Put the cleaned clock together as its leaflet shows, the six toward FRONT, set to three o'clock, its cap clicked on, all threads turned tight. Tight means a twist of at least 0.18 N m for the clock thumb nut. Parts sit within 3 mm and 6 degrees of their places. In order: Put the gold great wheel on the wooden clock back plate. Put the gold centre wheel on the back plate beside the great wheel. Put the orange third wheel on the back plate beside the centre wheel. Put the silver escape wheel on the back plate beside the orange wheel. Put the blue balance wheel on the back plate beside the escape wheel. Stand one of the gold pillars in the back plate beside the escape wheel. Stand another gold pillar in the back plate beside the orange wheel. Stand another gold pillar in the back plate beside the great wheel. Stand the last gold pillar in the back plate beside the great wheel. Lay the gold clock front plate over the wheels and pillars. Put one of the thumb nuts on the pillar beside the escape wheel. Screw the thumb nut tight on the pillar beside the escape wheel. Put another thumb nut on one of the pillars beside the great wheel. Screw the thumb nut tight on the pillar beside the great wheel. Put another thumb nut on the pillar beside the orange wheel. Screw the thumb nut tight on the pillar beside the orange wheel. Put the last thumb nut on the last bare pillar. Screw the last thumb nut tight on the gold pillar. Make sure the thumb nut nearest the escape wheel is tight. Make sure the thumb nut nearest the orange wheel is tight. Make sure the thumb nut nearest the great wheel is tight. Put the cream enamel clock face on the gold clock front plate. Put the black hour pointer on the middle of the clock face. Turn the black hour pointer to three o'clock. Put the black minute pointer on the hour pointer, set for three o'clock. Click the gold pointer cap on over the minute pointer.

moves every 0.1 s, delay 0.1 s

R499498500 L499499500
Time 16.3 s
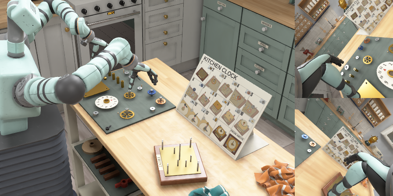C534 R494711586500600500592500540080t513490603i518589604m503590605e439668509 L444732682500600500408500460081t513510603i518411604m503410605e380684734

R498495500 L499496500
R497489499e503498499 L498489500e497489498
R497481499500500499500e503492498 L497481500500500499500e495480496
R497475499e502485500 L497475499e494475496
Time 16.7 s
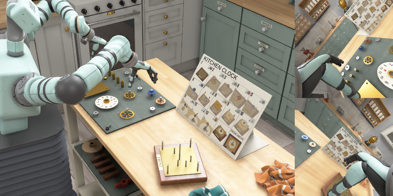C534 R494708586500600500591500540080t513490603i518589604m503590605e440668509 L444729682500600500409500460081t513510603i518411604m503410605e379682734

R497472499e503485501 L497472499e495475495
R499474500e502484501 L499474500e496476496
R500479501e501482502 L500478501e497479496
R500481501e501484501 L500481500e497482497
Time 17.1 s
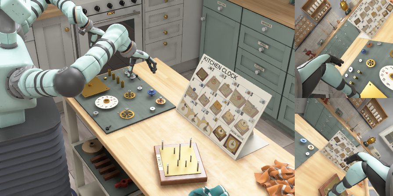C534 R493697586500600500592500540080t513490603i518589604m503590605e440661509 L444717681501600500408501460081t513510603i518411604m503410605e376670732

R500481501e501485501 L500482500e498482497
R499482500e501485501 L499482500e498482497
R499482500e502486501 L498482500e498482498
R499481500e503486501 L498481500e498481497
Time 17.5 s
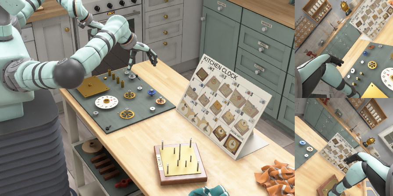C534 R493689586500600500591500540080t513490603i518589604m503590605e440654509 L444709681500600500408500460081t513510603i518411604m503410605e375661730

R499484500e503486501 L499484501500500500500e499482497
R500490501500500500500e503491501 L500490501e500487498
Re504499502
hold
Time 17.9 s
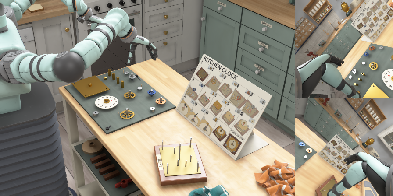C534 R494683586500600500591500540080t513490603i518589604m503590605e441648509 L444704681500600500408500460081t513510603i518411604m503410605e374653729

hold
L499498500500500500500
hold
B500498498
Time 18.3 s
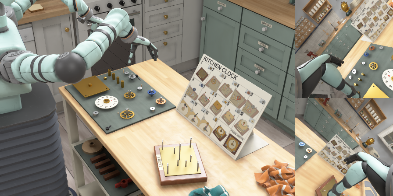C534 R494684586500600500591500540080t513490603i518589604m503590605e442649509 L444705682500600500408500460081t513510603i518411604m503410605e374653729

B501490488
B502477472
B503463456
B504452444
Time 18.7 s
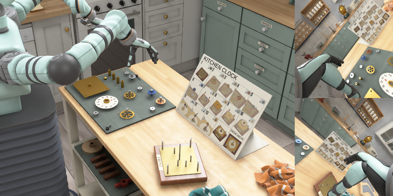C534 R494683575501600499594500535080t513490603i518589604m503590605e440649501 L451705672500600499406500465081t513510603i518411604m503410605e382653724

B504446437
B504446436
B504449440
B503457449
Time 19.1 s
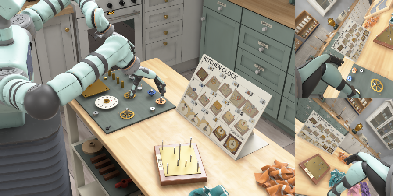C534 R498685523500600501599500517080t513490603i518589604m503590605e429649467 L473705628500600501401500484081t513510603i518411604m503410605e413653697

B502468462
B501482479
B503492489
B509489483
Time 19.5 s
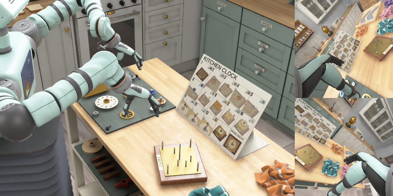C534 R493684500500600500600500507080t513490603i518589604m503590605e419648447 L479704606500600501400500493081t513510603i518411604m503410605e428653678

B517478468
B525468453
B530461443
B533456437
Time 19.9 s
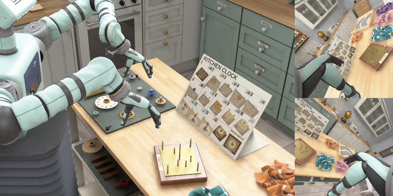C534 R494683480500600499600500496080t513490603i518589604m503590605e415649434 L492704587500600499400500505081t513510603i518411604m503410605e447654662

B533456437
L495497504 B529461443
B523468454
B516479469
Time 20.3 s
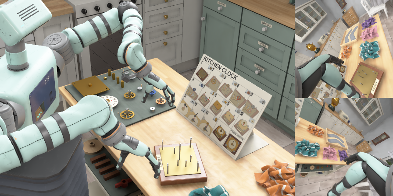C534 R491685436500600501597500477080t513490603i518589604m503590605e403649410 L509705542500600501403500523081t513510603i518411604m503410605e478653628

B507491486
hold
hold
hold
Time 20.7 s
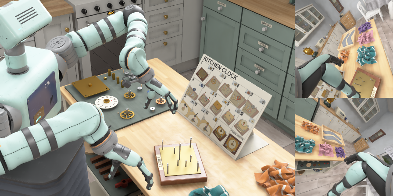C534 R488683430500600500596500474080t513490603i518589604m503590605e399648403 L510704536500600500404500526081t513510603i518411604m503410605e485653617

hold
hold
hold
hold
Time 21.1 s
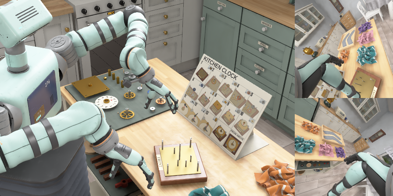C534 R489684430500600500596500474080t513490603i518589604m503590605e399649403 L510704535500600500404500527081t513510603i518411604m503410605e485653616

hold
hold
hold
hold
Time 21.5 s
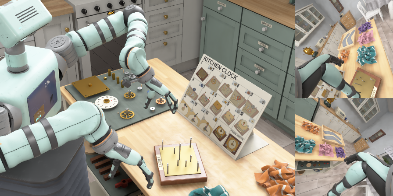C534 R488683430500600500596500474080t513490603i518589604m503590605e399649403 L510704536500600500404500526081t513510603i518411604m503410605e485653617

Li501500500
Li502500500m501500500
Lm502500500
hold
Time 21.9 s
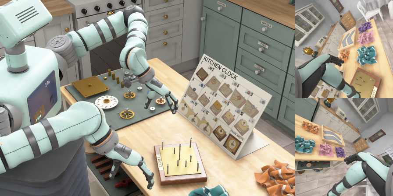C534 R489684430500600500596500474080t513490603i518589604m503590605e399649403 L510704535500600500404500526081t513510603i519411604m504410605e485653617

hold
hold
hold
L498502507500499500500t500498501i500505501m500502500
L497505514500498500500t500493501i500510501m500508500
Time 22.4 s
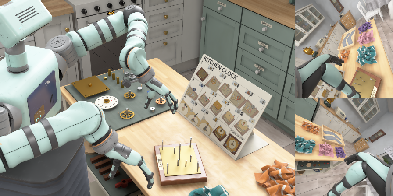C534 R488684430500600500596500474080t513490603i518589604m503590605e399649403 L510704535500600500404500526081t513510603i520411604m505411605e485653617

L496509524500496500500t500488501i500514501m500512500
L496514533500495500500t500488501i500512500m500512500
L495517541500494500500i500511500m500512500
L495519546500493500500t500495499i500511500m500512500
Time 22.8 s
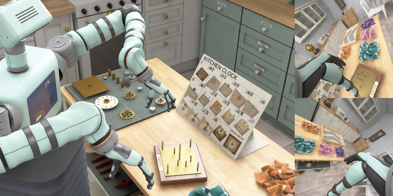C534 R488684430500600500597500474080t513490603i518589604m503590605e399649403 L509709545500600500402500521064t513500606i520425606m505422605e482655625

L494521547500492500500t500497498i500511500m500512500
L494521546500492500500t500493499i500511500m500512500
L494521546501493500500t500490500i500506500m500510500
L494521547501493501500t500489500i500504500m500505500
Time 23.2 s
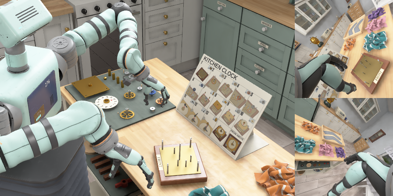C534 R488684430500600500597500474080t513490603i518589604m503590605e399649403 L507718565501600499400501510043t513493605i520439606m505437605e470659640

L494520547500492500500t500489500i500502500m500503500
L494520547500492500500t500498499i500504499m500503499
L494521546500493500500t501489498i500507498m500508498
L494521546501493500500t500497500i501500500m500501500
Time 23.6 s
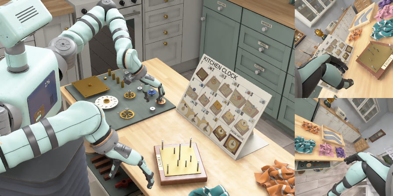C534 R488684430500600500597500474080t513490603i518589604m503590605e399649403 L504728586500600499400500499026t513481604i520444605m505443605e454659652

L491521545501492500500t500493499i500502500m500502500
L489522544500492500500t499501501i500496501m500496501
L485524542500493500500
L480525539500493500500
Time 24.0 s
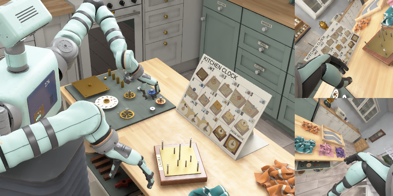C534 R489684430500600500597500474080t513490603i518589604m503590605e399649403 L501739606500600499401500487017t513476604i520446605m505446605e441656656

L474526535500493500500i500499500m500499500
L470527532501493500500
L468527528501494500500
L467527525500494500500
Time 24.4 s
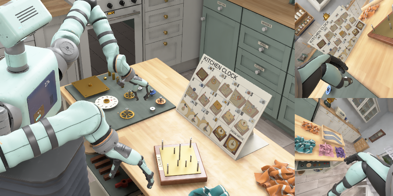C534 R488683430500600500596500474080t513490603i518589604m503590605e399649403 L490751622500600500403500477022t513478605i520443605m505443605e435654657

L469524522500495500500
L474519518500496500500
L482513512
L489508507501498500500
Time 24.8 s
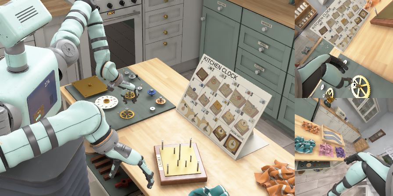C534 R488684431500600500596500474080t513490603i518589604m503590605e400649403 L477762632501600499405500470022t513478605i520443605m505443605e434655658

L494503504
L497500501
hold
hold
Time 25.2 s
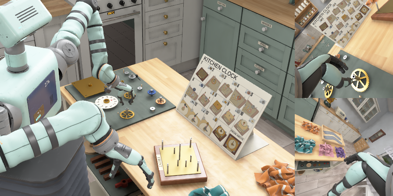C534 R489684430500600500596500474080t513490603i518589604m503590605e400649403 L474765634500600500405500468022t513478605i520443605m505443605e435656658

hold
hold
hold
L499497500
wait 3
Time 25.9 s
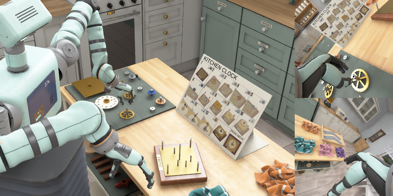C534 R489684430500600500596500474080t513490603i518589604m503590605e400649403 L474764634500600500405500468022t513478605i520443605m505443605e435656658

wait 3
L499504499
L499511498
L499514499
L499515500500500501500
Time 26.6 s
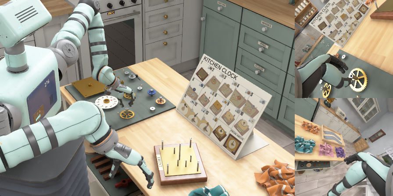C534 R488684430500600500596500474080t513490603i518589604m503590605e400649403 L474768633500600500405500468022t513478605i520443605m505443605e437659658

L498513500
L498509500500500500500
L498504499
hold
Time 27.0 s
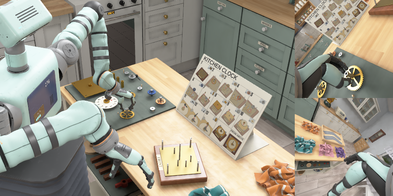C534 R489684431500600500596500474080t513490603i518589604m503590605e400649403 L474773633500600500405500468022t513478605i520443605m505443605e441664658

hold
Lt500496500i500503500m500502500
Lt500494500i500505500m500505500
Lt500494500i500505500
Lt500495500i500505500m500505500
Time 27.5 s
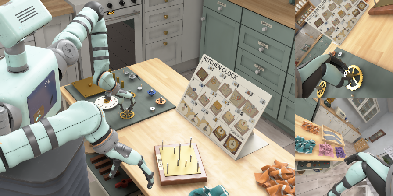C534 R489684430500600500596500474080t513490603i518589604m503590605e400649403 L474773633500600500405500468017t513475605i520446605m505445605e441664658

Lt500495500i500505500m500505500
Lt500495500i500505500m500505500
Lt500495500i500506500m500505500
Lt500498500i500501500m500501500
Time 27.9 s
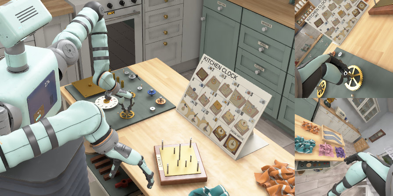C534 R489684431500600500596500474080t513490603i518589604m503590605e400649403 L474773633500600500405500468006t513470605i520451606m505451605e441664658

Lt500494498i499503499m500501499
Lt501490496i499504498m500503498
Lt501489496i499505498m500504498
Li499506498m500506498
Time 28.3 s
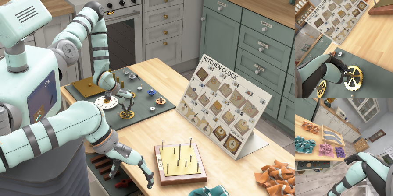C534 R489684430500600500596500474080t513490603i518589604m503590605e400649403 L474773633500600500405500468004t512468605i520452606m505452605e441664658

hold
hold
L499491500t501491497m499505498
L500483500t501493498i498505498m499504498
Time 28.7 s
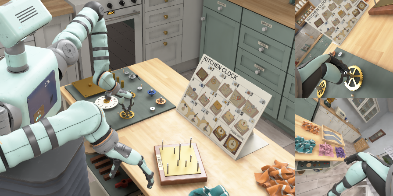C534 R489684431500600500596500474080t513490603i518589604m503590605e400649403 L474773633500600500405500468003t512468604i521453606m506452606e441664658

L500472499
L502464496500501500500t502492498
L510468483500505500500t502491497
L520478469500508500500t502489496m500504498
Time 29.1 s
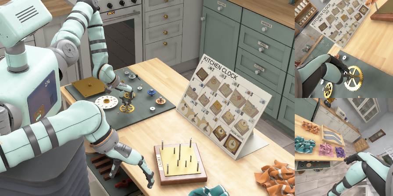C534 R489683431500600500596500474080t513490603i518589604m503590605e400649403 L475763633500600500405500469003t512468605i520453605m505453605e434655658

L526486461499510500500i499506498
L529491457499511500500
L530493456500512499500m500505498
L530493456500512499500
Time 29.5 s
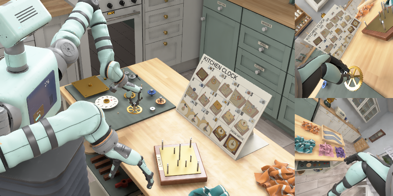C534 R488684430500600500596500474080t513490603i518589604m503590605e400649403 L486756617499600500402499483003t513468604i520452606m505452605e439658657

L529493456500511500500e536516489
L529493456500511500500
L529492456499512499500
L529493455499512499500
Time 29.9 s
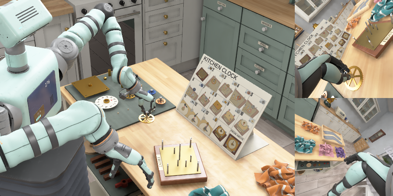C534 R489684431500600500596500474080t513490603i518589604m503590605e400649403 L499754597499600501400499500003t513468604i520452606m505452605e454665653

L529493456500512499500
L529493456500511500500
L529493456499511500500
L528495457499511499500e529504472
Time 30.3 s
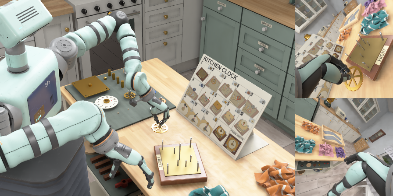C534 R489684430500600500596500474080t513490603i518589604m503590605e399649403 L513752577499600501402499518003t513468604i520452606m505452605e470670643

L524502464499510499500
L519509472500508499500
L511512484500505499500
L503511494
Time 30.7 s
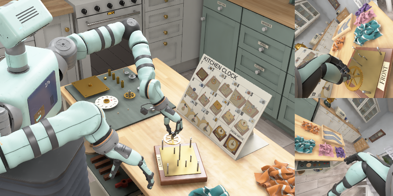C534 R489684430500600500596500474080t513490603i518589604m503590605e399649403 L524753561499600500405499533003t513468604i520452606m505453605e481674631

L500507500
hold
hold
hold
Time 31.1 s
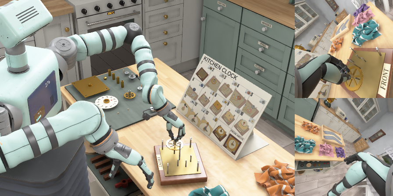C534 R488683430500600500596500474080t513490603i518589604m503590605e399649403 L525757559499600500406499534003t513468604i520452606m505453605e482676629

L499499500
hold
hold
hold
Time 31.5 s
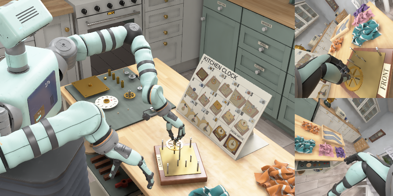C534 R489684430500600500596500474080t513490603i518589604m503590605e399649403 L525757559500600500406500534003t513468604i520452606m505453605e482677629

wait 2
L498500501499500498500
L498503501498500496500
L498505501498500496500
L498505500498500497500
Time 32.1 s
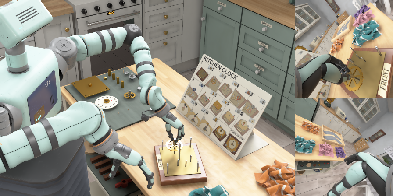C534 R488684430500600500596500474080t513490603i518589604m503590605e399649403 L525758559503600499406504534003t513468604i520452606m505453605e482678630

L498507500
L499510501
L499514501
L499516500
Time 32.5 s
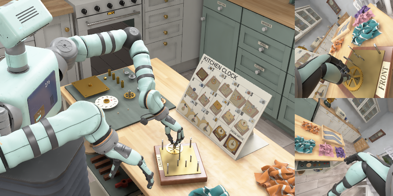C534 R488684430500600500596500474080t513490603i518589604m503590605e399649403 L525763559505600497406506534003t513468604i520452606m505453605e481682630

L499513500
L499507501t501493498i499505498m500504498
L499502501t500498499i500502499m500501499
Lt500501500i500499500m500499500
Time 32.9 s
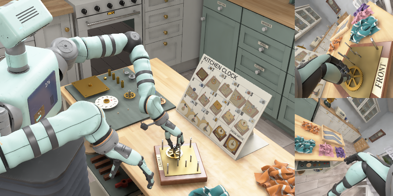C534 R489684430500600500596500474080t513490603i518589604m503590605e399649403 L525768559505600497406505534003t513468605i521453606m505452605e481686629

Lt500501500i500498500m500499500
Lt500501500i500498500m500498500
L499499500t500502500i500497500m500497500
Lt500506500i499495500m500494500
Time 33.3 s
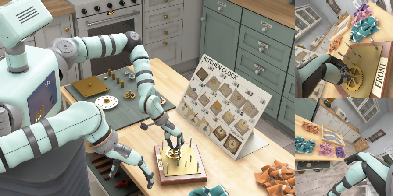C534 R488684430500600500596500474080t513490603i518589604m503590605e399649403 L525768559505600497406506534007t512470605i521450606m505450605e481686629

Lt500508500i499493500m500493500
Lm500495500
Li500497500
hold
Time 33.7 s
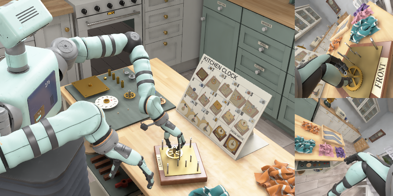C534 R488684430500600500596500474080t513490603i518589604m503590605e399649403 L525768559505600497406506534021t512477605i520443606m505443605e482686629

hold
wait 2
Le498505501
Le491518508
Le486529510
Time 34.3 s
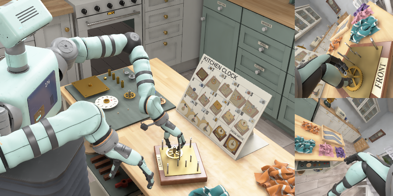C534 R489683430500600500597500474080t513490603i518589604m503590605e399649403 L525768559505600497406506534022t512478605i520443606m505443605e481687630

Le484533510
L499498501500500499500e482535508
L499499500e481537505
Le480538501
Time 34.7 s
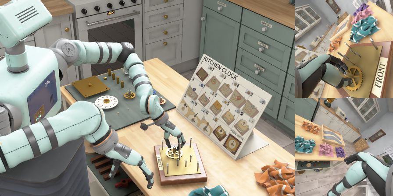C534 R488684430500600500596500474080t513490603i518589604m503590605e399649403 L525768559505600497406505534022t512478605i520443606m505443605e474701634

Le478541498
Le476542494
Le474543489
Le473544483
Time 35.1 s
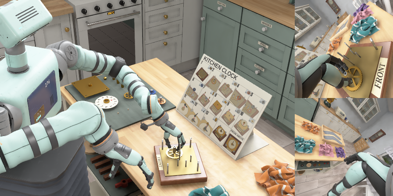C534 R488684430500600500596500474080t513490603i518589604m503590605e399649403 L525768559505600497406505534022t512478605i520443606m505443605e465718633

L499499501e474540479
Le484524485
L500499500
hold
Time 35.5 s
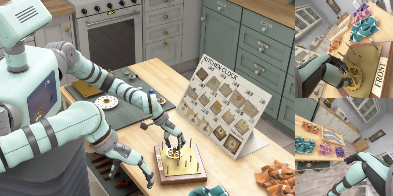C534 R488683430500600500596500474080t513490603i518589604m503590605e399649403 L525768559505600497406505534022t512478605i520443606m505443605e455733627

hold
hold
L499491500
L498484502
L494479512500498500500
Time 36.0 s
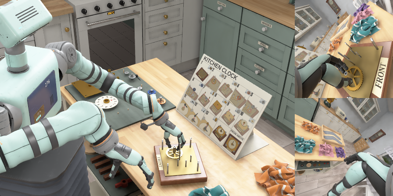C534 R489684430500600500597500474080t513490603i518589604m503590605e399649403 L525767559505600497406506534022t512478605i520443606m505443605e455733627

L489478522500495500500
L484487535500492501500
L480497545500490501500
L478501549501489501500
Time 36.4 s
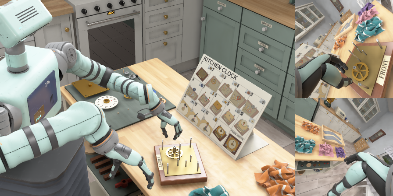C534 R489684430500600500597500474080t513490603i518589604m503590605e399649403 L521760569505600498404506527022t512478605i520443606m505443605e451729634

L478502550501489501500
L479502549500489501500
L479502549500489501500
L478501549501489501500
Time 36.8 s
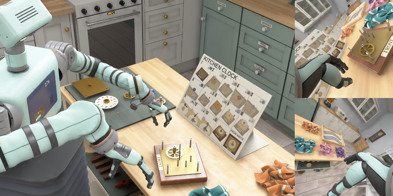C534 R488683430500600500596500474080t513490603i518589604m503590605e399649403 L512760590504600498401505511022t512478605i520443606m505443605e435724647

L478501549501489501500
L478502549501489501500
L478502549501489501500
L479501549501488501500
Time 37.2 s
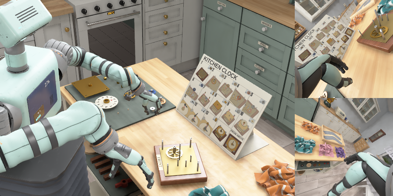C534 R488684430500600500597500474080t513490603i518589604m503590605e399649403 L502761612503600499400503495022t512478605i520443606m505443605e418715656

L478502549500488501500
L478502549500489501500
L478501549501489501500
L478501549501489501500
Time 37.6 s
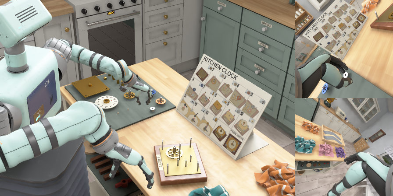C534 R489684430500600500597500474080t513490603i518589604m503590605e400649403 L493762633502600499402502478022t512478605i520443606m505443605e402707659

L478501549501489500500
L479502548501489500500
L479502547500489501500
L481501543500490501500
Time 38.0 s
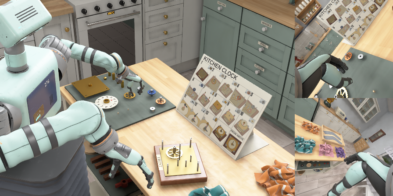C534 R488684431500600500597500474080t513490603i518589604m503590605e400649403 L484764655501600500407501462022t512478605i520443606m505443605e390702658

L484500536501492500500
L489499524501494500500
L493499514
L497499507500498500500
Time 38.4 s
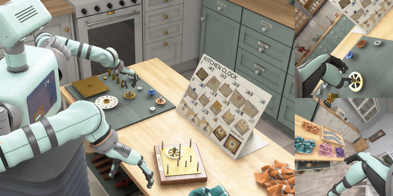C534 R488683431500600500596500474080t513490603i518589604m503590605e400649403 L477764670500600499413500451022t512478605i520443606m505443605e385698658

L499499503
hold
hold
hold
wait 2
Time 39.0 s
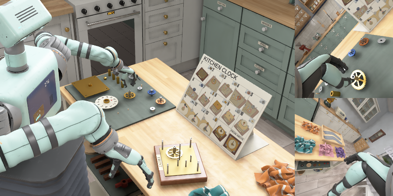C534 R488683431500600500596500474080t513490603i518589604m503590605e400649403 L476764673500600499414500449022t512478605i520443606m505443605e385698658

hold
L499504499
L499510499
L499514500
L500515499
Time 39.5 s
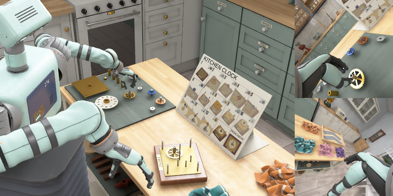C534 R488684431500600500596500474080t513490603i518589604m503590605e400649403 L476768672500600499414500449022t512478605i520443606m505443605e385700657

L500512500
L499509500
L499504499501500501500
hold
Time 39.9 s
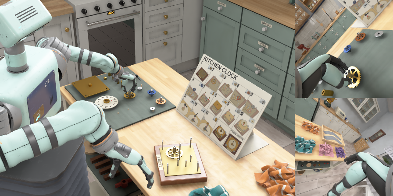C534 R488683431500600500596500474080t513490603i518589604m503590605e400649403 L476774673500600500414500449022t512478605i520443606m505443605e386704656

hold
Lt500496500i500504500m500503500
Lt500494500i500506500m500505500
Lt500494500i500506500m500505500
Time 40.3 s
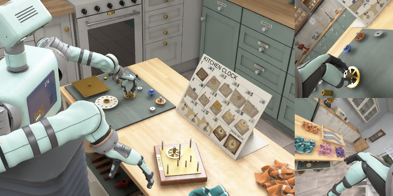C534 R488684431500600500596500474080t513490603i518589604m503590605e400649403 L476773672499600500414500449019t512476605i520445606m505445605e386704656

Lt500495500i500506500m500506500
Lt500495500i500506500m500506500
Lt500495500i500506500m500506500
Lt500498500i500506500m500506500
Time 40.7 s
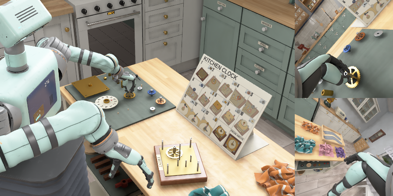C534 R488683431500600500596500474080t513490603i518589604m503590605e400649403 L476773672499600500414500449006t512470605i520452606m505451606e386704656

L499499500t501496499i499503499m500502499
Lt501492497i499504498m500502498
Lt502488496i498505497m499503497
Li499503498
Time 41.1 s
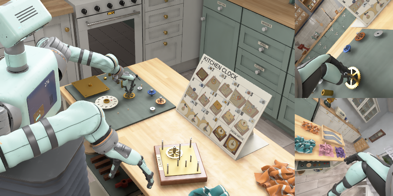C534 R488684431500600500596500474080t513490603i518589604m503590605e400649403 L476773672499600500414500449003t512470605i520455606m506453605e386704656

Li499502498
Lt503490497i499502498
Li499502498
Li499502498
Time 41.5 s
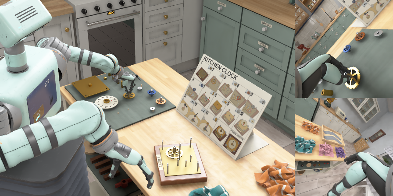C534 R488684431500600500596500474080t513490603i518589604m503590605e400649403 L476774672499600500414500449003t511470605i520455606m505453605e386704656

L500497500i500502498
L500492500i500502498
L499484500t503489496i500502498
L499474499i499502498
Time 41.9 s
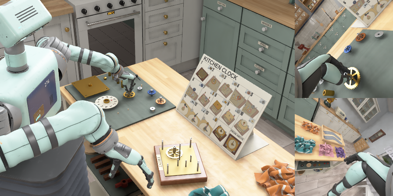C534 R488683431500600500596500474080t513490603i518589604m503590605e400649403 L476771673499600500414500449003t512470605i520456606m505453605e386703656

L501466496500501499500i499502498e495487502
L507468484500504500500t503490497i499503498e499498500
L512475470500506500500i499503498e505500502
L517484460500508500500i499503498
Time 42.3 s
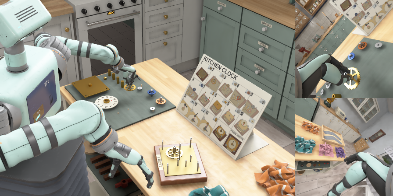C534 R488683431500600500596500474080t513490603i518589604m503590605e400649403 L478759668500600500412500453003t512470604i520456606m505453605e385699657

L520490455500509500500i499503498
L520493453499509500500i499502498
L520494453499510500500i500502498
L520493453499510500500i500503498
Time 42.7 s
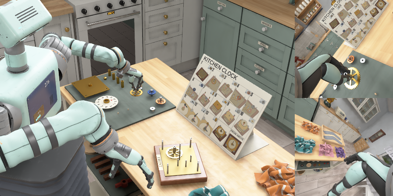C534 R489684431500600500596500474080t513490603i518589604m503590605e400649403 L487755648500600500406500465003t512470604i519456606m505453605e392700659

L520493453499509500500i500503498m501502499
L520493453500509500500i499502498
L520492453500510500500i499502498m500503499
L520492452499510500500i499502498
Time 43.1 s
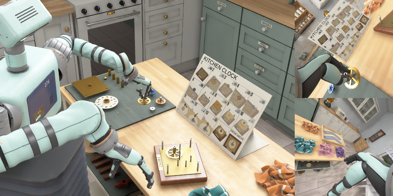C534 R488684431500600500596500474080t513490603i518589604m503590605e400649403 L496753627500600501402500479003t512470604i520456606m506453605e408702661

L519493452499510500500i499502498
L519493453499510500500i499502498
L520492453499510500500i499502498
L520492453499510500500i499502498e542519481
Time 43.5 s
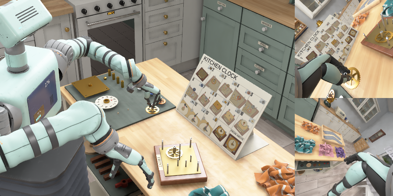C534 R489684430500600500596500474080t513490603i518589604m503590605e400649403 L505751606500600501400500493003t512470604i520456606m505453605e428705659

L519493453499509500500i499502498
L519493452499509500500i499502498
L520493452499510499500i499503498
L519493452499510499500i500503498
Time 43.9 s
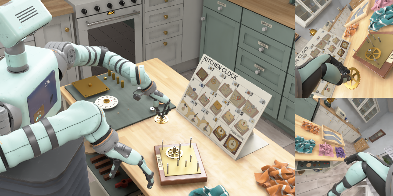C534 R489684430500600500596500474080t513490603i518589604m503590605e400649403 L515748585499600501400499508003t511470604i519456606m505453605e447713649

L519493453499510500500i500503498
L519493453499510500500i499502498
L519493454499509500500i499502498
L517493459499508500500i499502498
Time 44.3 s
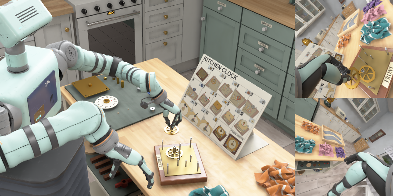C534 R489684430500600500596500474080t513490603i518589604m503590605e399649403 L524746564499600501403499522002t511470604i520456606m505453605e463718634

L513494466499507499500i499502498
L508496477499505499500i499502498
L505497487499503500500i499502498
L502498493499502500500t503491497i500502498m500502499
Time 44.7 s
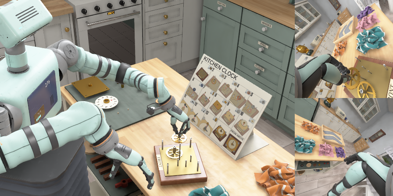C534 R489684430500600500596500474080t513490603i518589604m503590605e399649403 L529744551500600501405499531003t511470604i519456606m505453605e472719622

Lt503493498i500501498
hold
Lt503493498i499503498
Li499504498m500502499
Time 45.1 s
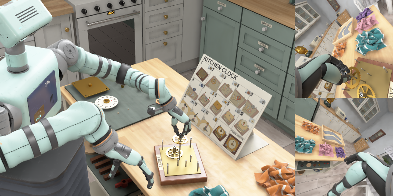C534 R488684430500600500596500474080t513490603i518589604m503590605e399649403 L530744550500600500405500532003t513469604i520454606m505453605e473719621

hold
hold
Lt501493498
hold
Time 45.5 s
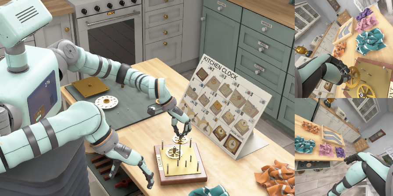C534 R488684430500600500596500474080t513490603i518589604m503590605e399649403 L530744550500600500405500532003t513469604i521454605m505452605e473719621

L499498501i498505498
hold
hold
hold
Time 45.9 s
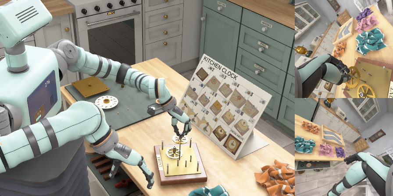C534 R488684430500600500596500474080t513490603i518589604m503590605e399649403 L530744550500600500405500532003t513469604i520454605m505452605e473719621

hold
hold
L499501500501500498500
L498503500502500497500
L498503500503500497500m500503499
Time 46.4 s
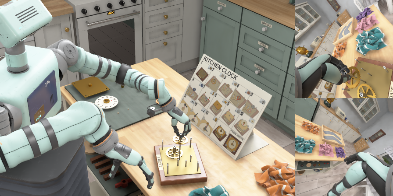C534 R488684430500600500596500474080t513490603i518589604m503590605e399649403 L530745550502600501405501532003t513469604i520454605m505452605e473720621

L498504499503500497500t501492498
L499506499
L499508500
L499512501t502492497i499506498m500504498
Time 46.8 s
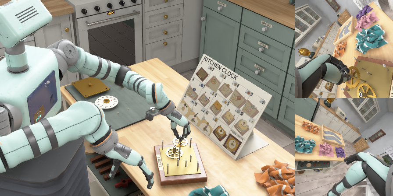C534 R488684430500600500596500474080t513490603i518589604m503590605e399649403 L530748550504600504405503532003t512468604i520454605m505452606e472721620

L499516501
L499518501
L499520501t501492497
L499520501
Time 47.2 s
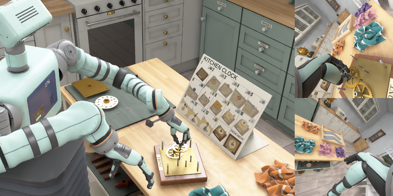C534 R488684430500600500596500474080t513490603i518589604m503590605e399649403 L530756550504600505405503532003t513468604i520454605m505452605e470724620

L499520500
L499519500
L499517501
L499512501
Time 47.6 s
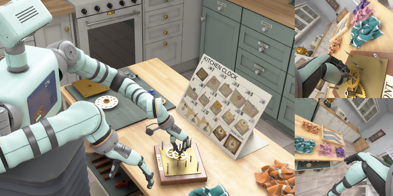C534 R488684430500600500596500474080t513490603i518589604m503590605e399649403 L530765550504600505405503532002t512468604i520454605m505452605e467727619

L499507501t501494498i499504498m500503499
Lt500498500i500501500m500501500
Lt500501500i500499500m500499500
L499499500t500501500i500499500m500499500
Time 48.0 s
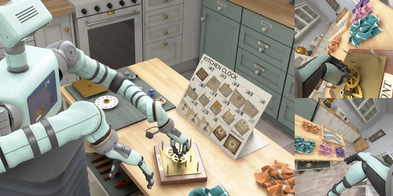C534 R488684430500600500596500474080t513490603i518589604m503590605e399649403 L530768550505600504405503532004t512469604i521453606m505452606e466729619

Lt500502500i500498500m500498500
Lt500502500i500497500m500497500
Lt500506500i500493500m500494500
Lt501507500i499492500m500493500
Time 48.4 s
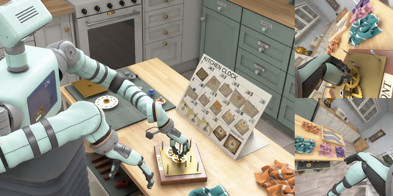C534 R488684430500600500596500474080t513490603i518589604m503590605e399649403 L530768550504600504405503532009t512472604i521451606m505449606e466729619

Lt501505500
hold
Lt500501500
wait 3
L499492501
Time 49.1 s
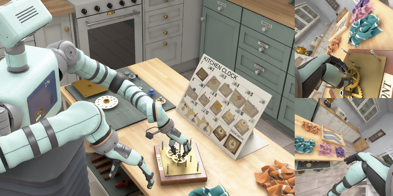C534 R488684430500600500596500474080t513490603i518589604m503590605e399649403 L530768550504600504405503532022t513478604i520443606m505443606e466729619

L499483501
L499473501
L499465503
L498464513500498500500
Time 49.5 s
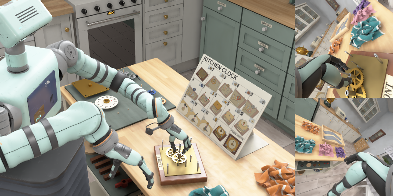C534 R488684430500600500596500474080t513490603i518589604m503590605e399649403 L530762550505600504405503532022t513478604i520443606m505443606e467727619

L496468525500496500500
L494482538500495501500
L493496548499494501500
L492504552499493501500
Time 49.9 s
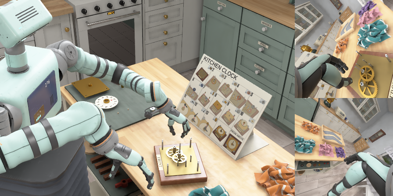C534 R489684430500600500597500474080t513490603i518589604m503590605e399649403 L528750560504600504404503527022t513478604i520443606m505443606e466721628

L492507552500493501500
L492507551500493501500
L492507551500493500500
L492507551500493500500
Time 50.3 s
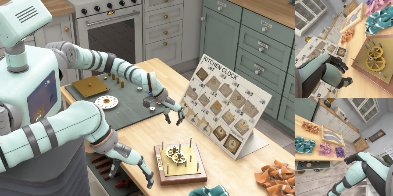C534 R488683431500600500597500474080t513490603i518589604m503590605e399649403 L525752583503600503402502517022t513478604i520443606m505443606e454716643

L492507551500493501500
L492507551499493501500
L492507551499493500500
L492507551500493500500
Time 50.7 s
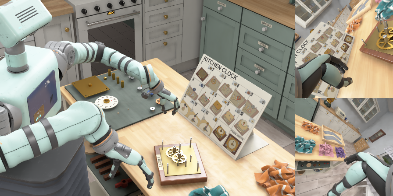C534 R488684430500600500597500474080t513490603i518589604m503590605e399649403 L522756605501600502400501507022t513478604i520443606m505443606e441708654

L492507551500492501500
L493507551500492501500
L492507551500493500500
L492507550500493500500
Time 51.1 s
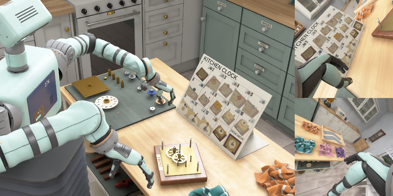C534 R488683431500600500597500474080t513490603i518589604m503590605e399649403 L519760628500600501400500496022t513478604i520443606m505443606e430701660

L492506549500493500500
L493505544500494500500
L494504536500495500500
L495503525500496500500
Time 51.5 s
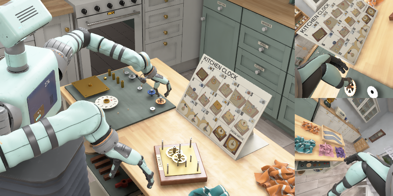C534 R488683431500600500597500474080t513490603i518589604m503590605e399649403 L516763649500600500401500486022t513478604i520443606m505443606e424696662

L497501515
L498499508500499500500
L498499503
hold
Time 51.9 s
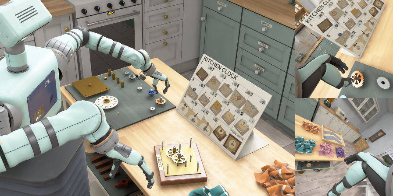C534 R489684431500600500596500474080t513490603i518589604m503590605e400649403 L514764657500600499402500482022t513478604i520443606m505443606e423695663

hold
hold
hold
L499498499
hold
L499498499
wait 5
L499504499
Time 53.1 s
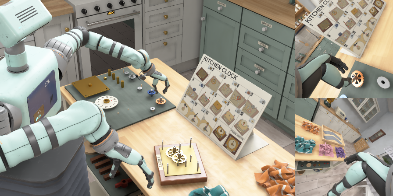C534 R489683431500600500596500474080t513490603i518589604m503590605e400649403 L514765657500600500402500482022t513478604i520443606m505443606e423695663

L499510499
L499513499
L499514499
L499512499
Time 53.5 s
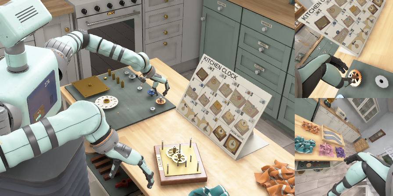C534 R489683431500600500596500474080t513490603i518589604m503590605e400649403 L514769657500600500402500482022t513478604i520443606m505443606e423698662

L499509500
L499505500
hold
hold
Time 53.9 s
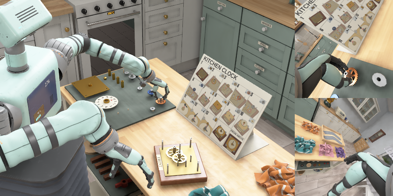C534 R489683431500600500596500474080t513490603i518589604m503590605e400649403 L514774657500600500402500482022t513478604i520443606m505443606e423702661

Lt500497500i500504500m500504500
Lt500495500i500506500m500506500
Lt500495500i500506500m500506500
Lt500496500i500507499m500506499
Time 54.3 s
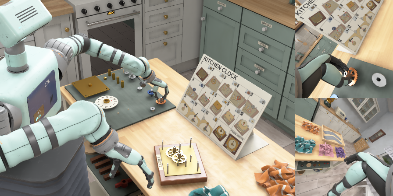C534 R489683431500600500596500474080t513490603i518589604m503590605e400649403 L514774657500600500402500482014t513474604i520448606m505447606e423702661

Lt500496500i500507499m500506499
Lt500496500i500506500m500506500
Lt500496500i500505500m500505500
Lt500497499i499501499m500501499
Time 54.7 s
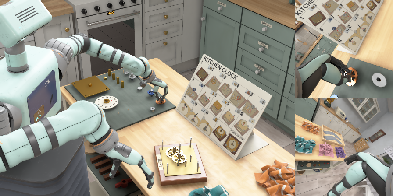C534 R489684431500600500596500474080t513490603i518589604m503590605e400649403 L514774657500600500402500482005t513471605i520454606m505453606e423702661

Lt501493497i499502498m500502497
Lt501490496i499503498m500503497
Lt501491497
Li499505499m500505499
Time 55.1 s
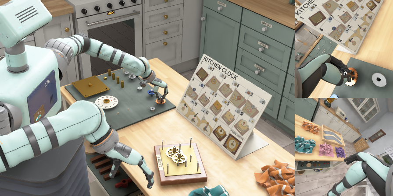C534 R489683431500600500596500474080t513490603i518589604m503590605e400649403 L514774657500600500402500482003t513469604i520454605m505453605e423702661

hold
Li498505498m499505498
hold
L499497499
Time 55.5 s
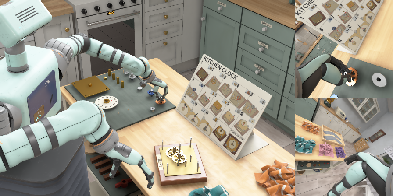C534 R489683431500600500596500474080t513490603i518589604m503590605e400649403 L514774657500600500402500482003t513469604i520454605m505453605e423702661

L499491500
L499484500
L499475497
L499467493501501500500
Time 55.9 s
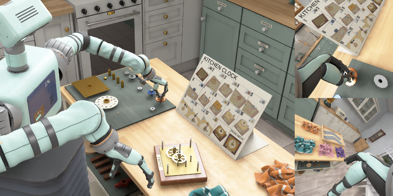C534 R489683431500600500596500474080t513490603i518589604m503590605e400649403 L514769657500600500402500482003t513470604i519454605m505454605e423700662

L501467481500505500500
L503471468500509500500e505485502
L504479458500512500500
L505486452500513500500
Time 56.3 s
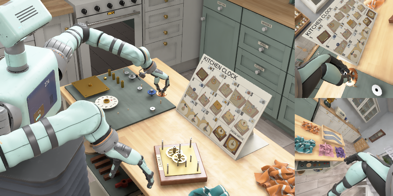C534 R489683431500600500596500474080t513490603i518589604m503590605e400649403 L516757646500600501400500492003t513469604i519454605m505454605e424691663

L505489450499513500500
L504490450499514500500
L504490450499514500500
L505489449499514500500t499492497
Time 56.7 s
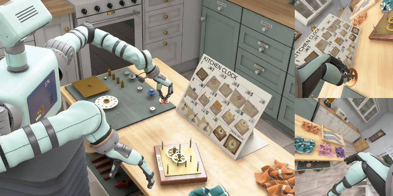C534 R489684431500600500596500474080t513490603i518589604m503590605e400649403 L518753625500600501401500512003t513469604i519454605m505454605e431691662

L505489449500514500500
L505490450500514500500
L505490450499514500500
L505489450499515500500
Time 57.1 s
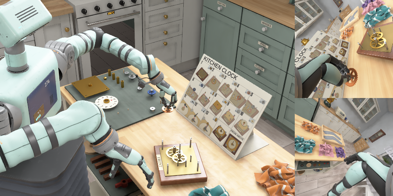C534 R489684431500600500596500474080t513490603i518589604m503590605e400649403 L521749603500600501405500532003t512470604i519454605m505454605e441695658

L504489450499514500500e528520481
L504489450499514500500
L505490450499514500500
L505490450499514500500
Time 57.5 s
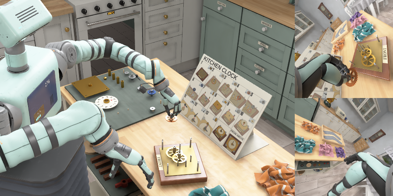C534 R489684431500600500596500474080t513490603i518589604m503590605e399649403 L523745580500600500415500552003t512470604i519454605m505454605e454702650

L504489450499514500500
L504489451500514499500
L504491451500514499500
L505495452499513500500
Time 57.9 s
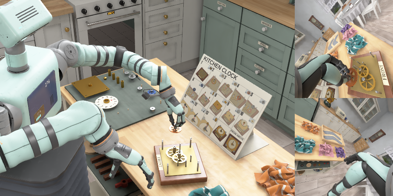C534 R489684430500600500596500474080t513490603i518589604m503590605e399649403 L526741558500600501428500569003t512470604i519454605m505454605e468707637

L504507459499511500500
L502520469499508500500t501492498
L500528483499505499500e499522482
L500530495e493521490
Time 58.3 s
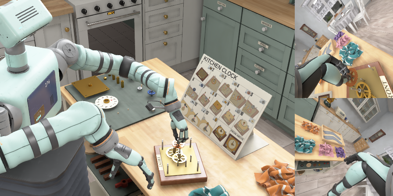C534 R489684430500600500596500474080t513490603i518589604m503590605e399649403 L528747541499600500439499579003t512470604i519454605m505454605e476712623

L499524501e493515495
L499514502
L499507501500500500500
hold
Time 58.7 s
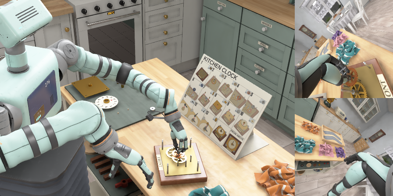C534 R488683430500600500596500474080t513490603i518589604m503590605e399649403 L528756541500600500440500580003t512470604i519454605m505454605e474719621

hold
L499499501
hold
hold
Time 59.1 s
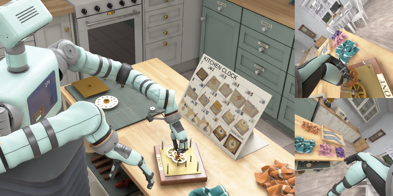C534 R489684430500600500596500474080t513490603i518589604m503590605e399649403 L528757541500600500440500580003t512470604i519454605m505454605e474719621

hold
hold
hold
L499498501
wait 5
L499503500499500499500
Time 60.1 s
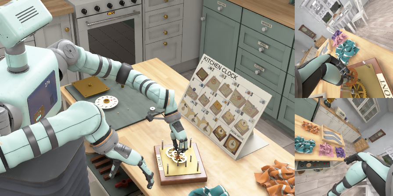C534 R488684430500600500596500474080t513490603i518589604m503590605e399649403 L528757541500600500440500580003t512470604i519454605m505454605e473719621

L499506500
L498507501499500499500
L499507501
L499508500
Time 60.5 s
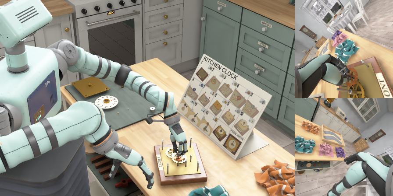C534 R488684430500600500596500474080t513490603i518589604m503590605e399649403 L528760541501600499440502580003t512470604i519454605m505454605e472720621

L499510500
L499513501
L499514501
L499511501
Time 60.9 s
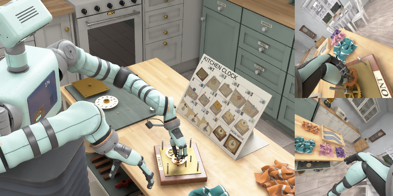C534 R488684430500600500596500474080t513490603i518589604m503590605e399649403 L528766541501600499440502580003t512470604i519454605m505454605e471723620

L499506501t501494499i500504499m500503499
L499502500t500498500i500501500m500501500
Lt500501500i500499500m500499500
Lm500499500
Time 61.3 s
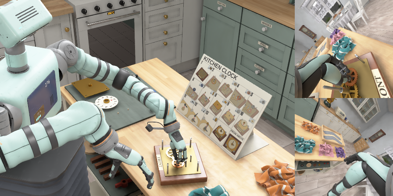C534 R488684430500600500596500474080t513490603i518589604m503590605e399649403 L528768541501600499440502580004t512470605i520454605m505453605e470724619

Lt500502500i500498500m500498500
Lt500502500i500497500m500497500
Lt500506500i500493500m500493500
Li500492500m500492500
hold
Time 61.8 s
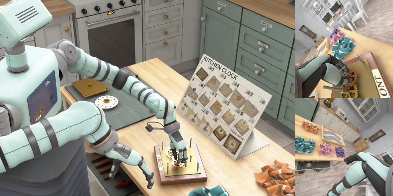C534 R489684430500600500596500474080t513490603i518589604m503590605e399649403 L528768541501600499440502580011t512474605i520450605m505449605e470724619

Lt501502500m501497500
hold
hold
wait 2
L499491501m500501500
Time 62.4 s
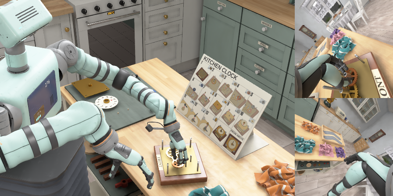C534 R488684430500600500596500474080t513490603i518589604m503590605e399649403 L528768541501600499440502580021t513477605i520444605m506443605e470724619

L499483501
L499473501
L498465503500499500500
L495463512500497500500
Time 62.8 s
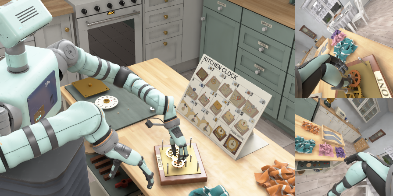C534 R488684430500600500596500474080t513490603i518589604m503590605e399649403 L528762541502600499440502580021t513478605i520444605m506444605e471721621

L493467524500495500500
L489480537500492500500
L486493547500490501500e476491536
L485500551500489501500
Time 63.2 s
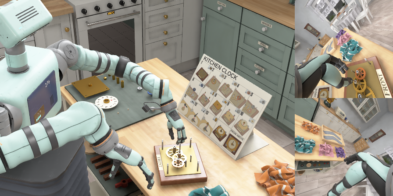C534 R489684430500600500597500474080t513490603i518589604m503590605e399649403 L525749551502600499434502575021t513478605i520444605m506444605e469714631

L485504552500488501500
L485505551500489500500
L485505551501489500500
L485504551501488501500
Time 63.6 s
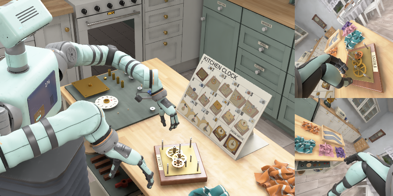C534 R488683431500600500597500474080t513490603i518589604m503590605e399649403 L518750573502600498422503563021t513478605i520444605m506444605e455709647

L484504550500489501500e465477524
L485504550501489500500e465478520
L485504550501488500500e465476518
L485504550501488501500e468477514
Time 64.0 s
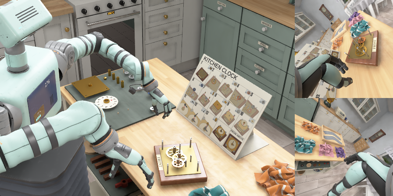C534 R488683430500600500597500474080t513490603i518589604m503590605e399649403 L512752595502600499412502548021t513478605i520444605m506444605e439698658

L485504550501489501500
L485504551500489500500
L484505551500488500500
L484505551501488500500
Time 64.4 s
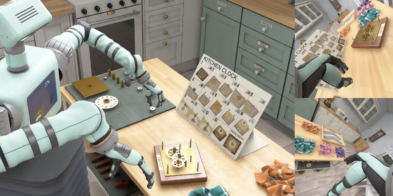C534 R489684430500600500597500474080t513490603i518589604m503590605e399649403 L506755618501600499405502532021t513478605i520444605m506444605e424688664

L485504551501489500500
L485504551501489501500e473497501
L484505551501488501500
L484504551501488500500
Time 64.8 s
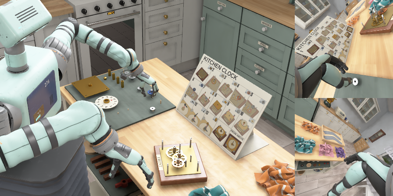C534 R488684431500600500596500474080t513490603i518589604m503590605e400649403 L499757640501600499401501516021t513478605i520444605m506444605e411685665

L485504551501488500500
L485504551501488500500e481510497
L485504550500488500500e481515496
L484504550500489500500
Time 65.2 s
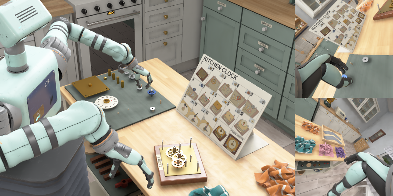C534 R489684431500600500597500474080t513490603i518589604m503590605e400649403 L493759662501600500400501498021t513478605i520444605m506444605e402686664

L484504551501489500500
L485504550501488501500
L485504550501488501500
L485503550501488500500
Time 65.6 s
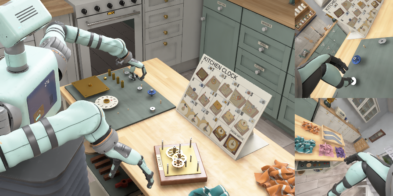C534 R488683431500600500597500474080t513490603i518589604m503590605e400649403 L486761685500600499402500481021t513478605i520444605m506444605e398689663

L485503548501489500500
L487503542501490500500
L489503535501492500500
L492501525501494500500
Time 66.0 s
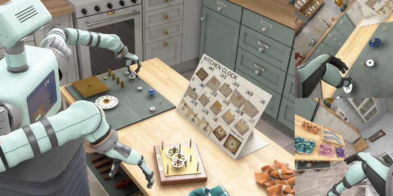C534 R488683431500600500597500474080t513490603i518589604m503590605e400649403 L480763706500600500406500465021t513478605i520444605m506444605e400694663

L495500516501496500500
L498499508
L499499503500499500500
hold
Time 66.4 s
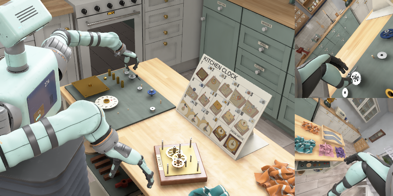C534 R488683431500600500596500474080t513490603i518589604m503590605e400649403 L478764714500600500409500459021t513478605i520444605m506444605e402697662

hold
hold
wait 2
L500497498
hold
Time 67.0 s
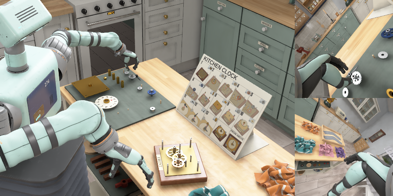C534 R488683431500600500596500474080t513490603i518589604m503590605e400649403 L478765714500600500409500459021t513478605i520444605m506444605e403697662

hold
hold
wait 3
L499504499
L499510499
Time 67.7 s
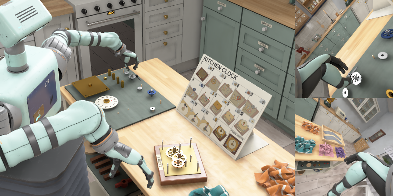C534 R488683431500600500596500474080t513490603i518589604m503590605e400649403 L478765714500600500409500459021t513478605i520444605m506444605e403697662

L500513499
L500515499
L500512499
L499509500
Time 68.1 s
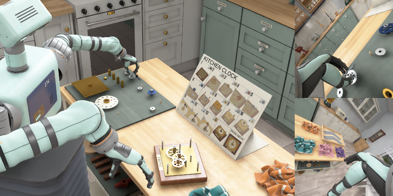C534 R488683431500600500596500474080t513490603i518589604m503590605e400649403 L478771714500600500409500459021t513478605i520444605m506444605e404702661

hold
L499500499
L499498499
Lt500497500i500503500m500503500
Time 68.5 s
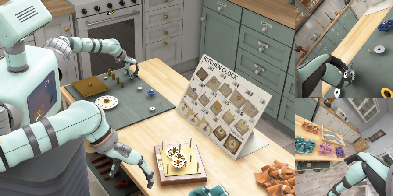C534 R488683431500600500596500474080t513490603i518589604m503590605e400649403 L478774714500600500409500459021t513478605i520444605m506444605e405704661

Lt500495500i500505500m500505500
Lt500495500i500505500m500505500
Lt500495500i500505500m500505500
Lt500495500i500505500m500505500
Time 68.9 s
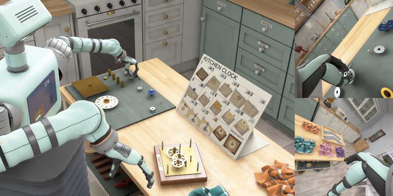C534 R488683431500600500596500474080t513490603i518589604m503590605e400649403 L478773714500600500409500459012t513473605i520449605m506449605e405704661

Lt500495500i500505500m500505500
Lt500497500i500506500m500506500
Lt500498499i500503499m500502499
Lt500494498m499503498
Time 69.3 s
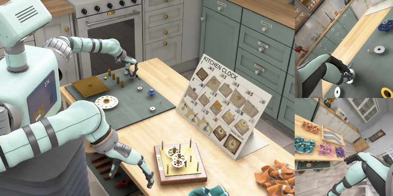C534 R488683431500600500596500474080t513490603i518589604m503590605e400649403 L478773714500600500409500459005t513471605i520453606m506453606e405704661

Lt501490496i499503498m499504497
hold
Lt500491497
Lt500492498i499504499
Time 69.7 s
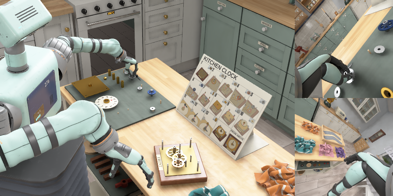C534 R488683431500600500596500474080t513490603i518589604m503590605e400649403 L478774714500600500409500459003t514469604i520453605m505453605e405704661

hold
hold
L499491499
L499482500
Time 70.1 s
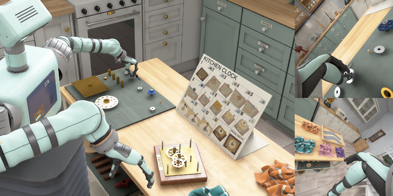C534 R488683431500600500596500474080t513490603i518589604m503590605e400649403 L478773714500600500409500459003t513469604i520453606m505453605e405704661

L499471499
L500464495500501500500
L506468480500506500500
L511476465500510500500
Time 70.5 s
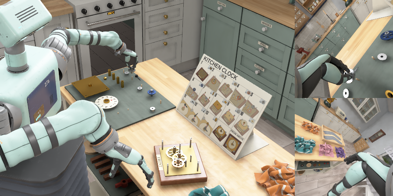C534 R488683431500600500596500474080t513490603i518589604m503590605e400649403 L479761712500600500408500460003t513469604i520453606m505453605e402696663

L514484456500513500500
L516490450499515500500
L516493448499515500500e496502499
L516493449499515500500
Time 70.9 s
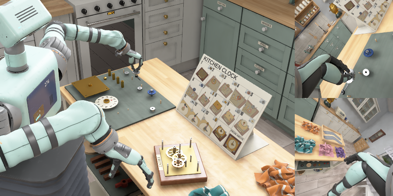C534 R488683431500600500596500474080t513490603i518589604m503590605e400649403 L485755692500600500402500479003t513469604i520453606m505453605e398689663

L517492449499515500500
L516492448499515500500
L516492448499515499500
L517492448499515499500
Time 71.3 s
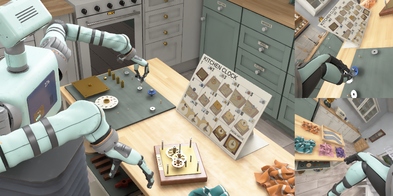C534 R488683431500600500596500474080t513490603i518589604m503590605e400649403 L492753670500600501400500501003t513469604i520453606m505453605e399688664

L517493449500516500500t499492497i499505498
L516493449500516500500
L516492448499515500500
L516492448499515500500
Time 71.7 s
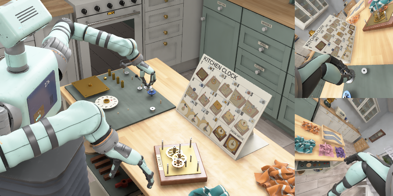C534 R489684431500600500596500474080t513490603i518589604m503590605e400649403 L500750648500600501403500524003t513469604i520454605m505453605e407686665

L516492449499515500500
L516492449499515500500
L517492448499515499500
L517492449499515499500
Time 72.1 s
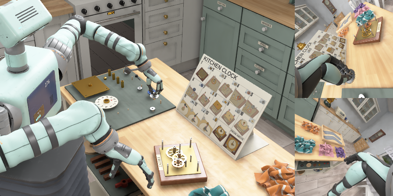C534 R489684431500600500596500474080t513490603i518589604m503590605e400649403 L507748625499600501411499545003t513469604i520454605m505453605e421682665

Re501500500 L516491449499515500500e538504492
L516491449499515500500e535518490
L516491450499515499500e535526487
L516492449499515499500e536531483
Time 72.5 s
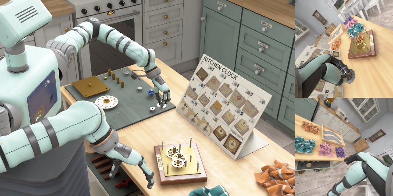C534 R489684430500600500596500474080t513490603i518589604m503590605e400649403 L515745603499600501423499564003t513469604i520454605m505453605e438684661

L517492448499516499500e538533478
L517491448499516499500
L516491449500515500500
L516492449500515500500
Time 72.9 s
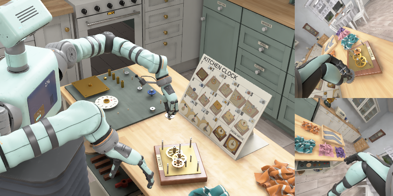C534 R489684431500600500596500474080t513490603i518589604m503590605e400649403 L522743581500600500440500580003t512469604i520454605m505453605e454697652

L515492449499515499500
L515492450499514499500
L515492450500514499500
L515495451500514499500
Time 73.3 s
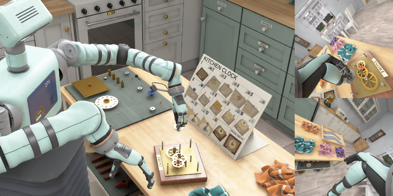C534 R489684430500600500596500474080t513490603i518589604m503590605e399649403 L530740558499600500460499592003t512469604i520454605m505453605e471704636

L513507457499512499500
L510520466499510499500
L506529481499506499500
L502533493
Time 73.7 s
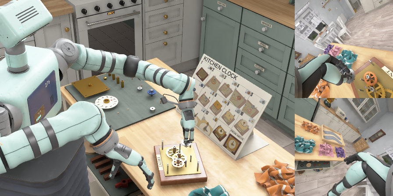C534 R489684430500600500596500474080t513490603i518589604m503590605e399649403 L535746541500600500477500597003t512469604i520454605m505453605e482708617

L499526500500500499500
L498515502
L499507502
hold
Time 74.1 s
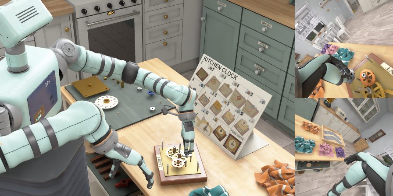C534 R488683430500600500596500474080t513490603i518589604m503590605e399649403 L536756540500600500478500598003t512469604i520454605m505453605e480713614

hold
L499499500
hold
hold
hold
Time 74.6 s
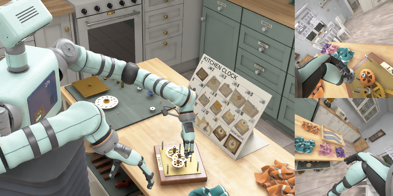C534 R488684430500600500596500474080t513490603i518589604m503590605e399649403 L536757540500600500478500597003t512469604i520454605m505453605e480714613

Lt501492498i498505498
L499498502
L499499502
Lt501493498i499503499
Lt501494498m500503499
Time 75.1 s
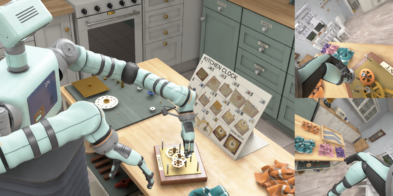C534 R488684430500600500596500474080t513490603i518589604m503590605e399649403 L536757540500600500478500597003t513469605i519454605m505453605e480714614

hold
hold
hold
hold
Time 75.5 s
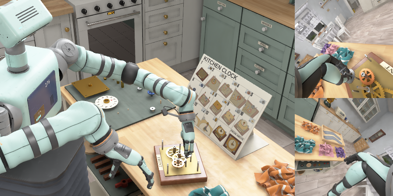C534 R488684430500600500596500474080t513490603i518589604m503590605e399649403 L536757540500600500478500597004t513469604i519454605m505453605e480714614

hold
L499501501498500500500
L498505501497500500500
L498506500
L499507500
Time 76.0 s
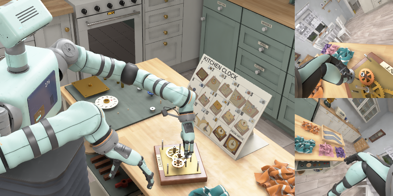C534 R488684430500600500596500474080t513490603i518589604m503590605e399649403 L535758540500600498478502597004t513470604i519454605m505453605e479715614

L499509501
L498510501
L499512500499500499500
L499514500
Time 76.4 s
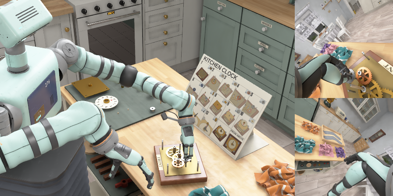C534 R489684430500600500596500474080t513490603i518589604m503590605e399649403 L535762540500600498478502597004t513470604i519454605m505453605e478717613

L499511501500500500500
L499506501t500496499i500502499m500502499
L499502500t500499500i500501500m500501500
Lt500501500i500499500m500499500
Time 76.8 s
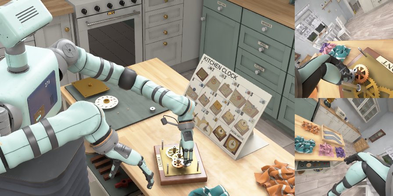C534 R488684430500600500596500474080t513490603i518589604m503590605e399649403 L535768540500600497478503597004t513470605i520453605m505453605e477720612

Lt500501500
Lt500502500i500498500m500498500
Lt500502500i500497500m500497500
Lt500505500i500493500m500493500
Lt500505500i500493500m500493500
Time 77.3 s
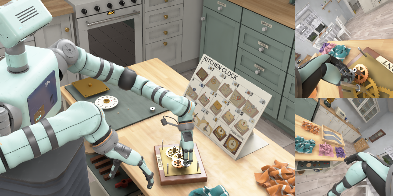C534 R488684430500600500596500474080t513490603i518589604m503590605e399649403 L535768540500600497478503597009t513472605i520451605m505451606e477720612

L499498501
hold
hold
hold
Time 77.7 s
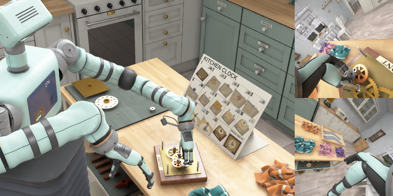C534 R488684430500600500596500474080t513490603i518589604m503590605e399649403 L535768540500600497478503597020t513477605i520444605m505444606e477720612

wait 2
L499491500
L499483501
L499472502
L498464504500499500500
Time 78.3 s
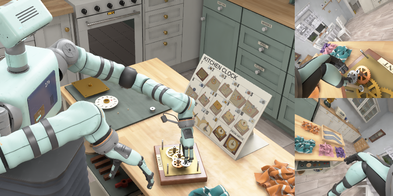C534 R489684430500600500596500474080t513490603i518589604m503590605e399649403 L535763540501600497478503597020t513477605i520444605m505444606e478719613

L496463514500495500500
L493468527500491500500
L490482540500487501500
L487496549500484501500e474496540
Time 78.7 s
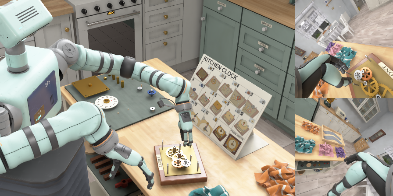C534 R489684430500600500597500474080t513490603i518589604m503590605e399649403 L534749548502600497468503595020t513477605i520444605m505444606e477711622

L487503553500482500500
L487506553500482500500
L487506552500482501500
L487506552501482501500
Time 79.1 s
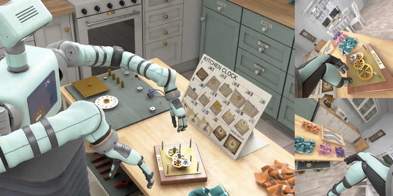C534 R488683431500600500597500474080t513490603i518589604m503590605e399649403 L528751571502600498444503582020t513477605i520444605m505444606e464709640

L487506552501482501500
L487506552500482501500
L487505552500483500500e469482521
L487505551501483500500e469483518
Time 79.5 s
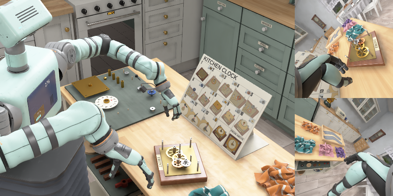C534 R489684430500600500597500474080t513490603i518589604m503590605e399649403 L523754594501600498423502564020t513477605i520444605m505444606e449701654

L487506552501482501500
L487506552501482501500
L487506552501482500500
L487505552501482500500
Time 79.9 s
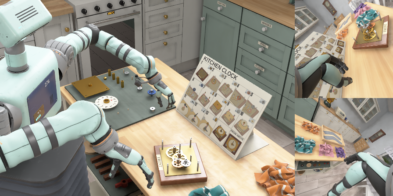C534 R488683431500600500597500474080t513490603i518589604m503590605e399649403 L517757618501600499409502541020t513477605i520444605m505444606e436692661

L486505552501482501500e476492506
L487506552501482501500e475497505
L487506552501482500500e479500503
L487506552501481500500
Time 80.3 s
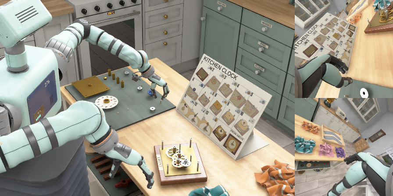C534 R488684431500600500596500474080t513490603i518589604m503590605e400649403 L512760640501600499401501515020t513477605i520444605m505444606e425687664

L486506552501481500500
L487506551501482500500
L488505547500484501500
L490504539500486501500
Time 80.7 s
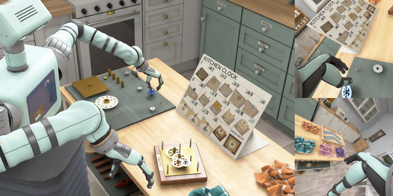C534 R488684431500600500597500474080t513490603i518589604m503590605e400649403 L506762663501600500401501487020t513477605i520444605m505444606e417687665

L493502527501490500500
L495501516501494500500
L497500508
L498499503
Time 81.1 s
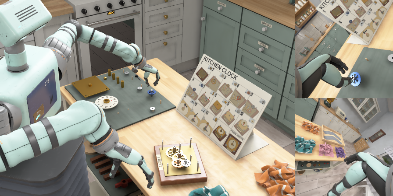C534 R489684431500600500596500474080t513490603i518589604m503590605e400649403 L504764674500600500403500475020t513477605i520444605m505444606e415688665

hold
hold
L499498500500499500500
hold
hold
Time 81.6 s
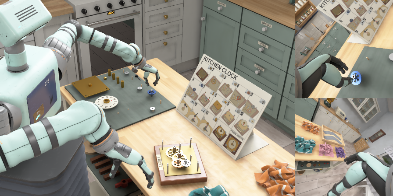C534 R489684431500600500596500474080t513490603i518589604m503590605e400649403 L504764674500600500403500474020t513477605i520444605m505444606e415688665

L499498499
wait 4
L499498499
hold
hold
hold
L499503499
L499509499
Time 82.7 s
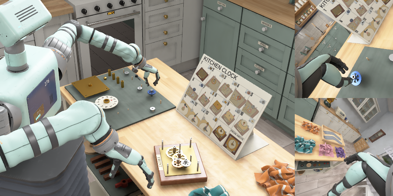C534 R489684431500600500596500474080t513490603i518589604m503590605e400649403 L504764674500600500403500474020t513477605i520444605m505444606e415688665

L499513499
L499515499
L499512500
L499508499
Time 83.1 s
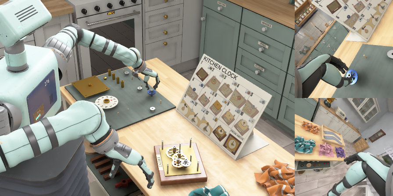C534 R489684431500600500597500474080t513490603i518589604m503590605e400649403 L504770674500600500403500474020t513477605i520444605m505444606e416693664

L499503499
hold
hold
Lt500496500i500503500m500504500
Lt500494500i500505500m500506500
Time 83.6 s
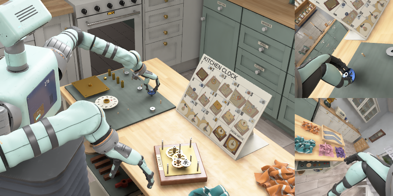C534 R489684431500600500596500474080t513490603i518589604m503590605e400649403 L504773673500600500403500474020t513477605i520444605m505444606e416695663

Lt500494500i500506500m500506500
Lt500494500i500506500m500506500
Lt500494500i500506500m500506500
Lt500494500i500506500m500506500
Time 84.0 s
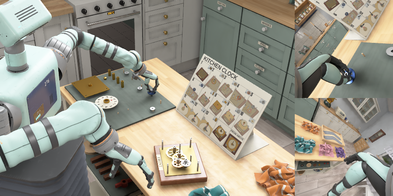C534 R489684431500600500596500474080t513490603i518589604m503590605e400649403 L504773673500600500403500474008t513471605i520450606m505450606e416695663

Lt500500499i500506499m500501499
Lt500494498i500502499m500503498
L499499500t501489496i499503498m500505497
Lt501489497i499501499
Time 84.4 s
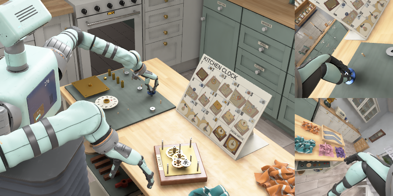C534 R489684431500600500596500474080t513490603i518589604m503590605e400649403 L504773673500600500403500474004t513470605i520455606m505452606e416695663

Lt501491497i499503499
hold
hold
L499492500
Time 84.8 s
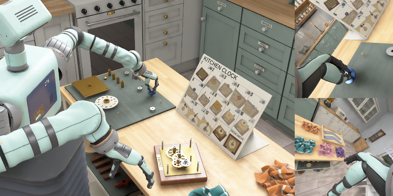C534 R489684431500600500596500474080t513490603i518589604m503590605e400649403 L504773674500600500403500474003t513468605i520453606m505453606e416695663

L499484500
L499473499
L499466496500501500500
L503469483500504500500
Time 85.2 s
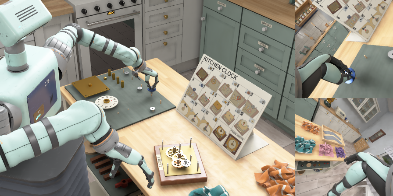C534 R489684431500600500596500474080t513490603i518589604m503590605e400649403 L504767674500600500403500474003t513468605i520453606m505453606e415690664

L508478468500506500500t500491497i499505498
L512487458500508500500t500490497
L513494453500509500500m500506497
L513498451500509500500
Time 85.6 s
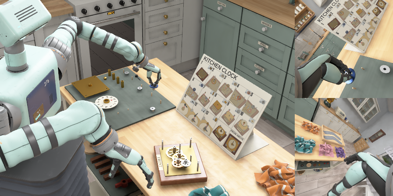C534 R488684431500600500596500474080t513490603i518589604m503590605e400649403 L507757661500600500402500482003t513468605i521454605m505453606e417684665

L514498451499509500500
L513497452499510500500t501489496
L513497451499510499500
L513497451499510499500
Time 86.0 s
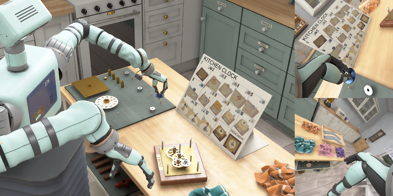C534 R489684431500600500596500474080t513490603i518589604m503590605e400649403 L514757640500600501400500496003t513469605i521454605m506453606e425687664

L513497451500509500500
L513498451500509500500
L513498451499510500500
L513497451499510500500
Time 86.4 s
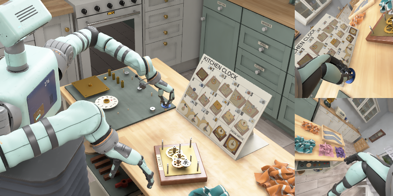C534 R489684431500600500596500474080t513490603i518589604m503590605e400649403 L520757618500600501401500510003t513468605i521453605m506453606e436695660

L513497451499509500500
L513498451499509500500
L513498451499510499500
L513497452500510499500
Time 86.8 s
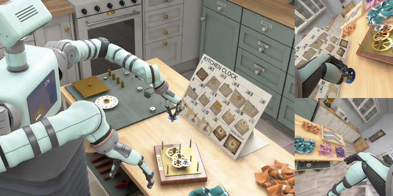C534 R489684431500600500596500474080t513490603i518589604m503590605e399649403 L526757597500600500403500524003t513468605i521453605m506453606e449706652

L513497452500509500500
L513498452499509500500
L513498451499510499500
L513497452500509499500
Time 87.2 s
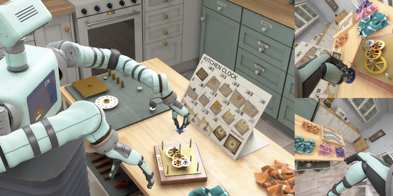C534 R489684430500600500596500474080t513490603i518589604m503590605e399649403 L533756575500600500408500538003t514468605i521453605m506453606e462713639

L512497454500509500500
L510498459499508500500
L508498466499507499500
L506497477500505499500
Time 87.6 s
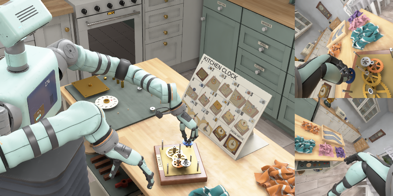C534 R489684430500600500596500474080t513490603i518589604m503590605e399648403 L539756555499600500414499551003t514468605i521453605m506453606e472717624

L503498486
L501498494499501500500t500491497
L500498499t500493498m499505498
hold
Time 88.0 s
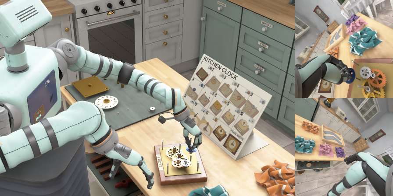C534 R488684430500600500596500474080t513490603i518589604m503590605e399648403 L541756547500600500416500555003t513468605i521453605m506453606e476717618

Li498504499
hold
hold
L499498500
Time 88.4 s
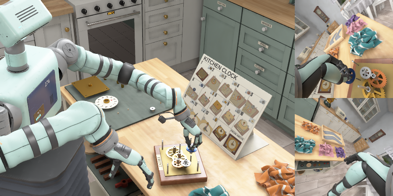C534 R488684430500600500596500474080t513490603i518589604m503590605e399649403 L541756547500600500416500555003t513469605i520453606m505453606e476717618

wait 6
L499499501
hold
hold
hold
L499501501499500498500
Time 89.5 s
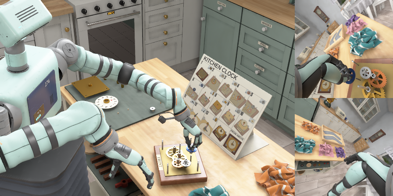C534 R488684430500600500596500474080t513490603i518589604m503590605e399649403 L541756547500600500416500555003t513469605i520453606m505453606e476717618

L499503502498500497500
L499505502498500498500
L498506501498500499500
L498508500
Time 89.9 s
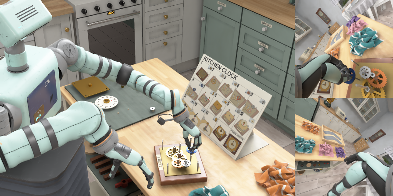C534 R488684430500600500596500474080t513490603i518589604m503590605e399649403 L541758547503600497416504555003t513469605i520453606m505453606e474719619

L499510500
L499513501
L499515501m500503498
L499512501
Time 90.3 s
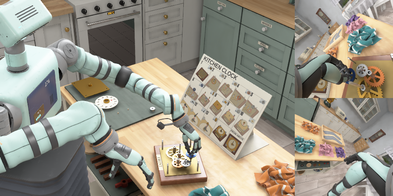C534 R489684430500600500596500474080t513490603i518589604m503590605e399649403 L541764547503600497417504555003t513469605i520453606m505453606e473721618

L499507500t500494498i500503499m500503499
Lt500498500i500501500m500501500
L499500501t500501500i500499500m499500500
Lt500501500i499499500m500499500
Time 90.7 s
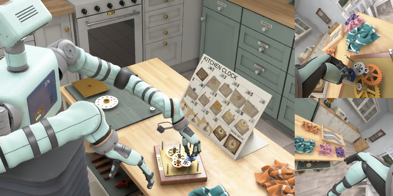C534 R488684430500600500596500474080t513490603i518589604m503590605e399649403 L541767547503600497417504555005t513470605i520453606m505452606e472723618

Lt500502500i500498500m500498500
Lt500503500i500497500m500497500
Lt500505500i500493500m500494500
Lt500508499i500492499m500493499
Lt500508499i500495499
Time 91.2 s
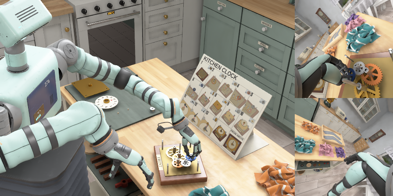C534 R488684430500600500596500474080t513490603i518589604m503590605e399649403 L541767547503600497417504555011t513473605i520449606m505449606e472723618

Lt500504500
Lt499500500
hold
hold
L499492501t500501500i500498500m500499500
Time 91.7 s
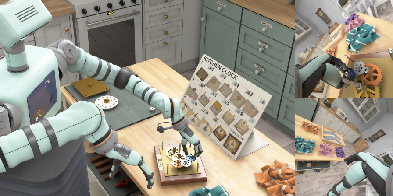C534 R488684430500600500596500474080t513490603i518589604m503590605e399649403 L541767547503600497417504555022t512478604i520444605m505443605e472723618

L498485503
L493484512500497500500i500499500
L487487525500494500500e489500521
L481493536500492500500
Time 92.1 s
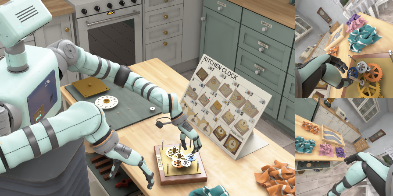C534 R489684430500600500597500474080t513490603i518589604m503590605e399649403 L539762551503600497415504552024t512479604i520442605m505443605e471721621

L478498543500490501500
L477499546500489501500
L476500547501489501500
L476501546501490501500
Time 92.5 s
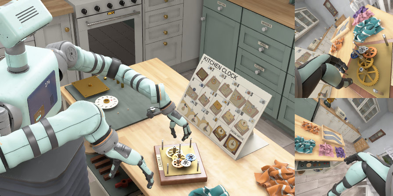C534 R488683430500600500596500474080t513490603i518589604m503590605e399649403 L529762570503600497408504539024t512479604i520442605m505442605e461720635

L476501546500490501500
L476500546500489500500
L476500547501489500500
L476500547501489501500
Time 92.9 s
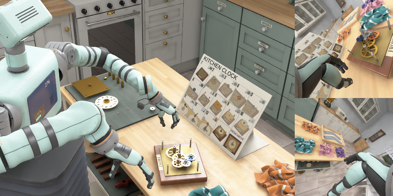C534 R489684430500600500597500474080t513490603i518589604m503590605e399649403 L519762590503600498403504523024t512479604i520442605m505442605e446714649

L476500546500489501500
L476501546500489501500
L477501546501489501500
L477500546501489501500
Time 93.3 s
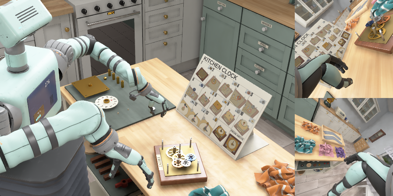C534 R488683431500600500597500474080t513490603i518589604m503590605e400649403 L509763610503600498400503507024t512479604i520442605m505442605e431703659

L476500546501489500500
L476500546501489500500
L476500546501489501500
L476501546501489501500
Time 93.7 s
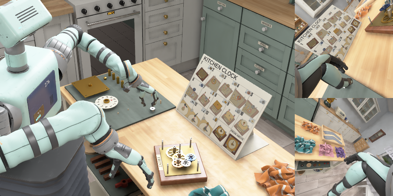C534 R488684431500600500596500474080t513490603i518589604m503590605e400649403 L499763630502600499400502491024t512479604i520442605m505442605e416693664

L476501547501489500500
L476500547501488500500
L476500546500488500500
L476500546500489501500
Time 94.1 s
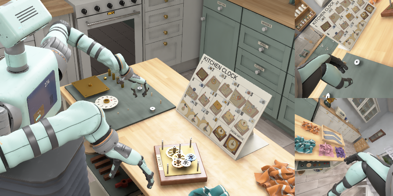C534 R488684431500600500596500474080t513490603i518589604m503590605e400649403 L488764651502600500403502474024t512479604i520442605m505442605e403688664

L476500546501489501500e473504494
L476500546501489500500e469518490
L476500546501489500500e470521488
L477499545501489500500e477522488
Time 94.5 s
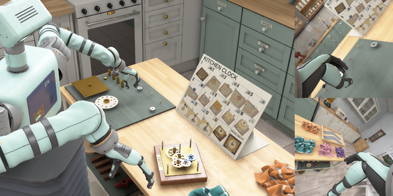C534 R488684431500600500597500474080t513490603i518589604m503590605e400649403 L478764672501600500409501459024t512479604i520442605m505442605e390689661

L477499543501490501500e482523488
L480500537500491501500e487525488
L484500531500492500500e493517492
L488500522501495500500e496510495
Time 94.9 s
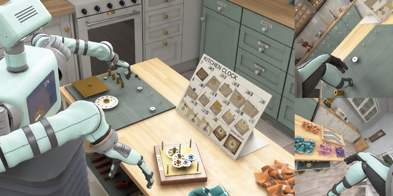C534 R488683431500600500596500474080t513490603i518589604m503590605e400649403 L469764689500600499416500446024t512479604i520442605m505442605e382698656

L492499514501497500500e499508497
L496498507501498500500e499507497
L498499502e500508497
Le500506498
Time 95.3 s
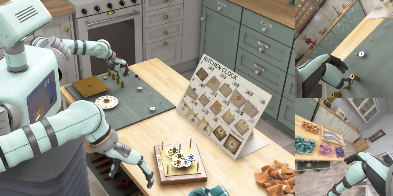C534 R488683431500600500596500474080t513490603i518589604m503590605e400649403 L466765695500600500418500442024t512479604i520442605m505442605e381702655

L500498500
L500498500
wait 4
L500498499
hold
hold
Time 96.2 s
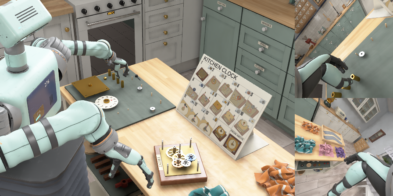C534 R488683431500600500596500474080t513490603i518589604m503590605e400649403 L466765695500600500418500442024t512479604i520442605m505442605e381703654

hold
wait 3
L499505500
L499511500
L499513500
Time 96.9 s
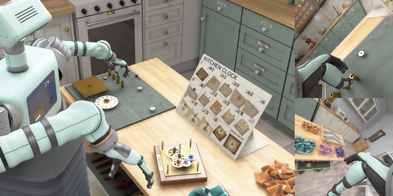C534 R488683431500600500596500474080t513490603i518589604m503590605e400649403 L466767695500600500418500442024t512479604i520442605m505442605e381704654

L500513500
L500512500500499500500
L500510499
L499504499500500500500
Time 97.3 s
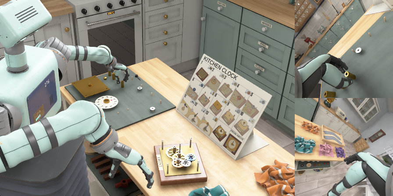C534 R488683431500600500596500474080t513490603i518589604m503590605e400649403 L466773695500600500419500442024t512479604i520442605m505442605e382708653

L499500500
hold
Lt500497500i500502500m500502500
L500498499t500495500i500504500m500505500
Lt500495500i500504500
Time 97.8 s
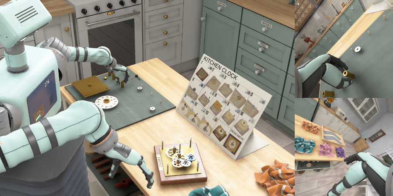C534 R488683431500600500596500474080t513490603i518589604m503590605e400649403 L466774695500600500419500442023t512479604i520443605m505443605e383709653

Lt500495500i500504500m500505500
Lt500496500i500504500m500505500
Lt500496500i500504500m500505500
Lt500495500i500504500m500501500
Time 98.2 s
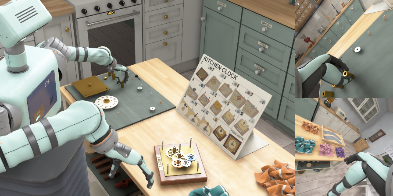C534 R488683431500600500596500474080t513490603i518589604m503590605e400649403 L466774695500600500419500442012t513473605i520448605m505449605e383709653

Lt500500499i500505500m500499500
Lt500497499i500501500m500502499
Lt501493498i499502499m500505498
hold
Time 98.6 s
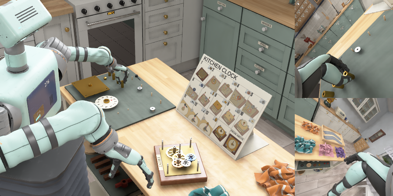C534 R488683431500600500596500474080t513490603i518589604m503590605e400649403 L466774695500600500419500442010t513473605i520451606m505449606e383709653

Lt501492498
Li500503499
hold
hold
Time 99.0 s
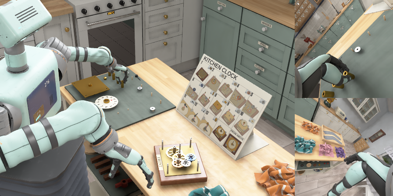C534 R488683431500600500596500474080t513490603i518589604m503590605e400649403 L466774695500600500419500442009t513471605i520450605m506450605e383709653

L499492500
L499484500
L500473499
L502466496500501500500
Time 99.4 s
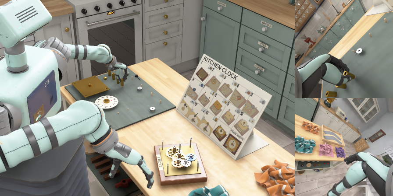C534 R488683431500600500596500474080t513490603i518589604m503590605e400649403 L466769695500600500419500442008t513471605i520450605m506450605e382707653

L507469484500503500500t500492497m500505498e496492501
L514477470500505500500t500491497i499504498e499506497
L519487460500507500500t500490497m499506498e504509498
L522495455499508500500
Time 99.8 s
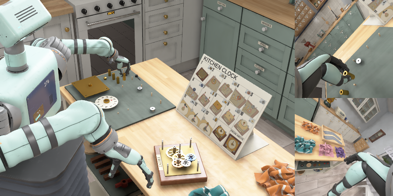C534 R488683431500600500596500474080t513490603i518589604m503590605e400649403 L470758686500600501416500446008t513471604i520450605m506450605e380703654

L523497454499509500500i499504499
L523497454500509500500t501490497m500506497
L523497454500508500500
L522497454499508500500
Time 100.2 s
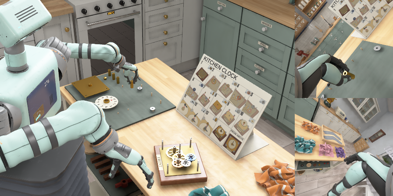C534 R488684431500600500596500474080t513490603i518589604m503590605e400649403 L481757666500600501409500458008t513471604i520450605m505451605e385707654

L522496454499509500500
L522496454499509500500
L522497453499509500500
L522497453500509500500
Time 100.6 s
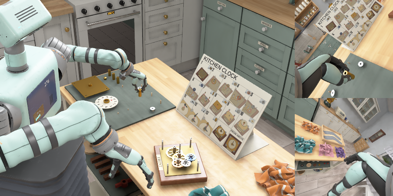C534 R488684431500600500596500474080t513490603i518589604m503590605e400649403 L491757645500600500405500470007t514470604i520450605m505451605e395710656

L522496454500508500500
L522496455499508500500
L522496454499509500500e538513495
L522496454499509500500
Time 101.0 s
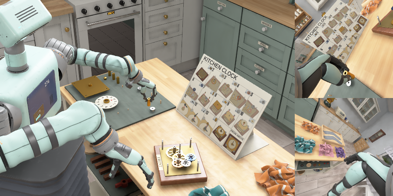C534 R489684431500600500596500474080t513490603i518589604m503590605e400649403 L501756625499600501402500482007t514470604i520450605m505451605e411714657

L522496454499509499500
L522496454499508499500
L521497454499508500500t499490497i499506498m500504499
L521497454499509500500
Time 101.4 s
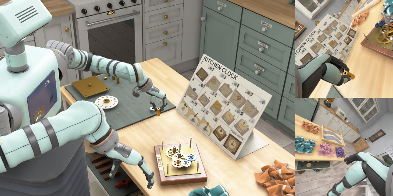C534 R489684430500600500596500474080t513490603i518589604m503590605e400649403 L512755604500600501400500495007t514470604i520450605m505451605e429720652

L522496454499509500500
L522496454499509500500
L522497454500509499500t499491497m500506497
L522497454500508499500
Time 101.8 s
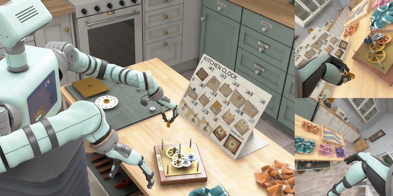C534 R489684430500600500596500474080t513490603i518589604m503590605e400649403 L522754584499600501400499508007t513470604i521450605m505451606e447725641

L521497454499508500500
L521497454499509500500
L522496454499509499500
L522496454499508499500
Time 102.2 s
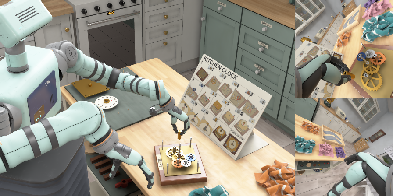C534 R489684430500600500596500474080t513490603i518589604m503590605e399649403 L532754563499600501402499521007t513470604i521451605m506451605e462728626

L522497455499508500500
L521497456499508500500
L518497461499507499500
L514498469499506499500
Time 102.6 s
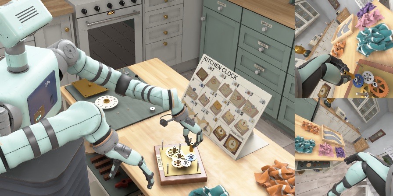C534 R489684430500600500596500474080t513490603i518589604m503590605e399649403 L542753543499600501405499533007t513470604i521451605m506451605e473726609

L510499478499505499500
L506498486
L503498494499501500500
L501499498
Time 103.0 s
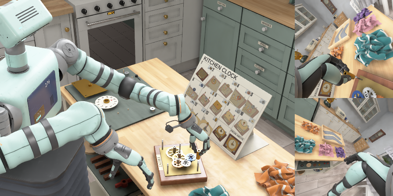C534 R488684430500600500596500474080t513490603i518589604m503590605e399649403 L546753534500600501407500538007t513470604i521451605m506451605e478723600

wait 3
L499498501
hold
L499498502
hold
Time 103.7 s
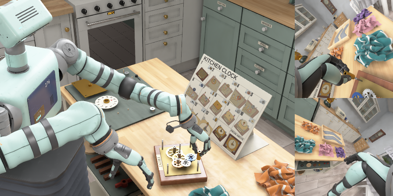C534 R488684430500600500596500474080t513490603i518589604m503590605e399649403 L546753534500600500408500538007t513470604i521451605m506451605e478723599

hold
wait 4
L498502501500500498500
L498506501
L498508500500500499500
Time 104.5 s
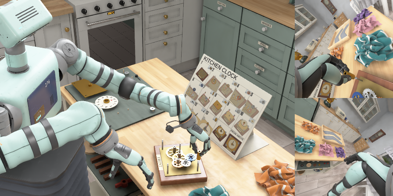C534 R488684430500600500596500474080t513490603i518589604m503590605e399649403 L546753534501600500408501538007t513470604i521451605m506451605e478724600

L499509500
L499513501
L499518501500500499500
L499520501
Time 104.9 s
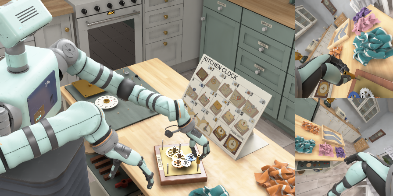C534 R488684430500600500596500474080t513490603i518589604m503590605e399649403 L546759534502600500408501538007t513470604i521451605m506451605e476726600

L499519501
L499514501
L499508501t500493498i499504499m500504499
L499503501t500498499i500501499m500501499
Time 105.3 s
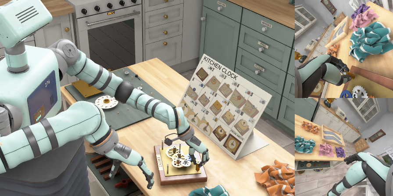C534 R488684430500600500596500474080t513490603i518589604m503590605e399649403 L546767534502600500408502538007t513470604i521451605m506451605e475728599

Lt500501500i500499500m500499500
Lt500501500
Lt500502500i500498500m500498500
Lt500502500i500497500m500497500
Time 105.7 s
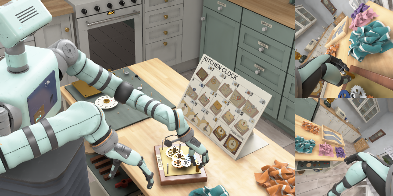C534 R488684430500600500596500474080t513490603i518589604m503590605e399649403 L546768534502600500408502538010t513472605i521449605m506450605e474728599

Lt500506500i500494500m500493500
Lt500506500i500494500
Li499496500
hold
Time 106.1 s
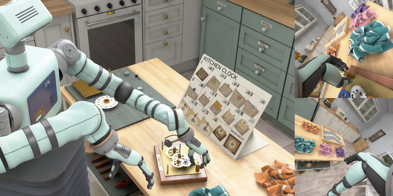C534 R488684430500600500596500474080t513490603i518589604m503590605e399649403 L546768534502600500408502538020t513477605i521444605m506444605e474729599

hold
hold
hold
L499491501
L499483501
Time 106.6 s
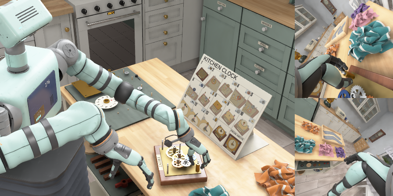C534 R488684430500600500596500474080t513490603i518589604m503590605e399649403 L546768534502600500408502538024t513479604i520442605m506442605e474728599

L499473502
L498465503
L494464512500498501500
L489467522500496501500
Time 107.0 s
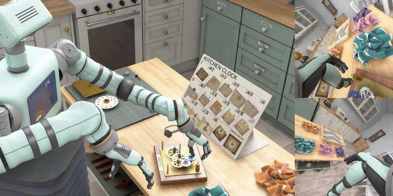C534 R488684430500600500596500474080t513490603i518589604m503590605e399649403 L546756535502600500407502538024t513479604i520442605m506442605e476726600

L482479534500494500500
L477493544500492500500
L476501548500491501500
L476504548501491501500
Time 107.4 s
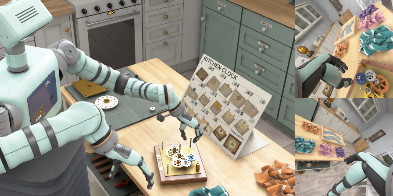C534 R488684430500600500597500474080t513490603i518589604m503590605e399649403 L538749551503600500404503528024t513479604i520442605m506442605e472726612

L476505548501491501500
L475505548500491501500
L475504548500491501500
L475504548500491501500
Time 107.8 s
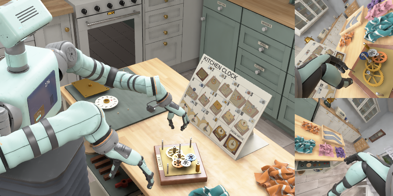C534 R489684430500600500597500474080t513490603i518589604m503590605e399649403 L527751572502600500401502515024t513479604i520442605m506442605e459728629

L475505548501491501500
L475505548501491501500
L476504547500491501500
L476504547500491501500
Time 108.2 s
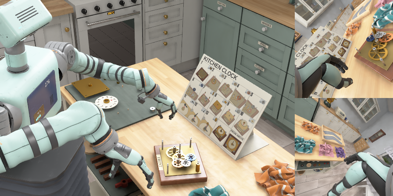C534 R488684430500600500597500474080t513490603i518589604m503590605e399649403 L517753592502600500400502502024t513479604i520442605m506442605e443725643

L476505548501491500500
L475505548501491500500
L475504547500492500500
L476504547500492501500e458489510
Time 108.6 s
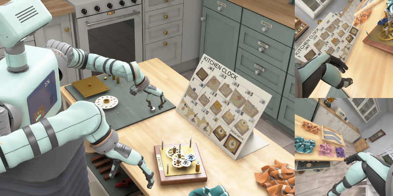C534 R488684430500600500597500474080t513490603i518589604m503590605e399649403 L506755613501600500401501489024t513479604i520442605m506442605e424719653

L476504547501491501500
L476504547501491500500
L476504546501491500500
L475503546501491500500
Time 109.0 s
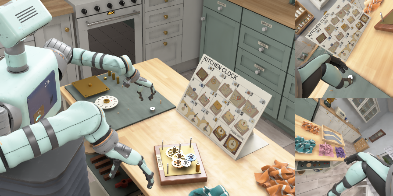C534 R489684430500600500596500474080t513490603i518589604m503590605e400649403 L496757634501600500403501476024t513479604i520442605m506442605e406714657

L475504547500491500500
L475504547500491500500
L476504547501491500500
L476504546501491500500
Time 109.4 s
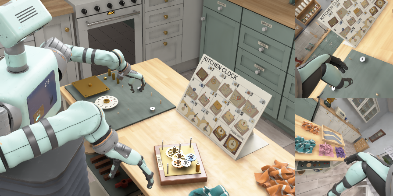C534 R488684431500600500597500474080t513490603i518589604m503590605e400649403 L485760655501600500407501463024t513479604i520442605m506442605e391709656

L476503546501491501500
L476503546500491501500
L476504546500491500500
L476504547501491500500
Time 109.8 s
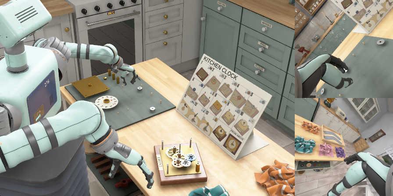C534 R488684431500600500597500474080t513490603i518589604m503590605e400649403 L475762675500600499413500451024t513479604i520442605m506442605e383705654

L476503546501492500500
L477503544501492500500
L480502539501492500500
L483501532500494500500
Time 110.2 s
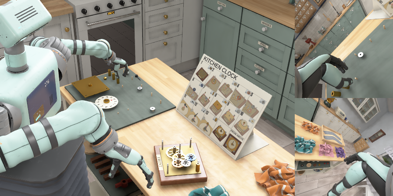C534 R488683431500600500597500474080t513490603i518589604m503590605e400649403 L464764695500600500420500441024t513479604i520442605m506442605e380702654

L488501523500496500500
L492500515501497500500
L495499508501498500500
hold
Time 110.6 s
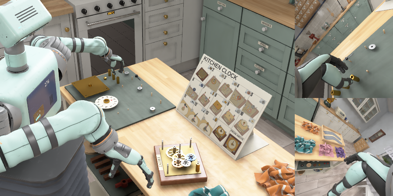C534 R488683431500600500596500474080t513490603i518589604m503590605e400649403 L460765705500600500423500436024t513479604i520442605m506442605e380701655

hold
hold
L500499500
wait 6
L500498498
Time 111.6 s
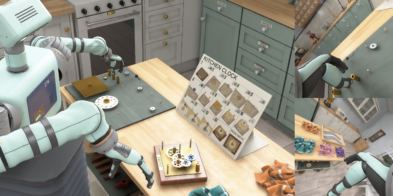C534 R488683431500600500596500474080t513490603i518589604m503590605e400649403 L460765705500600500423500436024t513479604i520442605m506442605e381701655

hold
hold
hold
L500505499
L500511499
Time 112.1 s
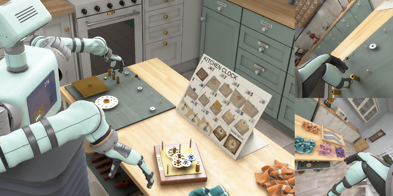C534 R488683431500600500596500474080t513490603i518589604m503590605e400649403 L460765705500600500423500436024t513479604i520442605m506442605e380701655

L500513499
L500513499
L499512499
L499509499
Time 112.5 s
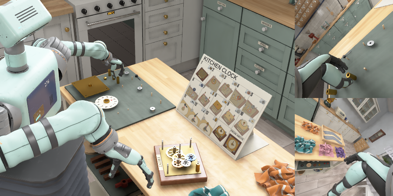C534 R488683431500600500596500474080t513490603i518589604m503590605e400649403 L460771705500600500423500436024t513479604i520442605m506442605e382705654

L499504499
L500500500
hold
Lt500497500i500502500m500503500
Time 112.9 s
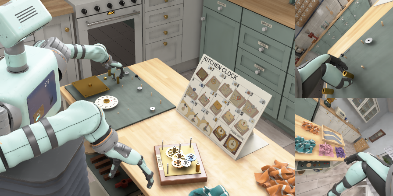C534 R488683431500600500596500474080t513490603i518589604m503590605e400649403 L460774705500600500423500436024t513479604i520442605m506442605e382707653

Lt500494500i500504500m500506500
hold
Lt500495500i500504500m500506500
Lt500496500i500504500m500506500
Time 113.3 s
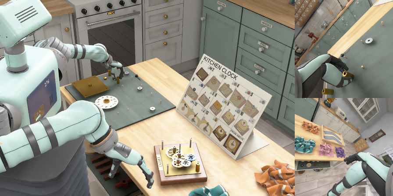C534 R488683431500600500596500474080t513490603i518589604m503590605e400649403 L460774705500600500423500436016t513474605i520445605m506447606e382707653

Lt500496500i500504500m500506500
Lt500501500i500504500m499500499
Li500504500
Lt500500499i500504500
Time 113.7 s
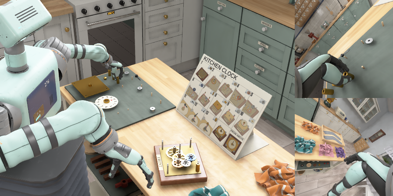C534 R488683431500600500596500474080t513490603i518589604m503590605e400649403 L460774705500600500423500436010t513473605i520450605m506450606e382707653

Li500505500
Lt500496499i500501499m500502499
Lt500492498i499501499m500503499
Lt500493499
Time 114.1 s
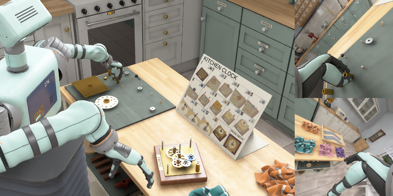C534 R488683431500600500596500474080t513490603i518589604m503590605e400649403 L460774705500600500423500436009t513473604i520453606m505449605e382707653

Li499502499
Lt500494499m500504499
Lt500494498i500503499m500504498
Lt500493498i500503499m500505498
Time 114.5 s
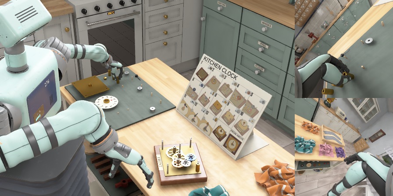C534 R488683431500600500596500474080t513490603i518589604m503590605e400649403 L460774705500600500423500436007t513471604i520453605m505449605e382707653

L499497499
L499491499
L500483500
L500473499e495487503
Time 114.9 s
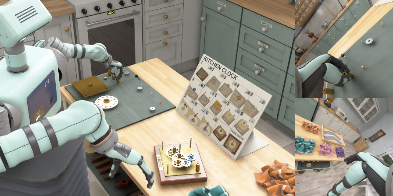C534 R488683431500600500596500474080t513490603i518589604m503590605e400649403 L460772705500600500424500436007t513471604i520454605m505450605e382706654

L501465495e492490500
L507469482500503500500t500493498m500506498e492505494
L514477468500507500500t500492497i499503499e495513492
L519485458500509500500t500491497m500507497e498507496
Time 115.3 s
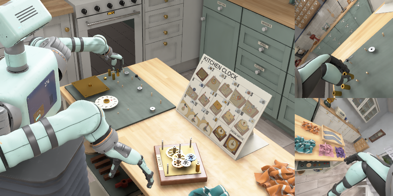C534 R488683431500600500596500474080t513490603i518589604m503590605e400649403 L461760701500600500422500437006t513471604i520454605m505450605e379703653

L521491453500510501500t500490497e500503499
L522494451499510501500
L522494451499510500500
L522494451499511499500
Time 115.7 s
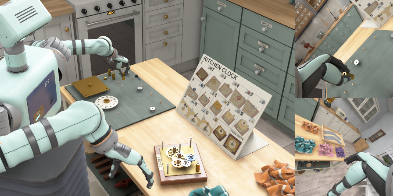C534 R488684431500600500596500474080t513490603i518589604m503590605e400649403 L470756682499600501414500448006t513470604i520454605m506450605e379706652

L522494451499511500500
L522494451499511500500
L522494451499510500500
L521494450499510500500
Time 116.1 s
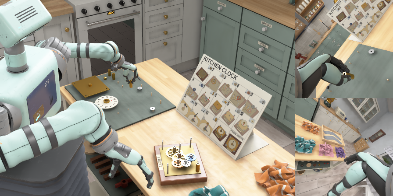C534 R488683431500600500596500474080t513490603i518589604m503590605e400649403 L480754661500600501407500463006t513470604i520454605m506450605e384707654

L520494451499511500500
L519494451499511500500e529507505
L519495450500510500500
L518495450500510500500
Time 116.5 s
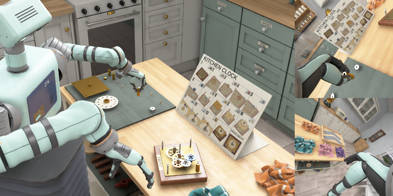C534 R488684431500600500596500474080t513490603i518589604m503590605e400649403 L489752639500600500403500478006t513470604i520454605m506450605e396709657

L517495451499511500500
L517495450499511500500m499508496
L516495450499510499500
L515495449499510499500e542512491
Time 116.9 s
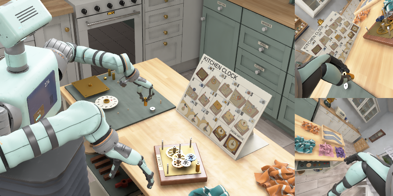C534 R489684430500600500596500474080t513490603i518589604m503590605e400649403 L497750617499600501400499493006t513470604i520454605m505450605e414712658

L514496449499511500500e544515486
L513497449499511500500e544515482
L512497448499510500500e542516478
L512497448499510500500e541517473
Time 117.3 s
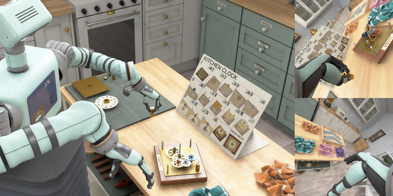C534 R489684430500600500596500474080t513490603i518589604m503590605e400649403 L504750594500600501400500509005t513470604i520454604m505450605e433718652

L511497448499511500500e539517469
L510498448499511500500
L509498447499510500500i500501500
L509498448499510500500
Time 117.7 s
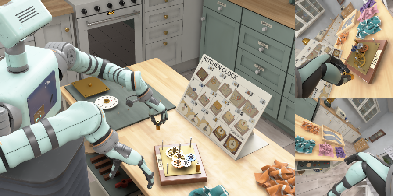C534 R489684430500600500596500474080t513490603i518589604m503590605e400649403 L509749571500600501403500524005t513470604i520454604m505450605e451725639

L510498448499510500500
L509499448499511500500
L509499449499510500500
L508501455499509500500
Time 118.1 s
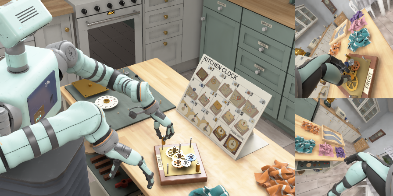C534 R489684430500600500596500474080t513490603i518589604m503590605e399649403 L514749548500600501408499539006t514470604i520454605m505450605e464729622

L506504463499508500500
L503506476499505500500
L501507488
L500505496499501499500t498493498m500507497
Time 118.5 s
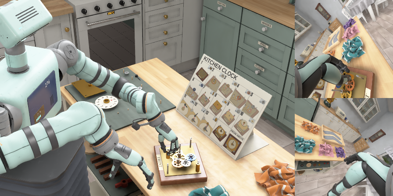C534 R489684430500600500596500474080t513490603i518589604m503590605e399649403 L517751532500600501413499549006t514470604i520454605m505450605e470729609

Lt498495498i500501500m500506497
Lt498494498
hold
hold
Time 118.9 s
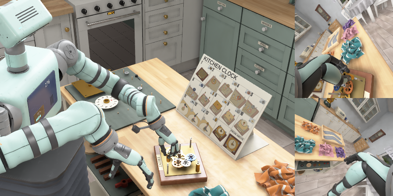C534 R488684430500600500596500474080t513490603i518589604m503590605e399649403 L517753531500600501413500549006t513471604i520454605m505450605e470730608

hold
hold
L499499502
hold
hold
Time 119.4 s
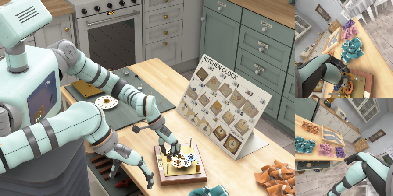C534 R488684430500600500596500474080t513490603i518589604m503590605e399649403 L517753531500600500413500549006t513471604i520454605m505450605e470730608

hold
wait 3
L499501500500500502500
L499504498500500503500
L499505499500500503500
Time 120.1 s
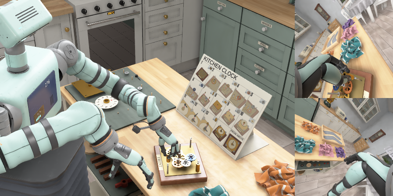C534 R488684430500600500596500474080t513490603i518589604m503590605e399649403 L517754531498600501413498549006t513471604i520454605m505450605e470730608

L499506500
L499508500
L499510501
L499514501
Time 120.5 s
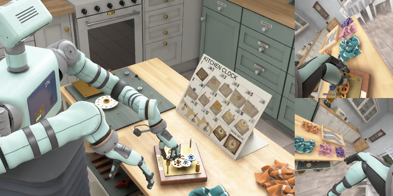C534 R488684430500600500596500474080t513490603i518589604m503590605e399649403 L517758530496600501413496549006t513471604i520454605m505450605e469731607

L498517501
L499518501
L499516500
L499511501
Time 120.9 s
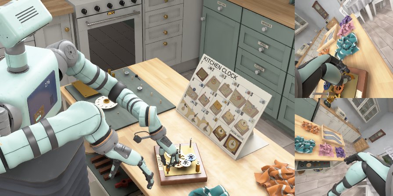C534 R488684430500600500596500474080t513490603i518589604m503590605e399649403 L517766530496600501413496549006t513471604i520454605m505450605e467733608

L499506501t500495499m500505498
L499502501t500498500m500502500
Lt500501500i500499500m500499500
Li500498500m500499500
Lt500502500i500497500m500498500
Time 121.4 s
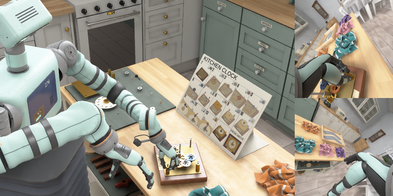C534 R488684430500600500596500474080t513490603i518589604m503590605e399649403 L517768530496600501413497549008t513472605i520453605m505449605e466734608

L500499501t500503500i500497500m500498500
Lt500506500i500493500m500494500
Li500491500
hold
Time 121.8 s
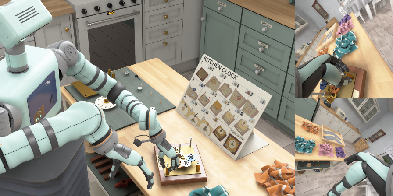C534 R488684430500600500596500474080t513490603i518589604m503590605e399649403 L517769530496600501413497549017t513476605i520448605m505445605e466734608

Lt500502500
hold
hold
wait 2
L499491501
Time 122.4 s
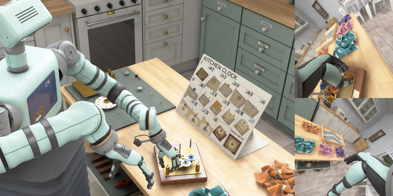C534 R488684430500600500596500474080t513490603i518589604m503590605e399649403 L517768530496600501413497549024t513479605i520442605m505442605e466734608

L499483502
L497475510500499500500
L495471520500496500500
L493480534500493500500
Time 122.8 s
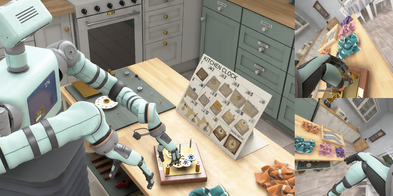C534 R489684430500600500597500474080t513490603i518589604m503590605e399649403 L517760533497600500412497548024t513479605i520442605m505442605e467733609

L490492547500491500500
L489499554500490500500
L489501555500490500500
L489502555501490500500
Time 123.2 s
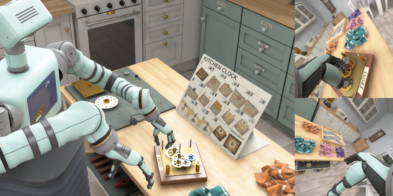C534 R488684430500600500597500474080t513490603i518589604m503590605e399649403 L513757553497600499407498536024t513479605i520442605m505442605e460731624

L489502554501490500500
L489502554501489500500
L488502554501489500500
L487502553500490500500e463483530
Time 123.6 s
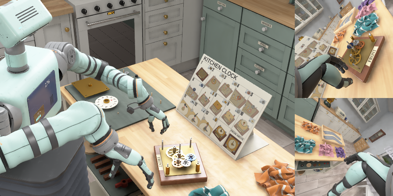C534 R488684430500600500597500474080t513490603i518589604m503590605e399649403 L508758577498600499402498521024t513479605i520442605m505442605e446726641

L487502553500490500500
L486502553501489500500
L485501552501489500500
L484501552501490500500
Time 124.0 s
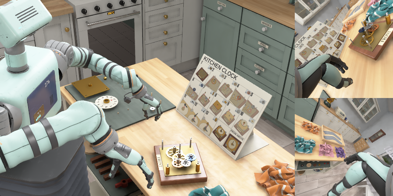C534 R488683430500600500597500474080t513490603i518589604m503590605e399649403 L502760600498600499400498505024t513479605i520442605m505442605e429717654

L483502552501490500500
L482502551501489499500
L481502551501489499500
L480502551501490500500
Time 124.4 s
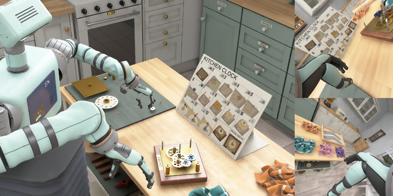C534 R488684430500600500596500474080t513490603i518589604m503590605e400649403 L495761623499600498401499489024t513479605i520442605m505442605e412707660

L479501550501490500500
L479501550501489500500
L478502550501489500500
L477502549501490500500
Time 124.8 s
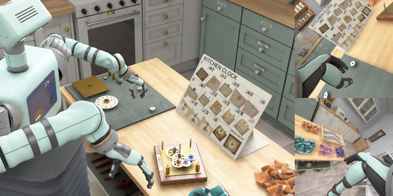C534 R488684431500600500596500474080t513490603i518589604m503590605e400649403 L486762645499600499403498474024t513479605i520442605m505442605e396701660

L477501549501490500500
L477501549501489500500e478495494
L476501549501489500500e478509489
L476501549501490500500e480518486
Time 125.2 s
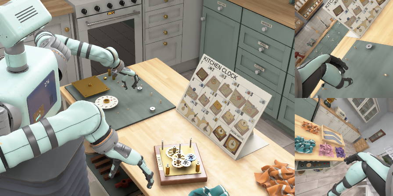C534 R488683431500600500597500474080t513490603i518589604m503590605e400649403 L476763667499600499409499459024t513479605i520442605m505442605e386697658

L476501548501490500500e485516488
L476501548501489500500e491515490
L477501548501489500500e494510493
L477501547501490500500
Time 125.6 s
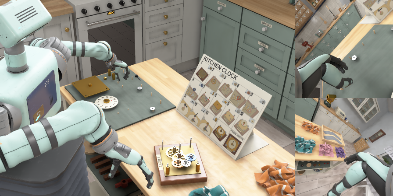C534 R488683431500600500596500474080t513490603i518589604m503590605e400649403 L466764689500600499417499445024t513479605i520442605m505442605e379703653

L477502546501490500500
L480501542501491500500
L483500536501492500500
L488499525501494500500
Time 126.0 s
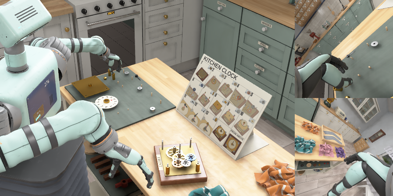C534 R488683431500600500597500474080t513490603i518589604m503590605e400649403 L456765709500600499425499434024t513479605i520442605m505442605e379703653

L493499514501497500500
L497499507
hold
L500498500500499500500
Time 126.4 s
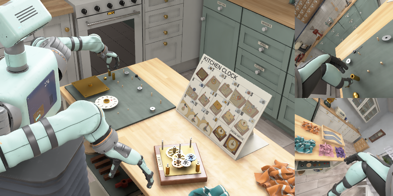C534 R488683431500600500596500474080t513490603i518589604m503590605e400649403 L453765715500600500428500431024t513479605i520442605m505442605e381703654

hold
hold
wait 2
L500499498
hold
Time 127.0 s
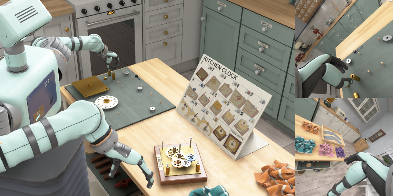C534 R488683431500600500596500474080t513490603i518589604m503590605e400649403 L453765715500600500428500430024t513479605i520442605m505442605e381703654

hold
L500498499
hold
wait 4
L499504500
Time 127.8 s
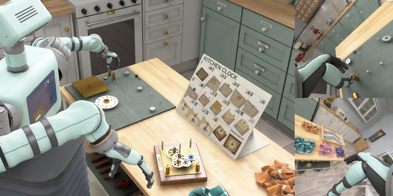C534 R488683431500600500596500474080t513490603i518589604m503590605e400649403 L454765714500600500428500430024t513479605i520442605m505442605e381703654

L499511501
L500513501
L500513500
L500512500
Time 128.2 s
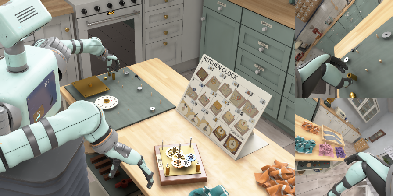C534 R488683431500600500596500474080t513490603i518589604m503590605e400649403 L453770715500600499428500430024t513479605i520442605m505442605e382705654

L500509500
L499504499
L499500499
hold
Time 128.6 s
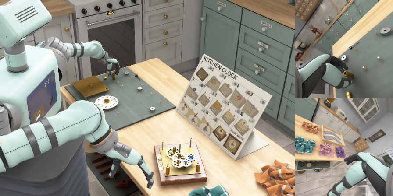C534 R488683431500600500596500474080t513490603i518589604m503590605e400649403 L453774715500600500428500430024t513479605i520442605m505442605e384708653

Lt500496500i500502500m500503500
Lt500494500i500504500m500505500
Lt500494500i500504500m500505500
Lt500495500i500505500m500505500
Lt500495500i500505500m500505500
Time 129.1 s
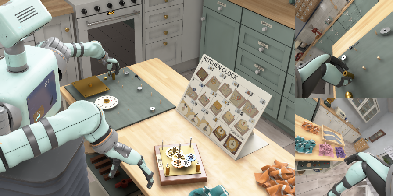C534 R488683431500600500596500474080t513490603i518589604m503590605e400649403 L453774715500600500428500430016t513474605i520445605m505446605e384708653

Lt500495500i500505500m500505500
Lt500498500i500505500m500501500
Lt500497499i499501500m500502499
Lt500493497i499502499m500504498
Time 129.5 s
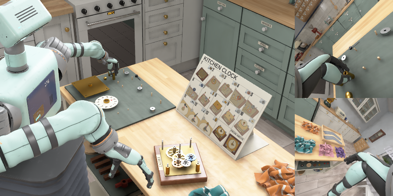C534 R488683431500600500596500474080t513490603i518589604m503590605e400649403 L453774715500600500428500430009t513471605i521450606m505450606e384708653

Lt501489496i499503498m500505497
Lt501492497m500504498
hold
hold
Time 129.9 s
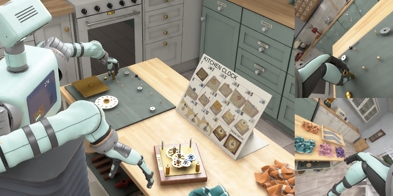C534 R488683431500600500596500474080t513490603i518589604m503590605e400649403 L453774715500600500428500430007t513470604i520450605m505450605e384708653

L500491500
L500483499
L500473498
L501466496500501500500e491484502
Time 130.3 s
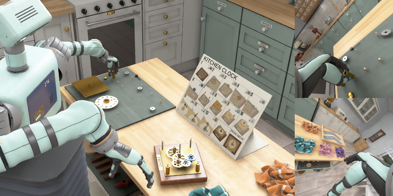C534 R488683431500600500596500474080t513490603i518589604m503590605e400649403 L453771715500600500428500430007t513470604i520450605m505450605e383706654

L509470484500503500500e493497498
L517478470500505500500t501492498i499504499m500505498e494503496
L523487461500507500500t501491497i499505499
L526494456500508500500t501490497
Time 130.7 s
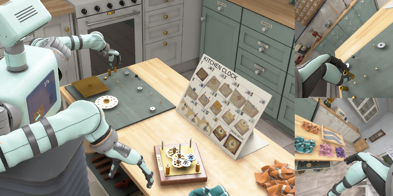C534 R488683431500600500596500474080t513490603i518589604m503590605e400649403 L458759708500600500426500433007t513470604i520450605m505451605e379703653

L527497455500508500500
L527497455499509500500i499505498
L527497455499509500500
L527497454499508500500
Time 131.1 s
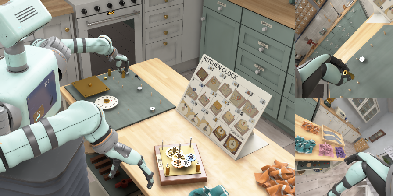C534 R488684431500600500596500474080t513490603i518589604m503590605e400649403 L469757689500600501418500443007t513469604i520450605m505451605e380704653

L527497454499508500500
L527497455499509499500
L527496455500509499500
L527496455500508500500
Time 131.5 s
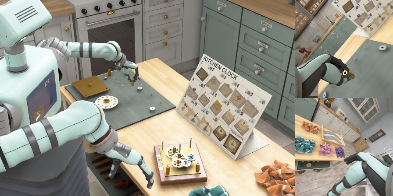C534 R488683431500600500596500474080t513490603i518589604m503590605e400649403 L481757669500600500411500454007t513469604i520450605m505451605e387707655

L526497456499508500500
L526497456499508500500
L526496455499508500500
L526496455499509500500e536510500
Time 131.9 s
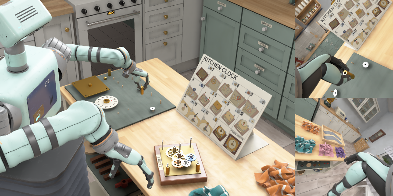C534 R488684431500600500596500474080t513490603i518589604m503590605e400649403 L494756649500600501406500465007t513469604i520450605m505451605e399710657

L526496455500509500500
L526496455500508500500
L526496456499508499500
L526496456499508499500
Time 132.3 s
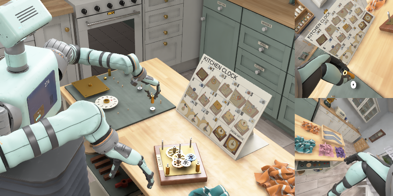C534 R489684431500600500596500474080t513490603i518589604m503590605e400649403 L506755629499600501403500477007t513469604i520450605m505451605e416714657

L526496455499508500500
L526496455499509500500
L526496455499509500500
L526497455499508500500
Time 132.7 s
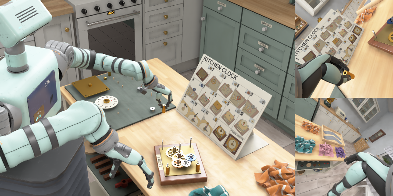C534 R489684431500600500596500474080t513490603i518589604m503590605e400649403 L518754609500600501401500489007t513469604i520450605m505451605e435719651

L526497455499508499500
L526496455499508499500
L525496456499508500500
L524497457499508500500
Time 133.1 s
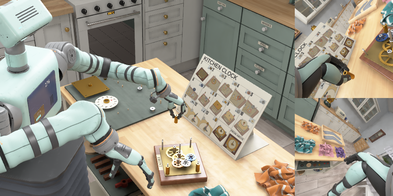C534 R489684430500600500596500474080t513490603i518589604m503590605e400649403 L530754590500600501400500501006t513469604i520450605m505451605e452723639

L522497462499508499500
L518498468499506499500
L512498477499504499500
L507498486500503499500
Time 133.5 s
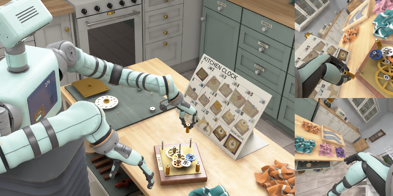C534 R489684430500600500596500474080t513490603i518589604m503590605e399649403 L540753573499600500401499512007t513469604i520450605m505451605e465724627

L503498493
L501499498499501500500
L500499500
hold
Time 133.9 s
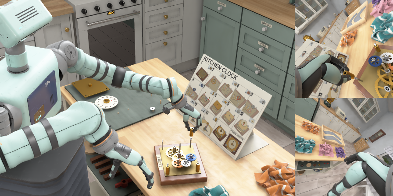C534 R488684430500600500596500474080t513490603i518589604m503590605e399649403 L543753569500600500401500515007t513469604i520450605m505451605e467724623

hold
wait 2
L498498501
hold
L498499501
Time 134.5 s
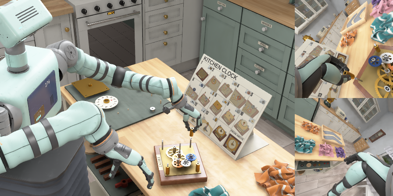C534 R488684430500600500596500474080t513490603i518589604m503590605e399649403 L542753569500600500401500516007t513469604i520450605m505451605e467724623

hold
L499498501
hold
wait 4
L498503501500500499500
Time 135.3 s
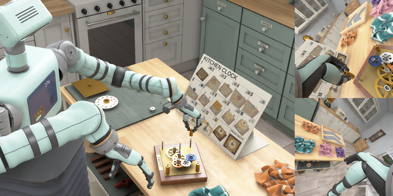C534 R489684430500600500596500474080t513490603i518589604m503590605e399649403 L542753569500600500401500515007t513469604i520450605m505451605e467724624

L498507501499500497500
L498508501
L499508501
L499513500
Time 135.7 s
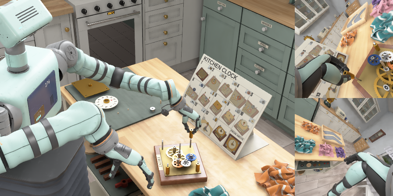C534 R488684430500600500596500474080t513490603i518589604m503590605e399649403 L542756569502600499401503516007t513469604i520450605m505451605e465726624

L499518500
L499520500
L499519500
L499514501
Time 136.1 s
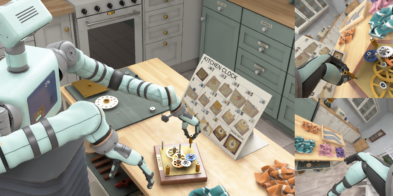C534 R489684430500600500596500474080t513490603i518589604m503590605e399649403 L542764569502600499401502516006t513469604i520450605m505451605e463729623

L499508501t501493498i499504499m500504498
L499503500t500498499i500501499m500501499
L499500500t500501500i500499500m500499500
Lt500501500i500499500m500499500
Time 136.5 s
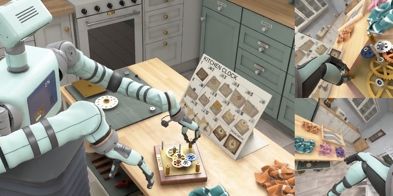C534 R488684430500600500596500474080t513490603i518589604m503590605e399649403 L542768569502600499401502516007t513470604i520450605m505450605e462730622

Lt500501500i500498500m500498500
Lt500502500i500497500m500497500
Lt500506500i500494500m500494500
Lt500507500m500494500
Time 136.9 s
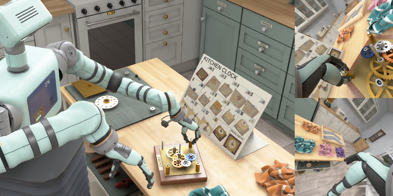C534 R488684430500600500596500474080t513490603i518589604m503590605e399649403 L542768569502600499401503515012t513472604i521448605m505448605e462730622

Lm500496500
hold
hold
Li499500500
hold
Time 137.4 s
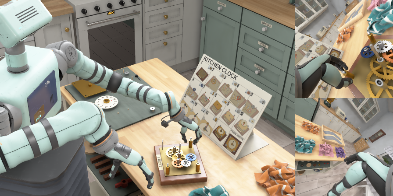C534 R488684430500600500596500474080t513490603i518589604m503590605e399649403 L542768569502600499401503516024t513479604i520442605m505442605e462730622

hold
L499491501
L498483502
L495475507500498500500
L490471516500497500500
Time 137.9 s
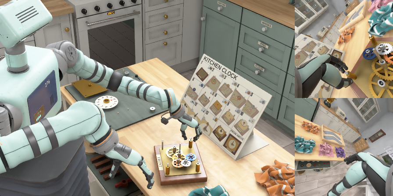C534 R489684430500600500596500474080t513490603i518589604m503590605e399649403 L542764570502600499401503515024t513479604i520443605m505442605e463729623

L482479529500495500500
L475491541500493501500
L471498546500492501500
L471501547500491500500
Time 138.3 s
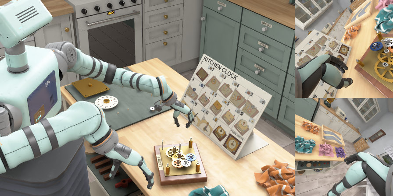C534 R488684430500600500597500474080t513490603i518589604m503590605e399649403 L533757583502600499400503506024t513479604i520443605m505442605e456726633

L471502547501491500500
L471503546501491501500e462491526
L471502546500491501500e461490523
L471502547500492501500
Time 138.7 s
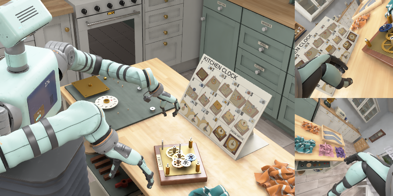C534 R488683430500600500596500474080t513490603i518589604m503590605e399649403 L521758604503600499400503493024t513479604i520443605m505442605e440722647

L471502547501492501500
L471502547501491501500
L471502546500491501500
L471502546500491500500
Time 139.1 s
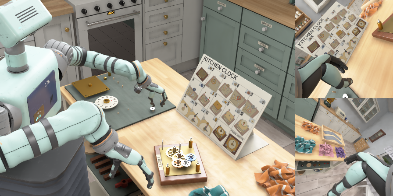C534 R488683431500600500597500474080t513490603i518589604m503590605e400649403 L508759624502600499402501480024t513479604i520443605m505442605e422716655

L471502546501491500500
L471502546501492501500
L472502546501492501500
L472501546501491500500
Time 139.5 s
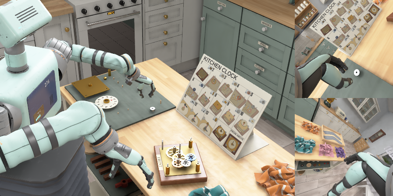C534 R488684430500600500596500474080t513490603i518589604m503590605e400649403 L496760644501600499405501468024t513479604i520443605m505442605e404709658

L471501545501491500500
L471501546501491500500
L471502546500492500500
L472502545500492501500
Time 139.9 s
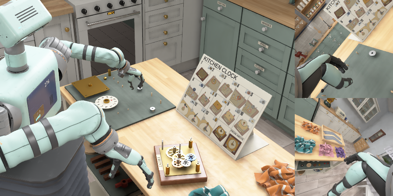C534 R488684431500600500597500474080t513490603i518589604m503590605e400649403 L484761665501600500410501456024t513479604i520443605m505442605e390705657

L472501545501491501500
L472501545501491500500e484495495
L472501545501492500500e486505492
L472501545500492500500e490507493
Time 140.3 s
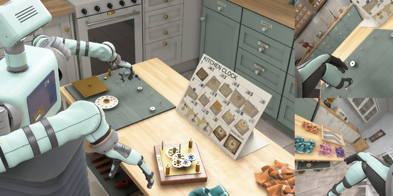C534 R488683431500600500597500474080t513490603i518589604m503590605e400649403 L471762685501600500417501445024t513479604i520443605m505442605e382700656

L471501545500491500500e494509494
L472501545501491501500e497509495
L472502545501491501500e501506498
L473501544501492500500
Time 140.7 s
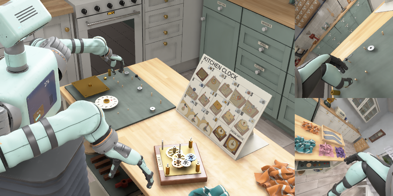C534 R488683431500600500596500474080t513490603i518589604m503590605e400649403 L459764705500600500424500435024t513479604i520443605m505442605e379704653

L476501538501493500500
L480500532501494501500
L486499523501495501500
L491499515500497500500
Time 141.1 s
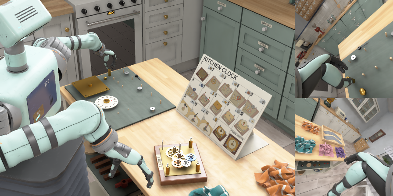C534 R488683431500600500596500474080t513490603i518589604m503590605e400649403 L448765722500600500432500427024t513479604i520443605m505442605e383704655

L496499508
L499499502501499500500
L499498500
hold
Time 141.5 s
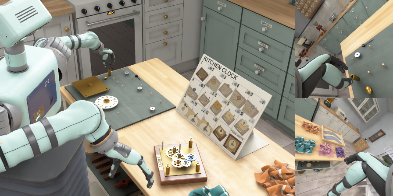C534 R488683431500600500596500474080t513490603i518589604m503590605e400649403 L447765725500600500433500426024t513479604i520443605m505442605e383704655

hold
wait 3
L501498498
hold
hold
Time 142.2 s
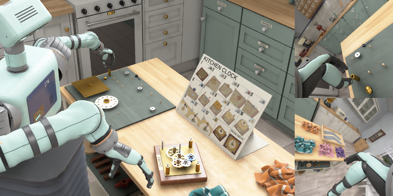C534 R488683431500600500596500474080t513490603i518589604m503590605e400649403 L447765724500600500433500426024t513479604i520443605m505442605e383704655

hold
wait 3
L500505500
L500511501
L500513501
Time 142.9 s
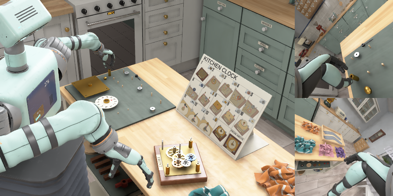C534 R488683431500600500596500474080t513490603i518589604m503590605e400649403 L447767725500600500433500426024t513479604i520443605m505442605e384705655

L499513500
L499512499
L499509499
L500504499500500500500
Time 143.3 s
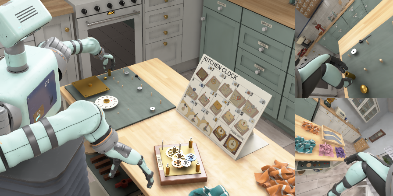C534 R488683431500600500596500474080t513490603i518589604m503590605e400649403 L447773725500600500433500426024t513479604i520443605m505442605e386708654

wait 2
Lt500498500i500502500m500503500
Lt500495500i500504500m500505500
Li500504500m500505500
Lt500496500i500504500m500505500
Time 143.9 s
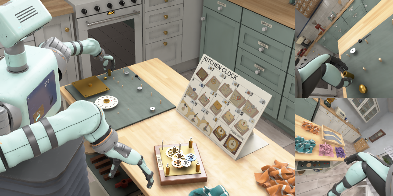C534 R488683431500600500596500474080t513490603i518589604m503590605e400649403 L447774725500600500433500426020t513477604i520444605m505445605e387709654

Lt500496500i500504500m500505500
Lt500496500i500504500m500505500
Lt500496500i500504500m500505500
Lt500501500i500505500m500500499
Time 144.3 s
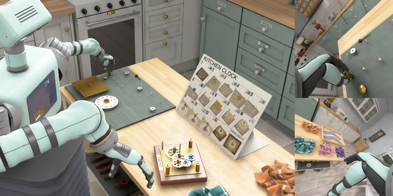C534 R488683431500600500596500474080t513490603i518589604m503590605e400649403 L447774725500600500433500426010t513472605i520449605m505450606e387709654

Lt500499500i500501500m500502499
Lt500494498i500501499m500504498
Lt501490497i499502499m500505498
hold
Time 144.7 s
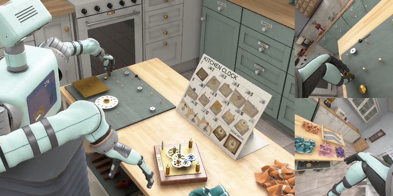C534 R488683431500600500596500474080t513490603i518589604m503590605e400649403 L447774725500600500433500426009t513473605i520451605m505451605e387709654

hold
hold
L499491500t500493498i500504498
L500483500
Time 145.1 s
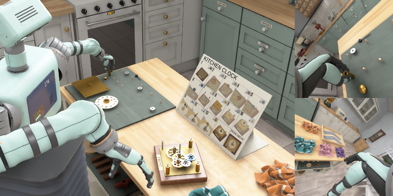C534 R488683431500600500596500474080t513490603i518589604m503590605e400649403 L447774725500600500433500426008t513471604i520450606m505451605e387709654

L500472498
L501465495500501500500
L507469482500504500500e485484499
L513479466499507500500t501491497m499506498e485503492
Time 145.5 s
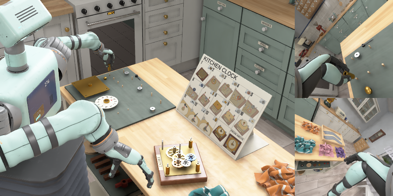C534 R488683431500600500596500474080t513490603i518589604m503590605e400649403 L447763724500600500433500426007t513471604i520451605m506451605e383703655

L517488457499508500500t501490497i499504499e487519486
L520494453500509500500e490518487
L520496451500509500500t501490497
L520497451499509500500i498505498
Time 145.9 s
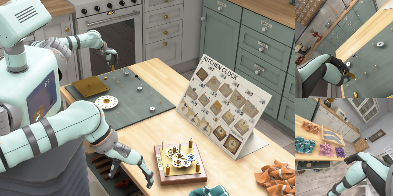C534 R488683431500600500596500474080t513490603i518589604m503590605e400649403 L455757707500600501424500434006t513470604i520451605m505452605e377707650

L520498450499510500500
L520498450499510500500
L520497451499510500500
L521497450499510499500
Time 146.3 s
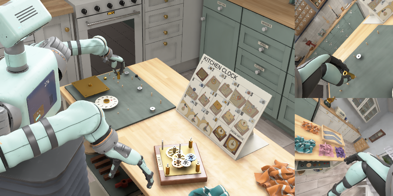C534 R488683431500600500596500474080t513490603i518589604m503590605e400649403 L463757685499600501416500446006t513470604i519451605m505452605e375708649

L521498450499510500500e507511499
L521498450499510500500e511511501
L520497451499510500500
L520497451499509500500
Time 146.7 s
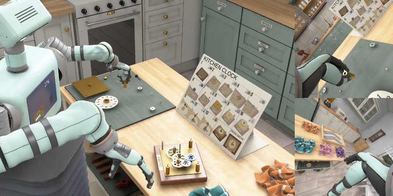C534 R488684431500600500596500474080t513490603i518589604m503590605e400649403 L473756664500600501409500459006t513470604i519451605m505452605e378712648

L520497451499509500500
L520497451499510500500
L520497452499510500500
L520496452499510500500
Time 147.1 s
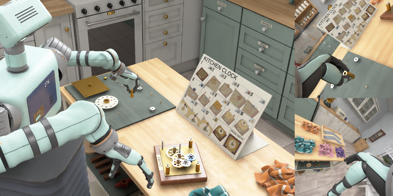C534 R488683430500600500596500474080t513490603i518589604m503590605e400649403 L482755642499600500404500472006t513470604i519451605m505452605e387715651

L520496451499510500500e535515501
L520496451500509499500
L520496452500509499500
L519496452499510500500
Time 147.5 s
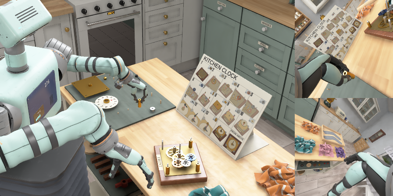C534 R488684431500600500596500474080t513490603i518589604m503590605e400649403 L491755621500600501401500486006t513470604i519451605m505452605e403722651

L519497452499510500500t500490497
L519497452499509500500
L519496452499509500500
L519496451499510500500
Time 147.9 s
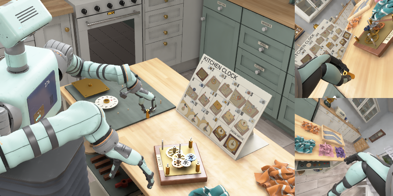C534 R489684430500600500596500474080t513490603i518589604m503590605e400649403 L500754599500600501400500500006t513470604i519451605m505452606e423727648

L519496451499510500500
L518496453499509500500e538513470
L516497459499508500500
L513497466499507500500
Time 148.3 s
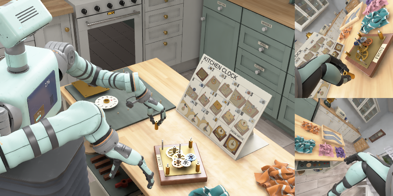C534 R489684430500600500596500474080t513490603i518589604m503590605e400649403 L509753578500600501401500514006t513470604i519451605m505452606e442733636

L509498476499505500500
L505498485499503500500
L502498492t499492498i500505499m501504498
Lt499494498i500504499
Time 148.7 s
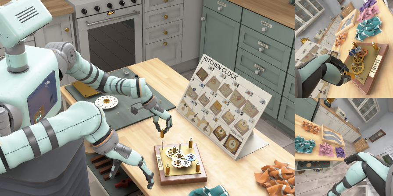C534 R489684430500600500596500474080t513490603i518589604m503590605e399649403 L513753566499600501402499522006t513470604i519451605m505452606e450735628

L500498500500501499500
Lt500493498
L499499500499500500500i499503499
hold
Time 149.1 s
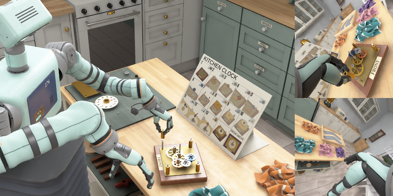C534 R488684430500600500596500474080t513490603i518589604m503590605e399649403 L514753565500600501403500523007t512471604i520451605m506452606e451735628

L499498501
hold
hold
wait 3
L498499501t502492498
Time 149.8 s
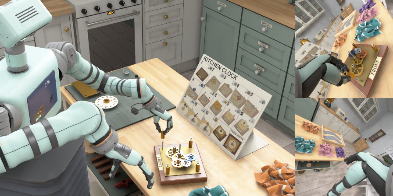C534 R488684430500600500596500474080t513490603i518589604m503590605e399649403 L514753566500600500403500523007t512471604i520451605m506452606e451735628

hold
hold
hold
L499503500502500499500
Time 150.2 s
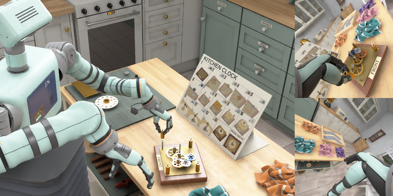C534 R488684430500600500596500474080t513490603i518589604m503590605e399649403 L513753566500600500403500523007t513471605i520451605m506452606e450735628

L498507500503500499500
L498508501
L499508501
L499513501
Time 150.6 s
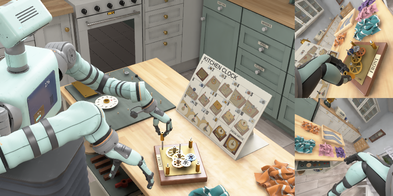C534 R488684430500600500596500474080t513490603i518589604m503590605e399649403 L513756566501600502403500523007t513471605i520451605m506452606e449736628

L499518501
L499520500
L499520500t500492497i499504498
L499514500t500490497i499505498m499505498
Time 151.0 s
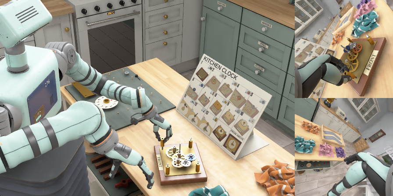C534 R489684430500600500596500474080t513490603i518589604m503590605e399649403 L513765566500600503403500523007t513471605i520451605m506451606e447737628

L499508500t500493498i499504499m499504499
L498503500t500498500i500501500m500501500
L499500501t500501500i500499500m501499500
L499499501t500502500i500499500m501499500
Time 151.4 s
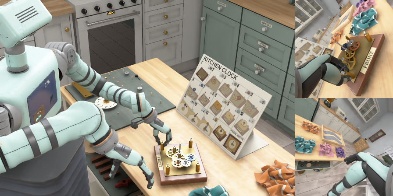C534 R488684430500600500596500474080t513490603i518589604m503590605e399649403 L513768566501600502403500523008t513471605i520450605m505451606e445738628

Lt500502500i500498500m500498500
Lt500503500i500497500m500497500
Lt500505500i500494500m500493499
Lt500506500i500493500m500492499
Li500496500m500495499
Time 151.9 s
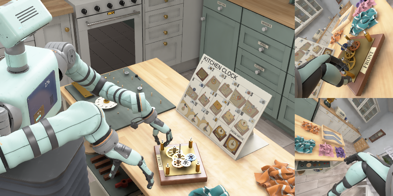C534 R488684430500600500596500474080t513490603i518589604m503590605e399649403 L513768566501600502403500523016t513475605i520446605m506447606e445738628

hold
hold
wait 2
L499495500
L499490500
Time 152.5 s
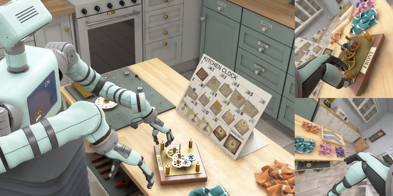C534 R488684430500600500596500474080t513490603i518589604m503590605e399649403 L513768566501600502403500523024t513479605i520442605m506442605e445738628

L499485500
L499483501
L500485501
L500489500
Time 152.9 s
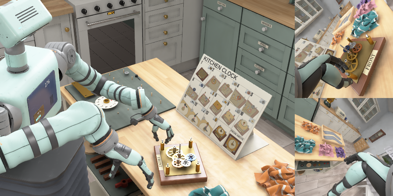C534 R488684430500600500596500474080t513490603i518589604m503590605e399649403 L513763566501600502403500523024t513479605i520442605m506442605e446737628

L499494500
hold
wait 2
Lt500503500i499496501m499504499
Lt500513502i498485502m498513489
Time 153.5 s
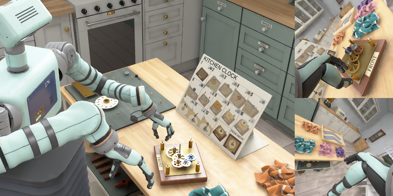C534 R488684430500600500596500474080t513490603i518589604m503590605e399649403 L513761566501600502403500523024t513479605i520442605m506442605e447737628

Lt500523501i496477501m499521474
Lt500526498i496475497m500516465
Lt500519497i495483497m501506473
Li496492497m501501484
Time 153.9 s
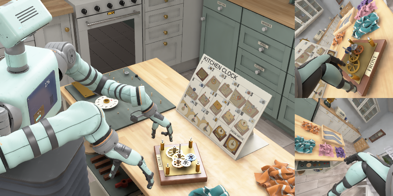C534 R488684430500600500596500474080t513490603i518589604m503590605e399649403 L513761566501600502403500523047t513500606i517419607m504463579e447737628

hold
Lm500501497
hold
L498499504t500492500i499510499m500500499
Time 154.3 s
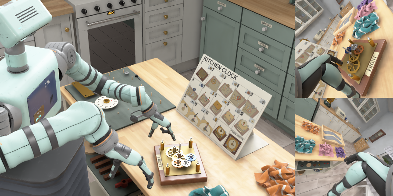C534 R488684430500600500596500474080t513490603i518589604m503590605e399649403 L513761566501600502403500523060t512510603i513411604m505463563e447737628

L496499510500499500500t500489496i500516491
L493500519500497500500t500488492i500516487
L490500529500495500500t500488487i500511489
L487501538499494500500t501488490i501510495
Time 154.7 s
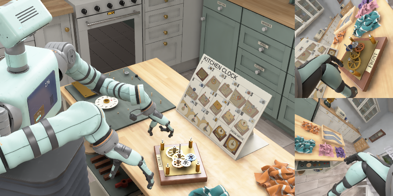C534 R489684430500600500597500474080t513490603i518589604m503590605e399649403 L512761570501600502402500521040t513499600i513428596m505463562e444736631

L485502545499494500500t501488494i501506499
L483502549500494500500t501491498i501505500
L483502549500493500500t499500499i500503499
L482502548500492500500t499499499i500505499m500500498
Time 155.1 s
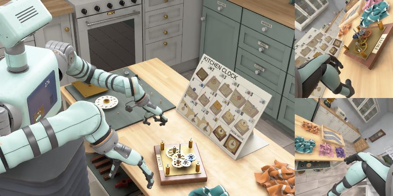C534 R488684430500600500597500474080t513490603i518589604m503590605e399649403 L506762589500600501401500512022t514485591i514437592m505463562e430730643

L481503548500492500500t500499500i500501500m499500500
L479502547500493500500m500500501
L478502546501493500500t500501500i500500501m500500501
L476502546501493500500t500498499i500503499m500500499
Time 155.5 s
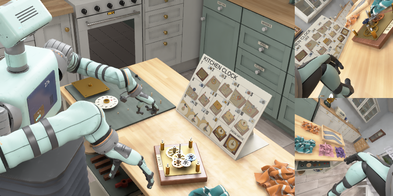C534 R489684430500600500596500474080t513490603i518589604m503590605e400649403 L497763610500600500400500500019t513483591i514440591m505463562e413721653

L475502545500492500500t500498500i500499500m501500500
L473502544500492500500i500499500m500500501
L471503543500493500500m500500501
L470502542501493500500
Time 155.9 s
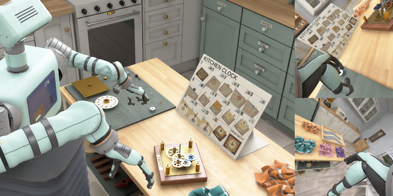C534 R488684430500600500596500474080t513490603i518589604m503590605e400649403 L487765630500600500401500489018t513482590i514440591m506463562e395712655

L470502542501492500500
L468502541500492500500
L467502539500492500500e470486490
L466502538501493500500e469497483
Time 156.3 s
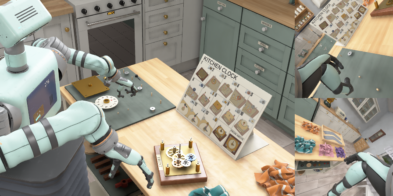C534 R488684431500600500596500474080t513490603i518589604m503590605e400649403 L473766649500600500402500478017t513481591i514439591m505463563e380703653

L464502537501493501500e469507477
L463502536500492501500e471512474
L462502535500492500500e475515472
L462502533501493500500e480517472
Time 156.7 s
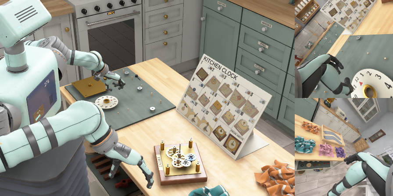C534 R488684431500600500597500474080t513490603i518589604m503590605e400649403 L458767665500600500406500467017t513481591i514439591m505463563e366704645

L462502533501493500500e484519472
L461502533500493500500e490521474
L461501533500493500500e495522476
L464502530501493501500e500521481
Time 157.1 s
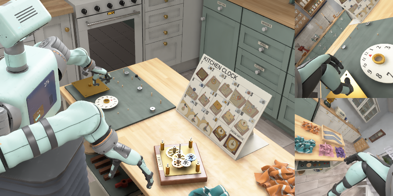C534 R488683430500600500596500474080t513490603i518589604m503590605e400649403 L440768680500600500410500457017t513482591i514439591m505463563e359712632

L470502526501494501500e502515488
L477501520500496501500e503511493
L485500514500497500500e504509496
L492499508501498500500e503506498
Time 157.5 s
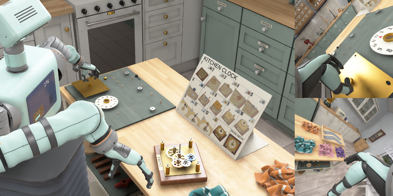C534 R488683431500600500596500474080t513490603i518589604m503590605e400649403 L426770692500600499414500450017t513482591i514439591m505463563e359719626

L497499503
hold
hold
hold
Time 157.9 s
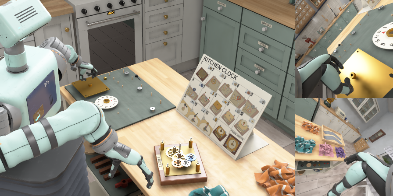C534 R488683430500600500596500474080t513490603i518589604m503590605e400649403 L424770694500600500414500448017t513482591i514439591m505463563e360720626

hold
hold
L501499500
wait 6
L501504499
L501510499
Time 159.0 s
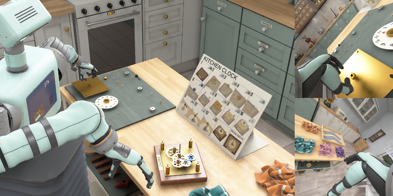C534 R488683431500600500596500474080t513490603i518589604m503590605e400649403 L425770694500600500414500448017t513482591i514439591m505463563e360720626

L501514499
L501515499
L500512500
L500509500
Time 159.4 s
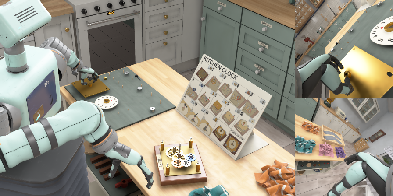C534 R488683431500600500596500474080t513490603i518589604m503590605e400649403 L425777693500600500414500448017t513482591i514439591m505463563e362723625

L500505500
hold
hold
Lt501497500i500503500
Lt501495500i500505500
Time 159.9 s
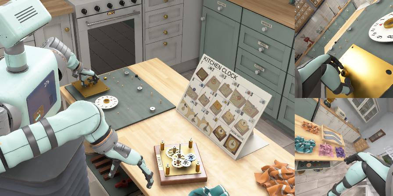C534 R488683431500600500596500474080t513490603i518589604m503590605e400649403 L425779694500600500414500448017t513482591i514439591m505463563e363725624

hold
Li500505500
Li500505500
Lt500498500i500505500
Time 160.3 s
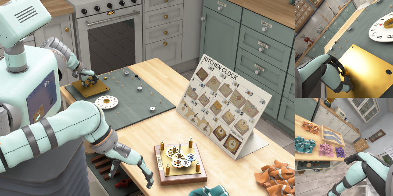C534 R488683431500600500596500474080t513490603i518589604m503590605e400649403 L425779694500600500414500448010t514477591i514444591m505463563e363725624

Lt500498500i500505500
Lt500501500i500501500
Lt500498498i501503498m500500499
Lt500494497i501506496m500500497
Lt501491496i502508495
L500497500m500500497
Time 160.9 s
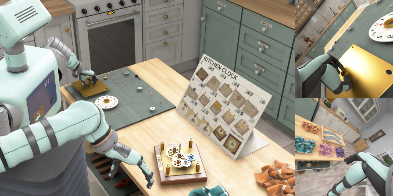C534 R488683431500600500596500474080t513490603i518589604m503590605e400649403 L425779694500600500414500448006t514475590i515449591m505463561e363725624

Lt501492497i501509496m500500497
L500497499i501509496
Lm500500497
hold
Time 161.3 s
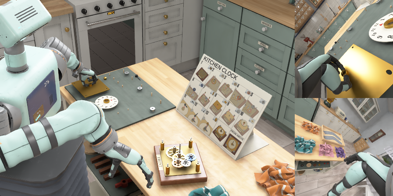C534 R488683431500600500596500474080t513490603i518589604m503590605e400649403 L425779694500600500414500448006t514475590i515449591m505463558e363725624

hold
Lt502487494i503513493m500500498
L500497499t502484492i503516491m500500498
L500494499t503483491i504517490
L500491500t503482491m500499498
L500488500
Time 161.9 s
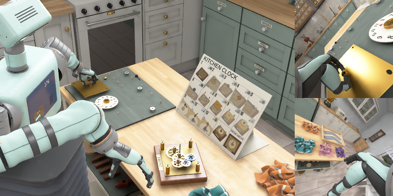C534 R488683431500600500596500474080t513490603i518589604m503590605e400649403 L425778693500600500414500448006t514475591i515450592m505463554e363724624

L500487499t502482490i504517488
L500487499
hold
hold
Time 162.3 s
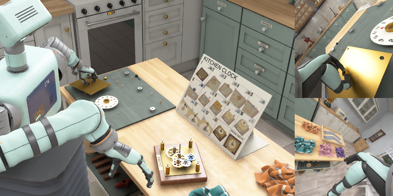C534 R488683431500600500596500474080t513490603i518589604m503590605e400649403 L425775694500600500414500448005t517474591i515449593m505462553e361722625

hold
hold
hold
L500495499
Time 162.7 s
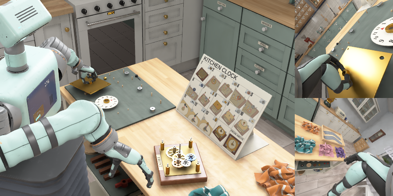C534 R488683431500600500596500474080t513490603i518589604m503590605e400649403 L425775694500600500414500448005t517474591i515449593m505462553e361722625

hold
hold
Lt499483490i504518487
hold
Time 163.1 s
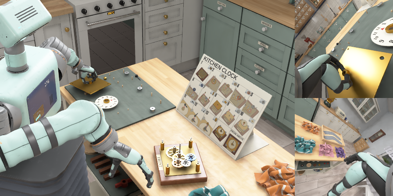C534 R488683431500600500596500474080t513490603i518589604m503590605e400649403 L425774694500600500414500448005t517474591i515449593m505462553e361722625

hold
hold
L499496498
hold
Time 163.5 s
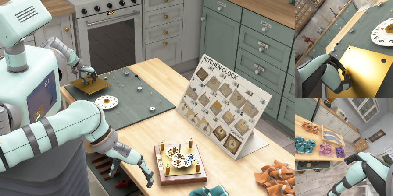C534 R488683431500600500596500474080t513490603i518589604m503590605e400649403 L425774694500600500414500448005t516474591i515449593m505462553e361722625

hold
L500495499
hold
L500492499
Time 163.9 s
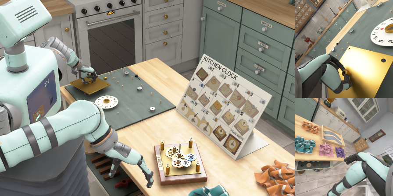C534 R488683431500600500596500474080t513490603i518589604m503590605e400649403 L425774693500600500414500448005t516474591i515449593m505462553e361722625

L500486499
L505481495
L515479487499502500500e499497502
L523481479499503500500e501500501
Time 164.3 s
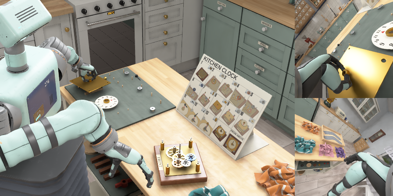C534 R488683431500600500596500474080t513490603i518589604m503590605e400649403 L426770693500600500414500448005t516474591i515449593m505462553e360720626

L529484474500504500500e502500502
L532486472500505500500
L533487471500505500500
L532488472500504500500
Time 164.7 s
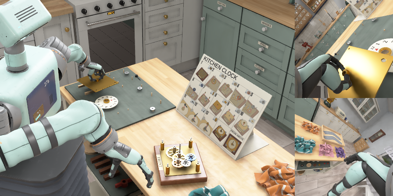C534 R488683431500600500596500474080t513490603i518589604m503590605e400649403 L438765682500600500411500454005t516474591i515449593m505462553e361721626

L532488472500504500500
L532488472499505500500t500484491i504518486e514507509
L532487472499505499500e516508509
L531487472500505499500
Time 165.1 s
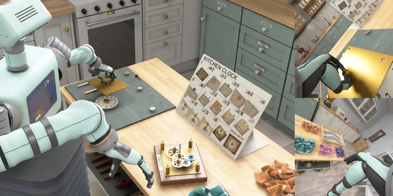C534 R488683431500600500596500474080t513490603i518589604m503590605e400649403 L452761670499600500409499460005t516474591i515449593m505462553e366723630

L531488470500505500500
L530488470500505500500
L530488470500505500500
L529489468499505500500e526510510
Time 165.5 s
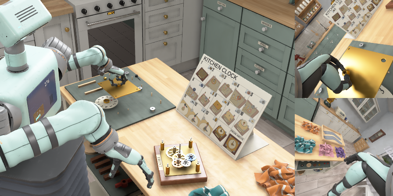C534 R488683431500600500596500474080t513490603i518589604m503590605e400649403 L466757658499600500406500466005t515474591i515449593m505462553e374726635

L528490467499505499500e527512507
L527490467500504499500e528509508
L526490466500504500500e530507509
L525491465500505500500e531507507
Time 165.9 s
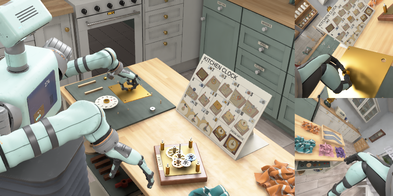C534 R489684431500600500596500474080t513490603i518589604m503590605e400649403 L479755643500600500404500473005t515474591i515449593m505462553e386730639

L524492465499505500500e533507506
L523492465499505499500
L523493464500505499500
L522493463500505500500
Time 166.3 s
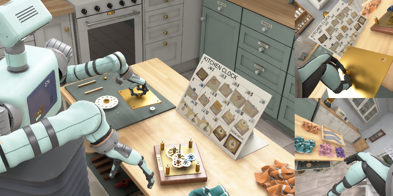C534 R489684431500600500596500474080t513490603i518589604m503590605e400649403 L491753628500600500402500480005t515474591i515449593m505462553e401734641

L521493463499505500500
L520494462499505499500
L519494462500505499500e535510486
L519494462500505500500
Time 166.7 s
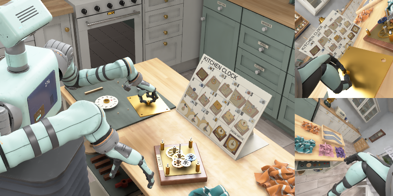C534 R489684431500600500596500474080t513490603i518589604m503590605e400649403 L501752612500600500401500487005t515474591i515449593m505462553e417737639

L518495461499505500500
L517496461499505500500
L517496461499505500500
L517495461499505499500
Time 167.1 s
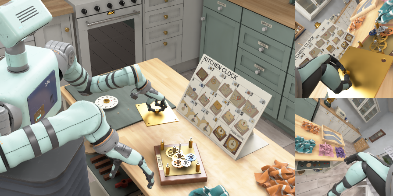C534 R489684431500600500596500474080t513490603i518589604m503590605e400649403 L510751595499600500400499494005t515474591i515449593m505462553e432740631

L517495461500505499500
L517496461500505499500
L517496461499504500500
L517496461499504500500
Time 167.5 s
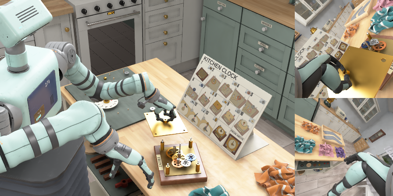C534 R489684430500600500596500474080t513490603i518589604m503590605e399649403 L518751577500600501400500502005t515474591i515449593m505462553e445742621

L517496461499505499500
L516495463499505499500
L514496466499504500500
L511496472499503500500t499484491i504519485
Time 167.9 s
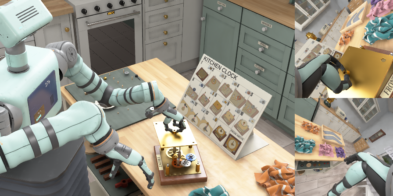C534 R489684430500600500596500474080t513490603i518589604m503590605e399649403 L526751560500600501400500509005t515474591i515449593m505462553e456741609

L507495482499503499500
L504496490
hold
L499496500
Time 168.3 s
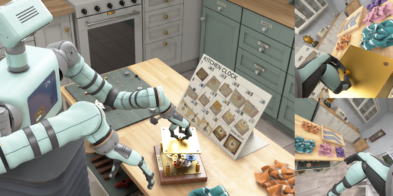C534 R489684430500600500596500474080t513490603i518589604m503590605e399649403 L531751550500600500401500513005t513474591i516450593m505462553e461739603

L499496501500500500500
hold
hold
hold
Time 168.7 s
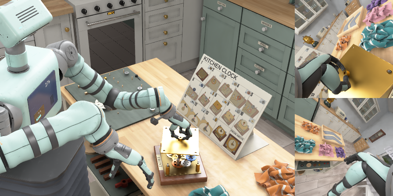C534 R489684430500600500596500474080t513490603i518589604m503590605e399649403 L531751550500600500401500513006t512474591i516450593m505462553e462739603

hold
L498496502
L497496502t503483491i503518485
hold
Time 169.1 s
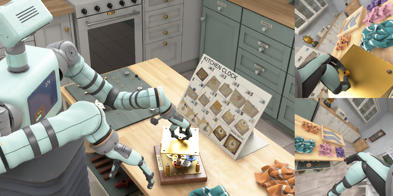C534 R489684430500600500596500474080t513490603i518589604m503590605e399649403 L531751551500600500401500513006t512474591i516450593m505462553e461739603

hold
L499496501
hold
hold
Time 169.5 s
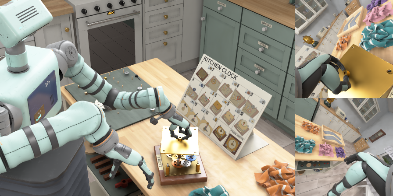C534 R489684430500600500596500474080t513490603i518589604m503590605e399649403 L530751551500600500401500513006t512474592i516450593m505462553e461739603

hold
Lt504483491i503518486
hold
hold
L499496500500499500500
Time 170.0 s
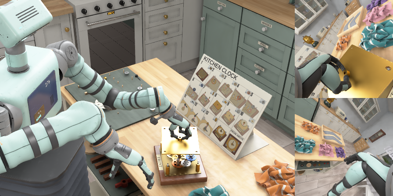C534 R489684430500600500596500474080t513490603i518589604m503590605e399649403 L530751551500600500401500513006t514474592i516450593m505462553e461739603

L499497500500498500500
L499497500500497500500
L499498501500496500500
L499498501500495500500
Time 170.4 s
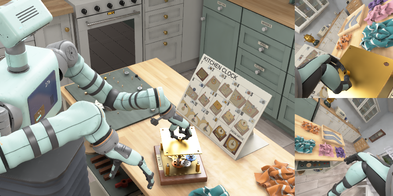C534 R489684430500600500596500474080t513490603i518589604m503590605e399649403 L530751551500600500400500509006t514475592i516450593m505462553e461739602

L498498500500494500500
L499498500499494499500
L499498500500494499500
L499498500500494500500
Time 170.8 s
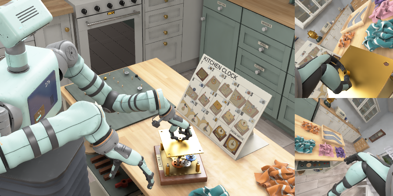C534 R489684430500600500596500474080t513490603i518589604m503590605e399649403 L530752551500600500400500500006t514475592i516450593m505462553e460740600

L499498500500495500500
L499498500500496500500
L499498501500497500500
L499500501
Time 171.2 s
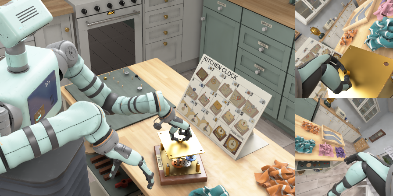C534 R489684430500600500596500474080t513490603i518589604m503590605e399649403 L531753551500600500400500493006t514475592i516450593m505462553e460741597

L498503501
L498505501
L499507501
L499508501
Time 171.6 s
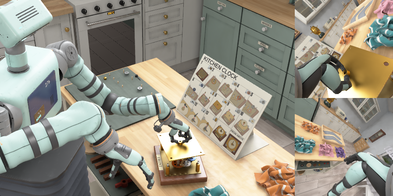C534 R489684430500600500596500474080t513490603i518589604m503590605e399649403 L530756551500600500400500492006t514475592i516450593m505462553e459742598

L499508500
L499506500
L499504501
L498502501
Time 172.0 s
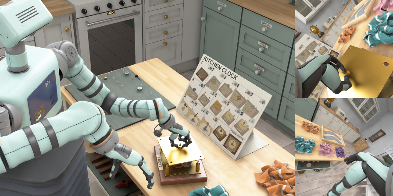C534 R489684430500600500596500474080t513490603i518589604m503590605e399649403 L531761550500600500400500492006t514475592i516450593m505462553e458742599

L498501501
hold
L499497501
hold
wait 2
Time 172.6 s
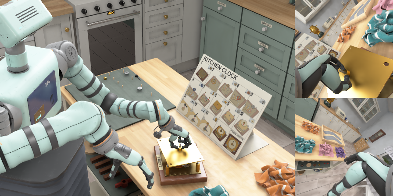C534 R489684430500600500596500474080t513490603i518589604m503590605e399649403 L530763551500600500400500492006t514475592i516450592m505462553e457742600

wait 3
L499497501500501500500
L500497501500502500500t503483490
L500497500499503500500
L499497500499503500500
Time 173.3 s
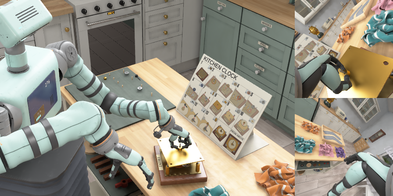C534 R489684430500600500596500474080t513490603i518589604m503590605e399649403 L531763551500600500400500494006t515475592i516450592m505462553e458742600

L499497500500504500500
L499497500500504500500
L499497500500503500500
L499497500500503500500
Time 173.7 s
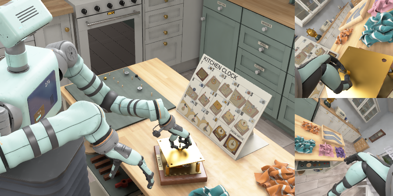C534 R489684430500600500597500474080t513490603i518589604m503590605e399649403 L531763551500600500400500500006t516475591i516450592m505462553e458742602

L499497500500504500500
L499497500500504500500
L499497500499503500500
L499497500499503500500
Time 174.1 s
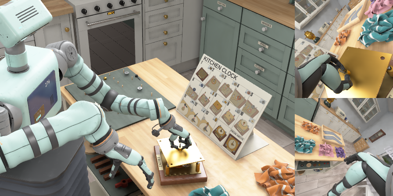C534 R489684430500600500596500474080t513490603i518589604m503590605e399649403 L531763551500600500400500505006t517475591i515450592m505462553e458741604

L499497500500504500500
L499497500500504500500e504497506
L499497500500503500500e503497505
L499497500500502500500e502498502
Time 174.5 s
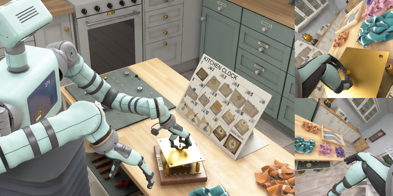C534 R489684430500600500596500474080t513490603i518589604m503590605e399649403 L531763551500600500401500511006t517474591i515450592m505462553e459740606

hold
hold
L499498500
L499499500500499500500
L499499500500498500500
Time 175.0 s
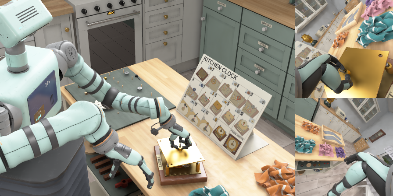C534 R488684430500600500596500474080t513490603i518589604m503590605e399649403 L531763551500600500401500512006t517475591i515450592m505462553e459740606

L499500500500498500500t499483491i504517487
L499501500500498500500
L499501500500498500500
L499502500500498500500
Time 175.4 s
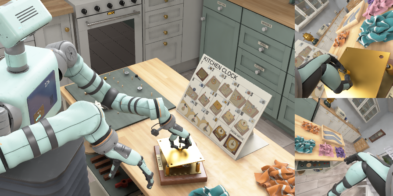C534 R488684430500600500596500474080t513490603i518589604m503590605e399649403 L531763551500600500400500508006t517475591i515450592m505462553e459740605

hold
L499502500
L499503500
L499503500500501500500
hold
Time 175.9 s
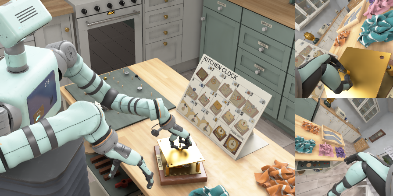C534 R488684430500600500596500474080t513490603i518589604m503590605e400649403 L531763551500600500400500507006t516475591i515451591m505462553e459740605

hold
L499501500
L499500500
L499498500
L499497500
hold
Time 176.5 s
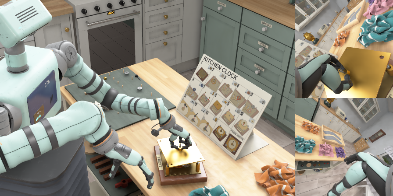C534 R489684430500600500596500474080t513490603i518589604m503590605e400649403 L531763551500600500400500508006t516475591i515451591m505462553e459740605

hold
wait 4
L499497500500501500500
L499497500500503500500
L499497500500503500500
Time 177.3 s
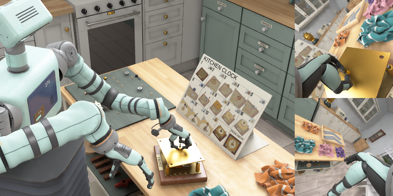C534 R489684430500600500596500474080t513490603i518589604m503590605e399649403 L531763551500600500400500509006t517475591i515451592m505462553e459740605

L499497501500503500500t499482491
L499497501500504500500
L499497500500504500500
L499497500499504500500
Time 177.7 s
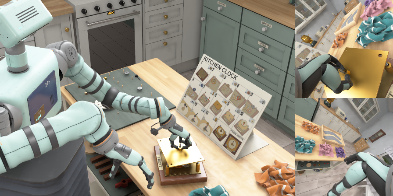C534 R489684430500600500596500474080t513490603i518589604m503590605e399649403 L531763551500600500401500514006t517475591i515451592m505462553e459740607

L499497501499504500500
L499498501500504500500
L499498501501504500500
L499498500500503500500
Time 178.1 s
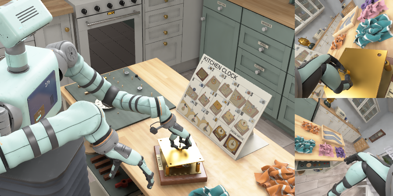C534 R489684430500600500596500474080t513490603i518589604m503590605e399649403 L531763551500600500402500520006t517475591i515450592m505462553e459739608

L499498500500504500500
L499498501500504500500t497483490
L499498501500504500500
L499498501500504500500
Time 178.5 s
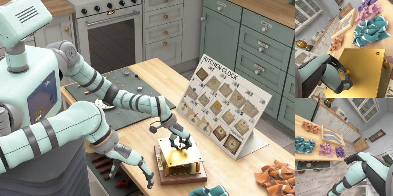C534 R489684430500600500596500474080t513490603i518589604m503590605e399649403 L531763550500600500403499525006t517475591i515451592m505462553e460738609

L499498500499503500500
L499498501499503500500
L499498501500503499500
L499498501500503499500
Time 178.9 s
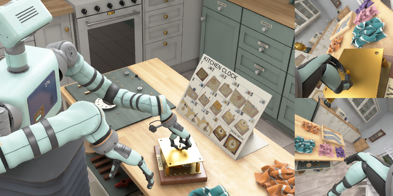C534 R488684430500600500596500474080t513490603i518589604m503590605e399649403 L531763550500600500404500529006t517475591i515450592m505462553e460738610

hold
L499499500500500500500
L499499500500499500500
L499500501500498500500
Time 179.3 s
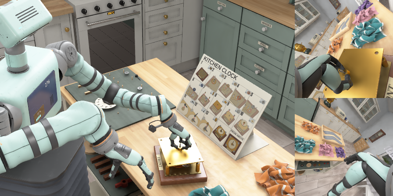C534 R488684430500600500596500474080t513490603i518589604m503590605e399649403 L531763550500600500405500530006t517475591i515450592m505462553e460738611

L499501501500497500500
L499501501500497500500
L499502501500497500500
L499502501500497500500
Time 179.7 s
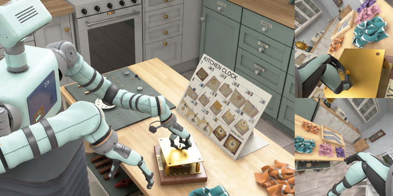C534 R488684430500600500596500474080t513490603i518589604m503590605e399649403 L531763550500600500403500525006t516475591i515451591m505462553e460738610

L499503501
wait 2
L499503501
L499504501
L499504501500501501500
hold
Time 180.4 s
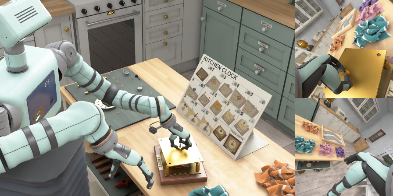C534 R488684430500600500596500474080t513490603i518589604m503590605e400649403 L531763550500600500403500523006t516475591i515451591m505462553e460739609

L499504501500501500500
hold
hold
L499502501
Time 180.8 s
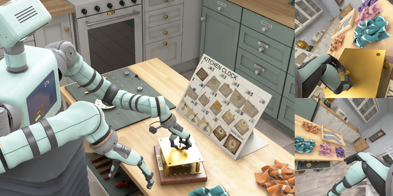C534 R488684430500600500596500474080t513490603i518589604m503590605e400649403 L531763550500600500403500524006t516475591i515450591m505462553e460739609

L499500501
L499499501
L499497501
hold
hold
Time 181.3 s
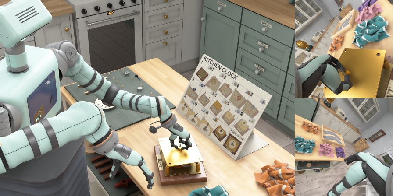C534 R489684430500600500596500474080t513490603i518589604m503590605e399649403 L531763550500600500403500524006t516475591i515451591m505462553e460739609

Lt497482490i504517488
hold
hold
L499498501500501500500
hold
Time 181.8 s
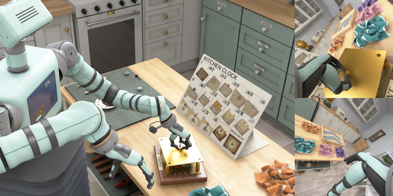C534 R488684430500600500596500474080t513490603i518589604m503590605e399649403 L531763550500600500403500524006t515475591i515451591m505462553e460739609

L499498501500502500500
L499498501500503500500
L499498501500504500500
L499498501500504500500
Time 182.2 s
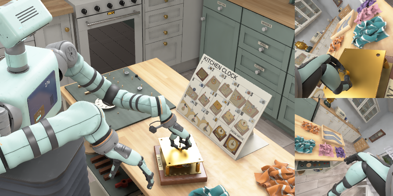C534 R488684430500600500596500474080t513490603i518589604m503590605e399649403 L531763550500600500404500526006t515475591i515451591m505462553e460738610

L499498501500504500500
L499498501500504500500
L499498501500504500500
L499498501500504500500
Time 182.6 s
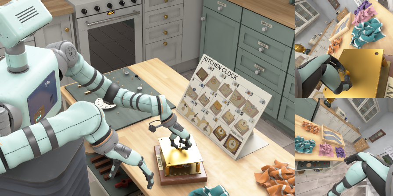C534 R488684430500600500596500474080t513490603i518589604m503590605e399649403 L531763550500600500405500532006t515475591i515450591m505462553e460738611

L499498501500504500500
L499498501500504500500
L499498501499504500500
L499498501500504500500
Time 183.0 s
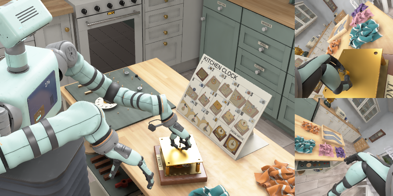C534 R489684430500600500596500474080t513490603i518589604m503590605e399649403 L531763550500600500407500537006t515475591i515450591m505462553e461737612

L499498501500504500500
hold
L499496502500502499500
hold
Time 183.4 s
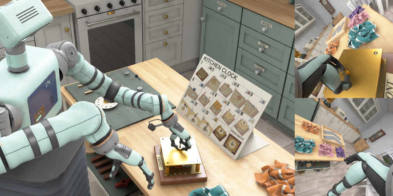C534 R489684430500600500596500474080t513490603i518589604m503590605e399649403 L531764550499600500409499541006t515475591i515450592m505462553e461736613

hold
L499497501499499500500
L499497501499498500500
L499497502500498500500
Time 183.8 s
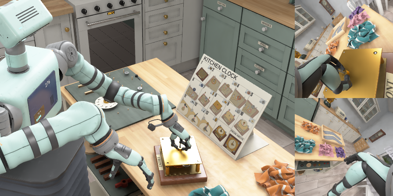C534 R489684430500600500596500474080t513490603i518589604m503590605e399649403 L531764550500600500409500541006t515475591i515450592m505462553e460737613

L499497502500497500500
L499498501500496500500
L499498502500496500500
L499498502500497500500
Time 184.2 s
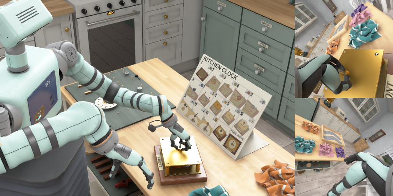C534 R489684430500600500596500474080t513490603i518589604m503590605e399649403 L531764550500600500407500536006t515475592i515450592m505462553e460737612

L499498502500498500500
L499498502500498499500
hold
hold
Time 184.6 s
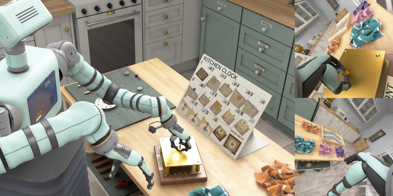C534 R489684430500600500596500474080t513490603i518589604m503590605e399649403 L531765550500600500405500532006t514475592i515450592m505462553e460738611

hold
L499498502500501500500
hold
L499497502500501500500
L499497502
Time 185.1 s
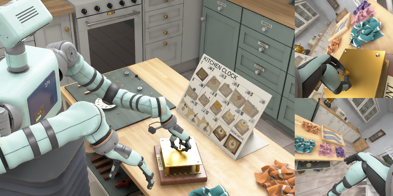C534 R489684430500600500596500474080t513490603i518589604m503590605e399649403 L531765550500600500405500532006t514475592i515450592m505462553e459738611

L499497502500501500500
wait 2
L499500502
L499505502t499486493i503514491
Lt499495498i501505498
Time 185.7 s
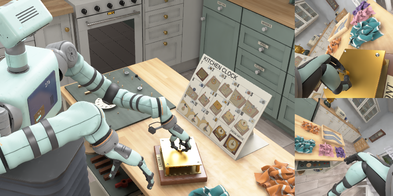C534 R489684430500600500596500474080t513490603i518589604m503590605e399649403 L531766550500600500406500533006t514475591i515450592m505462553e459738611

L499501502t501500500i500499500
Lt500502500
Lt500502500i500498500
Lt500503500i500498500
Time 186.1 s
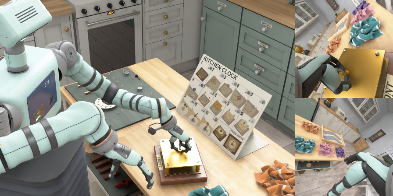C534 R488684430500600500596500474080t513490603i518589604m503590605e399649403 L531767550500600500406500533007t515476591i515449592m505462553e459738611

Lt499505500i499493500m500500501
Lt499508500i499491500m500501505
Lt499506500m500502506
Lt500501499m500501506
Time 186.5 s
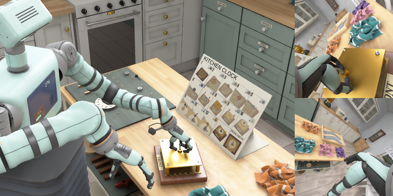C534 R488684430500600500596500474080t513490603i518589604m503590605e399649403 L531767551500600500406500533016t514481591i514443592m505463554e459738611

Lm500500505
hold
hold
hold
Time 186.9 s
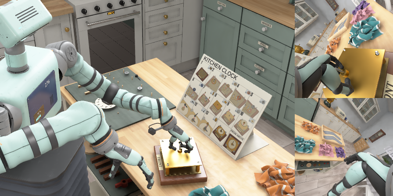C534 R488684430500600500596500474080t513490603i518589604m503590605e399649403 L531767550500600500406500533018t514482590i514439592m505464561e459738611

L499494501i499500499m500500501
L499489501
L499482500
L499477500
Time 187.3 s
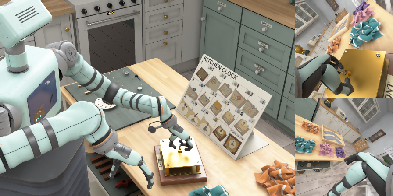C534 R488684430500600500596500474080t513490603i518589604m503590605e399649403 L531764550500600500406500533018t514482590i514439591m505464562e460738612

L499475501e510492501
L500476501
L500481501
L499487501
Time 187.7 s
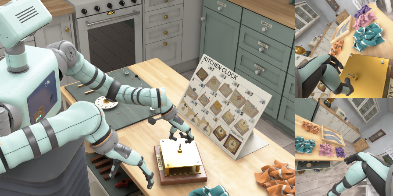C534 R488684430500600500596500474080t513490603i518589604m503590605e399649403 L531754550500600500406500533018t514482590i514439591m505464562e463735612

hold
L499497500
hold
hold
Li500500501
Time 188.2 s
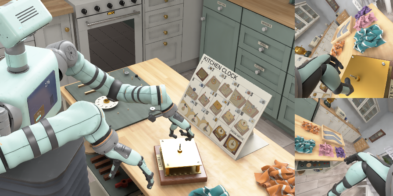C534 R488684430500600500596500474080t513490603i518589604m503590605e399649403 L531752550500600500406500533018t514482590i514439591m505464562e464734612

Lt500501503i500497505m500500503
Lt501509511i501488512m499498518
Lt502520513i504479512m499480535
Lt501524509i505478507m500453537
Lt499518503i504487502m501455523
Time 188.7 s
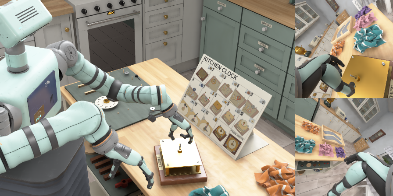C534 R488684430500600500596500474080t513490603i518589604m503590605e399649403 L531752550500600500406500533045t515496603i516421604m504455591e464734612

Li503496500m501469507
Lt498504499i502498499m501484500
hold
Lt499497501i501501501m500501500
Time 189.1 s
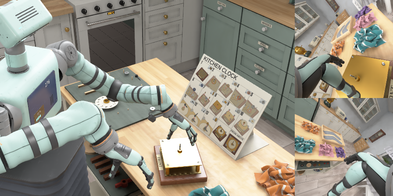C534 R488684430500600500596500474080t513490603i518589604m503590605e399649403 L531752550500600500406500533081t513510604i520412605m505413606e464734612

L498500506500499500500t500490501i500509501m500509500
L496501513500498500500t500485501i500515501m500512500
L493503524500495500500t500488500i500512500m500511500
L489505534500493500500t500490500i500511500m500512500
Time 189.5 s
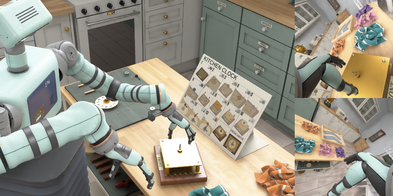C534 R489684430500600500597500474080t513490603i518589604m503590605e399649403 L530753554500600500405500531063t513498605i520424606m505421605e463734613

L487507543500492500500t500489500i500511500m500512500
L486508549500491500500t500494500i500505500m500507500
L485508551500490500500t500496500i500505500m500505500
L484508552500489500500t500501500i500501500m500501500
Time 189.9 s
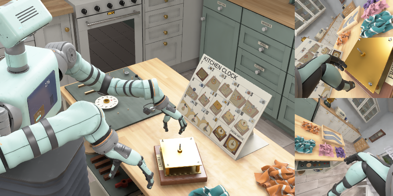C534 R488684430500600500597500474080t513490603i518589604m503590605e399649403 L524756573500600500402500518042t513488605i520434605m505433606e452735626

L484509552501489501500t500492499i500505500m500505499
L485509551501490501500t500498500i500501500m500502500
L485509551500490500500t500493499i500504499m500504499
L485509551500490500500t500501500i500499500m500499500
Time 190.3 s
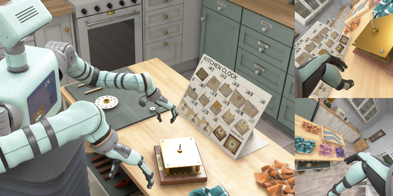C534 R488684430500600500597500474080t513490603i518589604m503590605e399649403 L518761596500600499400500502035t513484605i520437605m505437605e437733638

L485509551501489500500i500499500m500499500
L484509551501489500500
L484508551501490500500
L485508551501490500500
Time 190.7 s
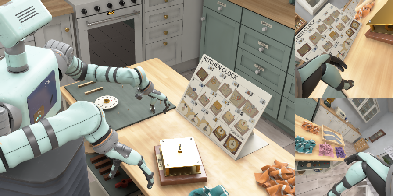C534 R488684430500600500597500474080t513490603i518589604m503590605e400649403 L511765619500600500401500487035t513485604i520437605m505436605e422729646

L486508547500490500500
L487507540500491500500
L490505529501494500500
L494502519501496500500
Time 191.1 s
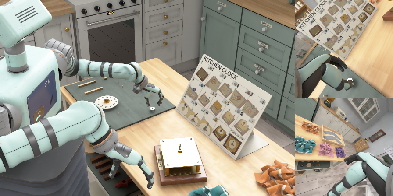C534 R488684431500600500596500474080t513490603i518589604m503590605e400649403 L505769638500600499404500473036t513485604i520437605m505436605e411725650

L496500510
L498499504
L499499501
hold
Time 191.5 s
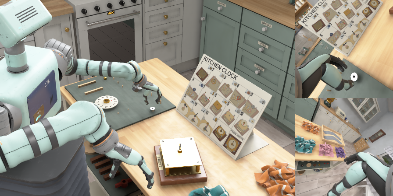C534 R489684430500600500596500474080t513490603i518589604m503590605e400649403 L504770643500600500404500471036t513485604i520437605m505436605e409725650

hold
hold
hold
hold
L499498499
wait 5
L499504499
L499510499
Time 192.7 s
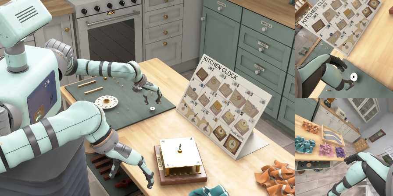C534 R489684430500600500596500474080t513490603i518589604m503590605e400649403 L504770642500600500404500471036t513485604i520437605m505436605e409725650

L499514499
L499515499
L499513500
L499509500
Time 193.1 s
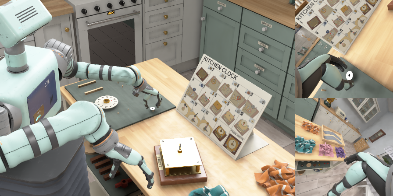C534 R489684430500600500596500474080t513490603i518589604m503590605e400649403 L504776642500600500404500471036t513485604i520437605m505436605e409727648

hold
L499500500
hold
Lt500495500i500505500m500505500
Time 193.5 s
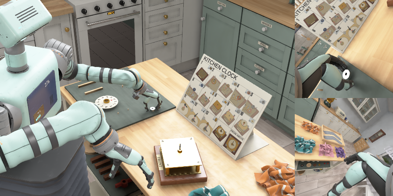C534 R489684430500600500596500474080t513490603i518589604m503590605e400649403 L504779642500600500404500471036t513485604i520437605m505436605e409729647

hold
Lt500495500i500505500m500505500
Lt500496500i500505500m500505500
Lt500496500i500505500m500505500
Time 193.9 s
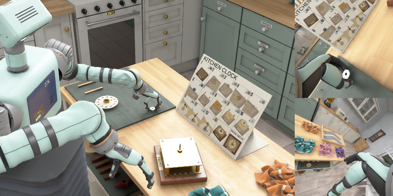C534 R489684430500600500596500474080t513490603i518589604m503590605e400649403 L504779642500600500404500471025t513480604i520442605m505442605e409729647

Lt500496500i500505500m500505500
Lt500501500i500501500m500503500
Lt500494499i500503499m500502499
Lt501487497i499505498m500504498
Lt501482495i499507498m500506497
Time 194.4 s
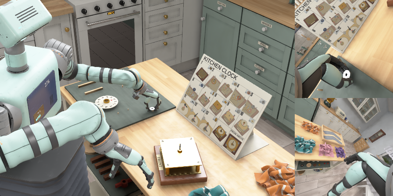C534 R489684430500600500596500474080t513490603i518589604m503590605e400649403 L504779642500600500404500471021t513479605i520445605m505445605e409729647

Lt501484495
Lt501484495i499509498m500508497
hold
Li498510497m499508497
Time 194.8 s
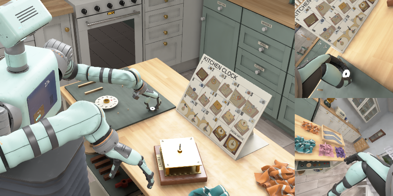C534 R489684430500600500596500474080t513490603i518589604m503590605e400649403 L504779642500600500404500471018t513476604i520445605m506445605e409729647

hold
L499494500
L499488500
L501481495500499500500
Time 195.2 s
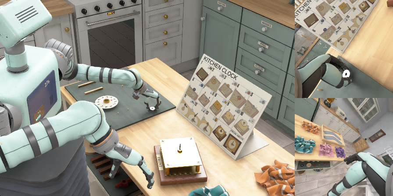C534 R489684430500600500596500474080t513490603i518589604m503590605e400649403 L504778642500600500404500471018t513476604i520446605m505446605e409728647

L504475487500498500500
L509476475500497500500
L514483462500496500500e524517486
L517489455500495500500
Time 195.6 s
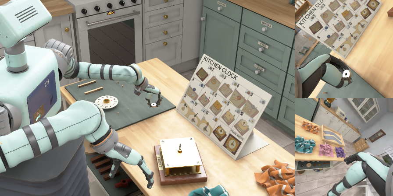C534 R488683431500600500596500474080t513490603i518589604m503590605e400649403 L507769636500600500405500468018t513476604i520446605m505446605e413728647

L518491453500494500500
L517491453500494500500
L517491452500495500500
L517491452500495500500
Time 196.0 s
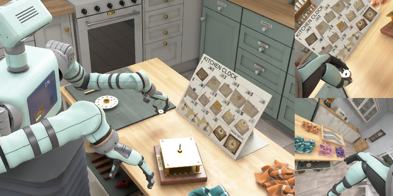C534 R489684430500600500596500474080t513490603i518589604m503590605e400649403 L515766615500600500408500460018t513476604i520446605m505446605e427738636

L517491452500495500500
L517491453500495500500
L517491453500495499500
L517491453499494499500
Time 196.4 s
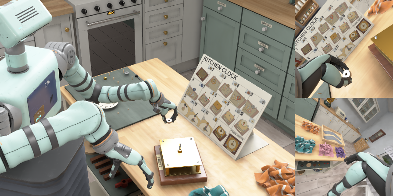C534 R489684430500600500596500474080t513490603i518589604m503590605e400649403 L523762594499600500412500453018t513476604i520446605m505446605e442745618

L517491453499494500500e528499455
L517491453500495500500e528494457
L517491453500495500500e525491457
L517492453500495500500e524489457
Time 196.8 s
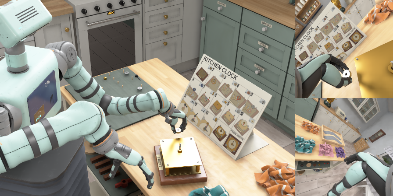C534 R489684430500600500596500474080t513490603i518589604m503590605e399649403 L531759573500600500416500445018t513476604i520446605m505446605e454745598

L517491453500495499500e523485459
L517491454500495499500t503484495
L517491455499495499500
L516493458499495499500
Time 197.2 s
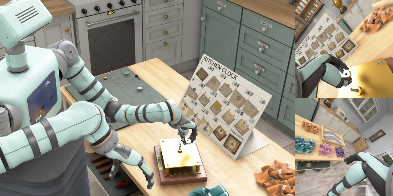C534 R489684430500600500596500474080t513490603i518589604m503590605e399649403 L539756552499600501421500438018t513476604i520446605m505446605e464738579

L514497463500496499500
L510501474500497499500
L505504487
L502505495498499500500
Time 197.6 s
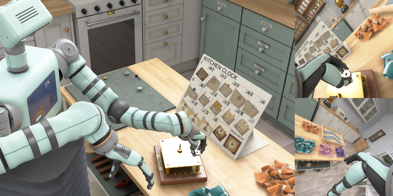C534 R488684430500600500596500474080t513490603i518589604m503590605e399649403 L545755535500600501425501433018t514476604i520446605m505446605e471729566

L500503499
hold
hold
hold
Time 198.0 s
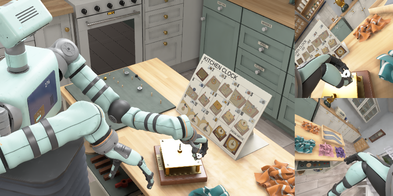C534 R488684430500600500597500474080t513490603i518589604m503590605e399649403 L546757533500600500426500433018t514476604i520446605m505446605e471728565

hold
Lt500484495m500506498
L499499503
hold
hold
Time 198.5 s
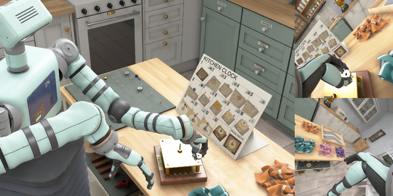C534 R488684430500600500596500474080t513490603i518589604m503590605e399649403 L546757534500600500426500433018t513476604i520446605m505446605e471728565

hold
hold
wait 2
L500503502500500499500
L500507502
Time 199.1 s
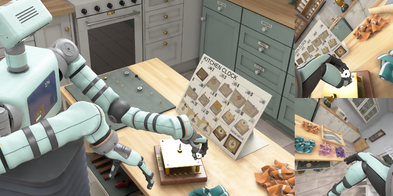C534 R488684430500600500596500474080t513490603i518589604m503590605e399649403 L546757534500600500426500433018t512476604i520446605m505446605e471728565

L500507502499500499500
L499506502e502500505
L499505501
L499504501t502488497i499507498m500505498
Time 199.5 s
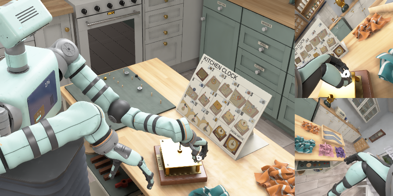C534 R488684430500600500596500474080t513490603i518589604m503590605e399649403 L546761534501600499426500433018t512476604i520446605m505446605e471729567

Lt501496499i500502499m500502499
Lt500501500i500499500m500499500
L499500502500500500500t500501500i500499500m500499500
Lt500502500i500498500m500498500
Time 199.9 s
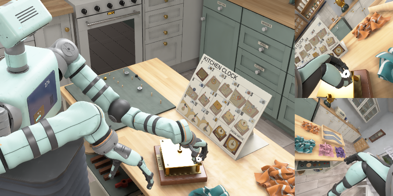C534 R488684430500600500596500474080t513490603i518589604m503590605e399649403 L546762534501600499426500433021t513478604i520444605m505445605e471729567

L500499501t500502500i500498500m500497500
Lt500505500i500494500m500494500
L499498501t500507500i500493500m500493500
hold
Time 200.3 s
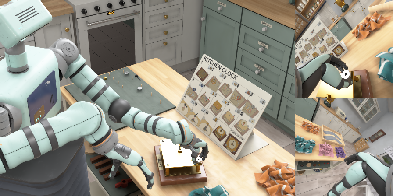C534 R488684430500600500596500474080t513490603i518589604m503590605e399649403 L547762534501600499426500433029t512481604i520440605m505440605e472728567

Lt500503500
hold
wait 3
L503498505
L506497509501500501500
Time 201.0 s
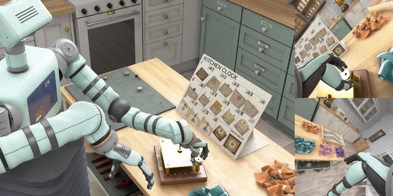C534 R488684430500600500596500474080t513490603i518589604m503590605e399649403 L546762534501600499426500433037t512485604i520436605m505436605e471729567

L502497512
L498498514
L501499515t500497500
L506499513t500495500
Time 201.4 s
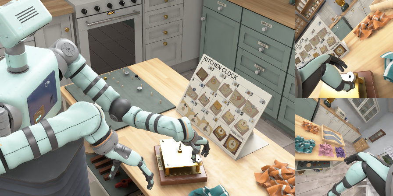C534 R488684430500600500596500474080t513490603i518589604m503590605e399649403 L548762538500600500426500433041t513489605i520436605m505436605e472729569

L510499509t500493500
L513499504t502491499
L513499497t505490499
L510499492t508492500
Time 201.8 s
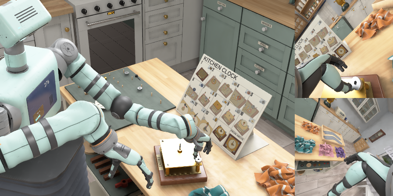C534 R488683430500600500597500474080t513490603i518589604m503590605e399649403 L551762542500600500426500433040t507489604i520436605m505436605e474727571

L505499487t509497500
L498499485t508502501
L492499488t506505501
L487498492t504509502
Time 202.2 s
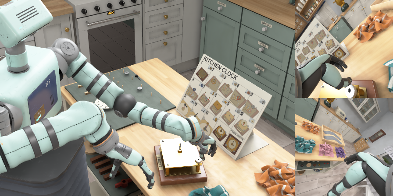C534 R489684430500600500597500474080t513490603i518589604m503590605e399649403 L554762537500600500426500433027t514476603i520436605m505436605e477723567

L485499498t500510502
L485499505t497511501
L489499511t495508500e495510510
L494499514t494504500
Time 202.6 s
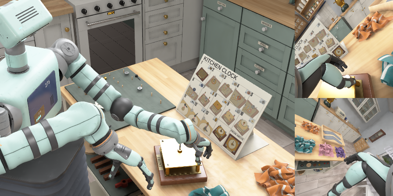C534 R488684430500600500596500474080t513490603i518589604m503590605e399649403 L549762535500600500426500433037t520485605i520436605m505436605e473727567

L500499515t493501500
L506499513t493497500
L510500509t494493500
L513499504t497490500
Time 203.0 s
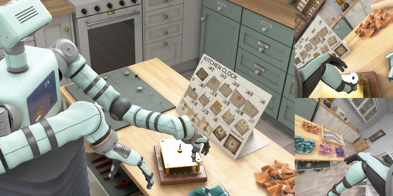C534 R488684430500600500596500474080t513490603i518589604m503590605e399649403 L549762540500600500426500433046t513495605i520436605m505436605e473729571

L513499498t501489500
L511499492t506489500
L505498488t510491500
L499498485
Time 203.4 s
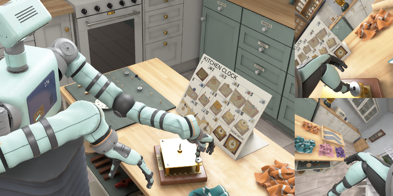C534 R488683431500600500597500474080t513490603i518589604m503590605e400649403 L554762541500600501426500433035t501484603i520436605m505436605e476724570

L493499486t511503501
L488499490t510508502
L485499496t507513503
L484499503t501517503
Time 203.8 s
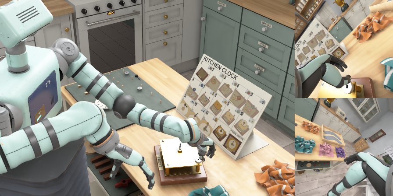C534 R489684430500600500596500474080t513490603i518589604m503590605e399649403 L552762535500600500426500433023t517472602i520436605m505436605e475724567

L488499510t497516502
L493499515t496512501
L500499516t495506500
L506499513t494501500
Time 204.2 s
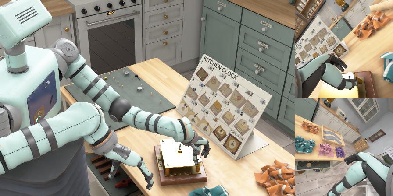C534 R488684430500600500596500474080t513490603i518589604m503590605e399649403 L548762538500600500426500433043t522492605i520436605m505436605e472729569

L510500509t493495500
L513499505t492489500
L513499499t495484500
L512499494t502481500
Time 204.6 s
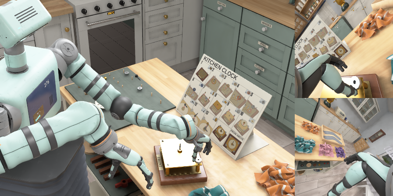C534 R488683430500600500596500474080t513490603i518589604m503590605e400649403 L551762541500600500426500433051t505500603i520436605m505436605e475726570

L507498489t509480500
L502498486t513482500
L496499486t515490501e501497494
L490499488t516499502e497502497
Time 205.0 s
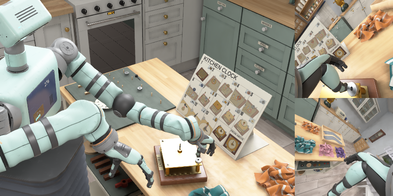C534 R488683431500600500597500474080t513490603i518589604m503590605e400649403 L553762539500600501426500433028t499477601i520436605m505436605e476723567

L486499494t513508503
L484499500t512515504
L486499506t508522505
L490499510t503528506
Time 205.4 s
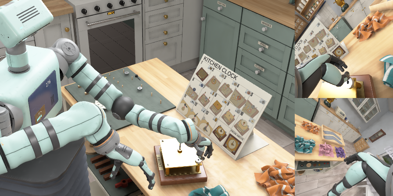C534 R489684430500600500597500474080t513490603i518589604m503590605e399649403 L550762536500600500426501433014t519463598i520436605m505436605e474726568

L495499511t499533506
L501499509t495535505
L506501505t492536503
L508502500t489534501
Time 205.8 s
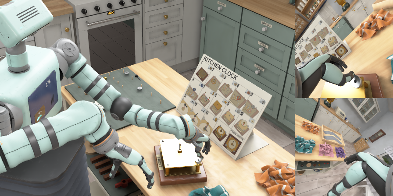C534 R489683430500600500596500474080t513490603i518589604m503590605e399649403 L550762541501600500427501432025t527473602i520436605m505436605e473728571

L508503494t488531499
L506503489t486527498
L501503486t488525497
L495503483
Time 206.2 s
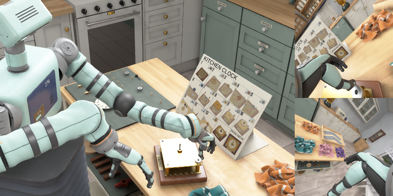C534 R488683431500600500597500474080t513490603i518589604m503590605e399649403 L555761541500600500427500432038t516486605i520436605m505436605e477723569

L489503484t495524497
L483502487
L480502494
L483499502
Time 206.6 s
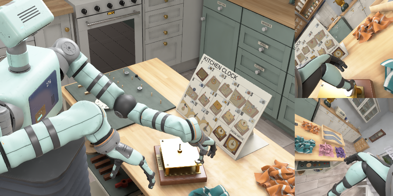C534 R489684430500600500596500474080t513490603i518589604m503590605e399649403 L553762535500600500426500432046t514495604i520436605m505436605e475724566

L488499501t502487502
L492500498t504480503
L496501498t504481502
Lt502489500
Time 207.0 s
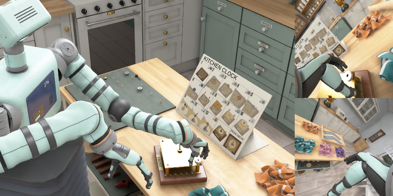C534 R488683430500600500596500474080t513490603i518589604m503590605e399649403 L547762535500600500426500433048t510496604i520436605m505436605e472728567

hold
Lt501498500
hold
hold
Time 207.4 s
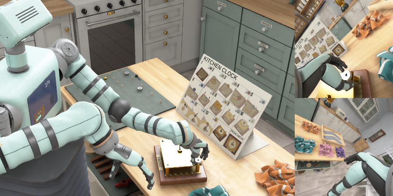C534 R488684430500600500596500474080t513490603i518589604m503590605e399649403 L547763534500600500426500433037t512486604i520436605m505436605e471728566

hold
L499499500
hold
L499498501
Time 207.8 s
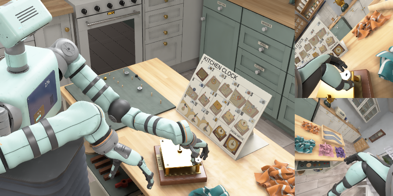C534 R488684430500600500596500474080t513490603i518589604m503590605e399649403 L546763534500600500426500433037t513486605i520436605m505436605e471728566

hold
hold
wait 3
L502498504
L505498508e507496507
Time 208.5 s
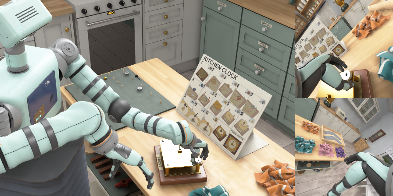C534 R488684430500600500596500474080t513490603i518589604m503590605e399649403 L546763534500600500426500433037t513486605i520436605m505436605e471728566

L502498512
L498499514
L501499515t499496500
L506499513t499494499
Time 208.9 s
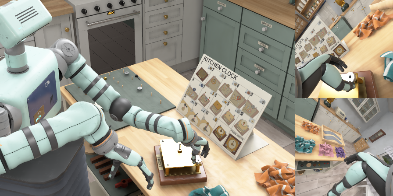C534 R488684430500600500596500474080t513490603i518589604m503590605e399649403 L547763538500600500426500433041t513490605i520436605m505436605e472729570

L510499509t500492499
L513499504t502491499
L513499497t504492500
L510499491t507494500
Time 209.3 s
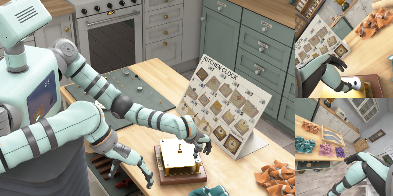C534 R488683430500600500597500474080t513490603i518589604m503590605e399649403 L551763542500600500426500433038t507487604i520436605m505436605e474727571

L504498487t508498500
L498498486t508502501
L491499488t505506501
L487499492t503509502
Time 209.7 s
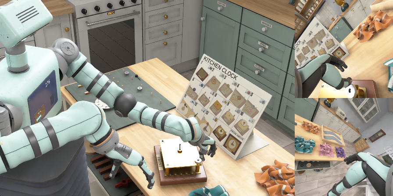C534 R489684430500600500597500474080t513490603i518589604m503590605e399649403 L554763537500600500426500433028t514476603i520436605m505436605e477723568

L485499498t500511502
L485499504t496511501
L489499510t494509500
L493499515t493506500
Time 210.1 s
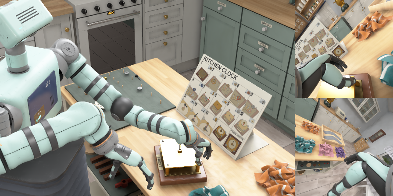C534 R488684430500600500596500474080t513490603i518589604m503590605e399649403 L549763535500600500426500433036t520485605i520436605m505436605e473727567

L500500516t492502500
L506500514t492497500
L510499509t494493500
L513499504t497491500
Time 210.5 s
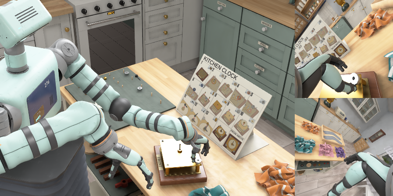C534 R488683430500600500596500474080t513490603i518589604m503590605e399649403 L549763540500600500426500433046t512495605i520436605m505436605e472729571

L512499497t502489500
L510499492t506488500
L505498488t511488500
L501498486t516490501
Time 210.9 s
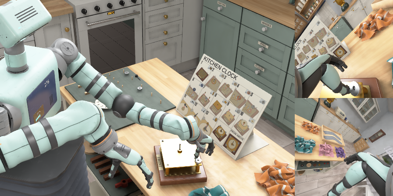C534 R488683430500600500597500474080t513490603i518589604m503590605e399649403 L553763540500600501426500433041t499490603i520436605m505436605e476725569

L496499486t519493501e501496494
L491499487t522496502
L489499492t524501502
L488499495t524506503
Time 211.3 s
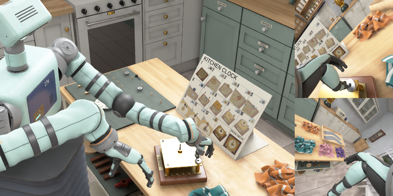C534 R488683431500600500597500474080t513490603i518589604m503590605e400649403 L551763537500600501426501433026t498475601i520436605m505436605e476724568

L488498492t524511503
L489498488t522515503
Lt522519503
L495499490t520523503
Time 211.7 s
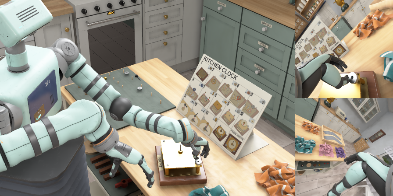C534 R489683431500600500597500474080t513490603i518589604m503590605e400649403 L547763537500600501426501433020t511469601i520436605m505436605e472728568

Lt519525502
Lt518527501
Lt518522499
Lt503505500
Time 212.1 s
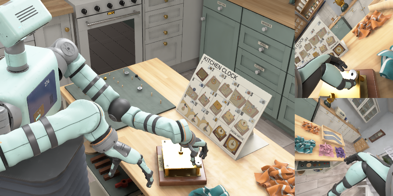C534 R488683431500600500596500474080t513490603i518589604m503590605e399649403 L546763535500600500426500433042t524491604i520436605m505436605e472728567

Lt486493501
Lt483488501
L498498504t487490500
L498497504
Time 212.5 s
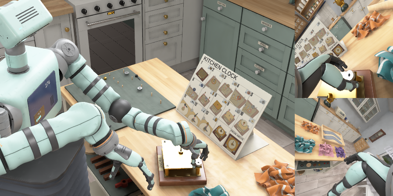C534 R489684430500600500596500474080t513490603i518589604m503590605e399649403 L546763534500600500426500433042t519491605i520436605m505436605e472728567

hold
L499499501
hold
hold
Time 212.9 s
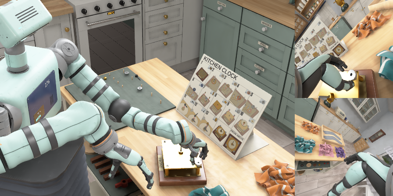C534 R488684430500600500596500474080t513490603i518589604m503590605e399649403 L546763535500600500426500433037t513486604i520436605m505436605e472729567

hold
hold
hold
hold
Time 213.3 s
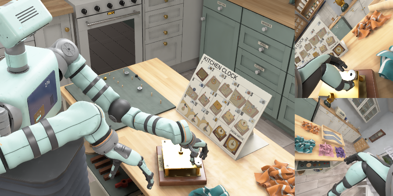C534 R488684430500600500597500474080t513490603i518589604m503590605e399649403 L546763535500600500426500433037t513486604i520436605m505436605e471729568

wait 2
L500498500
L500499499
L500499499
hold
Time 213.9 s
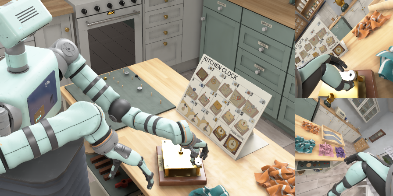C534 R488684430500600500596500474080t513490603i518589604m503590605e399649403 L546763534500600500426500433037t513486604i520436605m505436605e472728567

hold
L499492501t500499500
L499485501
L499483501
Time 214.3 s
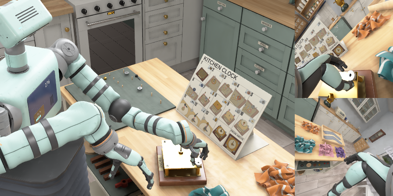C534 R488684430500600500596500474080t513490603i518589604m503590605e399649403 L546762534500600500426500433037t512486604i520436605m505436605e472728567

L499486502
L499491502
L499495501
L499497501
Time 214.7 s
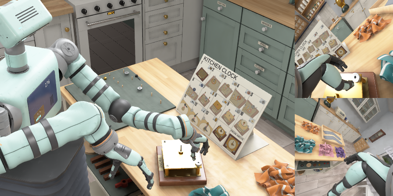C534 R488684430500600500596500474080t513490603i518589604m503590605e399649403 L546756534500600500426500433037t513485604i520436605m505436605e472727566

hold
hold
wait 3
L499501496
L499504492
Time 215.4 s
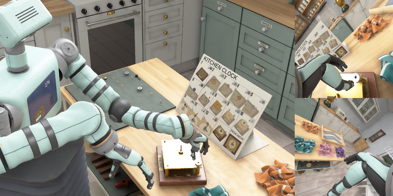C534 R488684430500600500596500474080t513490603i518589604m503590605e399649403 L546756534500600500426500433037t513485604i520436605m505436605e472727565

L499508494
L499511498
L499510501
L499509502
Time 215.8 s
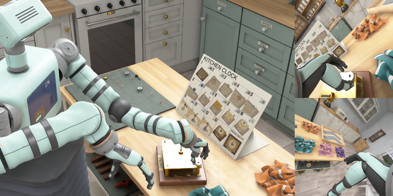C534 R488684430500600500596500474080t513490603i518589604m503590605e399649403 L546760531500600501426500433037t513485604i520436605m505436605e472727564

hold
L499500501
hold
hold
L498498500t500498500i500502500m500502500
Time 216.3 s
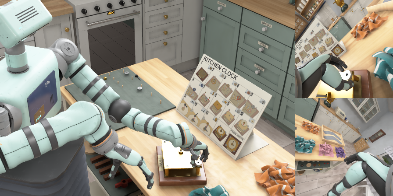C534 R488684430500600500597500474080t513490603i518589604m503590605e399649403 L546763531500600500426500433037t513485604i520436605m505436605e472727564

Lt500495500i500503500
L498499500t500498500
Lt500496500i500505500m500505500
Lt500496500i500505500
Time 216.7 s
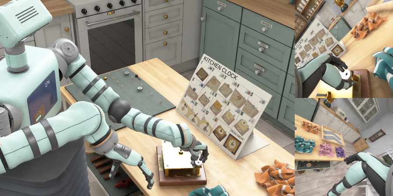C534 R488684430500600500596500474080t513490603i518589604m503590605e399649403 L546763531500600500426500433032t513482604i520438605m505438605e472727564

Li500505500m501505500
Lt500496500i500506500m501505500
Lt500496500i500501500m500505500
Lt500496500m499500500
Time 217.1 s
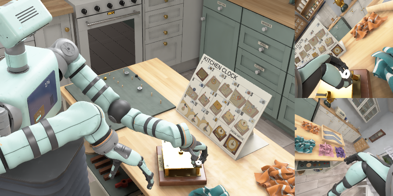C534 R488684430500600500596500474080t513490603i518589604m503590605e399649403 L546763531500600500426500433023t513479604i520444606m506443605e472727564

Lt500496499i499505499m500503499
Lt501487496i498510497m500508497
Lt502482494i498512497m500511496
Lt502482493i498512496
L499498501500503500500t502481493i498512496m499511495
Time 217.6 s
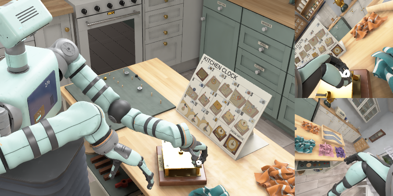C534 R489684430500600500596500474080t513490603i518589604m503590605e399649403 L546763531500600500426500433018t513476604i520445605m505445605e472727564

L499498501500516500500t502480493i498512496e502505519
L499498502499530500500
L499498502499537501500t502478492i498513496m500511495
L499498502500538500500t501477491i498514495m500512495
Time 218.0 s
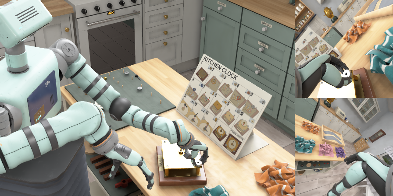C534 R488684430500600500597500474080t513490603i518589604m503590605e399649403 L546763531500600500409500458017t514476604i520446605m504446605e472730572

L499498501500538500500
L499498501499538500500t501476491e509493538
L499498501499538500500
L499498501499538501500
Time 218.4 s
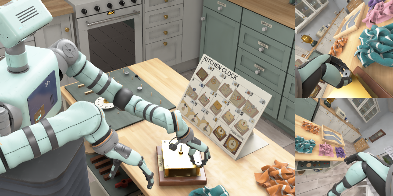C534 R488684430500600500597500474080t513490603i518589604m503590605e399649403 L546763531500600501401500515017t513475604i520446605m504446605e474730589

L499497501499534501500
L499497501499529500500
L499498501499527500500
L499498501500527500500
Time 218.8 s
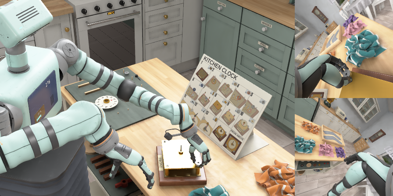C534 R489684430500600500596500474080t513490603i518589604m503590605e399649403 L546763531500600500420500560017t514475604i520446605m504446605e477725598

L499497501500526500500
L499498501500526500500t498477491
L499498501500527500500
L498497501500527500500
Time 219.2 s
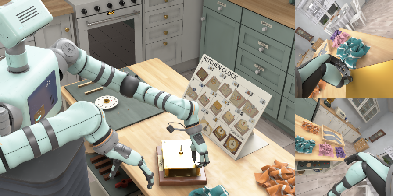C534 R489684430500600500596500474080t513490603i518589604m503590605e399649403 L546763531500600500450500587016t516475604i520446605m504446605e480721599

L498497500500527500500t496477490m501511495
L498498500500527500500
L499498501500527500500
L499498501500525500500
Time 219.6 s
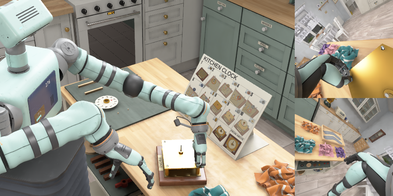C534 R489684430500600500596500474080t513490603i518589604m503590605e399649403 L546763531500600500488500599016t516475604i519446605m505447605e483717594

L498497501500516500500t494477490
hold
Lt492477491
hold
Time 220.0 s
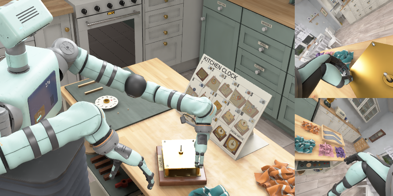C534 R489684430500600500596500474080t513490603i518589604m503590605e399649403 L546763531500600500507500600016t517475604i519446605m505447605e486713587

Lt497483494i499510497m500508497
Lt497494498i500504499m500503499
L498498501t500501500i500499500m500499500
Li500499500
Lt499501500i500498500m500498500
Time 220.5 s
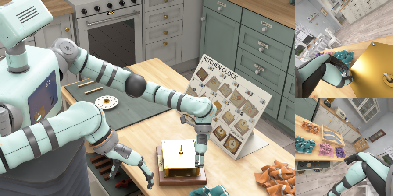C534 R489684430500600500596500474080t513490603i518589604m503590605e399649403 L546763531500600500507500600019t518477604i520445605m505446605e486713587

Lt499502500i500498500m500498500
Lt498506500i500495500m500494500
Lt497508500i500493500m501491500
Lt497506500m501493500
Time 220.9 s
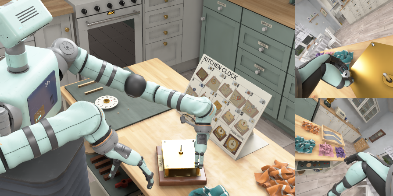C534 R488684430500600500596500474080t513490603i518589604m503590605e399649403 L546763531500600500507500600027t517481604i520441605m505441605e486713587

Lt497503500m500497500
hold
hold
Lt499500500
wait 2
L499491501
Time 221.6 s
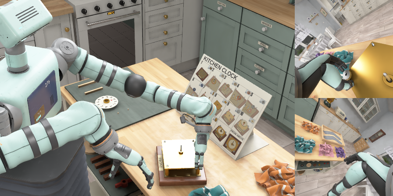C534 R488684430500600500596500474080t513490603i518589604m503590605e399649403 L546763531500600500507500600036t513485604i520436605m505436605e486713587

L499483502
L497475505500498500500
L494469510500496500500
L489473522500492500500
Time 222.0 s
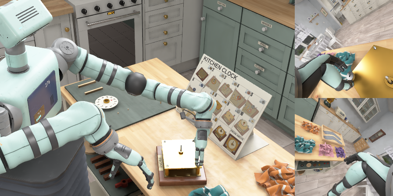C534 R489684430500600500597500474080t513490603i518589604m503590605e399649403 L546756531500600500506500600036t513485604i520436605m505436605e487712590

L483482535500487500500
L479493542499484501500
L478502545499483501500
L478506545500482501500
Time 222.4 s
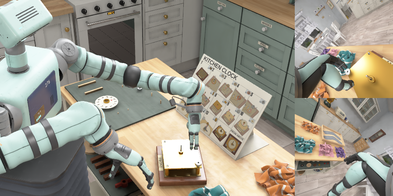C534 R488684430500600500597500474080t513490603i518589604m503590605e399649403 L539749544501600500488500599036t513485604i520436605m505436605e481715610

L478507544500482501500
L478506544500483501500
L477506544500483501500
L476506544500483500500e461501536
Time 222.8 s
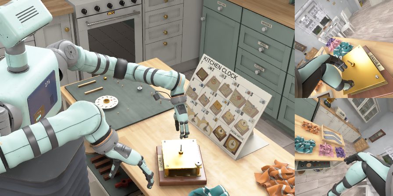C534 R488684430500600500597500474080t513490603i518589604m503590605e399649403 L530752564500600500462500592036t513485604i520436605m505436605e467717631

L474506543500483500500
L471507542500483501500
L469507541500483501500
L467507539500483500500e453492524
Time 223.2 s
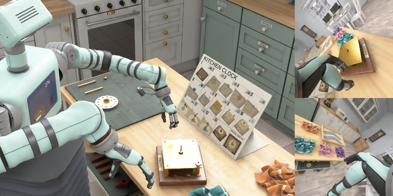C534 R488683430500600500597500474080t513490603i518589604m503590605e399649403 L518755583500600500439500579036t513485604i520436605m505436605e448716647

L465507537500484500500e450493520
L463507535500485501500e449493516
L461507533500485501500e447494511
L460507532501486500500e445495506
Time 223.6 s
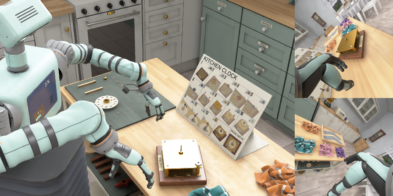C534 R488684430500600500597500474080t513490603i518589604m503590605e399649403 L503758599500600499421501562036t513485604i520436605m505436605e426712657

L459508530501486500500e443496501
L457508528500487501500e442497496
L455508526500487501500
L454508525501488501500
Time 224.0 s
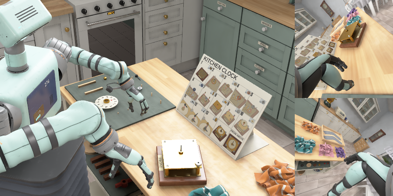C534 R488684430500600500596500474080t513490603i518589604m503590605e400649403 L485762612500600499410501544036t513485604i520436605m505436605e400710657

L454507523501489500500
L453507522501489500500
L453507521501489501500
L453507520500489501500e449484469
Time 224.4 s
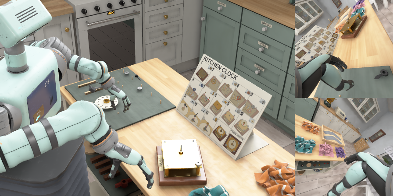C534 R488683431500600500596500474080t513490603i518589604m503590605e400649403 L465765623500600500404501527036t513485604i520436605m505436605e374705650

L454507519500490500500e451493458
L459506517500491500500e457508447
L466505514500493501500e466519443
L476503509500495501500e481517456
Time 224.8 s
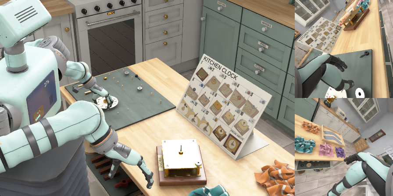C534 R488684430500600500596500474080t513490603i518589604m503590605e400649403 L445768631501600500401501512036t513485604i520436605m505436605e353702632

L486502506500497500500e492511473
L494501504e496508484
L498500502500499501500e499507491
hold
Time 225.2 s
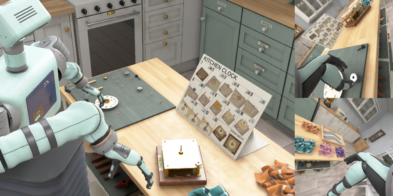C534 R488684430500600500596500474080t513490603i518589604m503590605e400649403 L438769634501600500400501507036t513485604i520436605m505436605e347708617

hold
hold
hold
L501499500
L502499499
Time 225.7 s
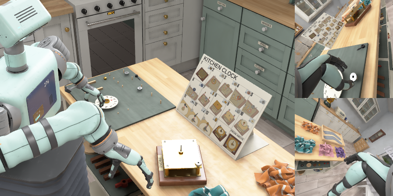C534 R488683430500600500596500474080t513490603i518589604m503590605e400649403 L438769634500600500400500506036t513485604i520436605m505436605e347709617

hold
hold
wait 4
L500505501
L500511501
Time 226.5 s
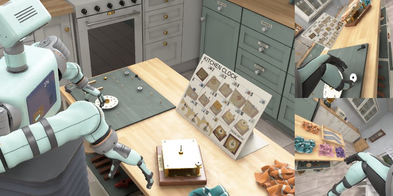C534 R488683430500600500596500474080t513490603i518589604m503590605e400649403 L438769634500600500400500506036t513485604i520436605m505436605e348709617

L500514501
L499515501501500500500
L499513501
L500510500
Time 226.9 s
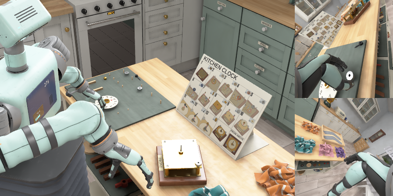C534 R488683430500600500596500474080t513490603i518589604m503590605e400649403 L438776634500600500400500506036t513485604i520436605m505436605e349712615

L500505500
hold
hold
Lt500495500i500505500m500505500
hold
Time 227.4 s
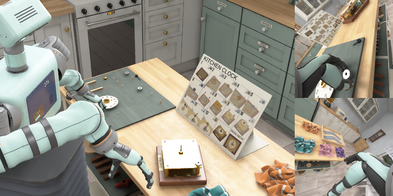C534 R488683430500600500596500474080t513490603i518589604m503590605e400649403 L438779634500600500400500506036t513485604i520436605m505436605e349714614

Li500505500m500505500
Lt500497500i500505500m500505500
Lt500497500i500505500m501505500
Lt500497500i500505500m501505500
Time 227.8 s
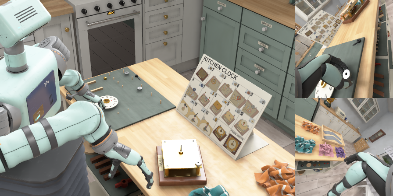C534 R488684430500600500596500474080t513490603i518589604m503590605e400649403 L438779634500600500400500506025t513480604i520442605m505442605e349714615

Lt500497500i500506500m500505500
Lt500498500i500502500m500501500
Lt500491498i500504498m499503498
Lt501485496i499506497m500505497
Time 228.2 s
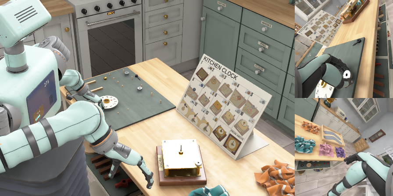C534 R488684430500600500596500474080t513490603i518589604m503590605e400649403 L438779634500600500400500506021t513480605i520446606m505446606e349714615

Lt501484495i499507497m500506497
Lt502484496i499509498m500507498
hold
Lt502485496
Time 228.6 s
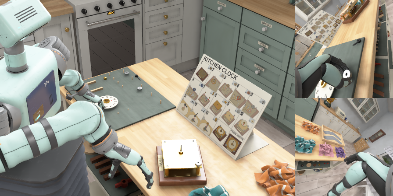C534 R488683430500600500596500474080t513490603i518589604m503590605e400649403 L438779634500600500400500506018t513477604i520446605m506447605e349714615

Li498509497
L500496500
L500490500
L507484500500499500500
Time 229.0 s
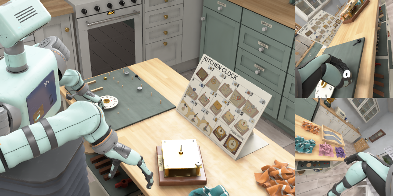C534 R488684430500600500596500474080t513490603i518589604m503590605e400649403 L438778634500600500400500506018t513477604i520447605m506447605e349714615

L518481498500498500500e507507507
L530481495499496500500e516519510
L541484493499494500500e526528515
L547486492500493500500e535534516
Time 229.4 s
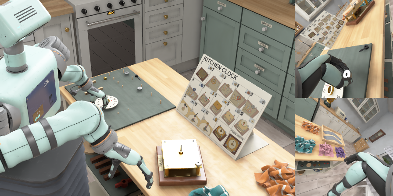C534 R488683430500600500596500474080t513490603i518589604m503590605e400649403 L445771633500600500400500503018t513477604i520447605m506447605e353717618

L548486492501493500500
L548486491500493499500
L547486489500492499500
L545487485500491500500e554530507
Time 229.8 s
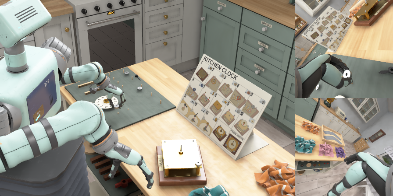C534 R488684430500600500596500474080t513490603i518589604m503590605e400649403 L466765629500600500400500492018t513477604i520447605m506447605e371731626

L544488480500490500500e557529499
L541489474500489500500e557527490
L538489469500489499500e556526481
L534491464500488499500e553524471
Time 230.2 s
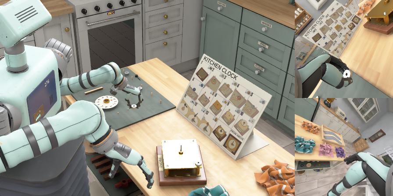C534 R488683430500600500596500474080t513490603i518589604m503590605e400649403 L486761621499600500403499477018t513477604i520447605m506447605e395743626

L530493461500487500500
L527494459500487500500
L524495457500488500500e541510461
L521495455500488500500e539503472
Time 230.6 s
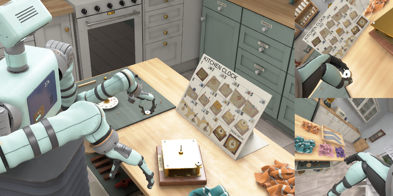C534 R489684430500600500596500474080t513490603i518589604m503590605e400649403 L500758604500600500409500458018t513477604i520447605m506447605e418753610

L519497455500487500500e537499476
L518498455500487500500e533498469
L516497454500487499500t503484495e527497458
L513498456500488499500e520496455
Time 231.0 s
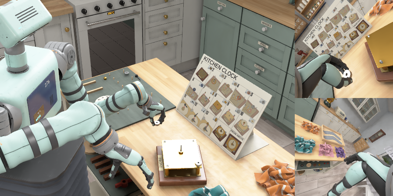C534 R488684430500600500596500474080t513490603i518589604m503590605e400649403 L510757584500600500419500441018t513477604i520447605m506447605e434753597

L511498462500490500500e516494461
L508498472499493500500
L504499483499495500500
L502499492
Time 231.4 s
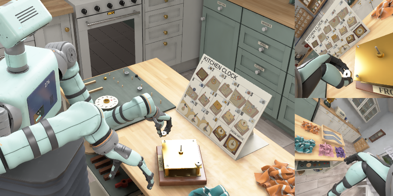C534 R488684430500600500596500474080t513490603i518589604m503590605e399649403 L515757566500600500430500429018t514477604i520446605m506447605e441750578

L501499497500499499500
hold
hold
hold
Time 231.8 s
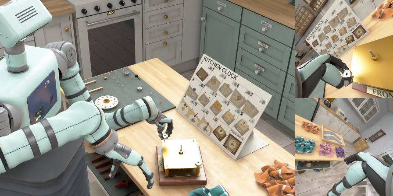C534 R488684430500600500597500474080t513490603i518589604m503590605e399649403 L516757564500600501431501427018t514477604i520446605m506447605e442750577

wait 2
L498498502
hold
Lt501485495
hold
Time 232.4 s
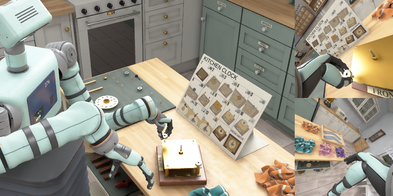C534 R488684430500600500596500474080t513490603i518589604m503590605e399649403 L515757564500600500431501427018t514477604i520446605m506447605e441750577

hold
hold
hold
hold
L500503503
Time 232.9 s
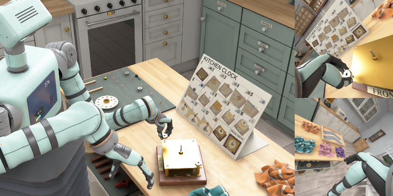C534 R488684430500600500596500474080t513490603i518589604m503590605e399649403 L516757564500600501431501427018t514477604i520446605m506447605e442750577

L500507503500500501500
L500508503
L499506502
L499505501
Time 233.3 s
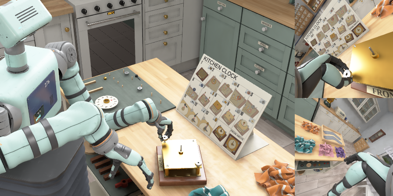C534 R488684430500600500596500474080t513490603i518589604m503590605e399649403 L516760565499600501431500427018t514477604i520446605m506447605e441751578

L499504501t500488497i499507498m500505498
L499502502t500496499i499502499m500502499
Lt500501500i500499500m500499500
Lt500501500i500499500
Lt500502500i500498500m500498500
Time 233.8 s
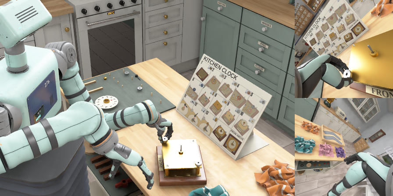C534 R488684430500600500596500474080t513490603i518589604m503590605e399649403 L516762565499600501431500427021t514479604i520445605m506446605e441751580

Lt500502500i500498500m500497500
Lt500505500i500493500m500493500
Lt499507500i500492500m500491500
Lt499504500
Lt499502500
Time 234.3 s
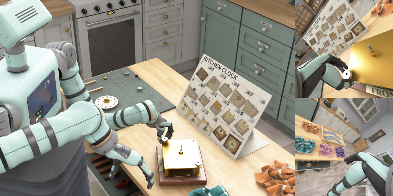C534 R488684430500600500596500474080t513490603i518589604m503590605e399649403 L516762565499600501431500427032t514483604i520439606m506439605e440751580

hold
hold
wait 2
L503498504
L506498507499500499500
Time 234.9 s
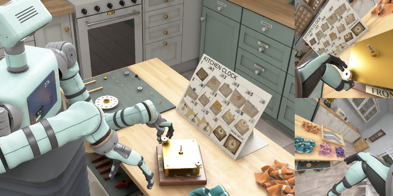C534 R488684430500600500596500474080t513490603i518589604m503590605e399649403 L516762565499600501431500427037t513485604i520436606m506436605e440751580

L502499511
L498499514
L500499515
L505498514t499495500e506499511
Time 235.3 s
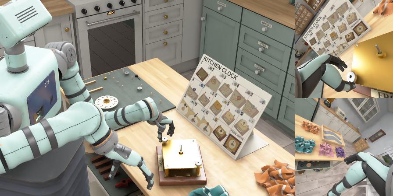C534 R488684430500600500596500474080t513490603i518589604m503590605e399649403 L517762569500600500431500428042t513490604i520436606m506436605e441751582

L510499510t500493500
L513499505t502491500
L513499498t504490500
L511499492t507492500
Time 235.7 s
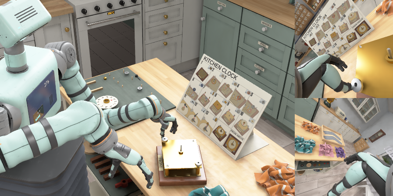C534 R488683430500600500597500474080t513490603i518589604m503590605e400649403 L521762573500600500431500428038t506486604i520436606m506436605e444750586

L506499487t509497500
L500499485t509502501
L493499487t507506501
L488499491t504508501
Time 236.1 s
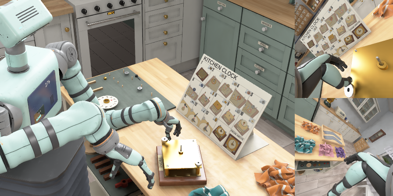C534 R489684430500600500596500474080t513490603i518589604m503590605e400649403 L523762568500600500431500428028t515476603i520436606m506436605e447749583

L485499498t500510501
L485499504t496510501
L489499509t495509501e493503506
L493499513t494505501e497502510
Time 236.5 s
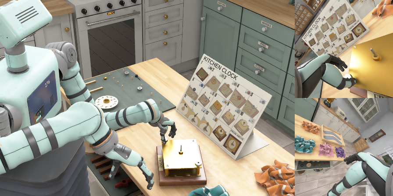C534 R488684430500600500596500474080t513490603i518589604m503590605e399649403 L518762566500600500431500427038t520487605i520436606m506436605e442751581

L499499515t493501500
L505499514t492497500
L510499510t493493499
L513499505t496490499
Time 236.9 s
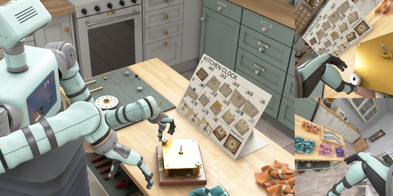C534 R488683430500600500596500474080t513490603i518589604m503590605e399649403 L518762572500600500431500428047t511495605i520436606m506436605e442751585

L513499499t501488500
L511499493t506489500
L506499488t509491501
L501499485t511495501
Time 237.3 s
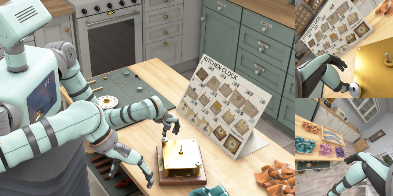C534 R488683431500600500597500474080t513490603i518589604m503590605e400649403 L523762571500600500431500428033t501481603i520436606m506436605e446750585

L495499486t511502502
L489499489t511509502
L485499495t509515503
L484499502t503519503e490504502
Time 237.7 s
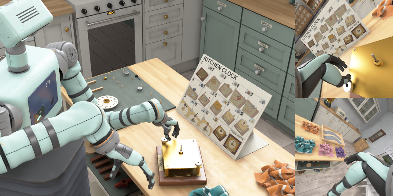C534 R489684430500600500596500474080t513490603i518589604m503590605e400649403 L521762566500600500431500428022t518470602i520436606m506436605e445750581

L486500508t497519502e492503507
L491500513t493515501
L499500515t491508500
L505499514t491502500
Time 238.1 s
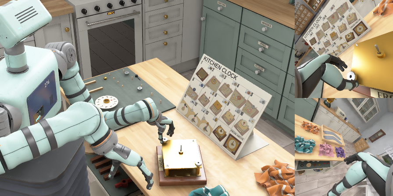C534 R488684430500600500596500474080t513490603i518589604m503590605e399649403 L517762569500600500431500427045t520493605i520436606m506436605e441751583

L510499510t494497500
L513499505t495492500
L513499498t499488500
L511499493t505485500
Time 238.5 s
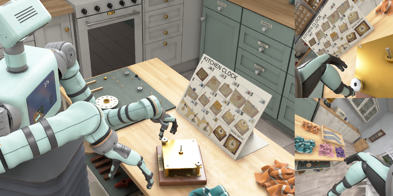C534 R488684430500600500596500474080t513490603i518589604m503590605e400649403 L521762572500600500431500428050t504498603i520436606m506436605e443750586

L507499489t511485501
L503499485t514486501
L497499484t516492502
L492499486t520499503
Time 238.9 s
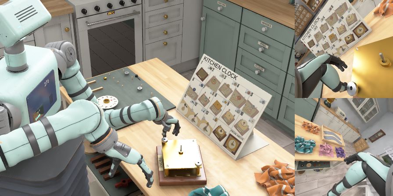C534 R488683431500600500597500474080t513490603i518589604m503590605e400649403 L522762569500600500431500428028t498476601i520436606m506436605e446749583

L488499491t519508504e492503497
L485499497t516517504e491504501
L486499504t511524504
L489499509t505530505
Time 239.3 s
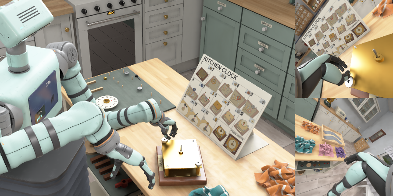C534 R489684430500600500596500474080t513490603i518589604m503590605e400649403 L519762568500600500431500428015t523463599i520436606m506436605e443751583

L495499511t501534505
L500499511t494535504
L504500508t489534503
L507501503t484531502
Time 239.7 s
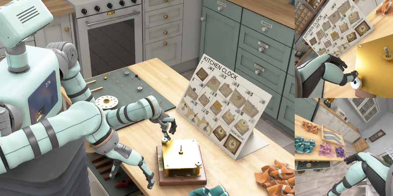C534 R489684430500600500596500474080t513490603i518589604m503590605e399649403 L519762572500600500432500427031t536479602i520436606m506436605e442751585

L508501496t480527501
L507501492t479522499
L502501489t480515498
L498500488t483505498
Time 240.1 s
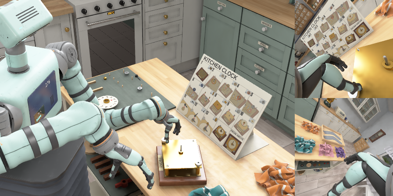C534 R489684430500600500596500474080t513490603i518589604m503590605e399649403 L523762570500600500432500427055t522503604i520436606m506436605e446750584

L493498490t486497499
L489498493t496486502
L488499498t503483502e493502500
L488500502t506484502e492503503
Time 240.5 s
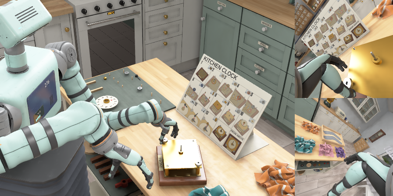C534 R488684430500600500597500474080t513490603i518589604m503590605e399649403 L520762566500600500431500427050t507499604i520436606m506436605e444750581

L489500500e493503499
L491500496t502495500e495502496
hold
L498499499
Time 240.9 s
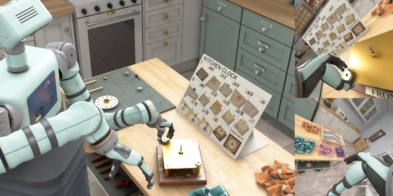C534 R488684430500600500596500474080t513490603i518589604m503590605e399649403 L516763565500600500431500427038t512486605i520436606m506436605e441751581

hold
hold
hold
L499499501
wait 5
L503498504
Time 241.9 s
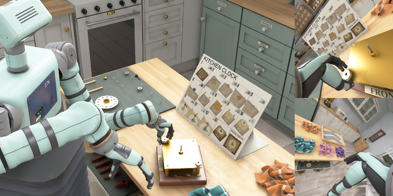C534 R488684430500600500596500474080t513490603i518589604m503590605e399649403 L516763565500600500431500427037t512486605i520436606m506436605e441751581

L505498508
L501499512
L497499514
L500499514t500497500
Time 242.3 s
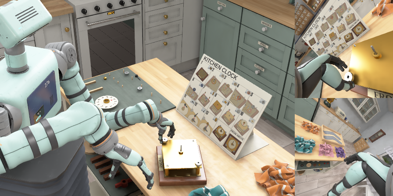C534 R488684430500600500596500474080t513490603i518589604m503590605e399649403 L517763568500600500431500427040t513489605i520436606m506436605e441751583

L505498513t500495500
L510499510t500493499
L513499505t502492499
L513499499t504491499
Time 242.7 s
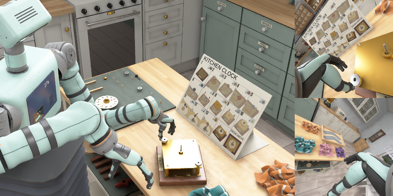C534 R488683430500600500596500474080t513490603i518589604m503590605e400649403 L518763572500600500431500428042t509490605i520436606m506436605e442751585

L511499492t507493500
L506499487t509497501e508496495
L500499485t508502501
L494499487t507507501
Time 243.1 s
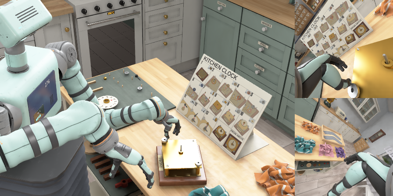C534 R489684431500600500597500474080t513490603i518589604m503590605e400649403 L523763570500600500431500428028t511476603i520436606m506436605e446749584

L488499491t504510501
L485499497t500511502
L485499503t496512502
L489499509t495510501
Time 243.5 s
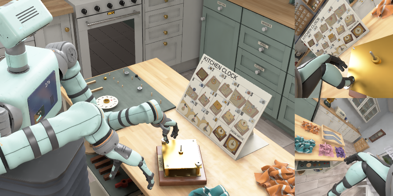C534 R489684430500600500596500474080t513490603i518589604m503590605e399649403 L520763566500600500431500427032t520481604i520436606m506436605e444750582

L493500513t494506500
L499500514t493501500
L505499513t494498500
L510499509t495494500
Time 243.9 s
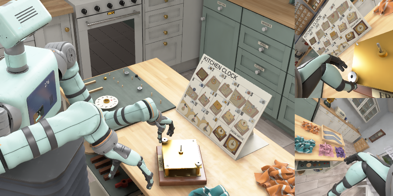C534 R488684430500600500596500474080t513490603i518589604m503590605e399649403 L517763570500600500431500428046t515494605i520436606m506436605e441751584

L512499504t498492499e513496505
L512499498t502490499e513495502
L511499493t506490500e511495496
L507498488t510492500e508496492
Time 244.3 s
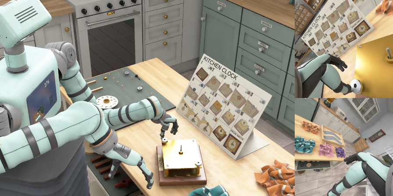C534 R488684430500600500597500474080t513490603i518589604m503590605e400649403 L521763572500600500431500428041t503489603i520436606m506436605e445750586

L501499485e503498490
L494499485t512503502e497501490
L489499488t511509503e493502493
L485500494t509515504
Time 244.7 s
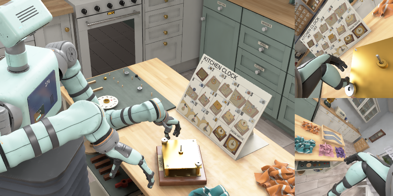C534 R489684431500600500597500474080t513490603i518589604m503590605e400649403 L523763568500600500431500428023t510471601i520436606m506436605e446749583

L484501500t505521504
L486501505t500527504
L489500509t497533505
L491500514t492537504
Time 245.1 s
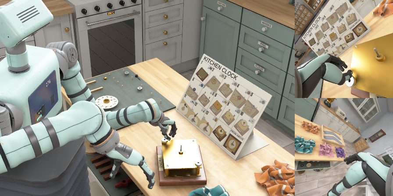C534 R489684431500600500596500474080t513490603i518589604m503590605e399649403 L519762568501600500432500427017t527465600i520436606m506436605e442751583

L495500517t487538503
L504501513t482537501
L512501506t476533500
L514502496t474527498e518494503
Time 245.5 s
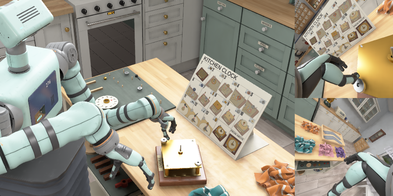C534 R489684430500600500596500474080t513490603i518589604m503590605e399649403 L520762574501600499432500426036t534485603i520436606m506436605e442751586

L513502487t475520497e516494499
L506501481t477516496e510496492
L497500477t484514496e502498488
L487500477t488514495e494501487
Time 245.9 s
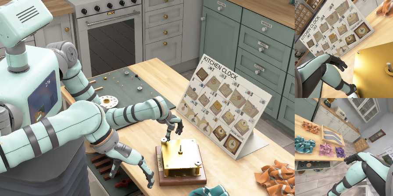C534 R489684431500600500597500474080t513490603i518589604m503590605e399649403 L526763571500600500432500427045t510493604i520436606m506436605e448748585

L479499482t493515496e487504489
L475498494t495506497e483506495
L477498503t507490502e484506501
L487499504t511486504
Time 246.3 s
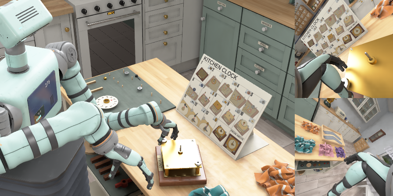C534 R488684430500600500596500474080t513490603i518589604m503590605e399649403 L519763564500600500431500427054t501503601i520436606m506436605e443750581

L497500503500500501500t510486503
L501500501
hold
hold
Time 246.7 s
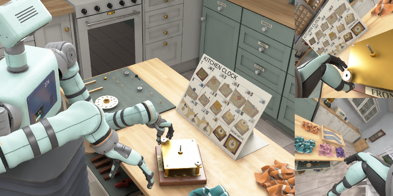C534 R489684430500600500596500474080t513490603i518589604m503590605e400649403 L516763565500600500431500427039t512488605i520436606m506436605e441751581

hold
hold
hold
hold
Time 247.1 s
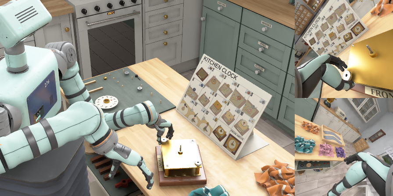C534 R488684430500600500596500474080t513490603i518589604m503590605e399649403 L516763565500600500431500427038t512486605i520436606m506436605e441751581

hold
hold
hold
L497499501i500501500
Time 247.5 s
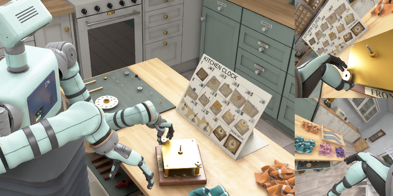C534 R489684430500600500596500474080t513490603i518589604m503590605e399649403 L516763565500600500431500427038t512486605i520436606m506436605e441751581

L496499500t501495499i499504499m500503499
L497499500t500499500i500503500m500502500
Lt500496500i500505500m500505500
Lt500496500i500504500
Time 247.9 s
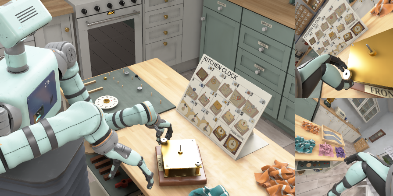C534 R488684430500600500596500474080t513490603i518589604m503590605e399649403 L515763564500600500431500427033t513484604i520439605m506438605e440751581

Li500505500m500505500
Lt500496500i500505500m500505500
Lt500496500i500505500m500504500
Lt500496500i499500500m500505500
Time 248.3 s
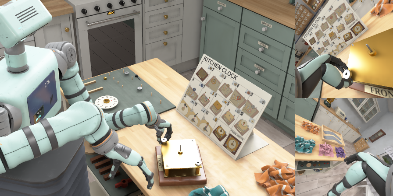C534 R488684430500600500596500474080t513490603i518589604m503590605e399649403 L515763564500600500431500427023t513479604i520444606m506444605e440751581

Lt500496500i500499500m499500500
Lt500493499i499505499m499503499
L499499501t501484495i499511497m499507497
Lt501483494i499512496m500509496
Lt502482493i498513496m500510496
Lt502482494m500509497
L499498501500503500500t502481493
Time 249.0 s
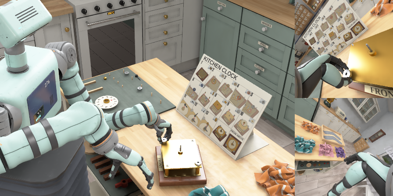C534 R488684430500600500596500474080t513490603i518589604m503590605e399649403 L515763564500600500431500427017t513476604i520445605m505447604e440751581

L499498501500515500500t502480493
L499499501500528500500i499513496
L499499501500534500500t501477492i498515496m500510496e505497552
L499498501499535500500t500475490i498516495m500511495
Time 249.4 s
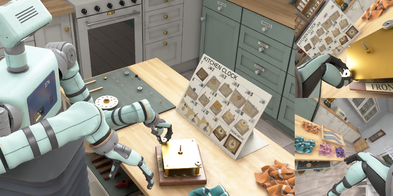C534 R488684430500600500597500474080t513490603i518589604m503590605e399649403 L515763565500600501417500444017t515476604i520445605m505447605e440752589

L500498500499532500500t498475490
L500499500499528500500t497476490e508486543
L499499500499527501500m501509496
L499498500499527501500
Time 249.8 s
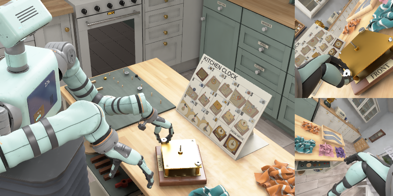C534 R488683431500600500596500474080t513490603i518589604m503590605e400649403 L515763565500600501401500489016t517475604i521446606m504448604e443747611

L499498499499527500500t495476490
L499498499500527500500
L499498499500528500500
L498498500500527500500t493476490
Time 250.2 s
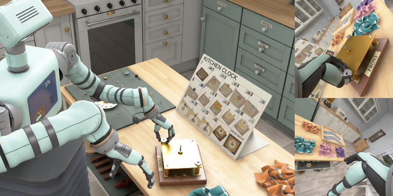C534 R489683431500600500597500474080t513490603i518589604m503590605e400649403 L515763565500600500404500529016t518475604i521446606m505447605e445740624

L499498501499527500500
L499499501499527500500
L499498501500527500500t491477490
L499498502500525500500
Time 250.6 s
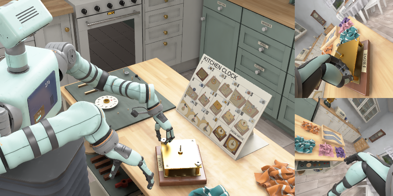C534 R489684430500600500596500474080t513490603i518589604m503590605e399649403 L515763564500600500424500565015t519475604i520446606m505447605e448733632

L499498502500516500500t489477490i498513495m500512495
hold
Lt487478490
hold
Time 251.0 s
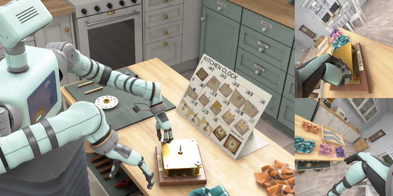C534 R489684430500600500596500474080t513490603i518589604m503590605e399649403 L515763564500600500441500581013t520473603i521448605m505447605e451729635

Lt492483493i497509497m500509496
Lt496494499i499503499m500503499
Lt500501500i500499500m500499500
Lt500502500
Lt499502500i500499500m501498500
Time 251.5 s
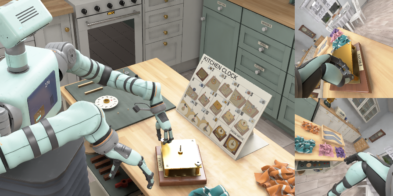C534 R489684430500600500596500474080t513490603i518589604m503590605e399649403 L515763564500600500441500581016t522474604i522446606m504445605e451729635

Lt498503500i500499500m501498500
Lt497506500i500494499m500494499
Lt494511500i500490499m500491499
Lt494508501i498491500m501492500
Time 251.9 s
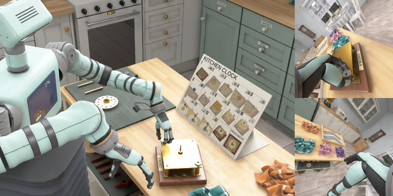C534 R488684430500600500596500474080t513490603i518589604m503590605e399649403 L515763565500600500441500581025t520479604i522442605m505441605e451729635

Li498496500m501497500
Lt497501500i499500500
Lm500501500
Li500501500
Lt499500500
hold
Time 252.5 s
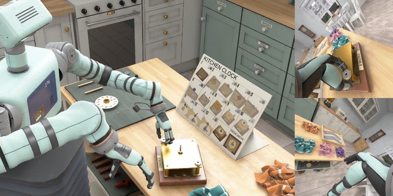C534 R488684430500600500596500474080t513490603i518589604m503590605e399649403 L515763565500600500441500581037t513485604i520437605m505436605e451729635

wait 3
L499499500
hold
hold
L499491500
L499484502
L497480513500496500500
L494481527500492500500
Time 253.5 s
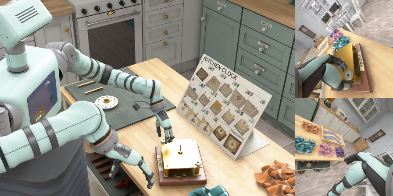C534 R489684430500600500596500474080t513490603i518589604m503590605e399649403 L515760565500600500441500581036t513485604i520437605m505436605e452728636

L490491540500488500500e474491523
L488501549500484501500
L488505553500483501500
L488506553500483500500
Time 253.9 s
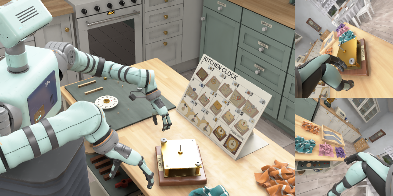C534 R488684430500600500597500474080t513490603i518589604m503590605e399649403 L511756581500600500428500569036t513485604i520437605m505436605e441723646

L488507553500483500500e459495515
L488507553501483500500e460496510
L488507553501483500500e463495508
L488506553501483500500e465495506
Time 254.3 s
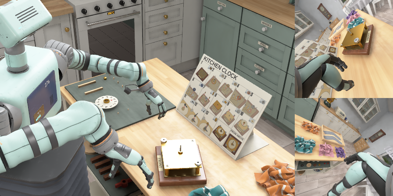C534 R488684430500600500596500474080t513490603i518589604m503590605e400649403 L506759604500600499413500549036t513485604i520437605m505436605e423719653

L488507554501483500500e468497503
L488506554501482500500
L488507553501482500500
L488507553501483500500
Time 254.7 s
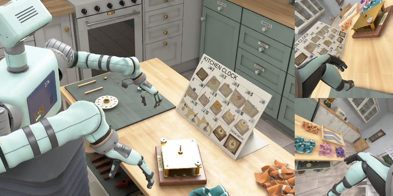C534 R488683430500600500596500474080t513490603i518589604m503590605e400649403 L501762627500600499403500524036t513485604i520437605m505436605e409717655

L487506553500483500500
L487506554500482500500e484501496
L488506554501482500500e488503496
L488507553501483500500e491502497
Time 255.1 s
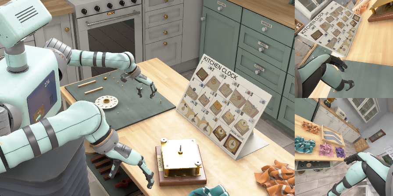C534 R488683430500600500597500474080t513490603i518589604m503590605e400649403 L496765654500600499400500495036t513485604i520437605m505436605e399716654

L487507553501483500500e495502498
L487506552501483501500
L489506547501485500500
L491504540501487500500
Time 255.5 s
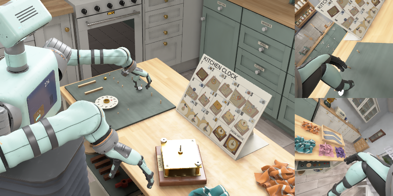C534 R488684431500600500597500474080t513490603i518589604m503590605e400649403 L492768674500600499404499473036t513485604i520437605m505436605e398716654

L492503528501490500500
L495502517501494500500
L497500508501497500500
L498499503
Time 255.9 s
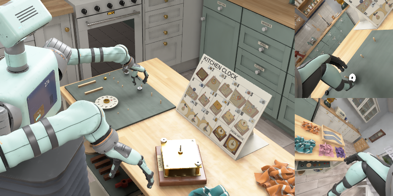C534 R488683431500600500596500474080t513490603i518589604m503590605e400649403 L489770687500600499408500460036t513485604i520437605m505436605e399716654

hold
hold
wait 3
L500498499
hold
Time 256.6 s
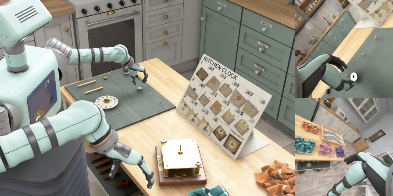C534 R488684431500600500596500474080t513490603i518589604m503590605e400649403 L488770688500600500409500459036t513485604i520437605m505436605e399716654

hold
hold
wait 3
L499504499
L499510499
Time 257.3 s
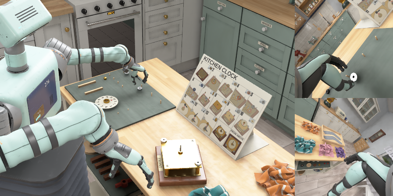C534 R488684431500600500596500474080t513490603i518589604m503590605e400649403 L489770688500600500409500459036t513485604i520437605m505436605e399716654

L499513499500499500500
L499514500
L499512500
L499509499
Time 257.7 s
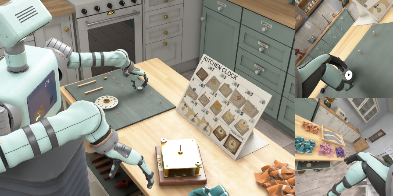C534 R488684431500600500596500474080t513490603i518589604m503590605e400649403 L489777688500600500409500458036t513485604i520437605m505436605e400719652

L499504499
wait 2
Lt500498500i500502500m500502500
Lt500496500i500505500m500504500
Lt500496500m500504500
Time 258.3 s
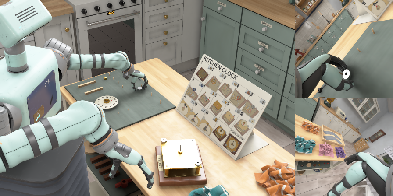C534 R488684431500600500596500474080t513490603i518589604m503590605e400649403 L488779687500600500409500458036t513485604i520437605m505436605e400721651

Lt500496500i500504500m500504500
Lt500497500i500504500m500504500
Lt500497500i500504500m500504500
Lt500497500i500504500m500504500
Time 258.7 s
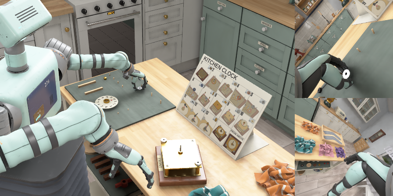C534 R488684431500600500596500474080t513490603i518589604m503590605e400649403 L489779687500600500409500458026t513481604i520442605m505442605e400721651

Lt500497500i500505500m500504500
Lt500501500i499500500m500504500
Lt499500500i500501500m500499500
Lt500493499i499503499m500501499
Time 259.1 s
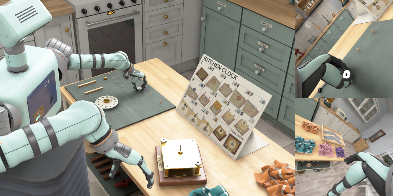C534 R488684431500600500596500474080t513490603i518589604m503590605e400649403 L489779687500600500409500458021t513480604i520446606m505446605e400721651

Lt501486497i499506498m500504498
Lt501488497
Lt501489497i499507498m500506498
hold
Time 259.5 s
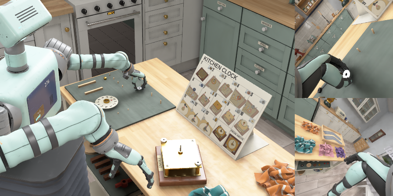C534 R488684431500600500596500474080t513490603i518589604m503590605e400649403 L488779687500600500409500458019t513477604i520446605m505446605e400721651

Lt501489497
hold
L499497500t501488497
L499491500i499507498
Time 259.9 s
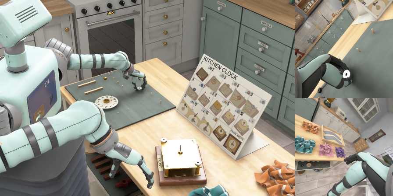C534 R488684431500600500596500474080t513490603i518589604m503590605e400649403 L488779687500600500409500458019t513477604i520446605m506446605e400721651

L500485497t502487496
L502483486i499508498m499506498
L504483474t502486496
L506486462e495506495
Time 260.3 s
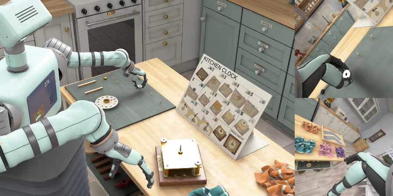C534 R488683431500600500596500474080t513490603i518589604m503590605e400649403 L489773683500600500409500458018t513477604i520446605m505446605e399719652

L507489453t501485496i499509497m500507498e497510492
L508491450e501511492
L509491449e504512493
L508491450e508513492
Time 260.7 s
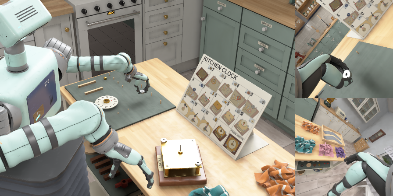C534 R488684430500600500596500474080t513490603i518589604m503590605e400649403 L493769663500600501409500458018t513477604i520447605m505447605e398723649

L508491450e510514492
L508491450e514514491
L508491450e518516489
L509491450
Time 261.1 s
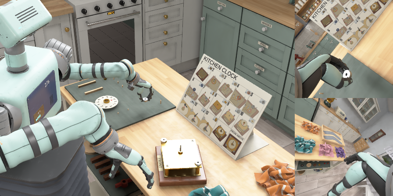C534 R489684431500600500596500474080t513490603i518589604m503590605e400649403 L497766641500600501409500458018t513477604i520447605m505447605e402729645

L509492450
L508491451
L508491450
L508491450
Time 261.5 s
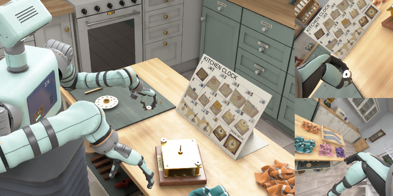C534 R489684430500600500596500474080t513490603i518589604m503590605e400649403 L501763619500600501409500458018t513477604i520447605m505447605e412737638

L508491450
L508491450
L508491450e529515463
L508492451
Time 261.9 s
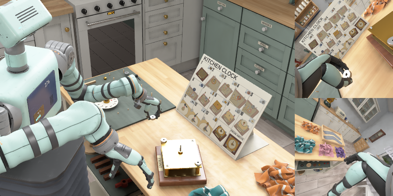C534 R489684430500600500596500474080t513490603i518589604m503590605e400649403 L505759596500600500409500458018t513477604i520447605m505447605e425746624

L508492451499501501500
L507491451
L508491450
L508491450e521500458
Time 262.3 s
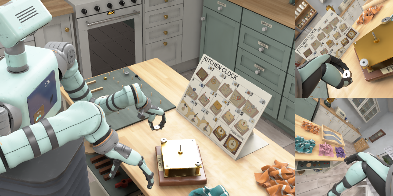C534 R489684430500600500596500474080t513490603i518589604m503590605e400649403 L509756574499600500409499458018t513477604i520447605m505447605e436751605

L508491451
L508492452
L507492451
L507492451e517490465
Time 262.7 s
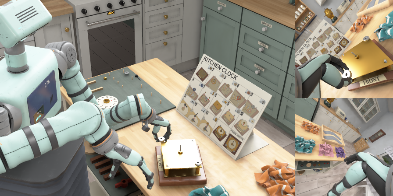C534 R488684430500600500596500474080t513490603i518589604m503590605e399649403 L513753552499600500409499458018t513477604i520447605m505447605e444750585

L508494453
L507501460
L505508470t503484495m500506497
L502511484
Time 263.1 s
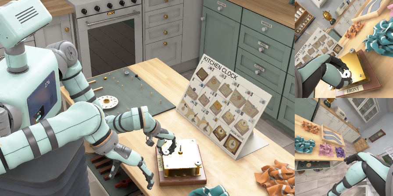C534 R488684430500600500596500474080t513490603i518589604m503590605e399649403 L516753532499600501409499458018t513477604i520447605m505447605e450745571

L500511495
L499507501
L499502502
hold
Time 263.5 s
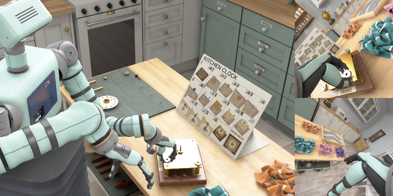C534 R488684430500600500597500474080t513490603i518589604m503590605e399649403 L517757529499600500409499459018t514477604i520446605m505447605e451745571

hold
hold
hold
L500499503t501485496
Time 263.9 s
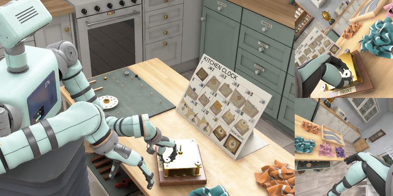C534 R488684430500600500596500474080t513490603i518589604m503590605e399649403 L517757529499600500409499459018t514477604i520446605m505447605e451745571

hold
hold
hold
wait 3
L499502502
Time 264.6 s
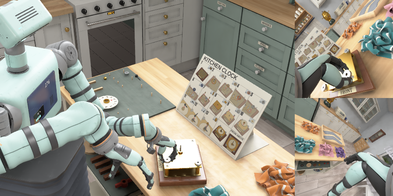C534 R488684430500600500596500474080t513490603i518589604m503590605e399649403 L517757529499600500409499459018t514477604i520446605m505447605e451745571

L499506503499500499500
L500507502e503500509
L500506502e504499507
L499505501
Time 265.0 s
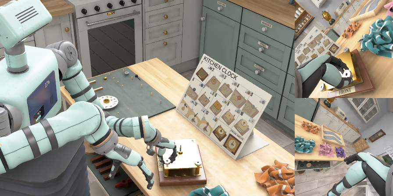C534 R488684430500600500596500474080t513490603i518589604m503590605e399649403 L517760530500600499409500459018t514477604i520446605m505447605e452745574

L499504501t500488497i499507499m500504499
Lt500496499i499502499m500501499
L499499501t500501500i500499500m500499500
Lt500501500m500499500
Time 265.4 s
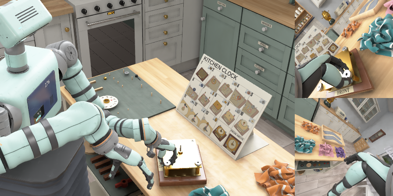C534 R488684430500600500596500474080t513490603i518589604m503590605e399649403 L517762530500600499409500459019t514478604i520446605m505446605e452745575

Lt500502500i500498500m500499500
Lt500502500i500498500m500498500
Lt500506500i500494500m500493500
Li500493500m500492500
Lt499504500m500493500
Lt499502500
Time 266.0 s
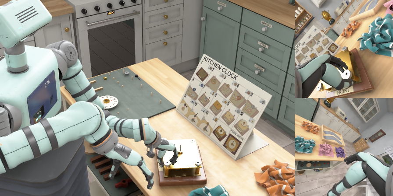C534 R488684430500600500596500474080t513490603i518589604m503590605e399649403 L517762530500600499409500459033t514484604i521438605m505438605e452746575

hold
hold
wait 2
L504499503
L508498506501500500500
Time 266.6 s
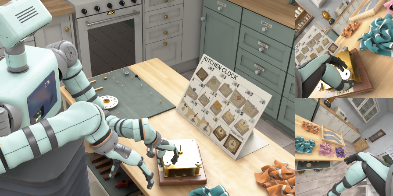C534 R488684430500600500596500474080t513490603i518589604m503590605e399649403 L517762530500600499409500459036t513485604i520437605m505436605e452746575

L505498510
L502498513
L505499513
L509499511t499495500
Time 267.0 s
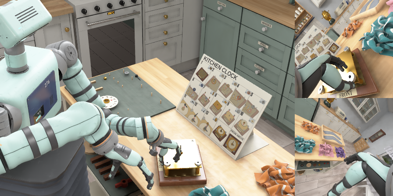C534 R488684430500600500596500474080t513490603i518589604m503590605e399649403 L519762533500600500409500459041t513489605i520437605m505436605e453745577

L512499506t500493500
L514499501t501491500
L511499494t504490499
L507499488t507492499
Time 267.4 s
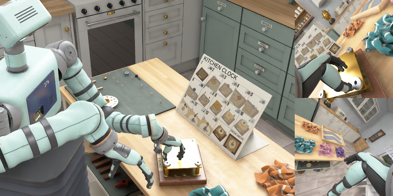C534 R488683430500600500597500474080t513490603i518589604m503590605e400649403 L524762535500600500409500459040t507489604i520437605m505436605e456744578

L500499486t508496500e506495492
L494499486t508502501
L488499491t506506501
L485499496t504509502
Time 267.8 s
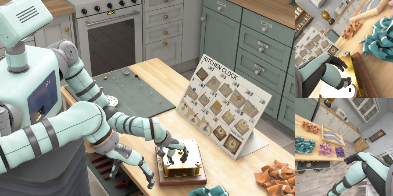C534 R489684430500600500597500474080t513490603i518589604m503590605e399649403 L525762530500600500409500459027t513475603i520437605m505436605e458742575

L485499502t500511502
L487499509t496512502
L492500513t495510501
L498499515t494507500
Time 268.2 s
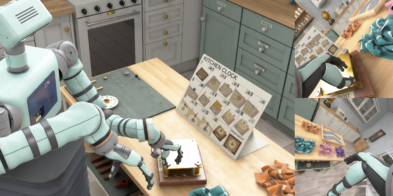C534 R488684430500600500596500474080t513490603i518589604m503590605e399649403 L520762530500600500409500459035t521484605i520437605m505436605e454744575

L504499514t493502500
L509500511t492498499
L512499506t493494499
L513499500t497492499e513493502
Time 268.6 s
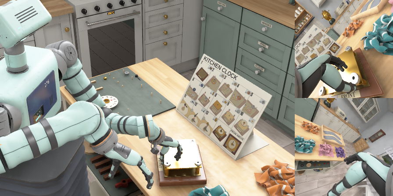C534 R488683430500600500596500474080t513490603i518589604m503590605e400649403 L521762535500600500409500459045t512494605i520437605m505436605e454745578

L511499494t501490500e513492498
L506498489t505490500
L500498486t509492501
L495499485t511496501
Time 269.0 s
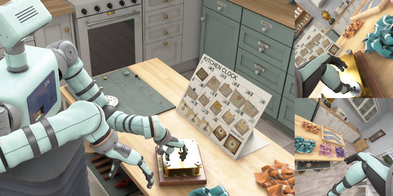C534 R488683431500600500597500474080t513490603i518589604m503590605e400649403 L526762534500600500409500459036t502485603i520437605m505436605e458742578

L489499488t511503502
L485499494t511509503
L484500501t508515503
L485500507t503519503
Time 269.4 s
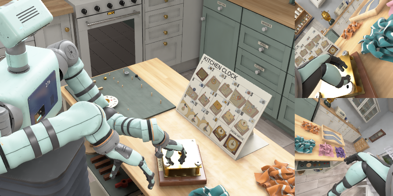C534 R489684430500600500596500474080t513490603i518589604m503590605e399649403 L523762529500600500409500459022t516470602i520437605m505436605e456743574

L490500513t497519502
L496499516t493514501
L504499515t492508500
L510500511t492501500e509496509
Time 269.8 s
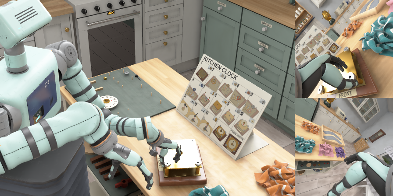C534 R488684430500600500596500474080t513490603i518589604m503590605e399649403 L519762533500600500409500459043t521492605i520437605m505436605e453745577

L512500504t494497500e512494505
L512499499t495491500e512493500
L510499494t499488500
L507499490t505486500
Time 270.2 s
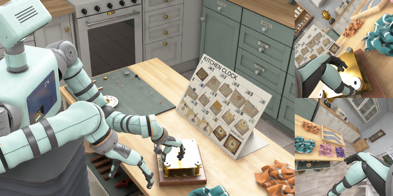C534 R488684430500600500597500474080t513490603i518589604m503590605e400649403 L524762535500600500409500459050t507499604i520437605m505436605e457744579

L502498487t511485501
L496499485t514487501
L490499486t516492501
L487499490t519499502
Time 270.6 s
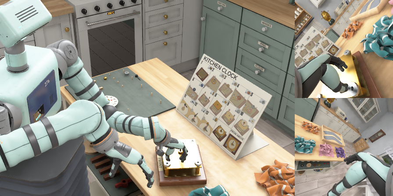C534 R489683431500600500597500474080t513490603i518589604m503590605e400649403 L525762532500600501409500459031t498480601i520437605m505436605e458742576

L485499496t518509504
L484499502t515517504
L488499508t510524505
L493499511t506531506
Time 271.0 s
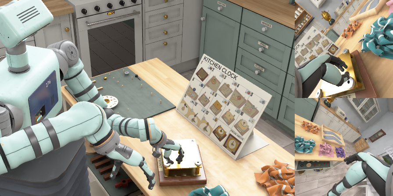C534 R489684430500600500596500474080t513490603i518589604m503590605e399649403 L521762531500600500409500459013t518462599i520437605m505436605e454744576

L498499510t502536506
L503499508t497538505e507497508
L507500503t493539503
L508501498t491538500
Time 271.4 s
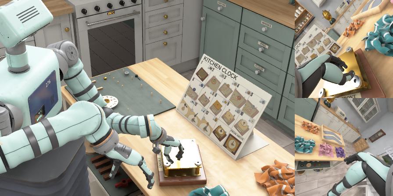C534 R489684430500600500596500474080t513490603i518589604m503590605e399649403 L522762535500600500409500458024t529473602i520437605m505436605e455745579

L505502492t489535498
L501503487t489531497
L496503484t489528496
L490503484t492528496
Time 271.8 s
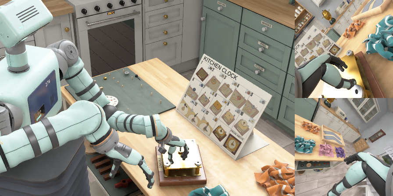C534 R489684431500600500597500474080t513490603i518589604m503590605e399649403 L527761534500600500409500458037t517486605i520437605m505436605e458742577

L484502488t494528496
L481500496t491521496
L484498503t497494500
L489499508t501480503
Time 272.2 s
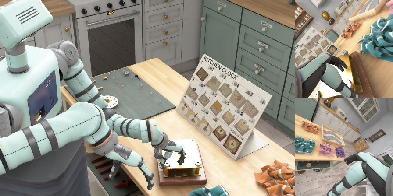C534 R488684430500600500596500474080t513490603i518589604m503590605e399649403 L522762529500600500409500459061t511510602i520437605m505436605e455743574

L491501505t502479502e496504504
L492500499t502485501
L495499498t502492500
L497499499t501496500
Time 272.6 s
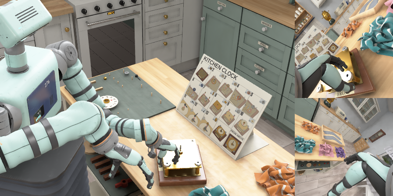C534 R489684430500600500596500474080t513490603i518589604m503590605e400649403 L518763530500600500409500459041t512490605i520437605m505436605e453745575

hold
hold
hold
L499499501
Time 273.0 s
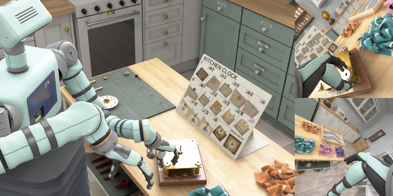C534 R488684430500600500596500474080t513490603i518589604m503590605e399649403 L517763530500600500409500459037t512486605i520437605m505436605e452746575

hold
hold
hold
hold
hold
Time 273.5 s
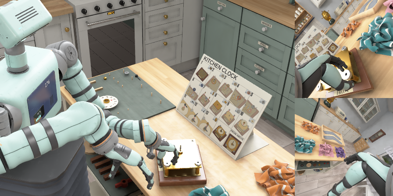C534 R488684430500600500596500474080t513490603i518589604m503590605e399649403 L517763529500600500409500459037t512486605i520437605m505436605e452746575

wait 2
L504498503
L507497506
L505498510
L502499514
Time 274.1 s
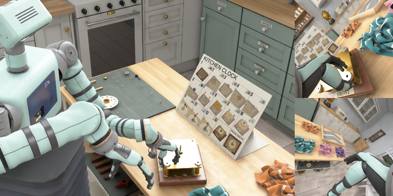C534 R488684430500600500596500474080t513490603i518589604m503590605e399649403 L519762530500600500409500459037t512486605i520437605m505436605e453745576

L505499514
L509499511t499495500
L512499506t500493499
L514499500t501492499
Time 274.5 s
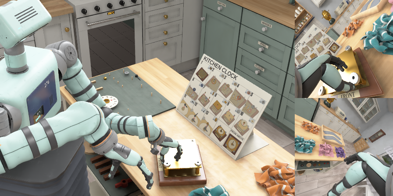C534 R488683430500600500596500474080t513490603i518589604m503590605e400649403 L521762535500600500409500459042t511491605i520437605m505436605e454745579

L511498493t504492499
L507498488t506493500
L500499486t508497501
L494499486t508502501
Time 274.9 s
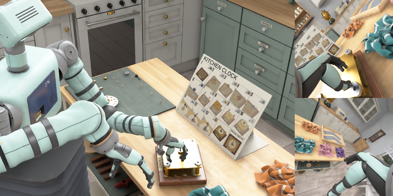C534 R489684431500600500597500474080t513490603i518589604m503590605e400649403 L526762533500600500409500459031t508480603i520437605m505436605e458743577

L488499490t507506501e496501495
L485499496t504510502
L485499503t500512502
L487500509t497512502
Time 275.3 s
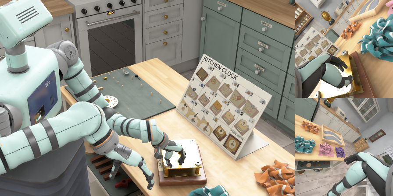C534 R489684430500600500596500474080t513490603i518589604m503590605e399649403 L522762529500600500409500459028t519477603i520437605m505436605e456743575

L492500513t495510501
L498499515t494506500
L505499514t493501499
L509499510t494498499
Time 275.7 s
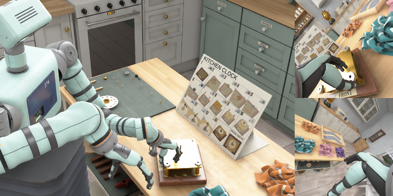C534 R488684430500600500596500474080t513490603i518589604m503590605e399649403 L519762533500600500409500459042t517491605i520437605m505436605e453745577

L512499504t496495499
L513499499t499494500
L510499494t502492500e512492498
L506499489t506491501
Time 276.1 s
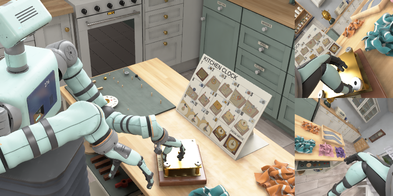C534 R488684430500600500597500474080t513490603i518589604m503590605e399649403 L524763535500600500409500459044t506493604i520437605m505436605e456744579

L501499486t510493501
L495499485t513495501
L489499487t513502501
L485499492t512509502
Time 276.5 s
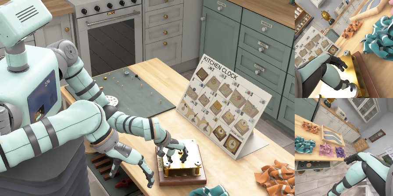C534 R489683431500600500597500474080t513490603i518589604m503590605e400649403 L525762531500600500409500459026t506475602i520437605m505436605e458742576

L483500500t509515503
L485499507t503518503
L490499513t498517502
L497500516t494512501
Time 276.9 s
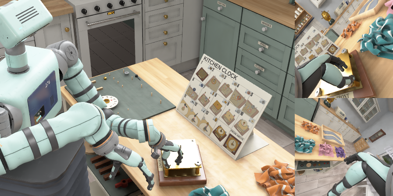C534 R488684429500600500596500474080t513490603i518589604m503590605e399649403 L520762530500600500409500459032t523481604i520437605m505436605e454744575

L504500514t494506500
L510499510t493501500
L512499504t495497500e512494505
L513499499t495491500
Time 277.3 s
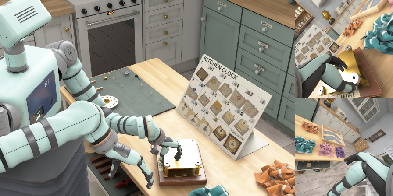C534 R488683430500600500596500474080t513490603i518589604m503590605e399649403 L521763535500600500409500459049t517498604i520437605m505436605e454745579

L511499495t498485500
L509499492t503480500
L505499489t507477500
L500498488t511474500
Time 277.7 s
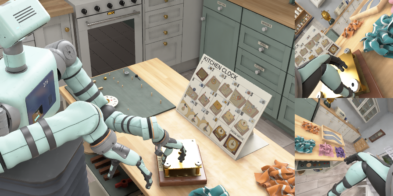C534 R488683430500600500596500474080t513490603i518589604m503590605e400649403 L524763533500600500409500459053t503502603i520437605m505436605e458743578

L493498487t513475499
L488498487t516475499
L484498496t517478498
L484498507t514483497
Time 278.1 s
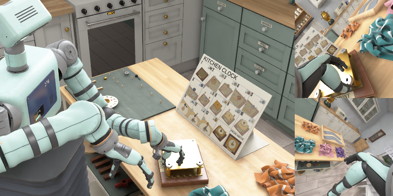C534 R488684430500600500597500474080t513490603i518589604m503590605e400649403 L521763528500600500409500459037t507486604i520437605m505436605e456743574

L489498508
L495498505t503496499
Lt499500500
Lt498503501
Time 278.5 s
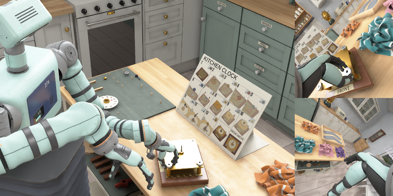C534 R488684430500600500596500474080t513490603i518589604m503590605e400649403 L517763529500600500409500459024t521473602i520437605m505436605e451746575

Lt496505501
Lt495506501
Lt494508501
Lt495507501
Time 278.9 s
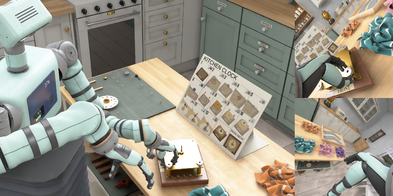C534 R488684430500600500597500474080t513490603i518589604m503590605e399649403 L517763530500600500409500459029t518478603i520437605m505436605e451746575

Lt497505501
hold
Lt499502500
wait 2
L502499499t500498500i499501500e506498501
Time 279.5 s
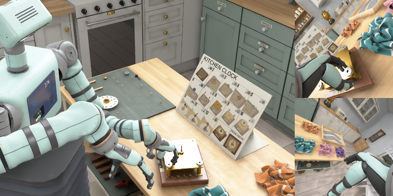C534 R488684430500600500596500474080t513490603i518589604m503590605e399649403 L517763530500600500409500459037t513485604i520437605m505436605e451746575

L504499498t500493500i499504500m500502500e508496500
L503498499t500498500i500503500
Lt500496500i500505500m500504500
Lt500496500i500505500m500504500
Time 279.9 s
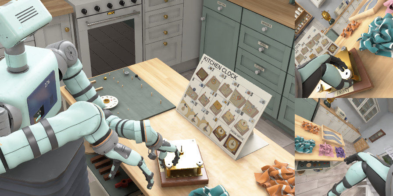C534 R488684430500600500596500474080t513490603i518589604m503590605e399649403 L518763529500600500409500459031t513482604i520439605m505437605e453745574

Li500505500m500504500
Lt500496500i500506500m500504500
L499499501t500496500i500501500m500504501
Lt500496500i500500499m500504500
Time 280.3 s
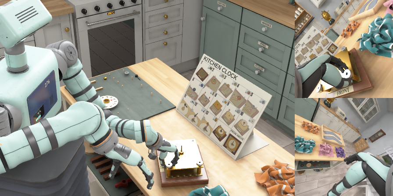C534 R488684430500600500596500474080t513490603i518589604m503590605e399649403 L518763529500600500409500459023t513478604i520443606m505442605e453745574

Lt500501500m500505500
Lt500495499i499506499m500503499
Lt501486496i499511498m500506497
Lt502479493i498513497m500509496
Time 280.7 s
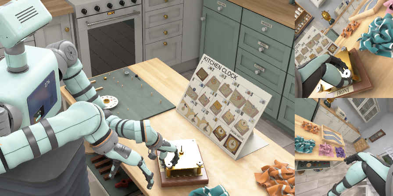C534 R488684430500600500596500474080t513490603i518589604m503590605e399649403 L518763529500600500409500459021t513477605i520443605m505445606e453745574

Lt501481494i498511497
hold
L499498501500502500500t501481494
L499498501500514500500t502481493i498511496
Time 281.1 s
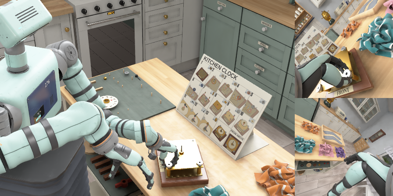C534 R488684430500600500596500474080t513490603i518589604m503590605e399649403 L518763529500600500409500459018t513475604i520445606m505446605e453745574

L499499501500527500500e518495540
L499499501499532500500
L499498501499533500500t502480493i498512497m499510496
L499498501500531500500t502478491i498514496m499511495
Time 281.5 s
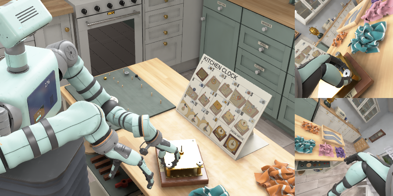C534 R488684430500600500597500474080t513490603i518589604m503590605e399649403 L518763529500600500400500497018t513475604i520444605m505445605e459743588

L499498501500528501500t502476490i498515495m500512495e515484532
L499498500499527501500m500511495
L499498500499527501500
L499498500499526500500
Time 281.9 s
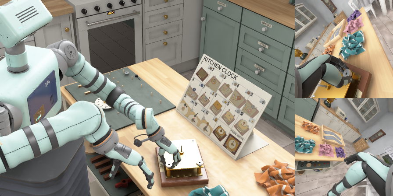C534 R489684430500600500597500474080t513490603i518589604m503590605e399649403 L518763529500600500408500539017t514474604i521445605m504446605e465737602

L499498500499526500500
L499498500500527500500
L499498500500527500500
L498498500500527500500t497477490
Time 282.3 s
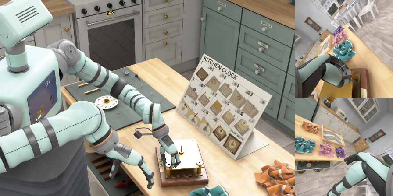C534 R489684430500600500596500474080t513490603i518589604m503590605e399649403 L518763529500600500431500572016t517474604i520445605m504446604e469730610

L498498500500527500500
L498498500500526501500t495477490i498515495
L498498500500525500500
L498498500499516500500
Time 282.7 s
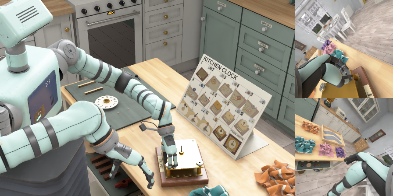C534 R489684430500600500596500474080t513490603i518589604m503590605e399649403 L518763529500600500464500593016t518474604i520445605m504447604e473724613

Lt493477490m501510496
hold
hold
Lt496488496i499507498m501505498
Lt501500500i500499500m500501500
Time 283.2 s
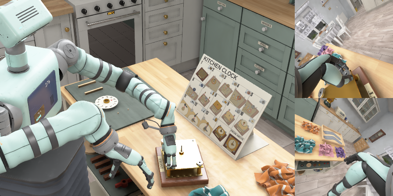C534 R489684430500600500596500474080t513490603i518589604m503590605e399649403 L518763529500600499473501596015t518474604i521445605m504446604e474723613

Lt500501500m500499500
Lt500501500i500498500m500499500
Lt499501500i500498500m500498500
L499498501t499502500i500497500m500498500
Lt497509500i500493500m500492500
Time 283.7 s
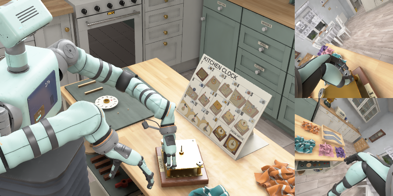C534 R488684430500600500596500474080t513490603i518589604m503590605e399649403 L518763529500600499473501596021t519476604i521443605m504444605e474723613

Lt496508500i499495500m501490500
Lt496506500m501494500
Lt497502500m501499500
Lt498501500
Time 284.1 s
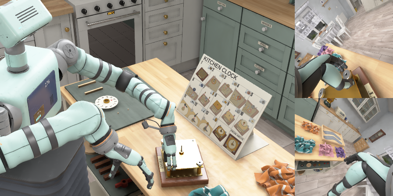C534 R488684430500600500596500474080t513490603i518589604m503590605e399649403 L518763529500600499473501596035t515484604i520437606m505435605e474723613

hold
Lt499500500
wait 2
L499492501
L498485503
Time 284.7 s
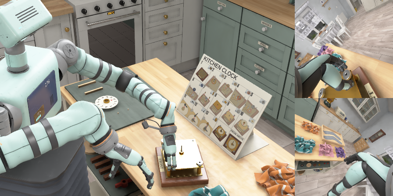C534 R488684430500600500596500474080t513490603i518589604m503590605e399649403 L518762529500600499473500596036t513485604i520437605m505436605e474723613

L496480512501497500500
L494479524501492500500
L491488538500488500500
L488498548500485500500e474498541
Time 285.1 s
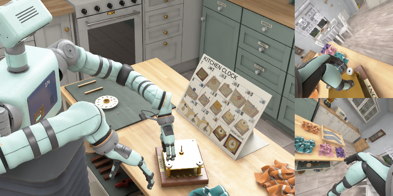C534 R489684430500600500597500474080t513490603i518589604m503590605e399649403 L516755536500600500465500594036t513485604i520437605m505436605e474719619

L487502552500484500500
L487504553500483501500
L487504552500483501500
L487503551500483500500
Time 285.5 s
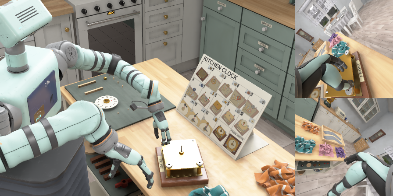C534 R488683431500600500596500474080t513490603i518589604m503590605e399649403 L511756559500600500443500582036t513485604i520437605m505436605e461717638

L487503551500483500500e462486532
L487504551500484500500e462484528
L487504551501484501500e463480525
L487503552501483501500e463479521
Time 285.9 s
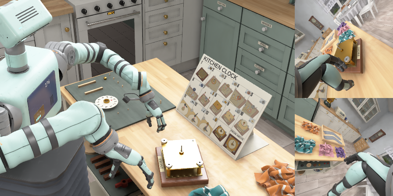C534 R488684430500600500597500474080t513490603i518589604m503590605e399649403 L506758581500600499424501565036t513485604i520437605m505436605e444710653

L487504552501483500500
L487504551501483500500
L487503551501483500500
L487504552501483500500
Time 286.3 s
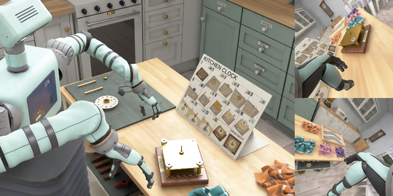C534 R488683431500600500597500474080t513490603i518589604m503590605e400649403 L500759604500600499410500544036t513485604i520437605m505436605e427700661

L487504553501483500500e463493504
L487504552501483500500
L487504552501483500500
L487503552501483500500
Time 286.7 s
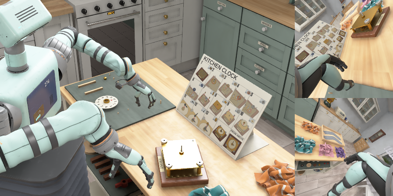C534 R488684430500600500596500474080t513490603i518589604m503590605e400649403 L495761626500600499402500520036t513485604i520437605m505436605e411695663

L487503553501482500500
L487504553500482500500
L487504552501483500500
L487504552501483500500
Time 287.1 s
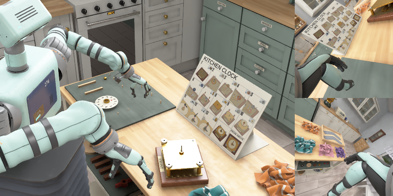C534 R488684431500600500597500474080t513490603i518589604m503590605e400649403 L489763649500600499400500494036t513485604i520437605m505436605e400693663

L486504553501483500500
L486504552501483500500
L486503552501482500500
L486503552501482500500
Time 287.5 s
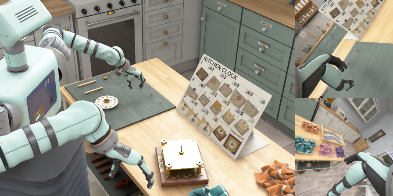C534 R488684431500600500597500474080t513490603i518589604m503590605e400649403 L484765672500600499405500469036t513485604i520437605m505436605e394693662

L487504552500483500500
L487504552500483500500
L486504552501482500500
L486504552501482500500
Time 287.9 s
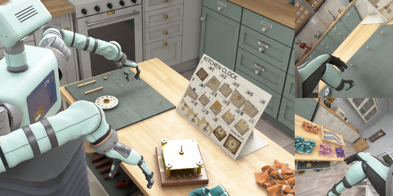C534 R488683431500600500597500474080t513490603i518589604m503590605e400649403 L479767694500600499416500446036t513485604i520437605m505436605e394693662

L486504552501483501500
L486503550501484501500
L488503543501485500500
L490503535501488500500
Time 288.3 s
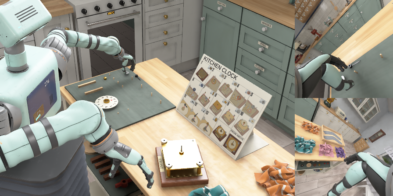C534 R488683431500600500597500474080t513490603i518589604m503590605e400649403 L473768717500600499432499427036t513485604i520437605m505436605e400696662

L492502526501491500500
L494501517501494500500
L496500509501496500500
L498499504
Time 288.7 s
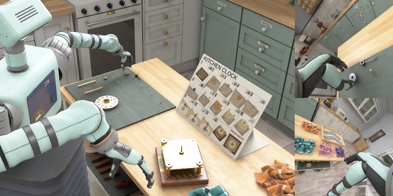C534 R488683431500600500596500474080t513490603i518589604m503590605e400649403 L470770727500600499441500419036t513485604i520437605m505436605e405699662

hold
hold
hold
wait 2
L499498498
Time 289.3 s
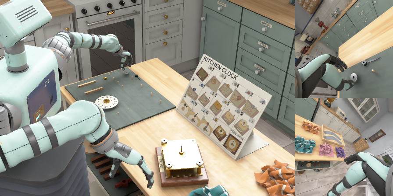C534 R488683431500600500596500474080t513490603i518589604m503590605e400649403 L470770727500600500442500419036t513485604i520437605m505436605e406699662

L499498497
hold
hold
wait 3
L499503500
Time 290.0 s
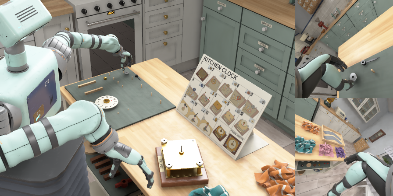C534 R488683431500600500596500474080t513490603i518589604m503590605e400649403 L470770727500600500442500419036t513485604i520437605m505436605e405699662

L499509500
L499513500
L499515500500500501500
L499513500
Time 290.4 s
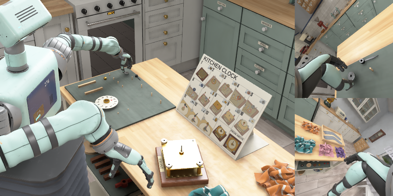C534 R488683431500600500596500474080t513490603i518589604m503590605e400649403 L470774727500600500442500419036t513485604i520437605m505436605e407702661

L500508499
L500503499
hold
hold
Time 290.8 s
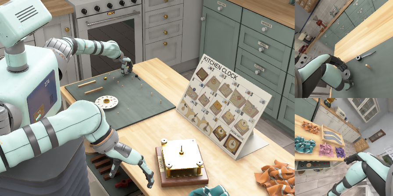C534 R489683431500600500596500474080t513490603i518589604m503590605e400649403 L470779727500600500442500419036t513485604i520437605m505436605e409706660

L499498499t500498500i500503500m500502500
Lt500495500i500505500m500505500
Li500505500
Li500506500m500505500
Lt499497500i500506500m500505500
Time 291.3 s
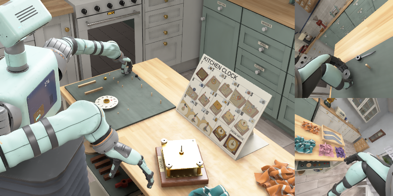C534 R488683431500600500596500474080t513490603i518589604m503590605e400649403 L470779727500600500442500419028t513481604i520441606m505440605e409706660

Lt499497500i500506500m500505500
Lt500497500i500506500m500505500
Lt500501500i500501499m500505500
Lt500497500i500503499m500501500
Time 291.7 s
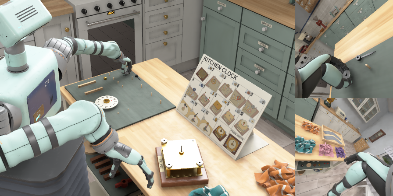C534 R488683431500600500596500474080t513490603i518589604m503590605e400649403 L470779727500600500442500419021t512479604i520447606m505445605e409706660

Lt501490497i499505498m500502498
Lt502484496i499507498m500504497
hold
Li499508498m500506498
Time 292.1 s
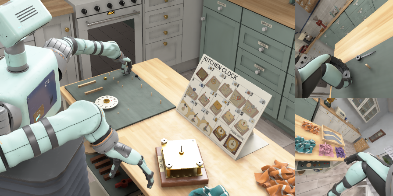C534 R488683431500600500596500474080t513490603i518589604m503590605e400649403 L470779727500600500442500419018t513478604i520448605m505446605e409706660

Lm500507498
Lt501486497
Lt501486496
Lt501485496
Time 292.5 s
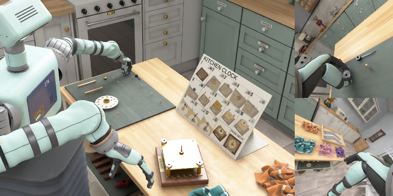C534 R488683431500600500596500474080t513490603i518589604m503590605e400649403 L470779727500600500442500419018t513478604i521448605m506446605e409706660

L499497500i498508497
L499491500t502484495
L500484498
L503478490
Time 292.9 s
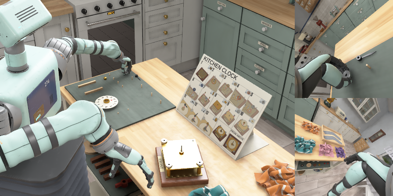C534 R489683431500600500596500474080t513490603i518589604m503590605e400649403 L470777727500600500442500419017t512477604i520449605m506446605e409705661

L508475479
L514481467
L518490457
L521494452
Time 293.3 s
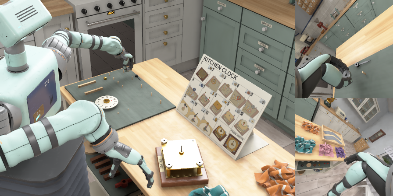C534 R488683431500600500596500474080t513490603i518589604m503590605e400649403 L474769719500600500442500419017t513477604i520448605m506446605e403697662

L521495451
L521495451
L521494452
L521494452
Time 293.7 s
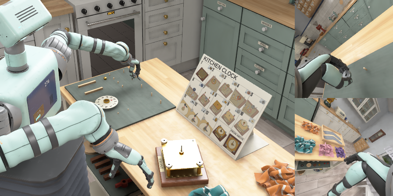C534 R488684431500600500596500474080t513490603i518589604m503590605e400649403 L484767698500600501442500419017t513477604i520448605m506446605e402698662

L522494452
L521495452
L521495452499500500500
L521494452
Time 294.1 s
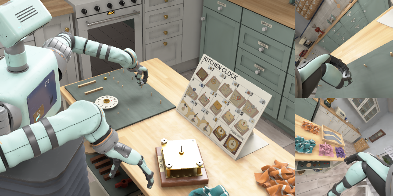C534 R488684431500600500596500474080t513490603i518589604m503590605e400649403 L493766677500600501442500419017t513477604i520448605m506446605e407701662

L521494453t502485496m499508497
L521495453
L521495452
L520494453
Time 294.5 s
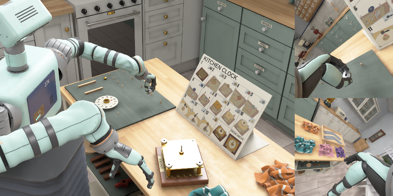C534 R489684431500600500596500474080t513490603i518589604m503590605e400649403 L503764656500600500442500418017t513477604i520448605m505447605e419707659

L520494453
L520494453
L521494452
L521495452
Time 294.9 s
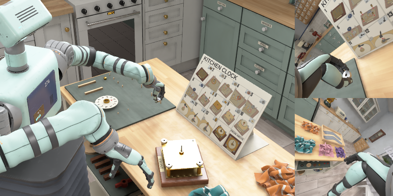C534 R489684431500600500596500474080t513490603i518589604m503590605e400649403 L512762635500600500442500418017t513477604i520448605m505447605e433716653

L520495453
L520495453
L520494453
L520494453
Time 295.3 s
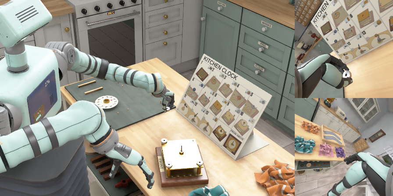C534 R489684430500600500596500474080t513490603i518589604m503590605e400649403 L522761614499600500442500419017t513477604i520448605m505447605e449725639

L520495453
L520495453500499499500
L520494453e529502459
L520494454e528496460
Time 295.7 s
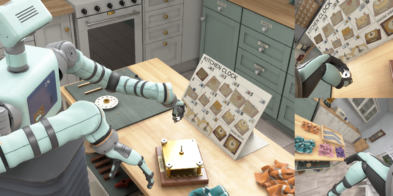C534 R489684430500600500596500474080t513490603i518589604m503590605e399649403 L532759593500600500443500418017t513477604i520448605m505447605e462731621

L519495456e525494460
L516495461e520492465
L513495468e517491471
L510496477
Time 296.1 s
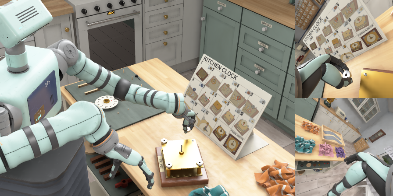C534 R489684430500600500596500474080t513490603i518589604m503590605e399649403 L541757573500600501443500418017t513477604i520448605m505447605e473729604

L506498486t500484495
L502498493
L500498498
hold
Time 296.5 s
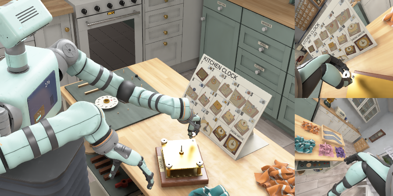C534 R488684430500600500596500474080t513490603i518589604m503590605e399649403 L544757566500600500443500418017t512477604i520449605m505447605e477726597

hold
hold
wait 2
L499499502
hold
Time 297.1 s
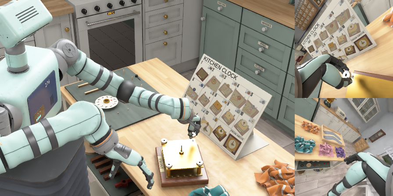C534 R488684430500600500596500474080t513490603i518589604m503590605e399649403 L544757565500600500443500418017t512477604i520449605m505447605e477726597

hold
L498498501
hold
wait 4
L500503501
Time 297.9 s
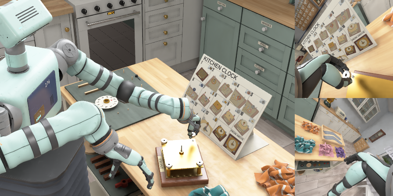C534 R488684430500600500596500474080t513490603i518589604m503590605e399649403 L544757566500600500443500418017t512477604i520449605m505447605e476726597

L501507502
L501507502
L500506501
L499505501t502484495i499507498m500508496
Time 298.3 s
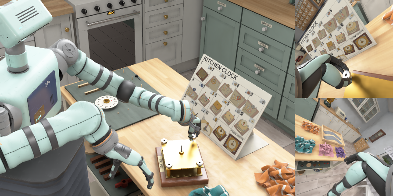C534 R488684430500600500596500474080t513490603i518589604m503590605e399649403 L545760566500600500443500418017t512477604i520449605m505447605e477726598

L499503501t502488497i499505499m500506498
L499501501t501496499i500502499m500502499
Lt500501500i500499500m500499500
Li500499500m500499500
Lt500501500i500498500m500498500
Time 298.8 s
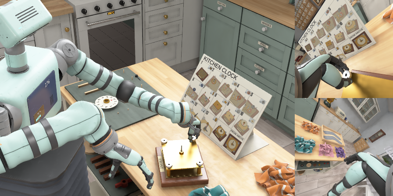C534 R488684430500600500596500474080t513490603i518589604m503590605e399649403 L545762566500600500443500418020t512479604i520447605m505445605e476726598

Lt500502500i500498500m500497500
Lt500505500i500493500m500494500
Lt500508500i500490500m500492500
Lt500505500
Lt501502500
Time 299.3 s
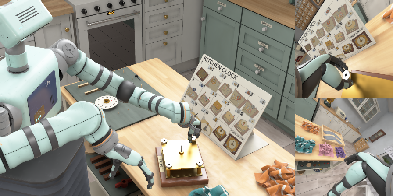C534 R488684430500600500596500474080t513490603i518589604m503590605e399649403 L545762566500600500443500418031t512484604i520441605m505439605e476726598

hold
hold
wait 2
L501498505
L502498509
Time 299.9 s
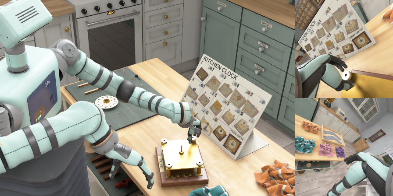C534 R488684430500600500596500474080t513490603i518589604m503590605e399649403 L545762566500600500443500418037t513486604i520436605m505436605e476726598

L498498511
L495498513
L498498514t498496500
L503499515
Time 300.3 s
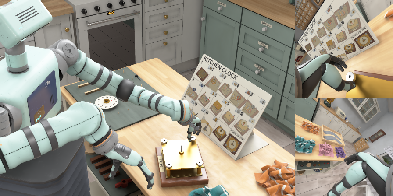C534 R488684430500600500596500474080t513490603i518589604m503590605e399649403 L545762570500600500443500418041t514490605i520436605m505436605e475727601

L508499511t499492500
L512499507t501491500
L513499501t504490500e510488496
L512499494t507492500
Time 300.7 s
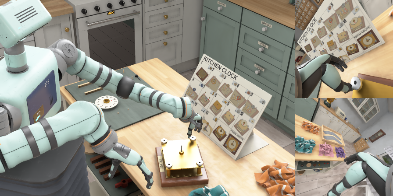C534 R488683430500600500597500474080t513490603i518589604m503590605e399649403 L547762574500600500443500418040t506488604i520436605m505436605e476725603

L508499488t509496500
L502499485t509501500
L495498486t507505501
L489498489t504508501
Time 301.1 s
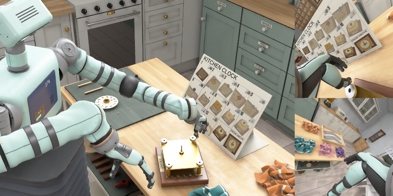C534 R489684431500600500597500474080t513490603i518589604m503590605e399649403 L551762571500600500443500418027t513476603i520436605m505436605e479722599

L485499495t501510501
L485499501t497511501
L487499506t495511501
L490499511t492507501
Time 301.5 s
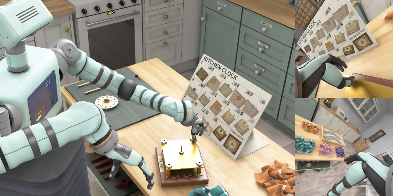C534 R489684430500600500596500474080t513490603i518589604m503590605e399649403 L547762568500600500443500418035t522483604i520436605m505436605e477725599

L496499515t493503500
L502499515t492498500
L508499511t493494499
L512499507t495491500
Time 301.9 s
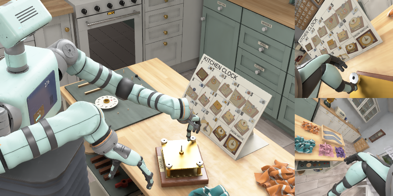C534 R488684430500600500596500474080t513490603i518589604m503590605e399649403 L545762573500600500443500418047t514495605i520436605m505436605e475726603

L513499501t500489500
L512499495t505488500
L508499489t509490500
L504499485t511494501
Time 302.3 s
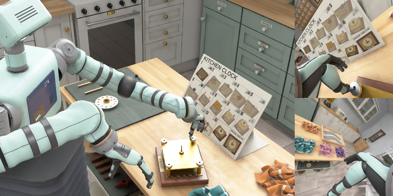C534 R488683431500600500597500474080t513490603i518589604m503590605e400649403 L549762574500600500442500418037t500486603i520436605m505436605e478723602

L497499484t514501502e503499491
L490499487t511507502
L486499492t509513503
L484499498t503518503
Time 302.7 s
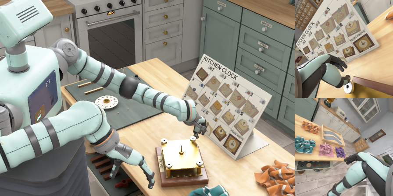C534 R489684430500600500597500474080t513490603i518589604m503590605e399649403 L550762569500600500443500418021t515470602i520436605m505436605e479723599

L485499506t497520503
L489499511t496517502
L495499515t493510500
L502500515t493503500
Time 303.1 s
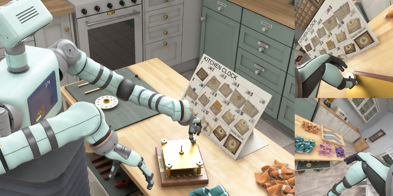C534 R488684430500600500596500474080t513490603i518589604m503590605e399649403 L545762570500600500443500418043t523491605i520436605m505436605e476726601

L508500511500500501500t492497500
L512499507t492491500
L513499502t494486500
L513499497t500482500
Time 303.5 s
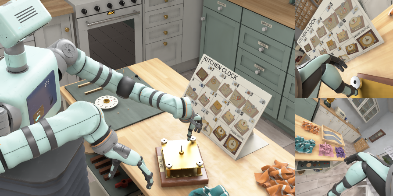C534 R488684430500600500596500474080t513490603i518589604m503590605e399649403 L547762574499600500443499418053t509501604i520436605m505436605e477725603

L510499491t508481500
L505498488t513481501
L499499486t517484501
L494499486t520492502
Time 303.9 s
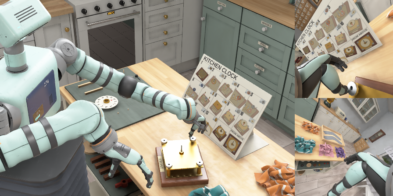C534 R488683431500600500597500474080t513490603i518589604m503590605e400649403 L550762572499600500442500418035t495483601i520436605m505436605e479723600

L491499490t522498503
L489499494t523504503e495506503
L490499500t522510504e495505507
L492499505t521515504e495504508
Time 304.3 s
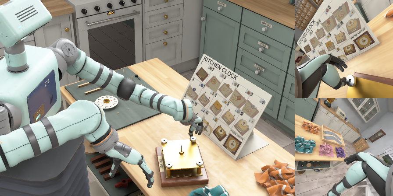C534 R488683431500600500597500474080t513490603i518589604m503590605e400649403 L546762570499600500442500418019t503468600i520436605m505436605e477725600

L497500507t522518503
L503501508t520519502
L508501505t518518501
L513501501t516515500
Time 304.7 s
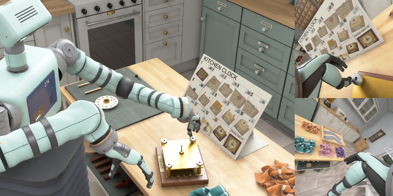C534 R488683431500600500596500474080t513490603i518589604m503590605e400649403 L545762574499600500442500418030t515479603i520436605m505436605e476726604

L514501495t516512499
L513501489
L509501483
L502500482t507512500
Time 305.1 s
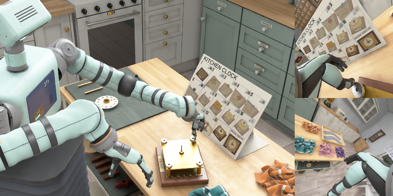C534 R488683431500600500596500474080t513490603i518589604m503590605e400649403 L550762575499600500442499418035t523484604i520436605m505436605e479722602

L494497487t490499502
L488496492t484493501
L486498498t486492501
L487500501t492494500
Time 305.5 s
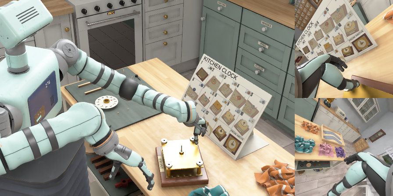C534 R488684430500600500596500474080t513490603i518589604m503590605e399649403 L549762568500600500443500418043t521491605i520436605m505436605e479724598

L490500498
L493500495t497497499
L495499496
hold
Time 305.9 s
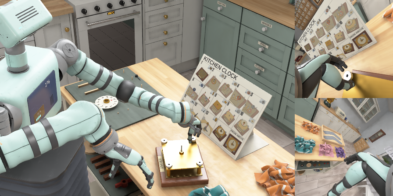C534 R489684430500600500596500474080t513490603i518589604m503590605e399649403 L545763567500600500443500418037t513486605i520436605m505436605e476727598

hold
hold
L499499500
hold
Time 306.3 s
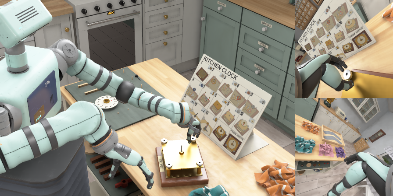C534 R488684430500600500596500474080t513490603i518589604m503590605e399649403 L544762566500600500443500418036t512485604i520436605m505436605e476727598

hold
hold
hold
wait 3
L502498505e504495504
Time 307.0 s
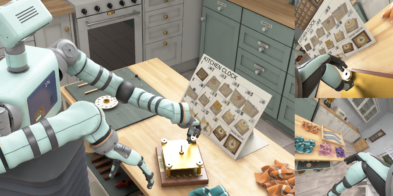C534 R488684430500600500596500474080t513490603i518589604m503590605e399649403 L544763566499600500443500418036t512485604i520436605m505436605e476727598

L504498509
L500498512
L496498513t500499501
L498498514
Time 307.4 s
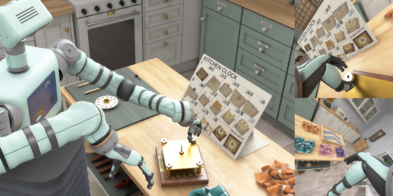C534 R488684430500600500596500474080t513490603i518589604m503590605e399649403 L545762569499600500443500418039t512488604i520436605m505436605e476726600

L503499514t501496500
L508500511t501493500
L512500507
L513499501t505491500
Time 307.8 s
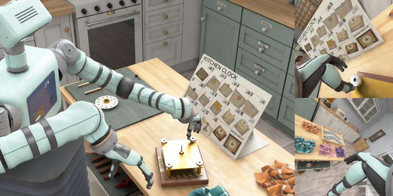C534 R488683430500600500596500474080t513490603i518589604m503590605e399649403 L546762574499600500443500418042t509491605i520436605m505436605e476725603

L512498495t508492500
L508499488t511495500
L502499485t510501500
L495499486t507505500
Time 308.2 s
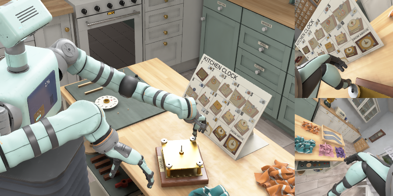C534 R489684431500600500597500474080t513490603i518589604m503590605e400649403 L551762572499600500443499418029t511477604i520436605m505436605e479722600

L489499489t504508501
L486499495t500509501
L485499501t497510501e494506506
L487499507t495509501
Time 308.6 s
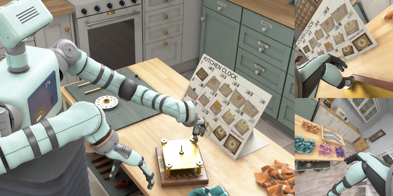C534 R489684430500600500596500474080t513490603i518589604m503590605e399649403 L548762568500600500443500418031t521480604i520436605m505436605e478725598

L490499512t494507501
L496499515t493502500
L503499514t493498500
L508500511t493494500
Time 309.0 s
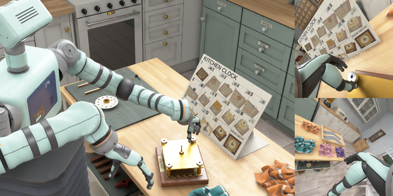C534 R488684430500600500596500474080t513490603i518589604m503590605e399649403 L544762571500600500443500418045t517494605i520436605m505436605e475726602

L512500508t495490500
L513499502t500488500
L512498496t505487500
L508499490t510489500
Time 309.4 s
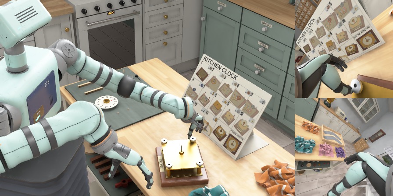C534 R488683430500600500597500474080t513490603i518589604m503590605e399649403 L548763574499600500443500418043t502491604i520436605m505436605e477724603

L504499485t512492501
L499498485t515494502
L494498486t519498502
L490499490t520504503
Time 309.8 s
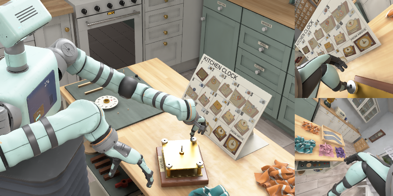C534 R488683431500600500597500474080t513490603i518589604m503590605e400649403 L549763571499600500442500418028t497476601i520436605m505436605e479723599

L488499495t521510503e494506503
L489499500t521515504e495504506
L491499504t520520504
L496499506t519523503
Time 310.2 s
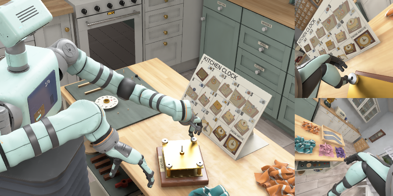C534 R489683431500600500597500474080t513490603i518589604m503590605e400649403 L545762571500600500442500418020t510469601i520436605m505436605e476725601

L502500508t516524502
L509501510t514521500
L514501510t511513499
L518500501t511506499
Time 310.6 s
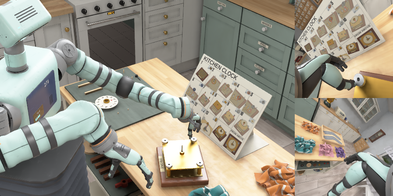C534 R488683430500600500596500474080t513490603i518589604m503590605e399649403 L546762575499600500442500418043t518491605i520436605m505436605e476725604

L519499491t511498499
L515499481t515493500
L508499475t519492500
L497499474t522494500
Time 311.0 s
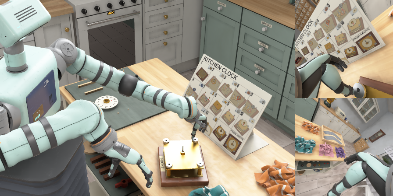C534 R488683431500600500597500474080t513490603i518589604m503590605e400649403 L552763574499600500441500419046t505494603i520436605m505436605e480721600

L488499477t523498500
L482499485t523504500e493510498
L480499492t522507500
L486498499
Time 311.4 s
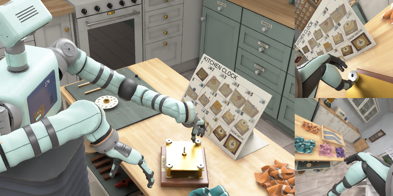C534 R489684431500600500596500474080t513490603i518589604m503590605e400649403 L547763566499600500442499419037t518485604i520436605m505436605e478724597

Lt493500501
Lt485499501
Lt485499501
Lt491499500
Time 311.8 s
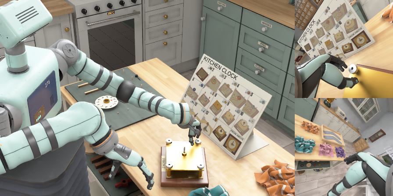C534 R488684430500600500596500474080t513490603i518589604m503590605e399649403 L544763566500600500443500418038t522487604i520436605m505436605e476727598

hold
hold
hold
hold
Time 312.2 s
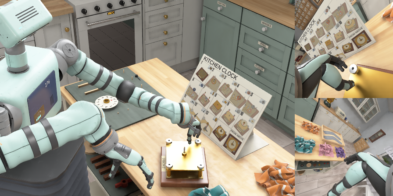C534 R488684430500600500596500474080t513490603i518589604m503590605e399649403 L544763566499600500443500418037t513486604i520436605m505436605e476727598

hold
L499491501
L499485501
L498484500
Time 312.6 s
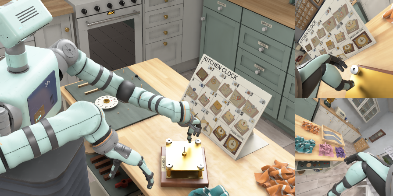C534 R488684430500600500596500474080t513490603i518589604m503590605e399649403 L544760566500600500443500418037t513486604i520436605m505436605e476726598

L499486500
L499491500
L499495500
hold
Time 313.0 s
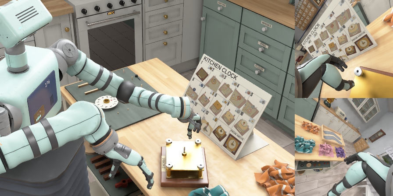C534 R488684430500600500596500474080t513490603i518589604m503590605e399649403 L544756566500600500443500418037t513486604i520436605m505436605e476726597

hold
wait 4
L503500498
L508501494
L510502493
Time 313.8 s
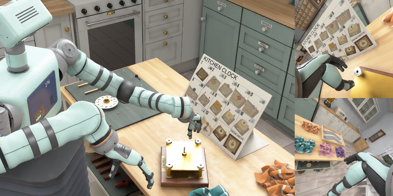C534 R488684430500600500596500474080t513490603i518589604m503590605e399649403 L545756565499600500443500418037t513486604i520436605m505436605e477726596

L509504493
L505507496
L501509500
L499509501
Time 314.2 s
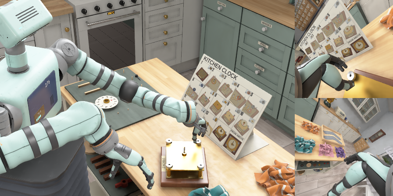C534 R489684430500600500596500474080t513490603i518589604m503590605e399649403 L549759562499600500443500418037t513486604i520436605m505436605e480723593

L499507501
L499504501
hold
hold
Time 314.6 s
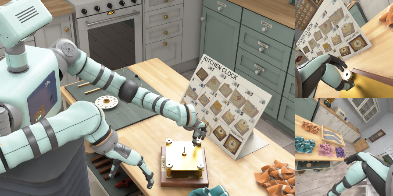C534 R488684430500600500596500474080t513490603i518589604m503590605e399649403 L549763562499600500443500418037t513486604i520436605m505436605e479723593

hold
L498498500t500498500i499501500m500501500
L498498499t500491499i499505499m500504499
Lt499495500i500505500m500505500
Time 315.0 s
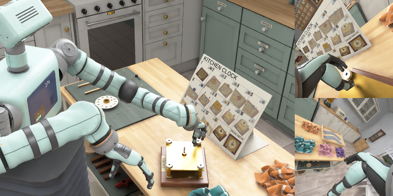C534 R488684430500600500596500474080t513490603i518589604m503590605e399649403 L549763562499600500443500418036t513485604i520437605m505437605e479723593

L499499500t499496500i500505500m500504500
Lt500497500i500504500m500504500
Lt500497500i500505500m500505500
Lt500497500i500499500
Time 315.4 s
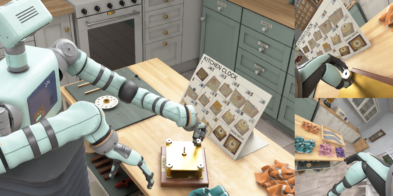C534 R488684430500600500596500474080t513490603i518589604m503590605e399649403 L549763562499600500443500418024t513479604i520442605m505442605e479723592

Lt500497500i500499500m501500500
Lt500496500
Lt500499500i500502500m500502500
Lt501492498i499506499m500507498
Lt501490497i499507499m499508498
Lt501487496i499507498m500508497
L499498500500503499500t501485495i499508498m500508497e502497505
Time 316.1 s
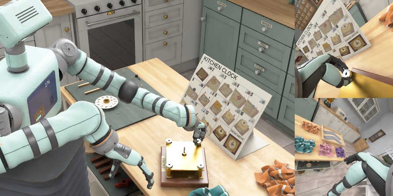C534 R488684430500600500596500474080t513490603i518589604m503590605e399649403 L549763562499600500443500418019t513475604i520443605m505444605e479723592

L499498500500520499500t501484494m500509496e501495524
L499498501499537500500t502483494i499509497
L499498501499545501500t502481493i499510497m499511496
L499498500500547500500t503479491i499512496m499512495
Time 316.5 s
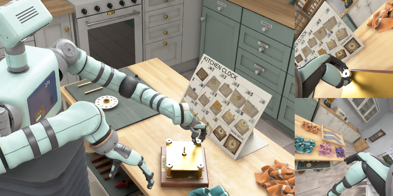C534 R488684430500600500597500474080t513490603i518589604m503590605e399649403 L549763562500600500422500438018t513474604i520444605m505445605e479722603

L499498500500547500500t503477491
L499498500499548500500
L499498500499548500500t502478491
L500498500499546500500
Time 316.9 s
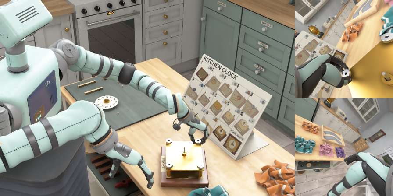C534 R488683431500600500597500474080t513490603i518589604m503590605e399649403 L549763562500600501400499504016t513474604i521445605m504445605e476716619

L500498499499538500500
L499497499499530500500
L499497499499527500500
L499497499500527500500
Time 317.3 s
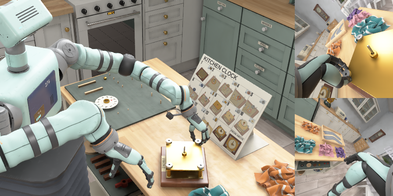C534 R489683431500600500596500474080t513490603i518589604m503590605e399649403 L549763562500600500419500559016t513474604i521445605m504445605e476710625

L499497499500527500500
L499498498500527500500
L498498498500527500500
L498497498500527500500t499477491
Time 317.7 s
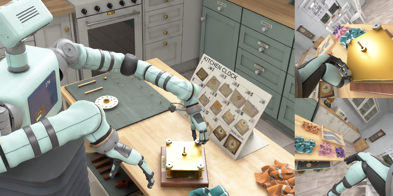C534 R489683431500600500596500474080t513490603i518589604m503590605e399649403 L549763562500600500449500586016t516474604i521445605m504447604e478709622

L498497498500527500500
L497497498500527500500t497477491
L497497498500527500500
L497498498501526500500
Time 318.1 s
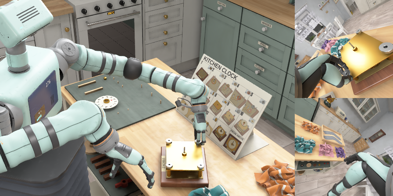C534 R489684431500600500596500474080t513490603i518589604m503590605e399649403 L549763562500600499487501599016t517474604i520445605m503447604e482709614

L497498498501516500500t494477490
L498498499501506500500
L498498499t492478490i498509497m501509496
hold
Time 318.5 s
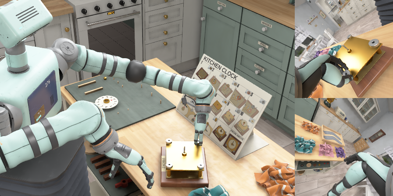C534 R489684430500600500596500474080t513490603i518589604m503590605e399649403 L549763562500600500511500599015t519474604i520446604m504447604e486708607

Lt497484494i499507498m501507497
Lt497494498i500502499m500502499
Lt500501500i501500500m500499500
Li501499500
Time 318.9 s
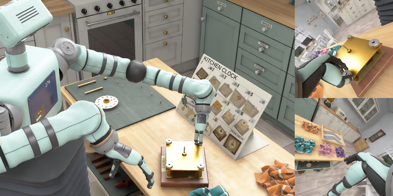C534 R489684430500600500596500474080t513490603i518589604m503590605e399649403 L549763562500600500511500599016t520475604i519445604m504447604e486708606

Lt499501500i500498500m500498500
Lt499501500i500497500m500497500
Lt498506500i500494500m500494500
Lt495509501i500493501m500492501
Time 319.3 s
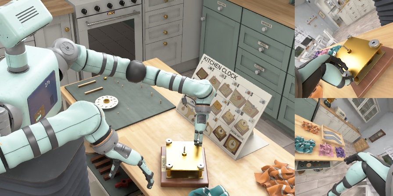C534 R488684430500600500596500474080t513490603i518589604m503590605e399649403 L549763562500600500512500599022t520478604i520443604m504444604e486708606

Lt494508501i500495501m501494501
Lt495503500
Li500499500m501498500
hold
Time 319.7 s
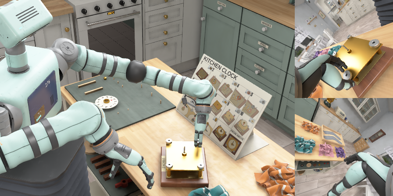C534 R489684430500600500596500474080t513490603i518589604m503590605e399649403 L549763562500600500512500599035t513485604i520437605m505437605e486708606

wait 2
L499498501500482500500
L499498501500464500500
L498498501500458500500
L498499501499457500500
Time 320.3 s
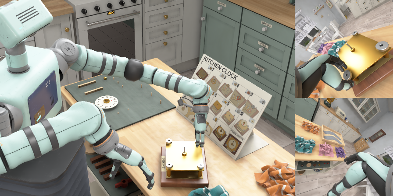C534 R489684430500600500597500474080t513490603i518589604m503590605e399649403 L549763562500600501485499599036t513485604i520437605m505436605e482709614

L499499501499457499500
L499499500499457499500
L498499499499458500500
L498498499499461499500t500498500i500502500m500502500
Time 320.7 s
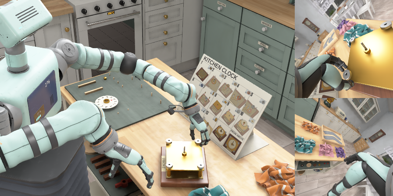C534 R488683431500600500596500474080t513490603i518589604m503590605e399649403 L549763562499600501428499569036t513485604i520437605m505436605e477708625

L500498501500475499500t500495500
L500498503t500498500
Lt500495500i500503500m500502500
L499499501500500500500t499501500i500500501m501500500
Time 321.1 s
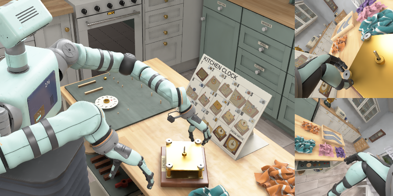C534 R488684430500600500596500474080t513490603i518589604m503590605e399649403 L549763562500600500407500537031t513482604i520438605m505438605e477709625

Lt499499500i500502500m500502500
Lt500496500i500505500m500505500
Lt500496500i500507499
Lt500496500m500505500
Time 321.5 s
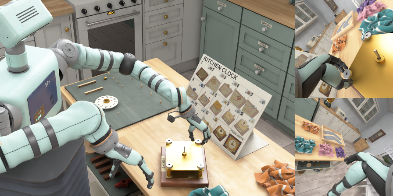C534 R489684430500600500596500474080t513490603i518589604m503590605e399649403 L549763563500600500407500537027t513480604i520441605m505441605e477709625

Lt500496500i500500499m500505500
Lt500501500m500505500
Lt500495499i499504500m500502499
Lt501486496i499509499m500505497
Lt502480493i498511497m500508496
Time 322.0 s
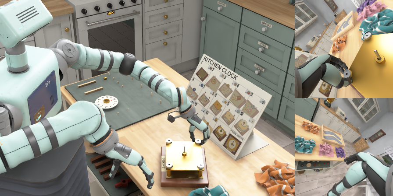C534 R489684430500600500596500474080t513490603i518589604m503590605e399649403 L549763562500600500407500537020t513477604i520443605m505445605e477709625

Lt501483494
Lt501482494i498511497m500509497
hold
Li499512497
Lt502481494
hold
L498498501500502500500
L498498500500512500500t502480493m499510496
L499499500500522500500i497512496
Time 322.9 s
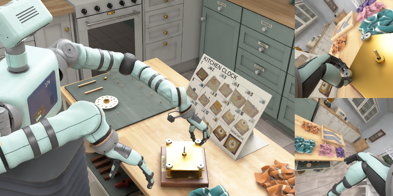C534 R489684430500600500596500474080t513490603i518589604m503590605e399649403 L549763563500600500408500539017t513475604i521445606m506446605e477709625

L499498500500526500500t501478492i497513496m500511495
L498498500500525500500t500476490i498515495m500511495
L498498500500516500500t498476490
Lt496476490
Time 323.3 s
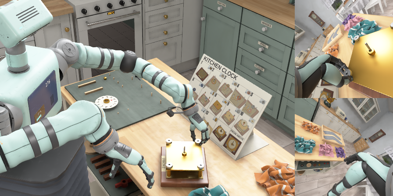C534 R489684431500600500596500474080t513490603i518589604m503590605e399649403 L549763563500600500427500568016t517475604i520445605m505447605e478707626

hold
hold
L498498500500512500500t494477490
L498498500500524500500
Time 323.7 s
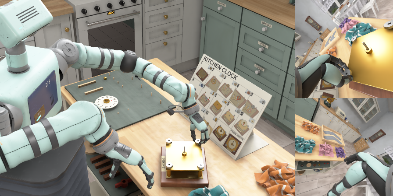C534 R489684430500600500596500474080t513490603i518589604m503590605e399649403 L549763563500600500430500571016t518474604i521445605m504447605e478707626

L499498500500528500500
L499498500500526500500t492477491
L498498500500516500500
hold
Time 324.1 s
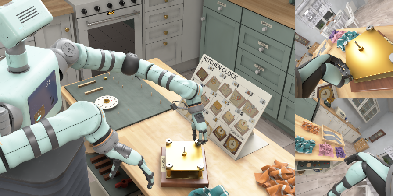C534 R489684430500600500596500474080t513490603i518589604m503590605e399649403 L549763563499600500461500592015t519474604i521445605m504447605e480708621

Lt491477490
L498498501500501499500
Lt490477490
L498498501500501500500
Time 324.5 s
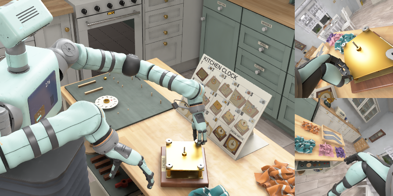C534 R489684430500600500596500474080t513490603i518589604m503590605e399649403 L549763562500600500465500594015t518474604i521445605m504447605e480708620

Lt489477490
L499498500500503500500
L499498500500512500500t488477489
L498498501500523500500
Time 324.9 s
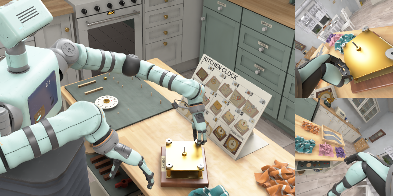C534 R489684430500600500596500474080t513490603i518589604m503590605e399649403 L549763562500600500466500594016t518474604i521445605m504447605e480708620

L498498501500528500500
L499498501500526500500
L500498500501516500500t488478490i497512496m502513494
L499498500501506500500
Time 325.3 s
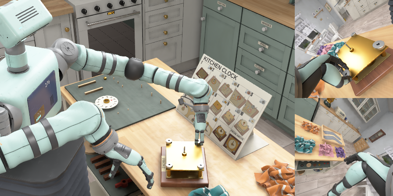C534 R489684430500600500596500474080t513490603i518589604m503590605e399649403 L549763563500600499501501600015t511474603i521446605m503446605e485708610

hold
Lt495478491i497514495m501511495
Lt501485495i498511497m500508497
Lt507499501i499503500m500501500
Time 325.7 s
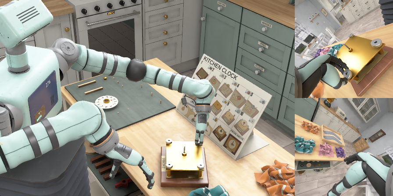C534 R489684430500600500596500474080t513490603i518589604m503590605e399649403 L550763562500600500506500600010t501469601i521445605m505448604e486707608

Lt507507503i500498501m499498501
Lt507508503i500497500m500496501
L496498502t507507502i500497500m500496500
Lt506505501i500497500m500497500
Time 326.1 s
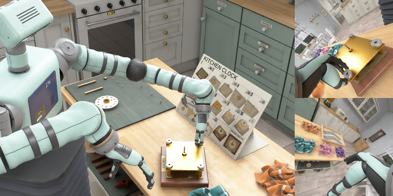C534 R489684430500600500596500474080t513490603i518589604m503590605e399649403 L550763562500600500507500600016t504473603i522443606m504446605e486707608

Lt505508501i499495500m500494500
Lt506511500i499493499m501491499
Lt503508500i499495499m501492499
Lt502504501m501496500
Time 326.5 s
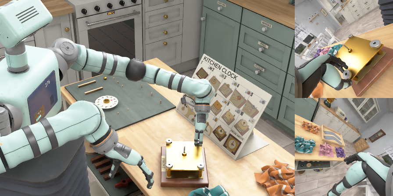C534 R488684430500600500597500474080t513490603i518589604m503590605e399649403 L549763563500600500507500600031t511482604i521438606m505439605e486707608

Lm500500501
hold
Lt500499500m500501500
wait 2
L499492500
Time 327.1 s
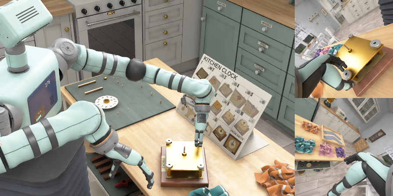C534 R488684430500600500596500474080t513490603i518589604m503590605e399649403 L549763562500600500507500600037t513485605i520435605m505436605e486707608

L499485499500499500500
L498484496500494500500
L498488492500488500500
L498493488499484500500
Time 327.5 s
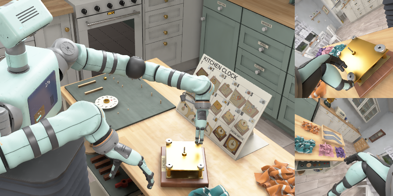C534 R489684430500600500597500474080t513490603i518589604m503590605e399649403 L549758561500600501500499600037t513485605i520435605m505436605e485706611

L498497487499482500500
L499499486500482499500i500501500
L499500486500482499500e498497506
L498500486499482500500
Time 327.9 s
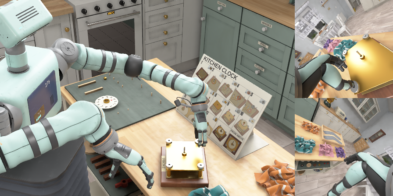C534 R488684430500600500596500474080t513490603i518589604m503590605e399649403 L549757555500600501473499596037t513485605i520436605m505436605e483706615

L498499487499482500500
L498499487500482500500
L499499486500482500500
L499499486500481500500
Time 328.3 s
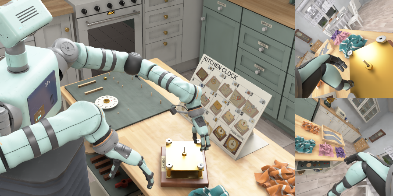C534 R488684430500600500596500474080t513490603i518589604m503590605e399649403 L549758549499600501448499585037t513485605i520436605m505436605e483704617

L498499486500481499500
L498499486500482499500
L499499486499482500500
L499499487499482500500
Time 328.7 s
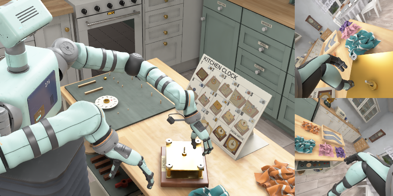C534 R488684430500600500596500474080t513490603i518589604m503590605e399649403 L548758542500600500426500567037t513485605i520436605m505436605e484704615

L498499487500481500500
L498499486500481500500
L499499486500482500500
L499499486500482500500
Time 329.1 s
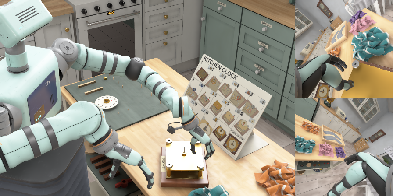C534 R488684430500600500596500474080t513490603i518589604m503590605e399649403 L548758536499600500410500544037t513485605i520436605m505436605e486706609

L498499486500481499500
L498499487500482499500
L498500488500484500500
L499501491500487500500
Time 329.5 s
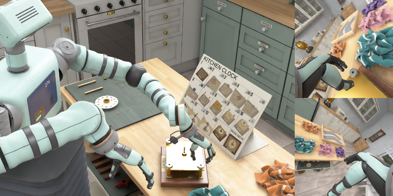C534 R488684430500600500596500474080t513490603i518589604m503590605e399649403 L548758530500600500402500517037t513485605i520436605m505436605e487709600

L499503493500490500500
L499507497
L499508500
L499505501
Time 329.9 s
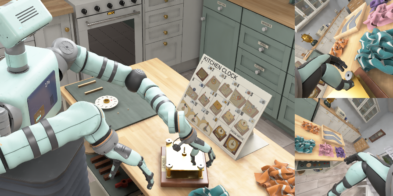C534 R488684430500600500596500474080t513490603i518589604m503590605e399649403 L548761527499600500400499505037t513485605i520436605m505436605e487711594

L498502501
hold
L499499501
hold
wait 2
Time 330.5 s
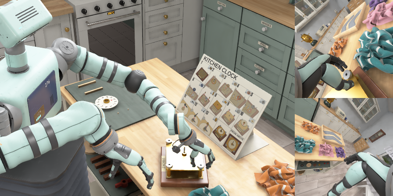C534 R488684430500600500596500474080t513490603i518589604m503590605e399649403 L548763527500600500400500506037t513485605i520436605m505436605e487711593

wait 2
Lt500498500m500501500
L498498502t501491499i499504500m500504499
Lt500495500i500505500m500505500
Lt500496500m500504500
Lt500497500i500504500m500504500
Lt500496500i500504500m500504500
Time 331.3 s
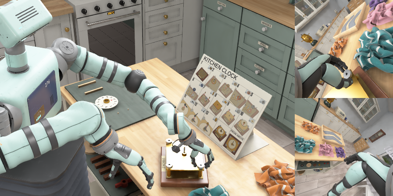C534 R488684430500600500596500474080t513490603i518589604m503590605e399649403 L548763527500600500400500506027t513480604i520441605m505440605e486712594

Li500504500m500504500
Lt500501500i500504500m500504500
Li500499500m500504500
Lt500495499i499502500m500501500
Lt501484496i499507498m500506498
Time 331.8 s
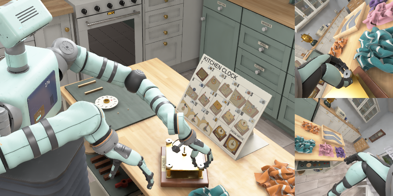C534 R489684430500600500596500474080t513490603i518589604m503590605e399649403 L548763527500600500400500506022t513479605i520444605m505446605e487711594

Lt502480494i499510497m500508496
hold
Lt502482494i499510497m499509496
L499498500
L499498500500501499500m499508497
L499498500500511499500
L499498501500522500500
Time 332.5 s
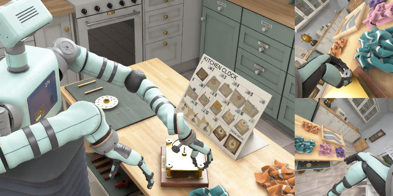C534 R488684430500600500596500474080t513490603i518589604m503590605e399649403 L548763527500600500400500506017t512476604i521445605m505446605e486712594

L499498501500527500500
L498498500500527500500t501479493i498511497m500508497
L498498499500527500500t499477491i498513495m500508496
L498498500500528500500t498475490i497515495m500510496
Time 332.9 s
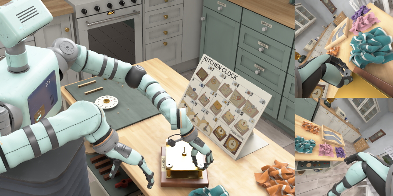C534 R489684431500600500597500474080t513490603i518589604m503590605e399649403 L548763528500600500409500542016t516475604i521444605m504448604e487709600

L498498499500528500500
L498498499500528500500t495477491i498516495
L498498499500528500500t493478491
L498498499500526500500
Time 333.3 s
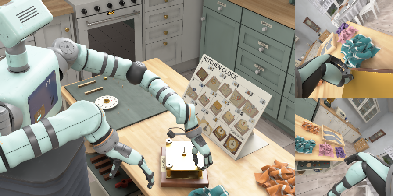C534 R489684431500600500597500474080t513490603i518589604m503590605e399649403 L548763528500600501434500575014t520473604i520444605m503449604e487707602

L497498498500516500500t490478491m502508496
L497498498500506500500
Lt488478490
hold
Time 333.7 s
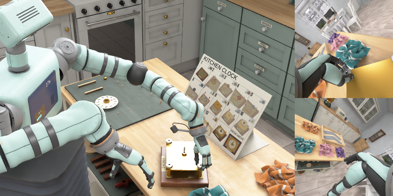C534 R489684431500600500596500474080t513490603i518589604m503590605e399649403 L548763528500600500453500588013t522473604i521444605m504450604e488707600

Lt492482493i498512496m501505497
Lt496494498i499504499m500502499
Lt500501500i500499500m500499500
Li500499500m500498500
Lt499502500i500498500m500497500
Lt499502500i500498500m500496500
Lt497506501i500495500m501491501
L496497498500501500500t494510501i499493500m502486501
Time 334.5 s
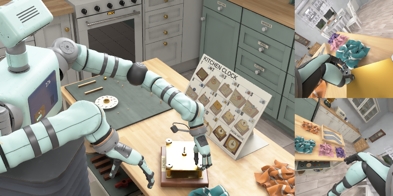C534 R489684431500600500596500474080t513490603i518589604m503590605e399649403 L548763528500600500454500589019t522476604i521441606m503449604e488707600

Lt493508501i499496500m502488501
L499499502t494505500m501495501
Lm501499500
Lt498501500
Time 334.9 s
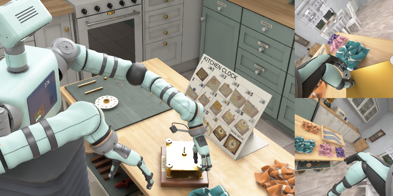C534 R488684430500600500596500474080t513490603i518589604m503590605e399649403 L548762527500600500455500589037t515485605i520436606m505435605e488707600

L499498501
L498492500t499500500
L498485500500499500500
L494481501500495500500
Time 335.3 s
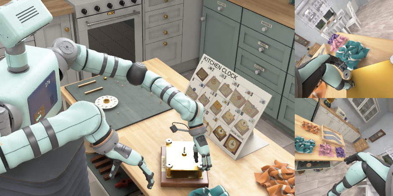C534 R489684430500600500596500474080t513490603i518589604m503590605e399649403 L548762527500600500455500589037t514486605i520436606m505436605e488706600

L488481502500490500500
L484488502500486500500
L482495502500484501500
L481499501500483501500e498497509
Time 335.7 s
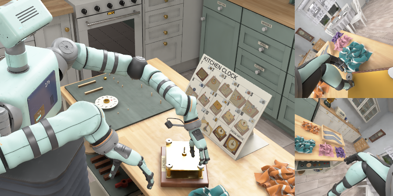C534 R488684430500600500596500474080t513490603i518589604m503590605e399649403 L543755527501600500443500582037t513485605i520436606m505435605e488703606

L480502501500482500500
L480502501500482500500
L481502501500482501500
L481502501500482500500
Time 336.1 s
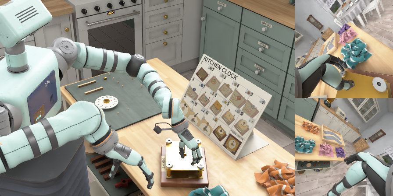C534 R488684430500600500596500474080t513490603i518589604m503590605e399649403 L535756528500600500423500564037t513485605i520436606m505435605e487703610

L480502501500482500500
L481501501500483500500
L481502501500483500500
L482502501500483500500
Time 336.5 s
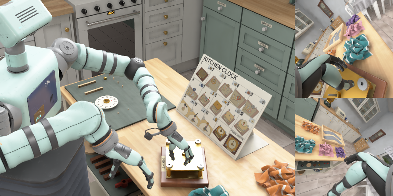C534 R488684430500600500596500474080t513490603i518589604m503590605e399649403 L527757528500600500409500541037t513485605i520436606m505435605e485707610

L484502501500484500500
L486503501500488500500
L490505501500492500500
L495507501500496500500
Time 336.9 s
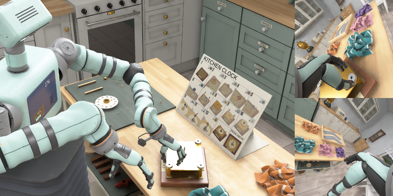C534 R488684430500600500596500474080t513490603i518589604m503590605e399649403 L520759528500600500402500519037t513485605i520436606m505435605e484712607

L498509501
L499506501
hold
L499499501
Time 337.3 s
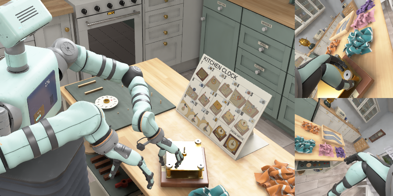C534 R488684430500600500596500474080t513490603i518589604m503590605e399649403 L519762528500600500401500515037t513485605i520436606m505435605e483714606

L499499501
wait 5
L498499501t500498500i500502500
Lt500493499i499504500m500503500
L498498501t499497500i500503500m500502500
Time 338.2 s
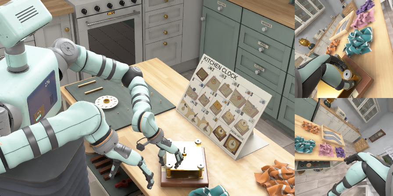C534 R488684430500600500596500474080t513490603i518589604m503590605e399649403 L519763528500600500401500515036t513484605i520437606m505436605e483714606

Lt499495500i500506500m500505500
Li500506500m500505500
Lt500496500i500506500m500505500
Lt500496500i500506500m500505500
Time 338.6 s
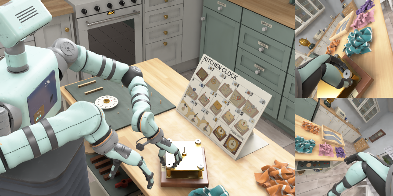C534 R488684430500600500596500474080t513490603i518589604m503590605e399649403 L519763528500600500401500515023t512479605i520443606m505442605e482714606

Lt500495500i500501499m500505500
L499499501t500501500i500500499m500505500
L499499501500500501500t501493498i499507498m500503499
Lt502483495i498512497m500506497e503497499
Lt503475491i498515496m499510495
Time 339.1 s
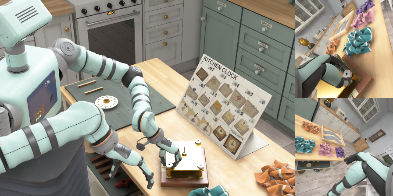C534 R488684430500600500596500474080t513490603i518589604m503590605e399649403 L519763528499600500401499515019t513477604i520445605m506445605e483714606

Lt503474490i498515495m499512495
Li498516495
Li497515495
L499499501500502500500
L499499501500511500500
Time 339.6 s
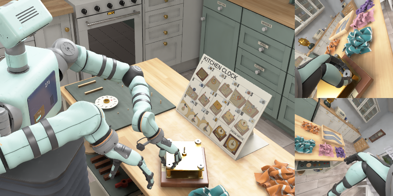C534 R488684430500600500596500474080t513490603i518589604m503590605e399649403 L519763528500600500401500515017t513475604i521446606m505445605e483713606

L499498501500522500500
L499498501500527500500
L499499501499527500500t499475489
L498498501499527500500
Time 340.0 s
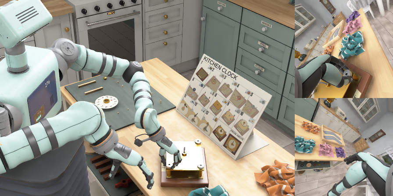C534 R488684430500600500597500474080t513490603i518589604m503590605e399649403 L519763528500600501409499542016t517475604i520446606m505447605e483710611

L498498500500528500500
L498499500500528500500t492476490i498518494e504482507
L498498500500528500500
L497498500500528500500t488477490m501508496
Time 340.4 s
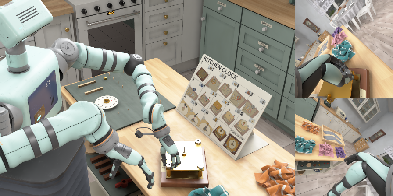C534 R489684430500600500597500474080t513490603i518589604m503590605e399649403 L519763529500600500433500575015t522474603i519444606m504448604e484704616

L497498499499526500500
L497498499500517501500
hold
L496497498500502500500t491477490i498520493m501507497
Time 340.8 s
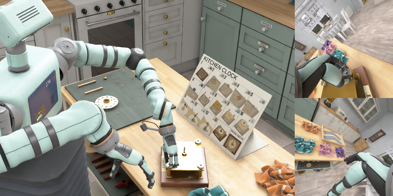C534 R489684431500600500597500474080t513490603i518589604m503590605e399649403 L519763529500600500462500593015t517474604i520444606m504449604e486698616

hold
Lt497483494i498515495m501505498
Lt497494498i498504499m501502499
Lt500501500i498499500m500499500
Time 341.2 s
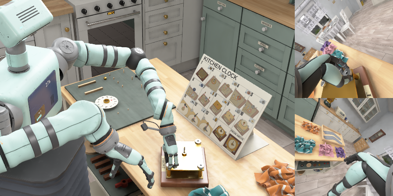C534 R489684431500600500596500474080t513490603i518589604m503590605e399649403 L519763529500600500463500593015t518474604i522444606m504449604e486698616

Lt499501500i498498500m500498500
Lt499502500i499498500m500497500
Lt499502500i499498500m500497500
Lt498505500i499494499m501493500
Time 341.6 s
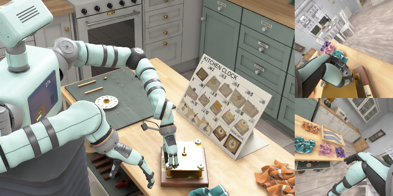C534 R489684431500600500596500474080t513490603i518589604m503590605e399649403 L519763529500600500463500593020t518477604i521441607m503447604e486698616

L497498499t497509500i499493499m501488500
Lt496507500i500495499m502488500
Li500498500m501495501
L500498501m501500501
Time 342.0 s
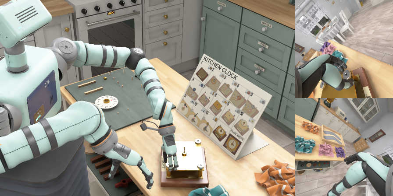C534 R488684430500600500596500474080t513490603i518589604m503590605e399649403 L518763528500600500464500593037t515484604i520435605m505435604e486698616

L500492501i500501500
L499486502500498500500t499501500
L499485506500494500500
L499487511500489500500
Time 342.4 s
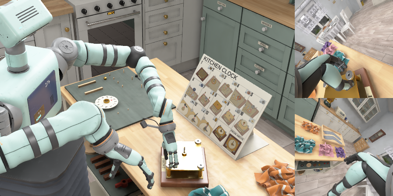C534 R489684430500600500596500474080t513490603i518589604m503590605e399649403 L519759529500600500461500592037t513485604i520436606m505436605e486697617

L499491514500485500500
L500496516500483500500
L500498517500482500500
L500498517500482500500
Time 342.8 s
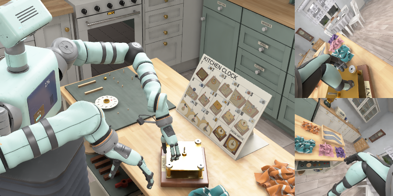C534 R488684430500600500596500474080t513490603i518589604m503590605e399649403 L519756535500600500441500581037t513485604i520436606m505436605e484695622

L500498517500482500500
L500498516500482500500
L500498516500483500500
L500498517501483500500
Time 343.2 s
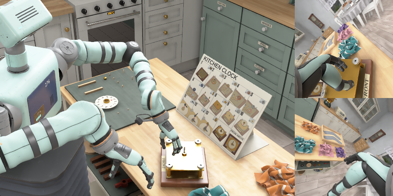C534 R488684430500600500596500474080t513490603i518589604m503590605e399649403 L519756542500600500421500562037t513485604i520436606m505436605e481696627

L500498517501482500500
L499498516500482500500
L500498516500482500500
L500498516500482499500
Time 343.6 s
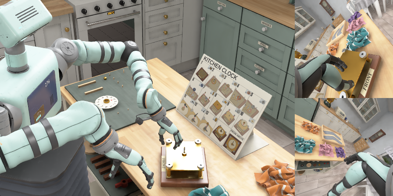C534 R488684430500600500596500474080t513490603i518589604m503590605e399649403 L520755549499600500408500538037t513485604i520436606m505436605e479697629

L499499516501482499500
L499499516501483500500
L500499516500483500500
L500499517500482500500
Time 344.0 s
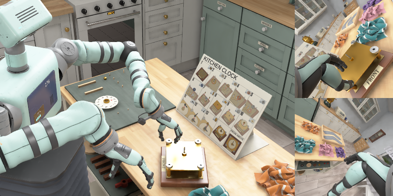C534 R488684430500600500596500474080t513490603i518589604m503590605e399649403 L520755556500600500401500512037t513485604i520436606m505436605e477698631

L500500515500483500500
L500502513501486500500e502500498
L499508509501490500500
L499512505500495500500
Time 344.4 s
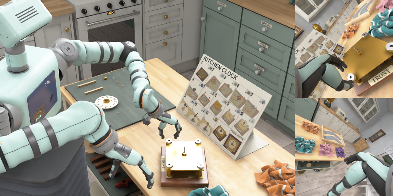C534 R488684430500600500596500474080t513490603i518589604m503590605e399649403 L520757563500600500401500488037t513485604i520436606m505436605e477699631

L499513502
L499510501
L499505501
L499502500
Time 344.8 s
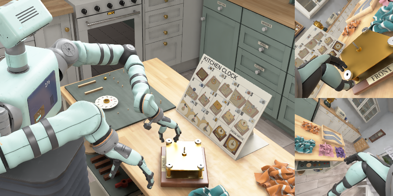C534 R489684430500600500596500474080t513490603i518589604m503590605e399649403 L520762563500600500401500485037t513485604i520436606m505436605e476702631

L499500500
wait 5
Lt500499501i500501500m500501500
L498498500t500494499i500504499m500503499
Lt500498500i500502500m500502500
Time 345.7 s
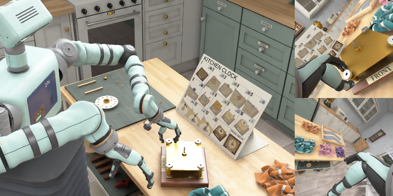C534 R488684430500600500596500474080t513490603i518589604m503590605e399649403 L520763563500600500401500486037t513485604i520436606m505436605e476702631

Lt500496500i500505500m500505500
hold
Lt500497500i500505500m500505500
Lt499497500i500505500m500505500
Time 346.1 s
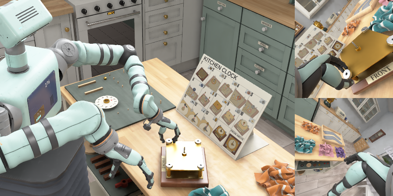C534 R488684430500600500596500474080t513490603i518589604m503590605e399649403 L520763563500600500401500486028t513481604i520441605m505441605e476702631

Lt499497500i500505500m500505500
Lt500496500i500503500m500505500
Lt500496500i500499500m500499500
Lt501493498i499505498m500503498
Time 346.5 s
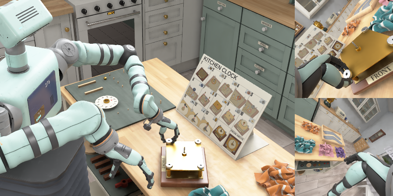C534 R489684430500600500596500474080t513490603i518589604m503590605e399649403 L520763563500600500401500486021t513478605i520444606m505445606e476702631

Lt502484495i499510497m500509496
Lt503476490i498515495m499514494
Lt503476491
Lt503476491i498515495
L499498500500501500500
L499498500500511500500
L499498500500522500500
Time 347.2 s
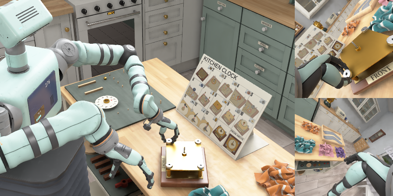C534 R489684430500600500596500474080t513490603i518589604m503590605e399649403 L520763563500600500401500486016t512476604i521446605m504447605e476702631

L499498500500527500500
L498498500500528500500
L498498499500527500500m501509496
L498498499499527500500e497484508
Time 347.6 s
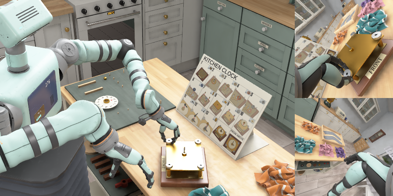C534 R489683431500600500597500474080t513490603i518589604m503590605e399649403 L520763564500600501403500523016t517475604i520445605m504449604e473697637

L498498499499528500500t496477490i497516494
L498498498500528500500
L497498498500528500500t492478491
L497498498500526500500
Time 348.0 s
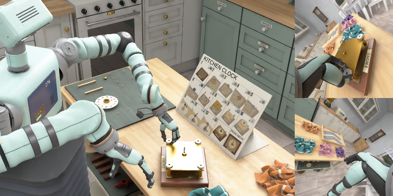C534 R489683431500600500597500474080t513490603i518589604m503590605e399649403 L520763564500600500420500560014t520474603i521444605m504450604e472690640

L497497497500516500500t490479491i497518494
L497497497500506500500
Lt488479491m501507497
hold
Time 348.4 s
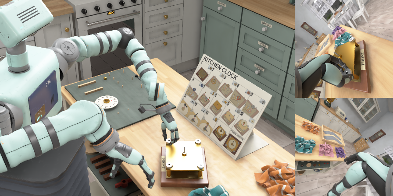C534 R489684431500600500596500474080t513490603i518589604m503590605e399649403 L521763564500600500437500578014t521474603i520444606m504451604e473686639

Lt494484494i498514496m501505497
Lt496494499i499505499m500502499
Lt500501500i500499500m500499500
Li500499500m500498500
Lt499501500i500498500m500497500
Lt499502500i500498500m500496500
Lt498506500i500495499m500491500
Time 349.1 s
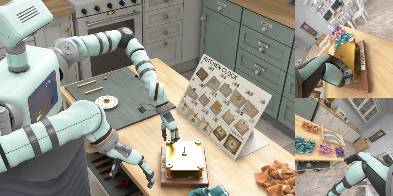C534 R489683431500600500596500474080t513490603i518589604m503590605e399649403 L521763564500600500438500578017t522476604i520442606m503450604e473686639

Lt494511500i500492499m502484500
Lt494509501i500495500m502484500
Lt494505501m502493501
hold
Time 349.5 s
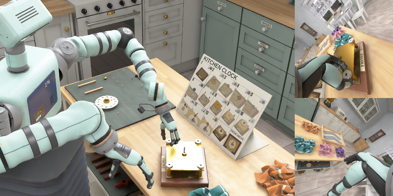C534 R488684430500600500596500474080t513490603i518589604m503590605e399649403 L520762563500600500438500578037t517485604i520435605m504435604e473686639

Lm501502501
L499499501t499500500
Lm500501500
hold
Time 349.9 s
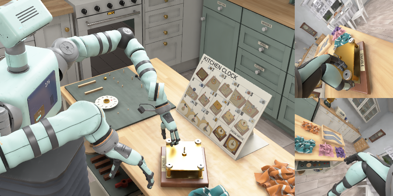C534 R489684430500600500596500474080t513490603i518589604m503590605e399649403 L520763563500600500438500578039t513486605i520435606m506434606e473686639

hold
Le498506501
Le493518504
Le488527506
L499499500e486533504
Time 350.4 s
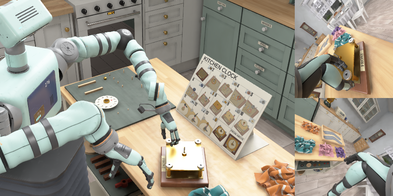C534 R489684430500600500597500474080t513490603i518589604m503590605e399649403 L520763563500600500438500578039t513486605i520435606m505435605e472690640

Le485535502
Le484539499
Le482542495
Le481543491
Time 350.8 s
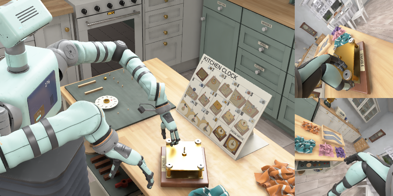C534 R488684430500600500596500474080t513490603i518589604m503590605e399649403 L520763563500600500438500578039t513486605i520435606m505435605e465705641

Le481543486
Le481545480
Le480544474
Le482539471
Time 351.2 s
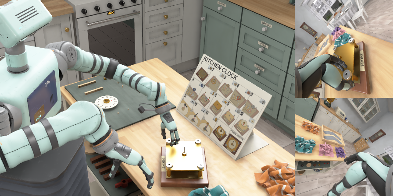C534 R488684430500600500596500474080t513490603i518589604m503590605e399649403 L520763563499600500438500578039t513486605i520435606m505435605e457724635

Le490523480
hold
hold
hold
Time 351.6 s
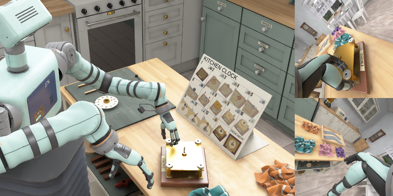C534 R488684430500600500596500474080t513490603i518589604m503590605e399649403 L520763563500600500438500578039t513486605i520435606m505435605e452734627

hold
L499491501
L498484503500499500500
L494480511500496500500
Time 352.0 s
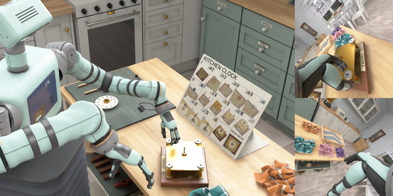C534 R489684430500600500597500474080t513490603i518589604m503590605e399649403 L520760564500600500438500578039t513486605i520435606m505435605e452734628

L490479522500493500500
L485488535499488500500e477494523
L481498544499485500500e464498525
L479502548500484500500e459497524
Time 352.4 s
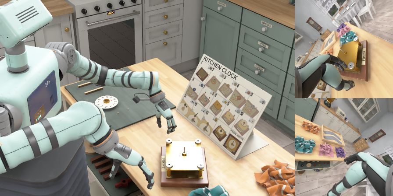C534 R489684430500600500597500474080t513490603i518589604m503590605e399649403 L515755575500600500427500569039t513486605i520435606m505435605e447730636

L479503549501483500500e457495522
L479504549500483500500e456494518
L479504549500483501500e456495514
L479504548501483501500
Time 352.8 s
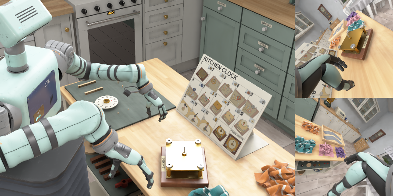C534 R488684430500600500596500474080t513490603i518589604m503590605e399649403 L506756596500600499412501548039t513486605i520435606m505435605e428728646

L477504548501483500500
L475504547501483500500
L473505546501482500500
L470505544501482500500e454498493
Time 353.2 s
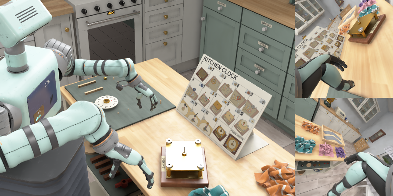C534 R488684430500600500596500474080t513490603i518589604m503590605e400649403 L496758617500600500403500524039t513486605i520435606m505435605e408725649

L467505542501482500500e455498489
L464506541501482500500e455496487
L462506538500483501500e456496484
L460506536500483501500e458495481
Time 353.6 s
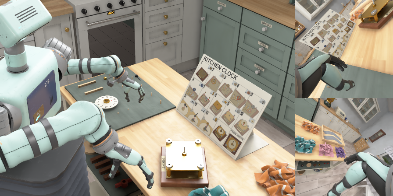C534 R488684430500600500597500474080t513490603i518589604m503590605e400649403 L481761635500600500400500497039t513486605i520435606m505435605e388724645

L458507533501483500500
L457508530501483500500
L457507527501484500500
L460506522500486501500
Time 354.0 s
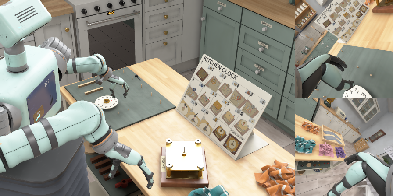C534 R488684430500600500596500474080t513490603i518589604m503590605e400649403 L463764649500600500404500472039t513486605i520435606m505435605e370721636

L466505516500489501500
L475504511501492500500
L485502507501495500500
L493500503
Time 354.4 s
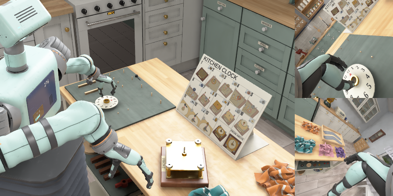C534 R488683430500600500596500474080t513490603i518589604m503590605e400649403 L450766656500600500409500458039t513486605i520435606m505435605e359718627

L497499502500499501500
L499499501
hold
hold
hold
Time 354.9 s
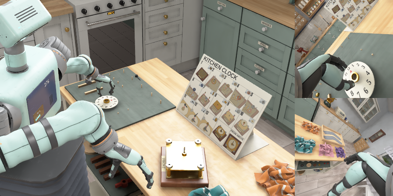C534 R488683430500600500596500474080t513490603i518589604m503590605e400649403 L448767656500600500410500457039t513486605i520435606m505435605e358717626

hold
L501499499
hold
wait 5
L500505500
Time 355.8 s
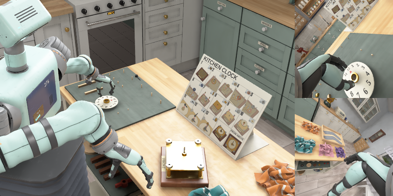C534 R488683430500600500596500474080t513490603i518589604m503590605e400649403 L449767656500600500410500457039t513486605i520435606m505435605e358717626

L501511500
L500514501e503511492
L500515500
L500513500
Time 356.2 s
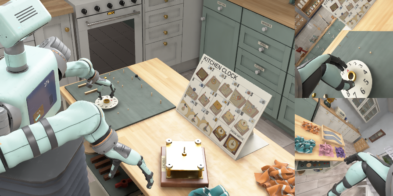C534 R488683430500600500596500474080t513490603i518589604m503590605e400649403 L449772656500600500410500457039t513486605i520435606m505435605e359720624

L500510500
hold
hold
Lt500497500i500504500m500503500
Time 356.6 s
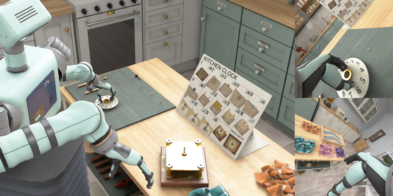C534 R488684430500600500596500474080t513490603i518589604m503590605e400649403 L449776656500600500410500457039t513486605i520435606m505435605e360723622

Lt500495500i500506500m500505500
Li500506500m500505500
Lt499495500i500506500m500505500
Lt499495500i500507500m500505500
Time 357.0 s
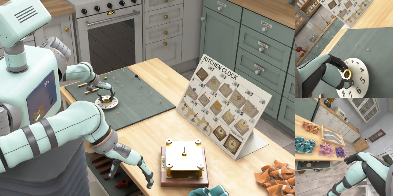C534 R488684430500600500596500474080t513490603i518589604m503590605e400649403 L449776656500600500410500457029t513482605i520441606m505440605e360723622

Lt500495500i500507500m500505500
L500500500t500500499i499502500m500505500
Lt501495499i499504499m500502499
Lt501489497i499506498m500503498
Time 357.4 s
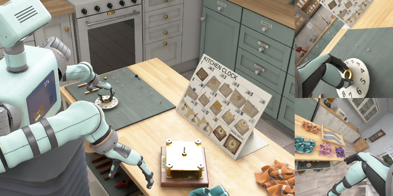C534 R488684430500600500596500474080t513490603i518589604m503590605e400649403 L449776656500600500410500457024t512481605i520444606m505444606e360723622

Lt502483496i499508498m500505498
Lm500505498
hold
Li499508497
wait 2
L500492500
L502484500
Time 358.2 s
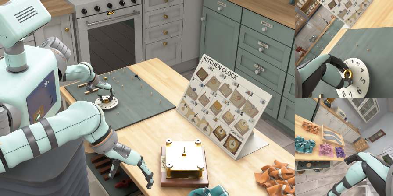C534 R488684430500600500596500474080t513490603i518589604m503590605e400649403 L449775656500600500410500457022t512479604i521445605m505444605e360723622

L512478496500501499500
L523475491500503499500
L534474487500504500500
L541474484500505500500
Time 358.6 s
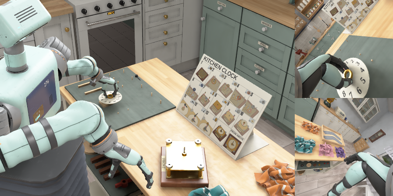C534 R488683430500600500596500474080t513490603i518589604m503590605e400649403 L456766653500600500409500459022t512479604i521445605m505444605e362721627

L544476481499505500500
L543477478500505500500e542508527
L540479473500506500500e544508522
L538483468500506500500e545508518
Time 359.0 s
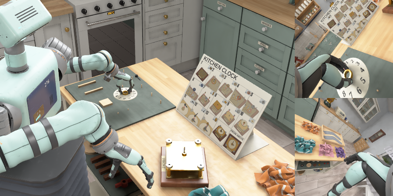C534 R488684431500600500596500474080t513490603i518589604m503590605e400649403 L475756644500600500406500467022t513479604i521445605m505444605e378724640

L535486463500506499500e546508513
L533488460499507499500e546508509
L531490458499507500500e548508505
L529492457500507500500
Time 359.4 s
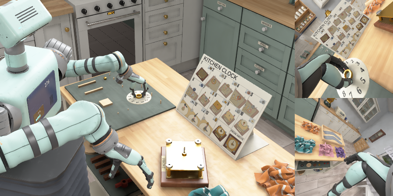C534 R488684430500600500596500474080t513490603i518589604m503590605e400649403 L491751628500600500403500476022t513479604i521445605m505444605e398728646

L527494455500507500500
L525495454499507499500
L524496454499507499500
L523496453499507500500
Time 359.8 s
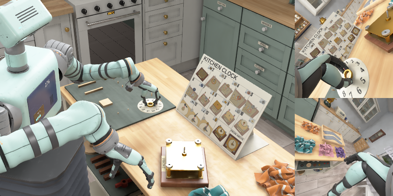C534 R489684430500600500596500474080t513490603i518589604m503590605e400649403 L503750608500600500401500486022t513479604i521445605m505444605e420731645

L523497453499507500500e544511475
L522498452499506500500
L522498452499506499500
L522498452499507499500
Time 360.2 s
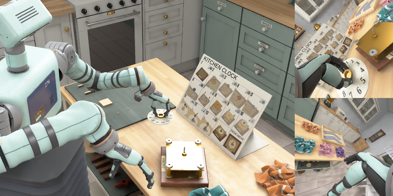C534 R489684430500600500596500474080t513490603i518589604m503590605e400649403 L514749587500600500400500496022t513479604i521445605m505444605e440736634

L522498452499507500500
L522498453499507500500
L522498453499507499500
L521498454499507499500
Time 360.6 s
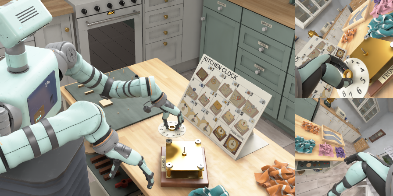C534 R489684430500600500596500474080t513490603i518589604m503590605e399649403 L524749565500600500400499506022t513479604i521445605m505444605e456737620

L519498458499506500500
L516498465499505500500
L510499476499503499500
L505499487499502499500
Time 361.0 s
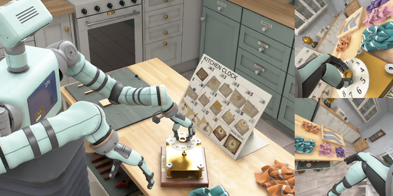C534 R489684430500600500596500474080t513490603i518589604m503590605e399649403 L533749548499600500401499514022t513479604i521445605m505444605e467734606

L502499494
hold
L500499500
hold
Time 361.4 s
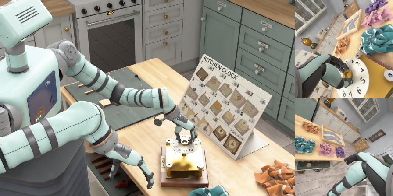C534 R488684430500600500596500474080t513490603i518589604m503590605e399649403 L534749545500600500401500515022t513479604i521445605m505444605e468734603

L499498501
hold
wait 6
L498498501
L498498502
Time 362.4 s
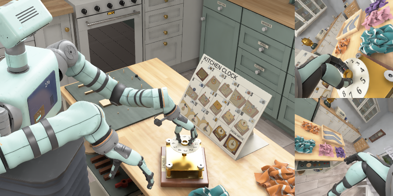C534 R488684430500600500596500474080t513490603i518589604m503590605e399649403 L534749545500600500401500515022t513479604i521445605m505444605e468734603

hold
hold
hold
L499504500501500500500
L499509500502501500500
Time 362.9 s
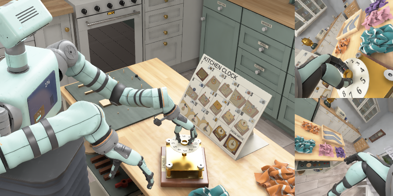C534 R488684430500600500596500474080t513490603i518589604m503590605e399649403 L534749546500600500401500515022t513479604i521445605m505444605e468734604

L499513501
L499515501
L500513501
L499510501
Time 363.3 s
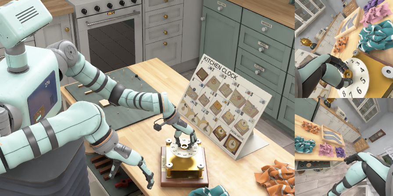C534 R488684430500600500596500474080t513490603i518589604m503590605e399649403 L534755545500600502401500516022t513479604i521445605m505444605e467735604

hold
L499500501
hold
hold
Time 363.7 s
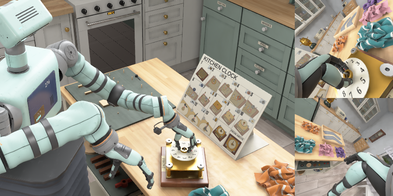C534 R488684430500600500596500474080t513490603i518589604m503590605e399649403 L534758546500600501401500516022t513479604i521445605m505444605e466736604

hold
hold
hold
L499499500
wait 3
L500500501
L500503500
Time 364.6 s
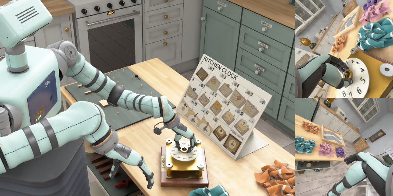C534 R488684430500600500596500474080t513490603i518589604m503590605e399649403 L534759545500600501401500516022t513479604i521445605m505444605e466736604

L499504500500499501500
L499503500
L499501500500500500500
hold
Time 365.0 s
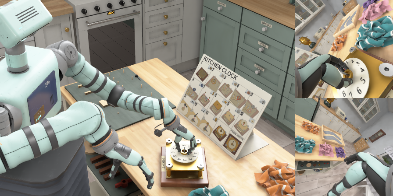C534 R488684430500600500596500474080t513490603i518589604m503590605e399649403 L534761545499600502401499515022t513479604i521445605m505444605e466736604

Lt503485496
L499498501
L499499501
L499502501
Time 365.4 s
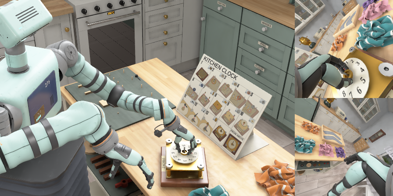C534 R488684430500600500596500474080t513490603i518589604m503590605e399649403 L534761545499600502401499516022t513479604i521444605m505444605e465736604

L499504501t502489498i498507499m500504499
L499503501t500496500i499502500m500501500
Lt500501500i500499500m500499500
Lt500501500m500499500
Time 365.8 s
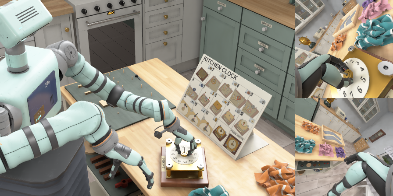C534 R488684430500600500596500474080t513490603i518589604m503590605e399649403 L534763545499600502401499516023t514479605i520444606m506444605e465736604

Lt500502499i500498499m500498499
Lt500502500i500498500m500498500
Lt500505500i500493500m500494500
Lt500505500i500493500m500493500
Lt499504500i499493500m500495500
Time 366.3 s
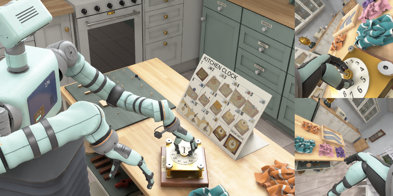C534 R488684430500600500596500474080t513490603i518589604m503590605e399649403 L534763545499600502401499516033t513484605i521439605m506439605e465736604

hold
Li500499500
hold
Li500501500
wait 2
L499492500t500494500i500505500m500505500
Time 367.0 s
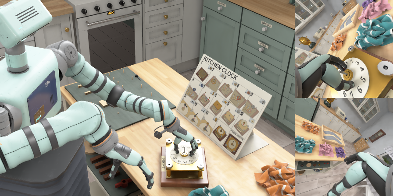C534 R488684430500600500596500474080t513490603i518589604m503590605e399649403 L534763545499600502401499516039t513487605i520435605m506435605e465736604

L499483501
L499472501i500505500m500505500
L496466503500502500500i500501500m500501500
L484474513500507500500t500493498i500504499m500503499e498496516
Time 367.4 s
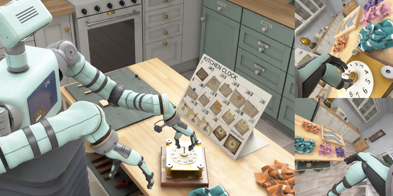C534 R488684430500600500596500474080t513490603i518589604m503590605e399649403 L534754545499600501401499516029t513481605i520440605m506440605e466735603

L471487523500511500500t500499500i500501500m500501500e486500532
L462500530500514500500t500495499i500503500m500503500
L459508533500516500500t500502501i500500501m500500501
L458511533500517501500
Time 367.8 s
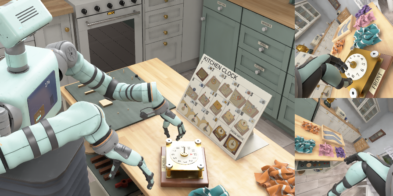C534 R488684430500600500597500474080t513490603i518589604m503590605e399649403 L521750555501600502406500533023t513477604i520442605m506442605e461735615

L458512533500517501500
L458512532500517501500t500501500
L458512532500517501500e452489539
L458512533499517501500e450485535
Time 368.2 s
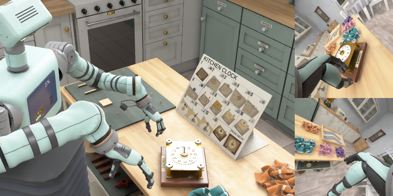C534 R488684430500600500596500474080t513490603i518589604m503590605e399649403 L503756569501600501417500556025t513480605i520442606m506442606e442733635

L457512533500517501500e450480532
L457512532500517501500e450476528
L458512532500517501500e451473524
L458512533500517501500e453470520
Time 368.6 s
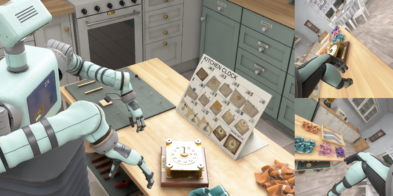C534 R488683430500600500597500474080t513490603i518589604m503590605e399649403 L484761583501600501435500576025t513480605i520442606m506442606e420725649

L458511532500516501500e455469516
L458511532500516500500e458468511
L459511531500516500500e462471506
L464510528500515501500e469477503
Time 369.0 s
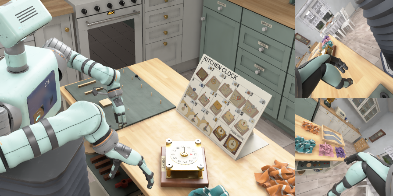C534 R488684430500600500597500474080t513490603i518589604m503590605e400649403 L466766597501600500455500590025t513480605i520442606m506442606e399712656

L469509524500513501500
L478506517500509501500
L487503511501505501500
L493501506
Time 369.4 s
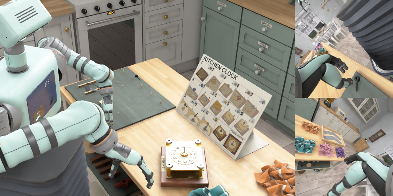C534 R488683430500600500596500474080t513490603i518589604m503590605e400649403 L455770606500600500471500596025t513480605i520442606m506442606e388704657

L497500502500501500500
hold
L499499500
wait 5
L500499500
hold
hold
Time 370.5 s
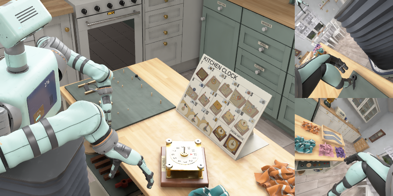C534 R488684430500600500596500474080t513490603i518589604m503590605e400649403 L454770607500600500472500596025t513480605i520442606m506442606e387703657

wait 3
L500504499
L500510499
L500514500
L500515500
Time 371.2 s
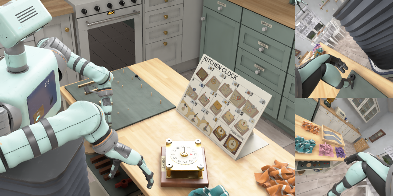C534 R488684430500600500596500474080t513490603i518589604m503590605e400649403 L454774607500600500472500596025t513480605i520442606m506442606e387705656

L499513499
L499509500
L500504500
hold
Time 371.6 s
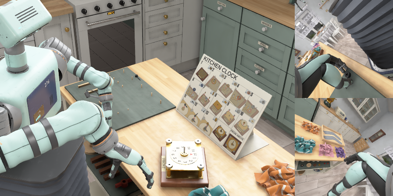C534 R488684430500600500596500474080t513490603i518589604m503590605e400649403 L454779607500600500472500596025t513480605i520442606m506442606e387709654

L499499500
Lt500497500i500505500m500504500
Lt500495500i500507500m500506500
Lt500495500i500508500m500506500
Lt500495500i500508499m500506500
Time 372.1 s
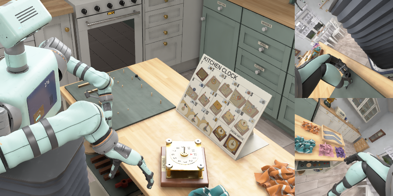C534 R488684430500600500596500474080t513490603i518589604m503590605e400649403 L454779607500600500472500596018t513477605i520446606m506446606e387709654

Lt500496500i500508499m500506500
Lt500496500i500507499m500506499
Lt500499499i499502499m500501499
Lt501492497i499503498m500503498
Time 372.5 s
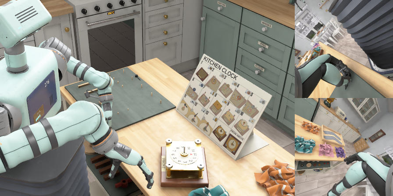C534 R488684430500600500596500474080t513490603i518589604m503590605e400649403 L454779607500600500472500596010t513475605i521453606m506451606e387709654

Lt501486496i498505498m499505498
Lt502483495i498507498m499507497
Lt502485495
Li498508497m500508496
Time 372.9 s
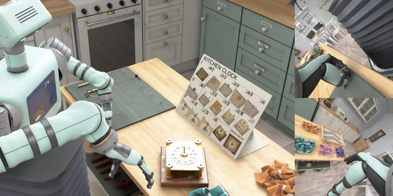C534 R488684430500600500596500474080t513490603i518589604m503590605e400649403 L454779607500600500472500596008t513472604i520452606m505451605e387709654

hold
hold
L500492500
L502484499500499500500
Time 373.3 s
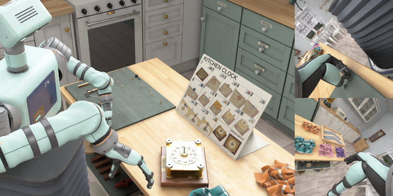C534 R488684430500600500596500474080t513490603i518589604m503590605e400649403 L454779607500600500472500596008t513473604i520453605m506451605e387709654

L511479495500495500500
L522478491500490500500e513500504
L531479487500485500500e519508502
L536481484500482500500e526511502
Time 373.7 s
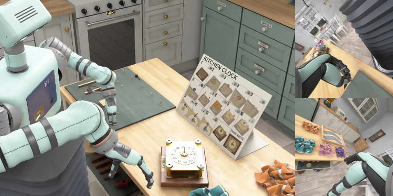C534 R488683430500600500596500474080t513490603i518589604m503590605e400649403 L461770604500600500462500592008t513473604i520453605m506451605e391707656

L538482483500481500500e528515500
L538481483500481499500e530517497
L537482483500481499500e532517496
L535483483500482499500e533518494
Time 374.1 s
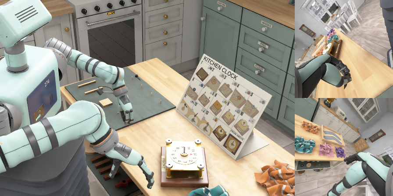C534 R489684430500600500596500474080t513490603i518589604m503590605e400649403 L478763597499600501437499578008t513473604i520453605m506451605e403713657

L531485483500482499500e532519491
L528487483499481499500e530519488
L525489484499481499500e528518486
L522490484500481500500e528518484
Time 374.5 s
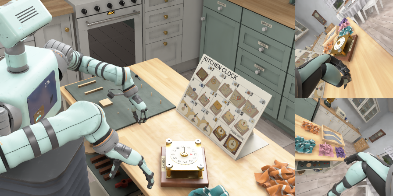C534 R489684430500600500596500474080t513490603i518589604m503590605e400649403 L492758589500600500418500557008t513473604i520453605m506451605e418721653

L520491484500481500500e529518481
L519492484500482499500e528518479
L518493484500482499500
L517494484500481500500
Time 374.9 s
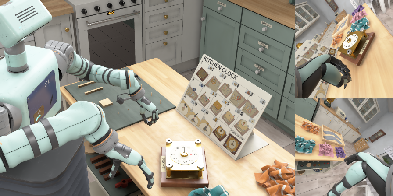C534 R488684430500600500596500474080t513490603i518589604m503590605e400649403 L501754582500600500405500532008t513473604i520453605m506451605e431728645

L516494485500481500500
L516494485500482499500
L515495484500482499500
L514496484500481500500
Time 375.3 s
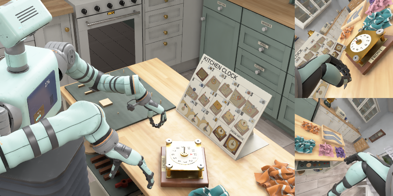C534 R489684430500600500596500474080t513490603i518589604m503590605e400649403 L509753575500600500400500504008t513473604i520453605m506451605e442735633

L513495485500481500500
L513496485500482500500
L513497485500482500500
L513496485500482499500
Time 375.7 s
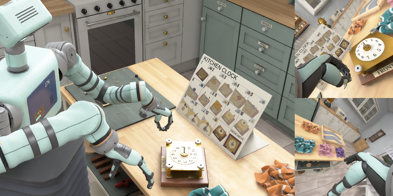C534 R489684430500600500596500474080t513490603i518589604m503590605e399649403 L515751568499600500403499475008t513473604i520453605m506451605e451741617

L512496485500481499500t501486496
L512497485500481500500
L511498485501482500500
L511498485501482500500
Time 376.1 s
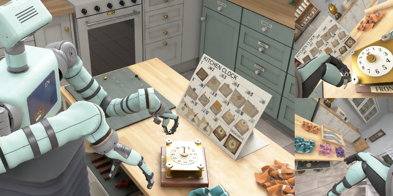C534 R488684430500600500596500474080t513490603i518589604m503590605e399649403 L521750561499600499414499449008t512473604i520453605m506451605e455745596

L511498485500481499500t501485495i499506498
L511499486500481499500
L511499486500482500500
L510499486500482500500e510487470
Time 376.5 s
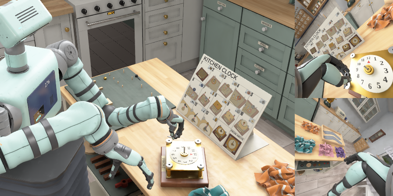C534 R488684430500600500596500474080t513490603i518589604m503590605e399649403 L527750554499600500432499426008t512473604i520453605m506451605e458743578

L510499487500482499500e512485474
L510498487500482499500e512483476
L508498489500486499500e511484482
L505499492500489500500e508488487
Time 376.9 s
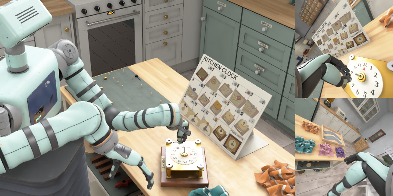C534 R488684430500600500596500474080t513490603i518589604m503590605e399649403 L532750548500600500455500411008t512473604i520453605m506451605e462736565

L504499494500491500500
L504498496500492499500
L502498498
L500498499499498500500
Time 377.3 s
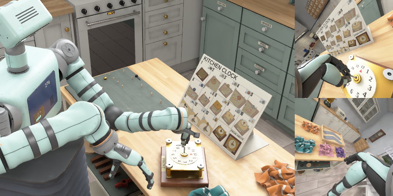C534 R488684430500600500596500474080t513490603i518589604m503590605e399649403 L534750545500600500467500406008t512473604i520453605m506451605e465731559

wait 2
L499499502
hold
Lt503485495
hold
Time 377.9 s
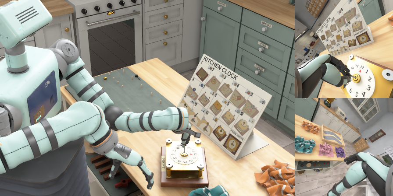C534 R488684430500600500596500474080t513490603i518589604m503590605e399649403 L534750544500600500468500405008t512473604i520453605m506451605e465731558

L499499502
hold
L499498502
L499498502
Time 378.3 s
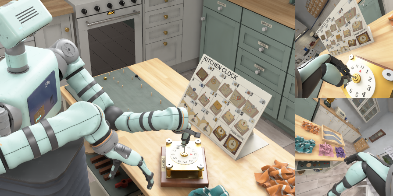C534 R488684430500600500596500474080t513490603i518589604m503590605e399649403 L534750545500600500468500405008t513473604i520453606m506451605e465731558

hold
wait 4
L499503502500500499500
L500507503499500498500
L500507503
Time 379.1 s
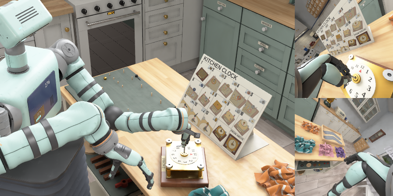C534 R488684430500600500596500474080t513490603i518589604m503590605e399649403 L534752545501600499468500405008t513473604i520453606m506451605e465732560

L499506502e503500509
L499503501e504499507
L499500501
hold
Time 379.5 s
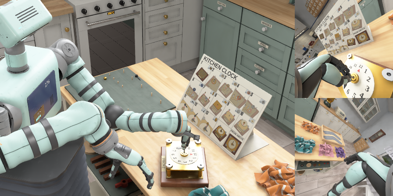C534 R488684430500600500597500474080t513490603i518589604m503590605e399649403 L534754545501600499468500405008t513473604i520453606m506451605e466732563

hold
L499503501
L499508502
L499511502
L499511501
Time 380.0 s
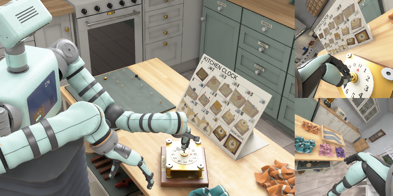C534 R488684430500600500596500474080t513490603i518589604m503590605e399649403 L534756545501600499468500405008t513473604i520453606m506451605e466733564

L499508501
L499505501t501489497i499505498m499506498e499500499
Lt500496499i500502499m500502499
Lt500501500i500499500m500499500
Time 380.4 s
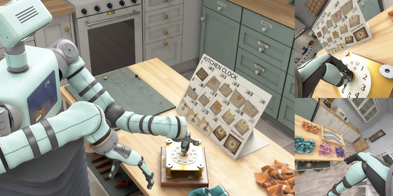C534 R488684430500600500596500474080t513490603i518589604m503590605e399649403 L534760545501600499468499405008t513473604i520453606m506451605e465733565

Lt500501500m500499500
Lt500502500i499498500m500498500
Lt500502500i500498500m500498500
Lt500505500i500492500m500494500
Lt500506500i500491500m500493500
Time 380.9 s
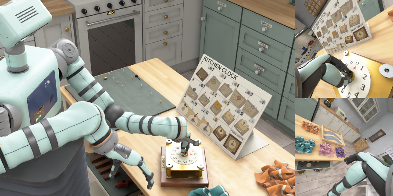C534 R488684430500600500596500474080t513490603i518589604m503590605e399649403 L534760545501600499468499405013t512476605i520450606m506449606e465733565

Lt500503500
hold
hold
hold
hold
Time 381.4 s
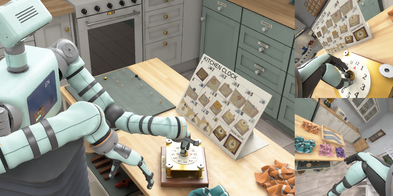C534 R488684430500600500596500474080t513490603i518589604m503590605e399649403 L534760545501600499468499405026t512480605i520442606m506442606e465733565

hold
L499496501500502500500
L498493501500504500500
L498494501500508500500
L499497501500512500500e499505509
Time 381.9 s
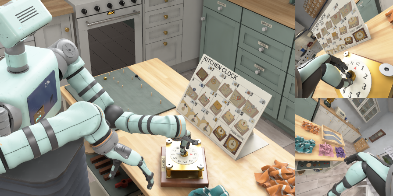C534 R488684430500600500596500474080t513490603i518589604m503590605e399649403 L534759545501600499463500407026t512480605i520442606m506442606e465734565

L499498502500515500500
L499498502500517500500
L500498502500517500500
L499499501500517501500
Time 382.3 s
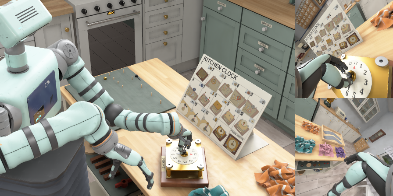C534 R488684430500600500596500474080t513490603i518589604m503590605e399649403 L534759545501600499442500418026t512480605i520442606m506442606e464737571

L499499501500518500500
L500499501499518500500e507499528
L500498502499518501500
L499498502500518501500
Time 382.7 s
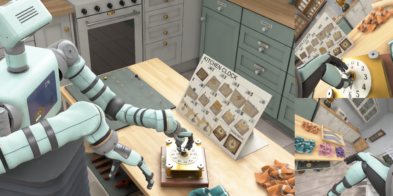C534 R488684430500600500596500474080t513490603i518589604m503590605e399649403 L534759545500600499422500437026t512480605i520442606m506442606e466737582

L499498501500518500500
L499499501499518500500e507492526
L499499501499518500500
L499498502500518500500
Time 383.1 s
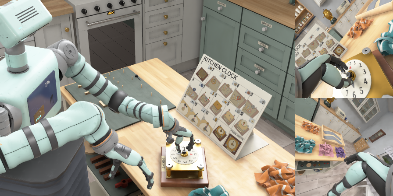C534 R488684430500600500596500474080t513490603i518589604m503590605e399649403 L534759545500600500408500461026t512480605i520442606m506442606e468735593

L499498502500518500500
L500498501499517500500
L500499501499518501500
L500499501500518501500
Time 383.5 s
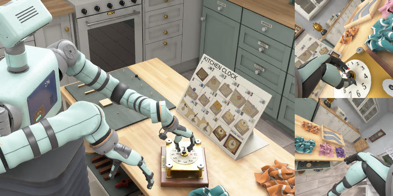C534 R488684430500600500596500474080t513490603i518589604m503590605e399649403 L534759545500600500401500488026t512480605i520442606m506442606e470732603

L499498501500518500500
L499498501499518500500
L499499502499518500500e503489517
L499499502500517500500
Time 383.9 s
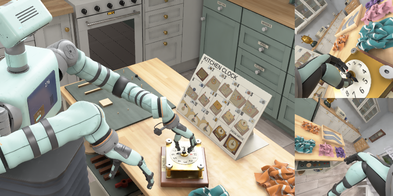C534 R488684430500600500597500474080t513490603i518589604m503590605e399649403 L534759545500600500401500516026t512480605i520442606m506442606e471729610

L500499501500517500500
L500499501499517500500
L499499501499514500500
L499499501500511500500
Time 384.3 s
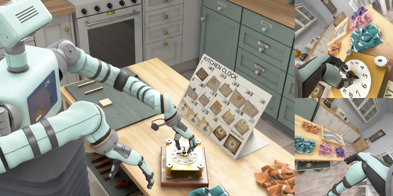C534 R488684430500600500596500474080t513490603i518589604m503590605e399649403 L534759545500600500409500540026t512480605i520442606m506442606e471725616

L499501500500507500500
L499503501500503500500
L499502501
hold
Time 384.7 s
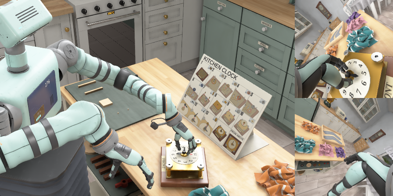C534 R488684430500600500596500474080t513490603i518589604m503590605e399649403 L534760545500600500413500548026t512480605i520442606m506442606e471724618

hold
Lt500496500i500504500m500504500
Lt500494500i500506500m500506500
Lt500494500i500506500
Lt500495500i500506500m500506500
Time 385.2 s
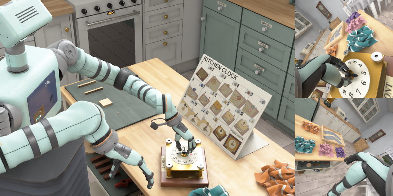C534 R488684430500600500596500474080t513490603i518589604m503590605e399649403 L534760545500600500412500548017t512476605i520446606m506446606e471724618

Lt500495500i500506500m500506500
Lt500495500i500507500m500506500
Lt501497499i499503499m499503499
Lt501491497i499505498m499505497
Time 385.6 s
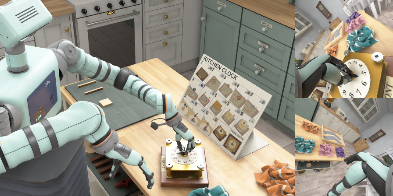C534 R489684430500600500596500474080t513490603i518589604m503590605e399649403 L534760545500600500412500548010t512473605i521450607m506450607e471724618

Lt502486495i498507497m499507496
Lt502484494i498508496
Lt502488496i498508497
L499499500500498500500t501491497i499507498m500505498
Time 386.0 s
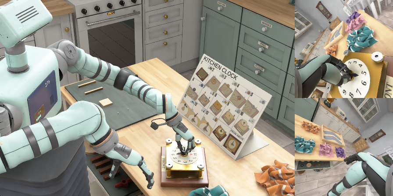C534 R489684430500600500596500474080t513490603i518589604m503590605e399649403 L534760545500600500412500548008t512471604i520450606m505451605e471724618

L499498500500495500500
L499498500500490500500
L499499500499487500500i498507497
L499499500500484500500
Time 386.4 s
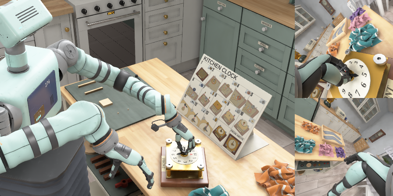C534 R489684430500600500596500474080t513490603i518589604m503590605e399649403 L534760545500600500408500538008t512471604i521450606m506451606e471725616

L499498501500482500500t502489496
L499498500500482499500t502487496i499508498m499506497
L499499500500481499500t502486495i499508497
L499499500500481500500i499509497
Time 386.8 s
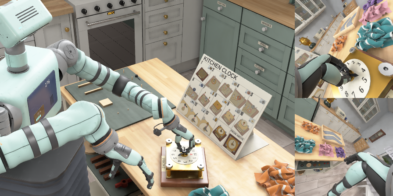C534 R488684430500600500596500474080t513490603i518589604m503590605e399649403 L534760545500600500401500513008t512471604i520450606m505451605e471728612

L499498500501482500500
L499498500501482500500
L499499500500481500500
L499499500500481500500
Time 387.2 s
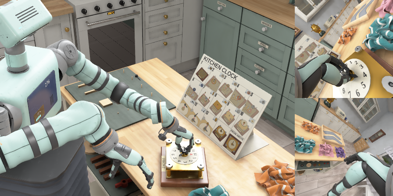C534 R488684430500600500596500474080t513490603i518589604m503590605e399649403 L534760545500600500401500484006t511470604i521450606m505452605e470732604

L499498500500481500500e499505478
L499498500501481500500
L500499500501482500500
L499499500500482499500t504487496i497510496
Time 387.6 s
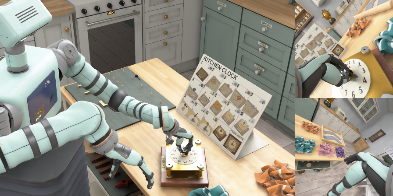C534 R488684430500600500596500474080t513490603i518589604m503590605e399649403 L534760545499600500410499456006t511470604i521450606m505452605e468735594

L499499500500482499500
L500499500501483500500
L499498500501486500500
L499498500500491500500
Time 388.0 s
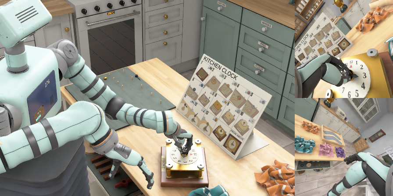C534 R488684430500600500596500474080t513490603i518589604m503590605e399649403 L534760545500600500424500434007t511471604i520450605m504453604e466737583

L499499500500494500500
hold
hold
L500498501t503489496i498509497m501502499
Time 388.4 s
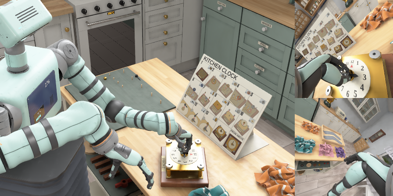C534 R488684430500600500597500474080t513490603i518589604m503590605e399649403 L533760545500600500430500429007t512470604i520450605m504453604e465737579

Lt503490497
hold
Lt503489496
Lt503486495i498511496m500504498
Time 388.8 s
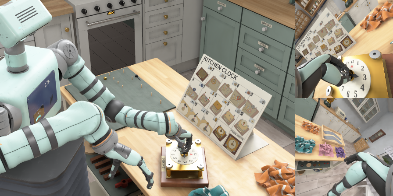C534 R488684430500600500596500474080t513490603i518589604m503590605e399649403 L534760545500600500430500429007t512471604i520450606m505452605e465737579

hold
hold
Lt504486495i497510496
hold
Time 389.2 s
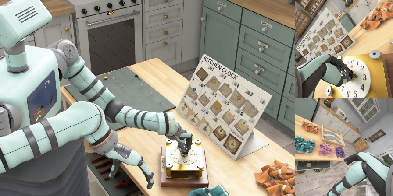C534 R488684430500600500596500474080t513490603i518589604m503590605e399649403 L534760545500600500430500429007t511471604i521451605m505452605e465737579

hold
L499499500499498500500
L499499500500497500500
L500499500500496500500
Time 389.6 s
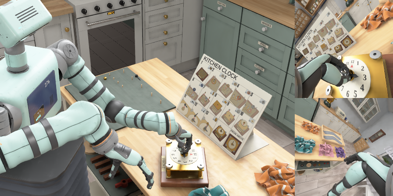C534 R488684430500600500596500474080t513490603i518589604m503590605e399649403 L533760545500600500431500428007t512470604i520450606m505452605e465737578

L500498500500495500500
L499498500500496500500
L500499500500498500500t503490497i498508497m500503499
Lt501497499i499503499m500501500
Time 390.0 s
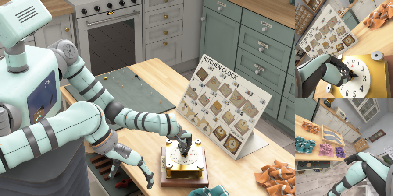C534 R488684430500600500596500474080t513490603i518589604m503590605e399649403 L533760545500600500435500424007t512470604i520450606m505452605e465737575

L500499501499499499500t500501500i500499500m500499500
L500499501t500501500i500499500m500499500
L500499501500500500500t500502500i500498500m500498500
Lt500502500i500498500m500497500
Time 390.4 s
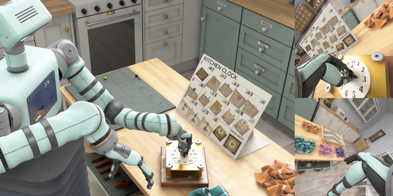C534 R488684430500600500596500474080t513490603i518589604m503590605e399649403 L534761545500600500436500423011t511473604i520448606m505450605e465737575

Lt501505500i500494500m500493500
L499498501t501506500i500494500m500492500
hold
Lm500498500
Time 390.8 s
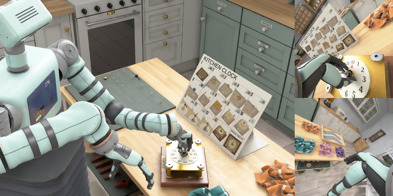C534 R488684430500600500596500474080t513490603i518589604m503590605e399649403 L534760545500600500436500423022t512478604i520443606m505443605e465737575

hold
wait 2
L499496502500501500500e504499504
L499493502500504500500e504499506
L499494502500508500500e503499510
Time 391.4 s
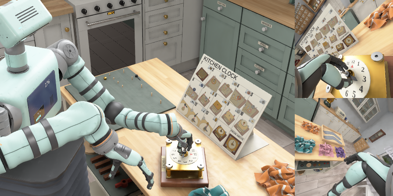C534 R488684430500600500596500474080t513490603i518589604m503590605e399649403 L534760545500600500436500423025t512479604i520442606m505442605e465737576

L499497501500512500500
L499498502499514500500
L499499502499515500500
L499499501500514500500
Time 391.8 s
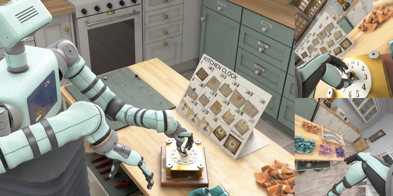C534 R488684430500600500596500474080t513490603i518589604m503590605e399649403 L534759545500600500424500435025t512479604i520441606m505442605e466737582

L499500501500511500500
L500502501499507500500
L500504501
L499502501500501500500
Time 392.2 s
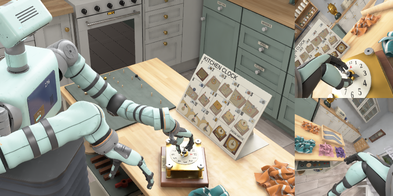C534 R488684430500600500596500474080t513490603i518589604m503590605e399649403 L534760545500600500414500449025t512479604i520441606m505442605e467736589

hold
hold
Lt500498500i500504499m500502500
Lt500496500i500506499m500504500
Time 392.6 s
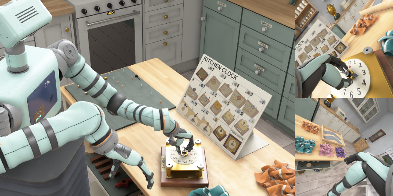C534 R488684430500600500596500474080t513490603i518589604m503590605e399649403 L534760545500600500414500450025t512479604i520442606m505442605e467736590

Lt500496500i500505500m500504500
Lt500496500i500504500m500504500
Lt500497500i500504500m500504500
Lt500497500i500505500m500504500
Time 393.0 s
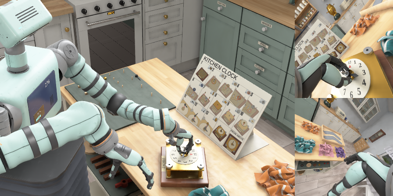C534 R488684430500600500596500474080t513490603i518589604m503590605e399649403 L534760545500600500414500450015t512475604i520448605m505447605e467736590

Lt500497500i500504500m500504500
Lt500496500i499499500m500505500
Lt500498499i499502499m500501499
Lt501492497i499505498m500503498
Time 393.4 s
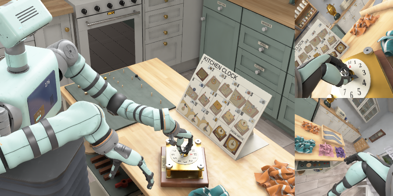C534 R488684430500600500596500474080t513490603i518589604m503590605e399649403 L534760545500600500414500450011t512473605i520449606m505450606e467736590

Lt501491497i499507498
L499499501500498500500m500504498
L499499501500495500500
L499498501500492500500
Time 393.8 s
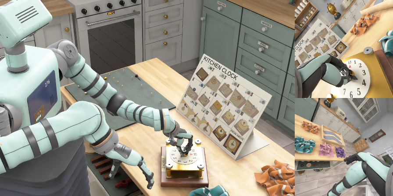C534 R488684430500600500596500474080t513490603i518589604m503590605e399649403 L534761545500600500415500448008t512472604i520451605m505450605e467737589

L499498501500489500500t501491497e500500487
L499498501500488500500
L499499501500489500500t502490497m500505498
L499499501500492500500i498506498
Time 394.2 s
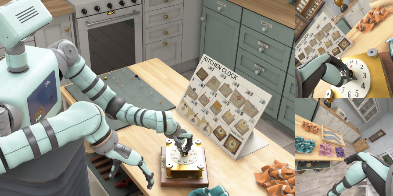C534 R488684430500600500596500474080t513490603i518589604m503590605e399649403 L534760545500600500424500435008t512471604i520451605m505451605e466737584

L499498501500495500500
Li498507498m499505498
L499499501500499500500t502490497
hold
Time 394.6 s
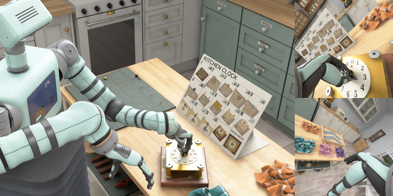C534 R488684430500600500596500474080t513490603i518589604m503590605e399649403 L534760545500600500429500430008t513471604i520450605m505451605e466737580

Lt501489497
Li499508497
hold
Lt502488496m500505498
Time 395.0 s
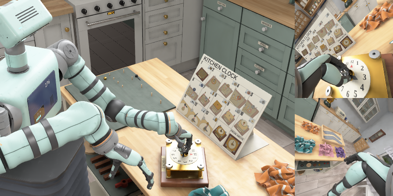C534 R488684430500600500596500474080t513490603i518589604m503590605e399649403 L534760545500600500429500429008t512471604i520451605m505451605e466737580

hold
hold
hold
L499498501500499500500
L499498501500497500500
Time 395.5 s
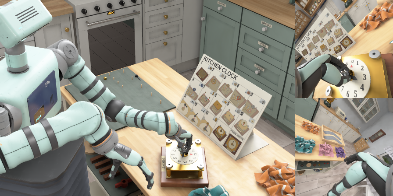C534 R488684430500600500596500474080t513490603i518589604m503590605e399649403 L534760545500600500429500429007t512471604i521451605m505451605e466737580

L499499501500496499500
L499499501500494499500
L499499501500492500500
L499498501500492500500
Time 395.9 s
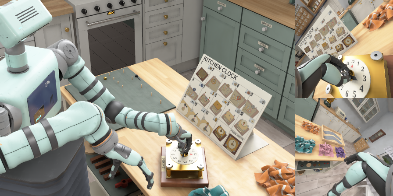C534 R488684430500600500596500474080t513490603i518589604m503590605e399649403 L534760545500600500435500424007t512471604i521451605m505451605e465737577

L500498501500492500500
L499499501500492500500
L499499502500492500500
L499499501500493500500
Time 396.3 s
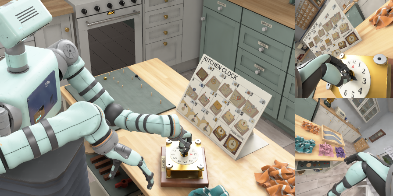C534 R488684430500600500596500474080t513490603i518589604m503590605e399649403 L534760545500600500445500416007t512471604i521451605m505451605e465737572

L499499501500496500500
L499499501500498500500t502491497i498506498m500504498
Lt501497499i499502499m500501499
Lt500501500i500499500m500499500
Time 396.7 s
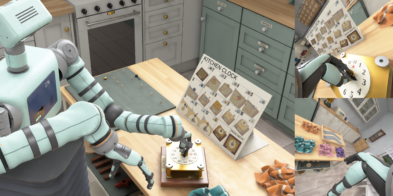C534 R488684430500600500596500474080t513490603i518589604m503590605e399649403 L534761545500600500450500413007t512471604i520451605m505451605e464736569

Lt500501500i500499500
Lt500501500i500498500m500498500
Lt500502500i500498500m500497500
Lt500506500i500493500m500493500
Lt501506500i500492499m500493500
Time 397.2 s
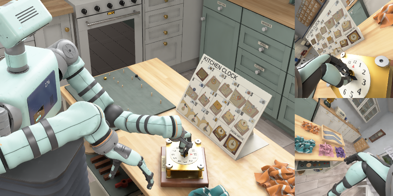C534 R488684430500600500596500474080t513490603i518589604m503590605e399649403 L534761545500600500450500413013t512474604i521448605m505448605e464736569

Li499492500
Li499497500
Li500500501m500499501
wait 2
L499491502i500501500
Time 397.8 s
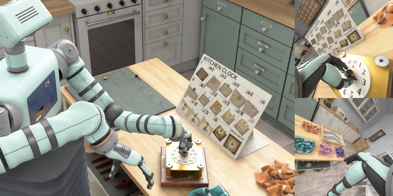C534 R488684430500600500596500474080t513490603i518589604m503590605e399649403 L534761545500600500450500413025t513479604i520441606m505441605e464736569

L498485504
L495486516500501499500e497504508
L491491530500502500500e493511520
L488497543500504500500
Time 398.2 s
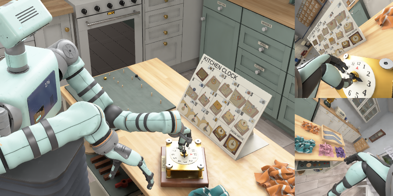C534 R488684430500600500597500474080t513490603i518589604m503590605e399649403 L533756548500600500449500414025t513479604i520442606m505441606e463737570

L486501550500505500500
L485503552500505500500
L485504552500504501500e484511546
L485504552501504501500
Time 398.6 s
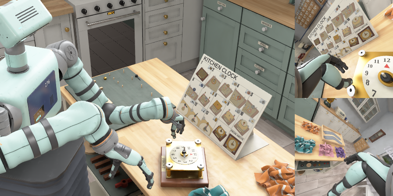C534 R488684430500600500597500474080t513490603i518589604m503590605e399649403 L527756568501600499443500418025t513479604i520442606m505441606e456744585

L485504552501505500500
L485503552500505500500e481498554
L485503552500505501500e480492555
L486504552500504501500e477487554
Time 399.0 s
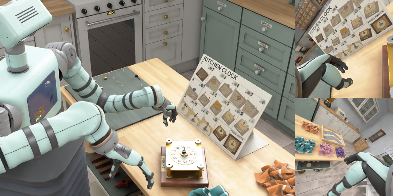C534 R488684430500600500597500474080t513490603i518589604m503590605e399649403 L521759591501600500437500422025t513479604i520442606m505441606e448746609

L485504551500504500500e474482553
L485503551500505500500
L485503551500505500500
L485503551500505500500
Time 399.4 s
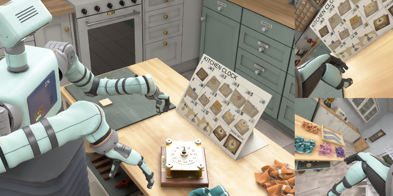C534 R488684430500600500597500474080t513490603i518589604m503590605e399649403 L514761613500600500432500427025t513479604i520442606m505441606e436738632

L485503551500505500500
L485503551500505500500
L485503551500504500500
L485503551500504500500
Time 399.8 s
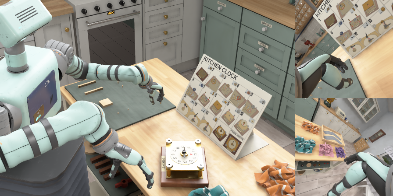C534 R488684430500600500597500474080t513490603i518589604m503590605e399649403 L508763636500600500426500433025t513479604i520442606m505441606e421727648

L485503551500505499500
L485503551500505499500
L484503551500505500500
L484503551500505500500
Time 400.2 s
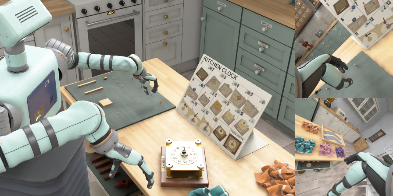C534 R489684430500600500596500474080t513490603i518589604m503590605e400649403 L502765659500600500421500438025t513479604i520442606m505441606e409718655

L485503550501505499500
L485503550501504499500
L485503550500504500500
L485502550500505500500
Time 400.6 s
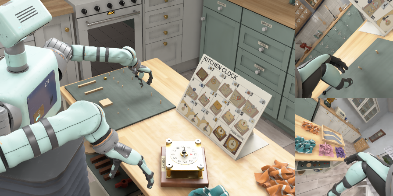C534 R488684431500600500596500474080t513490603i518589604m503590605e400649403 L495767682500600500417500444025t513479604i520442606m505441606e403711658

L484503551501505500500
L485503551501505500500
L485502549501505500500
L487502543501504500500
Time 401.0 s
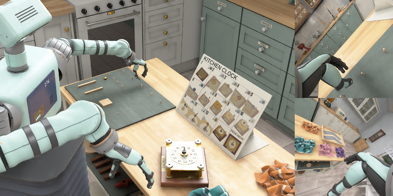C534 R488683431500600500596500474080t513490603i518589604m503590605e400649403 L489769704500600499413499451025t513479604i520442606m505441606e406706660

L489502535501503500500
L492501524501503500500
L495500515
L497499508
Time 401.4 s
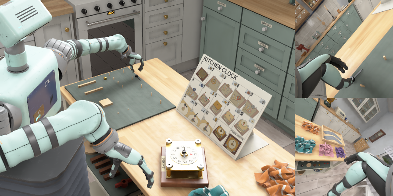C534 R489683431500600500597500474080t513490603i518589604m503590605e400649403 L484770720500600499410500455025t513479604i520442606m505441606e416709659

hold
hold
hold
hold
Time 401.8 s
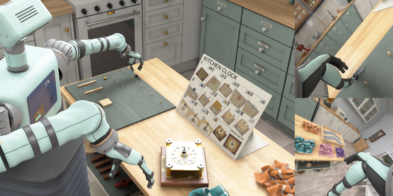C534 R489684431500600500596500474080t513490603i518589604m503590605e400649403 L483770723500600500410500456025t513479604i520442606m505441606e418709659

hold
L500498498
hold
L499498498
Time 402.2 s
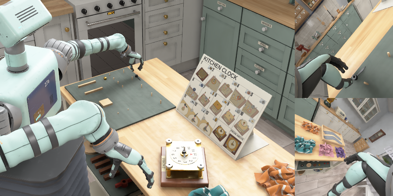C534 R489683431500600500596500474080t513490603i518589604m503590605e400649403 L484770722500600500410500456025t513479604i520442606m505441606e418709659

hold
hold
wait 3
L499503499
L499509499500501500500
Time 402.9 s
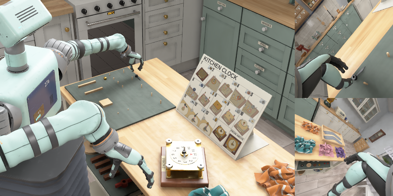C534 R489683431500600500596500474080t513490603i518589604m503590605e400649403 L484771722500600500410500456025t513479604i520442606m505441606e418709659

L499513498
L499514498
L499512499
L499508499
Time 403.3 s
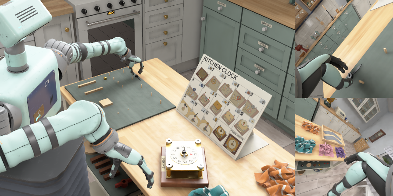C534 R489684431500600500596500474080t513490603i518589604m503590605e400649403 L484777722500600500410500457025t513479604i520442606m505441606e422713657

L499503499
hold
hold
Lt500499501i500504500m500503500
Lt500497501i500507500m500505500
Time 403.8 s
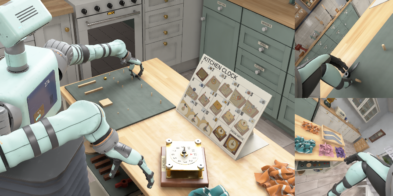C534 R489684431500600500596500474080t513490603i518589604m503590605e400649403 L484779722500600500410500457025t513479604i520442606m505441606e423713656

Lt500496501m500506500
Lt500494500i500507500m500506500
Lt500494500i500507500m501506500
Lt500493499i500507499m501506499
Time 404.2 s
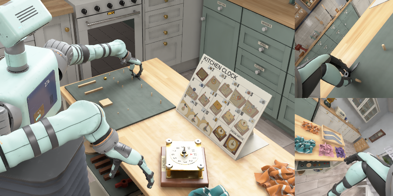C534 R489684431500600500596500474080t513490603i518589604m503590605e400649403 L484779722500600500410500457015t513476605i520449606m505448606e423713656

Lt500499499i500504499
Lt501493497i499504498m499503498
Lt501486496i498505498m499505498
Lt502481494i498507498m499506497
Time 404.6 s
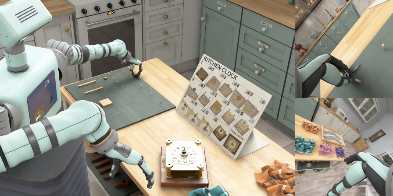C534 R489684431500600500596500474080t513490603i518589604m503590605e400649403 L484779722500600500410500457010t513475605i521453606m506451605e423713656

Lt502484495i498506498m500507497
Lt501485495i498507497m500509496
Lt500487495m499510495
Li499505498m499510495
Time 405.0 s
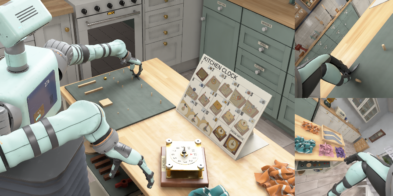C534 R489684431500600500596500474080t513490603i518589604m503590605e400649403 L484779722500600500410500457005t514470604i520455605m506450606e423713656

hold
hold
hold
L499498500
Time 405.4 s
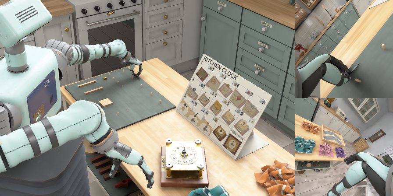C534 R489684431500600500596500474080t513490603i518589604m503590605e400649403 L484779722500600500410500457005t514470604i520455605m505450605e423713656

hold
Lt499487495
hold
hold
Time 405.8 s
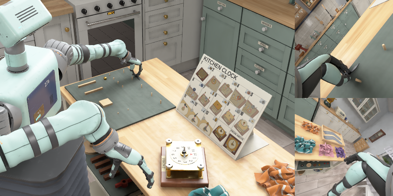C534 R489684431500600500596500474080t513490603i518589604m503590605e400649403 L484779722500600500410500457005t514470604i520455605m505450605e423713656

L499491500
L499483497
L503481486500497500500t498487496i499504499
L507482472500494500500
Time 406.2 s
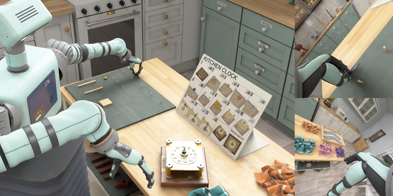C534 R489684431500600500596500474080t513490603i518589604m503590605e400649403 L484776721500600500410500457005t514470604i520455605m505450605e420712657

L510486458500493499500
L512490450500492499500
L513492447499492499500e483494501
L514493447499492500500e492504498
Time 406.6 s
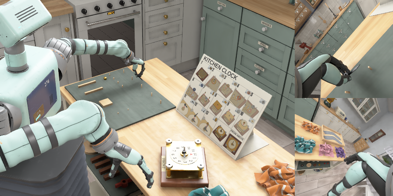C534 R488683431500600500596500474080t513490603i518589604m503590605e400649403 L488771705500600501415500447005t513471604i520456605m505450605e406705660

L515492448499491500500e497510496
L515491449499491500500
L515491449499491500500
L514491448500491500500
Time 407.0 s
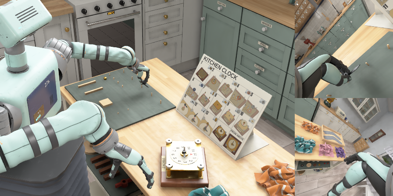C534 R489684431500600500596500474080t513490603i518589604m503590605e400649403 L495768682500600500423500436005t513471604i520456605m505450605e404709659

L514491448500491500500
L514492449499491500500
L514492450499491500500
L514492449499491500500
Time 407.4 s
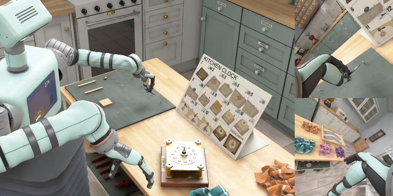C534 R488684431500600500596500474080t513490603i518589604m503590605e400649403 L501765660500600501433501426005t513471604i520456605m505450605e412717655

L514492449499491500500
L514492449500491500500
L514492449500491501500
L513492449500491501500
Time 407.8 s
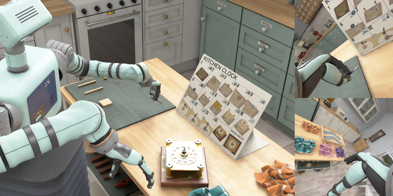C534 R489684431500600500596500474080t513490603i518589604m503590605e400649403 L508762637501600500444501417005t513471604i520456605m505450605e426728647

L513491450500491500500
L514491450500492500500t499486495i499502499m500510495
L514492449500492500500e528530424
L514492449500491500500e523523413
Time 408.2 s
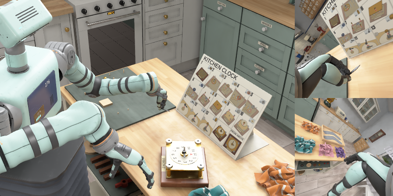C534 R489684430500600500596500474080t513490603i518589604m503590605e400649403 L515759614500600500455500411005t512471604i520456605m505450606e441742625

L513492449501491500500e520511415
L512492450501491500500e518500425
L512493450501491500500e517492433
L513493451501491500500
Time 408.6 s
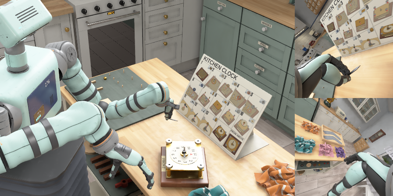C534 R489684430500600500596500474080t513490603i518589604m503590605e399649403 L521756591500600500468500405005t512471604i519456605m506449606e451747588

L514493451500491500500
L514493451500491500500i500502499m499512494
L513492450500492500500e517474462
L513492452500492499500
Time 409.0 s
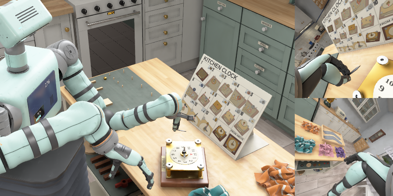C534 R488684430500600500596500474080t513490603i518589604m503590605e399649403 L528753569499600500482500402005t512471604i520456605m506450606e458739565

L512493458500493499500
L509494466499494500500
L506495476499495499500
L504496485499497499500
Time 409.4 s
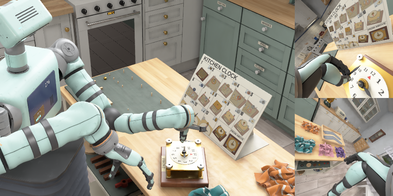C534 R488684430500600500596500474080t513490603i518589604m503590605e399649403 L533750550499600501493501400005t512471604i520456605m506450606e464727551

L502497493
L500498498
hold
L499498501
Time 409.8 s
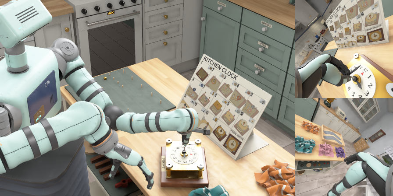C534 R488684430500600500597500474080t513490603i518589604m503590605e399649403 L534750545500600500496500400005t512471604i520456605m506450606e466723549

Lt501486495i500501500
hold
hold
hold
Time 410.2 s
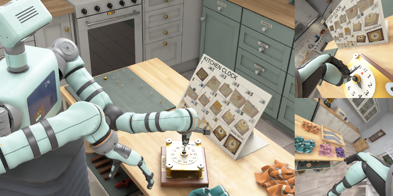C534 R488684430500600500596500474080t513490603i518589604m503590605e399649403 L534750545500600500496500400005t513471604i520455605m505450606e466723549

L499499502
L499500503
hold
hold
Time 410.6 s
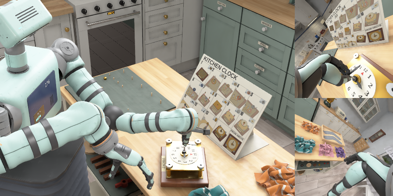C534 R488684430500600500596500474080t513490603i518589604m503590605e399649403 L534750545500600500496500400005t513471604i520455605m505450605e466723549

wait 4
L499499501501498500500
L499500501501496500500
L500502501502495500500
L500503501503494500500
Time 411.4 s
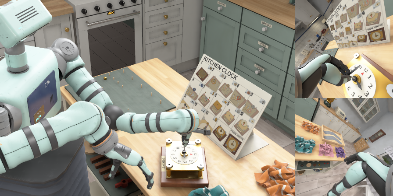C534 R488684430500600500596500474080t513490603i518589604m503590605e399649403 L534750545500600501499501400005t513471604i520455605m505450605e466723548

L499503501502494500500
L499503501501496499500
L499504501
L499504502
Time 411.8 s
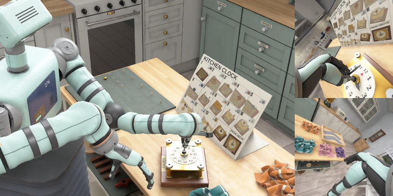C534 R488684430500600500596500474080t513490603i518589604m503590605e399649403 L535752545500600505507504400005t513471604i520455605m505450605e467720547

L499502502500500500500
hold
hold
hold
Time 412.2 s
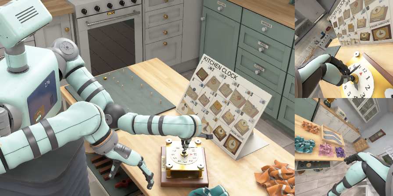C534 R488684430500600500596500474080t513490603i518589604m503590605e399649403 L535754545500600505507505400005t513471604i520455605m505450605e467721548

L499504502
L499509502
L499508502t500487495m499512493
L499506501t500490497i499501500m499509496
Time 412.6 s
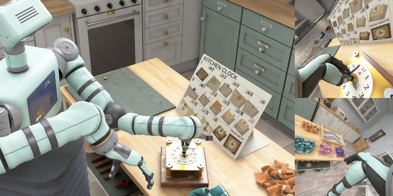C534 R488684430500600500596500474080t513490603i518589604m503590605e399649403 L535756545500600505507505400005t513471604i520455605m505450605e468721549

Lt500496499i500501500m500503499
Lt499500500i500499500m500499501
Lt499501500m501498500
Lt500502500i500497500m500498500
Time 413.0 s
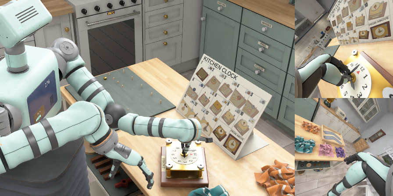C534 R488684430500600500597500474080t513490603i518589604m503590605e399649403 L535758545500600505507505400007t513472605i521455605m505449606e468721549

Lt500502500i500497500m500498500
L499499502t500505500i501491500m500495500
Lt500507500i500489500m500493500
Lt500505500m500496500
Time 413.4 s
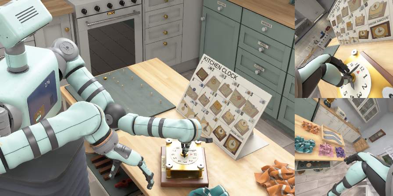C534 R488684430500600500596500474080t513490603i518589604m503590605e399649403 L535758545500600505507505400014t513475605i521451605m505446606e468722549

hold
hold
hold
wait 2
L499492501
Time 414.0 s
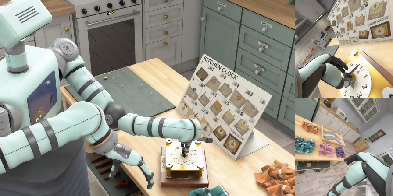C534 R488684430500600500596500474080t513490603i518589604m503590605e399649403 L535758545500600505507505400025t513479605i521442605m505442606e468722549

L499485502500501500500m500499500
L499484505499506500500e499505504
L499486509499511500500e498512512
L499488512498515500500e497516517
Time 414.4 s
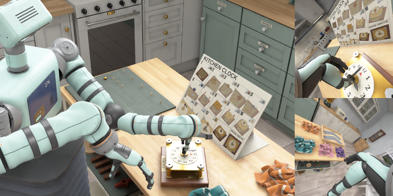C534 R488684430500600500597500474080t513490603i518589604m503590605e399649403 L535754546500600504503504400025t513480605i521442605m505441606e467722549

L499489515498517501500e497517520
L497490518498517501500
L494492522498517501500
L487497532499516501500
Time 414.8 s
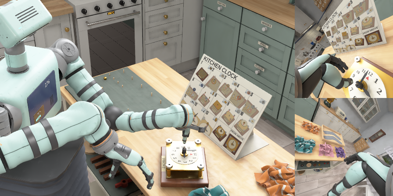C534 R488684430500600500597500474080t513490603i518589604m503590605e399649403 L534749552500600501479501402026t513480605i521442605m505441606e465730558

L479501543500513500500
L476504547500512500500
L476505548500511501500e476523536
L476505549500510501500
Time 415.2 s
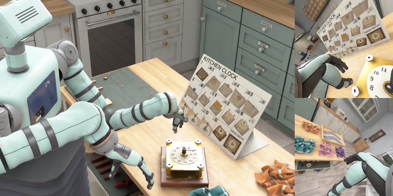C534 R488684430500600500597500474080t513490603i518589604m503590605e399649403 L527749568501600500457500410026t513480605i521442605m505441606e457742573

L476504548500510500500
L475505547500509500500
L475505547500507501500e473508548
L475505547500506501500
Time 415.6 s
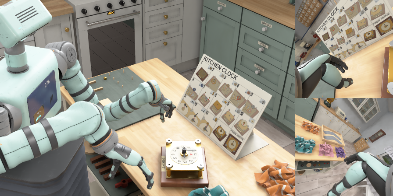C534 R488684430500600500597500474080t513490603i518589604m503590605e399649403 L516752589501600500443500418026t513480605i520442605m505441606e444750592

L474505547500505501500
L474505547500504500500
L474505546500503500500e464489551
L473505545e462484549
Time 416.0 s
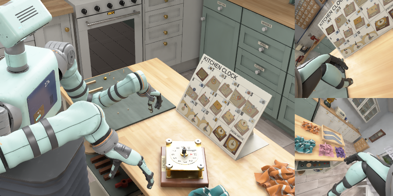C534 R488684430500600500597500474080t513490603i518589604m503590605e399649403 L505754609500600500437500423026t513480605i520442605m505441606e430750613

L473505546500501500500e459481543
L474505546e457478537
L473506545e457476530
L473505544e457475523
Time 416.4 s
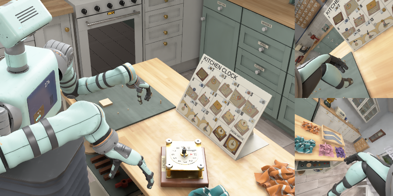C534 R488684430500600500596500474080t513490603i518589604m503590605e400649403 L493757629500600500435500424026t513480605i520442605m505441606e412742633

L473505544501499500500e459476517
L472506545
L472506545500499500500
L472505545500498500500
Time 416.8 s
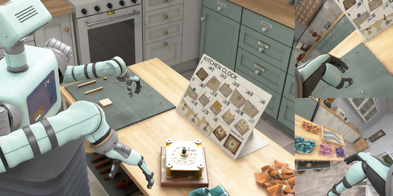C534 R488684430500600500597500474080t513490603i518589604m503590605e400649403 L481760649500600500435500424026t513480605i520442605m505441606e393731641

L473505545
L473505545
L473505544501499500500
L472506544
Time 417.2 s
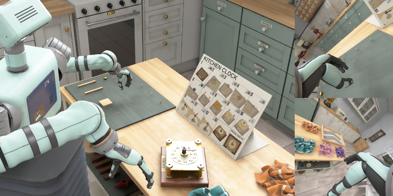C534 R488684430500600500597500474080t513490603i518589604m503590605e400649403 L470763669500600499436499423026t513480605i520442605m505441606e381722643

L472506544500498500500
L473505544
L473505544
L473505544501499500500
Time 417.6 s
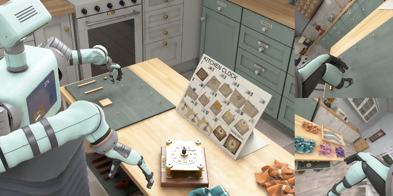C534 R488683431500600500597500474080t513490603i518589604m503590605e400649403 L458766689500600499438499422026t513480605i520442605m505441606e374715644

L474505543
L477504538501499499500
L480504531
L486502522501499500500
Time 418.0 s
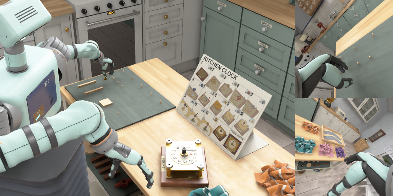C534 R488683431500600500597500474080t513490603i518589604m503590605e400649403 L446769708500600499439500421026t513480605i520442605m505441606e374710647

L492500514
L496500506
L499499502
hold
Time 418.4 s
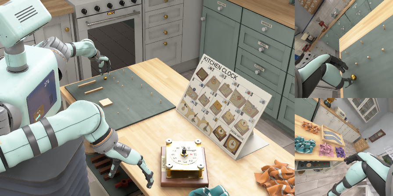C534 R488683431500600500596500474080t513490603i518589604m503590605e400649403 L442770715500600500439500420026t513480605i520442605m505441606e375709648

hold
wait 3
L500498498
L500498497
hold
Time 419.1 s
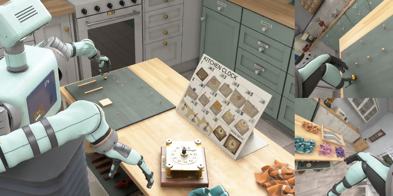C534 R488683431500600500596500474080t513490603i518589604m503590605e400649403 L442770715500600500440500420026t513480605i520442605m505441606e375709648

L500499499
hold
hold
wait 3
L500504501
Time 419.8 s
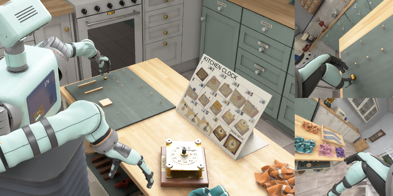C534 R488683431500600500596500474080t513490603i518589604m503590605e400649403 L442770714500600500440500420026t513480605i520442605m505441606e375710648

L499510502
L499513502
L499514501
L499513500
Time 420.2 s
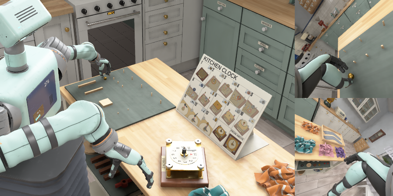C534 R488683431500600500596500474080t513490603i518589604m503590605e400649403 L442775715500600500439500420026t513480605i520442605m505441606e376712648

L500510500
hold
L499500499
hold
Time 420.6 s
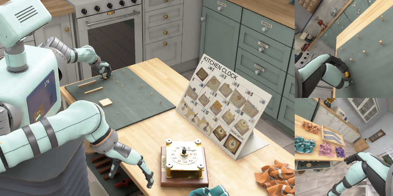C534 R488683431500600500596500474080t513490603i518589604m503590605e400649403 L442779715500600500440500420026t513480605i520442605m505441606e378714647

Lt500495500i500505500m500506500
hold
Lt500495500i499506500m500506500
Lt500495500i499506500m500506500
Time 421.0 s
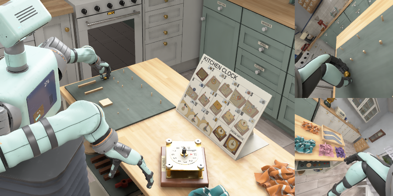C534 R488683431500600500596500474080t513490603i518589604m503590605e400649403 L442779715500600500440500420017t513476605i520446605m505446606e378714647

Lt500496500i500506500m500506500
Lt499495500i500506500m500506499
Lt500498499i500501499m500502499
Lt500491497i499503498m500504497
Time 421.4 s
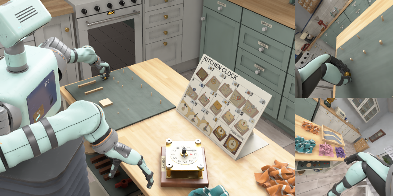C534 R488683431500600500596500474080t513490603i518589604m503590605e400649403 L442779715500600500440500420010t513474605i520452606m505451606e378714647

Lt501485495i499505498m499506497
Lt502483493i498507497m499508496
Lt502484494i498508497
L500498500i498509497m500509496
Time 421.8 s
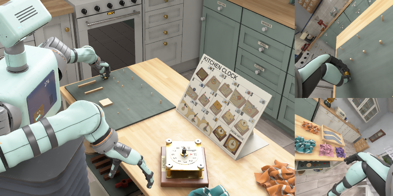C534 R488683431500600500596500474080t513490603i518589604m503590605e400649403 L442779715500600500440500420007t513470604i520451605m505451605e378714647

hold
hold
hold
L500492499
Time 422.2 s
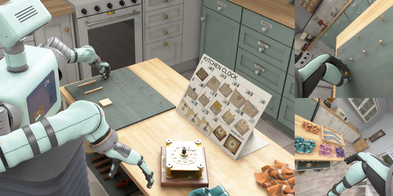C534 R488683431500600500596500474080t513490603i518589604m503590605e400649403 L442779715500600500440500420007t513471604i520451605m505451605e378714647

L501485497
L506482487500502500500
L513483474500505500500
L519487463500508500500
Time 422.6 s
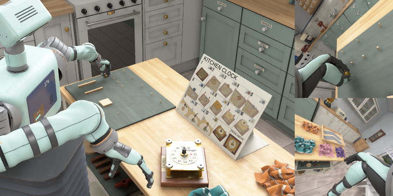C534 R488683431500600500596500474080t513490603i518589604m503590605e400649403 L444774711500600500438500422007t513471604i520451605m505451605e376712647

L524490456499509500500
L525492454499509500500
L525493453499510500500
L525493453499510500500
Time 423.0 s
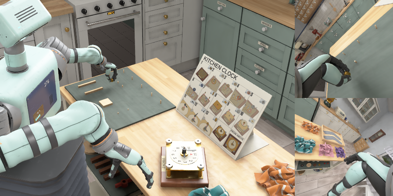C534 R488683431500600500596500474080t513490603i518589604m503590605e400649403 L454770693500600501428500430007t513471604i520451605m505451605e372712645

L525493452499509500500
L525492453499509500500e506510498
L525492453499510500500
L525492453499510500500
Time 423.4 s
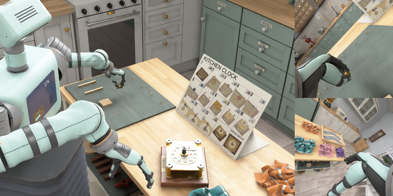C534 R488684431500600500596500474080t513490603i518589604m503590605e400649403 L465767672499600500419500441007t513471604i520451605m505451605e374716643

L526492453499510499500
L525493454499510499500
L525492454499509500500
L525492454500509500500
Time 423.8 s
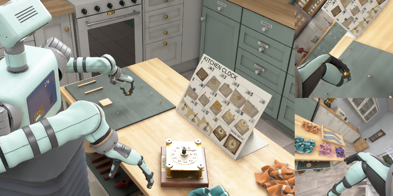C534 R488684430500600500596500474080t513490603i518589604m503590605e400649403 L476764651500600500411500454007t513471604i520451605m505451605e380720644

L524492454500510500500
L524492453499510500500
L524492454499509500500
L524492454499509500500
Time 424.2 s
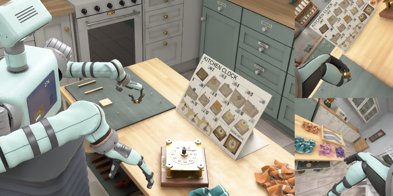C534 R488684430500600500596500474080t513490603i518589604m503590605e400649403 L488762631500600501406500467007t513471604i520451605m505451605e393726646

L524492454499510500500
L524492454500510500500
L524491454500509500500
L524491454499509500500
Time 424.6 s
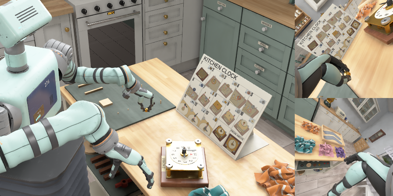C534 R489684430500600500596500474080t513490603i518589604m503590605e400649403 L499759610500600501402500481007t513471604i520451605m505451605e412732644

L524492454499510500500
L524492454499510500500
L523492455499509500500
L523492454499509499500
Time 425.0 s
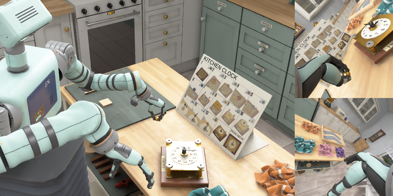C534 R489684430500600500596500474080t513490603i518589604m503590605e400649403 L510756590499600501400499495007t513471604i520451605m505451605e432737636

L523491454499509499500
L524491455499510500500
L524492455499510500500
L523492455499509499500
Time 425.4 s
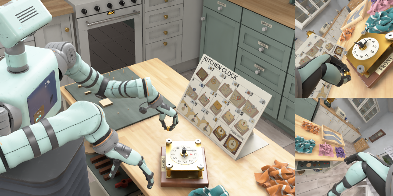C534 R489684430500600500596500474080t513490603i518589604m503590605e400649403 L521753569499600501400499509007t513471604i520451605m505451605e450738624

L522492456499509499500
L520493462499508499500
L516494469499506500500
L511495477499505500500t502486495i498510496m500508496
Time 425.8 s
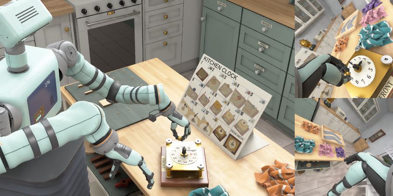C534 R489684430500600500596500474080t513490603i518589604m503590605e399649403 L531750551500600501402499522007t513471604i520451605m505451605e463735610

L507497485499503499500
L503498493500502499500
L501498498
hold
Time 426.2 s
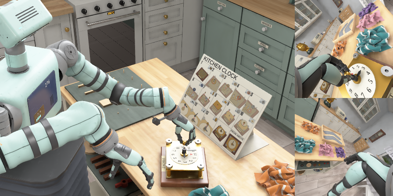C534 R488684430500600500596500474080t513490603i518589604m503590605e399649403 L534750545500600501403499526007t513471604i520452605m506451605e468733605

hold
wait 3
L498499502
hold
L499498502
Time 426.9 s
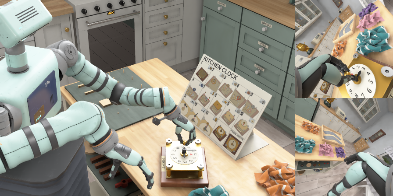C534 R488684430500600500596500474080t513490603i518589604m503590605e399649403 L534750545500600501403500526007t513471604i520452605m506451605e468733605

hold
hold
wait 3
L499501501500500498500
L499503501500500497500
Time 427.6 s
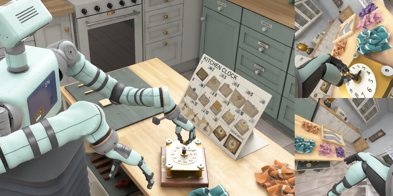C534 R488684430500600500596500474080t513490603i518589604m503590605e399649403 L534750545500600501403500526007t513471604i520452605m506451605e468733605

L498504501500500497500
L498505501500500497500
L499506501
L499505501500500499500
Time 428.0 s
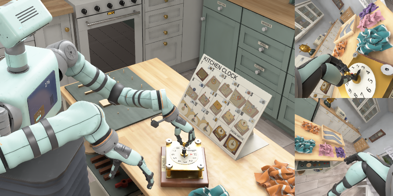C534 R488684430500600500596500474080t513490603i518589604m503590605e399649403 L534752545504600501404504526007t513471604i520452605m506451605e466735606

hold
L499500501
hold
hold
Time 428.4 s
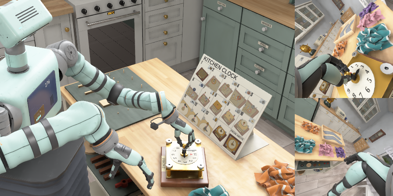C534 R488684430500600500596500474080t513490603i518589604m503590605e399649403 L534754545505600501404505526007t513471604i520452605m506451605e465735606

L499501500t503485495
L499504500
L499504501
L499504501
L499505501
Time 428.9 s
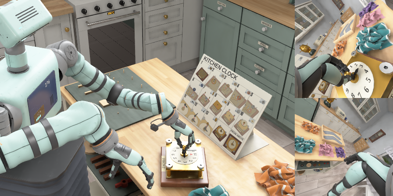C534 R488684430500600500596500474080t513490603i518589604m503590605e399649403 L534755545505600501404505526007t514471604i520452605m506451605e465736606

L499506501
L499506501
hold
hold
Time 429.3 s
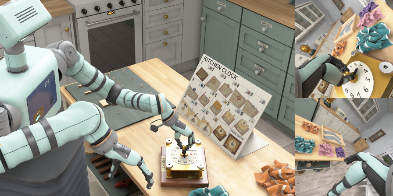C534 R488684430500600500596500474080t513490603i518589604m503590605e399649403 L534756545506600501404505526007t514471604i520452605m506452605e465736607

hold
L499501501
L499498501
L499496501
L498494501t502484494i498510496m499507498
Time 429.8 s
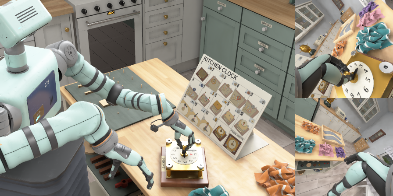C534 R488684430500600500596500474080t513490603i518589604m503590605e400649403 L534756545505600501404505526007t514471604i520452605m506452605e465736606

L498494501
hold
hold
L499496501
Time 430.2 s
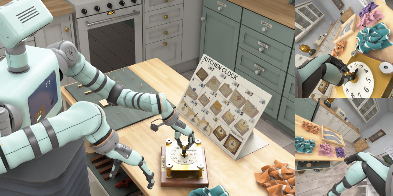C534 R489684430500600500596500474080t513490603i518589604m503590605e399649403 L534755545505600501404505526007t514471604i520452605m505452606e465736606

L499498501t501488496i498508497m500506497
Lt500496499i499503499m500502499
Lt500501500i500499500m500499500
Lt500501500i500499500m500499500
Lt500501500i500498500m500498500
Lt500502500i500498500m500498500
Lt500506500i500494500m500493500
Lt499507500i500492500m500491500
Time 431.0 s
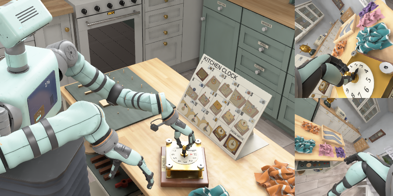C534 R488684430500600500596500474080t513490603i518589604m503590605e399649403 L534755545505600501404505526012t514474605i520449606m505449606e465736606

Lt499505500i500494500m500494499
hold
hold
hold
L499497501
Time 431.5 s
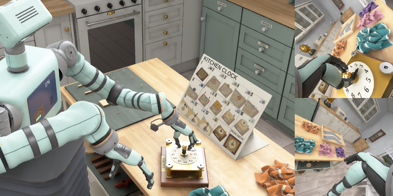C534 R488684430500600500596500474080t513490603i518589604m503590605e399649403 L534755545505600501404505526026t513480605i520442605m505441605e465736606

L499492501
L499485501t500502500i500498500m500498500
L499476501500500501500t500508500i500492500m500492500
L498467501500500503500t500502500i500498500m500498500
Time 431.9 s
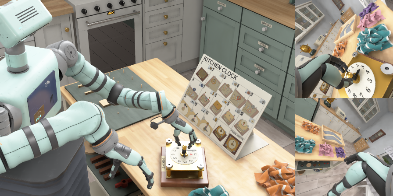C534 R488684430500600500596500474080t513490603i518589604m503590605e399649403 L534752545505600501404505526027t513480605i520441606m505441605e466735606

L490462504499501504500t500506500i499495500m500495500
L479463508499502503500t500509500i499491500m500491500
L466472513500502502500t500515500i500485500m500486500
L457482517500503501500t500517500i500483500m500483500
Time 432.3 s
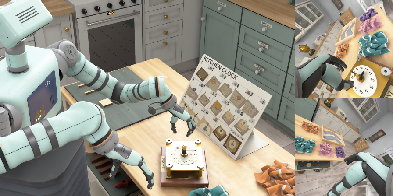C534 R489684430500600500597500474080t513490603i518589604m503590605e399649403 L529737547501600500404501527041t513488605i520434606m505433605e469732605

L454487518500503501500t500517499i500486500m500483500
L454489518501503501500t500513498m500487500
L459491516501503501500i500494499
L467493513t500503499i500496499
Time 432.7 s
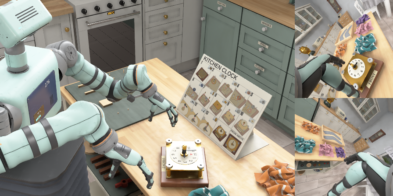C534 R488683430500600500596500474080t513490603i518589604m503590605e399649403 L510731554501600500405501532081t513508604i520415605m505413606e463735613

L477495509500502502500
L485497505
L492498503e502491511
L496499502e503491510
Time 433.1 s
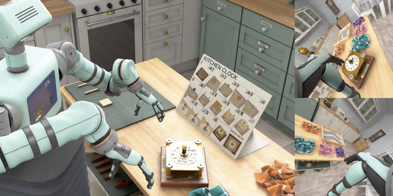C534 R488684430500600500596500474080t513490603i518589604m503590605e399649403 L499729558500600499406500534081t513511603i520411604m505410605e461732620

Le502495505
hold
hold
hold
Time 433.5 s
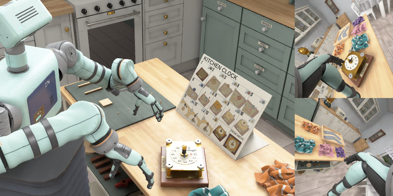C534 R488684430500600500596500474080t513490603i518589604m503590605e399649403 L499729558500600500406500534081t513511603i520411604m505410605e461730623

hold
hold
hold
hold
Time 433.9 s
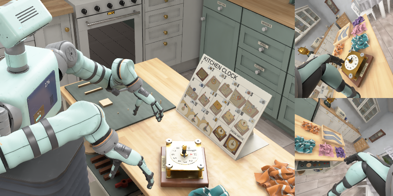C534 R488684430500600500596500474080t513490603i518589604m503590605e399649403 L498729558500600500406500534081t513511603i520411604m505410605e461730623

hold
hold
hold
hold
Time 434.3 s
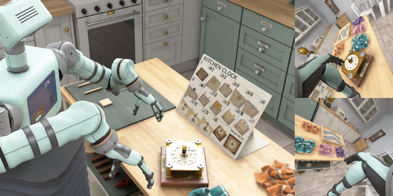C534 R488684430500600500596500474080t513490603i518589604m503590605e399649403 L499729558500600500406500534081t513511603i520411604m505410605e461730623

done
